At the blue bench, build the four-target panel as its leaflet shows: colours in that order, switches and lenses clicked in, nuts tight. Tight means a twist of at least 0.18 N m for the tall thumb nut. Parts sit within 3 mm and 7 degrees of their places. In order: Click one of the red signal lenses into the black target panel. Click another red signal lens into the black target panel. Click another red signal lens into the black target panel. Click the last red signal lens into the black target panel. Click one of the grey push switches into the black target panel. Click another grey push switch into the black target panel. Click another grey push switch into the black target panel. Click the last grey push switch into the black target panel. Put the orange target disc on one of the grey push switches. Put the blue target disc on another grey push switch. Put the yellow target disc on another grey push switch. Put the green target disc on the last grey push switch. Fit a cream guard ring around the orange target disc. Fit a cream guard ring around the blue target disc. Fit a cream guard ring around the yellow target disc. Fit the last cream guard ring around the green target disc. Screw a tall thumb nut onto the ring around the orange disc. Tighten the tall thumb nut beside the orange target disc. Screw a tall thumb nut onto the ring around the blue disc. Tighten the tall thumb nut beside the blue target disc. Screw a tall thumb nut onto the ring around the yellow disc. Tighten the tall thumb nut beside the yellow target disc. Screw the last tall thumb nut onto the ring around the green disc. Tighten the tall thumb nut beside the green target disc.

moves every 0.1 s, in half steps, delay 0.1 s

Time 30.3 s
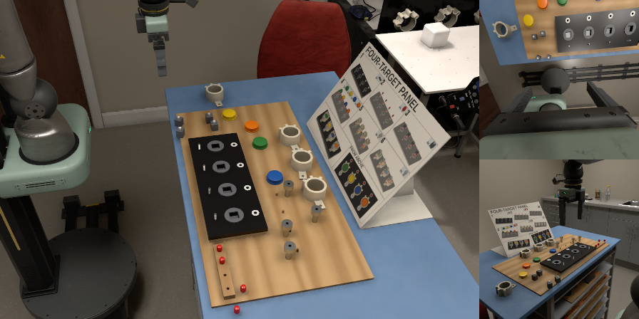C541 R454650509500600500521500402110e364587508

hold
B500495500
B500484500
B500468500
B500455500
B500447500
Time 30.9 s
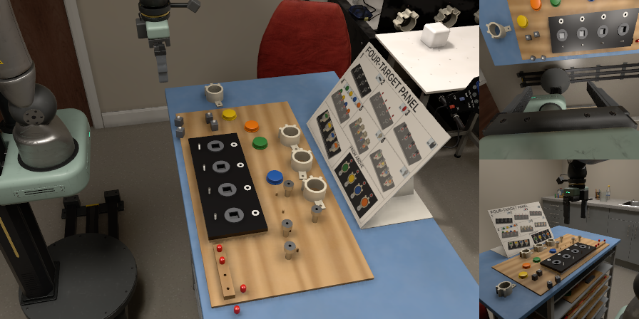C541 R456650497500600500521500402110e366587496

B500445500
B500448501
B500457501
B500469500
B500485500
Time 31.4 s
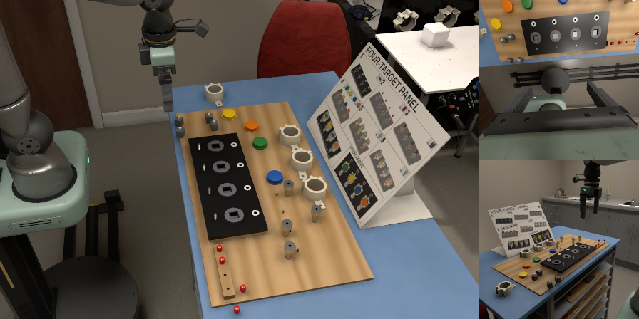C541 R462650471500600500521500402110e371587470

hold
hold
hold
hold
hold
R506508492500502500500
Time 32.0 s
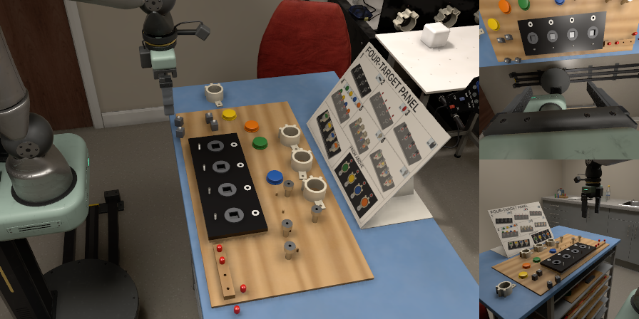C541 R462650471500600500521500402110e372587470

R512520479500504500500
R521538463500510500500
R531554449500516500460
R535564439500522500460
R538568433500528500460
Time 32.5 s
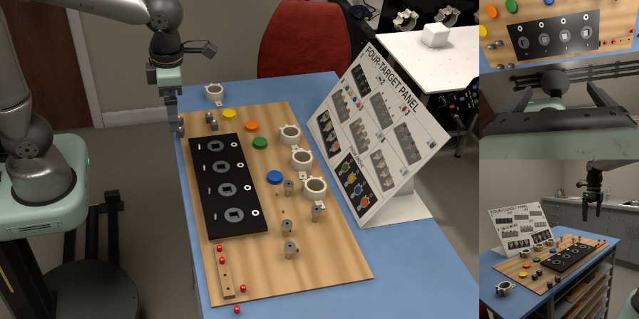C541 R468660461500600500511500401092e381587472

R537568432499530498460
R539570431499532498460
R537568432500534500485
R540568433500534500500
R539570431499534498500
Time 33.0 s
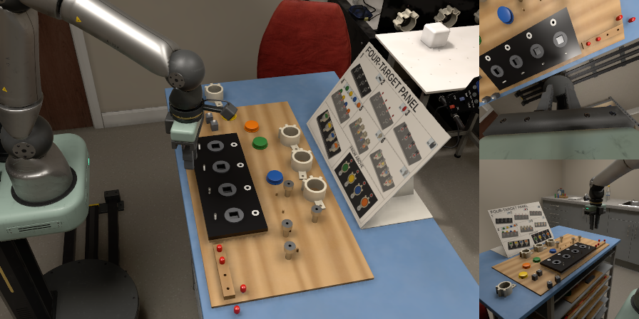C541 R478680442499600501481500402023e402590473

R539570431497532499500
R538570433497530499500
R539568435499528498500
R534568439500524500500
R529566449500520500500
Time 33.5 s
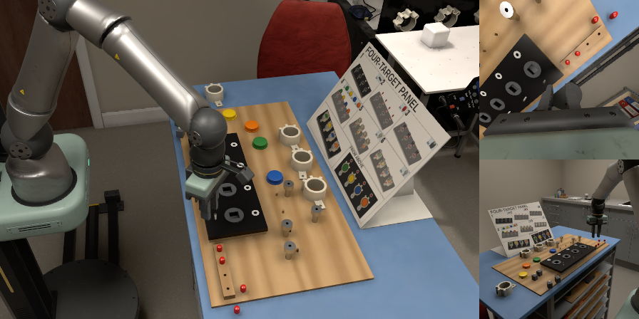C541 R489699423500600500453500412023e425601469

R518550468499512498500
R509530484499506498500
R503514497
R502506499
hold
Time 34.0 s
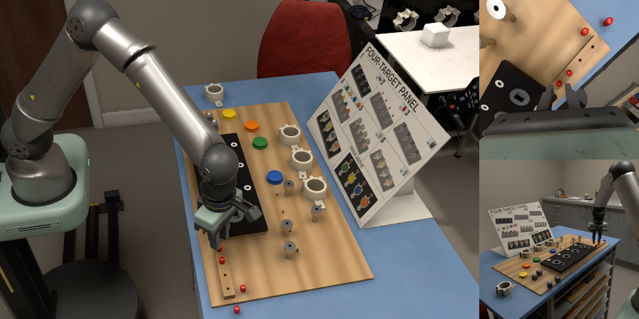C541 R492709417500600500446500416023e432605466

hold
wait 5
R498510501
R498520501
R500524500
R500520500
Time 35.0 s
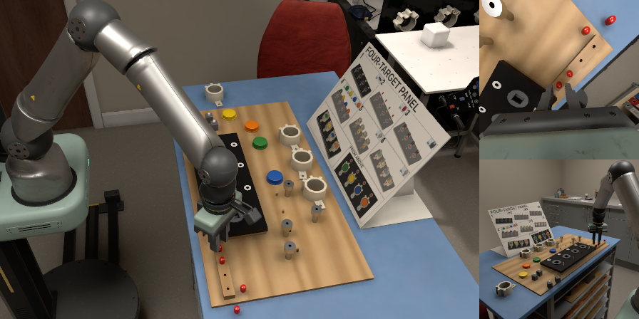C541 R492712417500600500446500416023e433606466

R500514500
R501508502500500500476
hold
R500500500
hold
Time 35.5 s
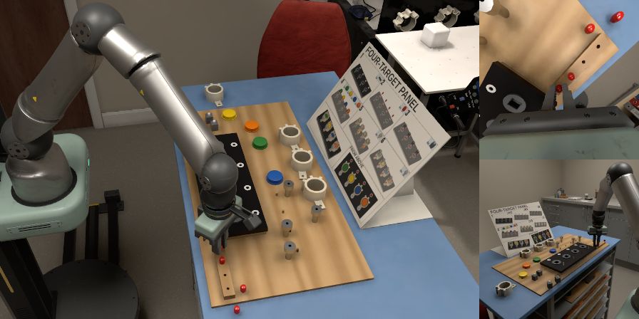C541 R492715417500600500446500416011e434607466

R500498500
R500488500
R501476502
R505458507500496500500
R514448516500486500500
R533460539500466500500
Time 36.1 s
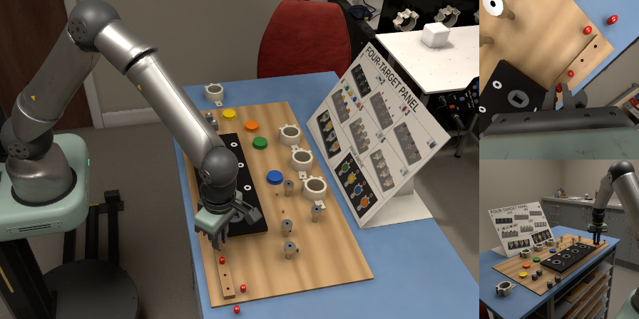C541 R493708418500600500448500415011e430604467

R552480562500446500500
R558494573500434500500
R557502571500432500500
R553510564500440500500
R545514556500454500500
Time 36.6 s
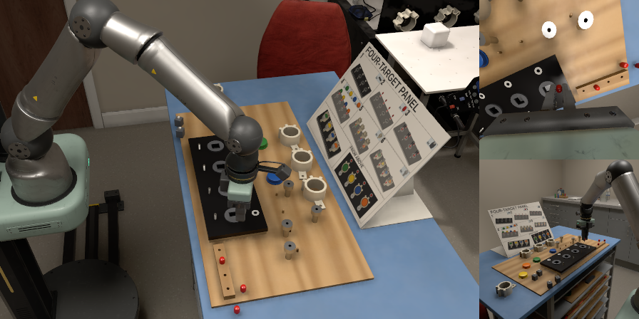C541 R507704435500600500501500400011e434607470

R530516536502470499500
R515518518502484499500e513510508
R506510506
hold
hold
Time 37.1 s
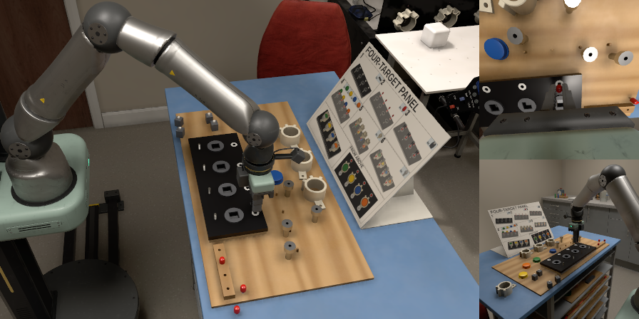C541 R513708443500600501521501402011e437609472

hold
hold
R499504498
R499510498
R499512498
R500512500
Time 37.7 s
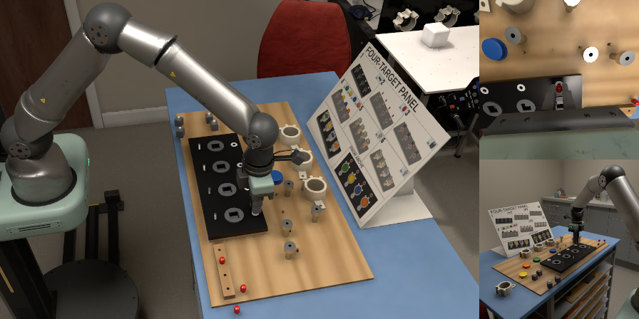C541 R513710442500600500520501402011e438610472

R498514501
R498518501
R500522500
R500526500498500501500
R500526500
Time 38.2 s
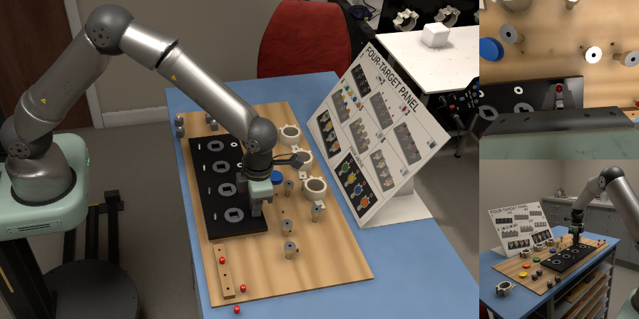C541 R513712442500600500520500402012e439611472

hold
R497516499
R497508499
R497500499
R497494499
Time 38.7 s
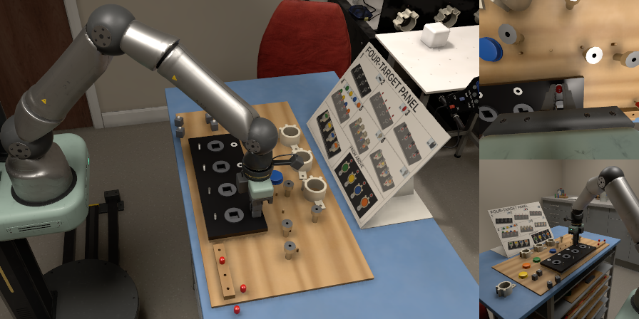C541 R513712442500600500520500402011e439611472

R497492499500500500500
hold
hold
R497498499
R497504499500500500510
hold
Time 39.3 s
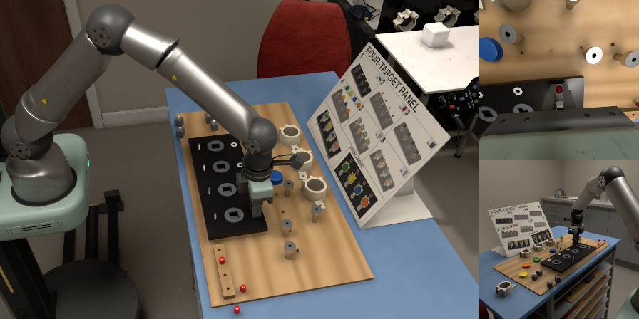C541 R513713442501600500520500402012e438610471

R500504500
hold
R500502500
R500490500
R499472498
R494448489
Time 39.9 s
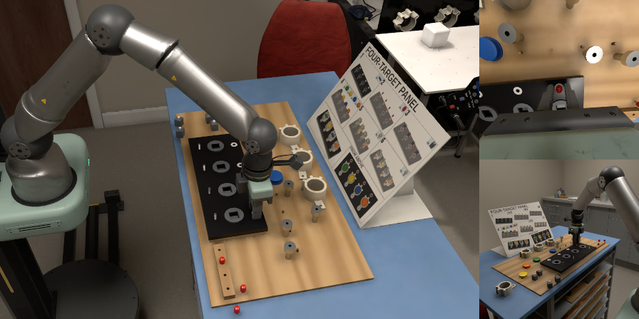C541 R512711442500600500520500402021e437610471

R488438477500500500503
R470460447
R457492420
R450512407
R449520410
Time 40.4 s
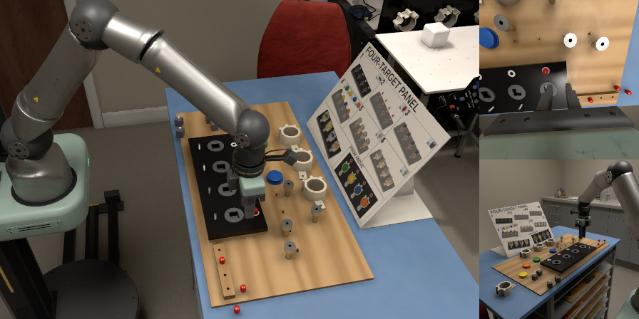C541 R505702428500600500520500402024e431605465

R453524415
R459528426
R472528451
R484524474
R494512489
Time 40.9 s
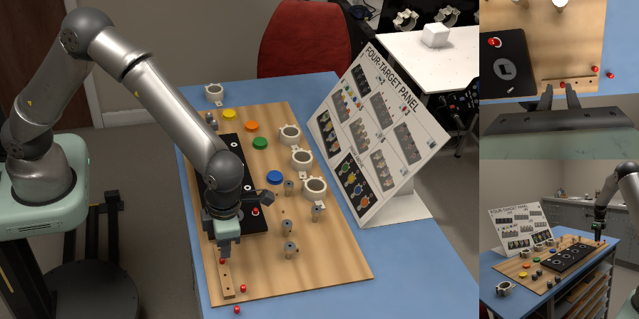C541 R494709409500600500520500402024e431606457

hold
hold
hold
R500510500
R503520501
R503522501
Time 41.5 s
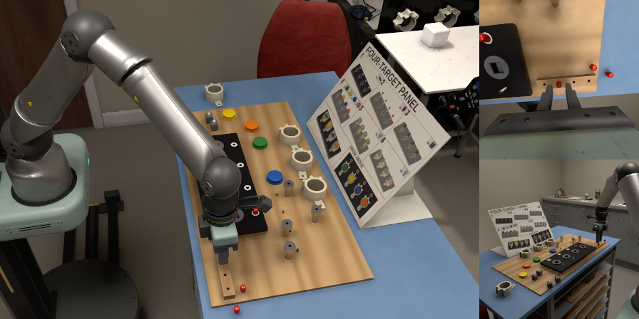C541 R494711409500600500520500402024e432607457

R500518500
R497512499
R500508500
hold
hold
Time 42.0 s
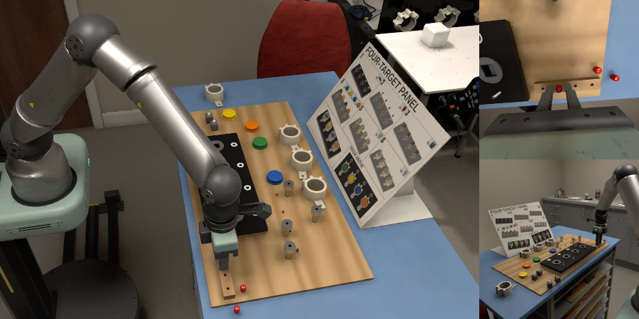C541 R494715409500600500520500402024e433608456

R500498500500500500475
hold
R500500500
hold
R500498500
R500486500
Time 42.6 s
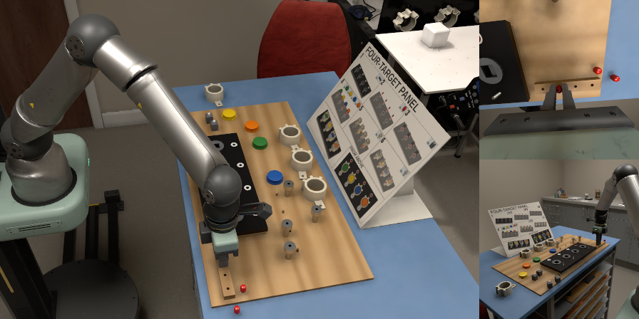C541 R494715409500600500520500402011e433608456

R499472504
R505458526
R514452550
R521466577
R526486597
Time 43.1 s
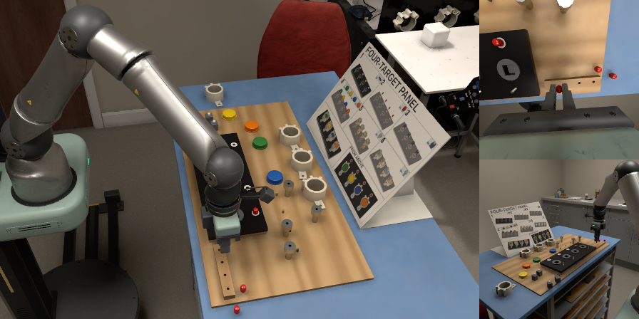C541 R497705419500600500520500402011e429604462

R527496607
R527498607e500498549
R527500605
R527502605
R527504599
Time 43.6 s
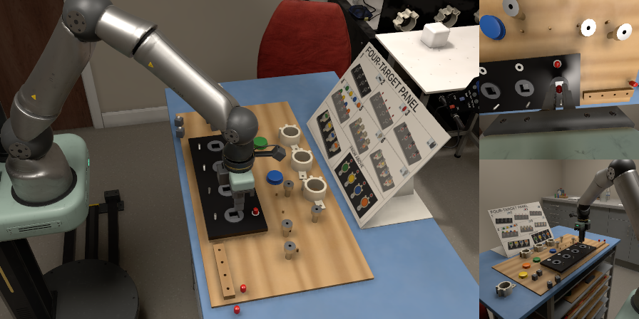C541 R504705446500600500520500402011e429603475

R523510589
R516516562
R510518533
R505512513
hold
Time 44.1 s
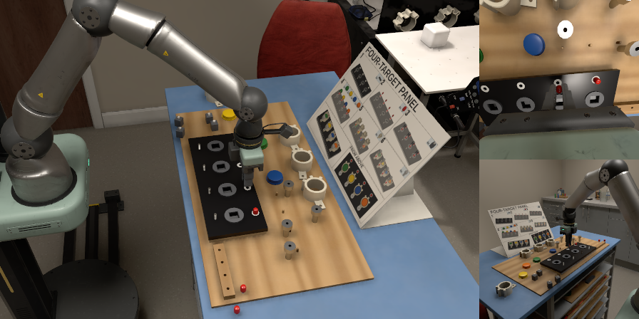C541 R508708463500600500520500402011e431605480

hold
R499500498
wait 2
R502504499
R502508499
R500510500
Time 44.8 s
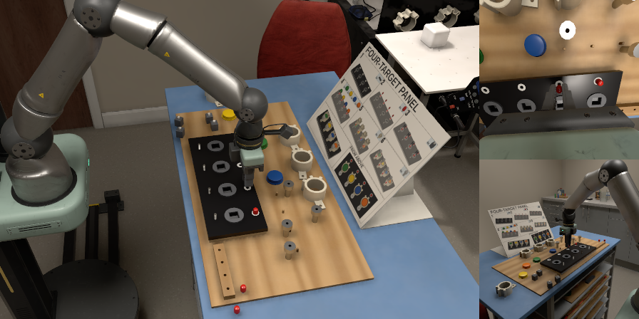C541 R508709463500600500520500402011e432605480

R500512500
R500516500
R500518500
R500520500
R500526500
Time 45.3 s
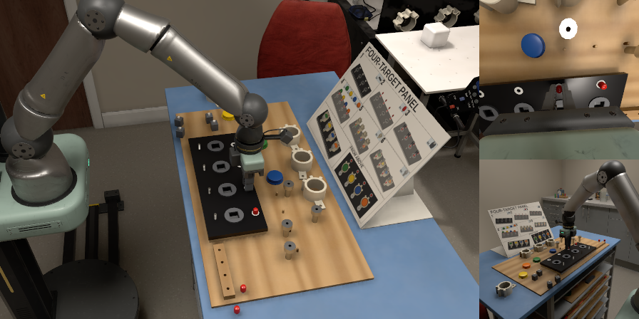C541 R508712463500600500520500402011e433606480

R500526500
hold
R498514501
R498506501
R498498501
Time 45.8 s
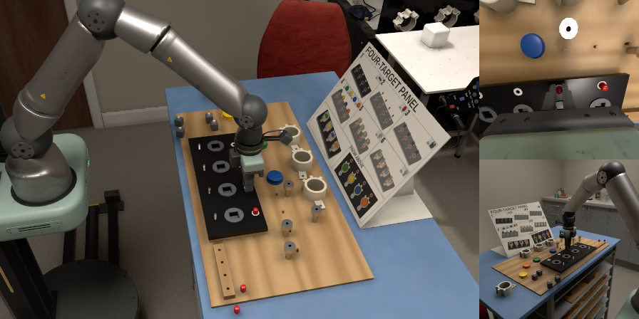C541 R509713463501600500520500402011e433606480

R500492500
R499490498
hold
hold
R498496501
R498502501500500500510
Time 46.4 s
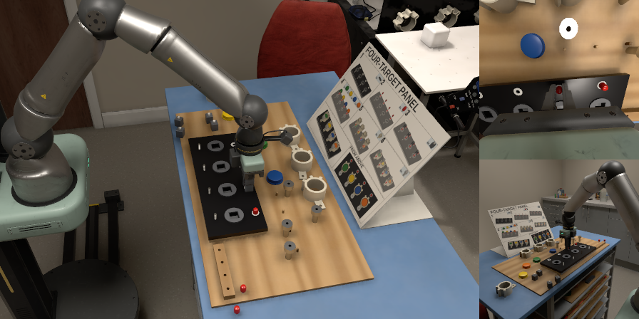C541 R509713463501600500520500402011e433606480

hold
R500504500
hold
R500502500
R500490500
R499474498
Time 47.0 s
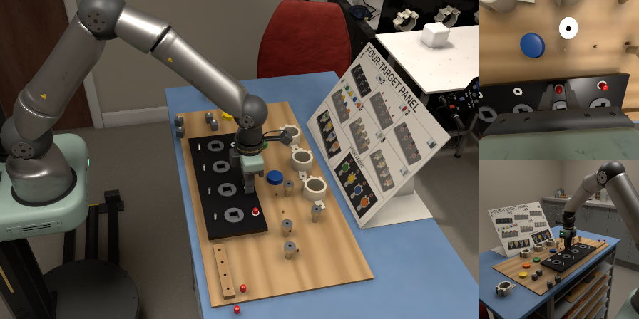C541 R508712463500600500520500402021e433606480

R499450492
R499436479
R499454443
R496486412501500502503
R497504397
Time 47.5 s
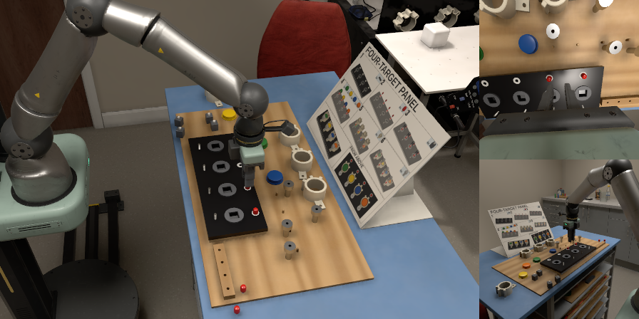C541 R508701451500600500520500402024e430604475

R495510398
R495512398
R495512398
R497512395e522520460
R497512395e522524460
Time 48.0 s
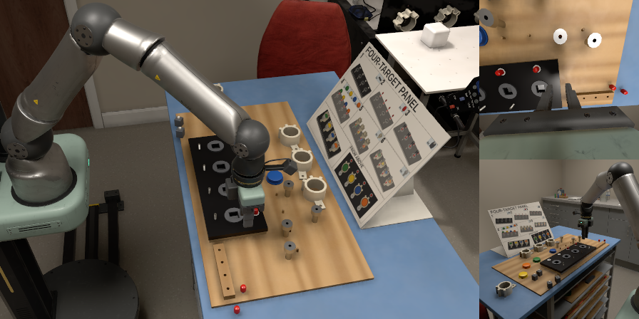C541 R507704422500600501521501402024e435608463

R495512398
R494514400
R496518406
R498522418
R499522443
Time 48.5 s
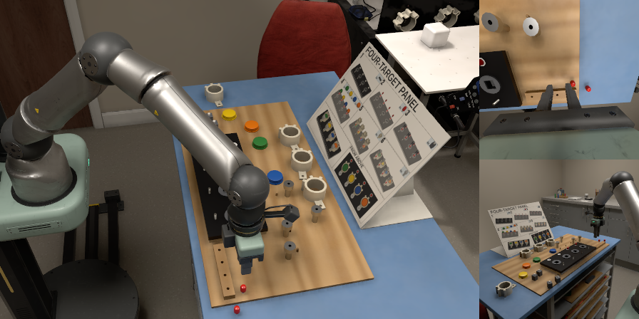C541 R505708396499600501521501402024e440617449

R498520471497500499500
R499512490
hold
R500500500
hold
R500502500
R500510500
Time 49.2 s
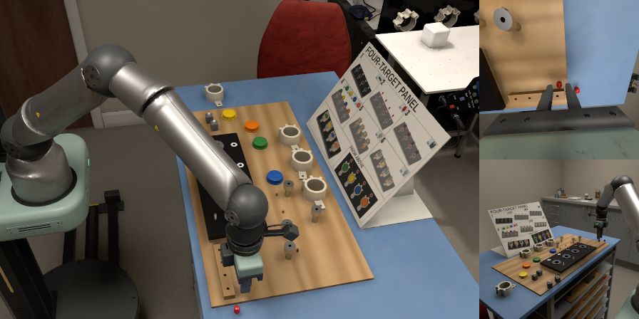C541 R505711392500600500521500402024e441619447

R500518500
R500520500
R500518500
R500512500
R500508500
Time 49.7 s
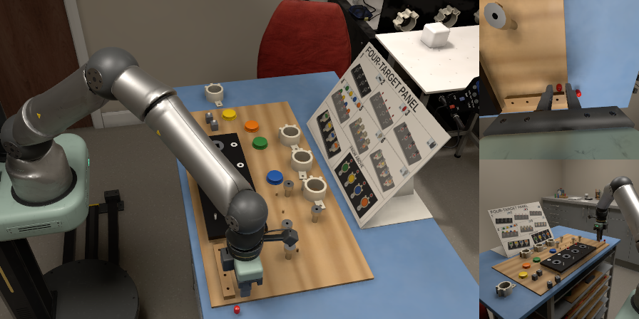C541 R505716392500600500521500402024e443621446

hold
hold
R500498500500500500475
hold
R500500500
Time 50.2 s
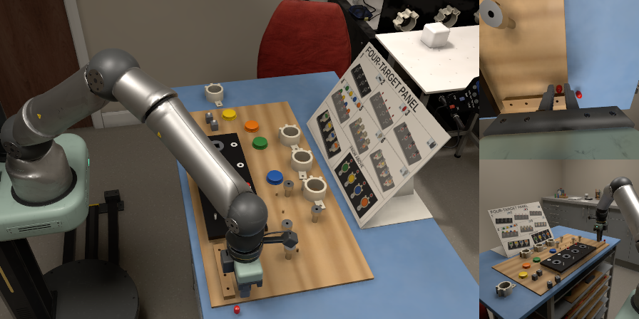C541 R505716392500600500521500402011e443621446

hold
R500498500
R500486500
R499472504
R499456528
R499450556
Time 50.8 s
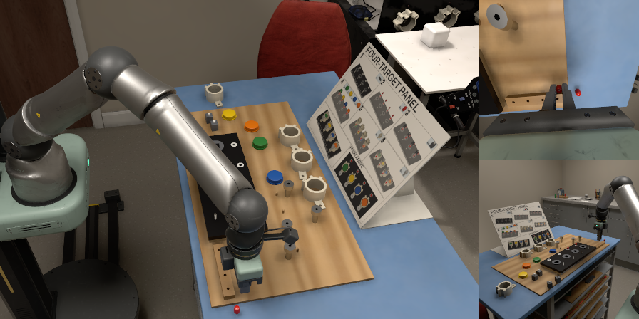C541 R505712393500600500520500402011e441618448

R498462584
R499482600
R500494606
R498498607
R498498609
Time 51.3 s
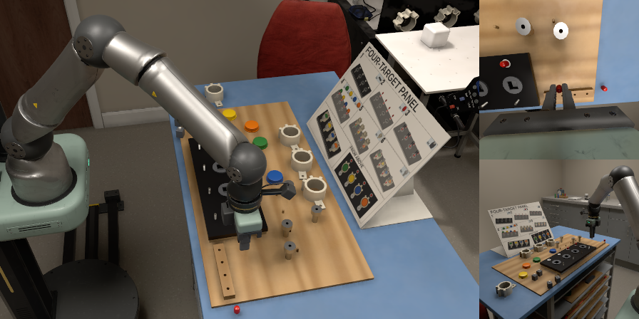C541 R505705421500600499521499402011e434608463

R498498609
R498498607
R498500607
R498500609
R498500609e484492546
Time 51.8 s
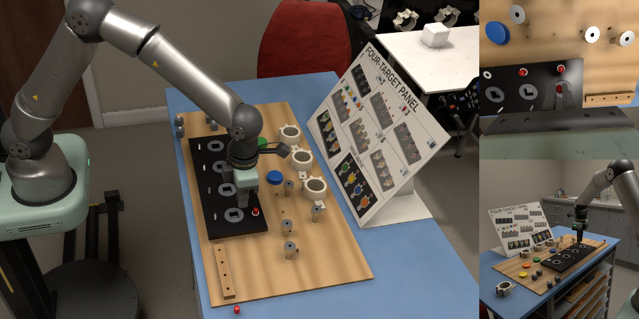C541 R504705449500600499520499402011e428603475

R498498607e486494545
R498500607e489496540
R498506601e492498537
R498512590
R499516562
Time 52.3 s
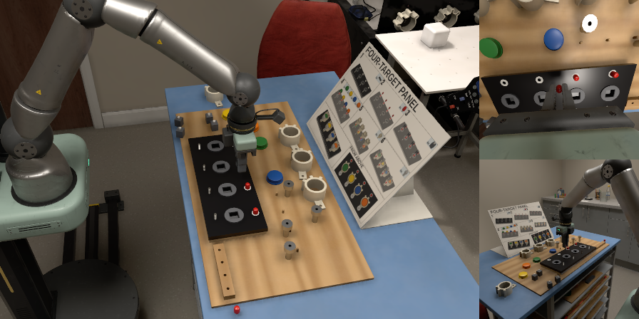C541 R504705478500600499521500402011e426602487

R499518532
R500512513
hold
hold
hold
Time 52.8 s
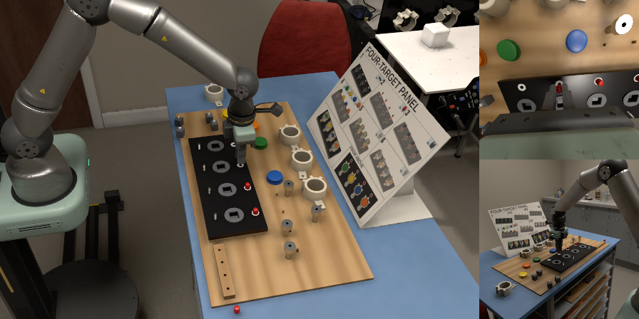C541 R504708484500600500521500402011e427603488

hold
R500502500
R500506500
R500510500
R500512500
R500516500
R500520500
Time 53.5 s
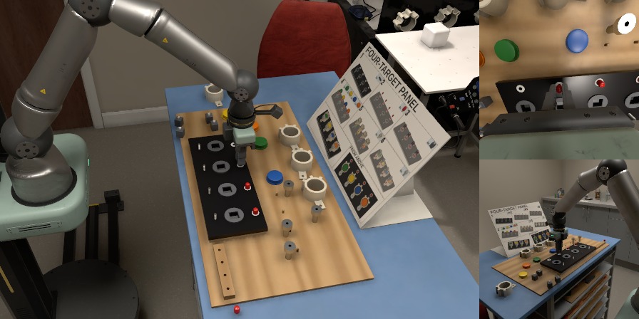C541 R504711484500600500521500402011e428604489

R500522500
R500524500
R500524500
hold
R498514501
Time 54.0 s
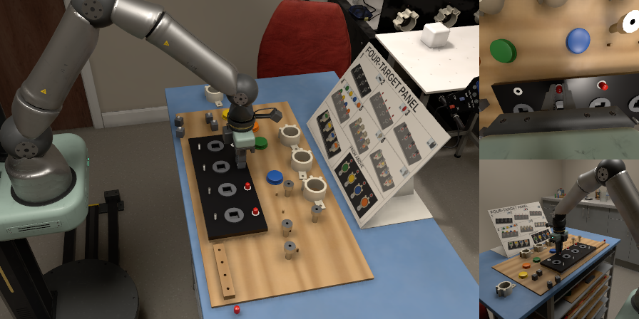C541 R504713484500600500521500402011e429604489

R498506501
R498498501
R498492501
hold
R498490501
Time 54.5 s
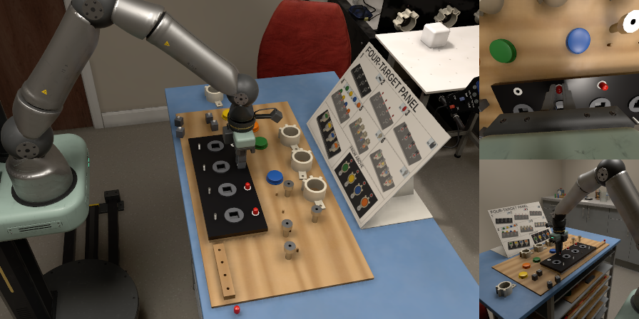C541 R504713484500600500521500402011e428604489

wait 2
R500496500
R498502501500500500510
R498504501
R500502500
R500490500
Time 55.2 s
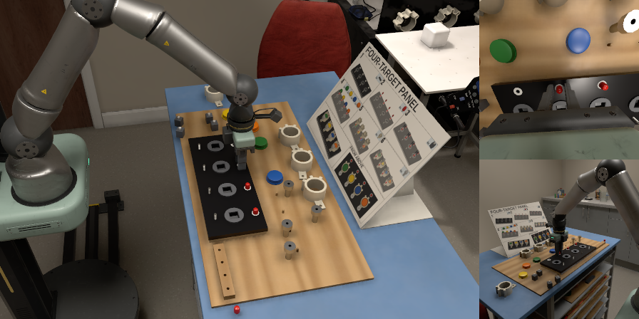C541 R504713484500600500520500402021e428604489

R499474498
R499450492500502500500
R500436481500506500500
R500454447500514500500
R499482413500522500500
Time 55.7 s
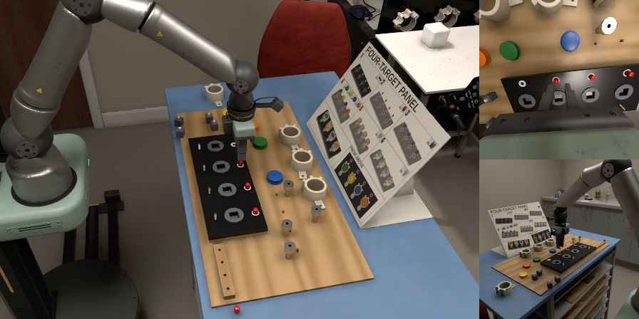C541 R504701479500600500515500401021e424600486

R501500400501528502500
R498506399500532500503
R498510399500536500500
R498510399500540500500
R501510400500542500500
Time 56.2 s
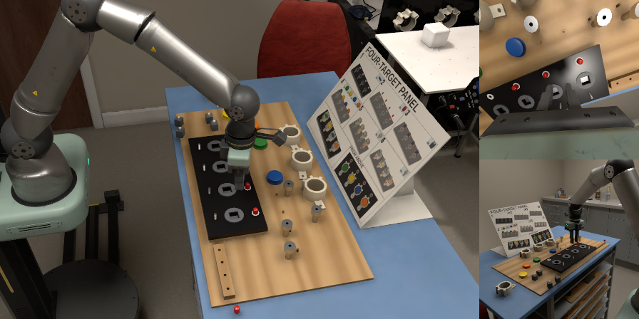C541 R503702450500600500482500402024e428602477

R498510399500544500500
R498510399500544500500
R498510399498544501500e531524474
R500510398498544501500e532526472
R499510401499542498500e532528463
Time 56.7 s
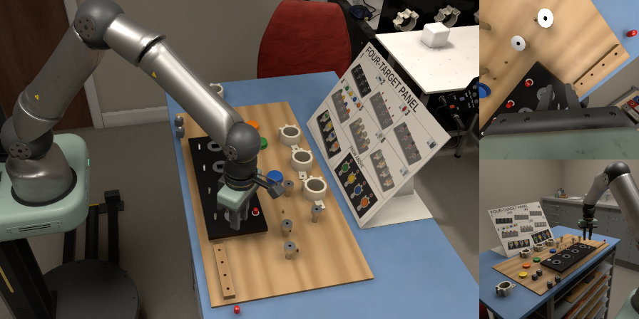C541 R503705422499600500443500418024e436608469

R498510399499542498500
R499510401500540500500
R500512398500536500500
R499512401500532500500
R499516407500528500500
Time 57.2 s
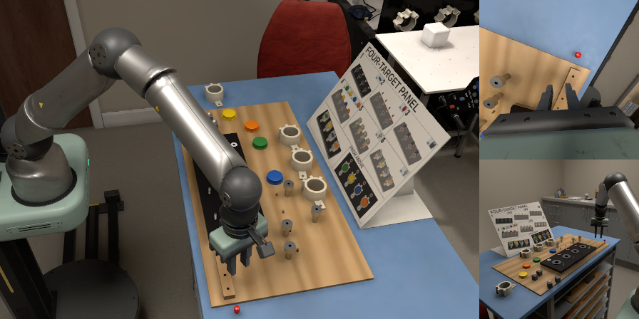C541 R502708394500600501417500444024e444618455

R499520420499522498500
R498522446497514499500
R499520473498508501500
R500512489
hold
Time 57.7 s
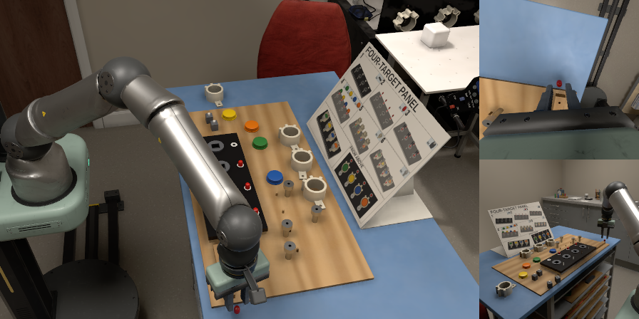C541 R502713381499600500411500455024e447626447

hold
hold
R500510500
R501520502
R501524502
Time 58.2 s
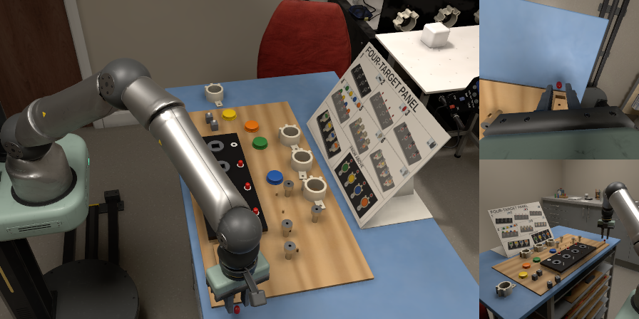C541 R502715381499600500411499455024e448627447

R500518500
R500512500
R500506500499500498475
hold
R500500500
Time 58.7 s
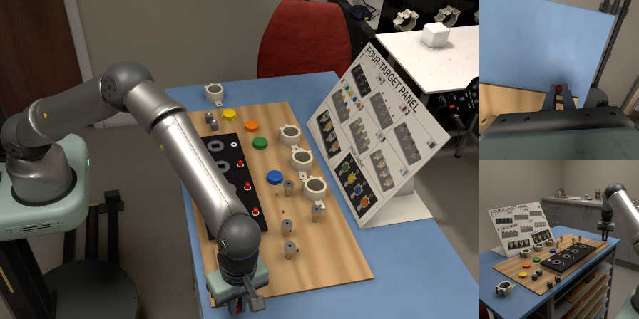C541 R502718381500600500411500455011e448627446

hold
R500498500
R500486500
R501470504
R499452522501494502500
R498440543501486502500
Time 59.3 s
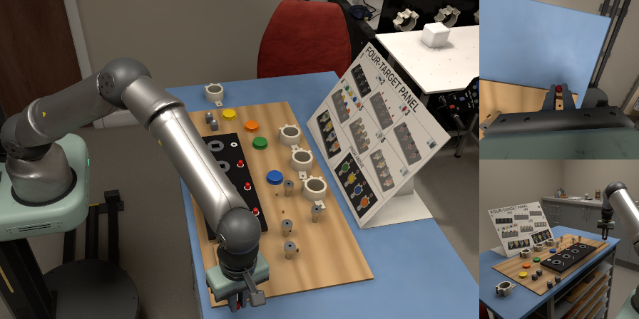C541 R502712383500600500412500453011e446624448

R498450571500480500500
R497472594500476500500
R499488604500472500500e473458563
R497496605501470502500e475464560
R498500607501468502500e472468552
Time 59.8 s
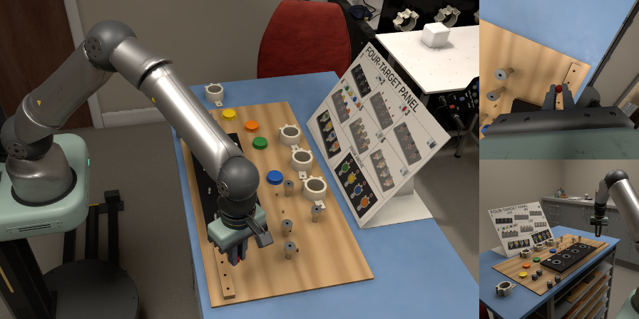C541 R501704408500600499426500433011e439611464

R497500605502466499500e470470547
R497500605502466499500e469472543
R497498605501464502500
R498500607501462502500
R498500607500462500500
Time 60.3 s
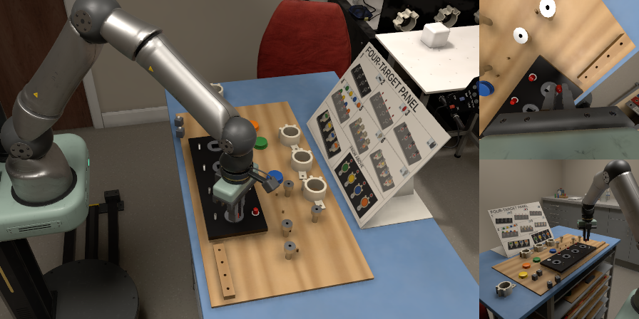C541 R501704438500600500453500412011e430604476

R497498605500464500500
R497500605500464500500
R497500605500464500500
R498500607500464500500
R498500607501466502500
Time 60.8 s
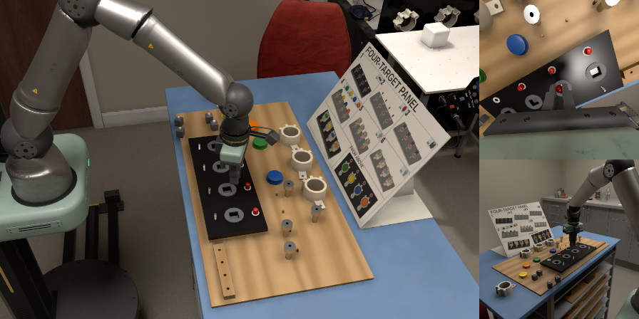C541 R500704467500600499487499401011e423600484

R497500605503468501500
R497500605502470499500
R497500605500474500500
R499506600500478500500
R499512587500482500500
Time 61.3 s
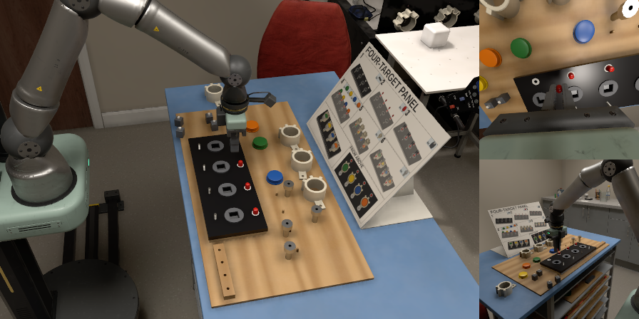C541 R500705497500600500514500401011e422601492

R498516560500488500500
R499518532502492499500
R500512511
hold
hold
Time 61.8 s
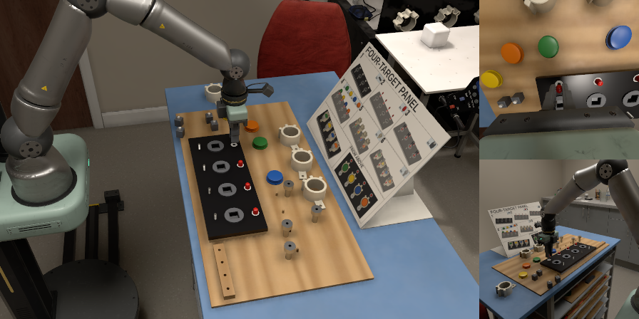C541 R499708505500600500521500402011e423602495

R500500500
hold
R500504500
R500508500
R500510500
R500512500
R500516500
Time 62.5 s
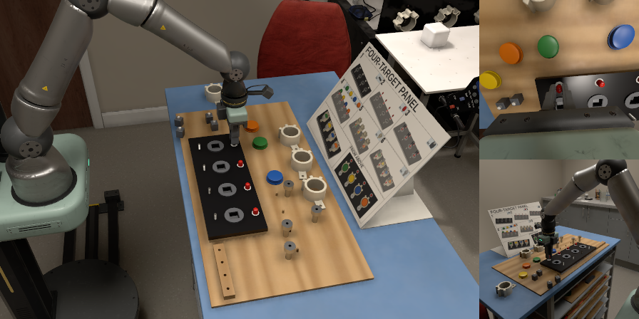C541 R499710505500600500521500402011e424603495

R500520500
R500522500
R500524500
R500524500
hold
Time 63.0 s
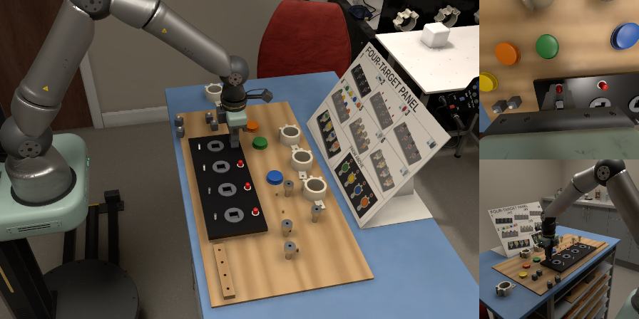C541 R499713505501600501521500402011e425603496

R500514500
R500506500
R500500500
R500492500
hold
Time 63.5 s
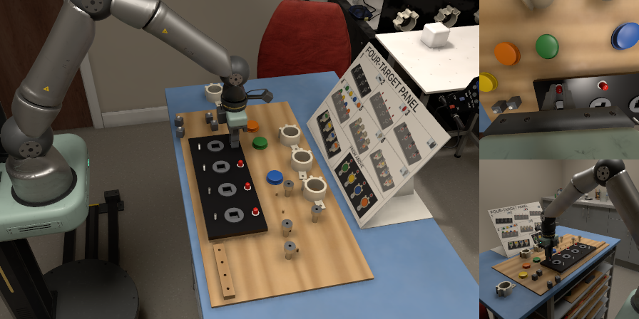C541 R499713505500600500521500402011e425603496

hold
R500498500
R500502500498500501511
R500504500
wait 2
R498502501
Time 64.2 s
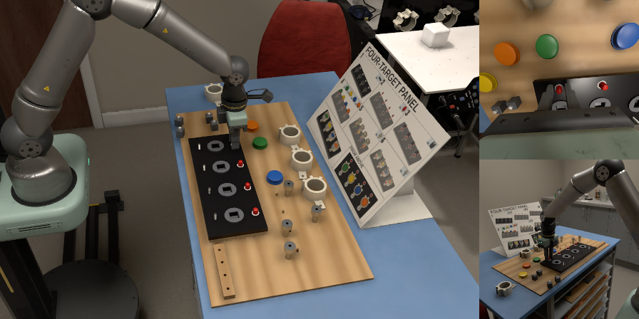C541 R499713505500600500521500402022e425603496

R498494501
R498480501
R496456501
R487442505500504500510
R455458518500512500500
R426484531500520500500
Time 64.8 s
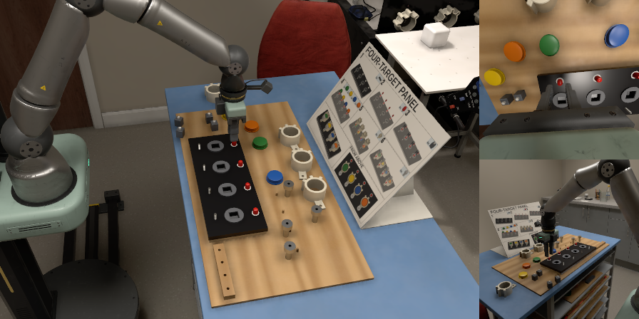C541 R497703506500600500518500402032e417599494

R415500536500526500500
R413508537501530502500
R413512537501530502500
R415514536500530500500
R423518534500524500500
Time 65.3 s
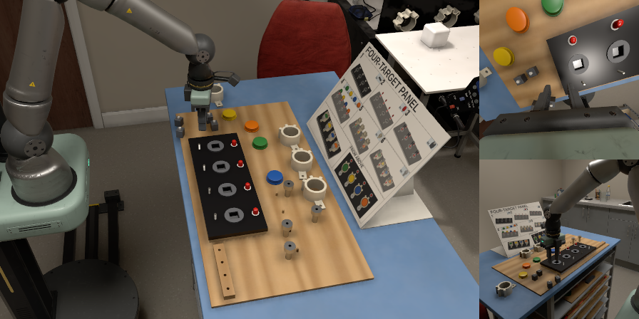C541 R473704517500600500492500400032e402592493

R435520527500518500500
R457520517501512502500
R478518510501506502500
R493512505
R498504501
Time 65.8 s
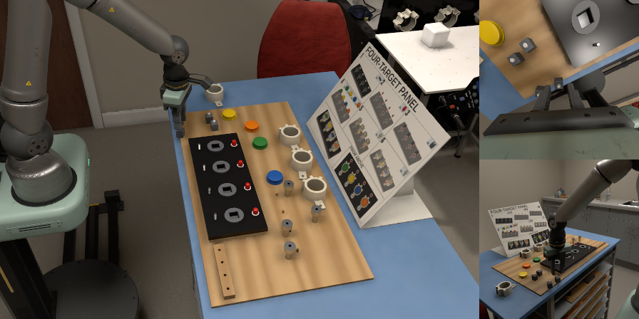C541 R460709522500600500479500402032e398591493

R499500498500500500500
R500500500
R500502500
R500510500
R500520500
R500522500
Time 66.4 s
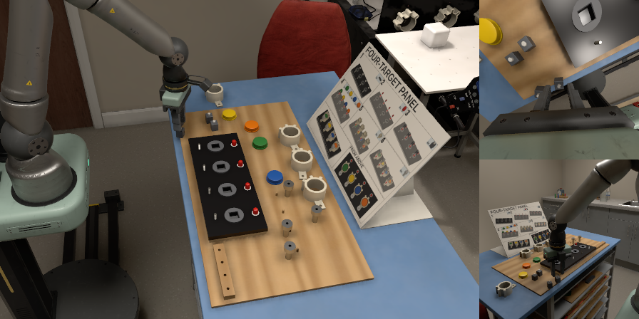C541 R460711522500600500479500402032e399592494

R502520499
R500512500
R500506500
R500502500
hold
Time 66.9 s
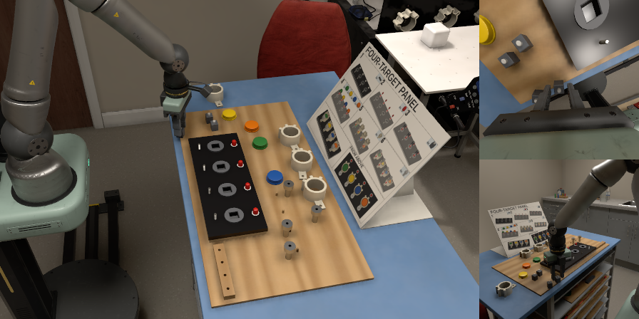C541 R460715522500600500479500402032e401593496

R500500500500502500468
hold
R500500500500500500500
hold
R500498500
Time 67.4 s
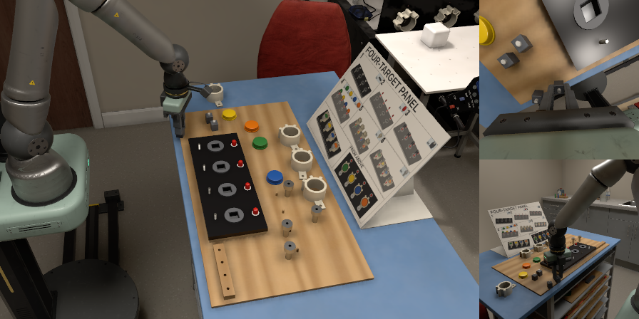C541 R460715522500600500478500402019e401593496

R500486500
R501470497
R510450480500496500500
R523440456500492500500
R533454431500490500500
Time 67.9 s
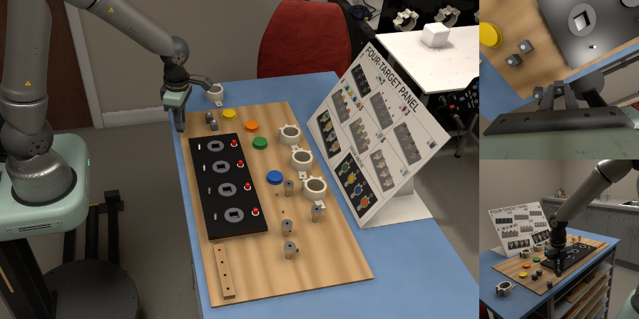C541 R463704517500600500481500402019e397590490

R543476412500488500500
R549490404500488500500
R546498403498486501500
R546500403498484501500e529508498
R548500402500484500500
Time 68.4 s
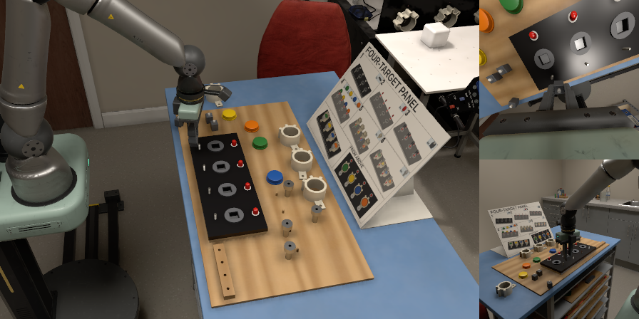C541 R475701491499600500494500400019e401591486

R548500402499484498500
R547502400499484498500
R546502403500484500500
R549500404500484500500
R548500402498484501500
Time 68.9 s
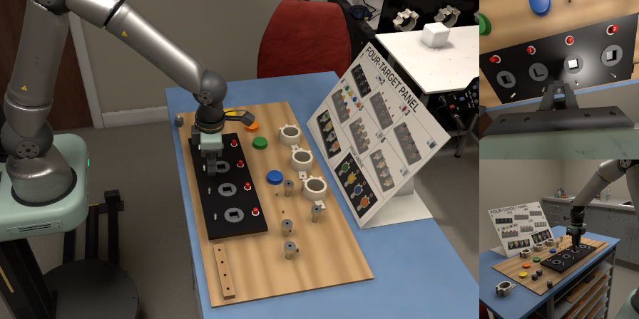C541 R490701461500600501512501401019e414595482

R546502403497486499500
R544508408499488498500
R539514418500492500500
R527520446500496500500
R513520472499496498500
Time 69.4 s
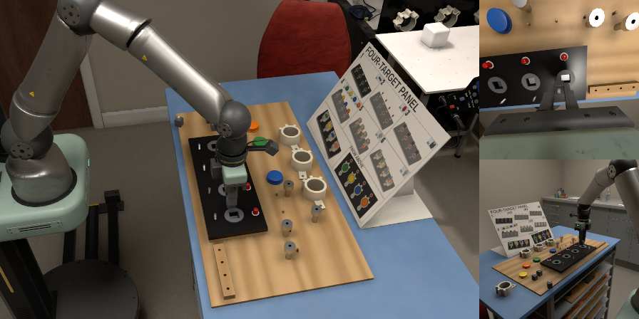C541 R499704441499600500520501402019e427602474

R505512490
hold
hold
hold
R500502500
R500506500
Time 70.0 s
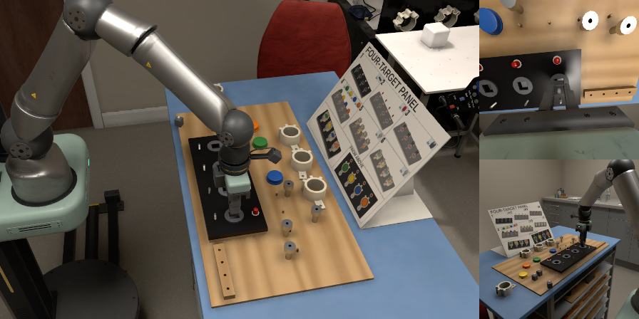C541 R500706440500600500521500402019e429603473

R501510502
R501512502
R500514500
R500520500
R500524500
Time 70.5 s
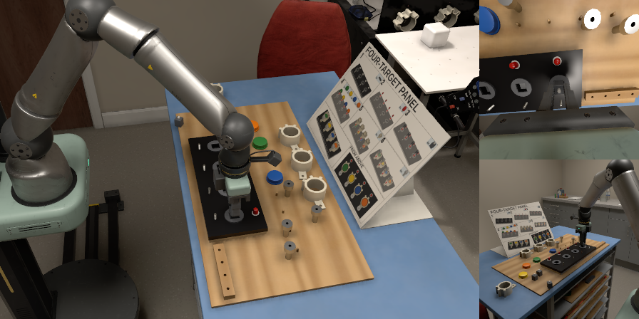C541 R500709440500600500521500402019e430604473

R500522500
R500522500
R500526500
hold
hold
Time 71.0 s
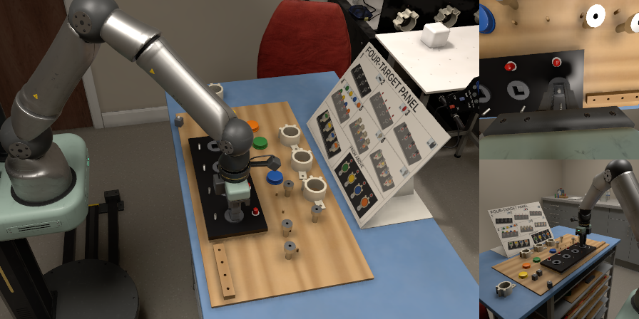C541 R500711440500600500521500402019e431605473

R501520502
R501512502
R500504500
R500496500
R500494500
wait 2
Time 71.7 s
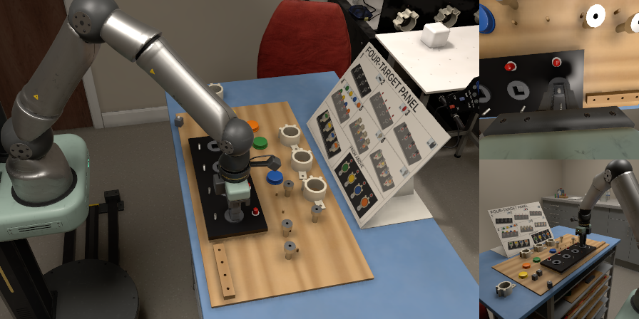C541 R500711440500600500521500402019e431605473

R500508500
R500518500
R500514500
R501508502
R501504502
R500502500500498500511
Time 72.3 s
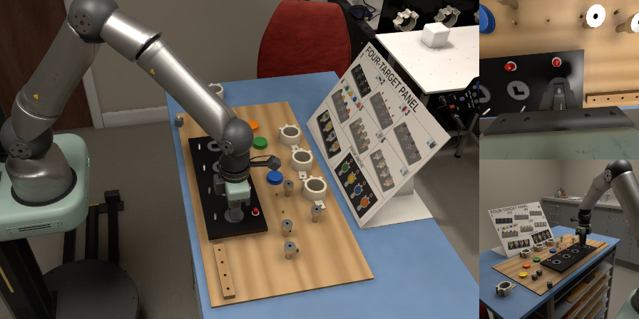C541 R500711440500600500521500402019e431605473

hold
hold
hold
hold
hold
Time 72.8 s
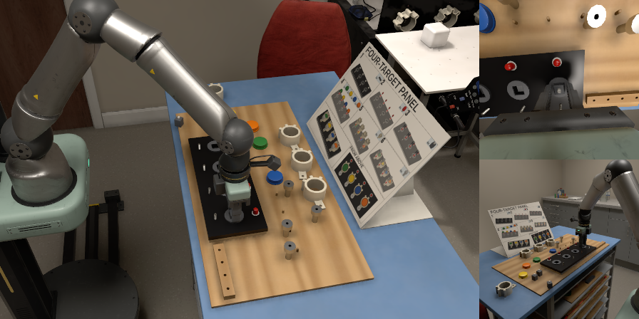C541 R500711440500600500521500402030e431605473

R500498500
R500486500
R499470504500502500500
R492454520500504500500e474482518
R482448540500504500500
R469464568500508500500
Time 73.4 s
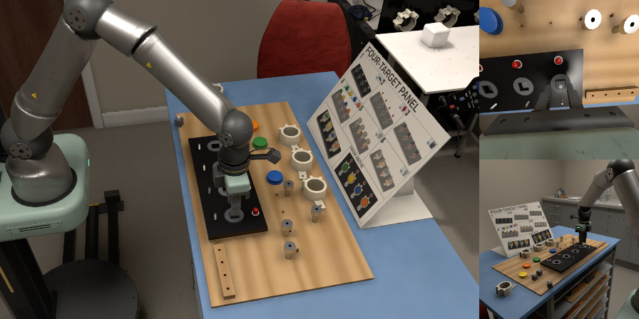C541 R499704443500600500520500402030e425600476

R457488589501514502503
R457500600501516502500
R457504600500518500500
R455506599500518500500
R455508599500520500500
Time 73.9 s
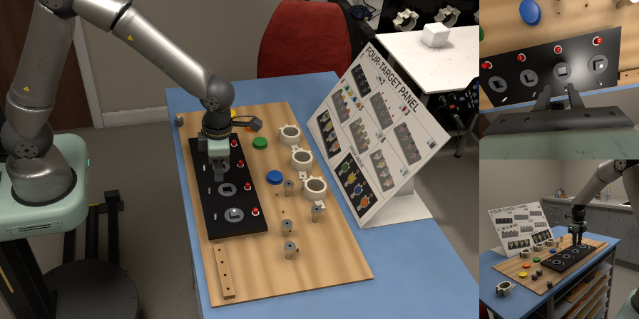C541 R488701468500600500505500400033e411594484

R457506600500520500500
R457506600501522502500
R455506599501522502500
R456506598500520500500
R455506601502520499500
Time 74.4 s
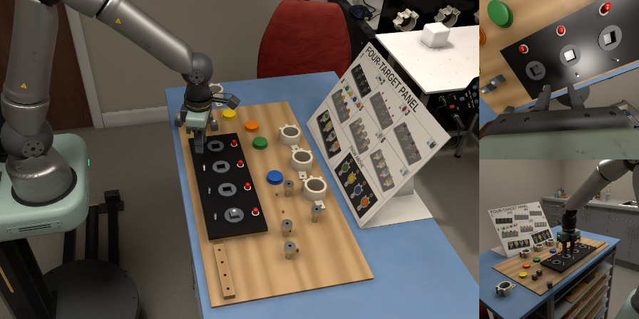C541 R475703496500600499485499401033e401591489

R455506601502520499500
R456506598500520500500
R456508598501518502500
R459512595501514502500
R464516583500510500500
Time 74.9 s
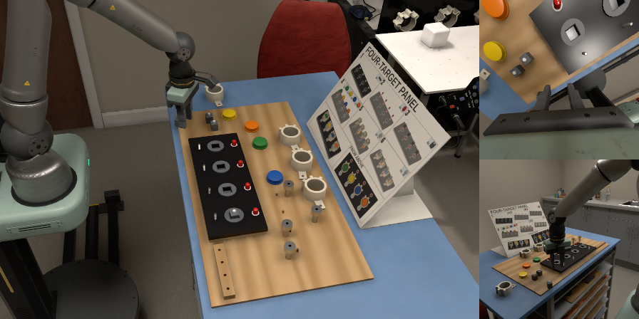C541 R463705524500600500467500405033e398592495

R475520556502508499500
R485522531
R494514513
R499504503e497502510
hold
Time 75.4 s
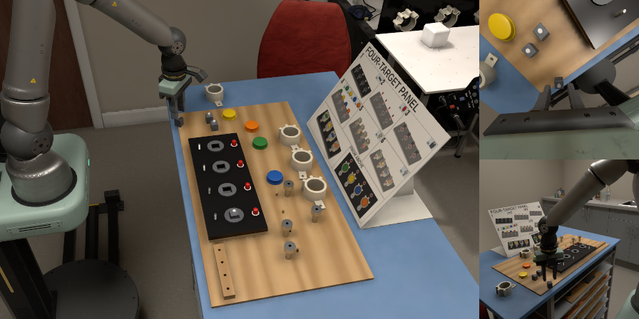C541 R458709535500600500463500407033e398593500

R500500500500500500500
R500502500
R500510500
R500520500
R500522500
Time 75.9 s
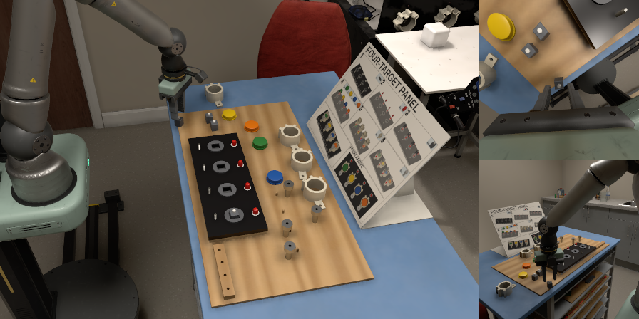C541 R458711535500600500463500407033e399594501

R500518500
R500512500
R500508500
hold
hold
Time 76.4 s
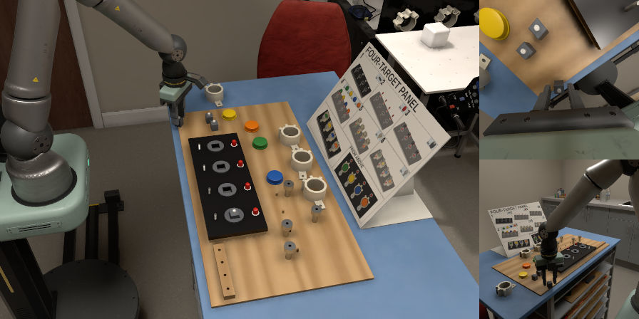C541 R458715535500600500463500407033e400594503

R500500500500500500467
hold
hold
hold
R500498500
R500486500
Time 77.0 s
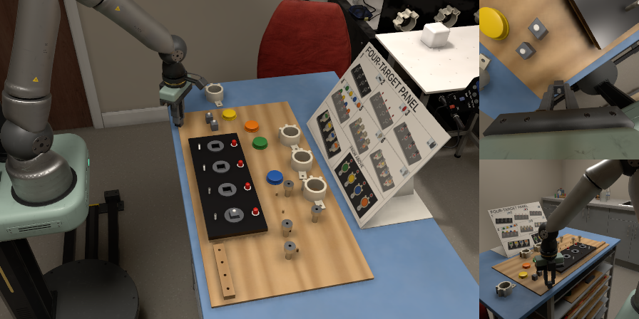C541 R458715535500600500463500407019e400594503

R503472497
R509454484500496500500
R518444466500492500500
R528454441500488500500
R540472422498484501500
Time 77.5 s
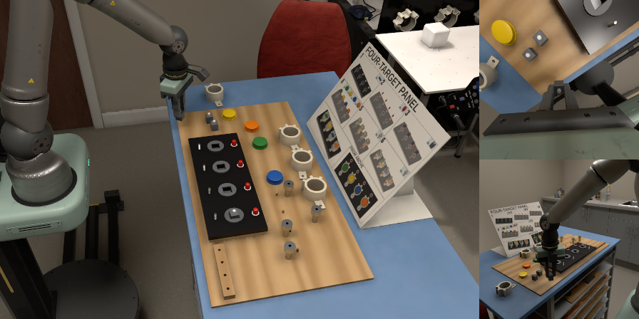C541 R461704530501600501467501406019e396591495

R546488414498482501500
R545496412500480500500
R546500409500478500500
R546500409500476500500
R546500409500476500500
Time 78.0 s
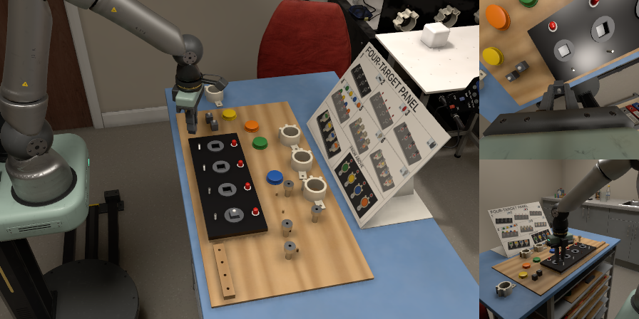C541 R473701505500600500486500401019e401591489

R544500410500476500500
R545500412498476501500
R545500412497478499500
R547502411499480498500
R545502412500482500500
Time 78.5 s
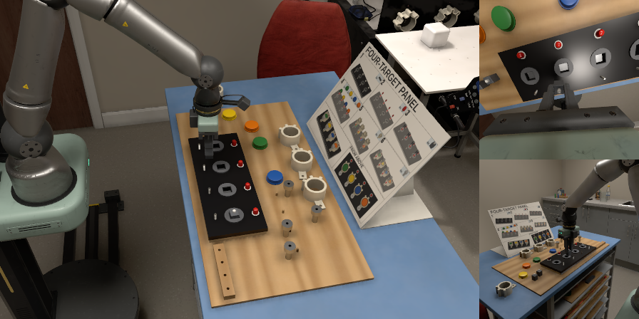C541 R486701480500600500508500400019e411594485

R543508417500484500500
R538514427499488498500
R525518451499492498500
R511518477
R504512492
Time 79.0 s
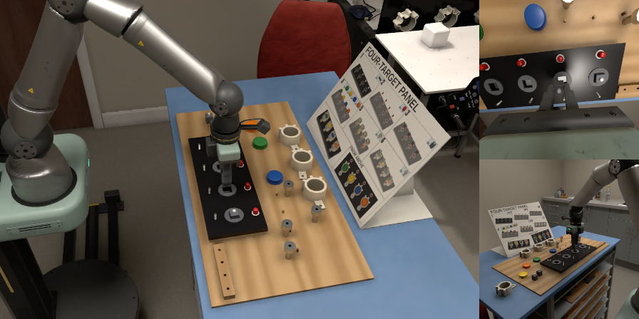C541 R495705461500600500520500402019e421599481

hold
hold
hold
R500502500500498500500
R499506498
R499510498
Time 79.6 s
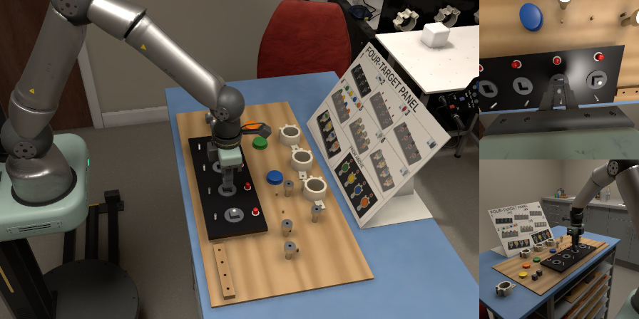C541 R496706460500600500521500402019e422599481

R500512500
R501516502
R500520500
R500522500
R500522500e513508508
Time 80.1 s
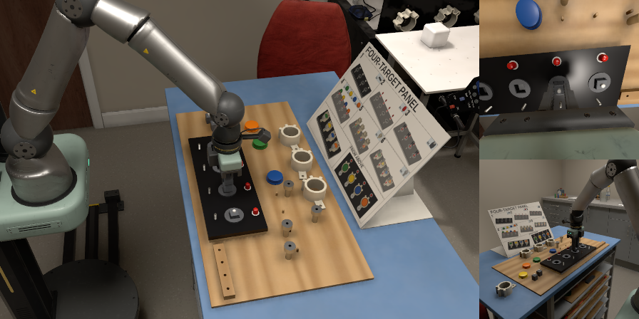C541 R495711460500600500521500402019e424600481

R500522500
R500526500
hold
hold
R500520500
R500512500
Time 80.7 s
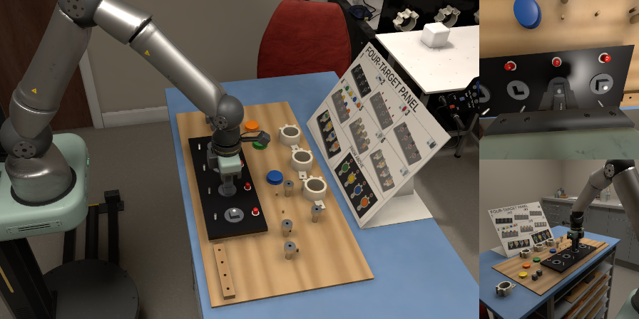C541 R496711461501600500521500402019e425601482

R500504500
R500496500
R500494500
hold
hold
R500508500
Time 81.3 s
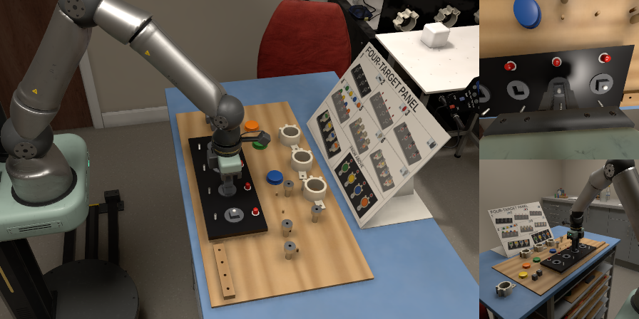C541 R496711461500600500521500402019e424600482

R500518500
R500514500
R500508500
R500504500
R500502500500500500511
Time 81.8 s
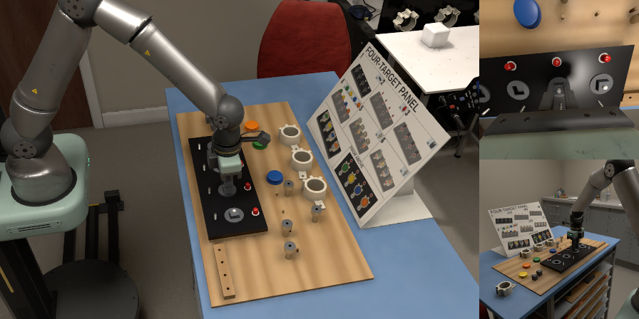C541 R496711461500600500521500402019e424601482

hold
hold
hold
R500498500
R500488500
R499476503
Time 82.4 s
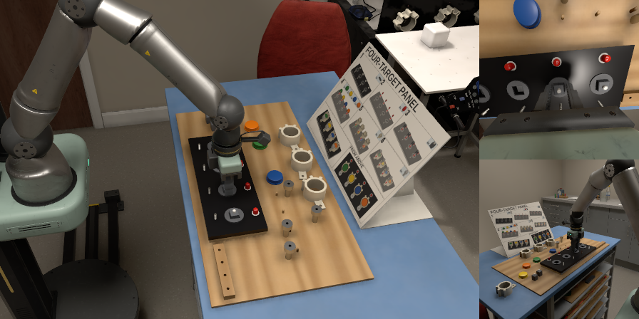C541 R496710461500600500521500402030e424600482

R497460516500492500500
R494450536501482502500
R489466565500466500500
R487490588500450500503
R484502597500438500500
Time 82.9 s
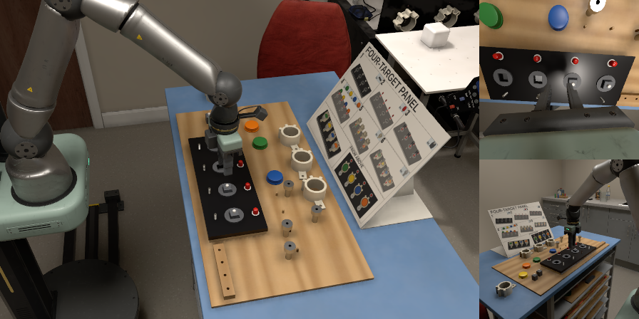C541 R493702474500600500545500411033e416596484

R485504596500432500500
R484506599500426500500
R484508599500424500500
R484506597500424500500
R486506598500424500500
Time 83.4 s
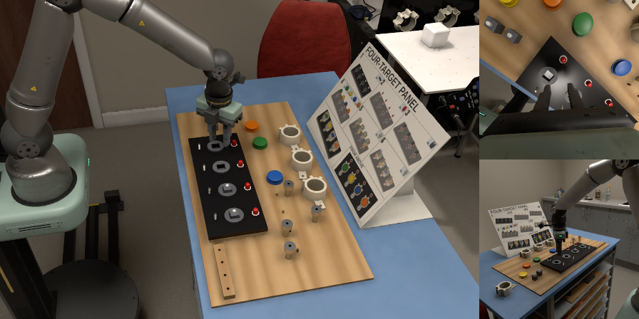C541 R489703502500600500592500462033e414596488

R486508598500428500500
R485510596501434502500
R485514590501446502500
R487518577502458499500e509512531
R491520552502472499500e507510525
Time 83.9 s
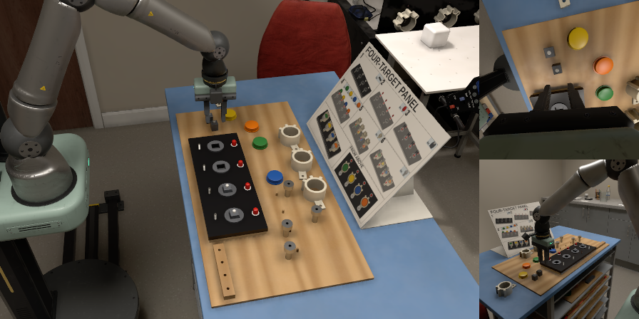C541 R485707527500600500598500519033e417599495

R497518527500486500500e508508512
R499512509500494500500
hold
hold
hold
R500510500
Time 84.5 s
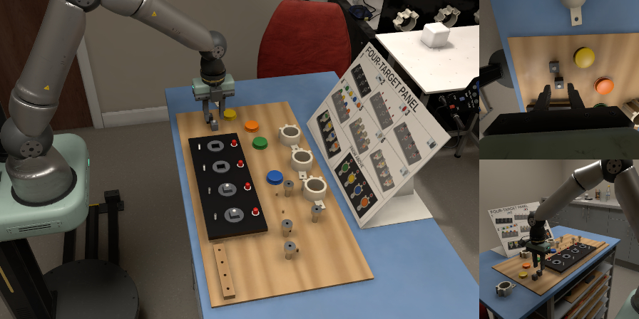C541 R485709531500600500597500526033e418600497

R502520499
R502522499
R500518500
R500514500
R500508500500500500467
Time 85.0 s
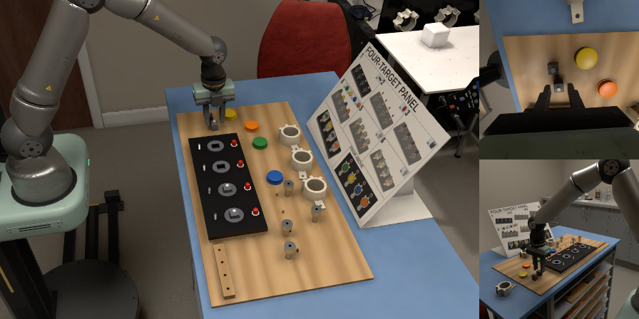C541 R485714531500600500597500526033e420601498

hold
hold
hold
R500498500
R500488500
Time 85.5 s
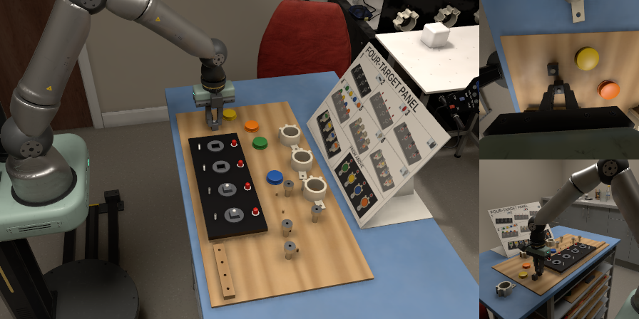C541 R485714531500600500597500526019e420601498

R501478496500504500500
R502466476500520500500
R507458453500540500500
R509466435500558500500
R510480426500570500500
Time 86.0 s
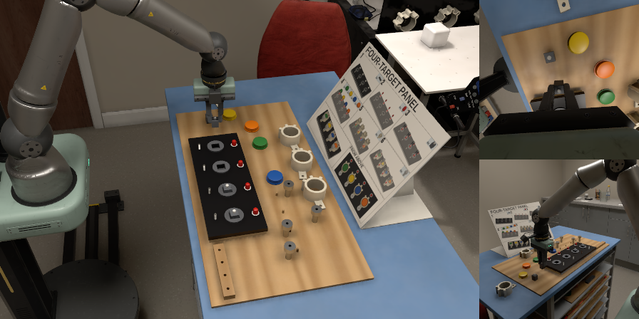C541 R486706521500600500600500498019e415598494

R510490426500574500500
R511492428498574501500
R509494431498574501500
R510494433500576500500
R509494429500576500500
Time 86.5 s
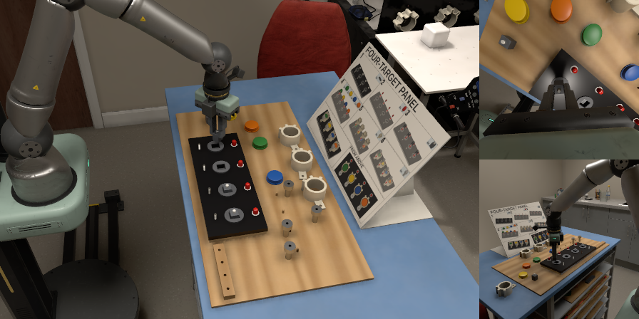C541 R489703501500600500573500431019e413596490

R510496426500572500500
R510500426500566500500
R509506431498556501500
R508514451498538501500
R503516473500520500500
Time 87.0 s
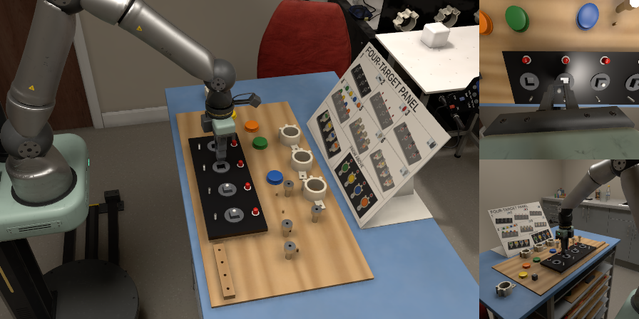C541 R491704483500600500524500403019e415596487

R500510489500508500500
hold
hold
R500502500
R500506500
R501510502
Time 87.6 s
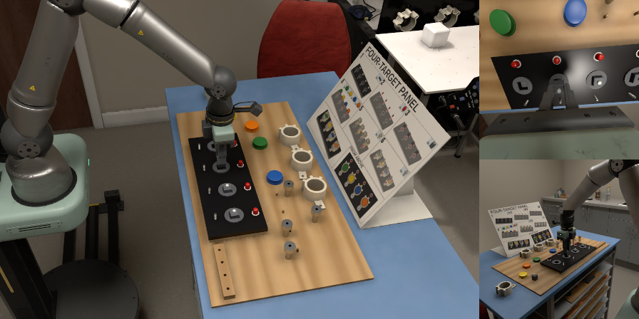C541 R491706482500600500521500402019e417597487

R500512500
R498516501500502500500
R500520500e508506510
R500522500e510508511
R500522500
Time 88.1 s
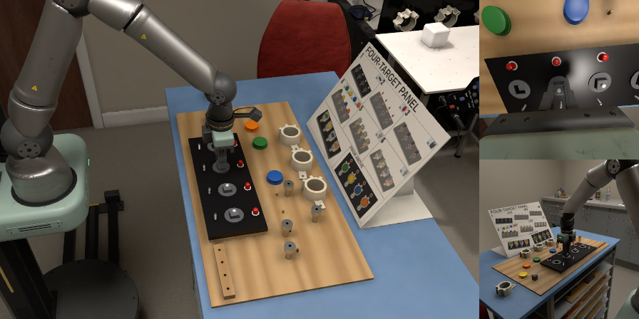C541 R491711482500600500520500402019e419598489

R500522500
R500526500
R500528500
R500526500
R500520500
R500512500
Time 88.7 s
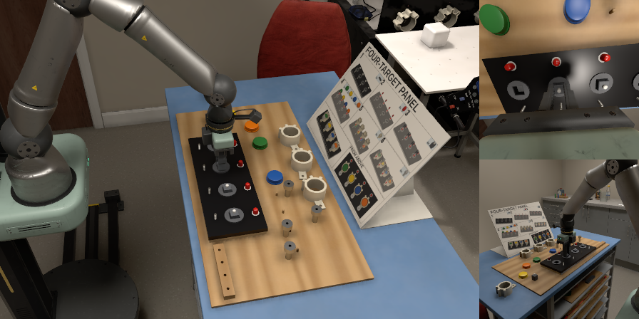C541 R491711482500600500520500402019e419599489

R500504500
R500496500
hold
R500494500
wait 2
R500508500
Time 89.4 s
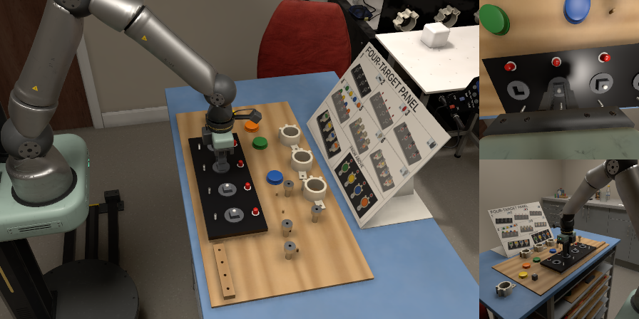C541 R491711482500600500520500402019e419598489

R500518500
R500514500
R500508500
R500504500
R500504500500500500511
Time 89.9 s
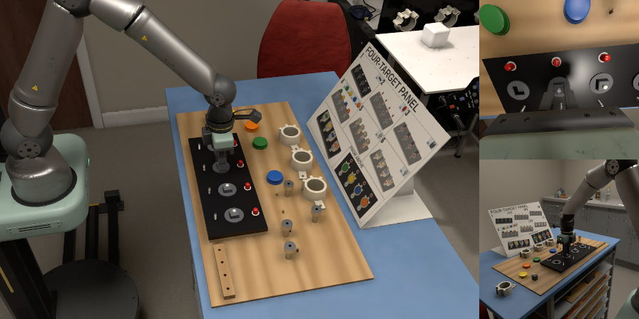C541 R491711482500600500520500402019e419598489

R500502500
hold
hold
hold
R500490500
R499474503
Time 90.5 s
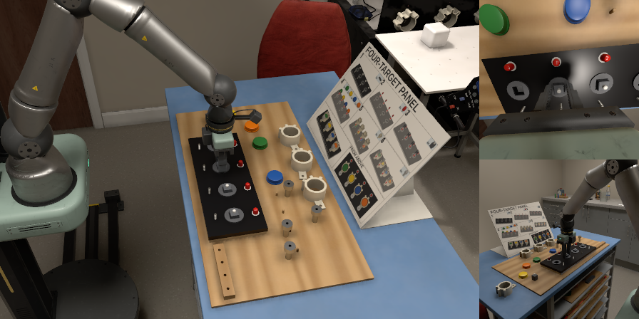C541 R491711482500600500520500402030e418598489

R497458516
R493452534500498500503
R488468562
R484490586
R482504598
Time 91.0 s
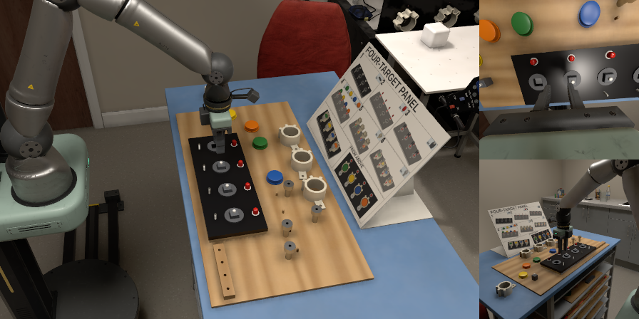C541 R489702495500600500521500402033e412595491

R482506598500498500500
R481508596
R482508598500498500500
R482510598
R483512595501498502500
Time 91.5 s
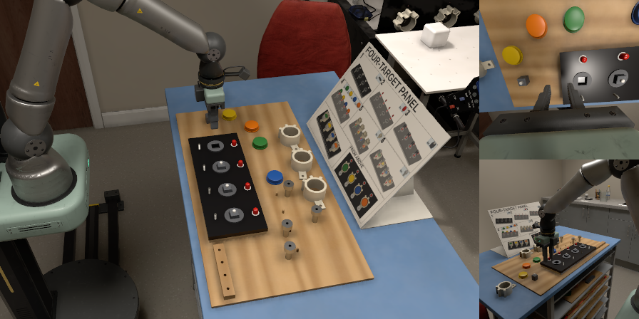C541 R484704522500600500522500402033e410597499

R485516588
R486518575
R490520550e501512532
R494520525e502508523
R498512511
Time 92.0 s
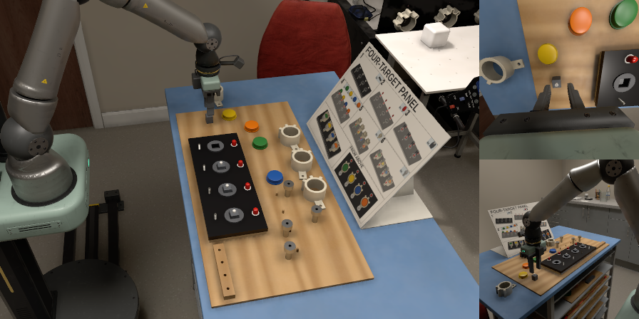C541 R480709539500600500523500403033e412601508

hold
hold
R500510500
R500520500
R500522500
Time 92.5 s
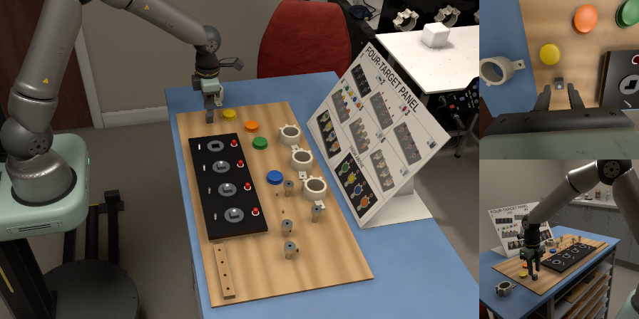C541 R480712540499600500523500403033e413601509

R500518500
R500512500
R500508500
hold
hold
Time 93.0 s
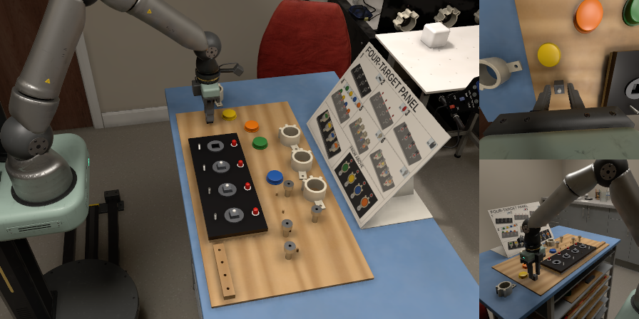C541 R480715540500600500523500403033e414602510

R500500500500500500467
hold
hold
hold
R500498500
R500488500
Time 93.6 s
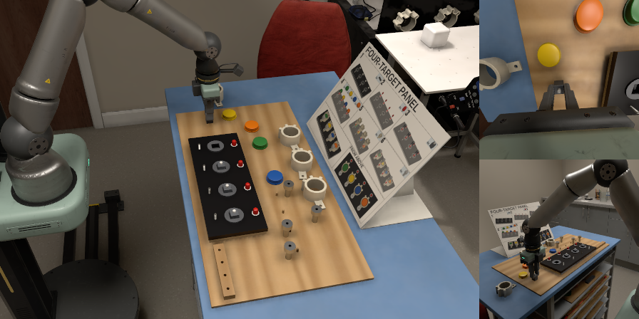C541 R480715540499600500523500403019e414602510

R501478496
R504468475
R510462452
R513466430500502500500
R515476416
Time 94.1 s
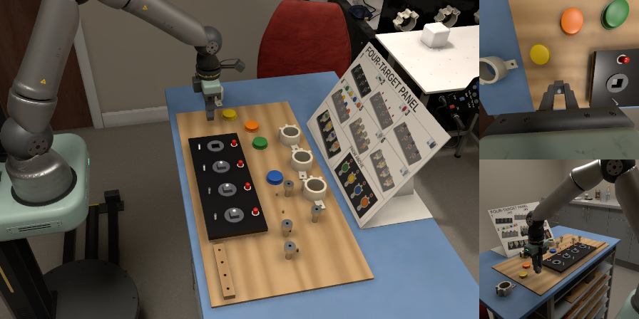C541 R482706530500600500522500402019e411598503

R516484407500502500500
R516488407
R514494414
R512502428498502501500
R508510451
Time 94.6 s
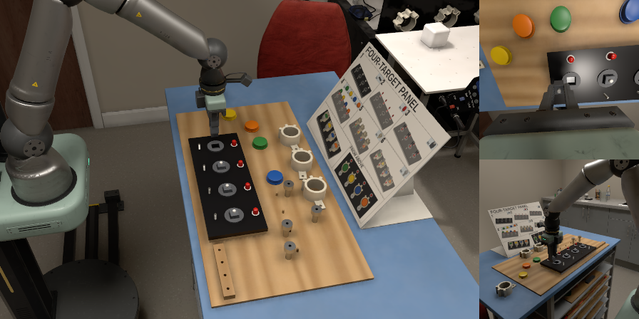C541 R486704506500600500521500402019e411596494

R504514475
R503510490
hold
hold
hold
R498502501
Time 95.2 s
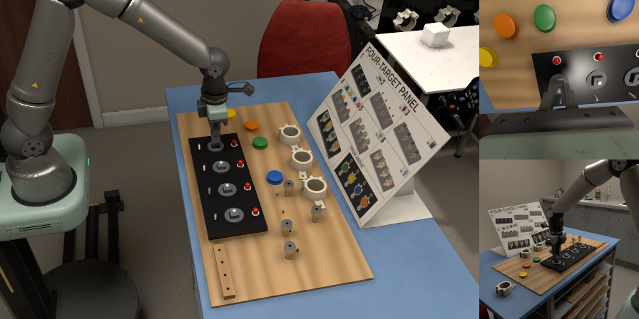C541 R487706503500600500520500402019e413596494

R498506501
R500510500
R500512500
R500514500
R500518500
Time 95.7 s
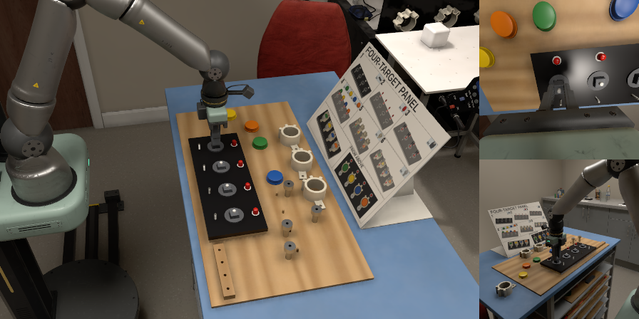C541 R487709503500600500520500402019e414597494

R500522500
R500524500
R500522500
R500526500
R500526500500500500500
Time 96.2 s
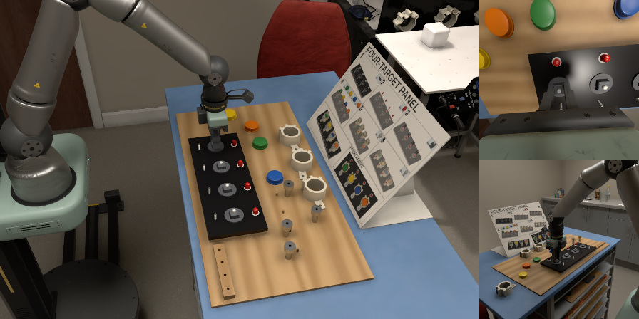C541 R487711503500600500521500402019e416598495

hold
R500518500
R500512500
R500502500
R500496500
R500494500
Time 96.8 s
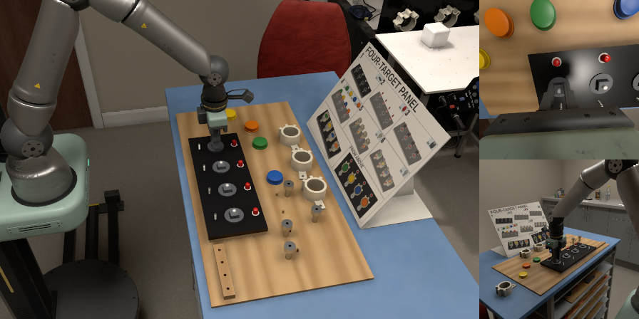C541 R487711503500600500521500402019e415598495

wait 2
R500508500
R500518500
R500514500
R500508500
R500504500
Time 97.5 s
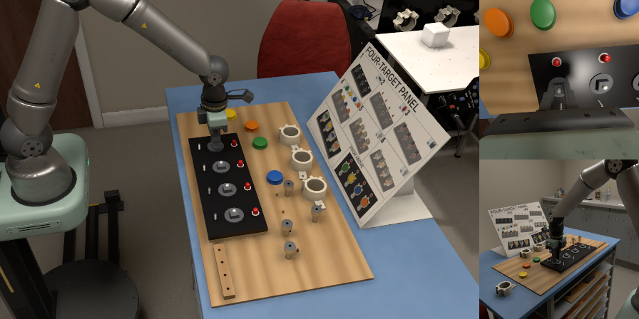C541 R487711503500600500521500402019e415598495

R500502500500500500511
hold
hold
hold
R498498501
R500486500
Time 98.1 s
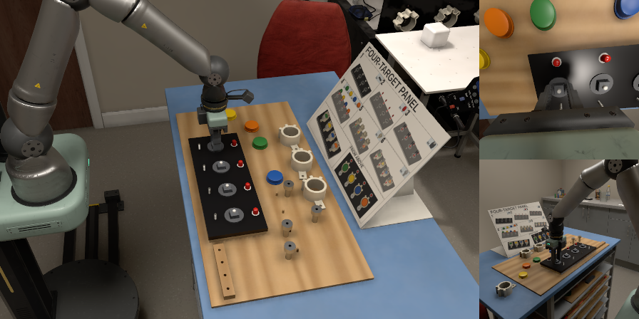C541 R487711503500600500521500402030e415598495

R503474503
R514462516
R527458533500500500523
R545480556
R562508572e546538547
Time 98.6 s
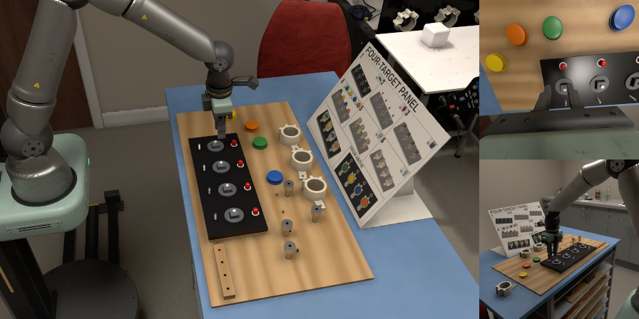C541 R493703510500600500520500402053e416599497

R568522578e555548555
R564524577
R559530570
R552532562
R536530542
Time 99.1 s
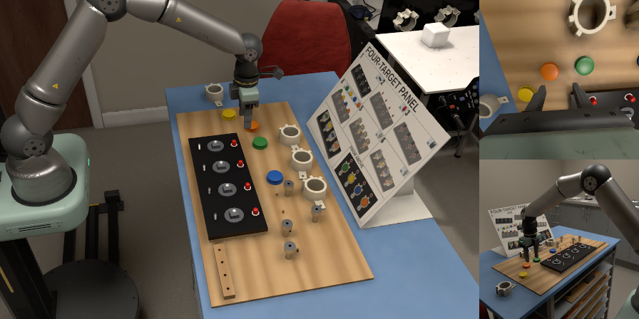C541 R510710530499600500521500402053e431613510

R518524521
R506512506
hold
hold
R502508499
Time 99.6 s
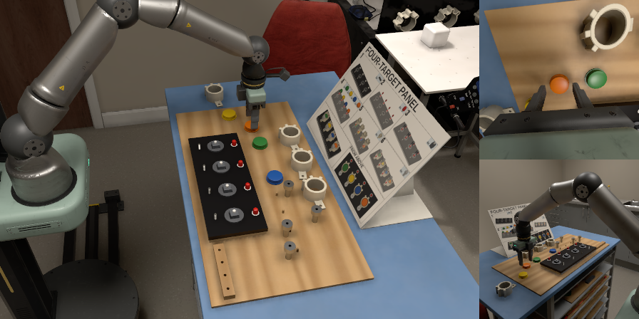C541 R512713533500600500521500402053e433616511

R502518499
R502520499
R499514498
R499510498
R500508500
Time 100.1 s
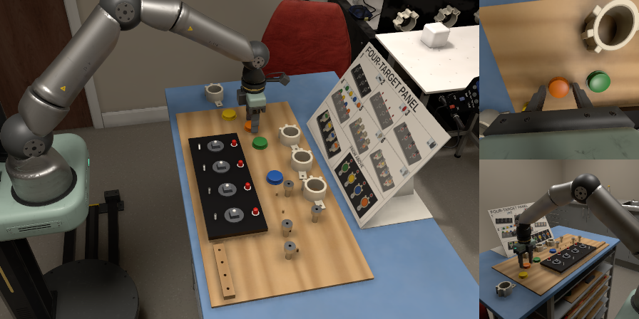C541 R513717532500600500521500402053e435617512

hold
hold
R500500500500500500477
hold
hold
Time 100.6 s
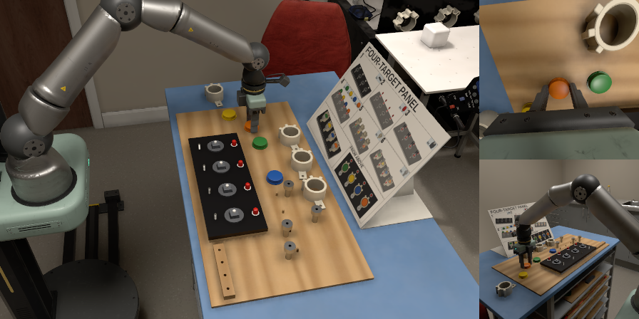C541 R513718533500600500521500402040e435618512

hold
R500498500
R500488500
R499474498
R496454482
R495442462
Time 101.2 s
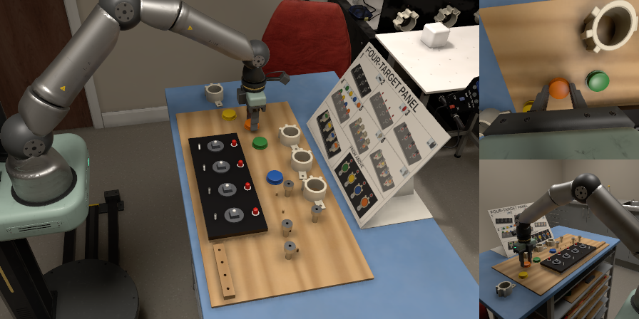C541 R512714532500600500521500402039e433615510

R492452435
R489470415
R487482405
R488490400
R488496400
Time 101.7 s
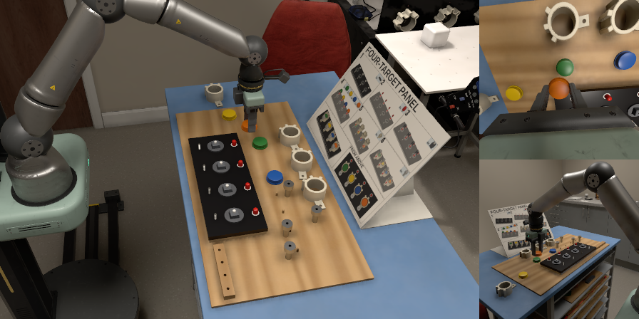C541 R510704511500600500521500402039e428606499

R486496401
R486494401
R489494402
R488496400e496492470
R488496400
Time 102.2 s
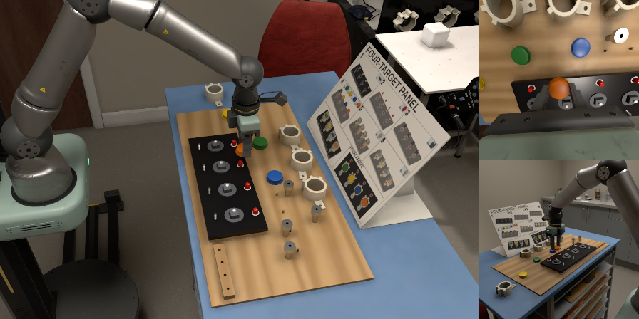C541 R506703483500600500521500402039e426602488

R487496403
R489494402
R487496403
R487498403
R489502408
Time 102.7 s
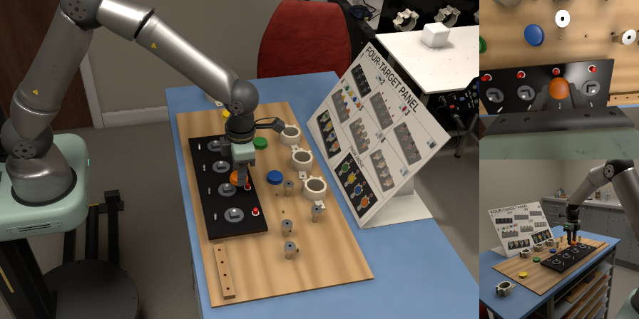C541 R502702455500600500521500402039e426601478

R490508419
R493514445
R496516472
R499512490
R499504498
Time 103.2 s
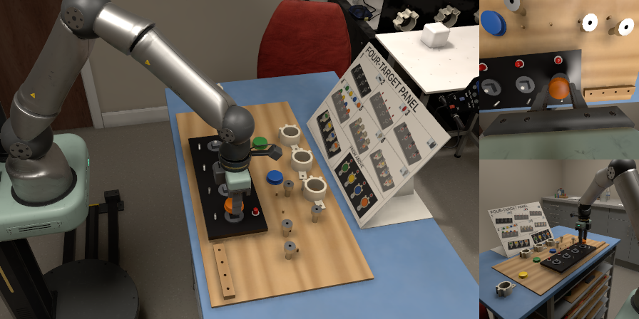C541 R500705440500600500521500402039e428603473

hold
hold
R500504500
R501508502
R501510502
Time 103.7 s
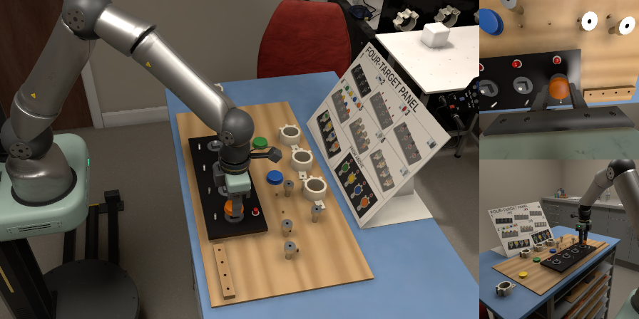C541 R500706440500600500521500402039e428603473

R500510500
R500510500
R500508500
R500506500
hold
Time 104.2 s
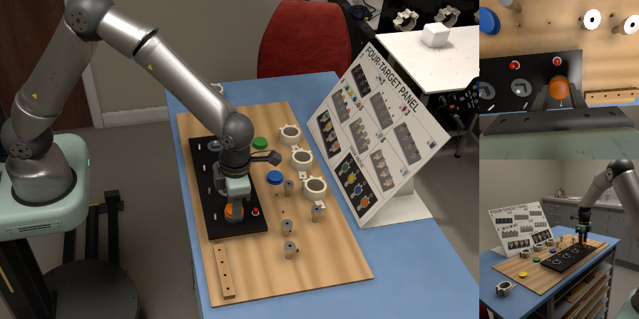C541 R500708440500600500521500402039e429603473

hold
R500502500500500500510
hold
hold
hold
R500494500
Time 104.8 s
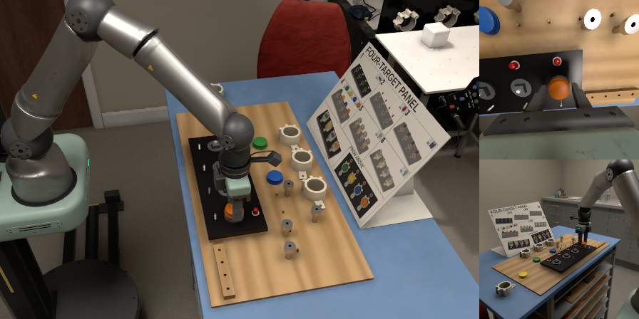C541 R500708440500600500521500402049e429603473

R500482500
R505468507
R514456521
R530466542500500500503
R544494565
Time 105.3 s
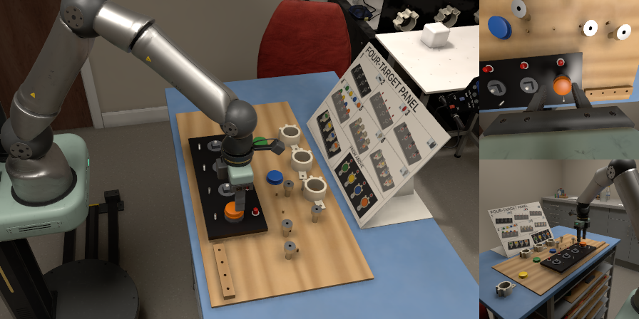C541 R503700445500600500520500402049e428602475

R553516577
R554522581
R554526581
R555528578e541538538
R552530575
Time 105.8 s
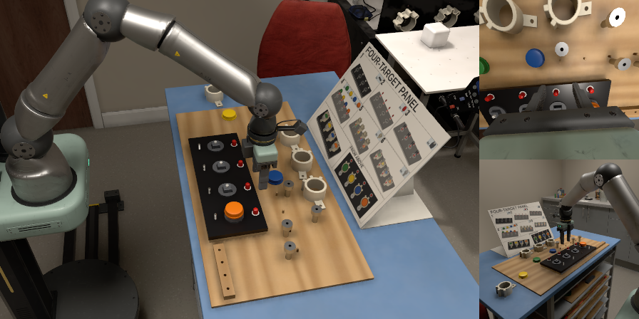C541 R519706466500600500520500402052e438611484

R546532569
R535532549
R519526529
R508518512
hold
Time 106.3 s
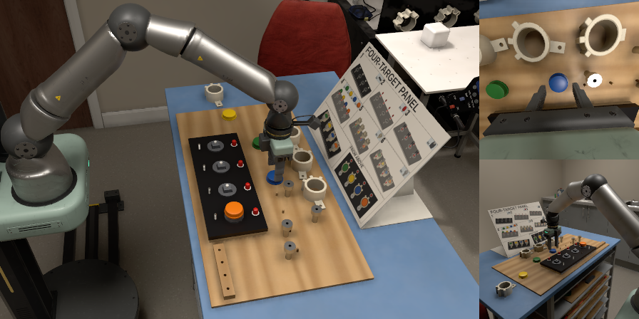C541 R527713478500600500520500402052e445618489

R500502500
hold
hold
R502508499
R502516499
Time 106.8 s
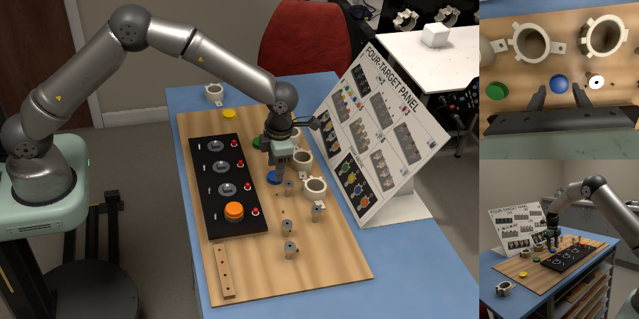C541 R527714478500600500520500402052e445618489

R500518500
R500514500
R500510500
R500508500
hold
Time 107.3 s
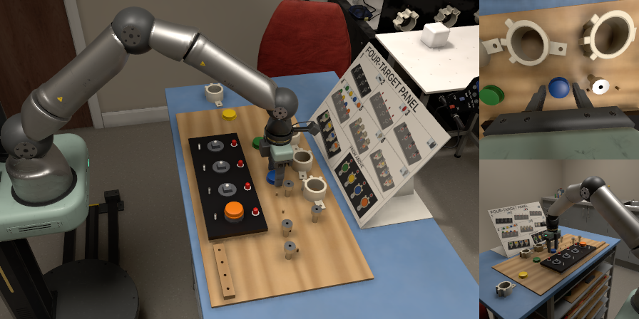C541 R527718478500600500520500402052e446620489

hold
R500500500500500500477
hold
R500500500
hold
R500498500
R500488500
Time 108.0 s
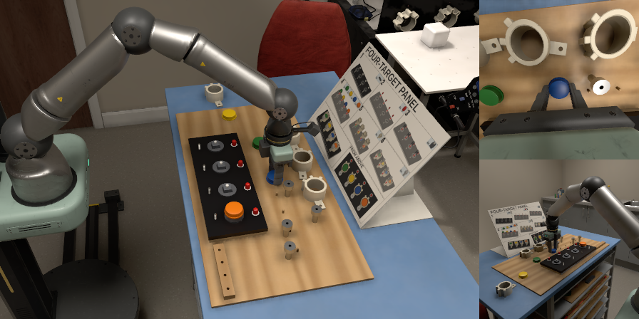C541 R527718478500600500520500402039e446620489

R497474499
R487456492
R473442484
R449446471
R428462460
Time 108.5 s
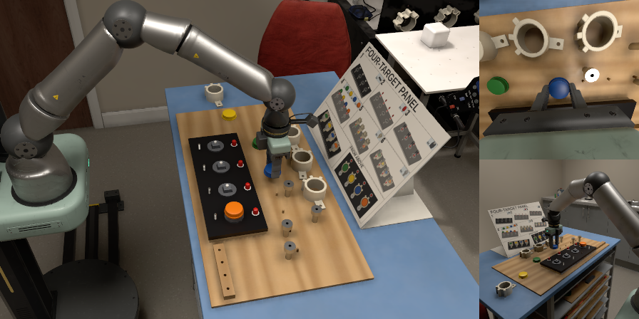C541 R522707476501600500521500402039e438611487

R417476453
R417486453
R423494457
R433502462
R455510474
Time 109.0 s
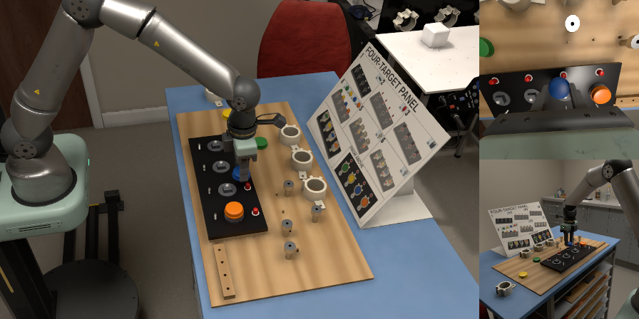C541 R500703463501600500520500402039e422599481

R476514487
R490510495
hold
hold
hold
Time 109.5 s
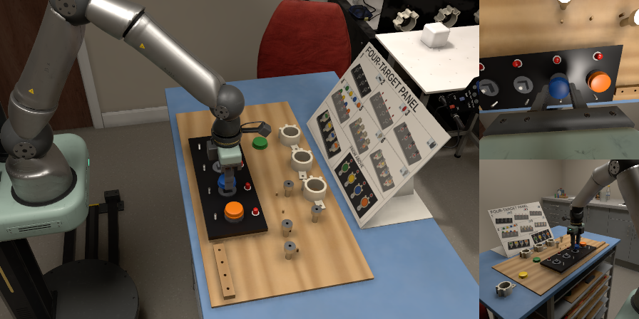C541 R495705461500600500520500402039e421598480

R503504501
R503510501
R500512500
R500510500
R500510500
R500510500
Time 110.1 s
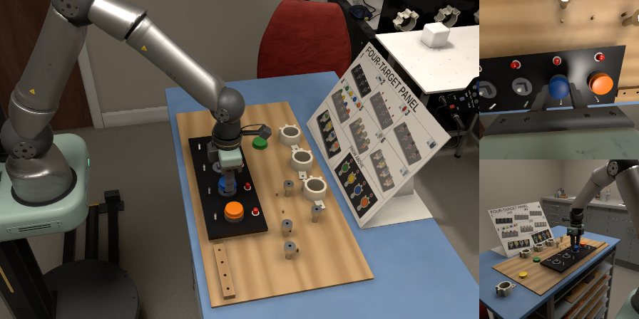C541 R496707461500600500520500402039e422599481

hold
hold
R500504500500500500511
hold
hold
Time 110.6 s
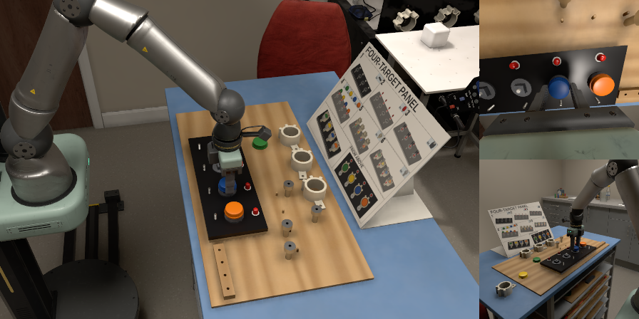C541 R496708461500600500520500402050e423600481

R500500500
R500492500
R500478500
R500462511
R499450526
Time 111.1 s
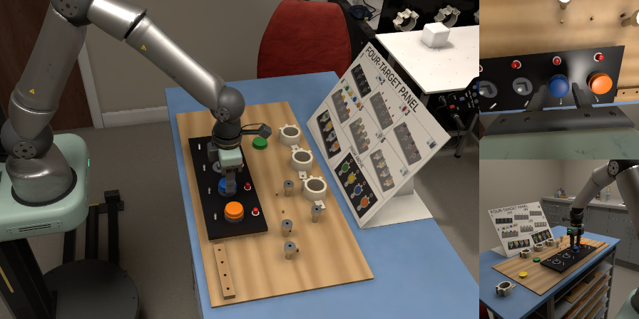C541 R496702462500600500521500402050e420598481

R502458552
R502484582
R499506600501500502503e494502538
R496514603
R499516604500500500500
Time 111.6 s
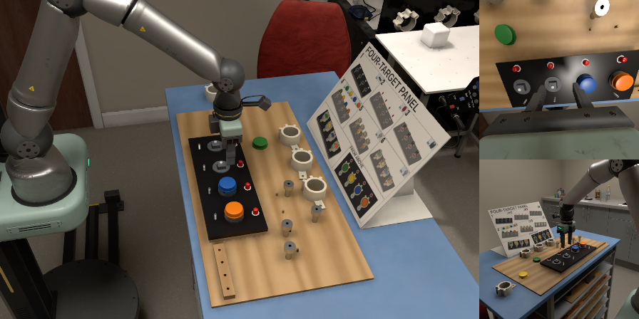C541 R496700487500600500520500402053e417597488

R499516604
R499516604
R500516602
R501516604
R499516604
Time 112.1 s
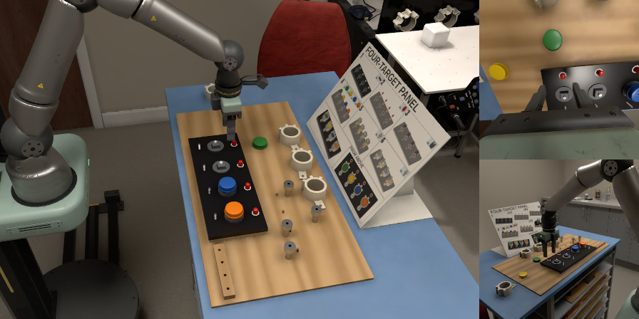C541 R496704513500600500520500402053e419601499

R499516604
R498516603
R499520598
R499524592
R499526570
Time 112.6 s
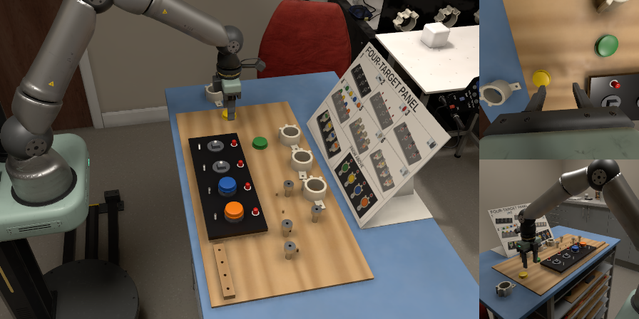C541 R495710541500600500520500402053e422607511

R500524542
R500518519
hold
hold
hold
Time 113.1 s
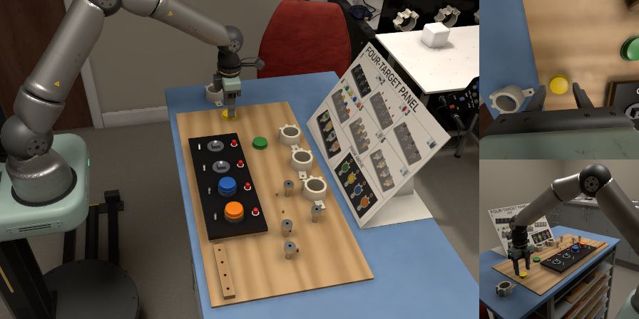C541 R495713547500600500520500402053e424610515

R500508500
R500518500
R500518500
R500514500
R500510500
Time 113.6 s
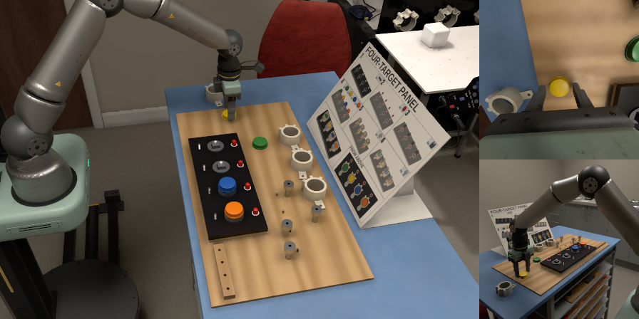C541 R495717547500600500520500402053e425611515

R502508499
hold
hold
R500500500500500500477
hold
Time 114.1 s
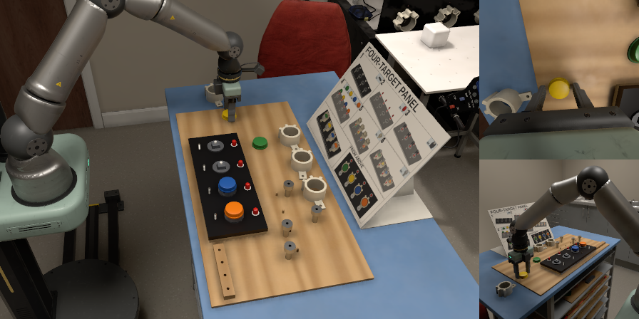C541 R496718547500600500520500402040e425612515

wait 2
R500498500
R500486500
R499470496
R497450480
R498436458e474468473
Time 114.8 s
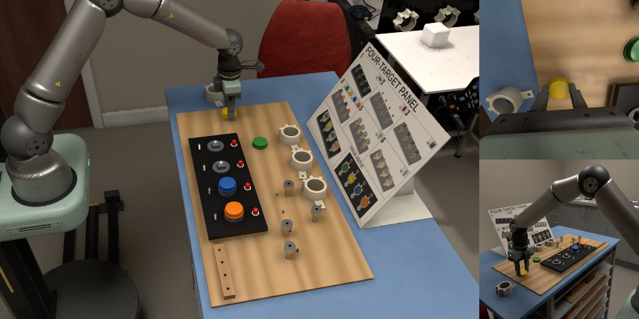C541 R495713546500600500521500402039e423609513

R496446429
R492468407
R495484396
R494492394
R494494394
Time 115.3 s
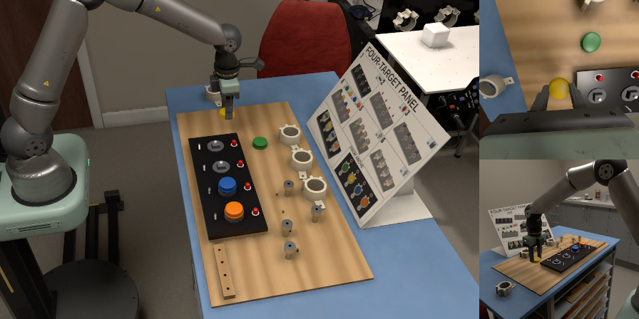C541 R494703523500600501520500402039e417600501

R492494395
R494496394
R494496394
R494502400
R494508413
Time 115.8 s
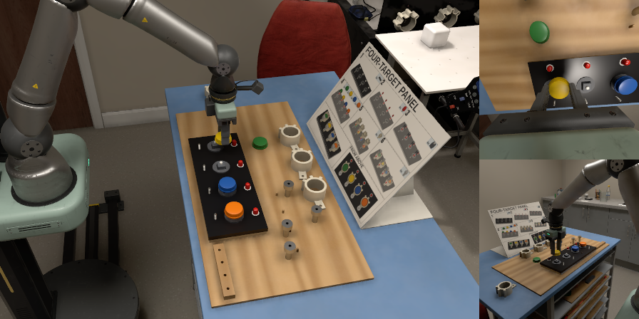C541 R492702493500600500520500402039e414596489

R496514440
R497516467
R500510487
hold
hold
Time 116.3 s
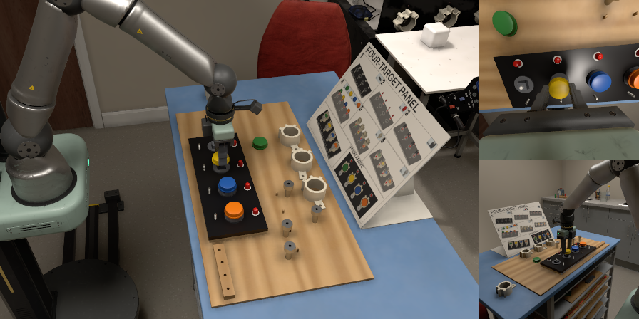C541 R491705482500600500521500402039e416596487

hold
R502504499
R502508499
R501510502
R500510500
R500510500
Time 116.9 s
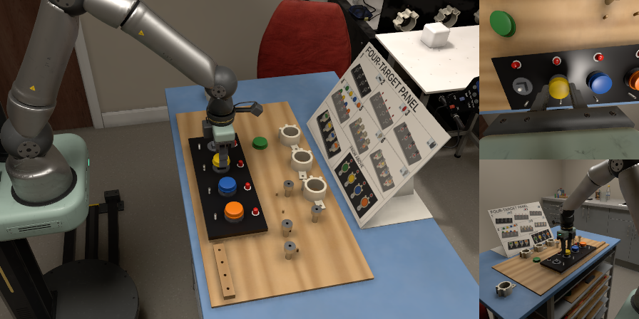C541 R491706482500600500520500402039e417597487

R500510500
hold
hold
R500504500500500500511
hold
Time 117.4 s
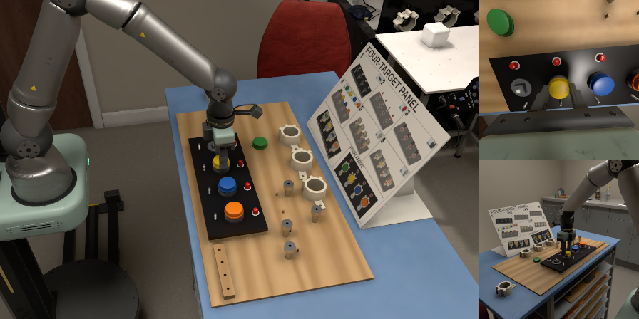C541 R491708482500600500520500402044e417597487

hold
hold
R500492500
R501478502
R508466512
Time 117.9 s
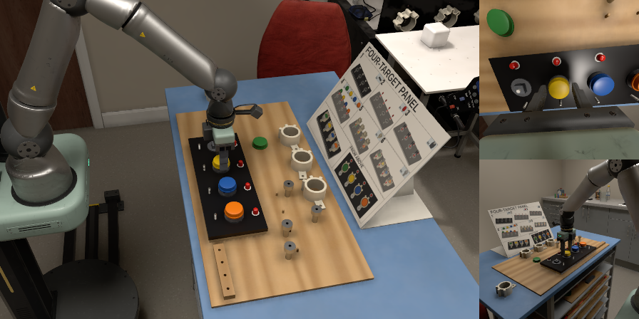C541 R492706482500600500520500402050e416597487

R523460528
R541474549500500500503
R556502569
R566524578e555542548
R566532578
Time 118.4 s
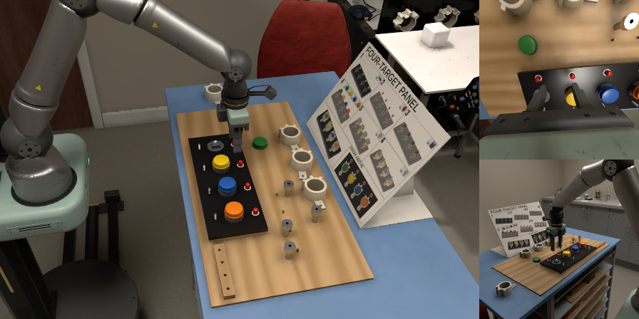C541 R504703496500600500520500402050e424602494

R564534577
R559538570
R547538553
R526532531
R512520515
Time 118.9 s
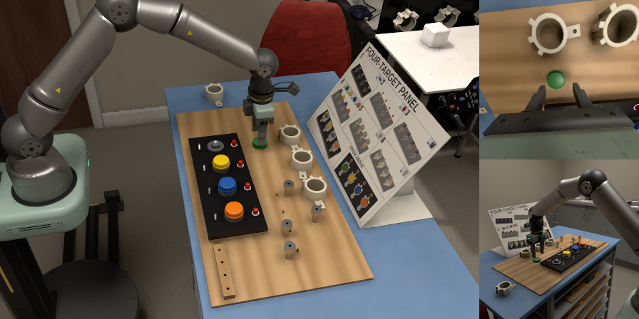C541 R517713513499600500520500402053e437615503

hold
hold
hold
R500510500
R500518500
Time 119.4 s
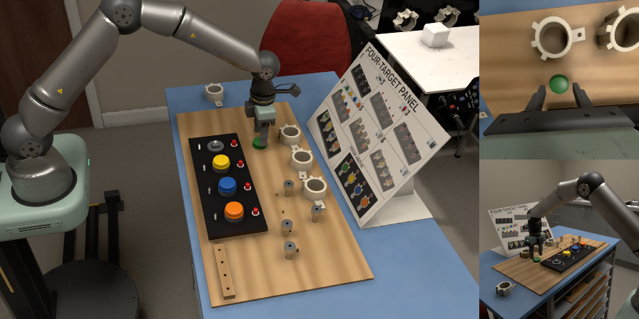C541 R518714513500600500520500402053e437616503

R502518499
R501514497
R500510500
R500506500
hold
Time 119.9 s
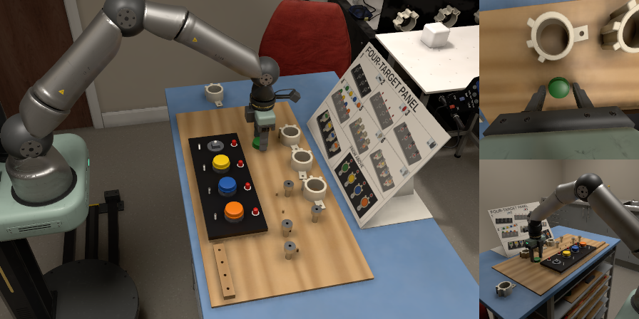C541 R518718513500600500520500402053e439617504

hold
R500500500500500500476
hold
hold
hold
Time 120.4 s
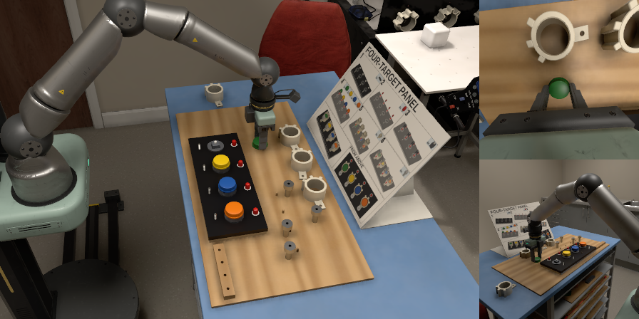C541 R518718513500600500520500402039e439617504

R500498500
R500490500
R497476499
R488456496
R474444492
R450448484
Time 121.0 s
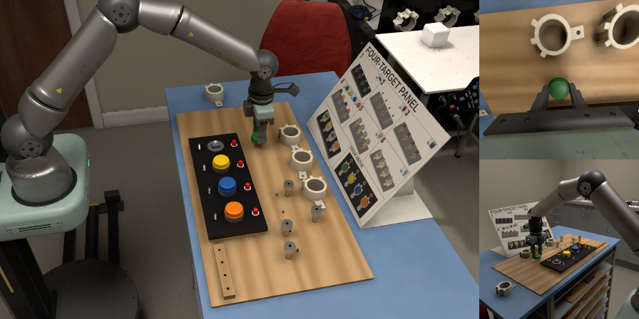C541 R515709512500600500520500402039e434612502

R427460475
R417472470
R415484471
R420494473
R430502476
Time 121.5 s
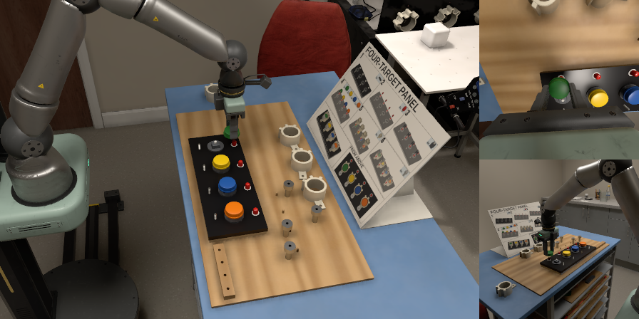C541 R494702505501600501520500402039e416598495

R453510483
R478514493
R493510498
hold
R500500500
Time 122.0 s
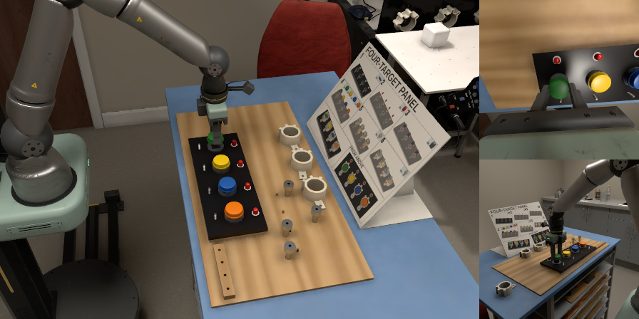C541 R487705503500600500520500402039e412596493

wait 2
R500504500
R501510502
R501512502
R500510500
R499510498
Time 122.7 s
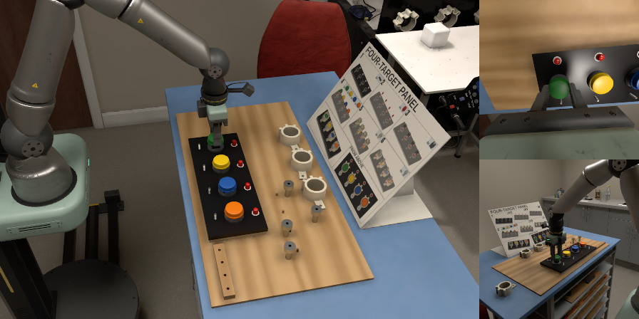C541 R487707503500600500520500402039e413597494

R500508500
R500504500
hold
hold
R500504500500500500511
hold
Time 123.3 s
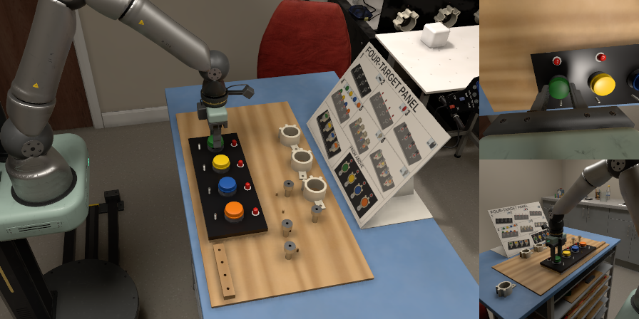C541 R487708503500600500520500402041e414597494

hold
hold
R500492500
R500482500
R512468498500494500500
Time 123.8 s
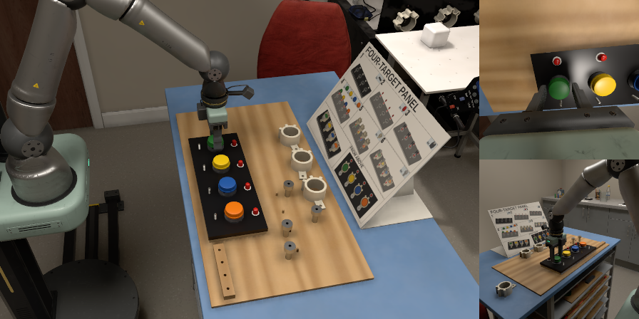C541 R487707503500600500520500402050e413596493

R530458494500486500500
R554466489500472500518
R579486485500454500500
R596502483500440500500
R597508480500432500500e577546500
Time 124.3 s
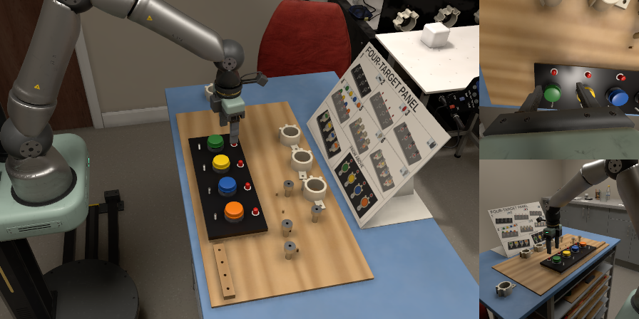C541 R501700500500600500547500412068e423601492

R595510481500428500500
R596512483499424498500
R597512480501426497500
R597512480500430500500
R593516482500438500500
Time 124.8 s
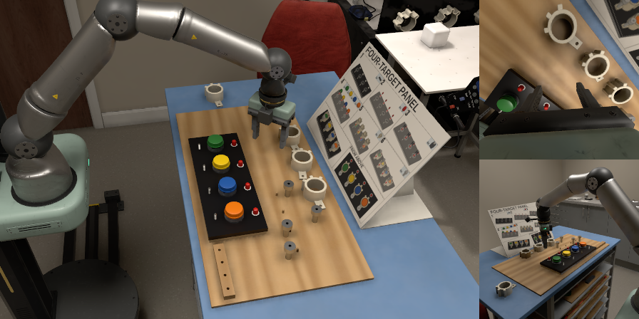C541 R528702495499600500593501463068e445618488

R583520483501448497500
R563520486501464497500
R538522493499480498500
R516516498499490498500
hold
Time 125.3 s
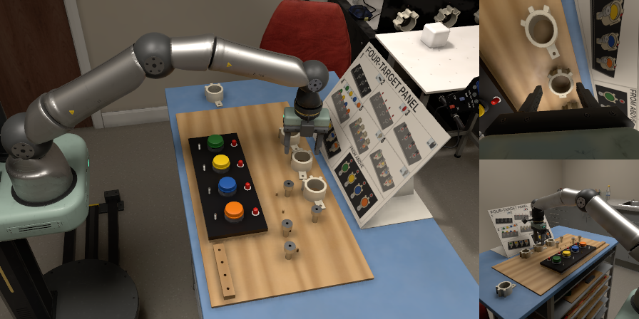C541 R545708491500600500600500499068e457633484

hold
R500500500
hold
R500508500
R499518503
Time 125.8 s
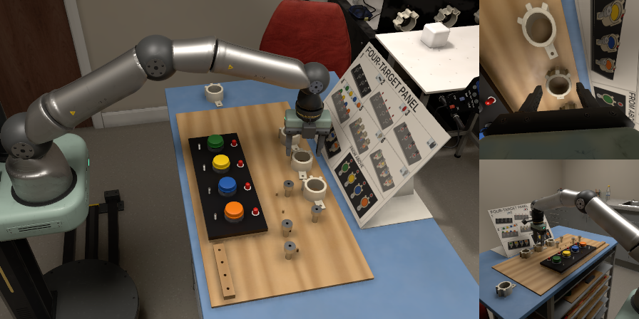C541 R545709491500600500600500500068e457633484

R499520503
R500516500
R500516500
R500520500
R500520500
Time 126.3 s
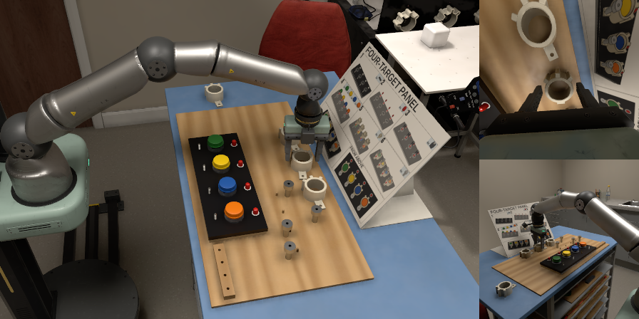C541 R545714491500600500600500500068e457635484

R500514500
R500506500500500500477
hold
hold
hold
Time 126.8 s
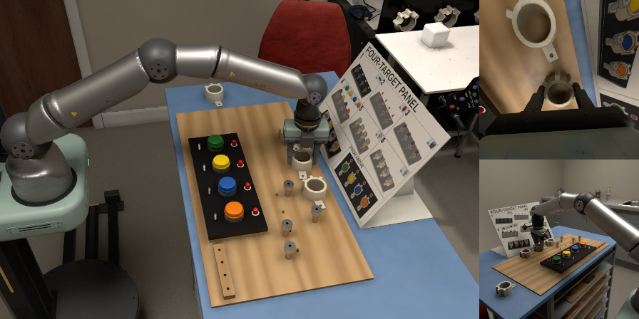C541 R545716491500600500600500500055e458635485

R500492500
R500478500
R492458488500508500500
R477442470500524500500
R457442450500538500500
R440460432501550502500
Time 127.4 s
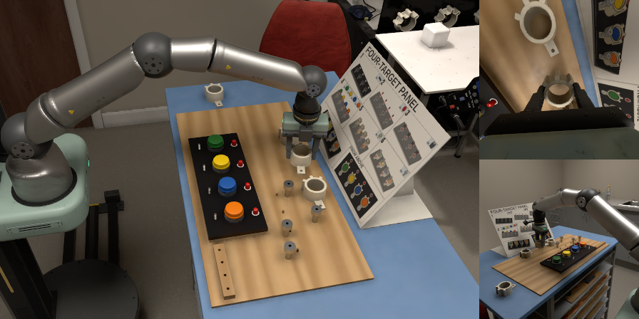C541 R542706487501600500599499487055e452625482

R432476422501560502500
R429484419500566500500
R426486418500568500500e448448491
R426486418501570502500
R429486419499568503500
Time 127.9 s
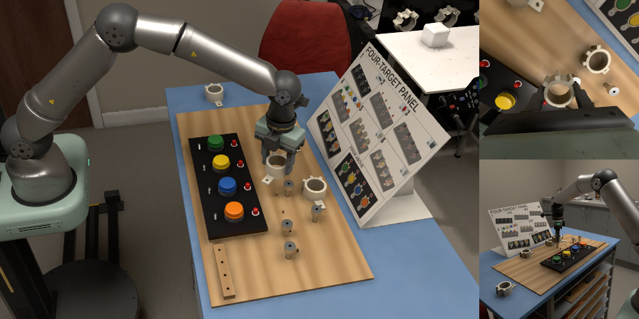C541 R522700465501600501574500432055e437609478

R430488417498564501500
R431492420500558500500
R435498425501548502500
R447506440501534502500
R468514463500520500500
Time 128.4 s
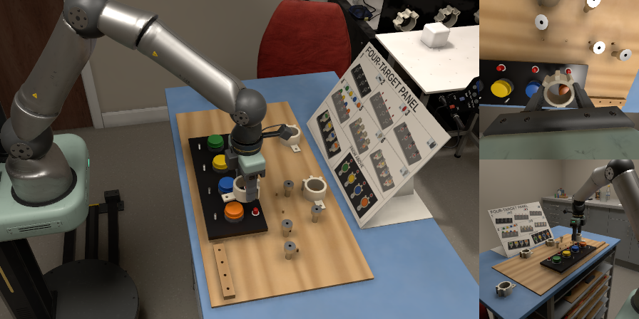C541 R503698443500600500527500404055e426602474

R485514482498510501500
R496506495
hold
hold
hold
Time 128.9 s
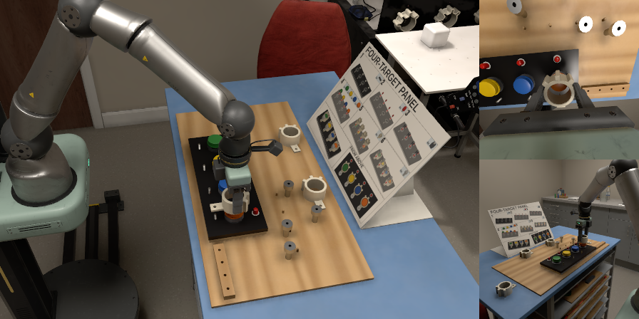C541 R500700440500600500521500402055e426602473

R500504500
R500508500
R500514500
R500518500
R500518500
R500516500
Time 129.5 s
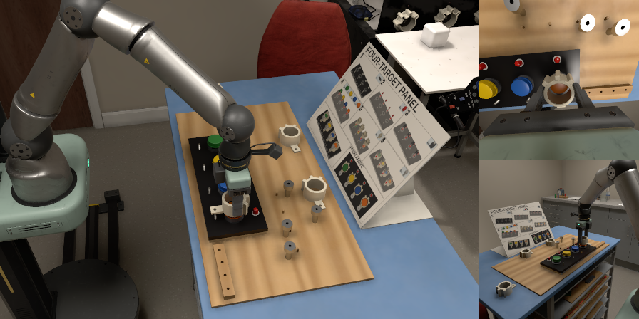C541 R500704440500600500521500402055e428603473

R500514500
R500514500
R500516500
R500516500
R500512500
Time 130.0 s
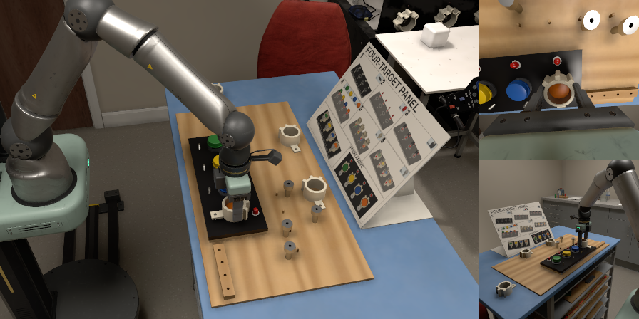C541 R500708440500600500521500402055e430604473

R500510500
hold
hold
R500502500500500500510
hold
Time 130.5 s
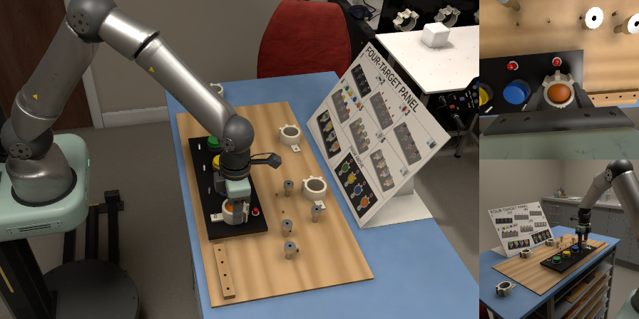C541 R500710440500600500521500402060e430604473

hold
hold
R500498500
R500486500
R502468499
R508444504500496500500
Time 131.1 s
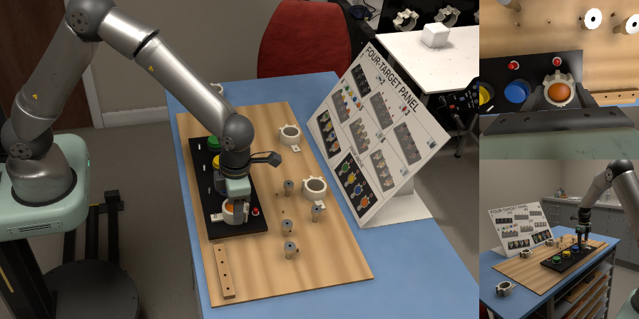C541 R500706440500600500521500402065e429603473

R520432510500486500503
R552452526500462500500
R582484541500438500500
R592506544501424502500
R587510541500418500500
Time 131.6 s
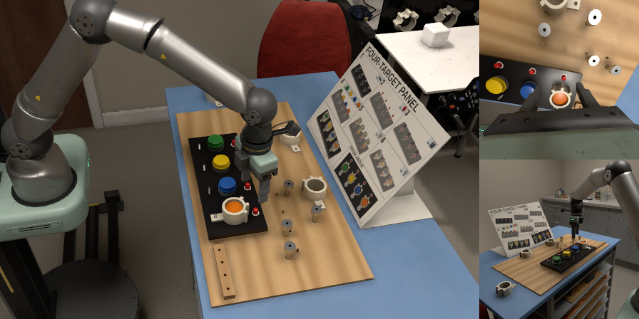C541 R516697447499600500560500420068e435608472

R584512540500416500500e558550496
R582512541502416499500e558556496
R585514542502416499500
R584516540499418498500
R582526539499426498500
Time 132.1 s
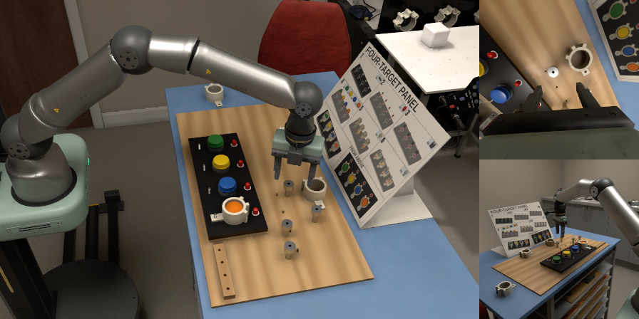C541 R540700459499600500599501489068e452626471

R572536536501438497500
R549538523502458499500
R522530509500478500500
R507516502499492498500
hold
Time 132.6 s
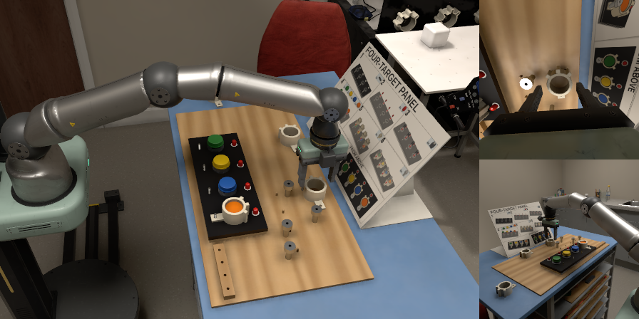C541 R551708464499600500597501524068e462641470

hold
hold
R501510502
R501522502
R501526502
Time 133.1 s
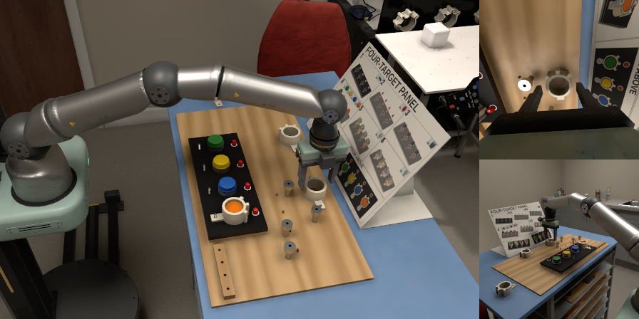C541 R551711464500600500597500524068e462642470

R500520500
R500514500
R500508500500500500477
hold
hold
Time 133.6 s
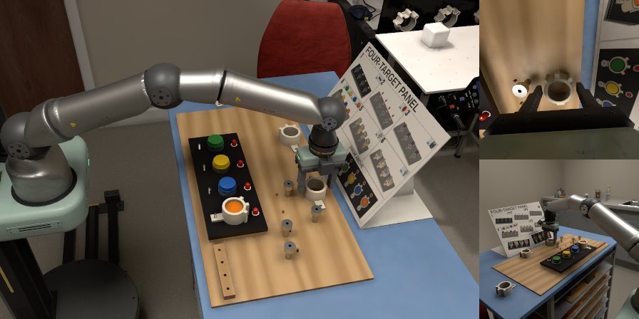C541 R551714464500600500597500524068e462642470

hold
hold
hold
R500498500
R500488500
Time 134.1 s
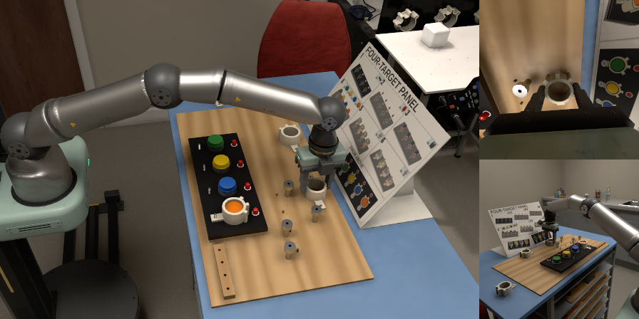C541 R551714464500600500597500524055e462642470

R497472499500502500500
R489448498500516500500
R474432499500532500500
R444438499500552500500
R420456495500568500500
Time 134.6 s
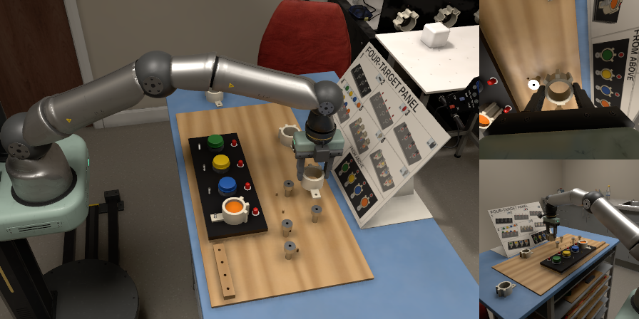C541 R545701464500600500600500499055e455630472

R410472492500576500500
R411486494501578502500
R411492494501578502500e435436527
R411492494501578502500
R409494494499578503500
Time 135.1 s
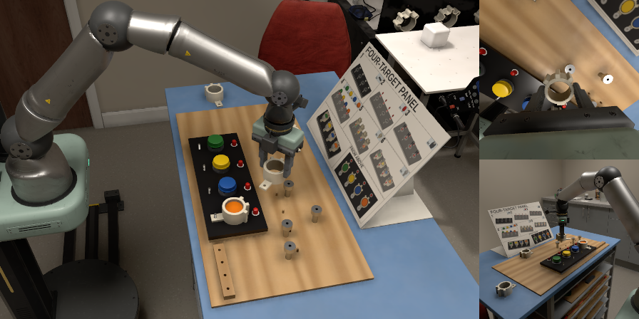C541 R517696462501600500567500426055e435608478

R406496493499576503500
R409500494500568500500
R420504495500554500500
R446512496501534502500
R471516497501518502500
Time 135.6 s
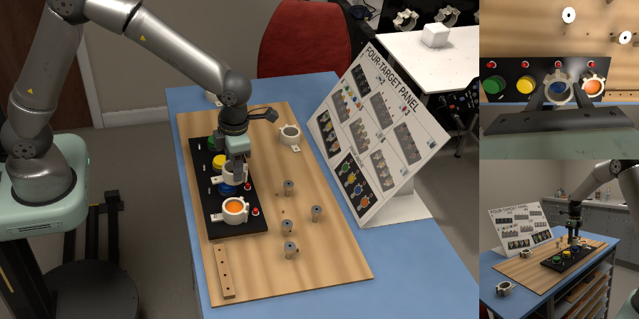C541 R497697461501600500524500403055e419597480

R487510500
R496502499500502500500
hold
R502500499
hold
R502504499
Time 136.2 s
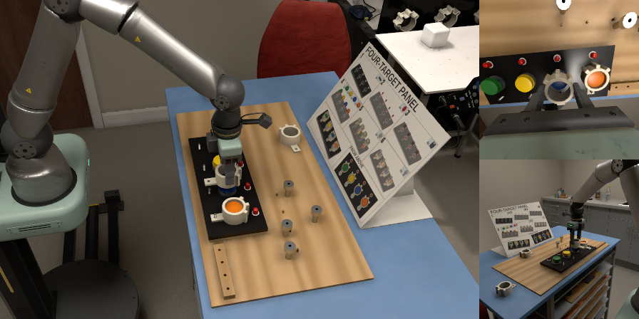C541 R496698461500600500520500402055e418597480

R503508501
R501514502
R500520500
R500518500
R500514500
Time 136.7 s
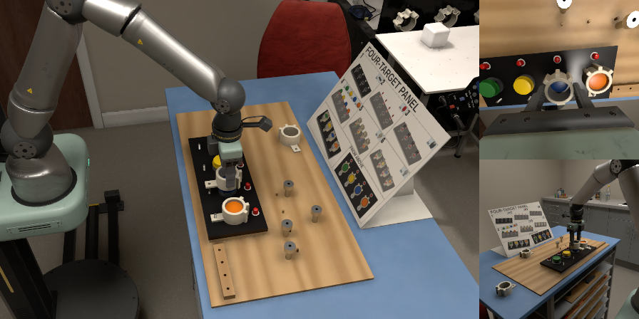C541 R496702461500600500520500402055e420598480

R500514500
R500516500
R500516500
R500514500
R500512500
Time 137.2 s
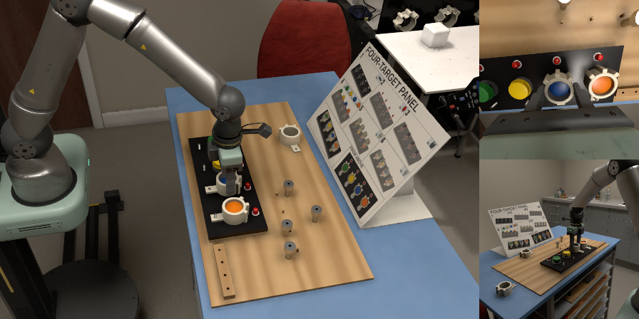C541 R496706461500600500520500402055e422599480

R500510500
R500506500
hold
hold
R500504500500502500510
hold
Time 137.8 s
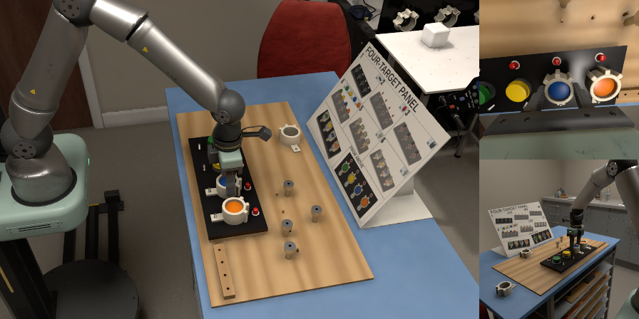C541 R496708461500600500520500402059e423599480

R500502500500500500500
hold
R500492500
R500480500
R504460505500496500500
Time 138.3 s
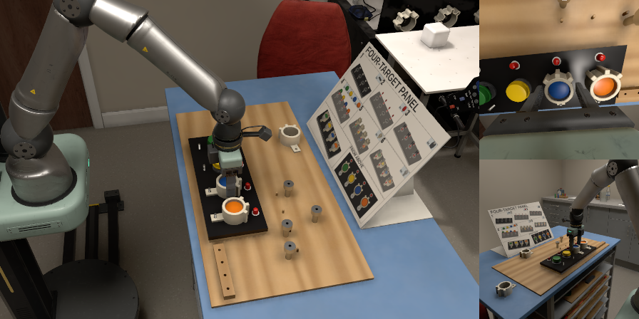C541 R496706461500600500520500402065e422599480

R508440512500492500500
R525446534500480500500
R547474560500460500500
R562500578500444500503
R564510584500432500500
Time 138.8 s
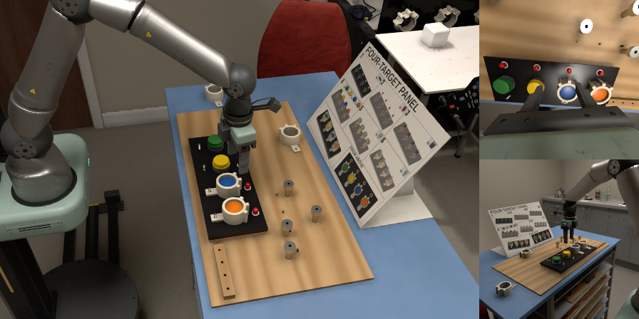C541 R505696473500600500548500412065e423600483

R562514584500424500500
R563516582500420500500
R562516580500420500500
R562516580500420500500
R563516582502422499500e553552524
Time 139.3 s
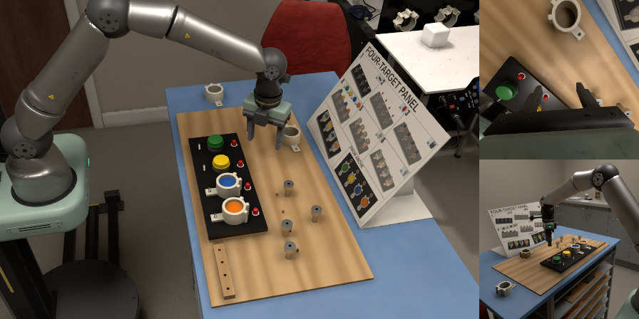C541 R523700496499600499595501470068e438612487

R561516582502424499500
R559520581501432497500
R556524574501446497500
R544524557500462500500
R527526533500476500500
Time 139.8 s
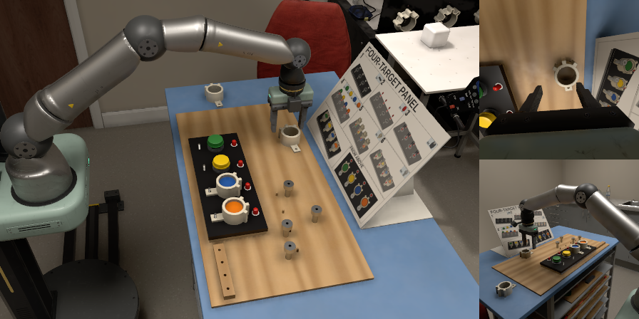C541 R538706516499600500596501527068e453630494

R512518515501488497500
hold
hold
hold
R500512500
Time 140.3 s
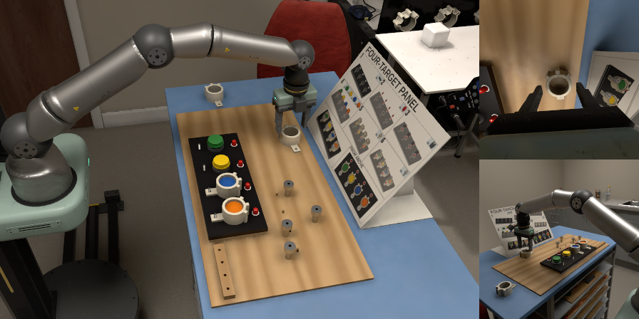C541 R540708518500600500595500532068e454632495

R500522500
R500520500
R500514500
R500518500
R500522500
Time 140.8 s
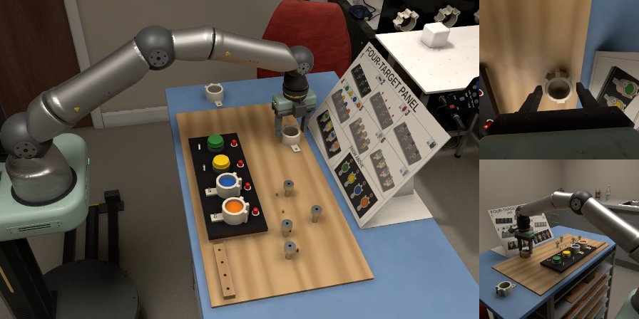C541 R540714518500600500595500532068e455633495

R499516498
R500508500500500500477
hold
R500500500
hold
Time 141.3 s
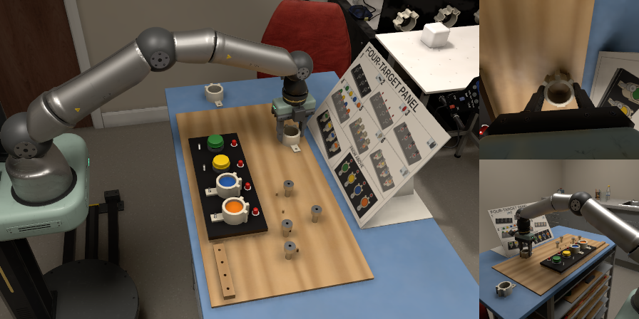C541 R540716518500600500595500532055e455634495

R500498500
R500486500
R499470498500504500500
R488446491500520500500
R474430480500538500500
R451436462500558500500
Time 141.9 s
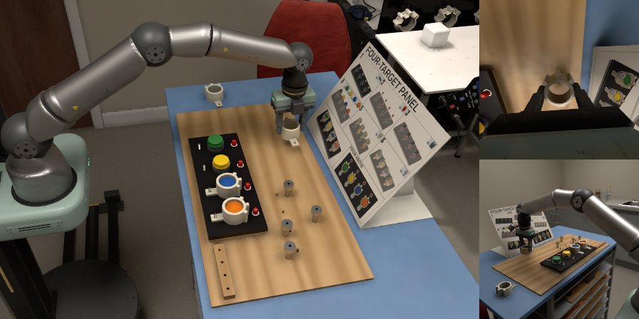C541 R537705516501600500598499517055e451627494

R431456448501572502500
R422474443501578502500
R422486443499580503500
R422494443499582503500
R424494442498582501500
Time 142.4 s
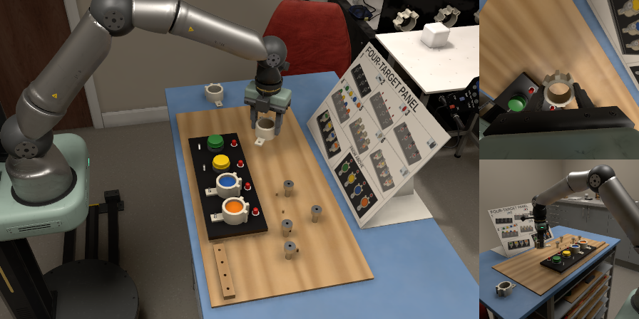C541 R516698500500600500584500445055e432607490

R422494441500582500500e435456496
R419496440501580502500
R422500441501568502500
R430506446500554500500
R451514464498536501500
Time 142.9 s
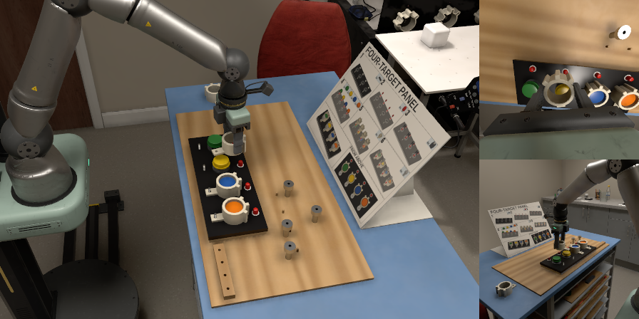C541 R495698484501600501529500404055e415596487

R474516480499520503500
R491512493
hold
hold
hold
R500502500
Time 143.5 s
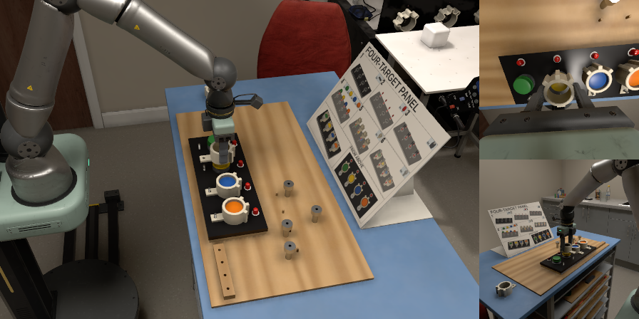C541 R491700482500600500521500402055e414595486

R500506500
R500514500
R500518500
R500518500
R500516500
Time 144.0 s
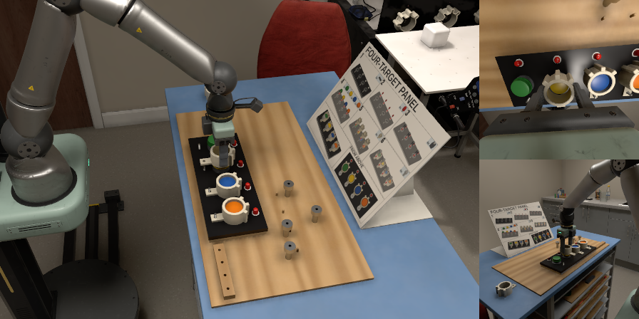C541 R491704482500600500521500402055e415596487

R500514500
R500514500
R500516500
R500516500
R500512500
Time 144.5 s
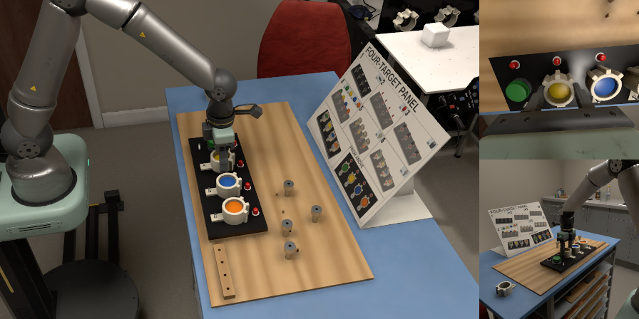C541 R491708482500600500521500402055e418598487

R500510500
hold
hold
R500502500500500500510
hold
hold
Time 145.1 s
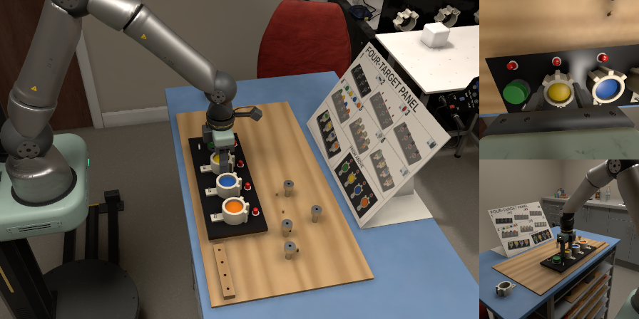C541 R491710482500600500521500402065e418598487

hold
R501498502
R501488502
R500472500
R499446503500498500500
R499432515500494500500
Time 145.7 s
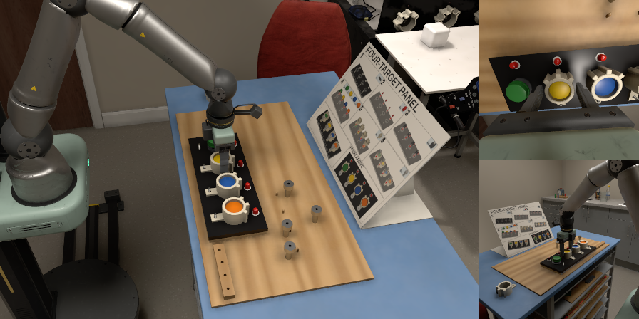C541 R491705482500600500521500402065e415596486

R495452551500480500500
R492482586500466500503
R491502601500456500500
R492508603500450500500
R492512603500446500500
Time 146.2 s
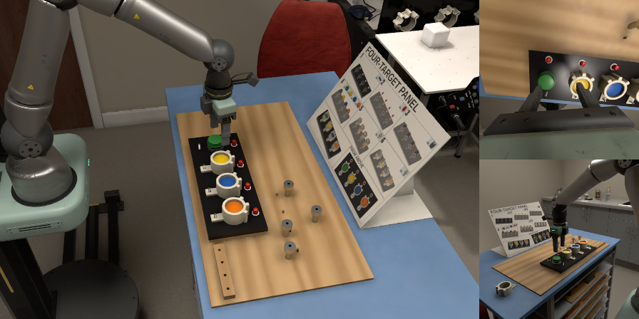C541 R490697501500600500548500412068e411595490

R489514601500440500500
R489514601500436500500
R492512603500436500500
R492512603501436502500
R491512601503436501500e518520538
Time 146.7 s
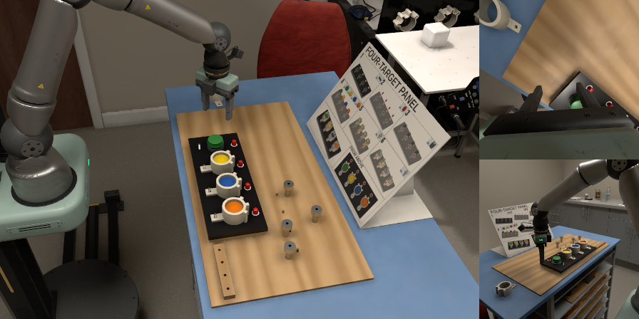C541 R487701530500600499589500455068e416599498

R491514601502436499500
R489514601500440500500
R491514601500444500500
R491514601502448499500
R491518594502458499500
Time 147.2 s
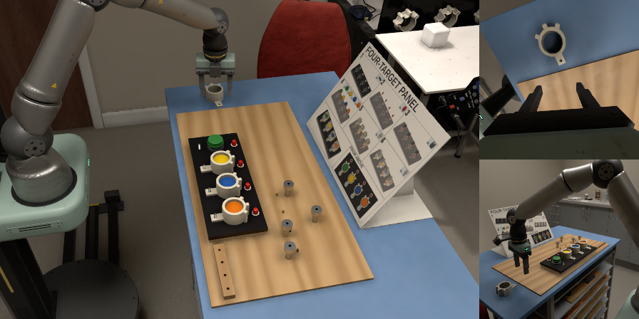C541 R485704558500600500599501512068e422606510

R493524581500468500500
R494524555500478500500
R497522529502488499500
hold
R501504502
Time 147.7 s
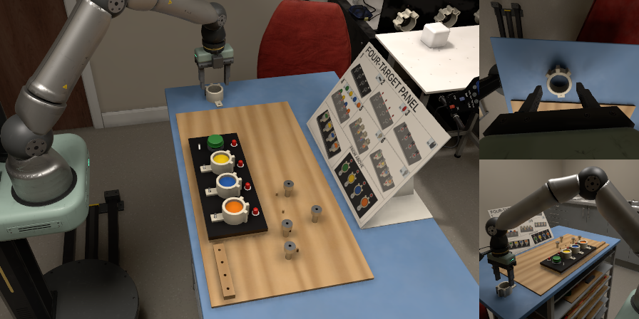C541 R483710574500600500594500535068e425613517

R502500499500500500500
hold
R500502500
R497510499
R499520498
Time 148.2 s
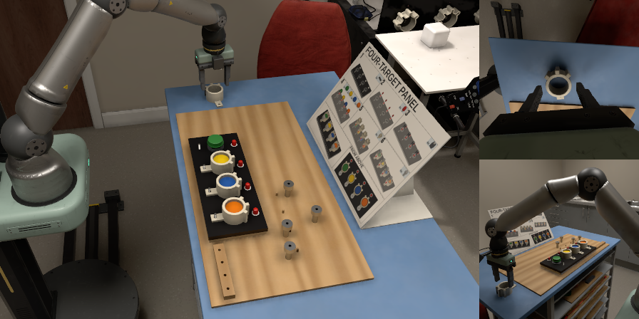C541 R483711574500600500594500535068e426613517

R500520500
R500514500
R500518500
R500522500
R500518500
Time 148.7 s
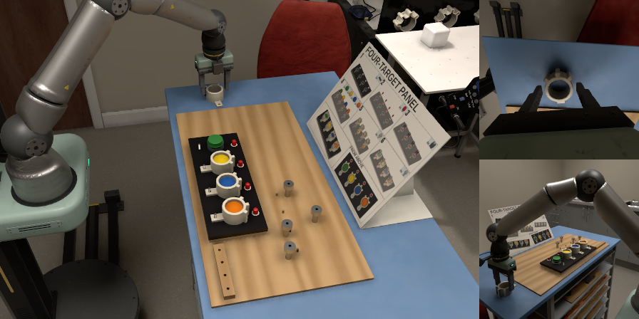C541 R483716574499600500594501535068e427615518

R500508500500500500477
hold
hold
hold
R500498500
R500488500
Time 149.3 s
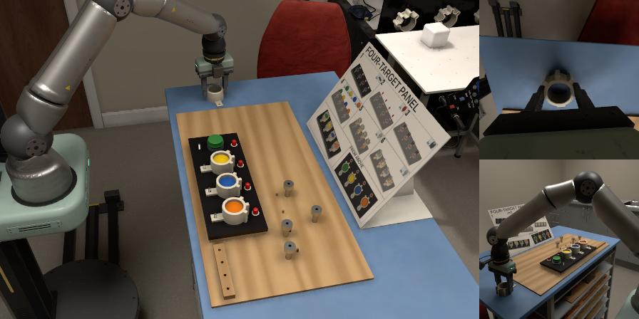C541 R483718574499600500594501535055e428615518

R501476496500502500500
R501464474500514500500
R503458448500528500500
R503462425500544500500
R504472409500558500500
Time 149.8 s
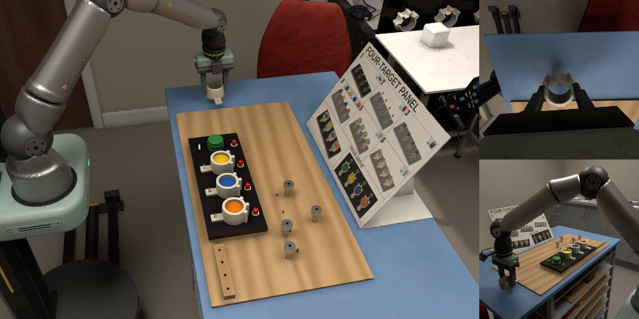C541 R484709566500600500598500520055e423608511

R506478404500568500500
R506480404498572501500
R506480404498574501500
R505480407500576500500
R505482407500576500500
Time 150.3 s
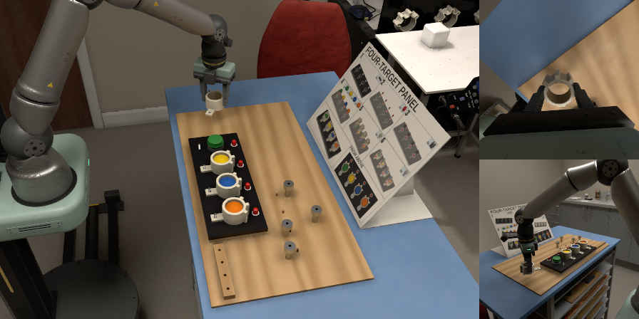C541 R485703539500600500588500453055e415599501

R505482407498576501500
R506482404498572501500
R504482405500566500500e479486478
R504488409500556500500
R504496422500542500500
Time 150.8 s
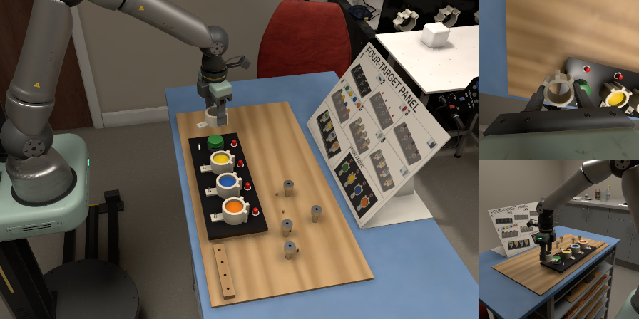C541 R486699513500600500539500408055e409595494

R504506446500528500500
R500512470498514501500
R500510489498506501500
R501504497
hold
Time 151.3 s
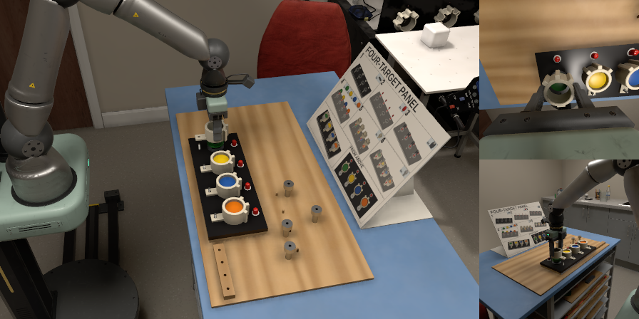C541 R487700503500600500520500402055e410595492

hold
R500502500
R498508501
R498514501
R500518500
R500518500
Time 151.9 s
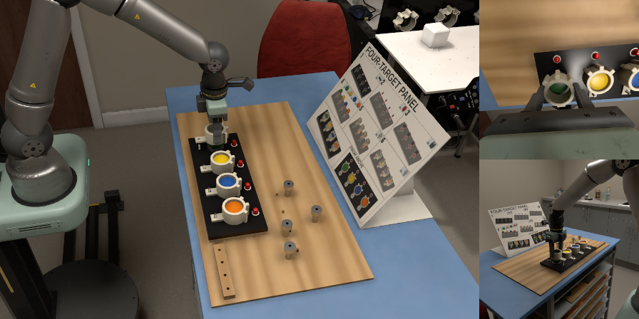C541 R487703503500600500520500402055e411596493

R500516500
R501514502
R501514502
R500514500
R499514498
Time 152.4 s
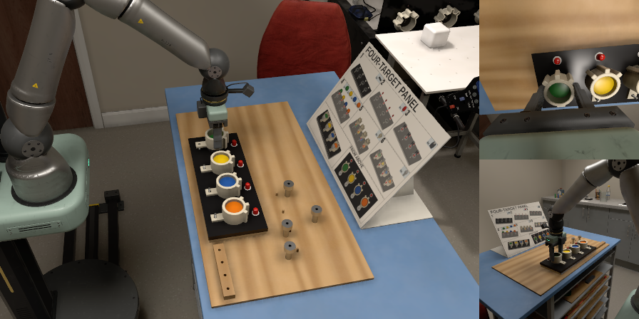C541 R487707503500600500521500402055e413597494

R500514500
R500510500
hold
R499502498500502500500
hold
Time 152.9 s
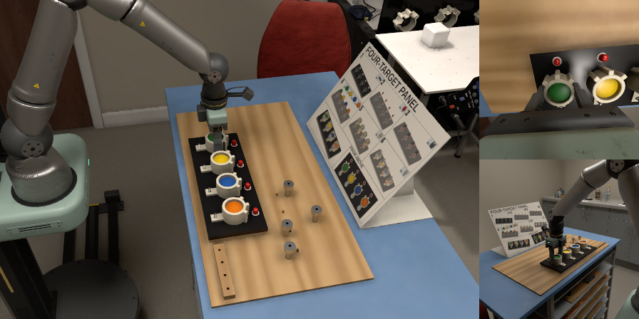C541 R487709503500600500520500402055e414597494

hold
R500502500500500500510
hold
hold
hold
R502492499
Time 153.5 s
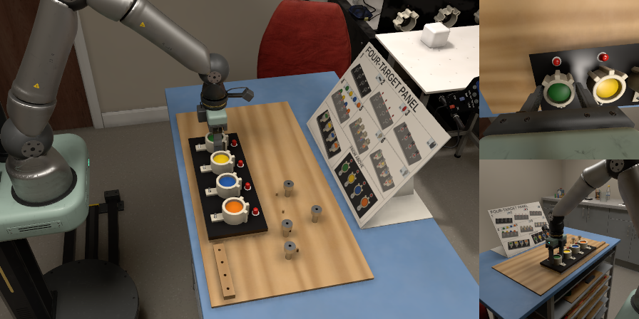C541 R487710503500600501520501402065e414597494

R502480499
R503458497
R508434493500498500500
R528440477500494500500
R557470452498488501500
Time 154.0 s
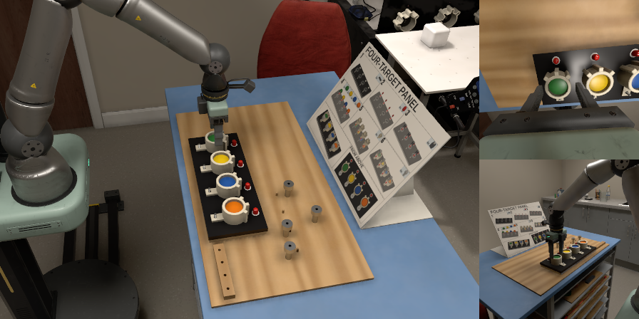C541 R488698501500600501521501402065e411595491

R579498436498484501473
R582508433500480500500
R581512431500478500500
R581514431500478500500
R582516433500478500500
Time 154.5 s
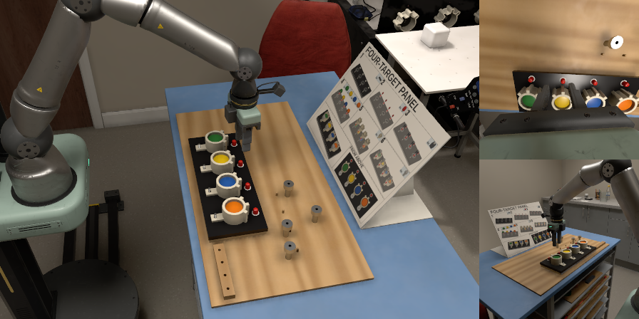C541 R510698483499600500538500407038e429605487

R580516433499478498500
R579518436501480497500
R572520440501484497500
R557524452500490500500
R533524473500494500500
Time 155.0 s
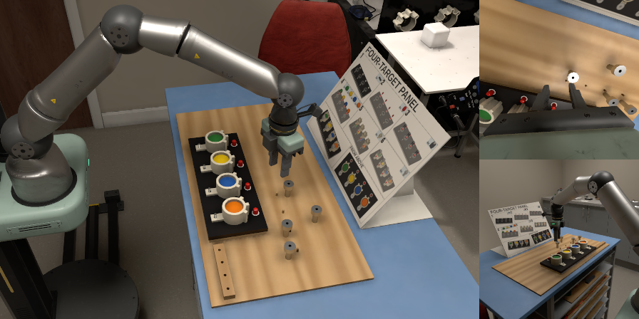C541 R531703466500600500554500416038e447619479

R515518488
R505508496
hold
hold
hold
R500508500
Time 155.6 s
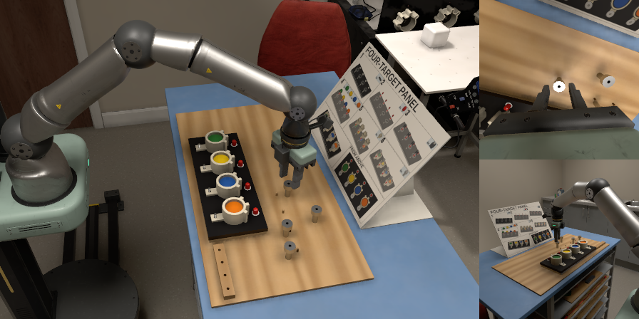C541 R534707463500600500556500417038e449622478

R500516500e503504509
R500518500
R498514501
R499510498
R500506500500500500477
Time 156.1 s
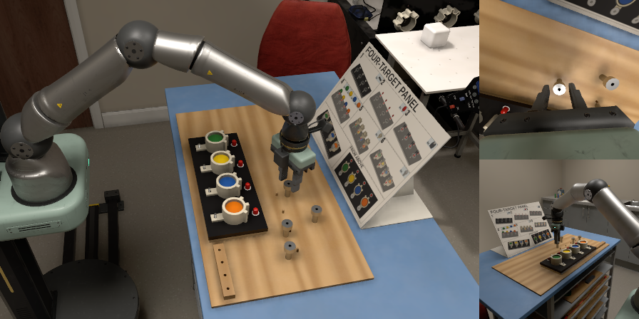C541 R534710463500600500556500417038e450623479

R500504500
hold
hold
R500500500
R500490500
R497474499500494500500
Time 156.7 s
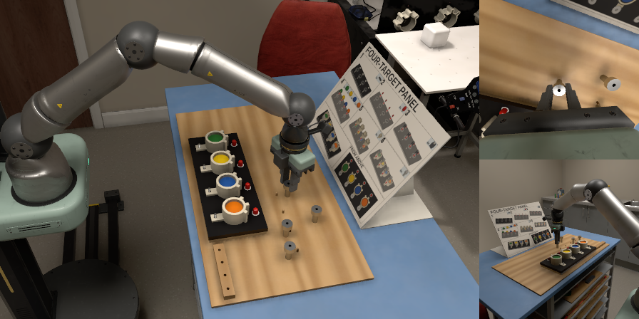C541 R534710463500600500556501417024e450622479

R489450493500472500500
R478434487500446500500
R460436476500422500500
R444452467500406500500
R438468463500400500500
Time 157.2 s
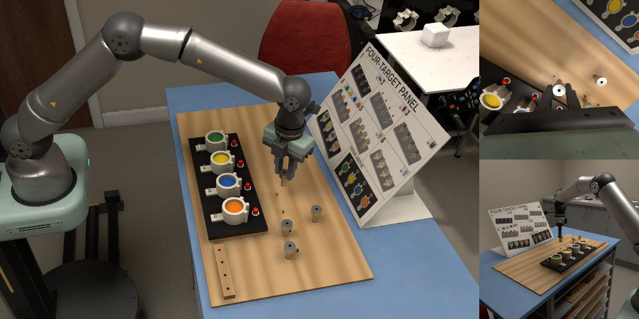C541 R527696459500600500588500453024e439611473

R436480463500398500500
R437486465500396500500
R439488465501396502500
R438490463501398502500
R439492465500404500500
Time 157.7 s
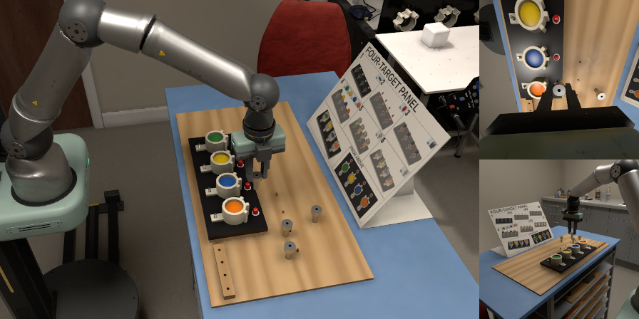C541 R509691449500600500588500548024e424601464

R453492474500430500500
R471496483500456500500
R478500487500468500500
R476498487500472500500
R479498488500474500500
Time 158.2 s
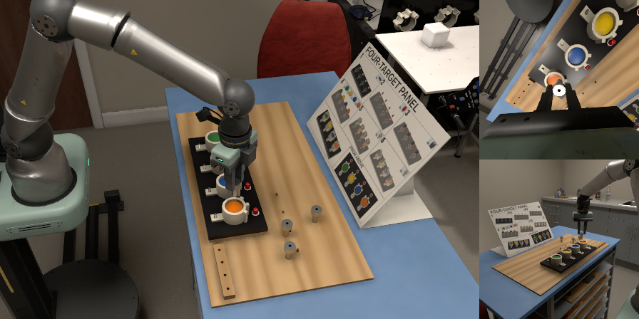C541 R499690443500600500551500586024e416597461

R478500487501474502500
R476502485501472502500e479496471
R476510487500474500500e473500442
R476520485500476500500e473506429
R478526487500476500500e476512428
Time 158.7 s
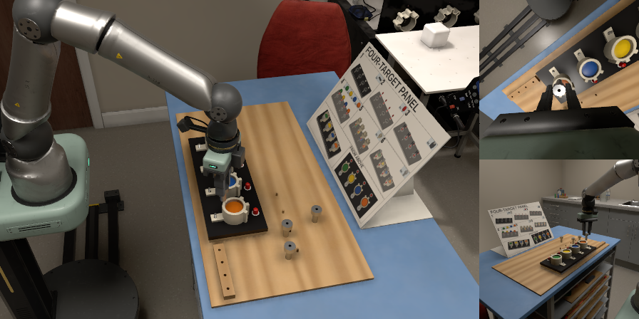C541 R492692439500600500527500596024e410596450

R483526489502480499500e482514436
R492526494e494512460
R498522501500498500500e503510480
hold
R500502500
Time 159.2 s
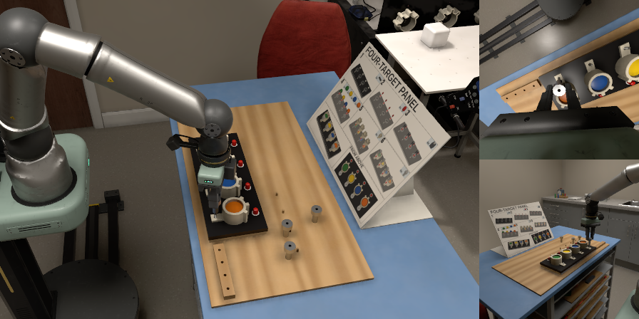C541 R489698437500600500516500599024e408599440

hold
hold
R500502500
R499506498e500504489
R499512498e502506487
R499514498e504504492
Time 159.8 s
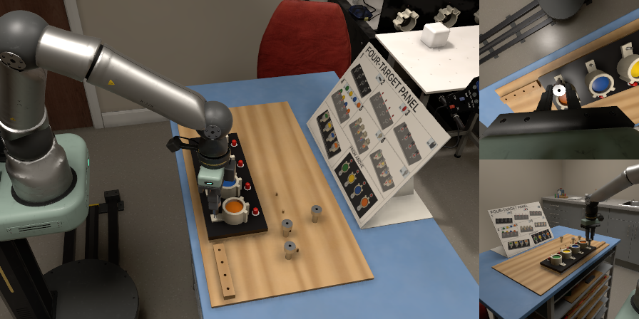C541 R489700437500600500516500599024e409600439

R500512500e503504497
R500510500e503502497
R500508500
R500506500500508500500
R500504500500550500500
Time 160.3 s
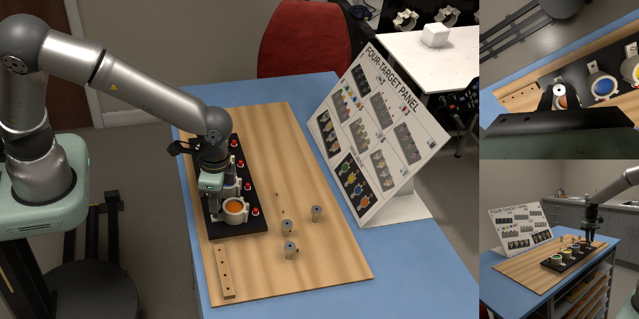C541 R489702437500600500518500598023e409600438

R500504500500594500500
R498504501500612500500
R498504501500616500500
R501504502500616500500
R501504502500616500500
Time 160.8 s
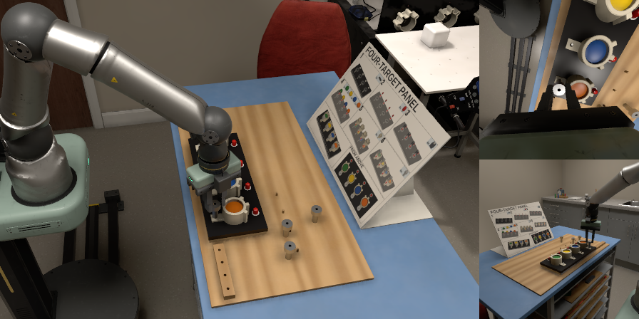C541 R489702437500600500593500537023e411598446

R501504502500616500500
R501504502500616500500
R501504502500618500500
R501504502500618500500
R503504501500616500500
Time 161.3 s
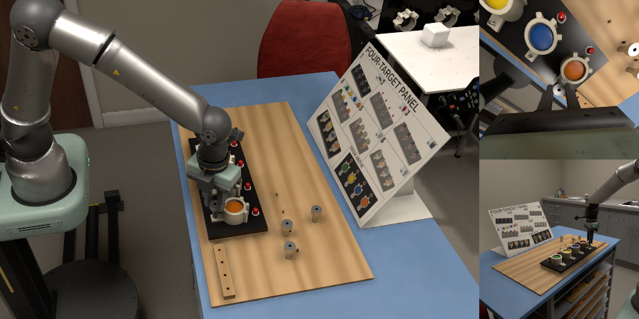C541 R489702437500600500574500432023e413597453

R503504501500616500500
R503504501500616500500
R503504501500616500500e508502512
R504504501500618500500
R504504501500616500500
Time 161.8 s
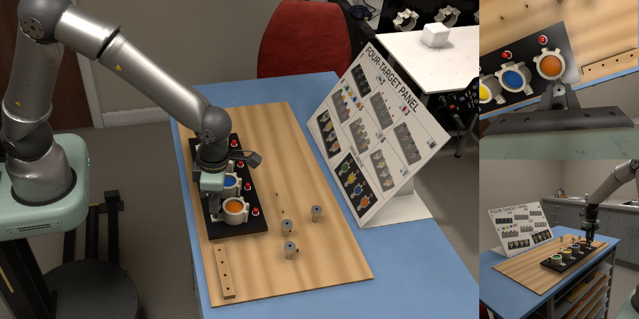C541 R489702437500600500472500404023e415596458

R504504499500616500500
R504504499500618500500
R504504499500616500500
R504504499500616500500
R502504499500618500500
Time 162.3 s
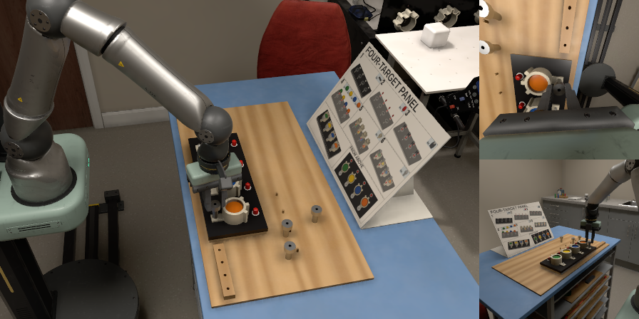C541 R489702437500600500402500482023e417597464

R501504497500618500500
R501504497498616501500
R501504497498616501500
R501504497500618500500
R499504498500618500500e505502515
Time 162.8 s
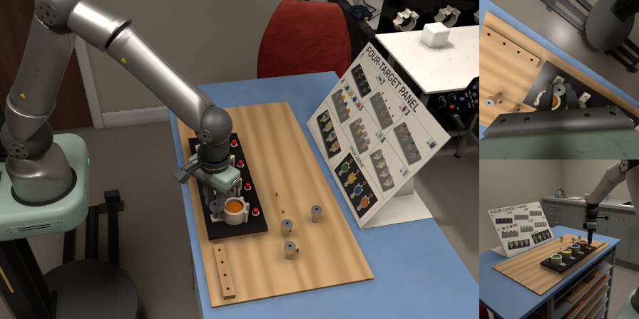C541 R489702437500600500441500581023e419597469

R499504498498616501500
R499504498498612501500
R499504498500586500500
R499504498500560500500
R500504500498548501500
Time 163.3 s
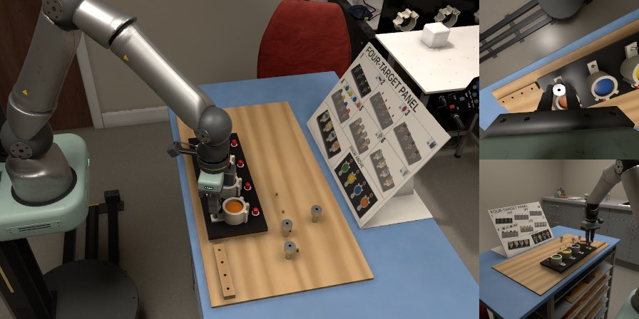C541 R489702437500600500525500597023e420598474

R498506501500546500500e517510536
R498506501500544500500e532522571
R500504500498528501500e528522562
R500504500498512501500
hold
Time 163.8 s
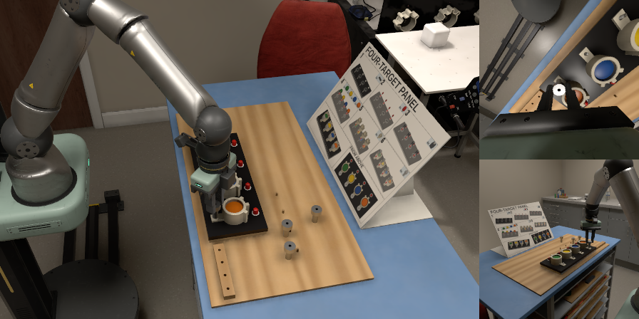C541 R489702437500600500553500585023e425601485

hold
R500504500500500500514
hold
hold
hold
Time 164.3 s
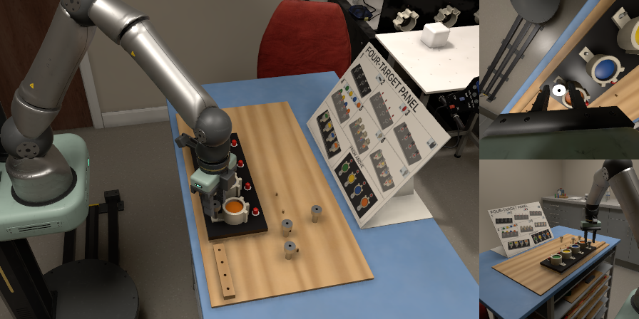C541 R489703437500600500553500585037e425601485

R500500500500482500500
R500500500500436500500
R499498498500398500500
R499498498500386500500
R500500500500386500500
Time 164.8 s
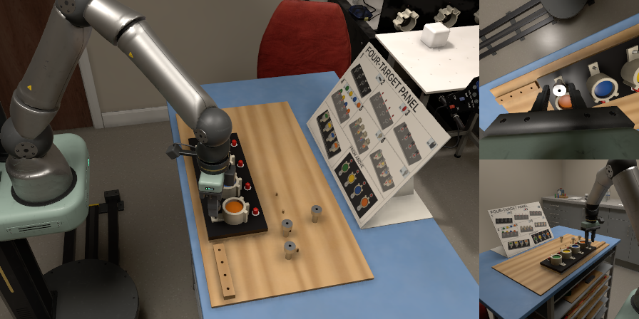C541 R489703437500600500489500599037e423599479

R500500500500386500500
R502500499500384500500
R502500499500384500500
R500500500500386500500
R500498500500386500500
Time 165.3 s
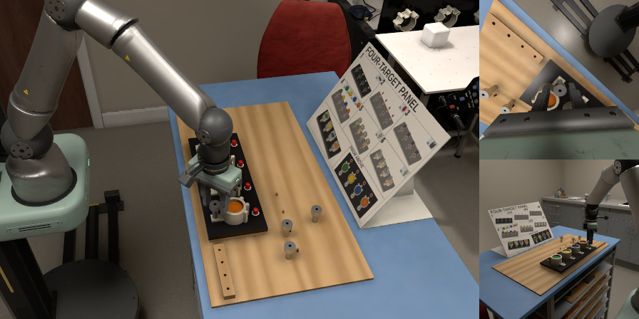C541 R489703437500600500406500534037e420598473

R500500500500386500500
R500500500500386500500
R500500500500384500500
R501500502501384502500
R501500502501386502500
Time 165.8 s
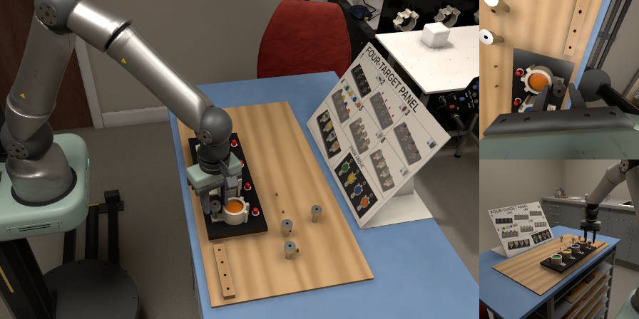C541 R489702437500600500428500431037e418597467

R500500500500386500500
R500500500502384499500
R500500500500384500500
R500500500500386500500
R498500501500386500500
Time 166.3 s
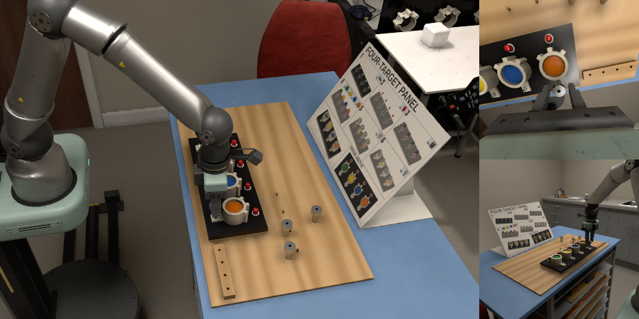C541 R489702437500600500530500405037e416597462

R500500500500384500500
R500500500500384500500
R500500500500386500500
R500500500500386500500
R500500500500384500500
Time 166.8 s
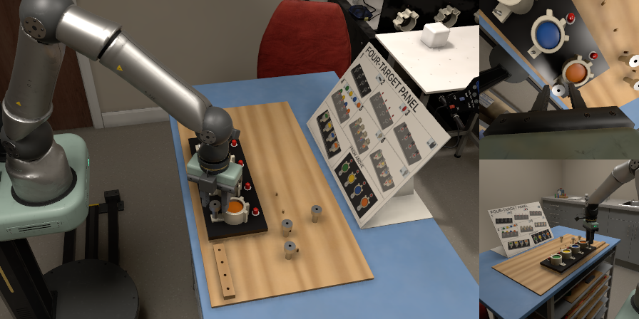C541 R489702437500600500599500485037e414597457

R500500500500384500500
R500500500500386500500
R500500500500386500500
R499500498500396500500
R500500500500426500500
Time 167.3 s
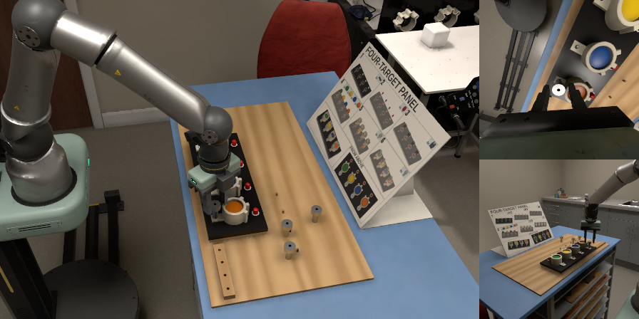C541 R489702437500600500554500584037e413597451

R500500500502450499500
R500500500500458500500
R500502500500460500500e497504484
R501502502501462502476e492510458
R499500498500476500500e491510457
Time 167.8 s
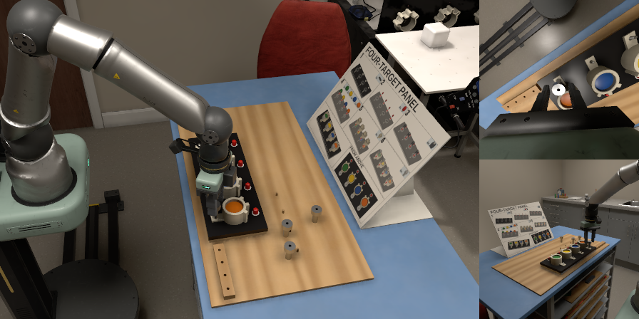C541 R489703437500600500520500598026e411599445

R499498498500490500500
R500498500500496500500
hold
hold
R500498500500550500500
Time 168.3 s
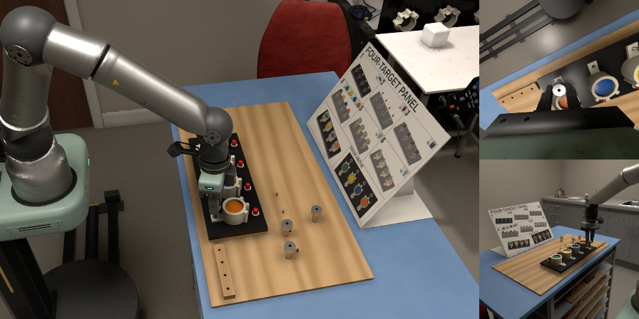C541 R489703437500600500515500599025e411599443

R500498500500600500500
R500498500500614500500
R500500500500614500500
R500500500500616500500
R500500500500616500500
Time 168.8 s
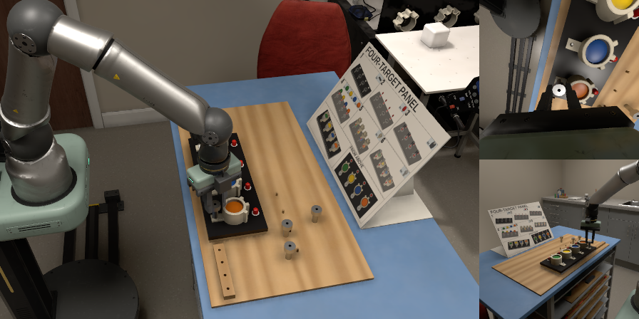C541 R489703437500600500593500536025e412598450

R501498502500616500500
R503498501498616501500
R503498501498614501500
R503498501500614500500
R503498501500614500500
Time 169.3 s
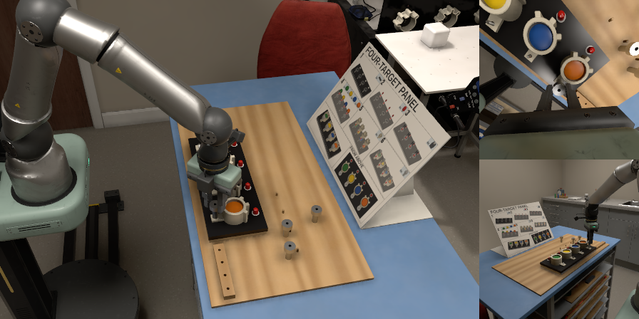C541 R489703437500600500574500432025e414597456

R503500501500616500500
R503500501500616500500
R504500501499616498500e502500512
R504500499499614498500
R504500499500614500500
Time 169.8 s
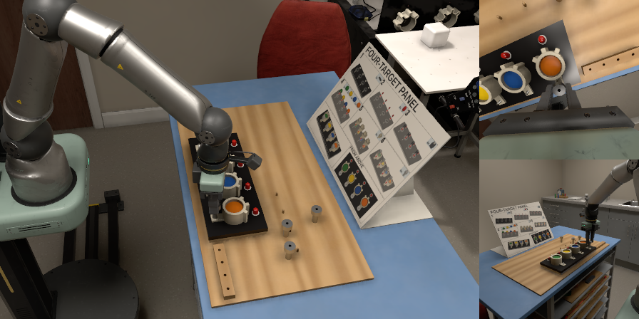C541 R489703437500600500472500404025e416597461

R504500499500616500500
R504500499497616499500
R504500499497614499500
R504500499500614500500
R502500499500616500500
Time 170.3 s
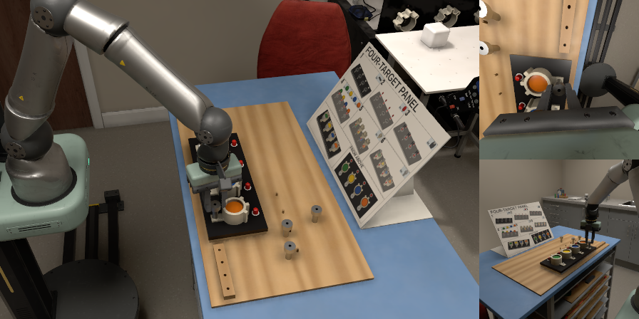C541 R489703437500600501401500483025e418597466

R501500497498616501500
R501500497498614501500
R501500497498614501500
R501500497500616500500
R501500497500616500500
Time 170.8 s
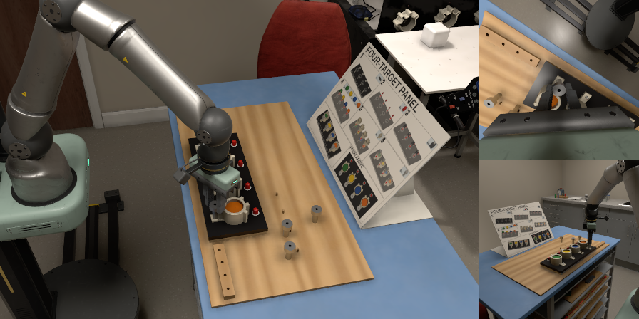C541 R489703437500600501441500581025e420598472

R501500497498616501500
R500500500498610501500
R500500500500588500500
R500500500500564500500e503502508
R500500500500554500500e507504513
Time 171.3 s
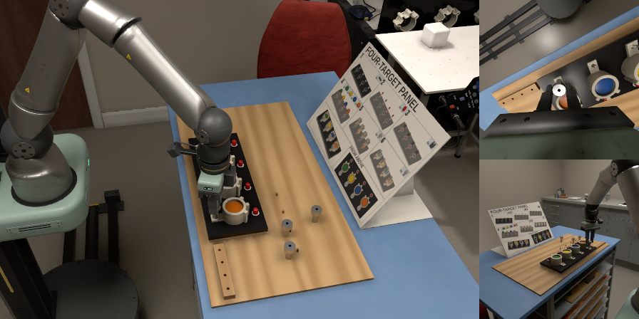C541 R489703437500600500528500596025e422599477

R500500500500550500512e519514540
R500500500500536500500e521516548
R500500500498516501500
hold
R500500500500500500500
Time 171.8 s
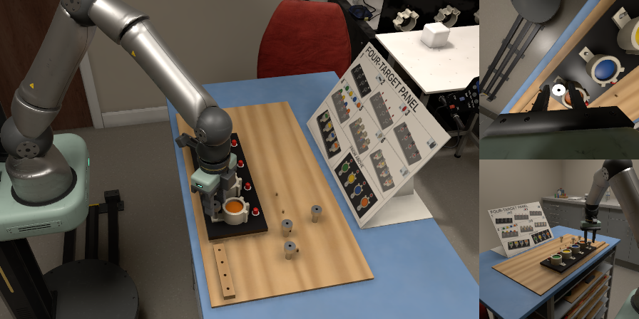C541 R489703437500600500553500585037e425601485

hold
hold
R500500500500450500500e504504505
R500500500500402500500
R500500500500386500500
R499500498500386500500
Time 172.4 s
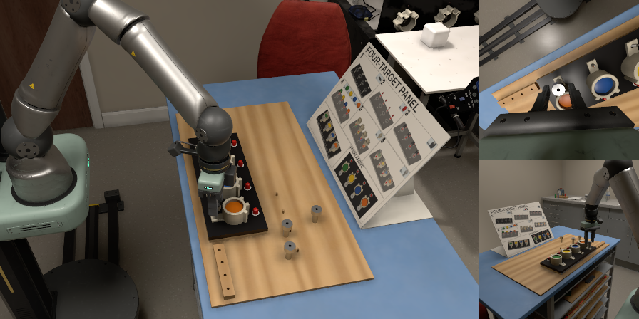C541 R489703437500600500496500600037e424600482

R500500500500386500500e485488463
R500500500500384500500
R499498498500384500500
R501500502500386500500
R500500500500386500500
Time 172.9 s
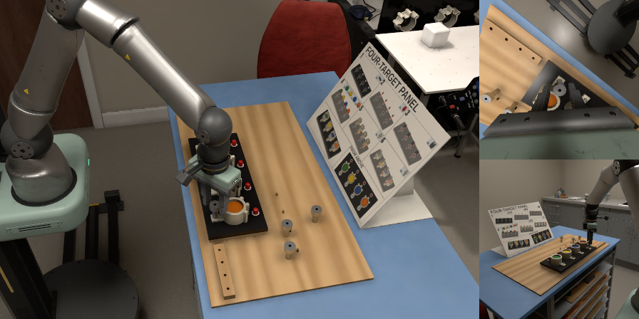C541 R489703437500600500409500541037e420598474

R500500500501384502500
R500500500501384502500
R500500500500386500500
R500500500500386500500
R500500500500386500500
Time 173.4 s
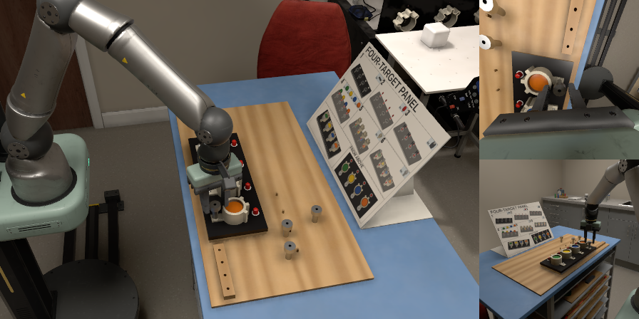C541 R489703437500600500431500428037e418597468

R500500500502386499500
R500500500502384499500
R500500500500384500500
R500500500500386500500
R500500500500386500500
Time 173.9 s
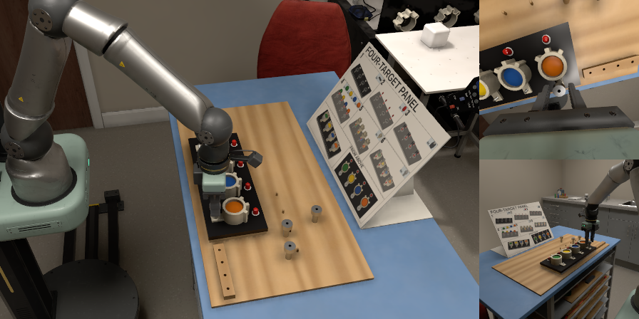C541 R489703437500600500524500403037e416597462

R500500500500384500500
R500500500500384500500
R500500500500386500500
R500500500500386500500
R500500500500384500500
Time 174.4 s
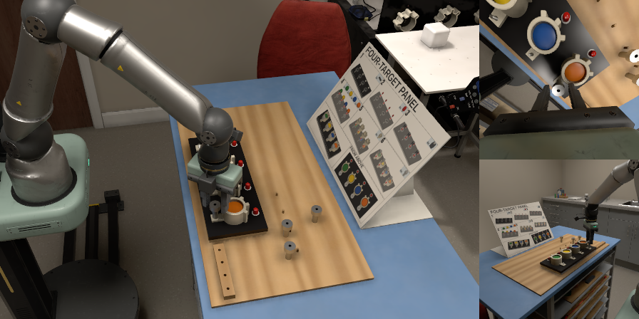C541 R489703437500600500598500478037e415597457

R500500500500384500500
R500500500500386500500
R500500500500386500500
R500500500502390499500
R500500500502416499500
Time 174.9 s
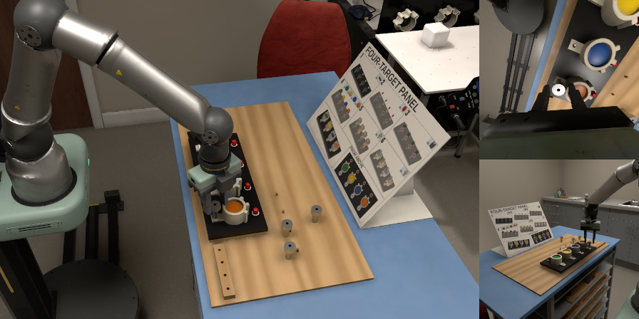C541 R489703437500600500564500577037e413597452

R499500498500444500500
R500500500500456500500
R500500500500460500500
R498502501500460500476e490508461
R499500503500470500500e486512450
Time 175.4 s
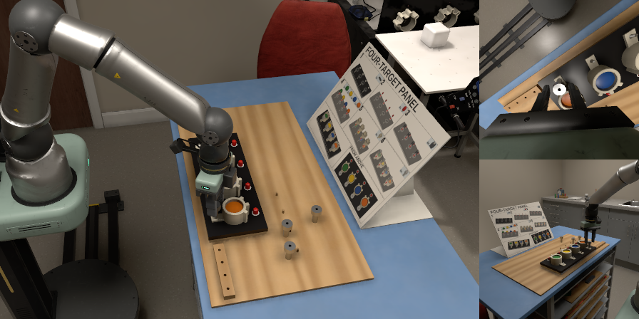C541 R489703438500600500522500598028e412598446

R499498496500486500500
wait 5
R501498497
hold
hold
R501498497500550500500
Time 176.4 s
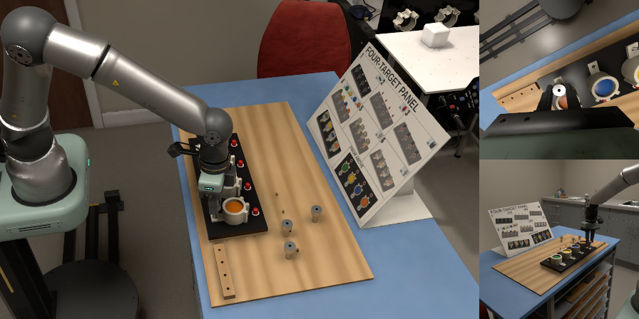C541 R489703437500600500516500599024e411599443

R501498497500598500500
R502498499499612498500
R502498499497614499500
R502498499498616501500
R502498499500616500500
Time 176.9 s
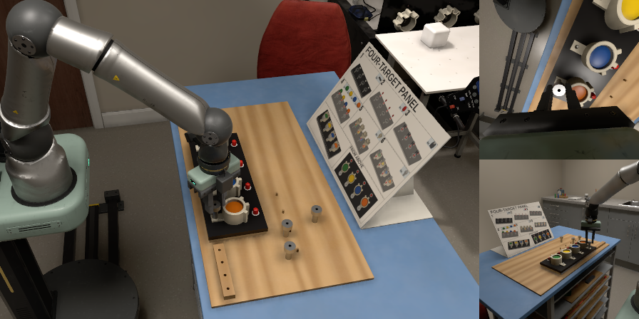C541 R489703437500600500588500548024e413598450

R502498499500614500500
R502498499500614500500
R502498499498616501500
R502498499498616501500
R502498499500614500500
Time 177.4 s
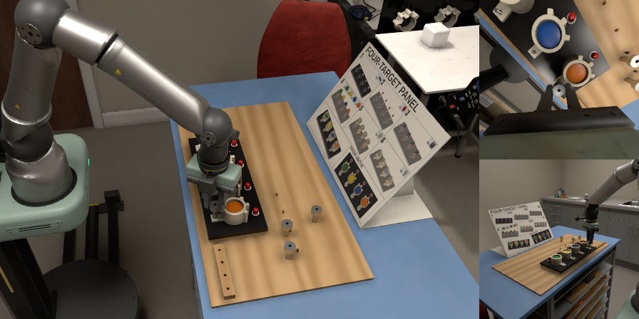C541 R489703437499600500583500444024e414597456

R502498499499614498500
R502498499499616498500e502498512
R502498499500616500500
R502498499500614500500
R504498499500614500500
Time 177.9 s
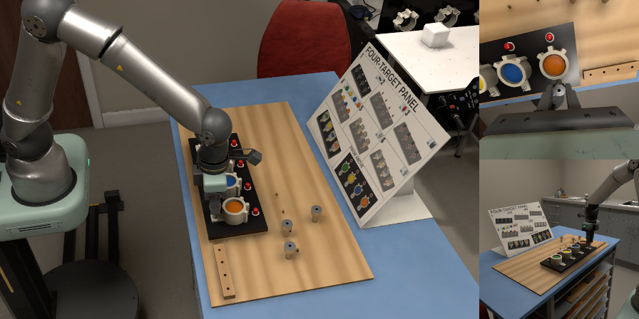C541 R489703437500600500488500401024e416597460

R504498499500616500500
R501498497497616499500
R502498499497614499500
R500498500500614500500
R502498499500614500500
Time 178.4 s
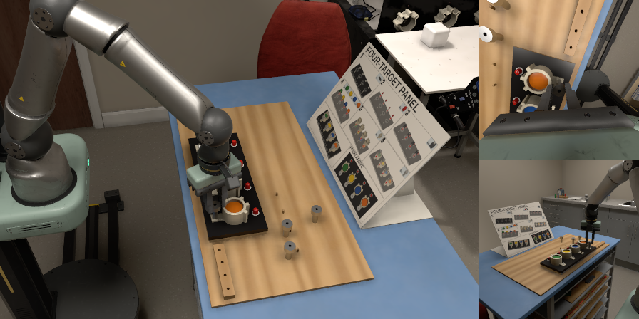C541 R489703437500600500406500466023e418597466

R502498499500614500500
R502498499500614500500
R502498499500612500500
R502498499500612500500
R502498499500614500500
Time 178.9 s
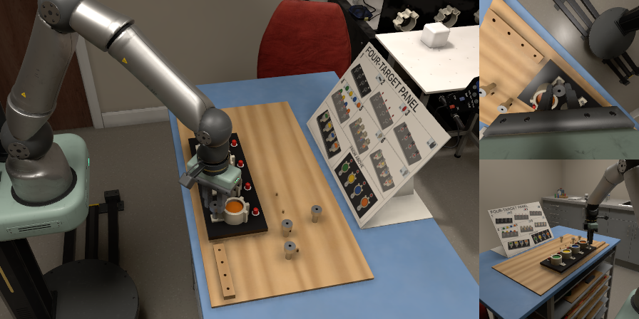C541 R489703437500600500426500568023e420598471

R502498499498614501500
R504498499498614501500
R504498499500616500500e509506520
R504498499499610498500
R499500498498568501500
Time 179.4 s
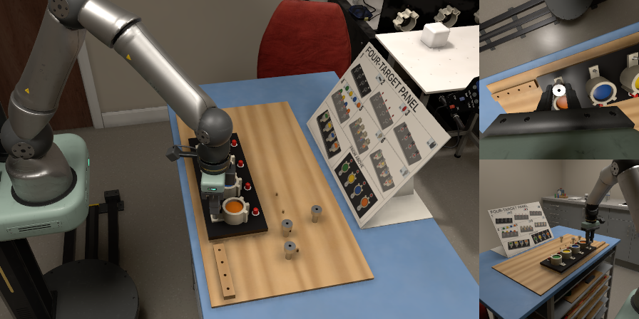C541 R489703437500600501525499597025e422599477

R499500498498524501500
hold
hold
R497502499501520502500e522516545
R497502499501542502500e545538592
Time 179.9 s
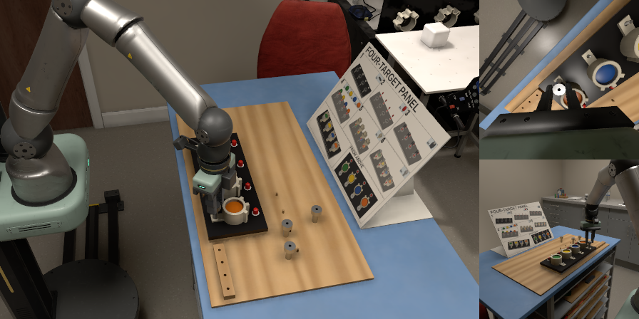C541 R489703437500600500546500589024e424600482

R499502498498548501500e557560611
R501500497497534499500e543552585
hold
R500500500
hold
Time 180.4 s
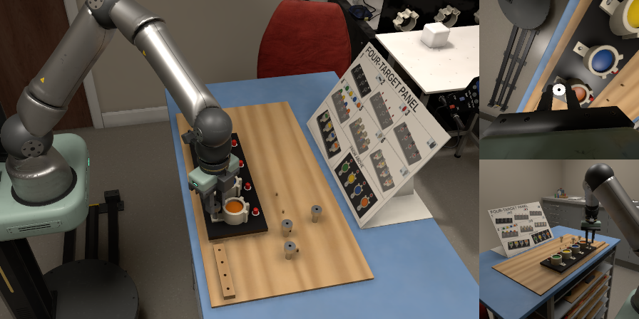C541 R489703437500600500569500573023e432609498

R500500500500502500514
hold
hold
hold
hold
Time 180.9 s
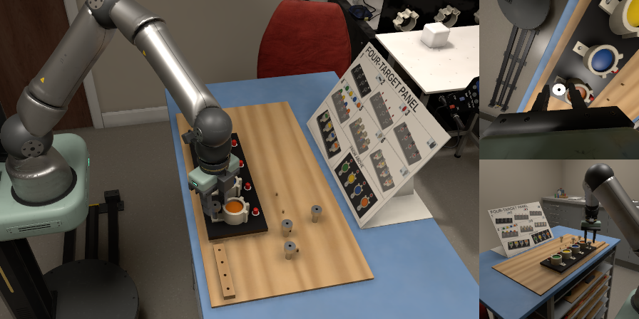C541 R489703437500600500569500572037e432609498

R500492500
R500480500e499502509
R513470493500480500500e508512510
R529468486500450500500e516512492
R541478477500422500500
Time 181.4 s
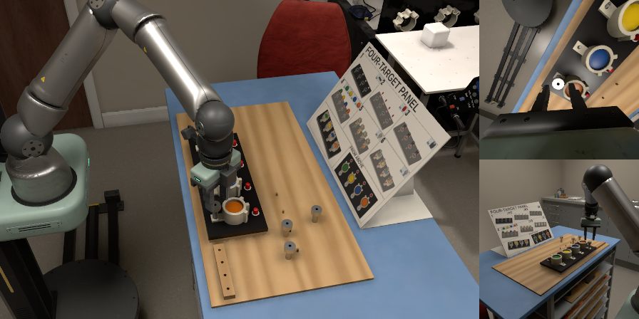C541 R492697435500600500555500583037e434611499

R546492475500406500500
R546502475500398500500
R543506476500396500500
R539508478500396500500
R538508480500396500500
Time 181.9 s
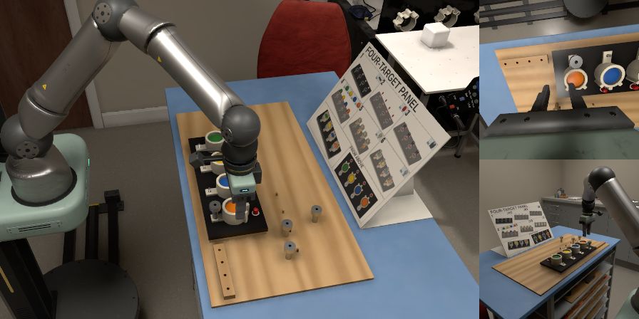C541 R504697429499600500462500593037e439612485

R538508480501398497500
R536508481501398497500
R536508481500396500500
R536506481500396500500
R538508480500396500500
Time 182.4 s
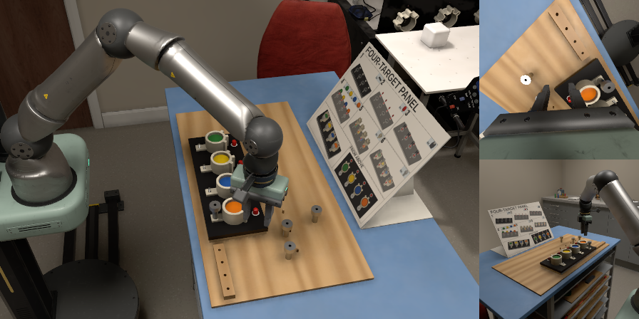C541 R515699423500600500402500518037e443615472

R538510480500396500500e521524463
R539510480502396499500e523528462
R541512477502398499500
R543516476499402498500
R543520478499410498500
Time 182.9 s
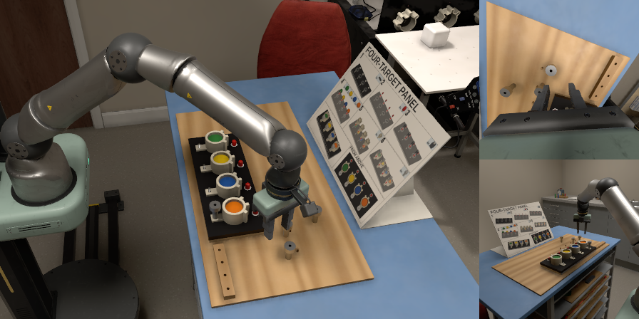C541 R527703417500600500437500422037e449623461

R534520482500430500500
R521522488500456500500
R509514497499478498500
hold
R500500500500498500500
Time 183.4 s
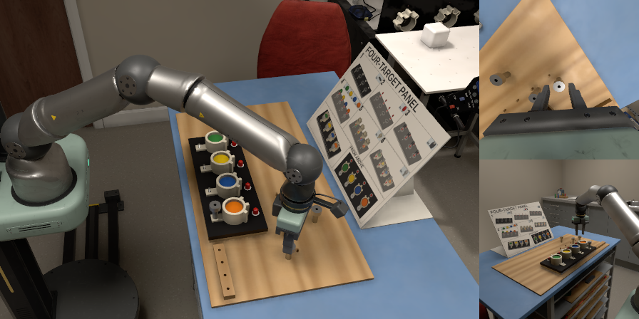C541 R531706414500600500463500407037e452629456

hold
hold
R500506500
R500514500
R500518500
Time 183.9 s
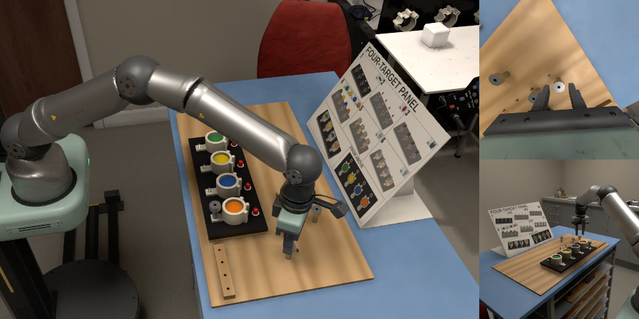C541 R531708414500600500464500407037e453630456

R500516500
R500512500
R500508500500500500478
hold
hold
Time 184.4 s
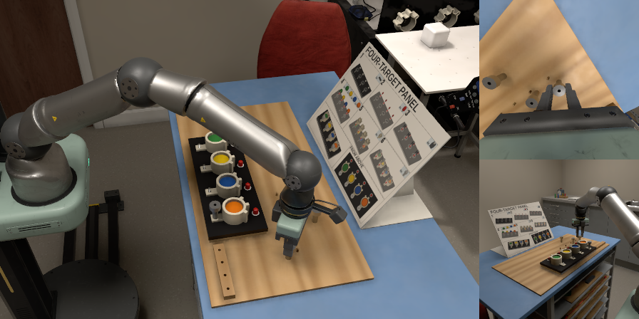C541 R531711414500600500464500407024e453631455

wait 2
R500492500
R498478501
R494452506500474500500
R486430514500438500500
R471432525500414500500
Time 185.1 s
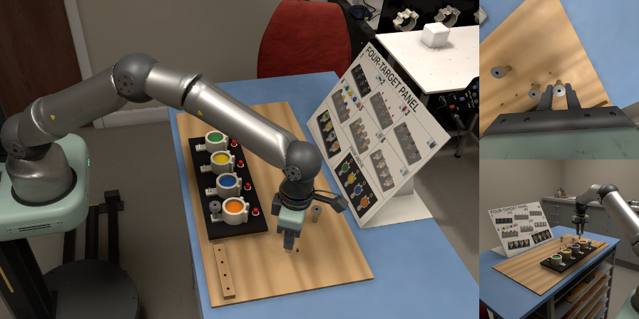C541 R530701416500600500486500401024e450625456

R458446538500400500500
R452464545501392502500
R450478545501390502500
R452490545501392502500
R453492546500392500500
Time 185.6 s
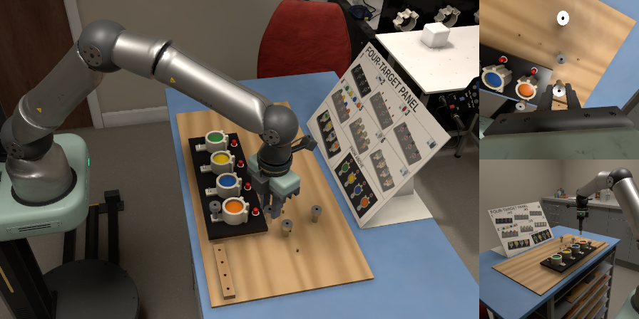C541 R517692428500600500577500436024e435609458

R454494544500390500500
R454494544500390500500
R453494542501392502500
R453494542501392502500
R452494545503392501500
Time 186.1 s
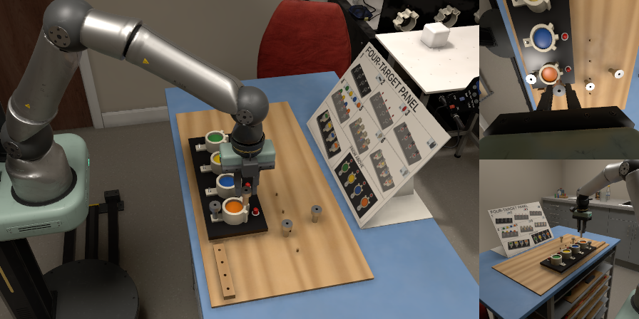C541 R504690440500600500593500536024e421600459

R451494547502392499500
R446496551500390500500
R441498555500392500500
R450506545501416502500e458484500
R468516530501448502500e476498468
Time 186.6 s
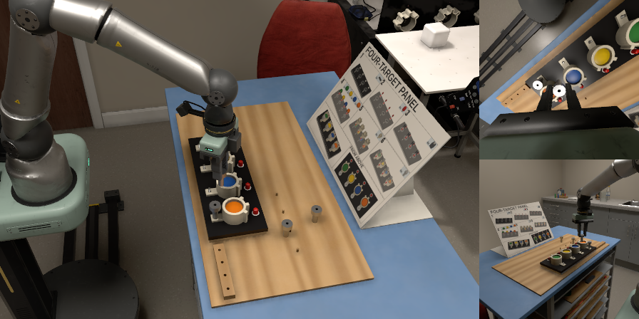C541 R489690454500600499522501597024e408593460

R480524520503466501500e485506446
R479524518502470499500e488508443
R485524516500478500500e495510449
R494526508500490500500e507514459
R501522502e508510474
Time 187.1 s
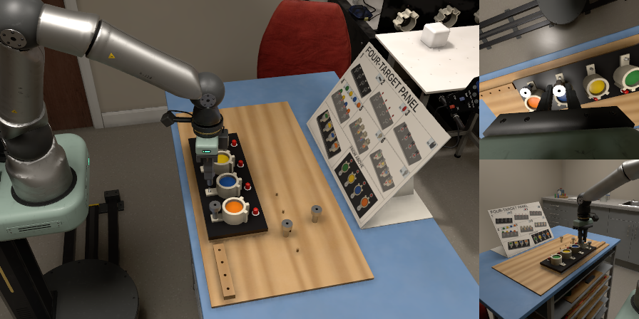C541 R485697458500600500499500600024e406596447

hold
hold
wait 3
R500502500
hold
hold
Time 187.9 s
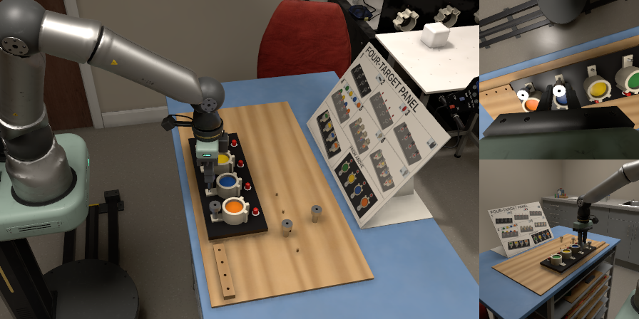C541 R485699458500600500499500600024e406596446

hold
R498500501
R496500501e497502492
R497502503
R500506500
R500510500
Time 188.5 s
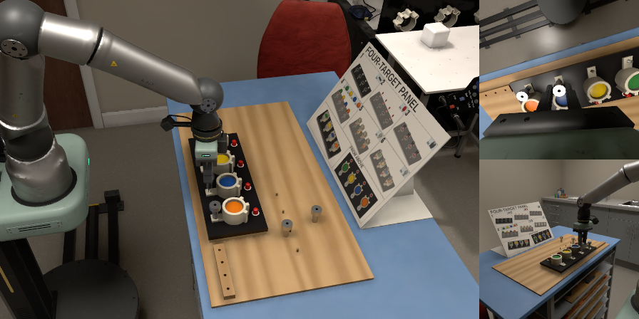C541 R484699458500600500499500600024e406597445

R500512500
R500512500
R500510500
R500508500
R500506500500508500500
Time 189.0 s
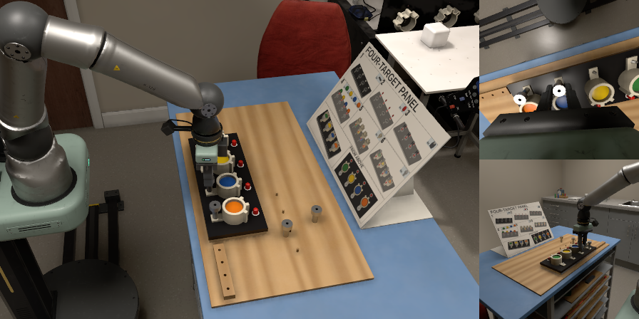C541 R484702458500600500499500600024e408598444

R501504502500550500500
R501504502500594500500
R501504502500612500500
R503504501500616500500
R503504501500616500500
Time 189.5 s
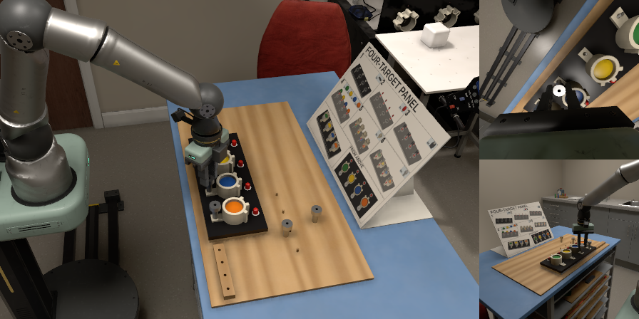C541 R484702458500600500572500569024e408595451

R503504501500616500500
R503504501500616500500
R503504501500616500500
R502504499500618500500
R502504499500618500500
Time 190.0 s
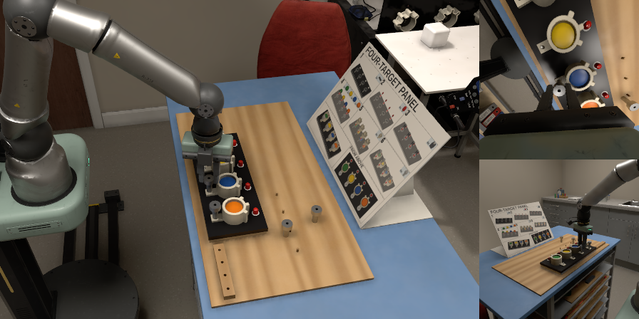C541 R485702459500600500594500466024e409594458

R502504499500616500500
R502504499500616500500
R502504499500618500500e505502509
R502504499500618500500
R501504497500616500500
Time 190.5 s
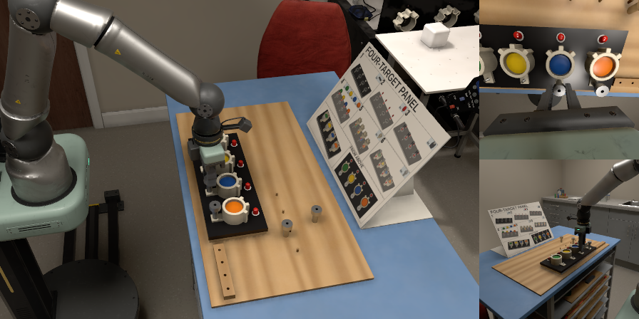C541 R485702458500600500511500401024e409594462

R501504497500616500500
R499504498500616500500
R499504498500618500500
R499504498500618500500
R500504500500616500490
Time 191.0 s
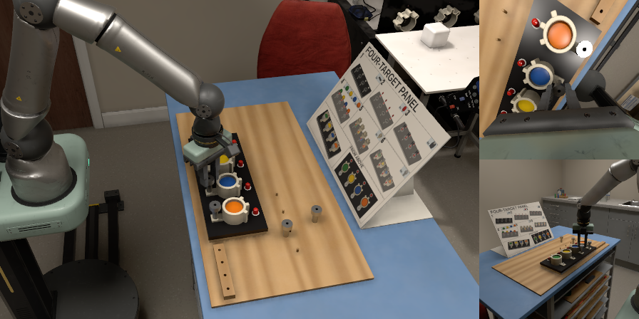C541 R485702458500600500416500446023e410593467

R498504501500616500500
R498504501500618500500
R498504501500616500500
R498504501500616500500
R501504502500618500500
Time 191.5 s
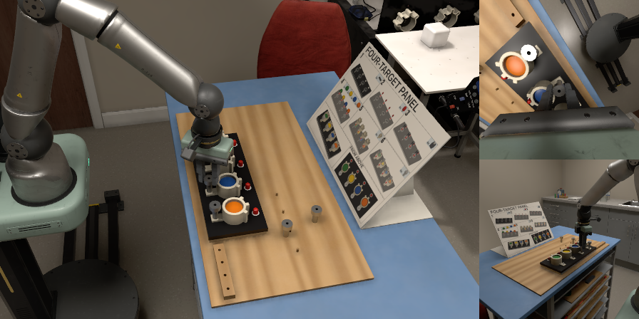C541 R484702458500600500415500552023e410593471

R501504502500616500500e503500508
R501502502500616500500
R501502502500612500500
R501502502500580500500
R503502501500548500500
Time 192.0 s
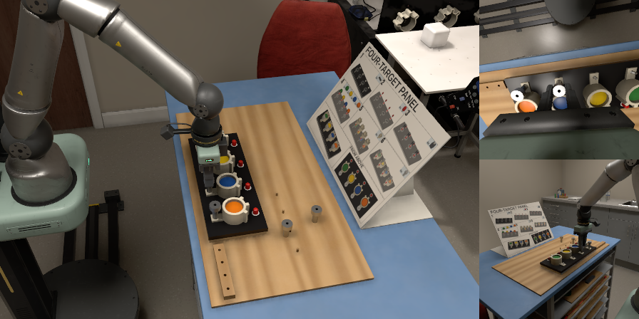C541 R484702458500600500497500600023e411593474

R503504501500536500500e505502521
R501504502500532500500e510506547
R501504502500530500500e515510567
R500504500500532500500e519516572
R502504499500532500500e520520574
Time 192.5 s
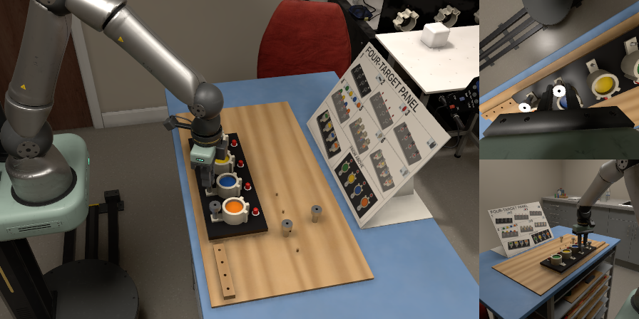C541 R484702458500600500528500596023e413595487

R503502501500524500500e516518556
hold
hold
R502502499500500500514
hold
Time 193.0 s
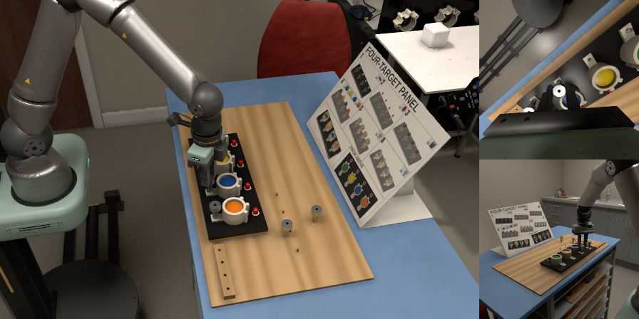C541 R484702458500600501538500592037e415597493

hold
R500500500500470500500e501502508
R500500500500422500500
R500502500500392500500
R499500496500386500500
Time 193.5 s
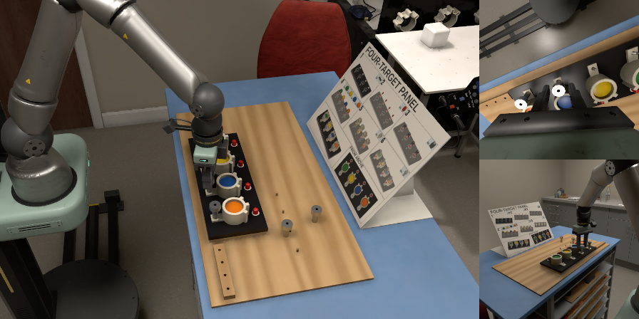C541 R484703458500600500488500599037e415597491

R499500498500386500500
R501500497500384500500
R501498497502384499500
R502498499502386499500
R502500499500386500500
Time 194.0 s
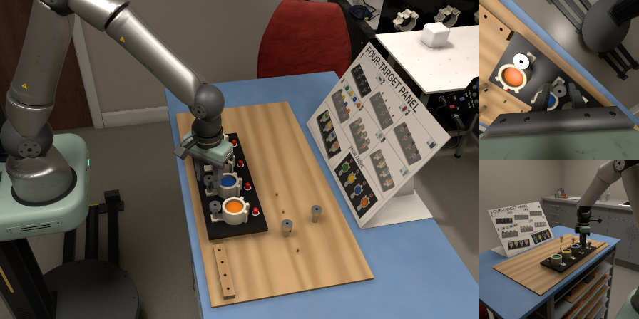C541 R485702458500600500406500533037e413595483

R503500501500386500500
R501500502500384500500
R500500500500384500500
R502500499500386500500
R502500499500386500500
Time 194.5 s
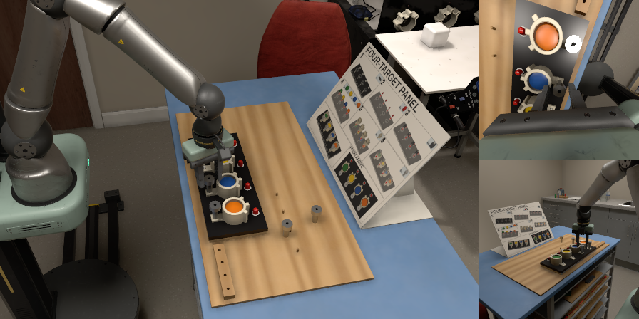C541 R485703458500600500428500430037e412594478

R501500502500384500500
R501500502500384500500
R500500500501386502500
R498500501501386502500
R499500503500384500500
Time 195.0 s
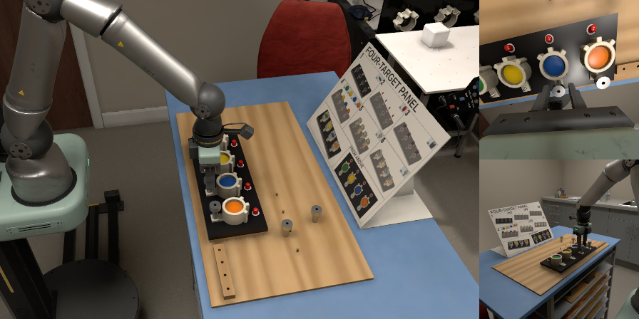C541 R485702458500600500531500405037e411594473

R500500500500386500500
R500500500500386500500
R500500500502384499500
R498500501500384500500
R500500500500386500500
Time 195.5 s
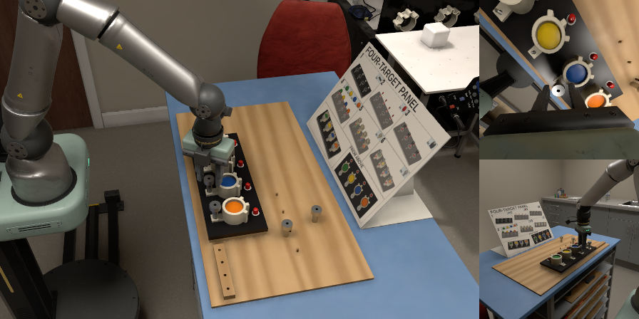C541 R485702458500600500599500487037e411593469

R500500500500386500500
R499500498500384500500
R498500501500384500500
R500500500500386500500
R500500500500408500500
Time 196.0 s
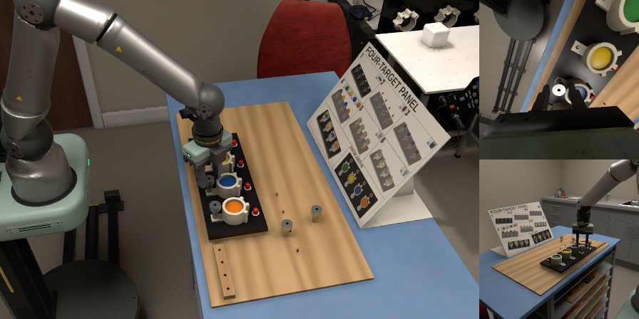C541 R485702458500600500556500583037e410594465

R500500500500444500500
R500500500502466499500
R500500500502470499500
R500500500500472500500e499502485
R500502500500472500500e499506460
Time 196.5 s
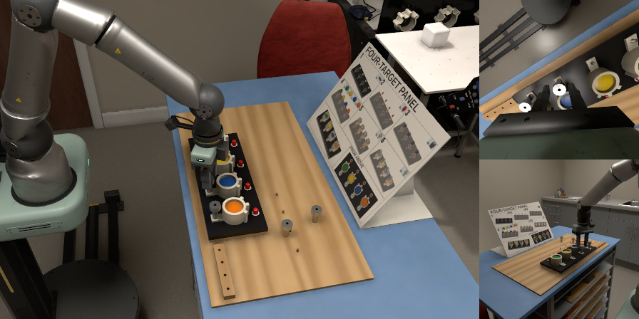C541 R485702458500600500519500598037e409594463

R499502498500472500500e496510440
R499500498500474500476e494512436
R501498502500482500500
R502498499500492500500e500504481
hold
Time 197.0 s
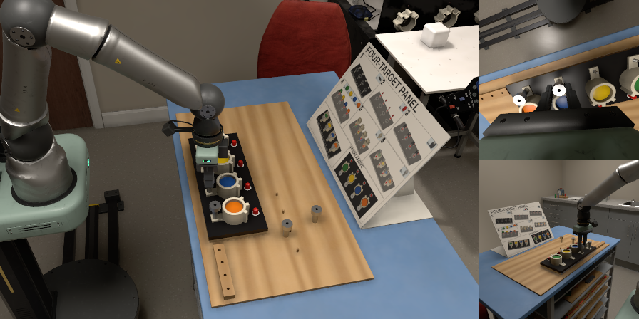C541 R485703458500600500499500600025e408596450

hold
hold
R502498499500548500500
R502498499500598500500
R502498499500616500500
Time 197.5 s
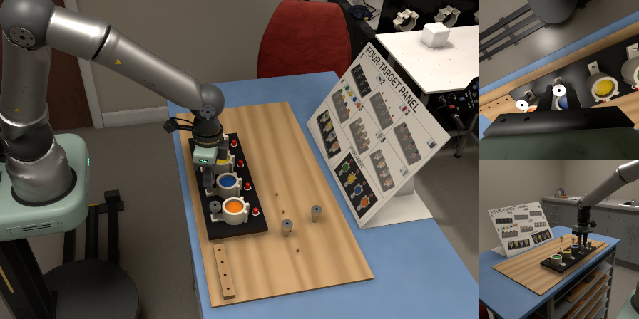C541 R485703458500600500535500594025e409595453

R502498499500618500500
R502498499500618500500
R502498499500616500500
R502498499498618501500
R502498499498618501500
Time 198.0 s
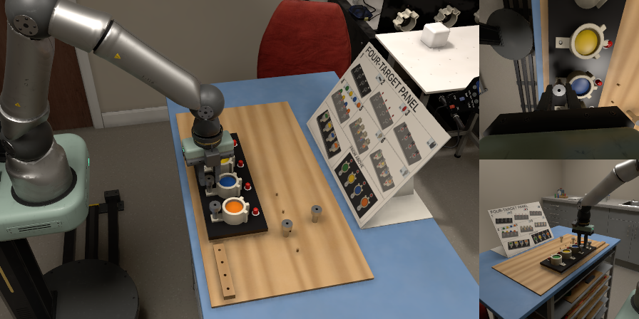C541 R485703458500600500599500510025e409594459

R502498499500618500500
R502498499500616500500
R502498499500618500500
R502498499498618501500
R502498499498616501500
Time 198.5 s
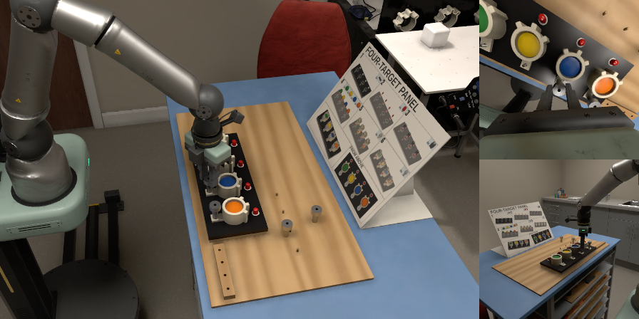C541 R484703458500600500553500415025e410594464

R502498499500618500500
R504498499499618498500
R504498499499618498500
R504498499499618498500
R504498499500618500500
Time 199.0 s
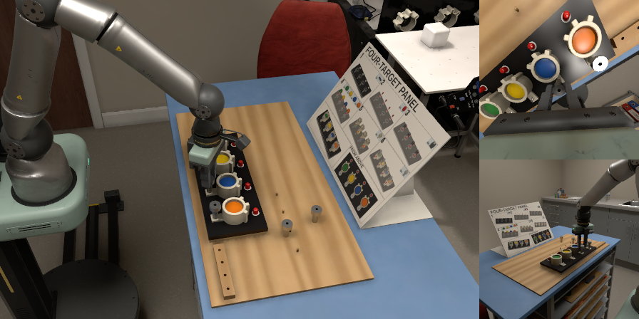C541 R484703458500600500447500415025e410593468

R504498499500616500500
R504498499497618499500e501500508
R504498499497618499500
R501498497500616500500
R501498497500618500500
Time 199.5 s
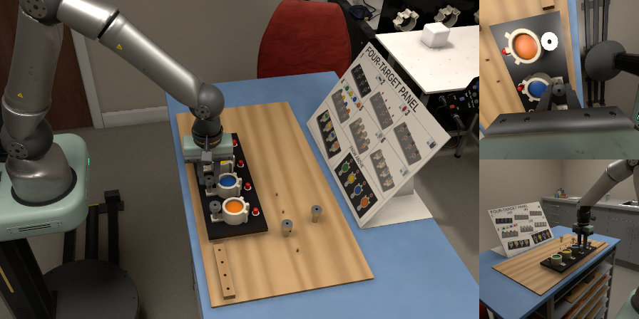C541 R485703458500600501400500509025e411593471

R501498497498618501500
R501498497498618501500
R501498497498618501500
R501498497500616500500
R502498499500612500500
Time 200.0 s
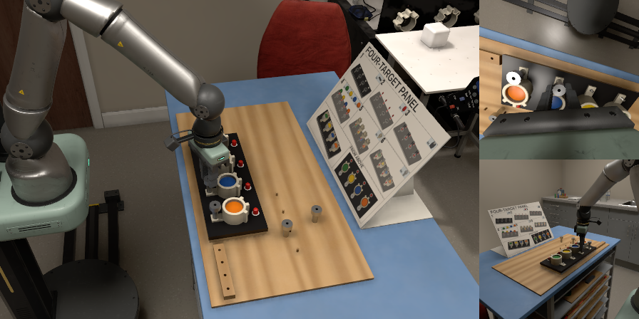C541 R485703458500600500465500594025e412594476

R502498499500584500500
R502498499500552500500
R502500499500538500500
R500500500500536500500e507506538
R500500500498536501500e514512569
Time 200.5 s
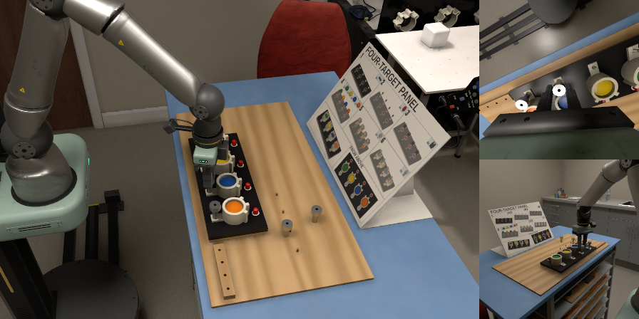C541 R485703458500600501520499598025e413594481

R500500500498536501512e518520581
R502498499500526500500e514518563
R502498499499512498500
hold
hold
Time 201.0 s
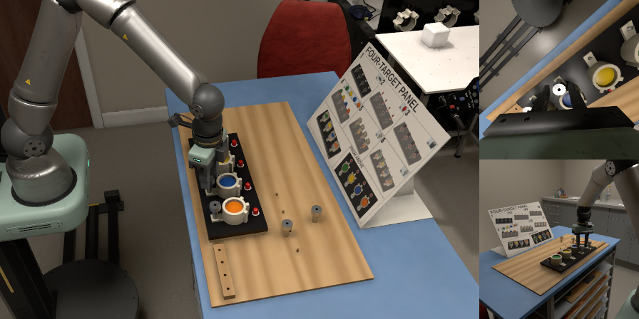C541 R485703458500600500538499592037e415597493

hold
R500500500498450501500e503502508
R500500500500402500500
R501500502500386500500
R499500498500386500500
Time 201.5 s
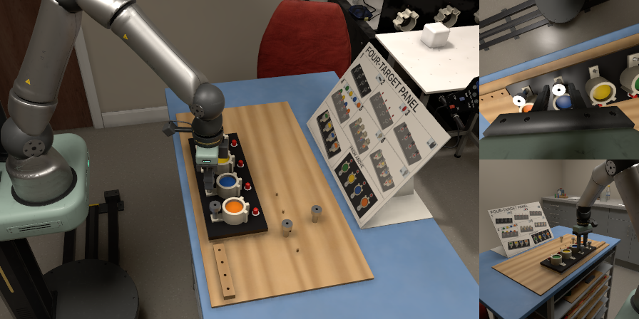C541 R485703458500600500479500598037e415597490

R500500500500386500500
R500500500500384500500
R500498500500384500500
R501500502500386500500
R500500500500386500500
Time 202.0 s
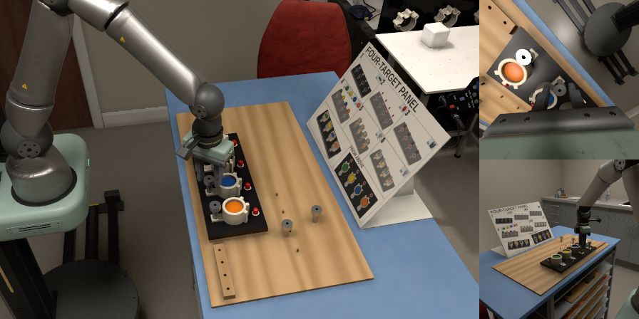C541 R485703458500600500403500525037e413595483

R500500500500384500500
R500500500501384502500
R500500500501386502500
R500500500500386500500
R500500500502384499500
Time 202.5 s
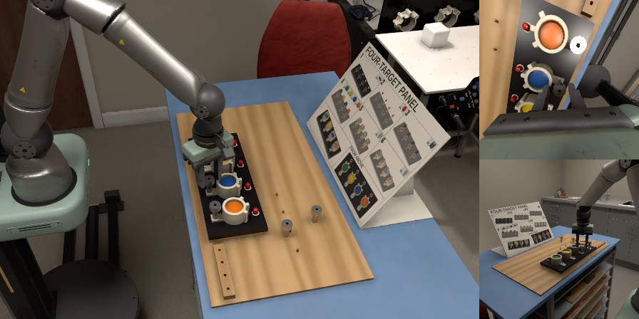C541 R485703458500600500435500424037e412594477

R500500500500384500500
R500500500500386500500
R498500501500386500500
R500500500500386500500
R500500500500384500500
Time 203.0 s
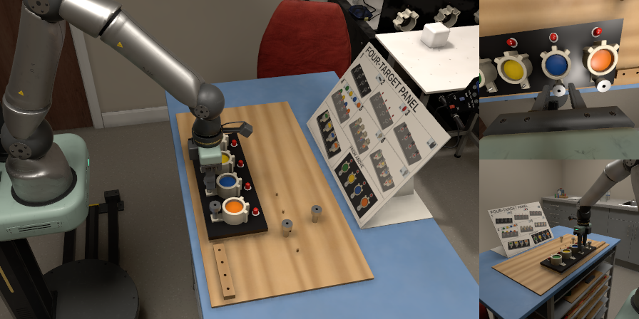C541 R485703458500600500539500408037e411594473

R500500500500384500500
R500500500500386500500
R500500500500386500500
R500500500500384500500
R500500500500384500500
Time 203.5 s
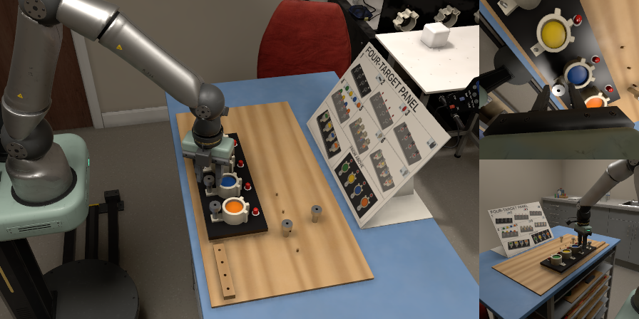C541 R485703458500600500600500495037e410593469

R500500500500386500500
R499500498500386500500
R500500500500384500500
R500500500500390500500
R500500500500422500500
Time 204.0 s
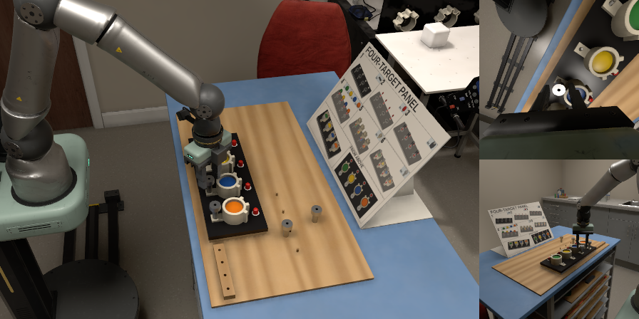C541 R485703458500600500550500587037e410594465

R500500500500454500500
R500500500500468500500
R500500500500472500500
R500502500500472500500e498502475
R500502500501472502500e496508448
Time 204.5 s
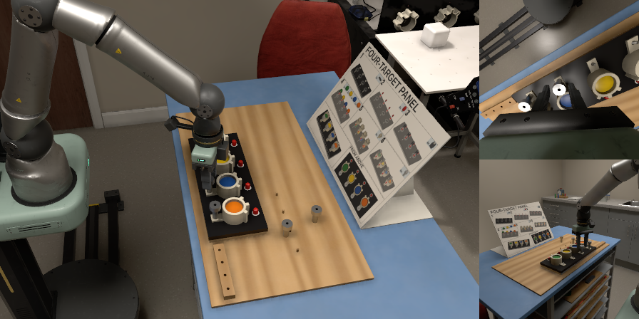C541 R485703458500600499516501599037e410594462

R499500498503472501500e496512434
R502498499502476499476e493510445
R500498500499486498500
Re498502488
hold
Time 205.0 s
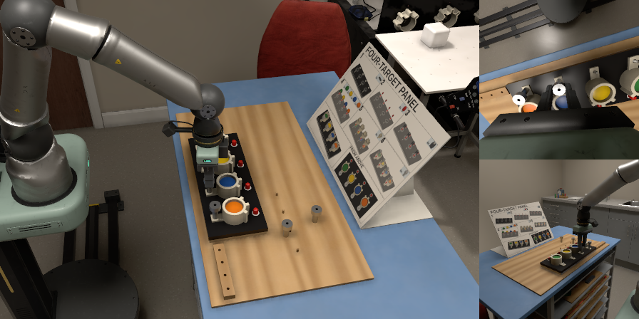C541 R485703458500600500499500600024e408596450

hold
hold
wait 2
R500500500500548500500
R500500500500598500500
R500500500500612500500
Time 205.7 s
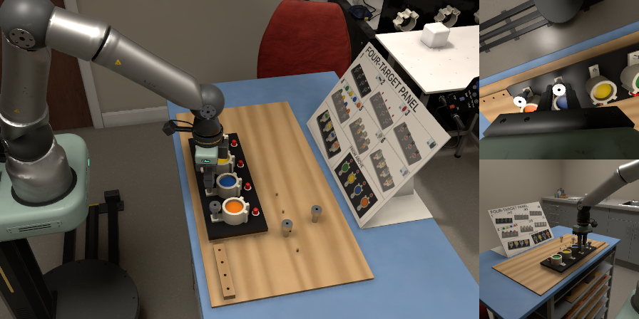C541 R485703458500600500525500597024e409595453

R500500500500612500500
R500500500500614500500
R501500502500614500500
R501500502500612500500
R501500502500612500500
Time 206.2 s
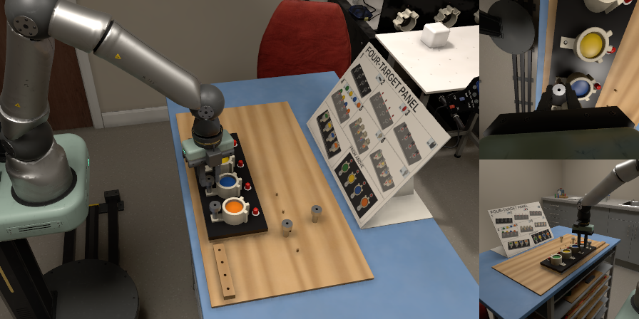C541 R485703458500600500597500522024e409594459

R503500501500614500500
R503500501500614500500
R503500501500612500500
R503500501500614500500
R502500499500614500500
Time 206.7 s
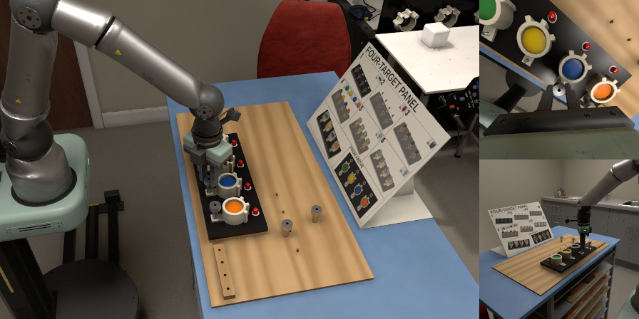C541 R485703458500600500565500424023e410594464

R502500499500614500500
R502500499500614500500
R502500499500612500500
R502500499500612500500
R502500499500614500500
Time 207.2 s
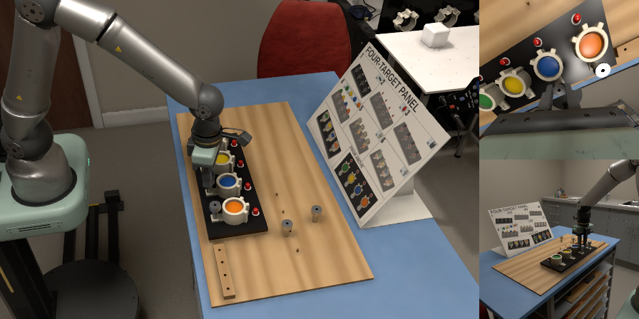C541 R484703458500600500462500408023e410593468

R502500499498614501500
R502500499498614501500
R502500499500612500500
R502500499500612500500e502500506
R502500499500614500500
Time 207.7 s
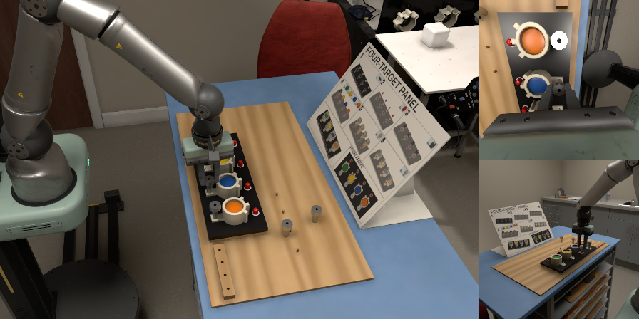C541 R485703458500600500400500492023e411593472

R502500499500614500500
R502500499500614500500
R502500499500614500500
R502500499500614500500
R502500499500608500500
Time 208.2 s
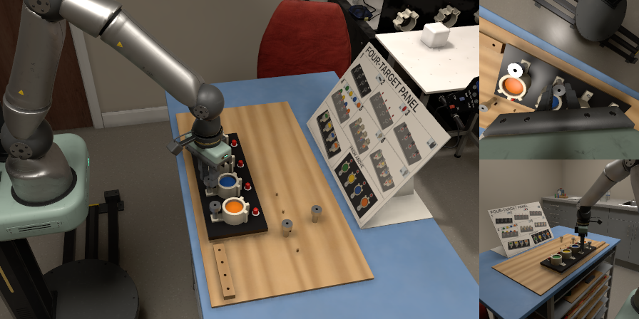C541 R485703458500600500447500585023e412594476

R502500499500580500500
R502500499500552500500
R499500498500538500500
R499500498500534500500
R500502500501536502500
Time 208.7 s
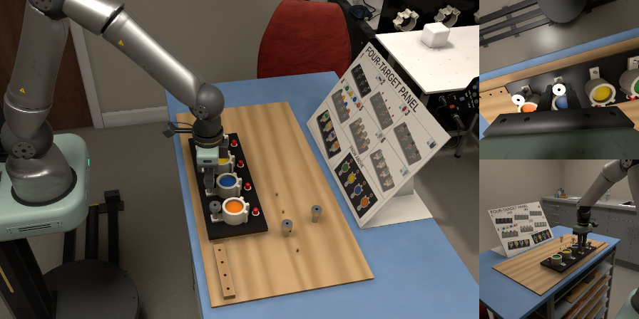C541 R485703458500600500504500600025e412594478

R500502500501536502500e510508539
R500502500498530501500e511512562
R500500500497516499500
hold
hold
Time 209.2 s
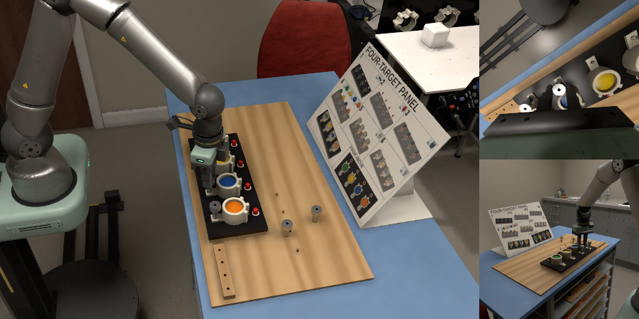C541 R485703458500600500528500596024e414596486

R498502501501520502500e517516553
R498502501501540502500e529534600
R500502500498546501500e535550615
R502500499498536501500e528548592
R502500499498518501500
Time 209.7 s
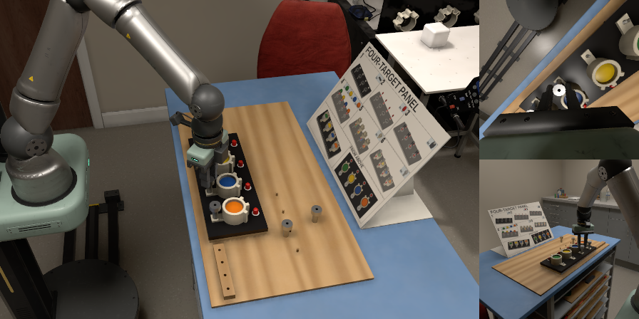C541 R485703458500600501552500585023e420604506

hold
hold
R500500500499502498514
hold
R500500500500502500500
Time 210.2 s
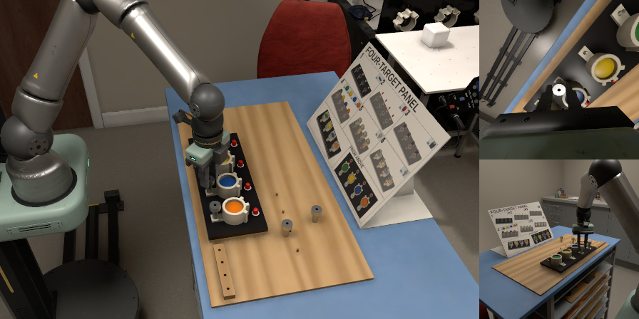C541 R485703458500600500556500583037e420605507

hold
R500494500e503504508
R500480500e498502511
R513470493500482500500e506508511
R533468480500448500500e523510492
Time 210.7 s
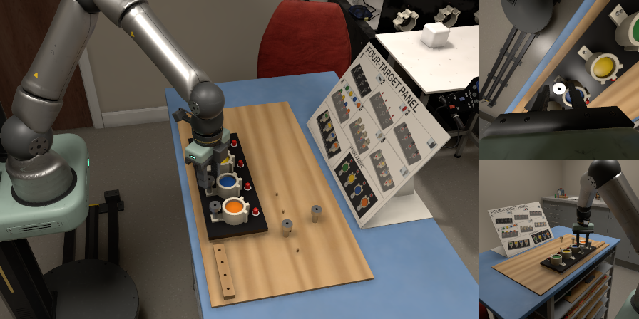C541 R485700458500600500555500584037e420606509

R551478471500418500500e532504463
R556492467500400500500e536502447
R554502466500390500500
R551508469500388500500
R547508471500390500500
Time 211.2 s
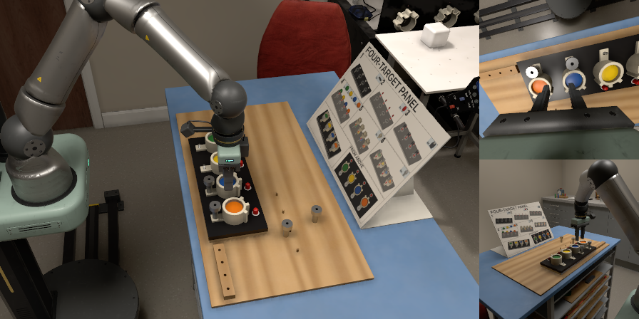C541 R499697450499600500470500596037e430607496

R544508474502390499500
R544508474502388499500
R544508474499388498500
R544508474499390498500
R544508474502390499500
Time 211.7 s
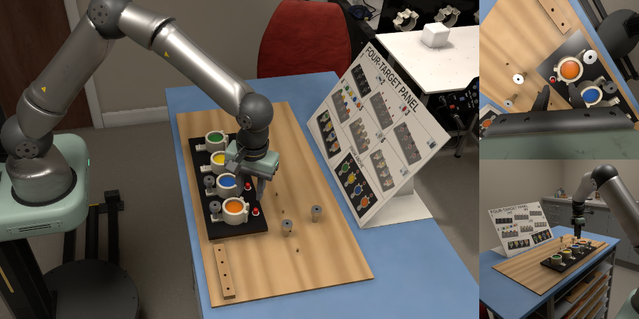C541 R511699442500600500402500519037e438611483

R548510472502388499500
R549512472500388500500e534530458
R551516469500392500500e536536458
R553520469500400500500e536542453
R545522471502418499500e530540460
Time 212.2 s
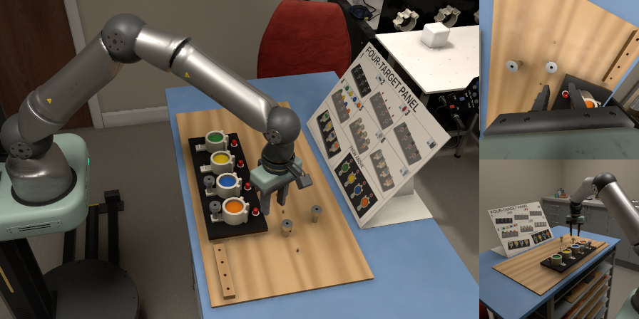C541 R525702434499600500435499424037e448620469

R530524483501444497500e522530473
R516518490499470498500
hold
R500502500500498500500
hold
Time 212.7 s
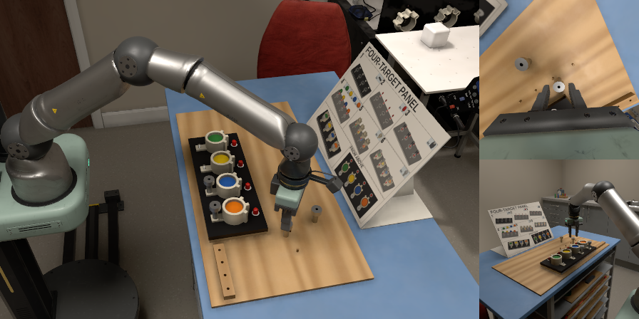C541 R531707430500600500467500406037e451625466

R500500500
R500504500
R500512500
R501518502
R499516503
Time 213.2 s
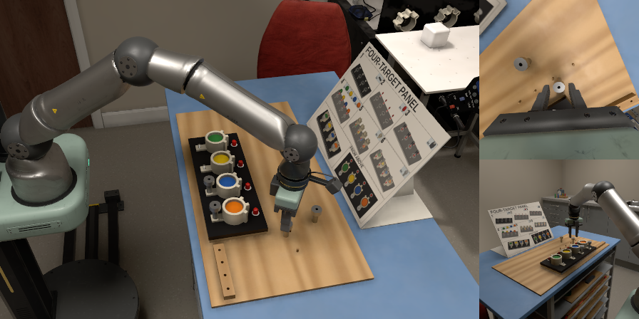C541 R531708430500600500467500406037e451625466

R498512501
R500508500
R502504499500500500478
hold
hold
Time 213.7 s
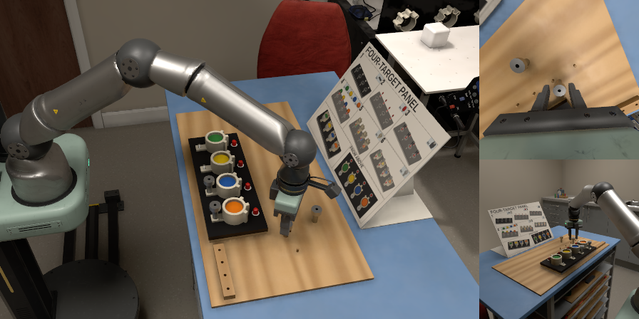C541 R531711431500600500467500406023e452626466

hold
R500492500
R500478500
R493456505500478500490
R484432514500444500500
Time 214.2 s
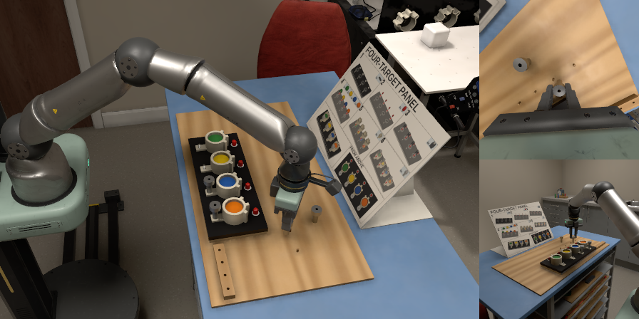C541 R530706431500600500474500404023e450623465

R470428528500416500500
R455444541500398500500
R448464550500390500500
R446480551501388502500
R450490550501388502500
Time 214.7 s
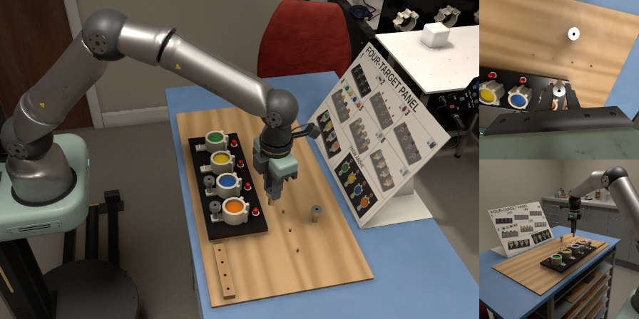C541 R518693442500600500564500423023e435608466

R452494549500388500500
R449494548500386500500
R450496545500386500500
R453496546500388500500
R451496547501388502500
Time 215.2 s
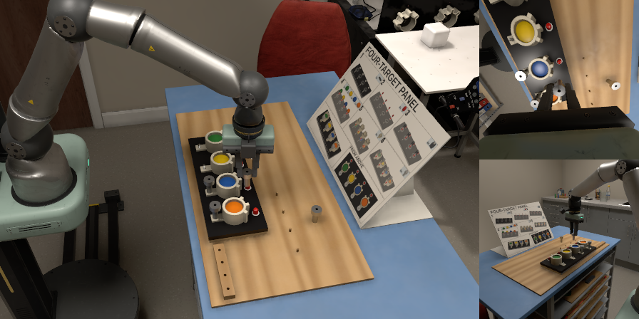C541 R505691456500600500598500522023e421599466

R449496548501388502500
R448496550500388500500
R443496554500388500500
R440498557501388502500
R448502550501408502500
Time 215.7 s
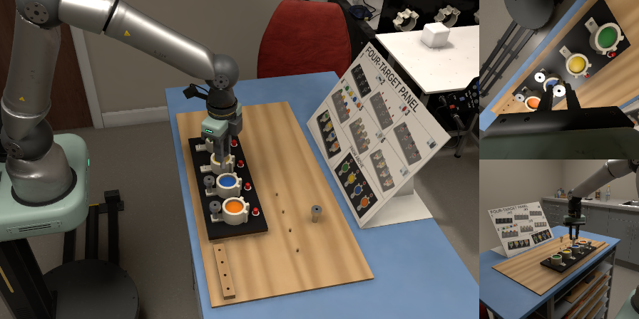C541 R489690471500600499526500597023e408593468

R463510534503442501500e478492485
R476514523503464501500e492500458
R480516516500472500500e497506450
R481514519500474500500e499508449
R485516518502476499500e504510452
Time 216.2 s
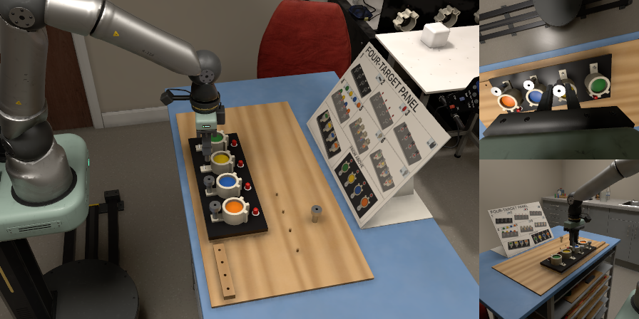C541 R482694478500600500486500599023e404593458

R491524512502486499500e511512460
R497526503e516512469
Re511508483
R500504500
hold
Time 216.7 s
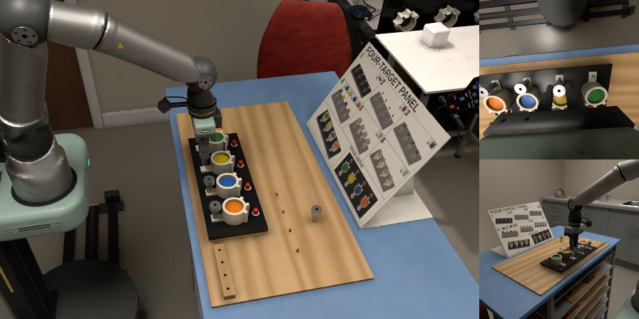C541 R480698479500600500480500598023e407595452

hold
R500502500
R498506501e505504490
R498510501
R500512500
R500512500
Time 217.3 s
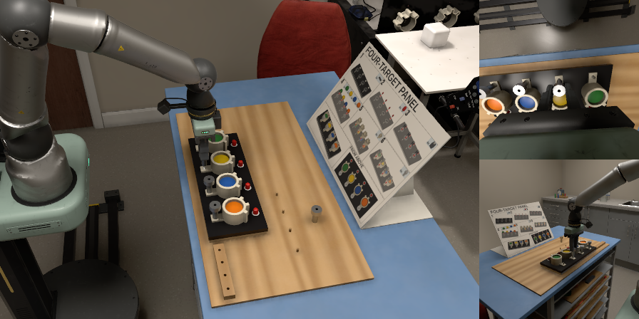C541 R480700479500600500480500598023e408596450

R500512500
R500508500
R500506500500508500500
R502502499500550500500
R502502499500594500500
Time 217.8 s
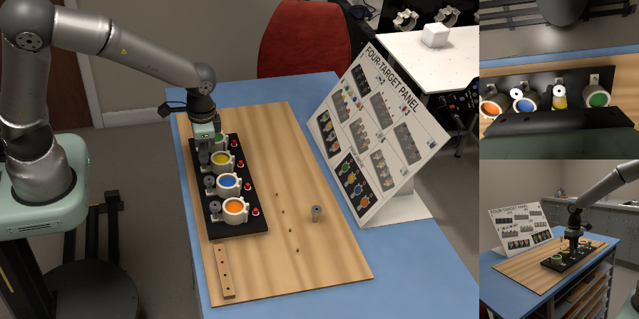C541 R480702479500600500488500599023e409595451

R502502499500612500500
R502502499500616500500
R500502500498616501500
R500502500498616501500
R500502500500616500500
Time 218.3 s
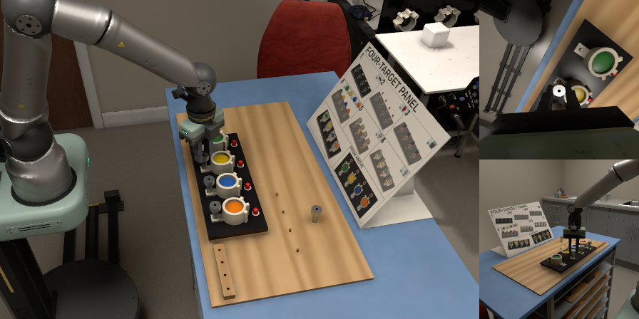C541 R480702479500600500581500558023e407593460

R500502500500616500500
R500502500498616501500
R500502500500616500500
R500502500500616500500
R500502500501616502500
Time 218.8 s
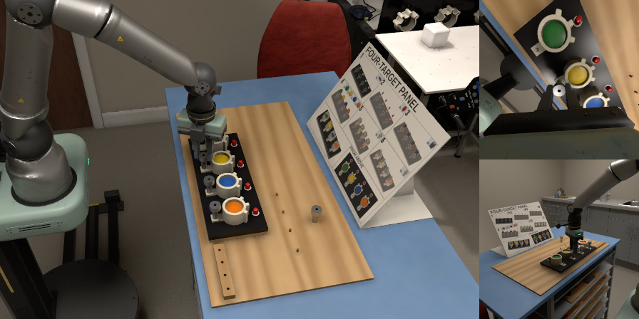C541 R480702479501600500588500453023e407592466

R500502500500616500500
R500502500500614500500
R500502500501614502500e502502506
R501502502500616500500
R500502500500616500500
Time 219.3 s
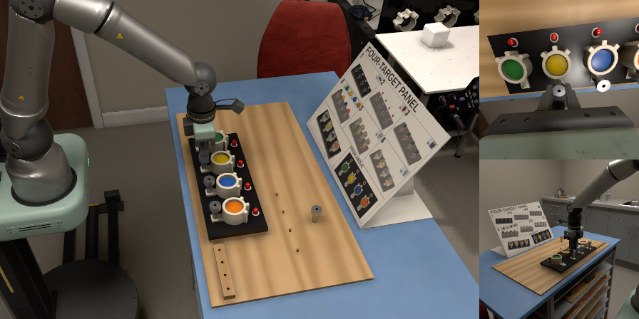C541 R480702479500600500497500400023e407592469

R502502499500616500500
R502502499500616500500
R503502501500614500500
R503502501500614500500
R502502499500616500500
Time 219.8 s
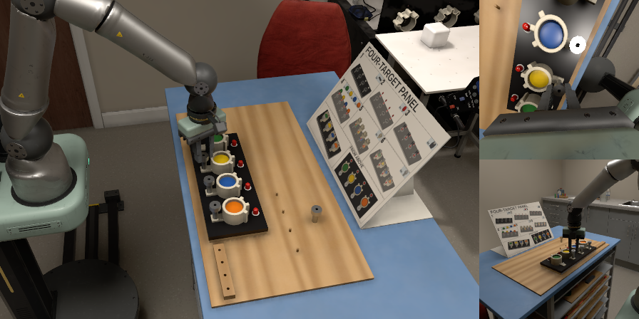C541 R480702479500600500409500459023e407592473

R502502499500616500500
R502502499499616498500
R502502499499616498500
R502502499500614500500
R502502499500614500500
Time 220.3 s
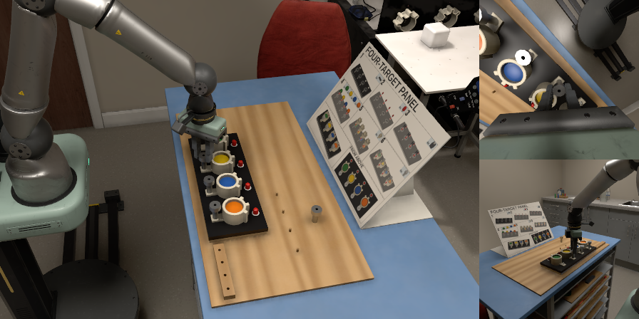C541 R480702479500600500423500564023e406592476

R502502499500610500500e501500504
R502502499500578500500
R502502499500542500500
R502502499500526500500e501502525
R502502499500524500500e502504548
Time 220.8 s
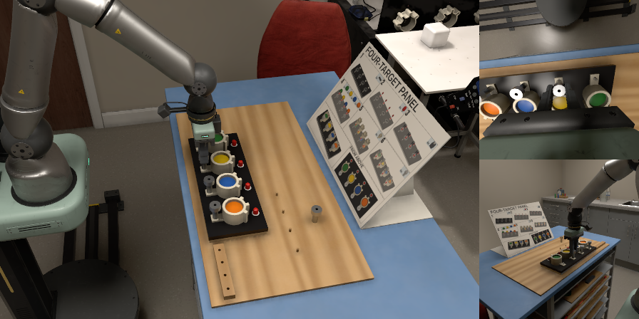C541 R480702479500600500486500599023e406592479

R502502499500524500500e502506554
R502502499500524500500e503508556
R501502497500522500500e504510558
R501502497498522501500e504514558
R501502497498524501500e504516558
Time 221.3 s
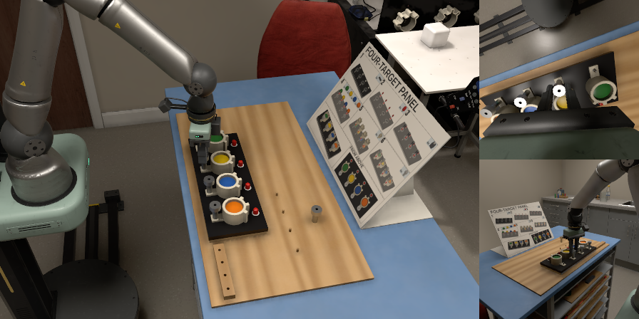C541 R480702479500600501509499600023e406594494

R502502499500518500500e504514547
R502502499499508498500
hold
hold
R501502497498500501514
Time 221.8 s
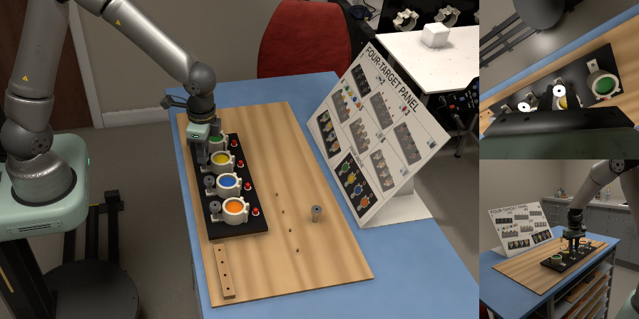C541 R480702479500600500520499598023e406596500

hold
R500500500500498500500
hold
R500500500500492500500
R500500500500450500500e501500502
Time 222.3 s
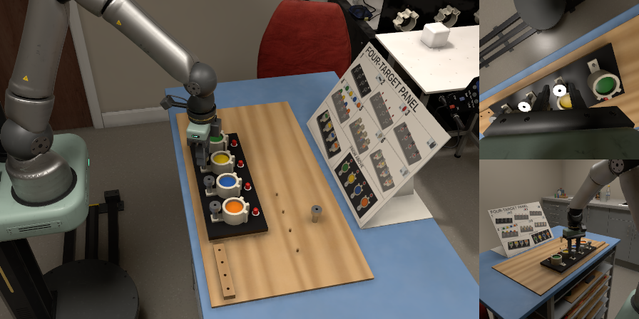C541 R480703479500600500519500598037e407596500

R502500499500406500500
R502500499500390500500
R501500497502386499500
R500500500500384500500
R500500500500384500500
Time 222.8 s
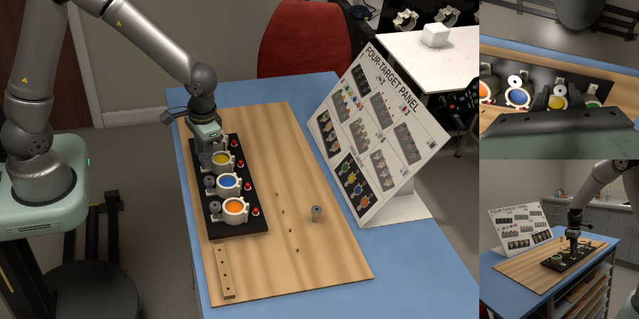C541 R480703479500600500433500574037e406594494

R501500502500386500500
R500500500500386500500
R500500500500384500500
R502500499500384500500
R501498502501386502500
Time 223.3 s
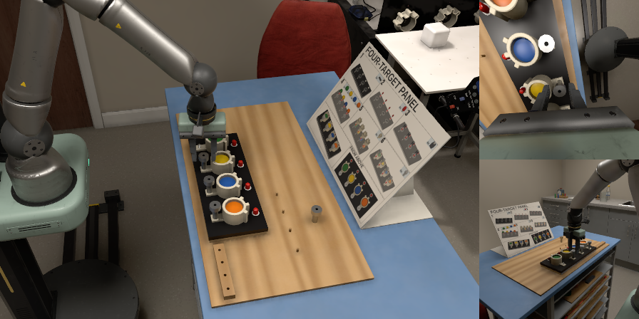C541 R480703479500600500404500472037e406593487

R501498502501386502500
R500500500500384500500
R500502500502384499500
R500500500500386500500
R500500500500386500500
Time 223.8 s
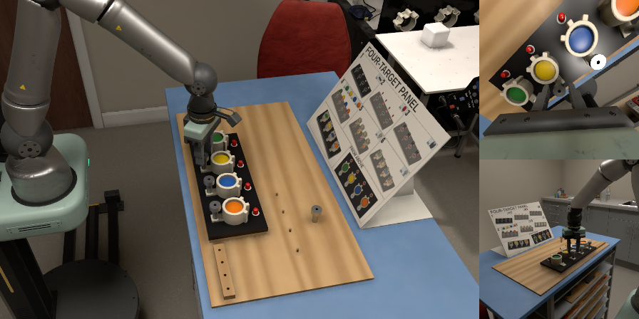C541 R481703479500600500482500402037e406592483

R498500501500384500500
R500500500500386500500
R500500500500386500500
R500500500500384500500
R500500500500386500500
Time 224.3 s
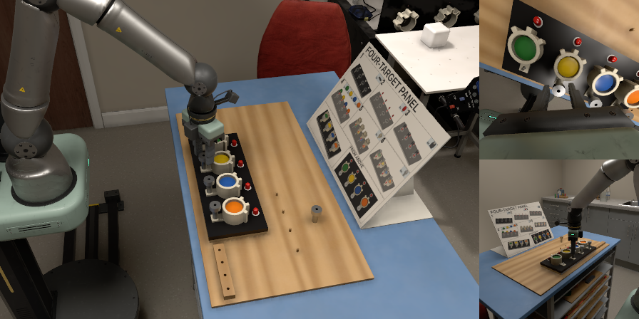C541 R481703479500600500580500441037e406592479

R500500500500386500500
R500500500500384500500
R500500500500384500500
R500500500500386500500
R500500500500386500500
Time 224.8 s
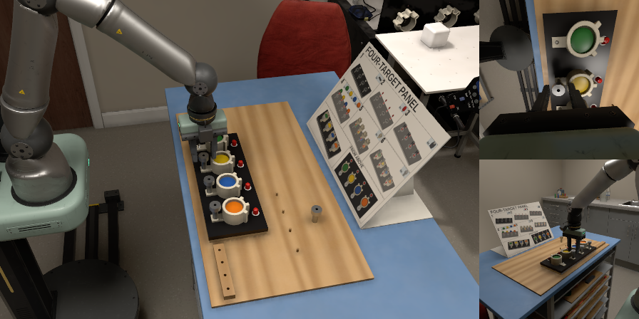C541 R481702479500600500589500546037e407592476

R500500500500386500500
R499500498500390500500
R499500498500424500500
R500500500500460500500
R501500502500474500500
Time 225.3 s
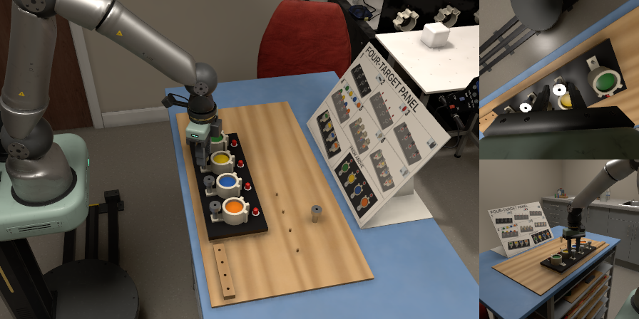C541 R480702479500600500519500598037e407592474

R500500500500476500500
R500500500500476500500e502502482
R500500500500478500500e502504459
R499500498502478499500e505506447
R500500500502476499500e506506445
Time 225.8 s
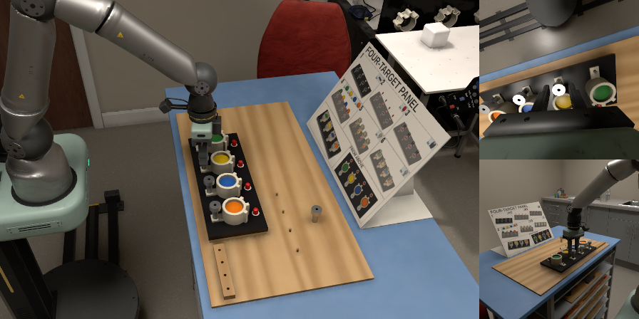C541 R480702479500600500496500600037e407592466

R500500500500476500476e508510446
R500500500500482500500e504508458
R500498500500492500500
hold
R500498500500498500500
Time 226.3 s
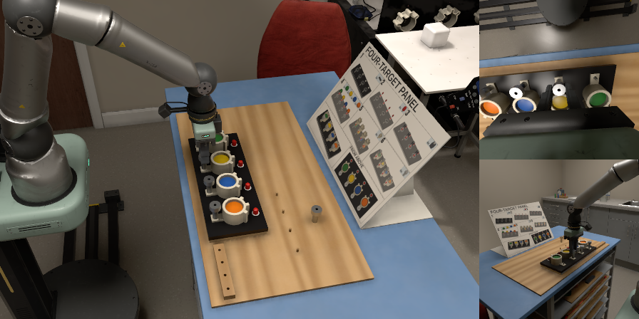C541 R480702479500600500480500598025e408594458

hold
hold
hold
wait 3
R499498498500550500500
R499498498500600500500
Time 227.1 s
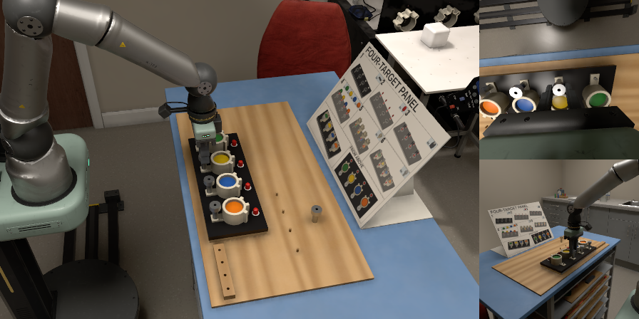C541 R480702479500600500495500600025e408594459

R500498500500614500500
R500498500500614500500
R500498500500616500500
R500498500500616500500
R500498500500614500500
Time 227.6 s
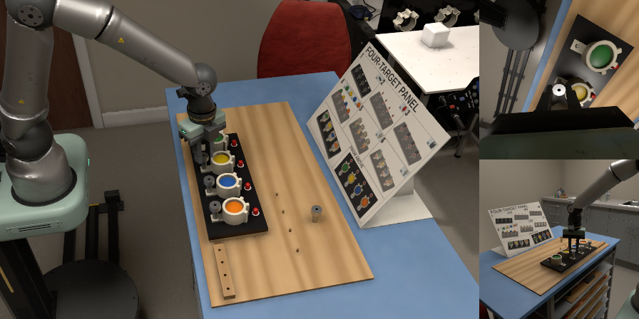C541 R480703479500600500587500549025e407593465

R501498502500614500500
R501498502500616500500
R503498501500616500500
R503498501500614500500
R503498501500616500500
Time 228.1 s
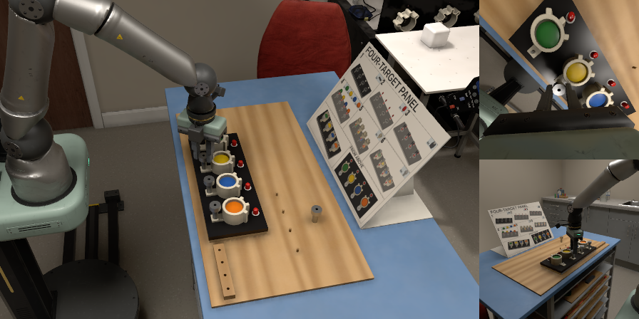C541 R480703479500600500582500443025e407592469

R503498501500616500500
R503498501500614500500
R504498501500616500500e499500504
R504498501500616500500
R504498499499614498500
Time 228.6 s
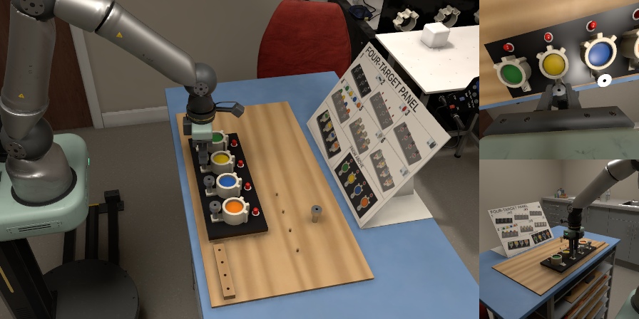C541 R480703479499600500485500401025e407592472

R504498499499614498500
R504498499499616498500
R504498499500616500500
R504498499498614501500
R503498497498614501500
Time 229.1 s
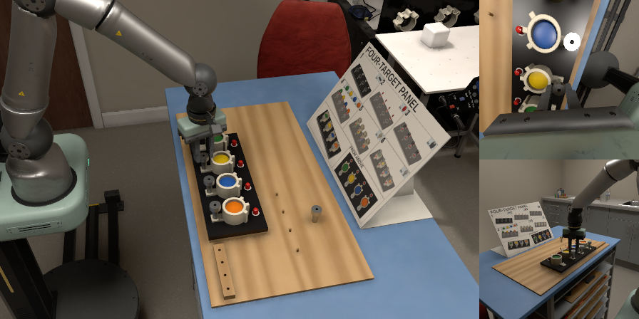C541 R480703479500600501405500469025e407592475

R503498497497616499500
R501498497498616501500
R501498497500616500500
R501498497500616500500
R501498497498616501500
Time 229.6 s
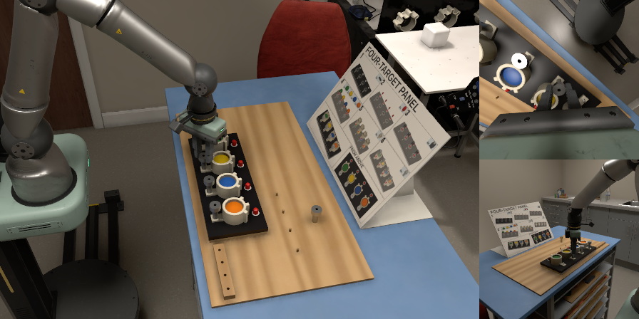C541 R480703479500600501431500572025e406592478

R501498497498608501500
R499498498500576500500
R499498498500544500500
R499498498500528500500
R499498498500526500500e498502530
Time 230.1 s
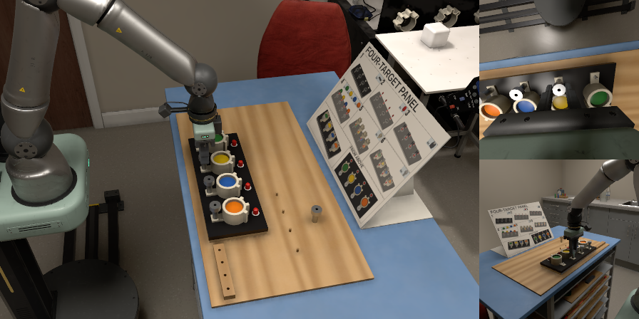C541 R480703479500600500489500599025e406592480

R499498498498526501500e499506556
R500498500498524501500e501508561
R499498498500524500500e501510561
R499498498500526500500e501514563
R500498500498522501512e502514552
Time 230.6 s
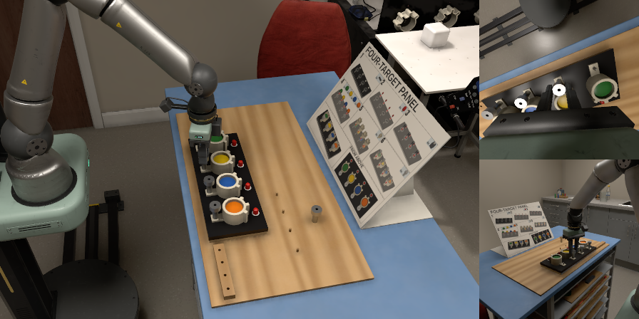C541 R480703479500600501514499599025e407595497

R500498500498512501500
hold
hold
R500500500500500500500
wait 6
R498502501
hold
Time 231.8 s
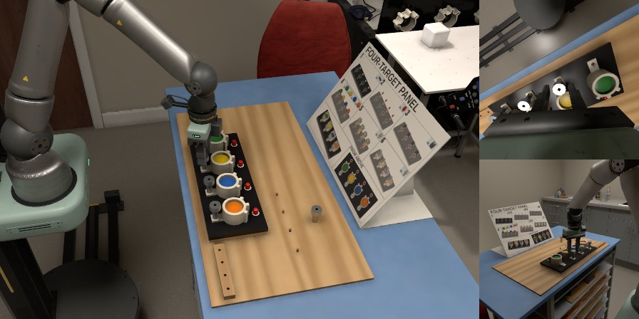C541 R480702479500600500520500598037e407595499

hold
hold
R500500500500452500500e501504510
R500500500500402500500
R500500500500386500500
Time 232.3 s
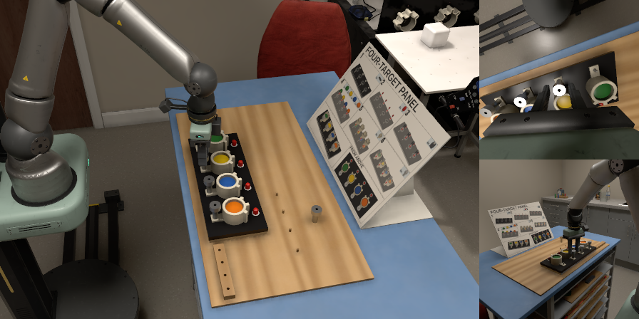C541 R480703480500600500483500598037e407595499

R501500497500384500500
R501500502500384500500
R500500500500386500500
R499500498502386499500
R500500500502384499500
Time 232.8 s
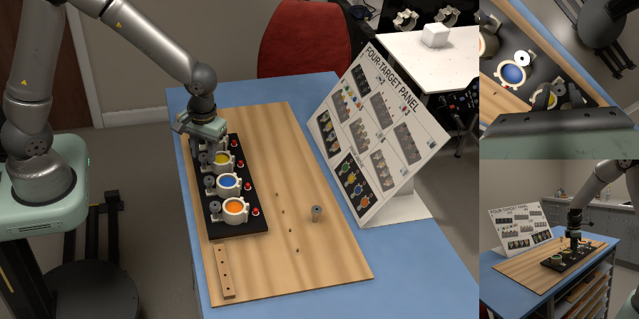C541 R480703479500600500404500528037e406593491

R500500500500384500500
R500500500500386500500
R500498500500386500500
R500500500500384500500
R500500500500386500500
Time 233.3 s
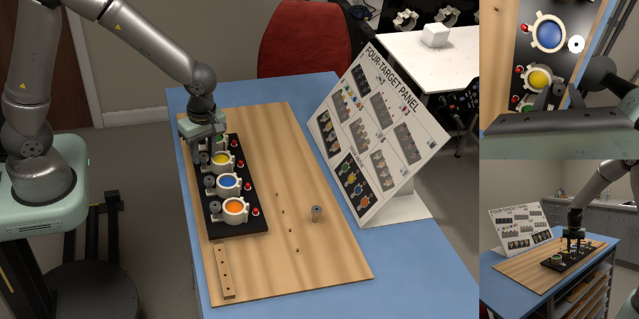C541 R480703479500600500433500426037e406592485

R500500500500386500500
R500500500500384500500
R500500500500384500500
R500500500500386500500
R500500500500386500500
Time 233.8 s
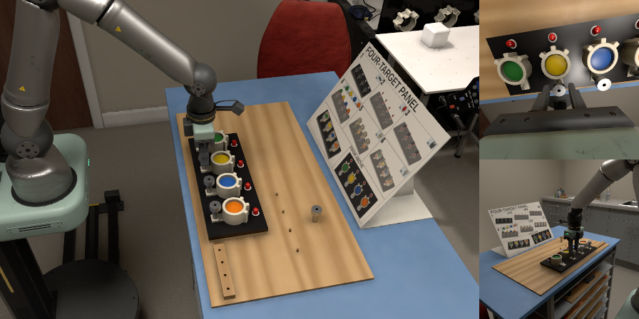C541 R480703479500600500537500407037e406592481

R502500499500386500500
R500500500500384500500
R500500500500384500500
R500500500500386500500
R500500500500386500500
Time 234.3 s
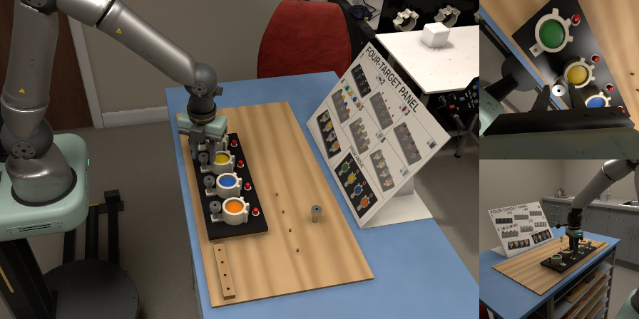C541 R480703479500600500600500492037e406592478

R500500500500384500500
R500500500500384500500
R500500500500386500500
R500500500500386500500
R500500500500392500500
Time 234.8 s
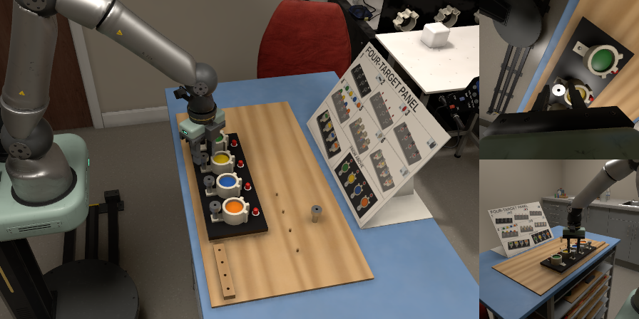C541 R480703479500600500551500586037e407592475

R500500500500424500500
R500500500500458500500
R500500500502474499500
R499500498502478499500
R500500500500478500500e502500482
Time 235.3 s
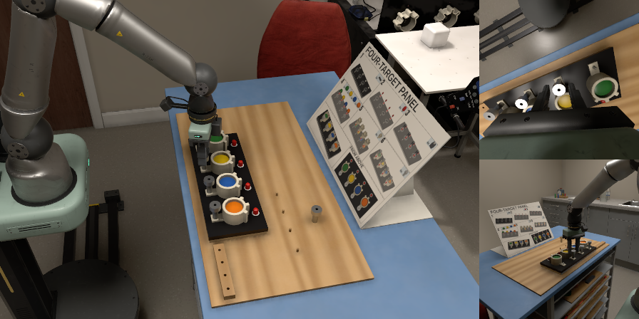C541 R480703479500600500507500600037e406592473

R501502502498476501500e506504462
R499502498500476500500e505506449
R499500498500478500500e504506446
R500498500500478500476e506508445
R501498502502482499500e504508458
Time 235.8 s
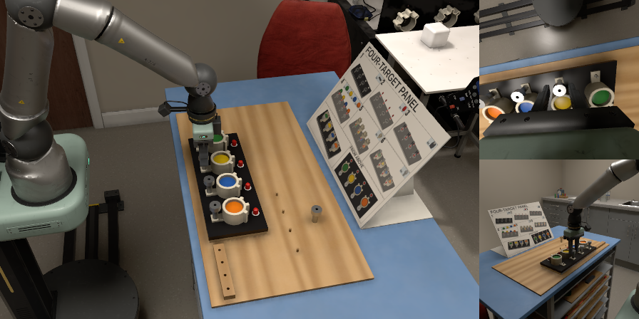C541 R480703479500600499485500599025e408593460

R501500502502490499500
R500500500500496500500
hold
hold
R500500500500548500500
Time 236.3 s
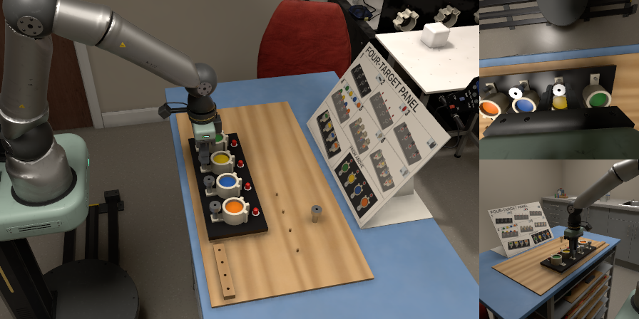C541 R480703479500600500480500598023e408594458

R500500500500598500500
R500500500500612500500
R500500500500612500500
R500500500500614500500
R501500502500614500500
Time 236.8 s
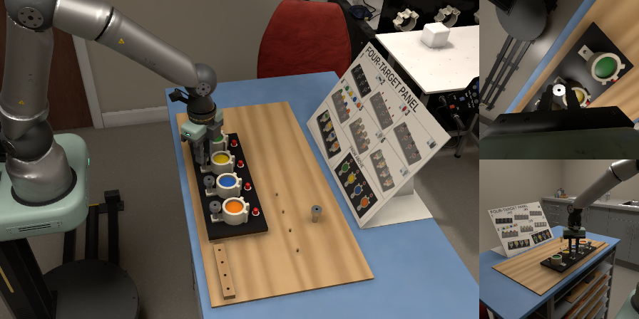C541 R480703479500600500574500568023e407593464

R501500502500612500500
R501500502500614500500
R501500502500614500500
R501500502500612500500
R503500501500612500500
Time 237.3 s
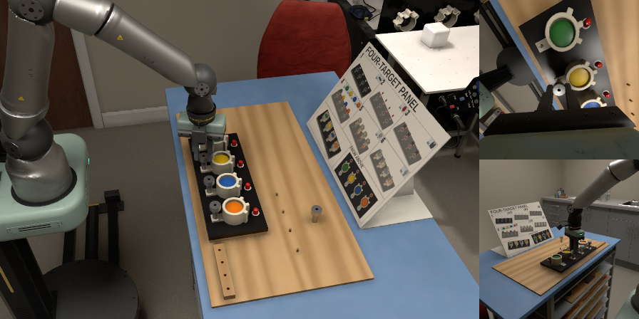C541 R480703479500600500594500466023e407592468

R503500501500614500500
R503500501500614500500
R503500501500614500500
R503500501500614500500
R503500501500612500500e501500504
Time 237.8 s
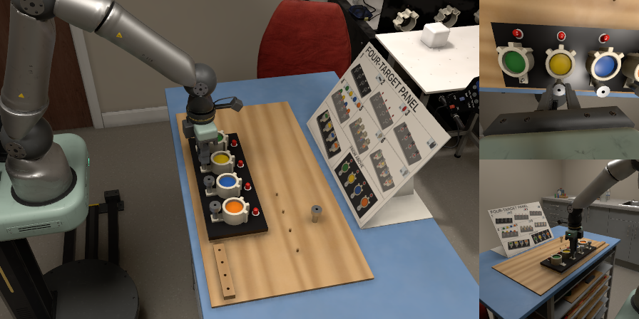C541 R480703479500600500512500401023e407592472

R503500501500612500500
R503500501500614500500
R504500499500614500500
R504500499500614500500
R502500499500614500500
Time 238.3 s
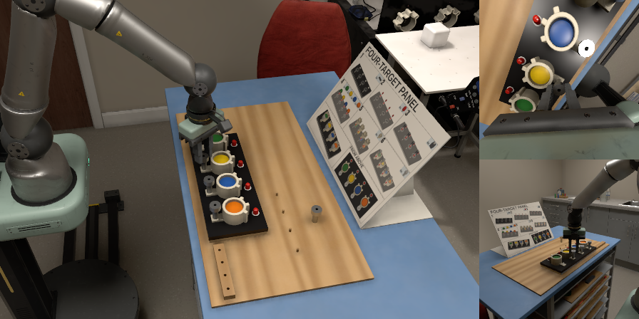C541 R480703479500600500417500444023e407592474

R502500499500614500500
R502500499500614500500
R502500499500612500500
R502500499500612500500
R501500497500614500500
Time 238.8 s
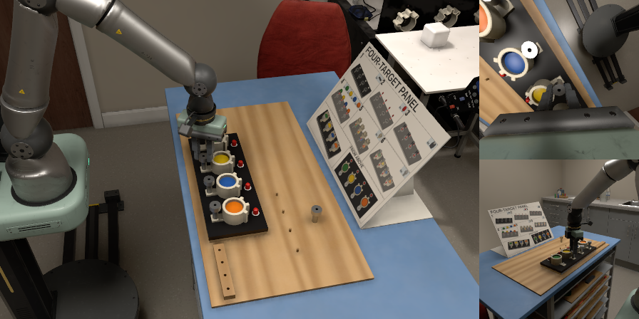C541 R480703479500600500412500548023e406592478

R501500497500614500500
R500500500500608500500
R500500500500576500500
R500500500500544500500
R500500500500532500500
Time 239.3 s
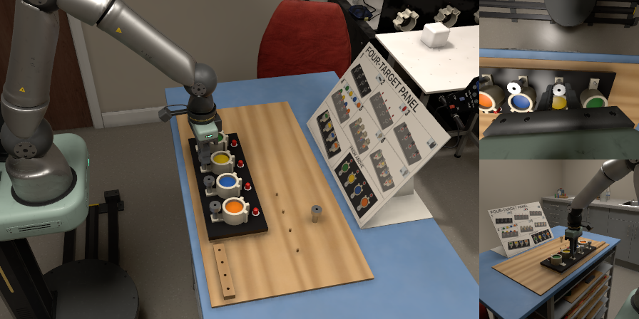C541 R480703479500600500473500596023e406592480

R500500500500528500500
R500500500501528502500
R500500500501528502500e501504527
R500502500500528500500e499506551
R500502500497528499500e498508560
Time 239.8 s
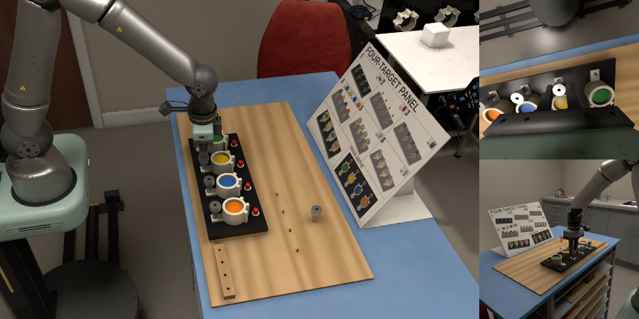C541 R480703479500600500500500600025e407593486

R498500501500526500500e500510555
R500500500500516500500
hold
R500500500
hold
R500500500500506500500e501504515
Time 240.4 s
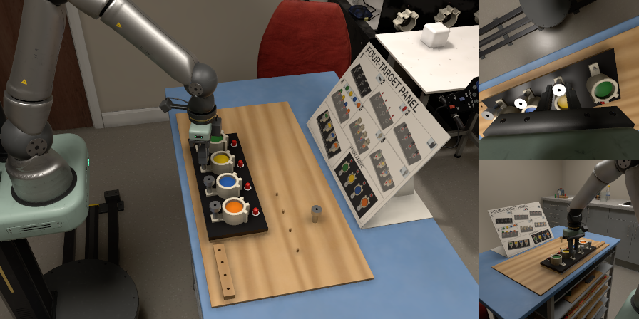C541 R480703479500600500509500600025e406594493

R500502500500522500500e505516556
R500502500500538500500e508530593
R500500500498530501500e505528575
R500500500498512501500
hold
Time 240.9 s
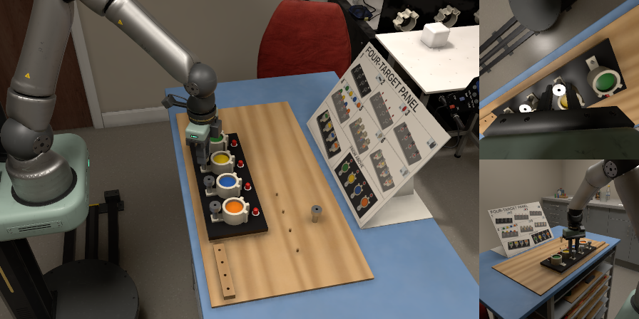C541 R480703479500600500529500596024e407599508

hold
R500502500500512500500e505514532
R500500500500522500500e508528559
R500500500500516500500
hold
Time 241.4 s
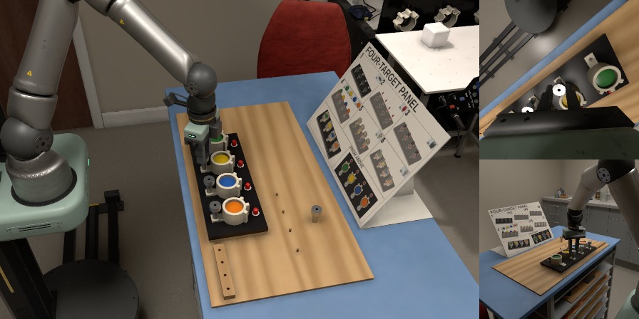C541 R480703479500600500539500592024e409602515

hold
R500500500500500500513
hold
hold
hold
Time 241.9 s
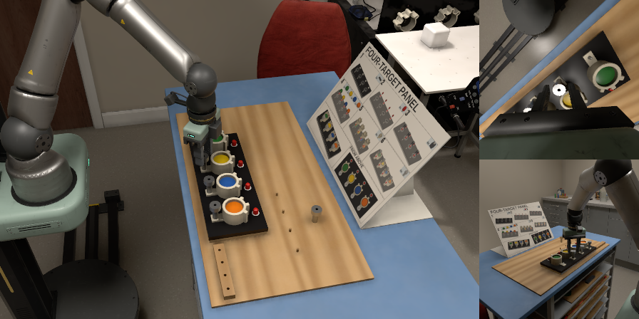C541 R480703479500600500540500592036e409602515

R500500500500474500500e501506510
R500500500500430500500
R501500502500402500500e494482466
R499500498500394500500
R500500500500392500500e492474441
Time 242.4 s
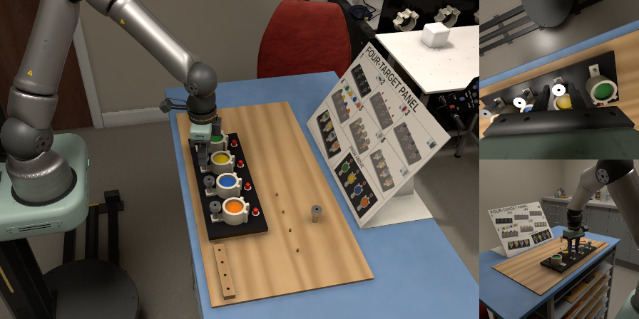C541 R480703479500600500485500599036e408600509

R500500500500394500500
R502498499500418500476
R501500502500460500500
hold
hold
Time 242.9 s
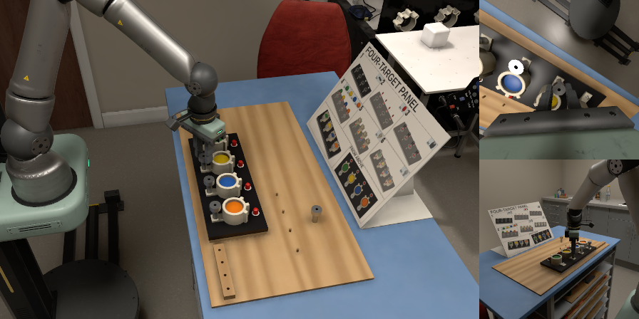C541 R480703479500600500425500566024e407596501

R499500498500500500500
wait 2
R499500498500530500500
R499500498500558500500
R500500500500570500500
R502500499500566500500
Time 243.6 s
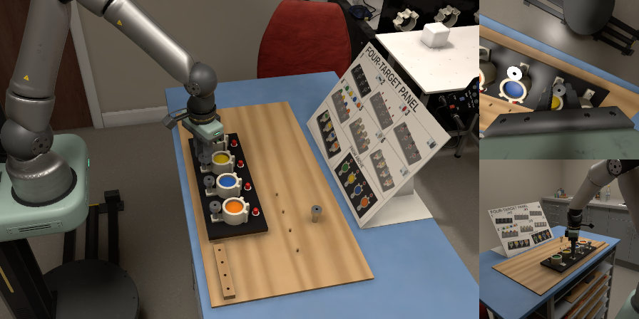C541 R480703479500600500446500584025e407597504

R502502499500540500500
hold
hold
R500502500500548500500
R500502500500588500500
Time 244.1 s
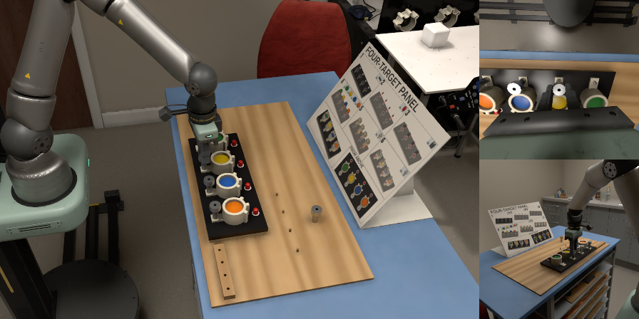C541 R480703479500600501473499596023e408599508

R500500500498566501500
hold
hold
hold
R500502500500522500500e504510522
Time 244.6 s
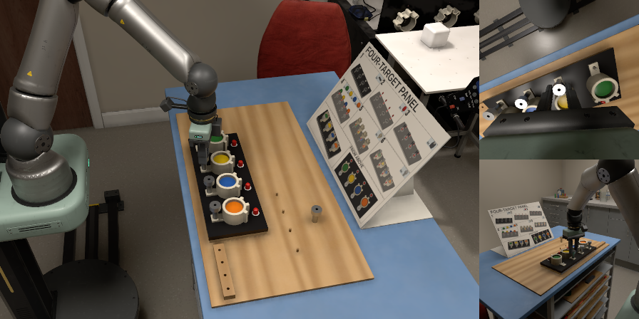C541 R480703479500600500511500599025e408601512

R500502500500538500500e508524546
R500500500500526500500
hold
R498500501500502500500
hold
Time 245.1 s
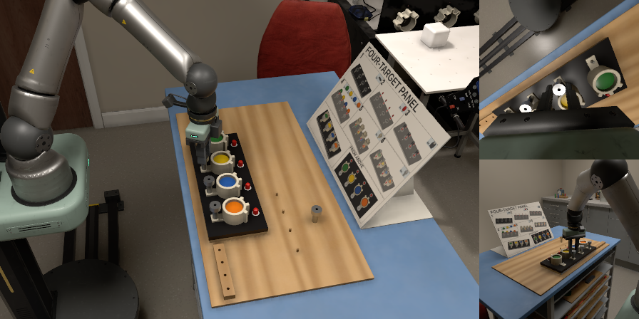C541 R480703479500600500528500596024e409604518

R500500500500502500500e501506508
R500500500500514500500e505518526
R500500500500524500500e506526536
R500500500500516500500
hold
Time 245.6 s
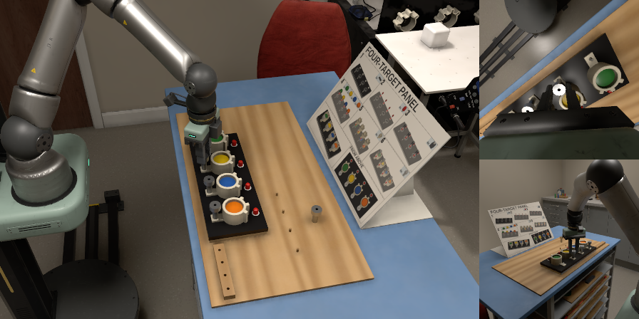C541 R480703479500600500539500592024e410608523

hold
R500502500500500500513
hold
R500500500
hold
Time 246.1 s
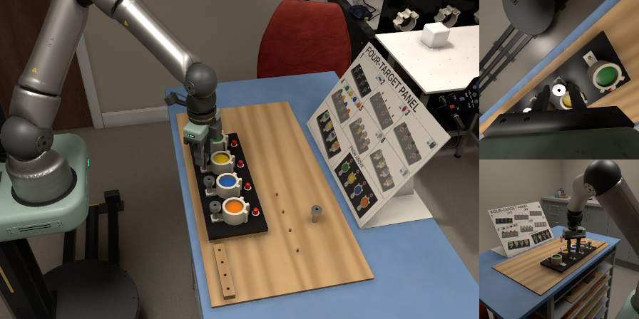C541 R480703479500600500540500592036e410608523

R500500500500474500500
R500500500500430500500
R500500500500402500500
R500500500500392500500
R500498500500392500500
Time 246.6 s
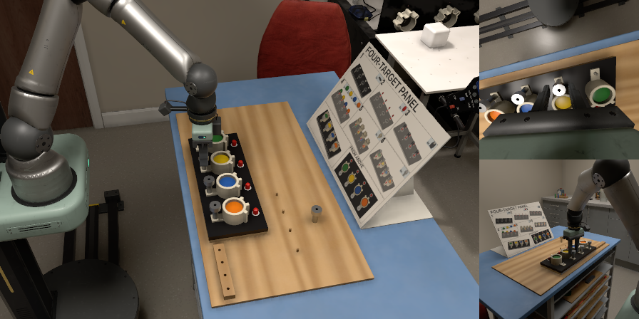C541 R480703479500600500474500597036e409602513

R500498500500394500500
R500500500500420500476
R500500500500462500500
R500500500500490500500
hold
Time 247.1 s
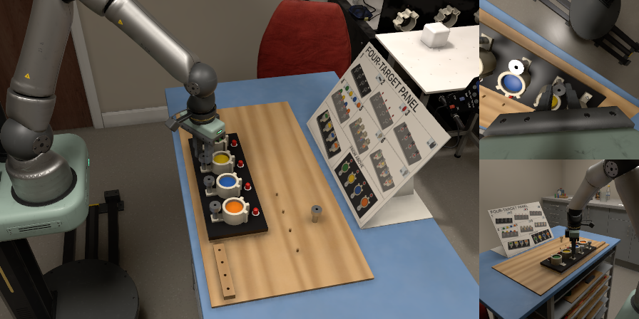C541 R480703479500600500425500566024e407598505

R500500500500500500500
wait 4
R500500500500530500500
R500500500500558500500
R502500499500570500500e505516537
R500500500500566500500
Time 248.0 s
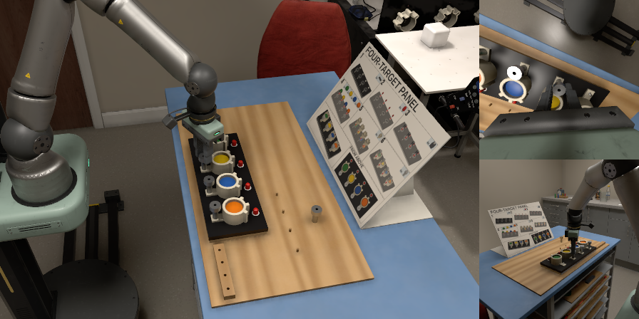C541 R480703479500600500446500584025e408600510

R500500500500540500500
hold
hold
R500502500500548500500
R500502500500588500500
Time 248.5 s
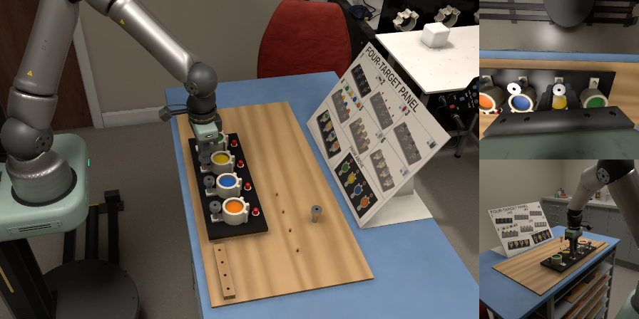C541 R480703479500600500473500596023e409602515

R500500500498566501500
hold
R500500500500506500500
hold
R500500500500506500500
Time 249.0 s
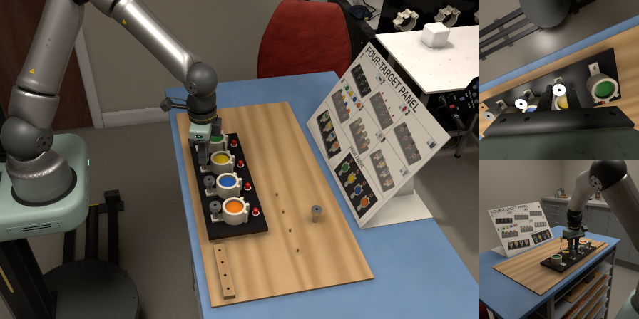C541 R480703479500600500511500599025e409605519

R500500500500528500500
R500500500500546500500
R500500500500534500500
hold
hold
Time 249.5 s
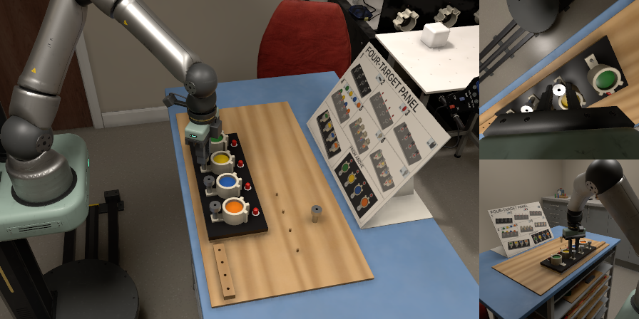C541 R480703479500600500534500594024e410607522

R500502500500500500513
hold
R500500500
hold
R500500500500492500500
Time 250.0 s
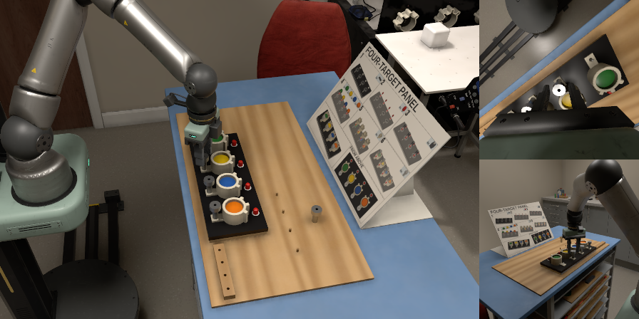C541 R480703479500600500534500594037e410607522

R500500500500456500500
R500500500500418500500
R500498500500400500500
R500498500500396500500
R500500500500398500500
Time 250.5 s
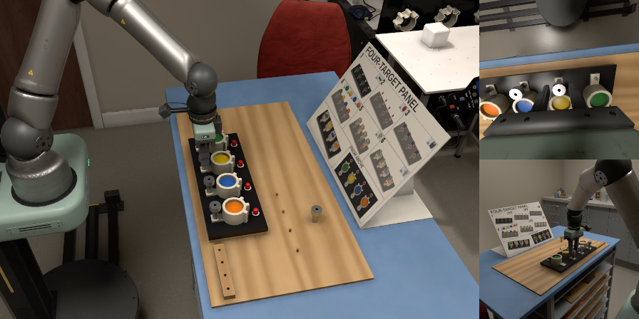C541 R480703479500600500462500593037e408601512

R500500500500408500476
R500500500502442499500
R500500500502478499500
hold
hold
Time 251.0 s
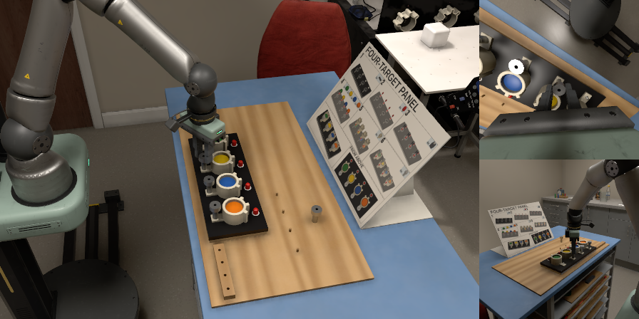C541 R480703479500600500425500566024e407598505

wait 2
R500500500500530500500e503508520
R500500500500560500500
R502500499500570500500
R500500500500564500500
R500500500498540501500
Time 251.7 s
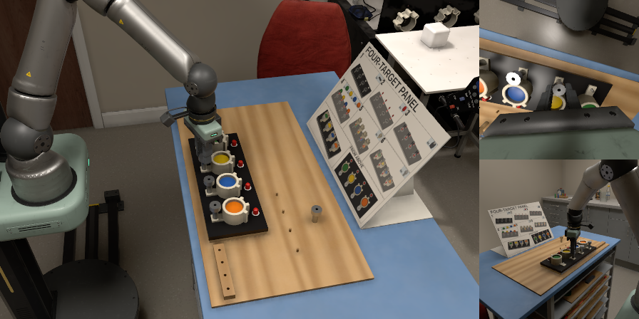C541 R480703479500600501458499591024e408601512

hold
hold
R500502500500548500500
R500500500500588500500
R500500500499566498500
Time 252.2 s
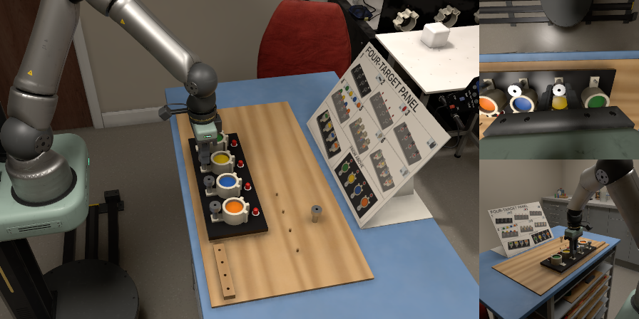C541 R480703479499600500491500600025e409604518

hold
hold
hold
R500502500501526502500
R500502500501548502500
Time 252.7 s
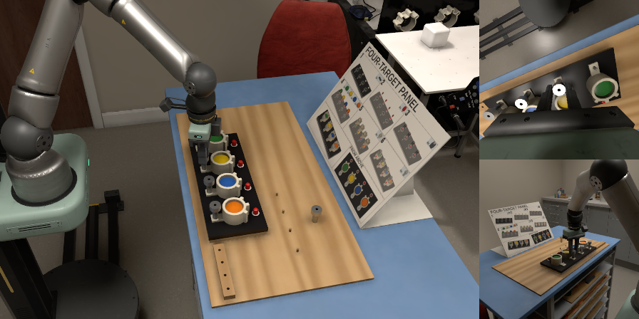C541 R480703479500600500513500599025e410605520

R500500500498534501500
R500500500
hold
hold
R500502500500508500500e505516520
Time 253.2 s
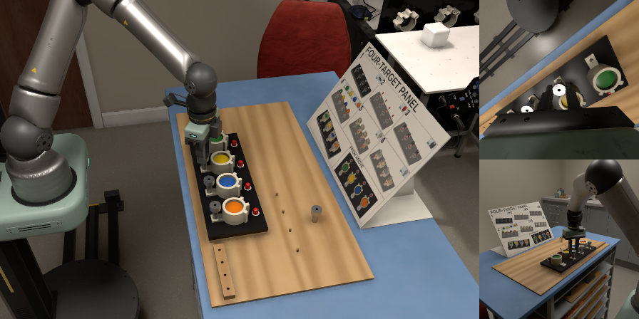C541 R480703479500600500533500594024e410607523

R500502500500516500500e508528533
hold
hold
R500500500500500500513
hold
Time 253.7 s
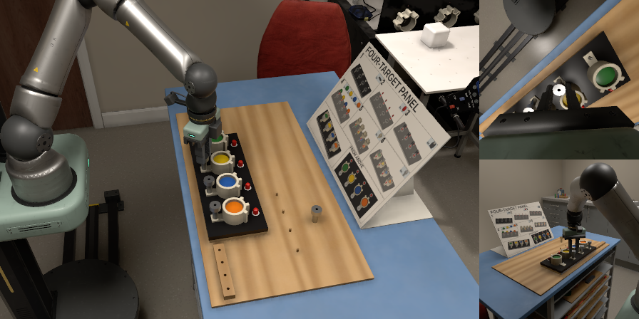C541 R480703479500600500540500592023e411611527

hold
hold
R500500500500492500500
R500500500500454500500
R500500500500414500500
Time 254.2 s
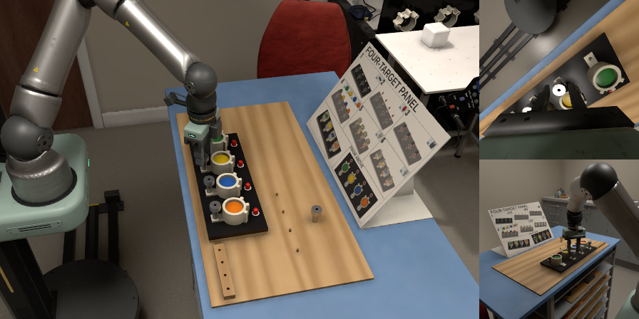C541 R480703479500600500516500599037e410609524

R500500500500396500500
R500500500500392500500
R500500500500392500500
R500498500502402499476
R500498500502440499500
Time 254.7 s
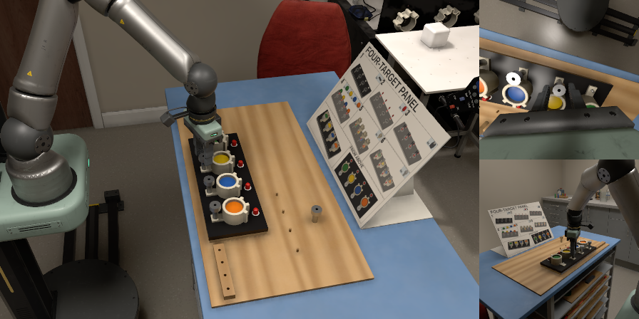C541 R480703479500600500432500573025e408599509

R500500500500478500500
hold
hold
R502500499500530500500e504510522
R502500499500558500500
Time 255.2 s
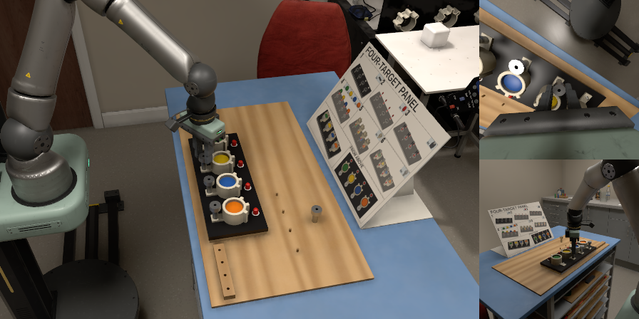C541 R480703479500600500431500572025e408600510

R502500499500570500500
R500500500500566500500
R500500500498540501500
hold
hold
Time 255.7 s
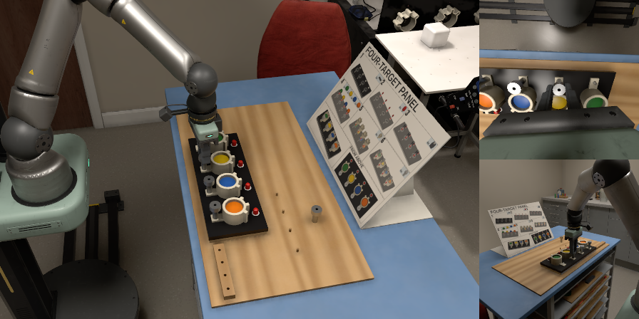C541 R480703479500600500468500595023e409603516

R500500500500548500500
R500500500500588500500
R500500500499566498500
R500502500499524498500
R500502500500506500500
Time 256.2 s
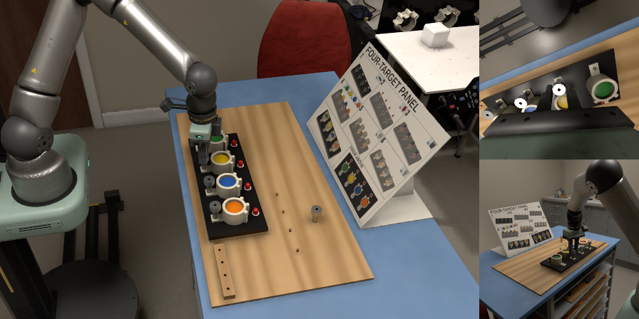C541 R480703479500600500510500599025e410607522

hold
R500502500500506500500
R500502500500528500500
R500502500500548500500
R500500500500536500500
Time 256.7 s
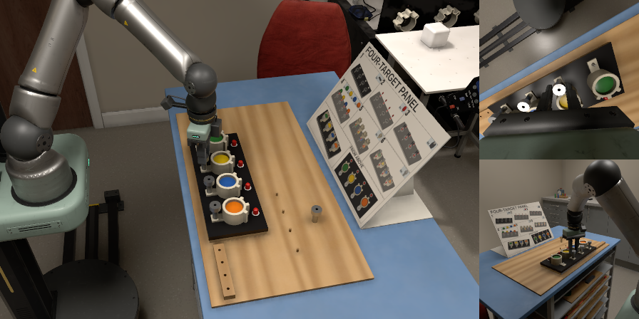C541 R480703479500600500530500595025e411609525

hold
R500500500500502500500
hold
R500500500500500500513
hold
hold
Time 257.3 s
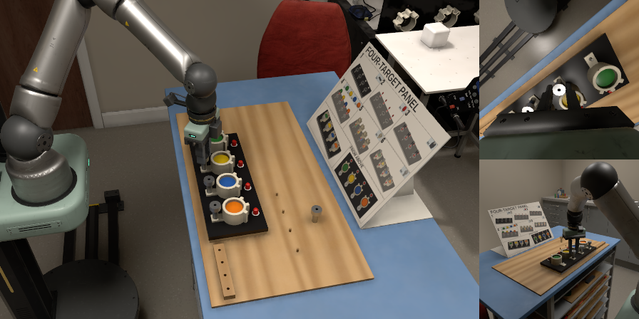C541 R480703479500600500536500593037e411610526

hold
R500500500500492500500
R500500500500456500500
R500500500500416500500
R500500500500398500500
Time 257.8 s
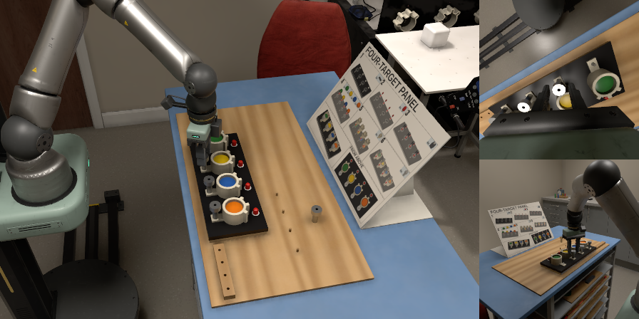C541 R480703479500600500502500600037e410606521

R500500500500396500500
R500500500500398500500
R500500500500406500476
R500498500500442500500
R500498500500480500500
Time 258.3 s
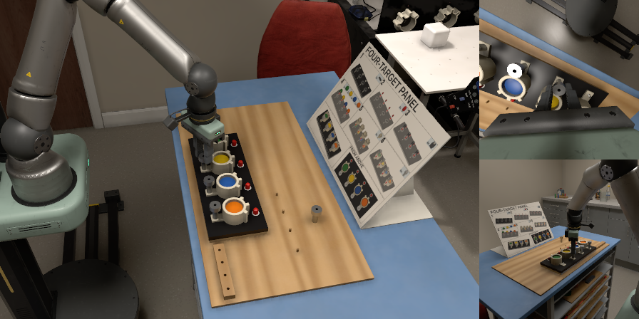C541 R480703479500600500426500568025e408599509

R502498499500496500500
hold
hold
R500498500500530500500e502508518
R500500500500558500500
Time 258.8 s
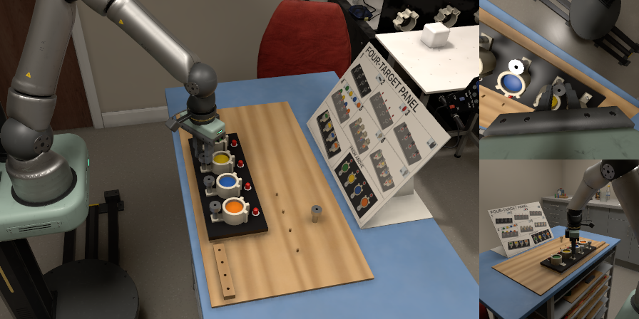C541 R480703479500600500431500572025e408600510

R502500499500568500500
R500500500500566500500
R500500500499542498500
hold
hold
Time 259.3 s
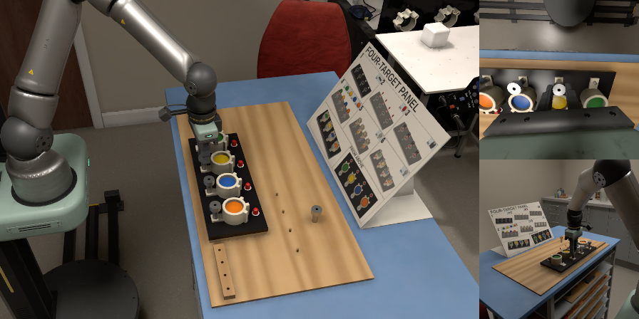C541 R480703479500600500469500595023e409603516

R500500500501548502500
R500500500501588502500
R500500500500564500500
R500500500500524500500
hold
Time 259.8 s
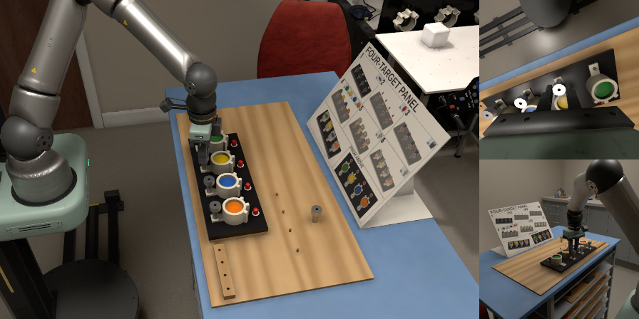C541 R480703479500600501511499599025e410607522

hold
R500500500498534501500
R500500500498560501500
R500500500500542500500
R500502500500514500500
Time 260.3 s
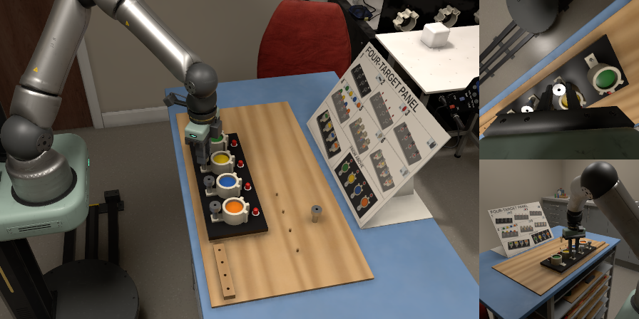C541 R480703479500600500539500592024e411610526

hold
R500502500500500500500
R500502500500500500513
hold
R500500500
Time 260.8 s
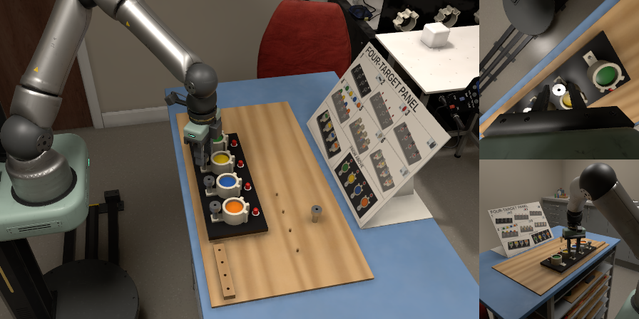C541 R480703479500600500540500592037e411611527

hold
R500500500500492500500
R500500500500452500500
R500500500500412500500
R500498500500396500500
R500498500500392500500e488466449
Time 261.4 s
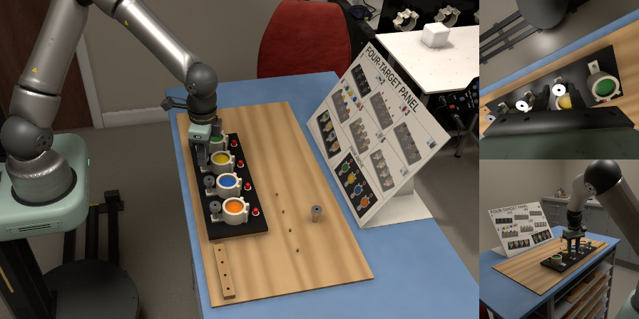C541 R480703479500600500495500600037e409605518

R500500500502394499500
R500500500502402499476
R500500500500438500500
R500500500499478498500
hold
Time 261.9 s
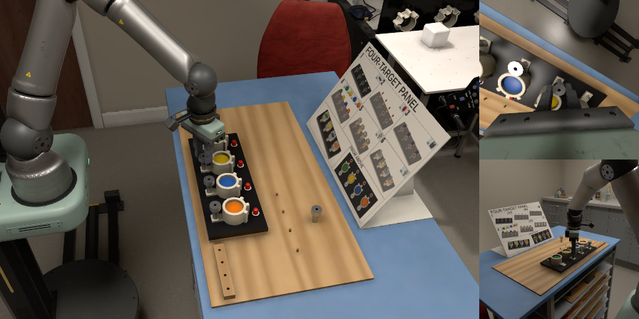C541 R480703479500600500425500566024e408599509

hold
R500500500500530500500
R500500500500560500500
R500500500500570500500
R500500500500564500500
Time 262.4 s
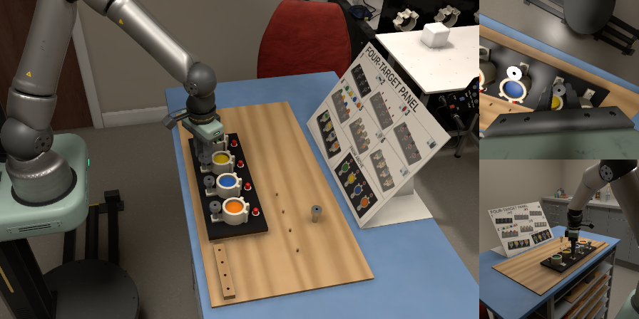C541 R480703479500600500446500584025e408601513

R500500500500538500500
R500500500500512500500
hold
hold
R500500500500548500500e508522533
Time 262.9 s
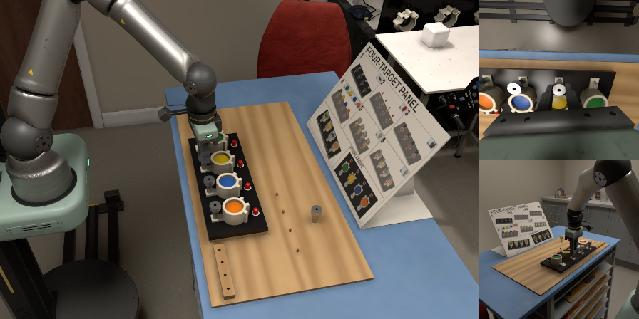C541 R480703479500600500468500595023e408603516

R500500500500588500500
R503500501498566501500
R500502500
R500502500500506500500
hold
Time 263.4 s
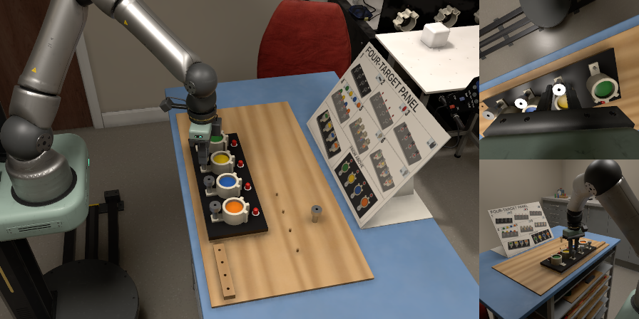C541 R480703479500600500510500599025e410608523

R500502500500506500500
R500502500500530500500
R500502500500552500500
R500500500500540500500
hold
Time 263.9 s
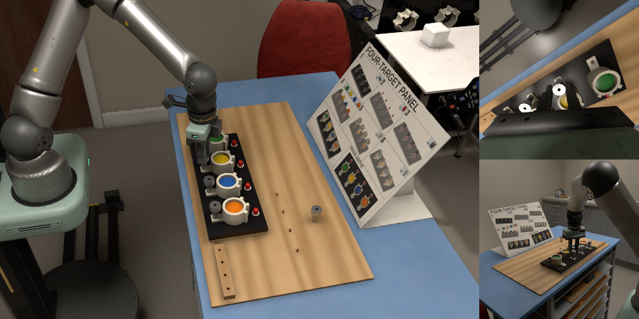C541 R480703479500600500535500594024e411611527

hold
R498500501500500500513
hold
R500500500
hold
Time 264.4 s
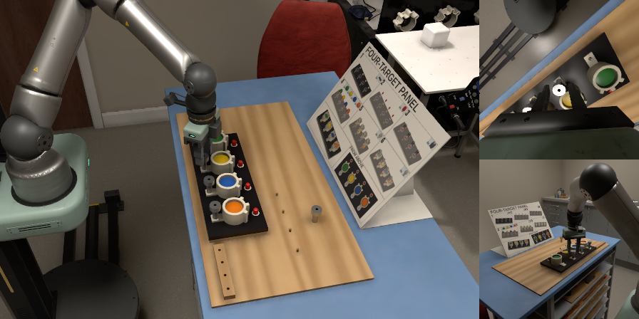C541 R480703479500600500537500593037e411611527

R500498500
R500486500
R506474498500494500500
R527468486501472502500
R555468470501444502500
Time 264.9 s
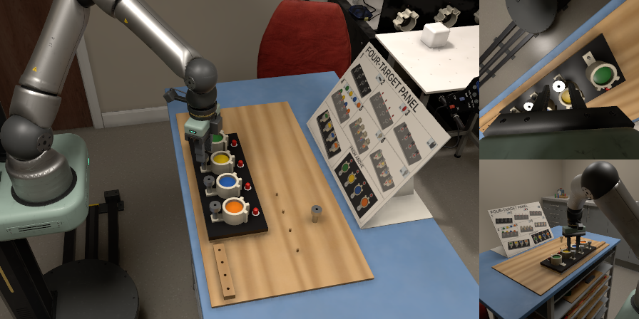C541 R483698478500600500528500596037e412609524

R574482459501418502500
R581500454501398502500
R582508456501390502500
R576508458500388500500
R569508461498388501500e555518451
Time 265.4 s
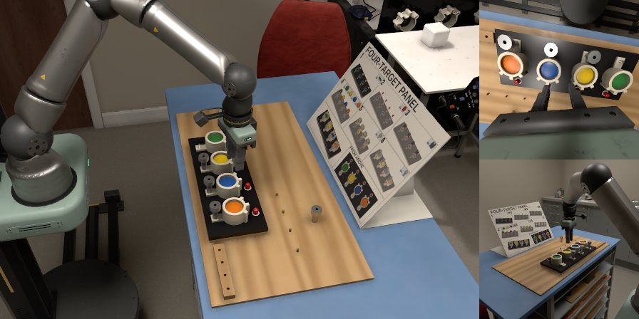C541 R504697466498600499438500578037e429610507

R568510463498390501500e552522454
R568512465498388501500e548522449
R569508461499388498500e544524446
R569508463499388498500
R571510462497388499500
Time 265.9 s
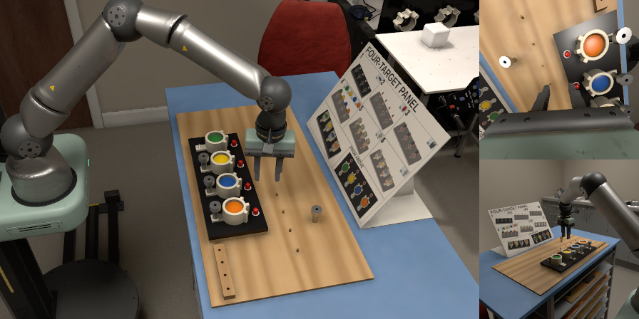C541 R523699455500600496402500482037e443617492

R577510460497388499500
R581512459499390498500
R580518457499400496500
R574522459499412496500
R554524472501440497500
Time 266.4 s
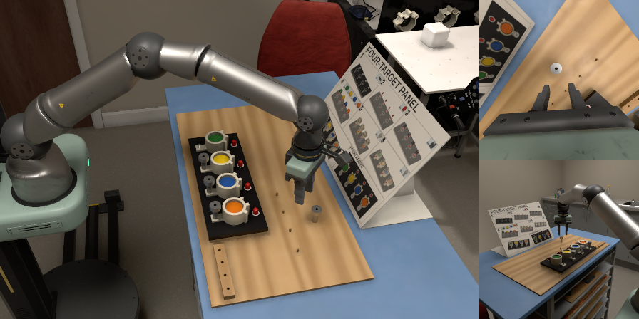C541 R545703444506600497461500408037e456632474

R531524485501468497500
R511514496499486498500
hold
R500500500500500500500
hold
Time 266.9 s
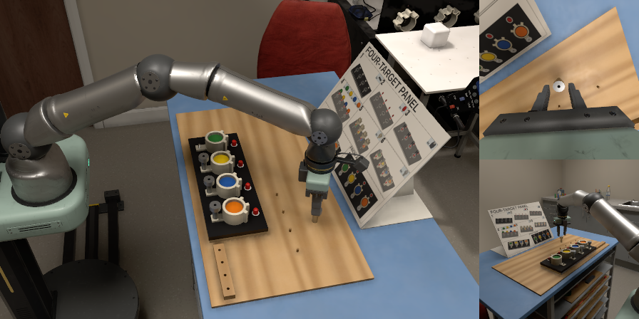C541 R549706442507600498476500403037e459637470

hold
R499508503
R499516503
R500518500
R502514499
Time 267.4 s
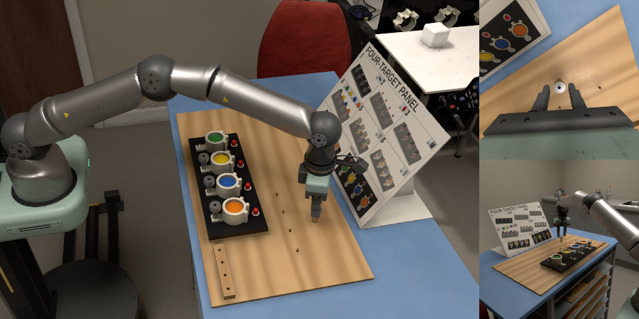C541 R549709442507600498476500403037e459638470

R500510500
R500506500500500500478
hold
hold
hold
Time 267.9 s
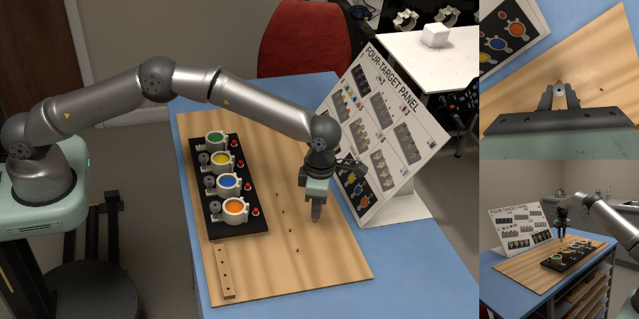C541 R549711442507600498476500403023e460638470

R500498500
R500486500
R496470501500496500500
R488444508500472500500
R478426521500444500500
R455432539500420500500e454426519
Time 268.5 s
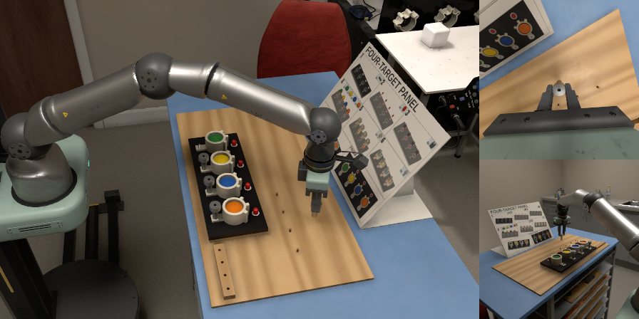C541 R547702443507600499491500400023e456631470

R435452555500404500500
R426472560500394500500
R426486560501390502500
R428492560501390502500
R431494556500390500500
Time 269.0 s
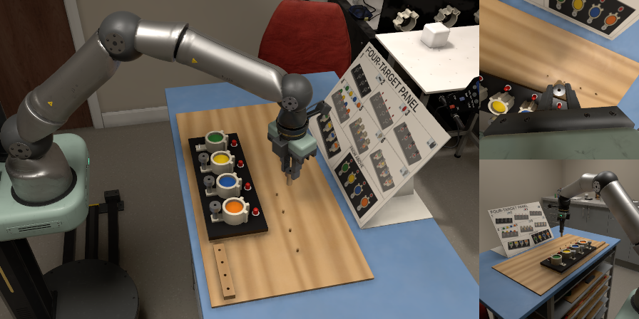C541 R529692459505600506577500436023e438610473

R431494552500390500500
R433496551501390502500
R433496551501388502500
R434494553500388500500
R433494551500390500500
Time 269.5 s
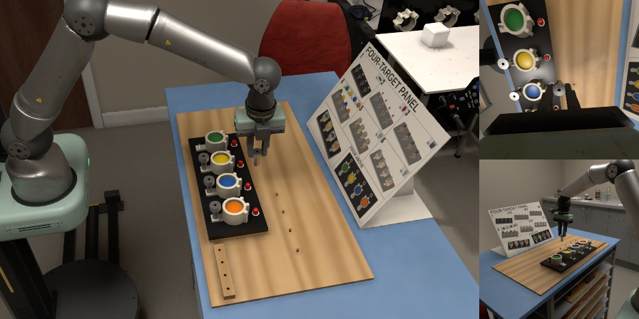C541 R510691474497600507593500537023e425600472

R432494554500390500500
R428494555500390500500e452474513
R428494555501396502500
R445498543501424502500
R465500527500454500500
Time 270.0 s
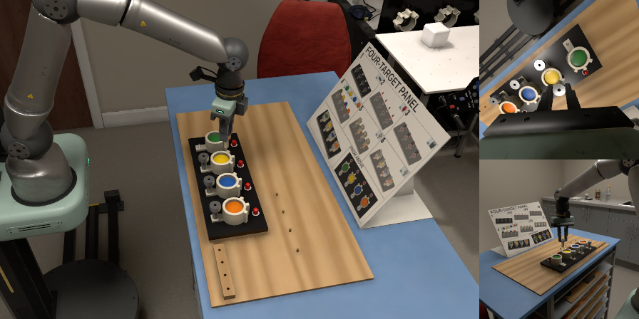C541 R491689489493600501517500599023e412594475

R473500520500468500500
R473500520501470502500
R473500520501470502500e488496483
R474500522500468500500e492500460
R470512523500466500500e501504449
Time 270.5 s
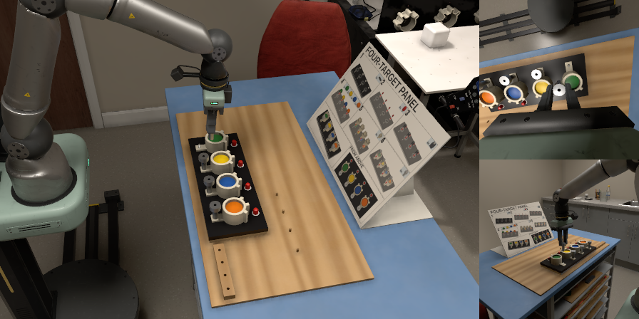C541 R483689495493600499484500599023e408593471

R464530530500462500500e510508445
R469538526502468499500e517510452
R484534514503484501500e523512464
R496526506e522512477
R499512503500500500500e511508488
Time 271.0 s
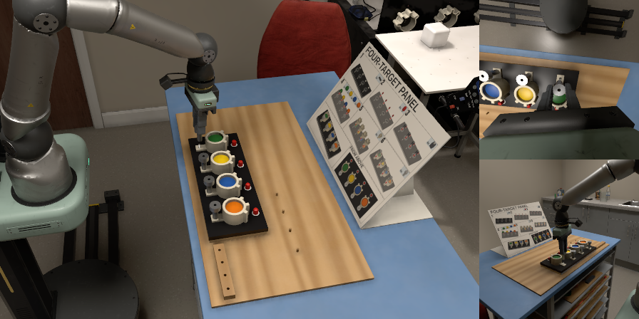C541 R476697500493600497460500592023e413595460

Re501502497
R500500500
hold
hold
R499504498
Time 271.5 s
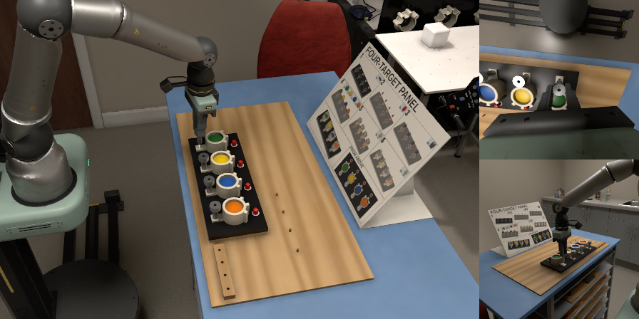C541 R476698500493600497460500592023e413596460

R499510498e507504489
R500512500e511506488
R500512500
R500514500
R500510500
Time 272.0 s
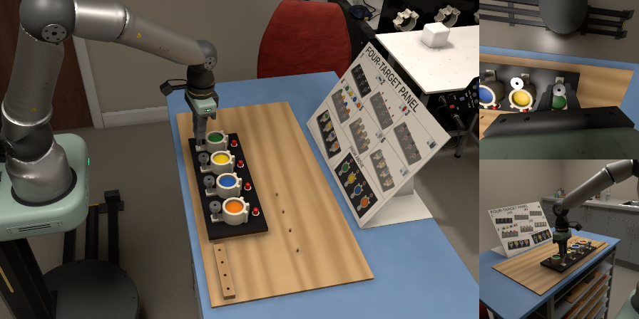C541 R476701500493600497460500592023e415597458

R500506500
R502504499499522498500
R502504499500568500500
R500504500500604500500
R500504500499616498500
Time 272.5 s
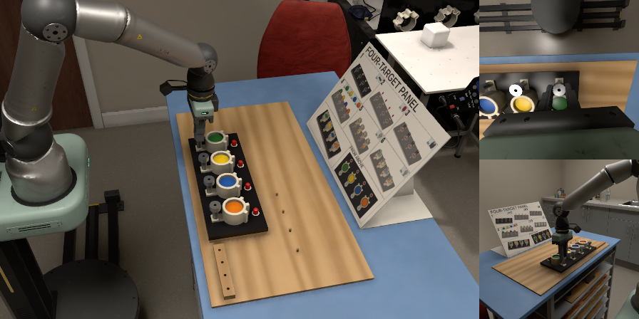C541 R476702500493600501505499600023e414596461

R500504500497616499500
R500504500498616501500
R500504500500616500500
R500504500498618501500
R501504502498618501500
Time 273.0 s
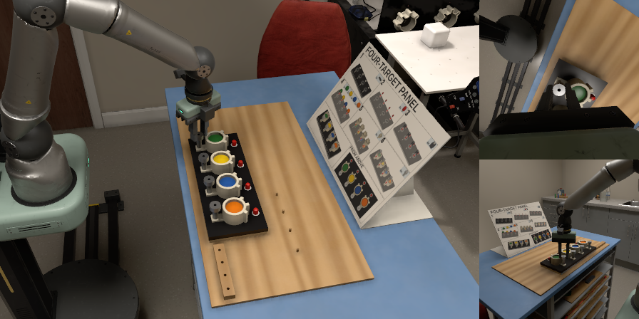C541 R476702500497600506587500550023e408593468

R503504501500616500500
R503504501500616500500
R503504501500618500500
R503504501500618500500
R503504501500616500500
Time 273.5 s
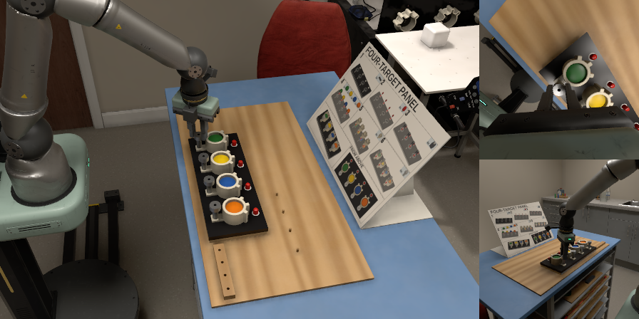C541 R476702500504600506583500444023e404591473

R503504501500616500500
R503504501500616500500
R503504501500616500500
R502504499500616500500
R502504499500618500500
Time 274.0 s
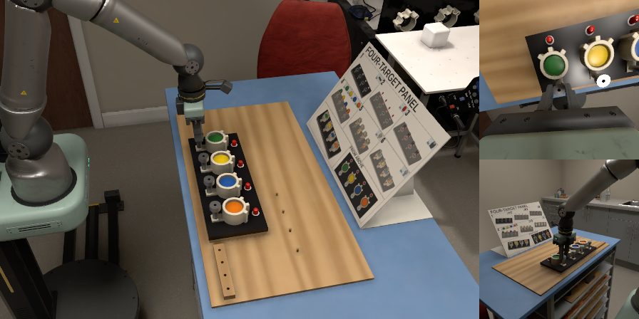C541 R476702500507600499486500401023e403591478

R502504499500618500500
R502504499500616500500
R502504499500616500500
R502504499499618498500e513504506
R502504499499618498500
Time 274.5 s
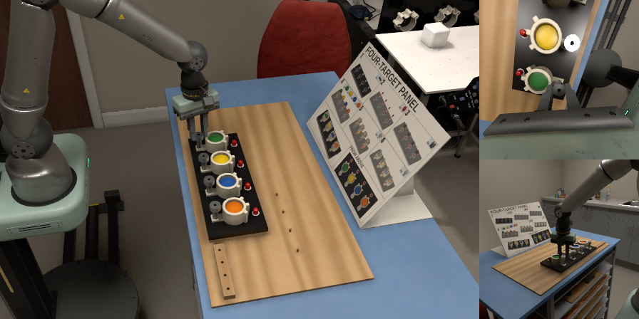C541 R476702500502600493405500469023e405591481

R502504499500616500500
R502504499500616500500
R502504499499616498500
R502504499499616498500
R502502499500600500500
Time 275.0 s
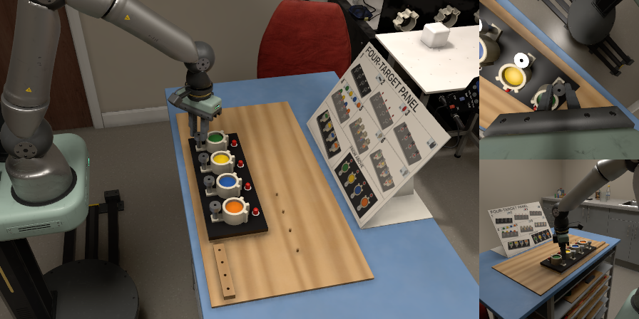C541 R476702500495600495430500571023e407592484

R502504499500566500500
R502504499500540500500e497502527
R502504499500530500500e490504550
R500504500498530501500e489508559
R500504500498530501500e489510563
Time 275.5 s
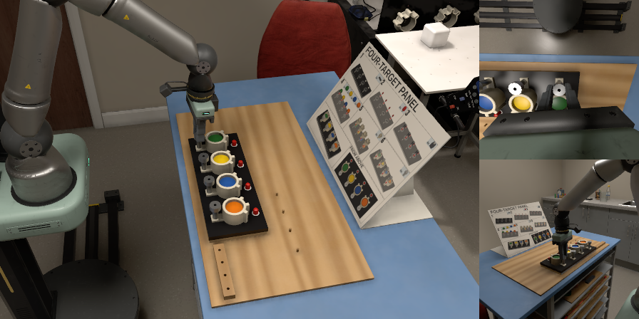C541 R476702500493600499474499597023e405593492

R502504499498528501500e489512565
R502504499498528501500e492516567
R502504499499524498500e492516556
R502502499499514498500
hold
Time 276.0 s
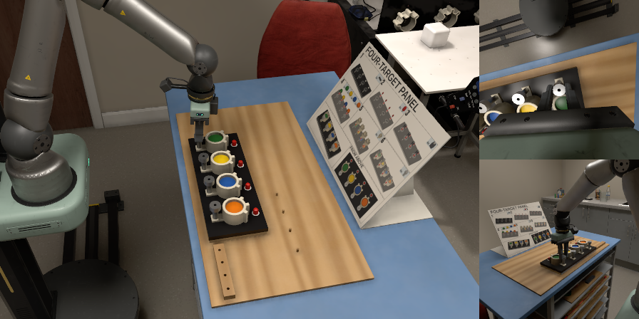C541 R476702500493600501499499600023e403596506

hold
R502502499498500501514
hold
R502502499499500498500
hold
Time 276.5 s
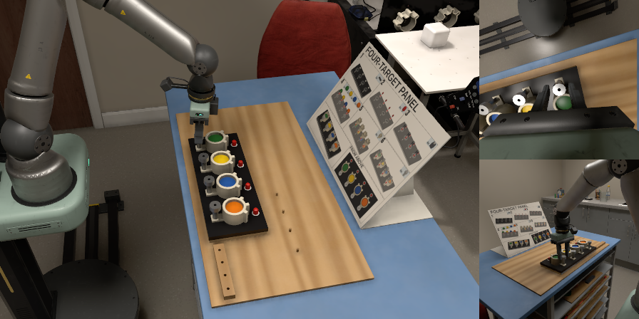C541 R476703500493600500499500600037e403597506

R498500501500482500500e498504511
R500502500500436500500
R500500500500398500500e497494484
R501498497502386499500
R500500500502386499500
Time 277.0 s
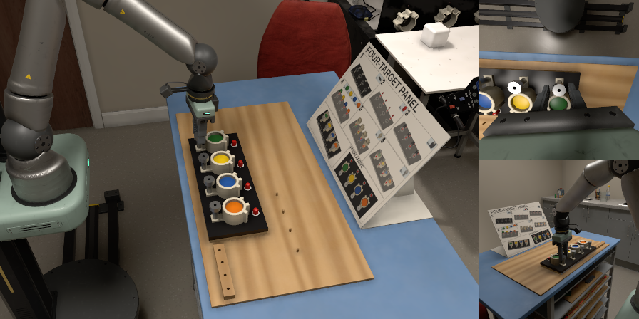C541 R476703500494600497447500585037e403596504

R500500500501386497500
R501500502502384499500
R500500500502384499500
R502500499502386499500
R500500500500386500500
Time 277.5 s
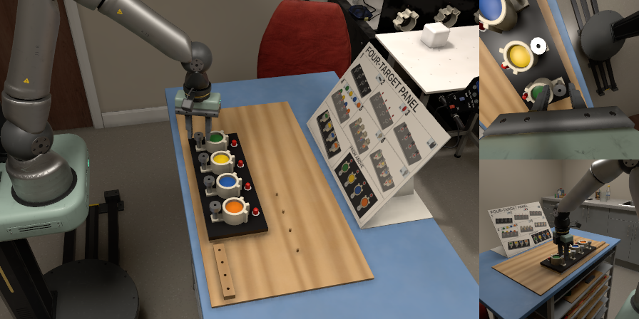C541 R476703500501600495401500490037e401593495

R500500500501386502500
R500500500501386502500
R500500500503384501500
R500500500501384502500
R500500500500386500500
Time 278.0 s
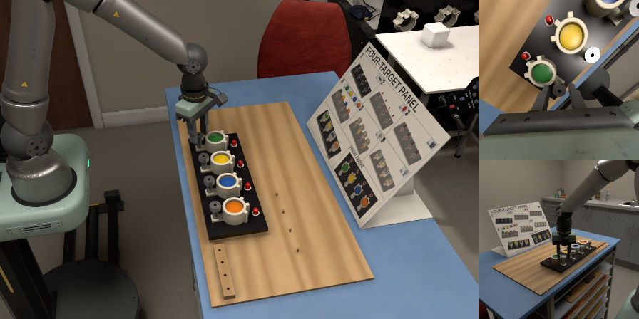C541 R476703500504600499465500406037e401591489

R501500502501386502500
R500498500501384502500
R500500500500384500500
R500500500500384500500
R500500500498386501500
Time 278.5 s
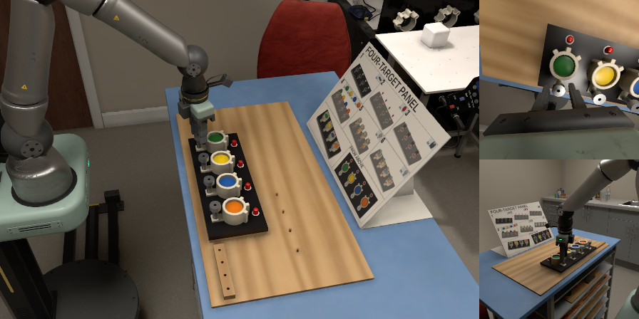C541 R476703500502600502569500428037e402591485

R500500500498386501500
R498500501498384501500
R500500500498384501500
R500500500500386500500
R500500500500386500500
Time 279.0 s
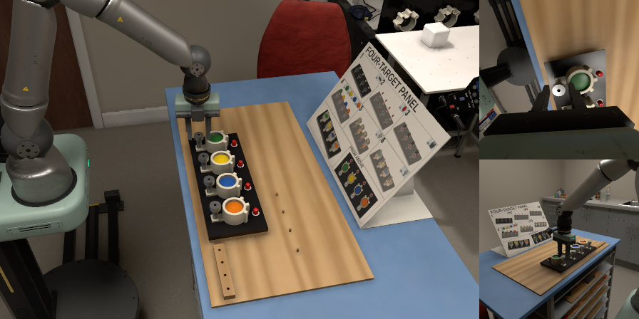C541 R476702500499600502595500530037e404592483

R500500500499384498500
R500500500499384498500
R499500498499386498500
R502500499500400500500e499498498
R502500499500436500500
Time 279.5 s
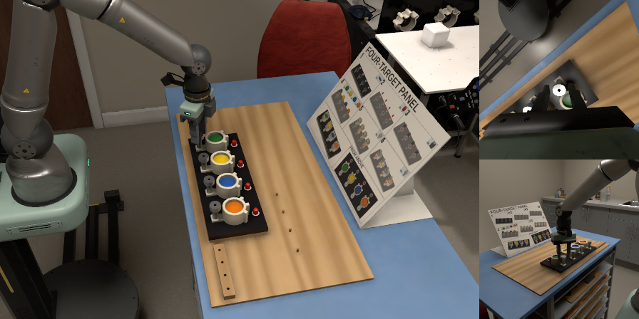C541 R476702500499600500517500599037e405592481

R501500502500466500500
R499500498502476499500
R500500500502478499500
R500500500500478500500e508500474
R500500500500478500500e513502453
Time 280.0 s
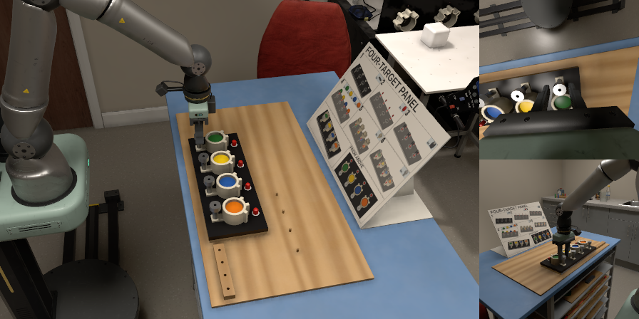C541 R476702500499600500484500599037e406592478

R501500497500480500500e515504448
R499500503500478500500e516506450
R501500502500476500500e514508450
R500500500500482500476e511508460
R500500500500490500500
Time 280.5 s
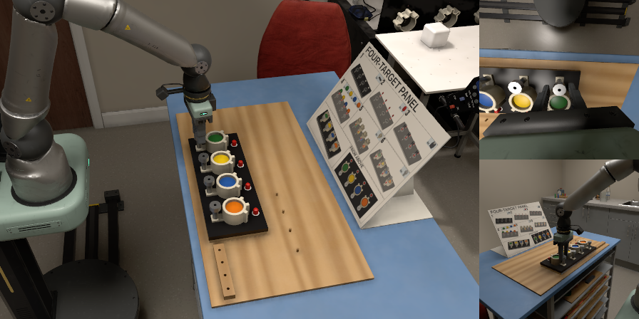C541 R476702500500600500463500593037e410593465

hold
hold
hold
hold
hold
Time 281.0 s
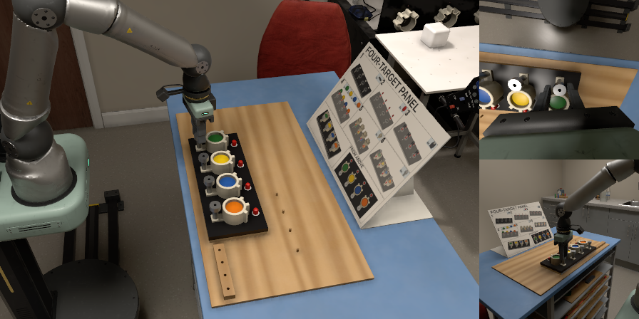C541 R476702500500600500461500592025e410594465

hold
hold
R500500500500550500500
R500500500500598500500
R500500500500614500500
R500500500500616500500
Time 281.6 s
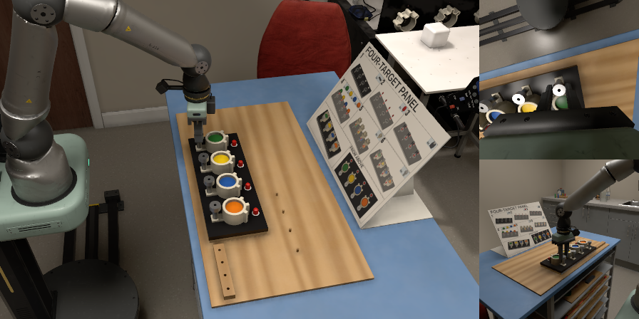C541 R476703500500600500519500598025e409593468

R500500500499616498500
R500500500500614500500
R500500500500614500500
R502500499500616500500
R502500499500616500500
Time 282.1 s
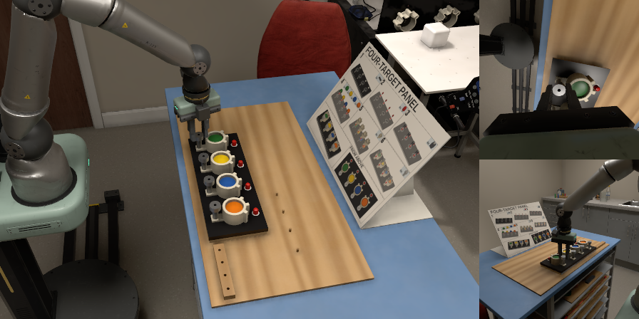C541 R476703500500600500597500526025e407592473

R502500499498614501500
R502500499498614501500
R503500501500616500500
R503500501500616500500
R503500501500614500500
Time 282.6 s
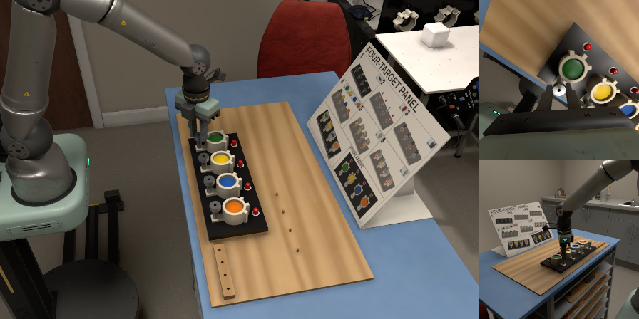C541 R476703500500600500566500425025e406592477

R502500499500614500500
R502500499500616500500
R502500499500616500500
R502500499500616500500
R502500499500616500500
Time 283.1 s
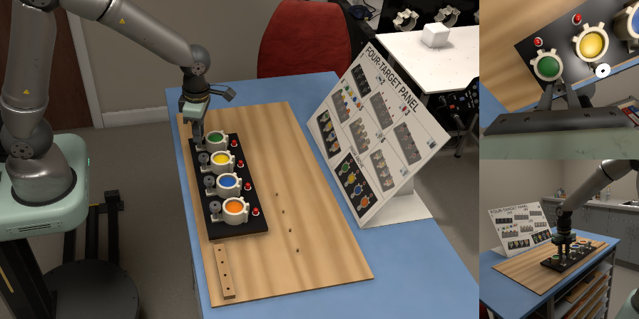C541 R476703500500600500462500408025e405591480

R502500499500616500500
R502500499498614501500e501500502
R502500499498614501500
R502500499500616500500
R502500499500616500500
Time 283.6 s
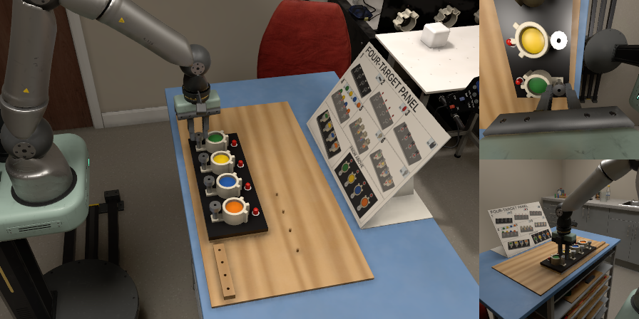C541 R476703500500600500400500494025e405591481

R501500497500614500500
R501500497500614500500
R501500497500616500500
R502500499500610500500
R502500499500576500500
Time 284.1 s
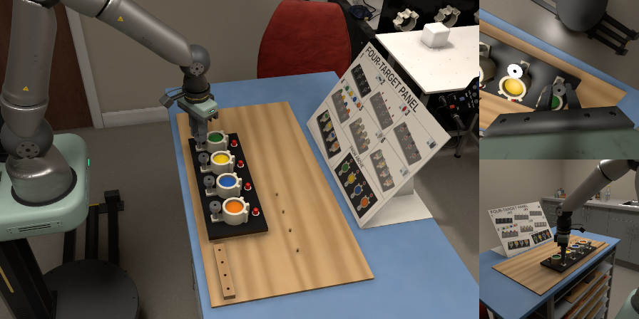C541 R476703500500600500448500586025e404591484

R502500499500540500500
R499500498500526500500e498500513
R499500498500524500500e494502532
R499500498499522503500e491506548
R500500500499522503500e492508554
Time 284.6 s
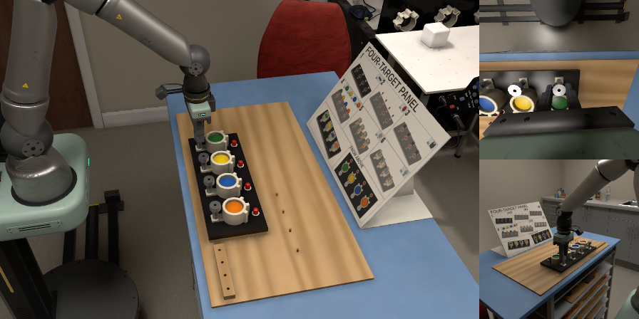C541 R476703500500600500477500597025e403592491

R500500500500524500500e489508553
R500500500499524498500e490510555
R499500498500522500500e490514555
R500500500500518500512e492512543
R500500500498510501500
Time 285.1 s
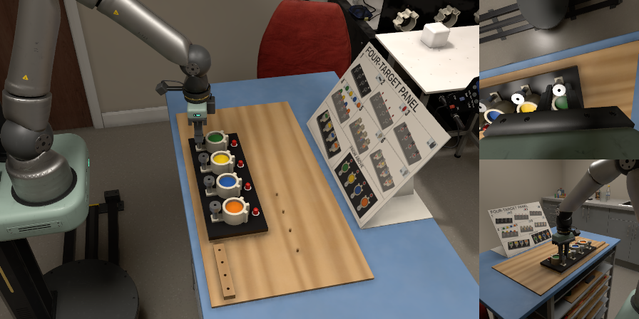C541 R476703500500600501498499600037e400595505

R501500497498504501500
hold
hold
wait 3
R500500500500450500500e498502505
R500500500500402500500
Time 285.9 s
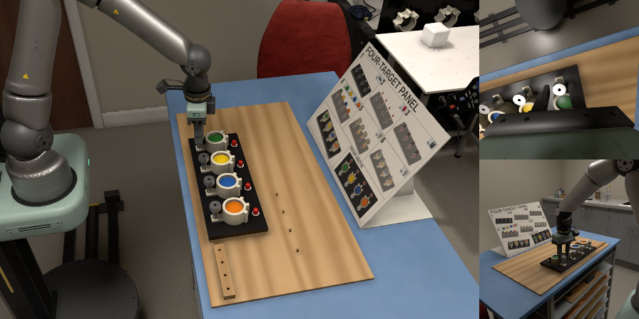C541 R476703500500600500494500600037e400595506

R498502501500386500500
R499500498502384499500
R501500502502384499500
R500500500500386500500
R500498500500386500500
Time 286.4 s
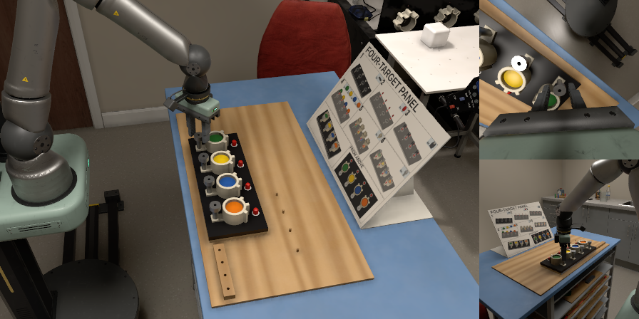C541 R476703500500600500408500540037e401593497

R500500500500386500500
R500500500500386500500
R500500500500384500500
R500500500500384500500
R500500500500384500500
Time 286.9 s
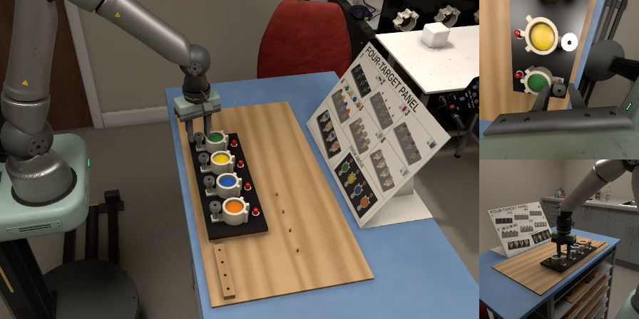C541 R476703500500600500424500435037e402592492

R500500500500386500500
R500500500500386500500
R500500500500384500500
R500500500500384500500
R500500500500386500500
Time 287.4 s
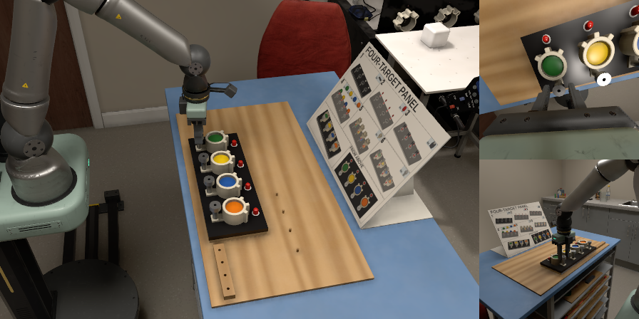C541 R476703500500600500524500403037e403592488

R500500500500386500500
R500500500500384500500
R500500500500384500500
R500500500500386500500
R500500500500386500500
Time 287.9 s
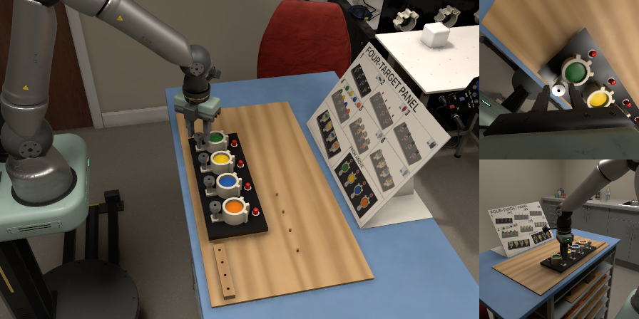C541 R476703500500600500598500479037e404592485

R500500500500384500500
R500500500500384500500
R500500500500384500500
R500500500500386500500e499498498
R500500500500386500500
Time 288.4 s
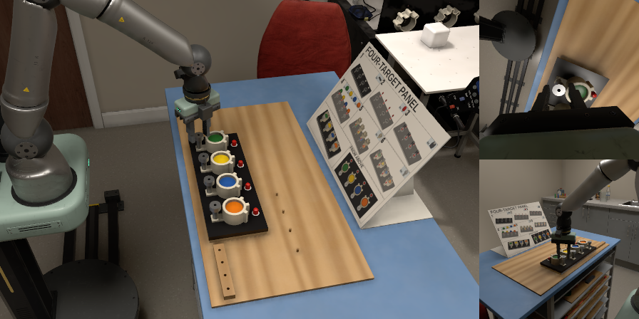C541 R476703500499600500562500579037e405592482

R501500502502392499500
R502500499502424499500
R500500500500460500500
R498500501500476500500
R500500500500478500500
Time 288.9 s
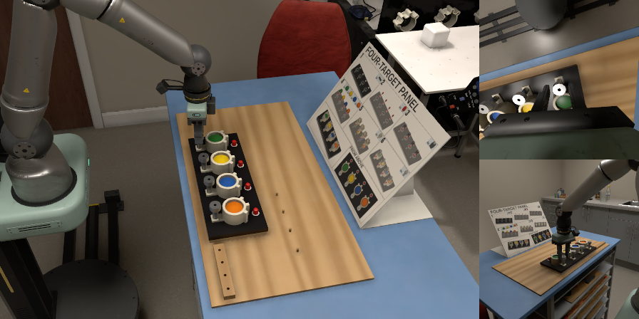C541 R476703500500600500494500600037e405591481

R499500498500478500500e506500476
R500500500500478500500e512502457
R501500497500478500500e514504450
R500500500500478500500e516506450
R500500500500478500500e516508450
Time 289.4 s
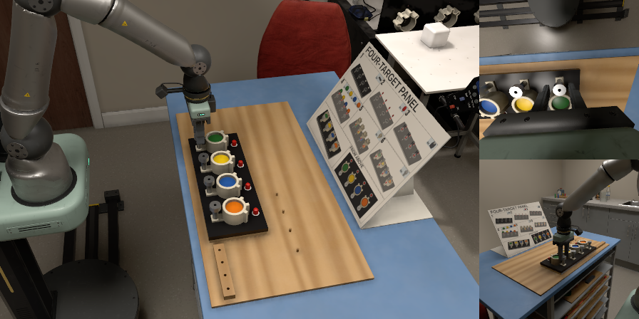C541 R476703500500600500473500596037e408592471

R501500502502480499476e514510455
R501500502502486499500
R499500498500494500500
hold
hold
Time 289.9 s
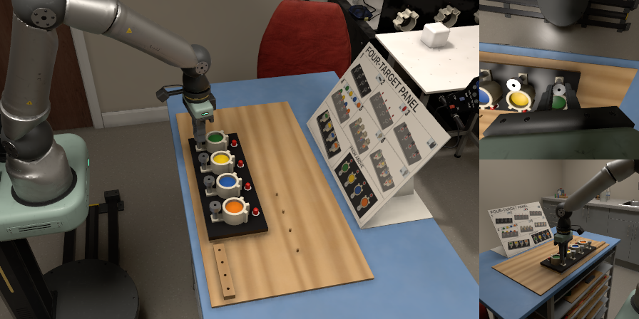C541 R476703500500600500460500592023e410594465

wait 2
R499500498500548500500
R499500498500598500500
R499500498500614500500
R500500500500614500500
R500500500500614500500
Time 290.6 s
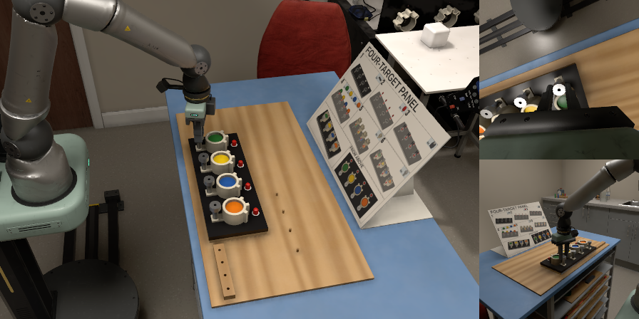C541 R476703500500600500529500596023e408593469

R500500500500614500500
R500500500500614500500
R501500502500612500500
R501500502500612500500
R501500502500614500500
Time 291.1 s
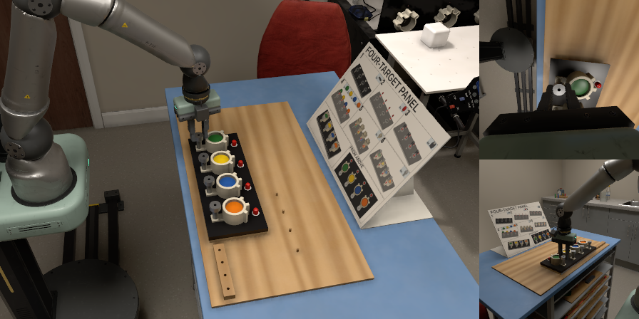C541 R476703500500600500598500518023e407592474

R501500502500614500500
R503500501500614500500
R503500501500612500500
R503500501500612500500
R503500501500614500500
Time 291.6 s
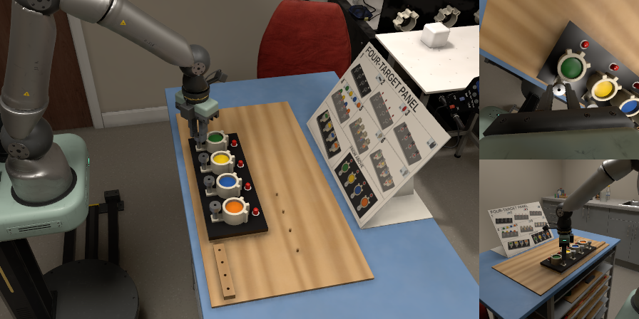C541 R475703500500600500562500421023e406592477

R504500501500614500500
R504500501500614500500
R504500501500614500500
R504500499499614498500
R504500499499614498500
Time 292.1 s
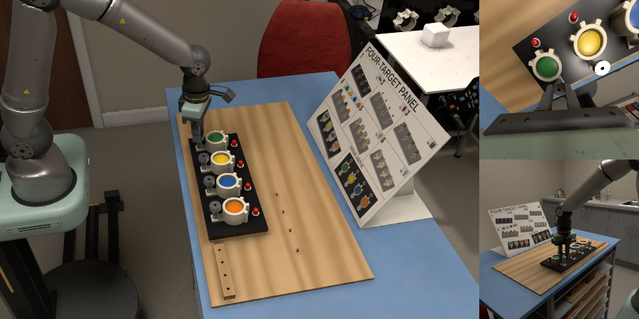C541 R475703500499600500458500409023e405592480

R504500499499614498500
R504500499499614498500e501500502
R503500497500614500500
R503500497500612500500
R501500497498612501500
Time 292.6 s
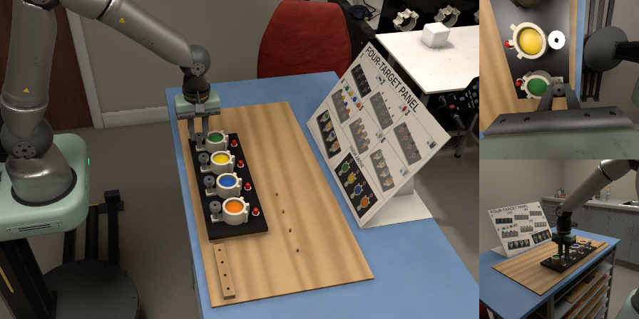C541 R476703501500600501400500496023e405591482

R501500497498614501500
R501500497498614501500
R501500497498608501500
R499500498498576501500
R499500498500544500500
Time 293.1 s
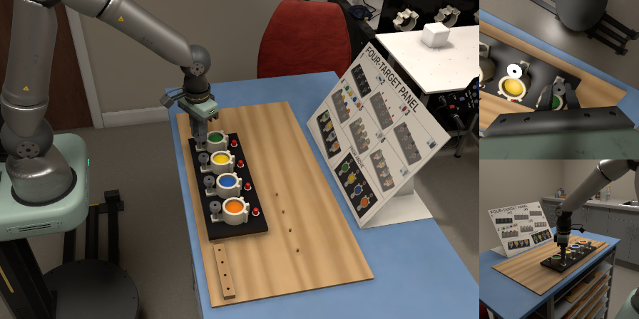C541 R476703500500600500445500583023e404592485

R499500498500530500500
R499500498500528500500
R500500500500528500500e496502514
R502502499500528500500e493504534
R502502499498526501500e492506549
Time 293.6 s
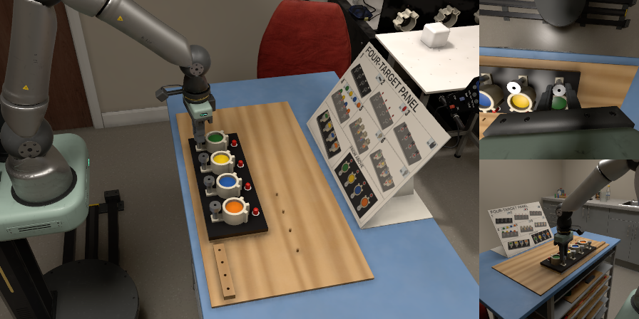C541 R476703500500600501469499595024e403592488

R500502500498526501500e490506556
R500500500500526500500e488508557
R502500499500518500500
R502500499
hold
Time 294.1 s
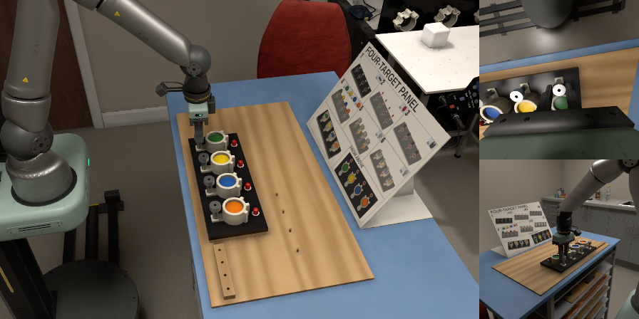C541 R476703500499600500488500599025e401593498

hold
R500500500499500498512
hold
hold
hold
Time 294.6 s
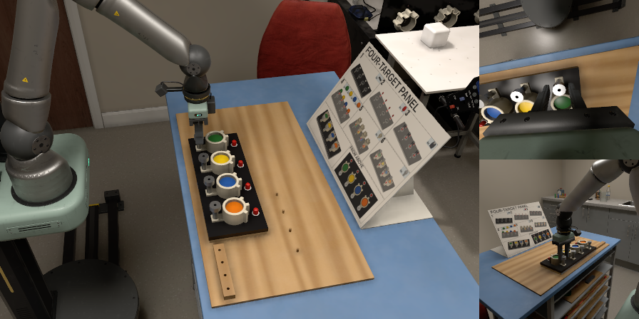C541 R476703500500600500489500599037e401593498

R500496500e496502508
R500484500e491500505
R496468499500490500500e482492491
R488452496500462500500
R482448496500438500523
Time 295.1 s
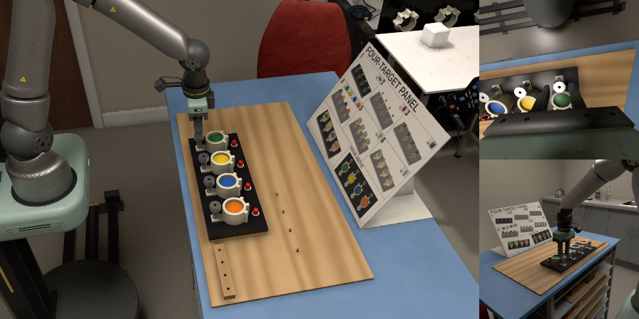C541 R475696500500600500475500597037e397591496

R477452495500426500500
R475456494500420500500
R473460495501418502500
R475462494500420500500
R475462494500420500500
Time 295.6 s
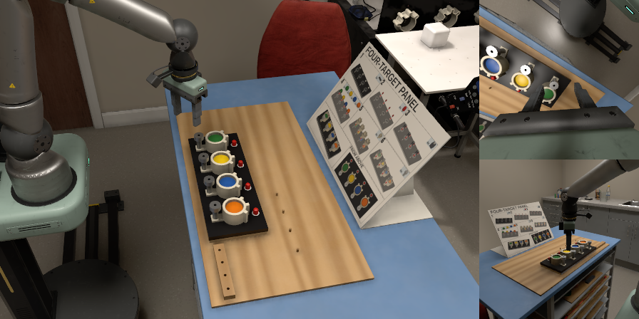C541 R468684498501600500415500553060e387587481

R470462494498422501500
R468462492498426501500
R468468494501436502500
R476484494501458502500
R484498497500476500500
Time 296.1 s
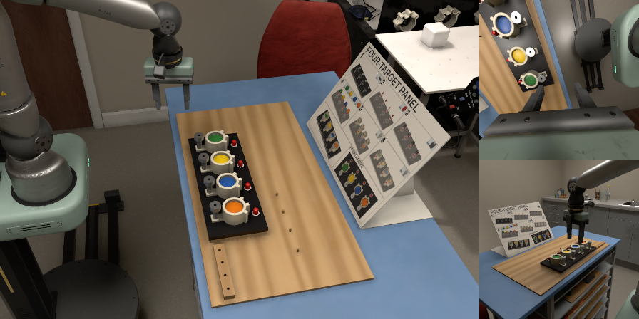C541 R460675497500600500400500494060e379587469

hold
hold
hold
hold
hold
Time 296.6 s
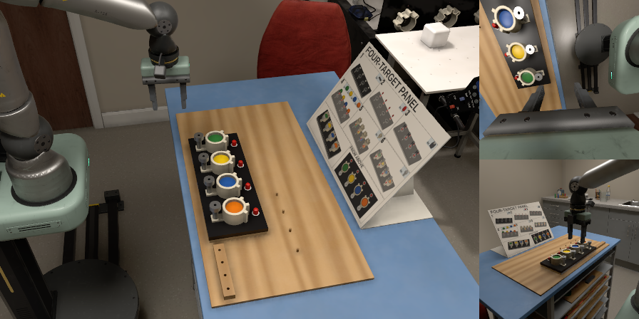C541 R459675497500600500401500489060e378587468

hold
hold
hold
hold
hold
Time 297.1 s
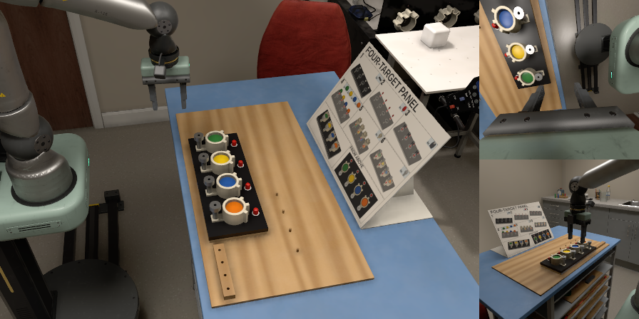C541 R459675497500600500401500489060e378587468

done
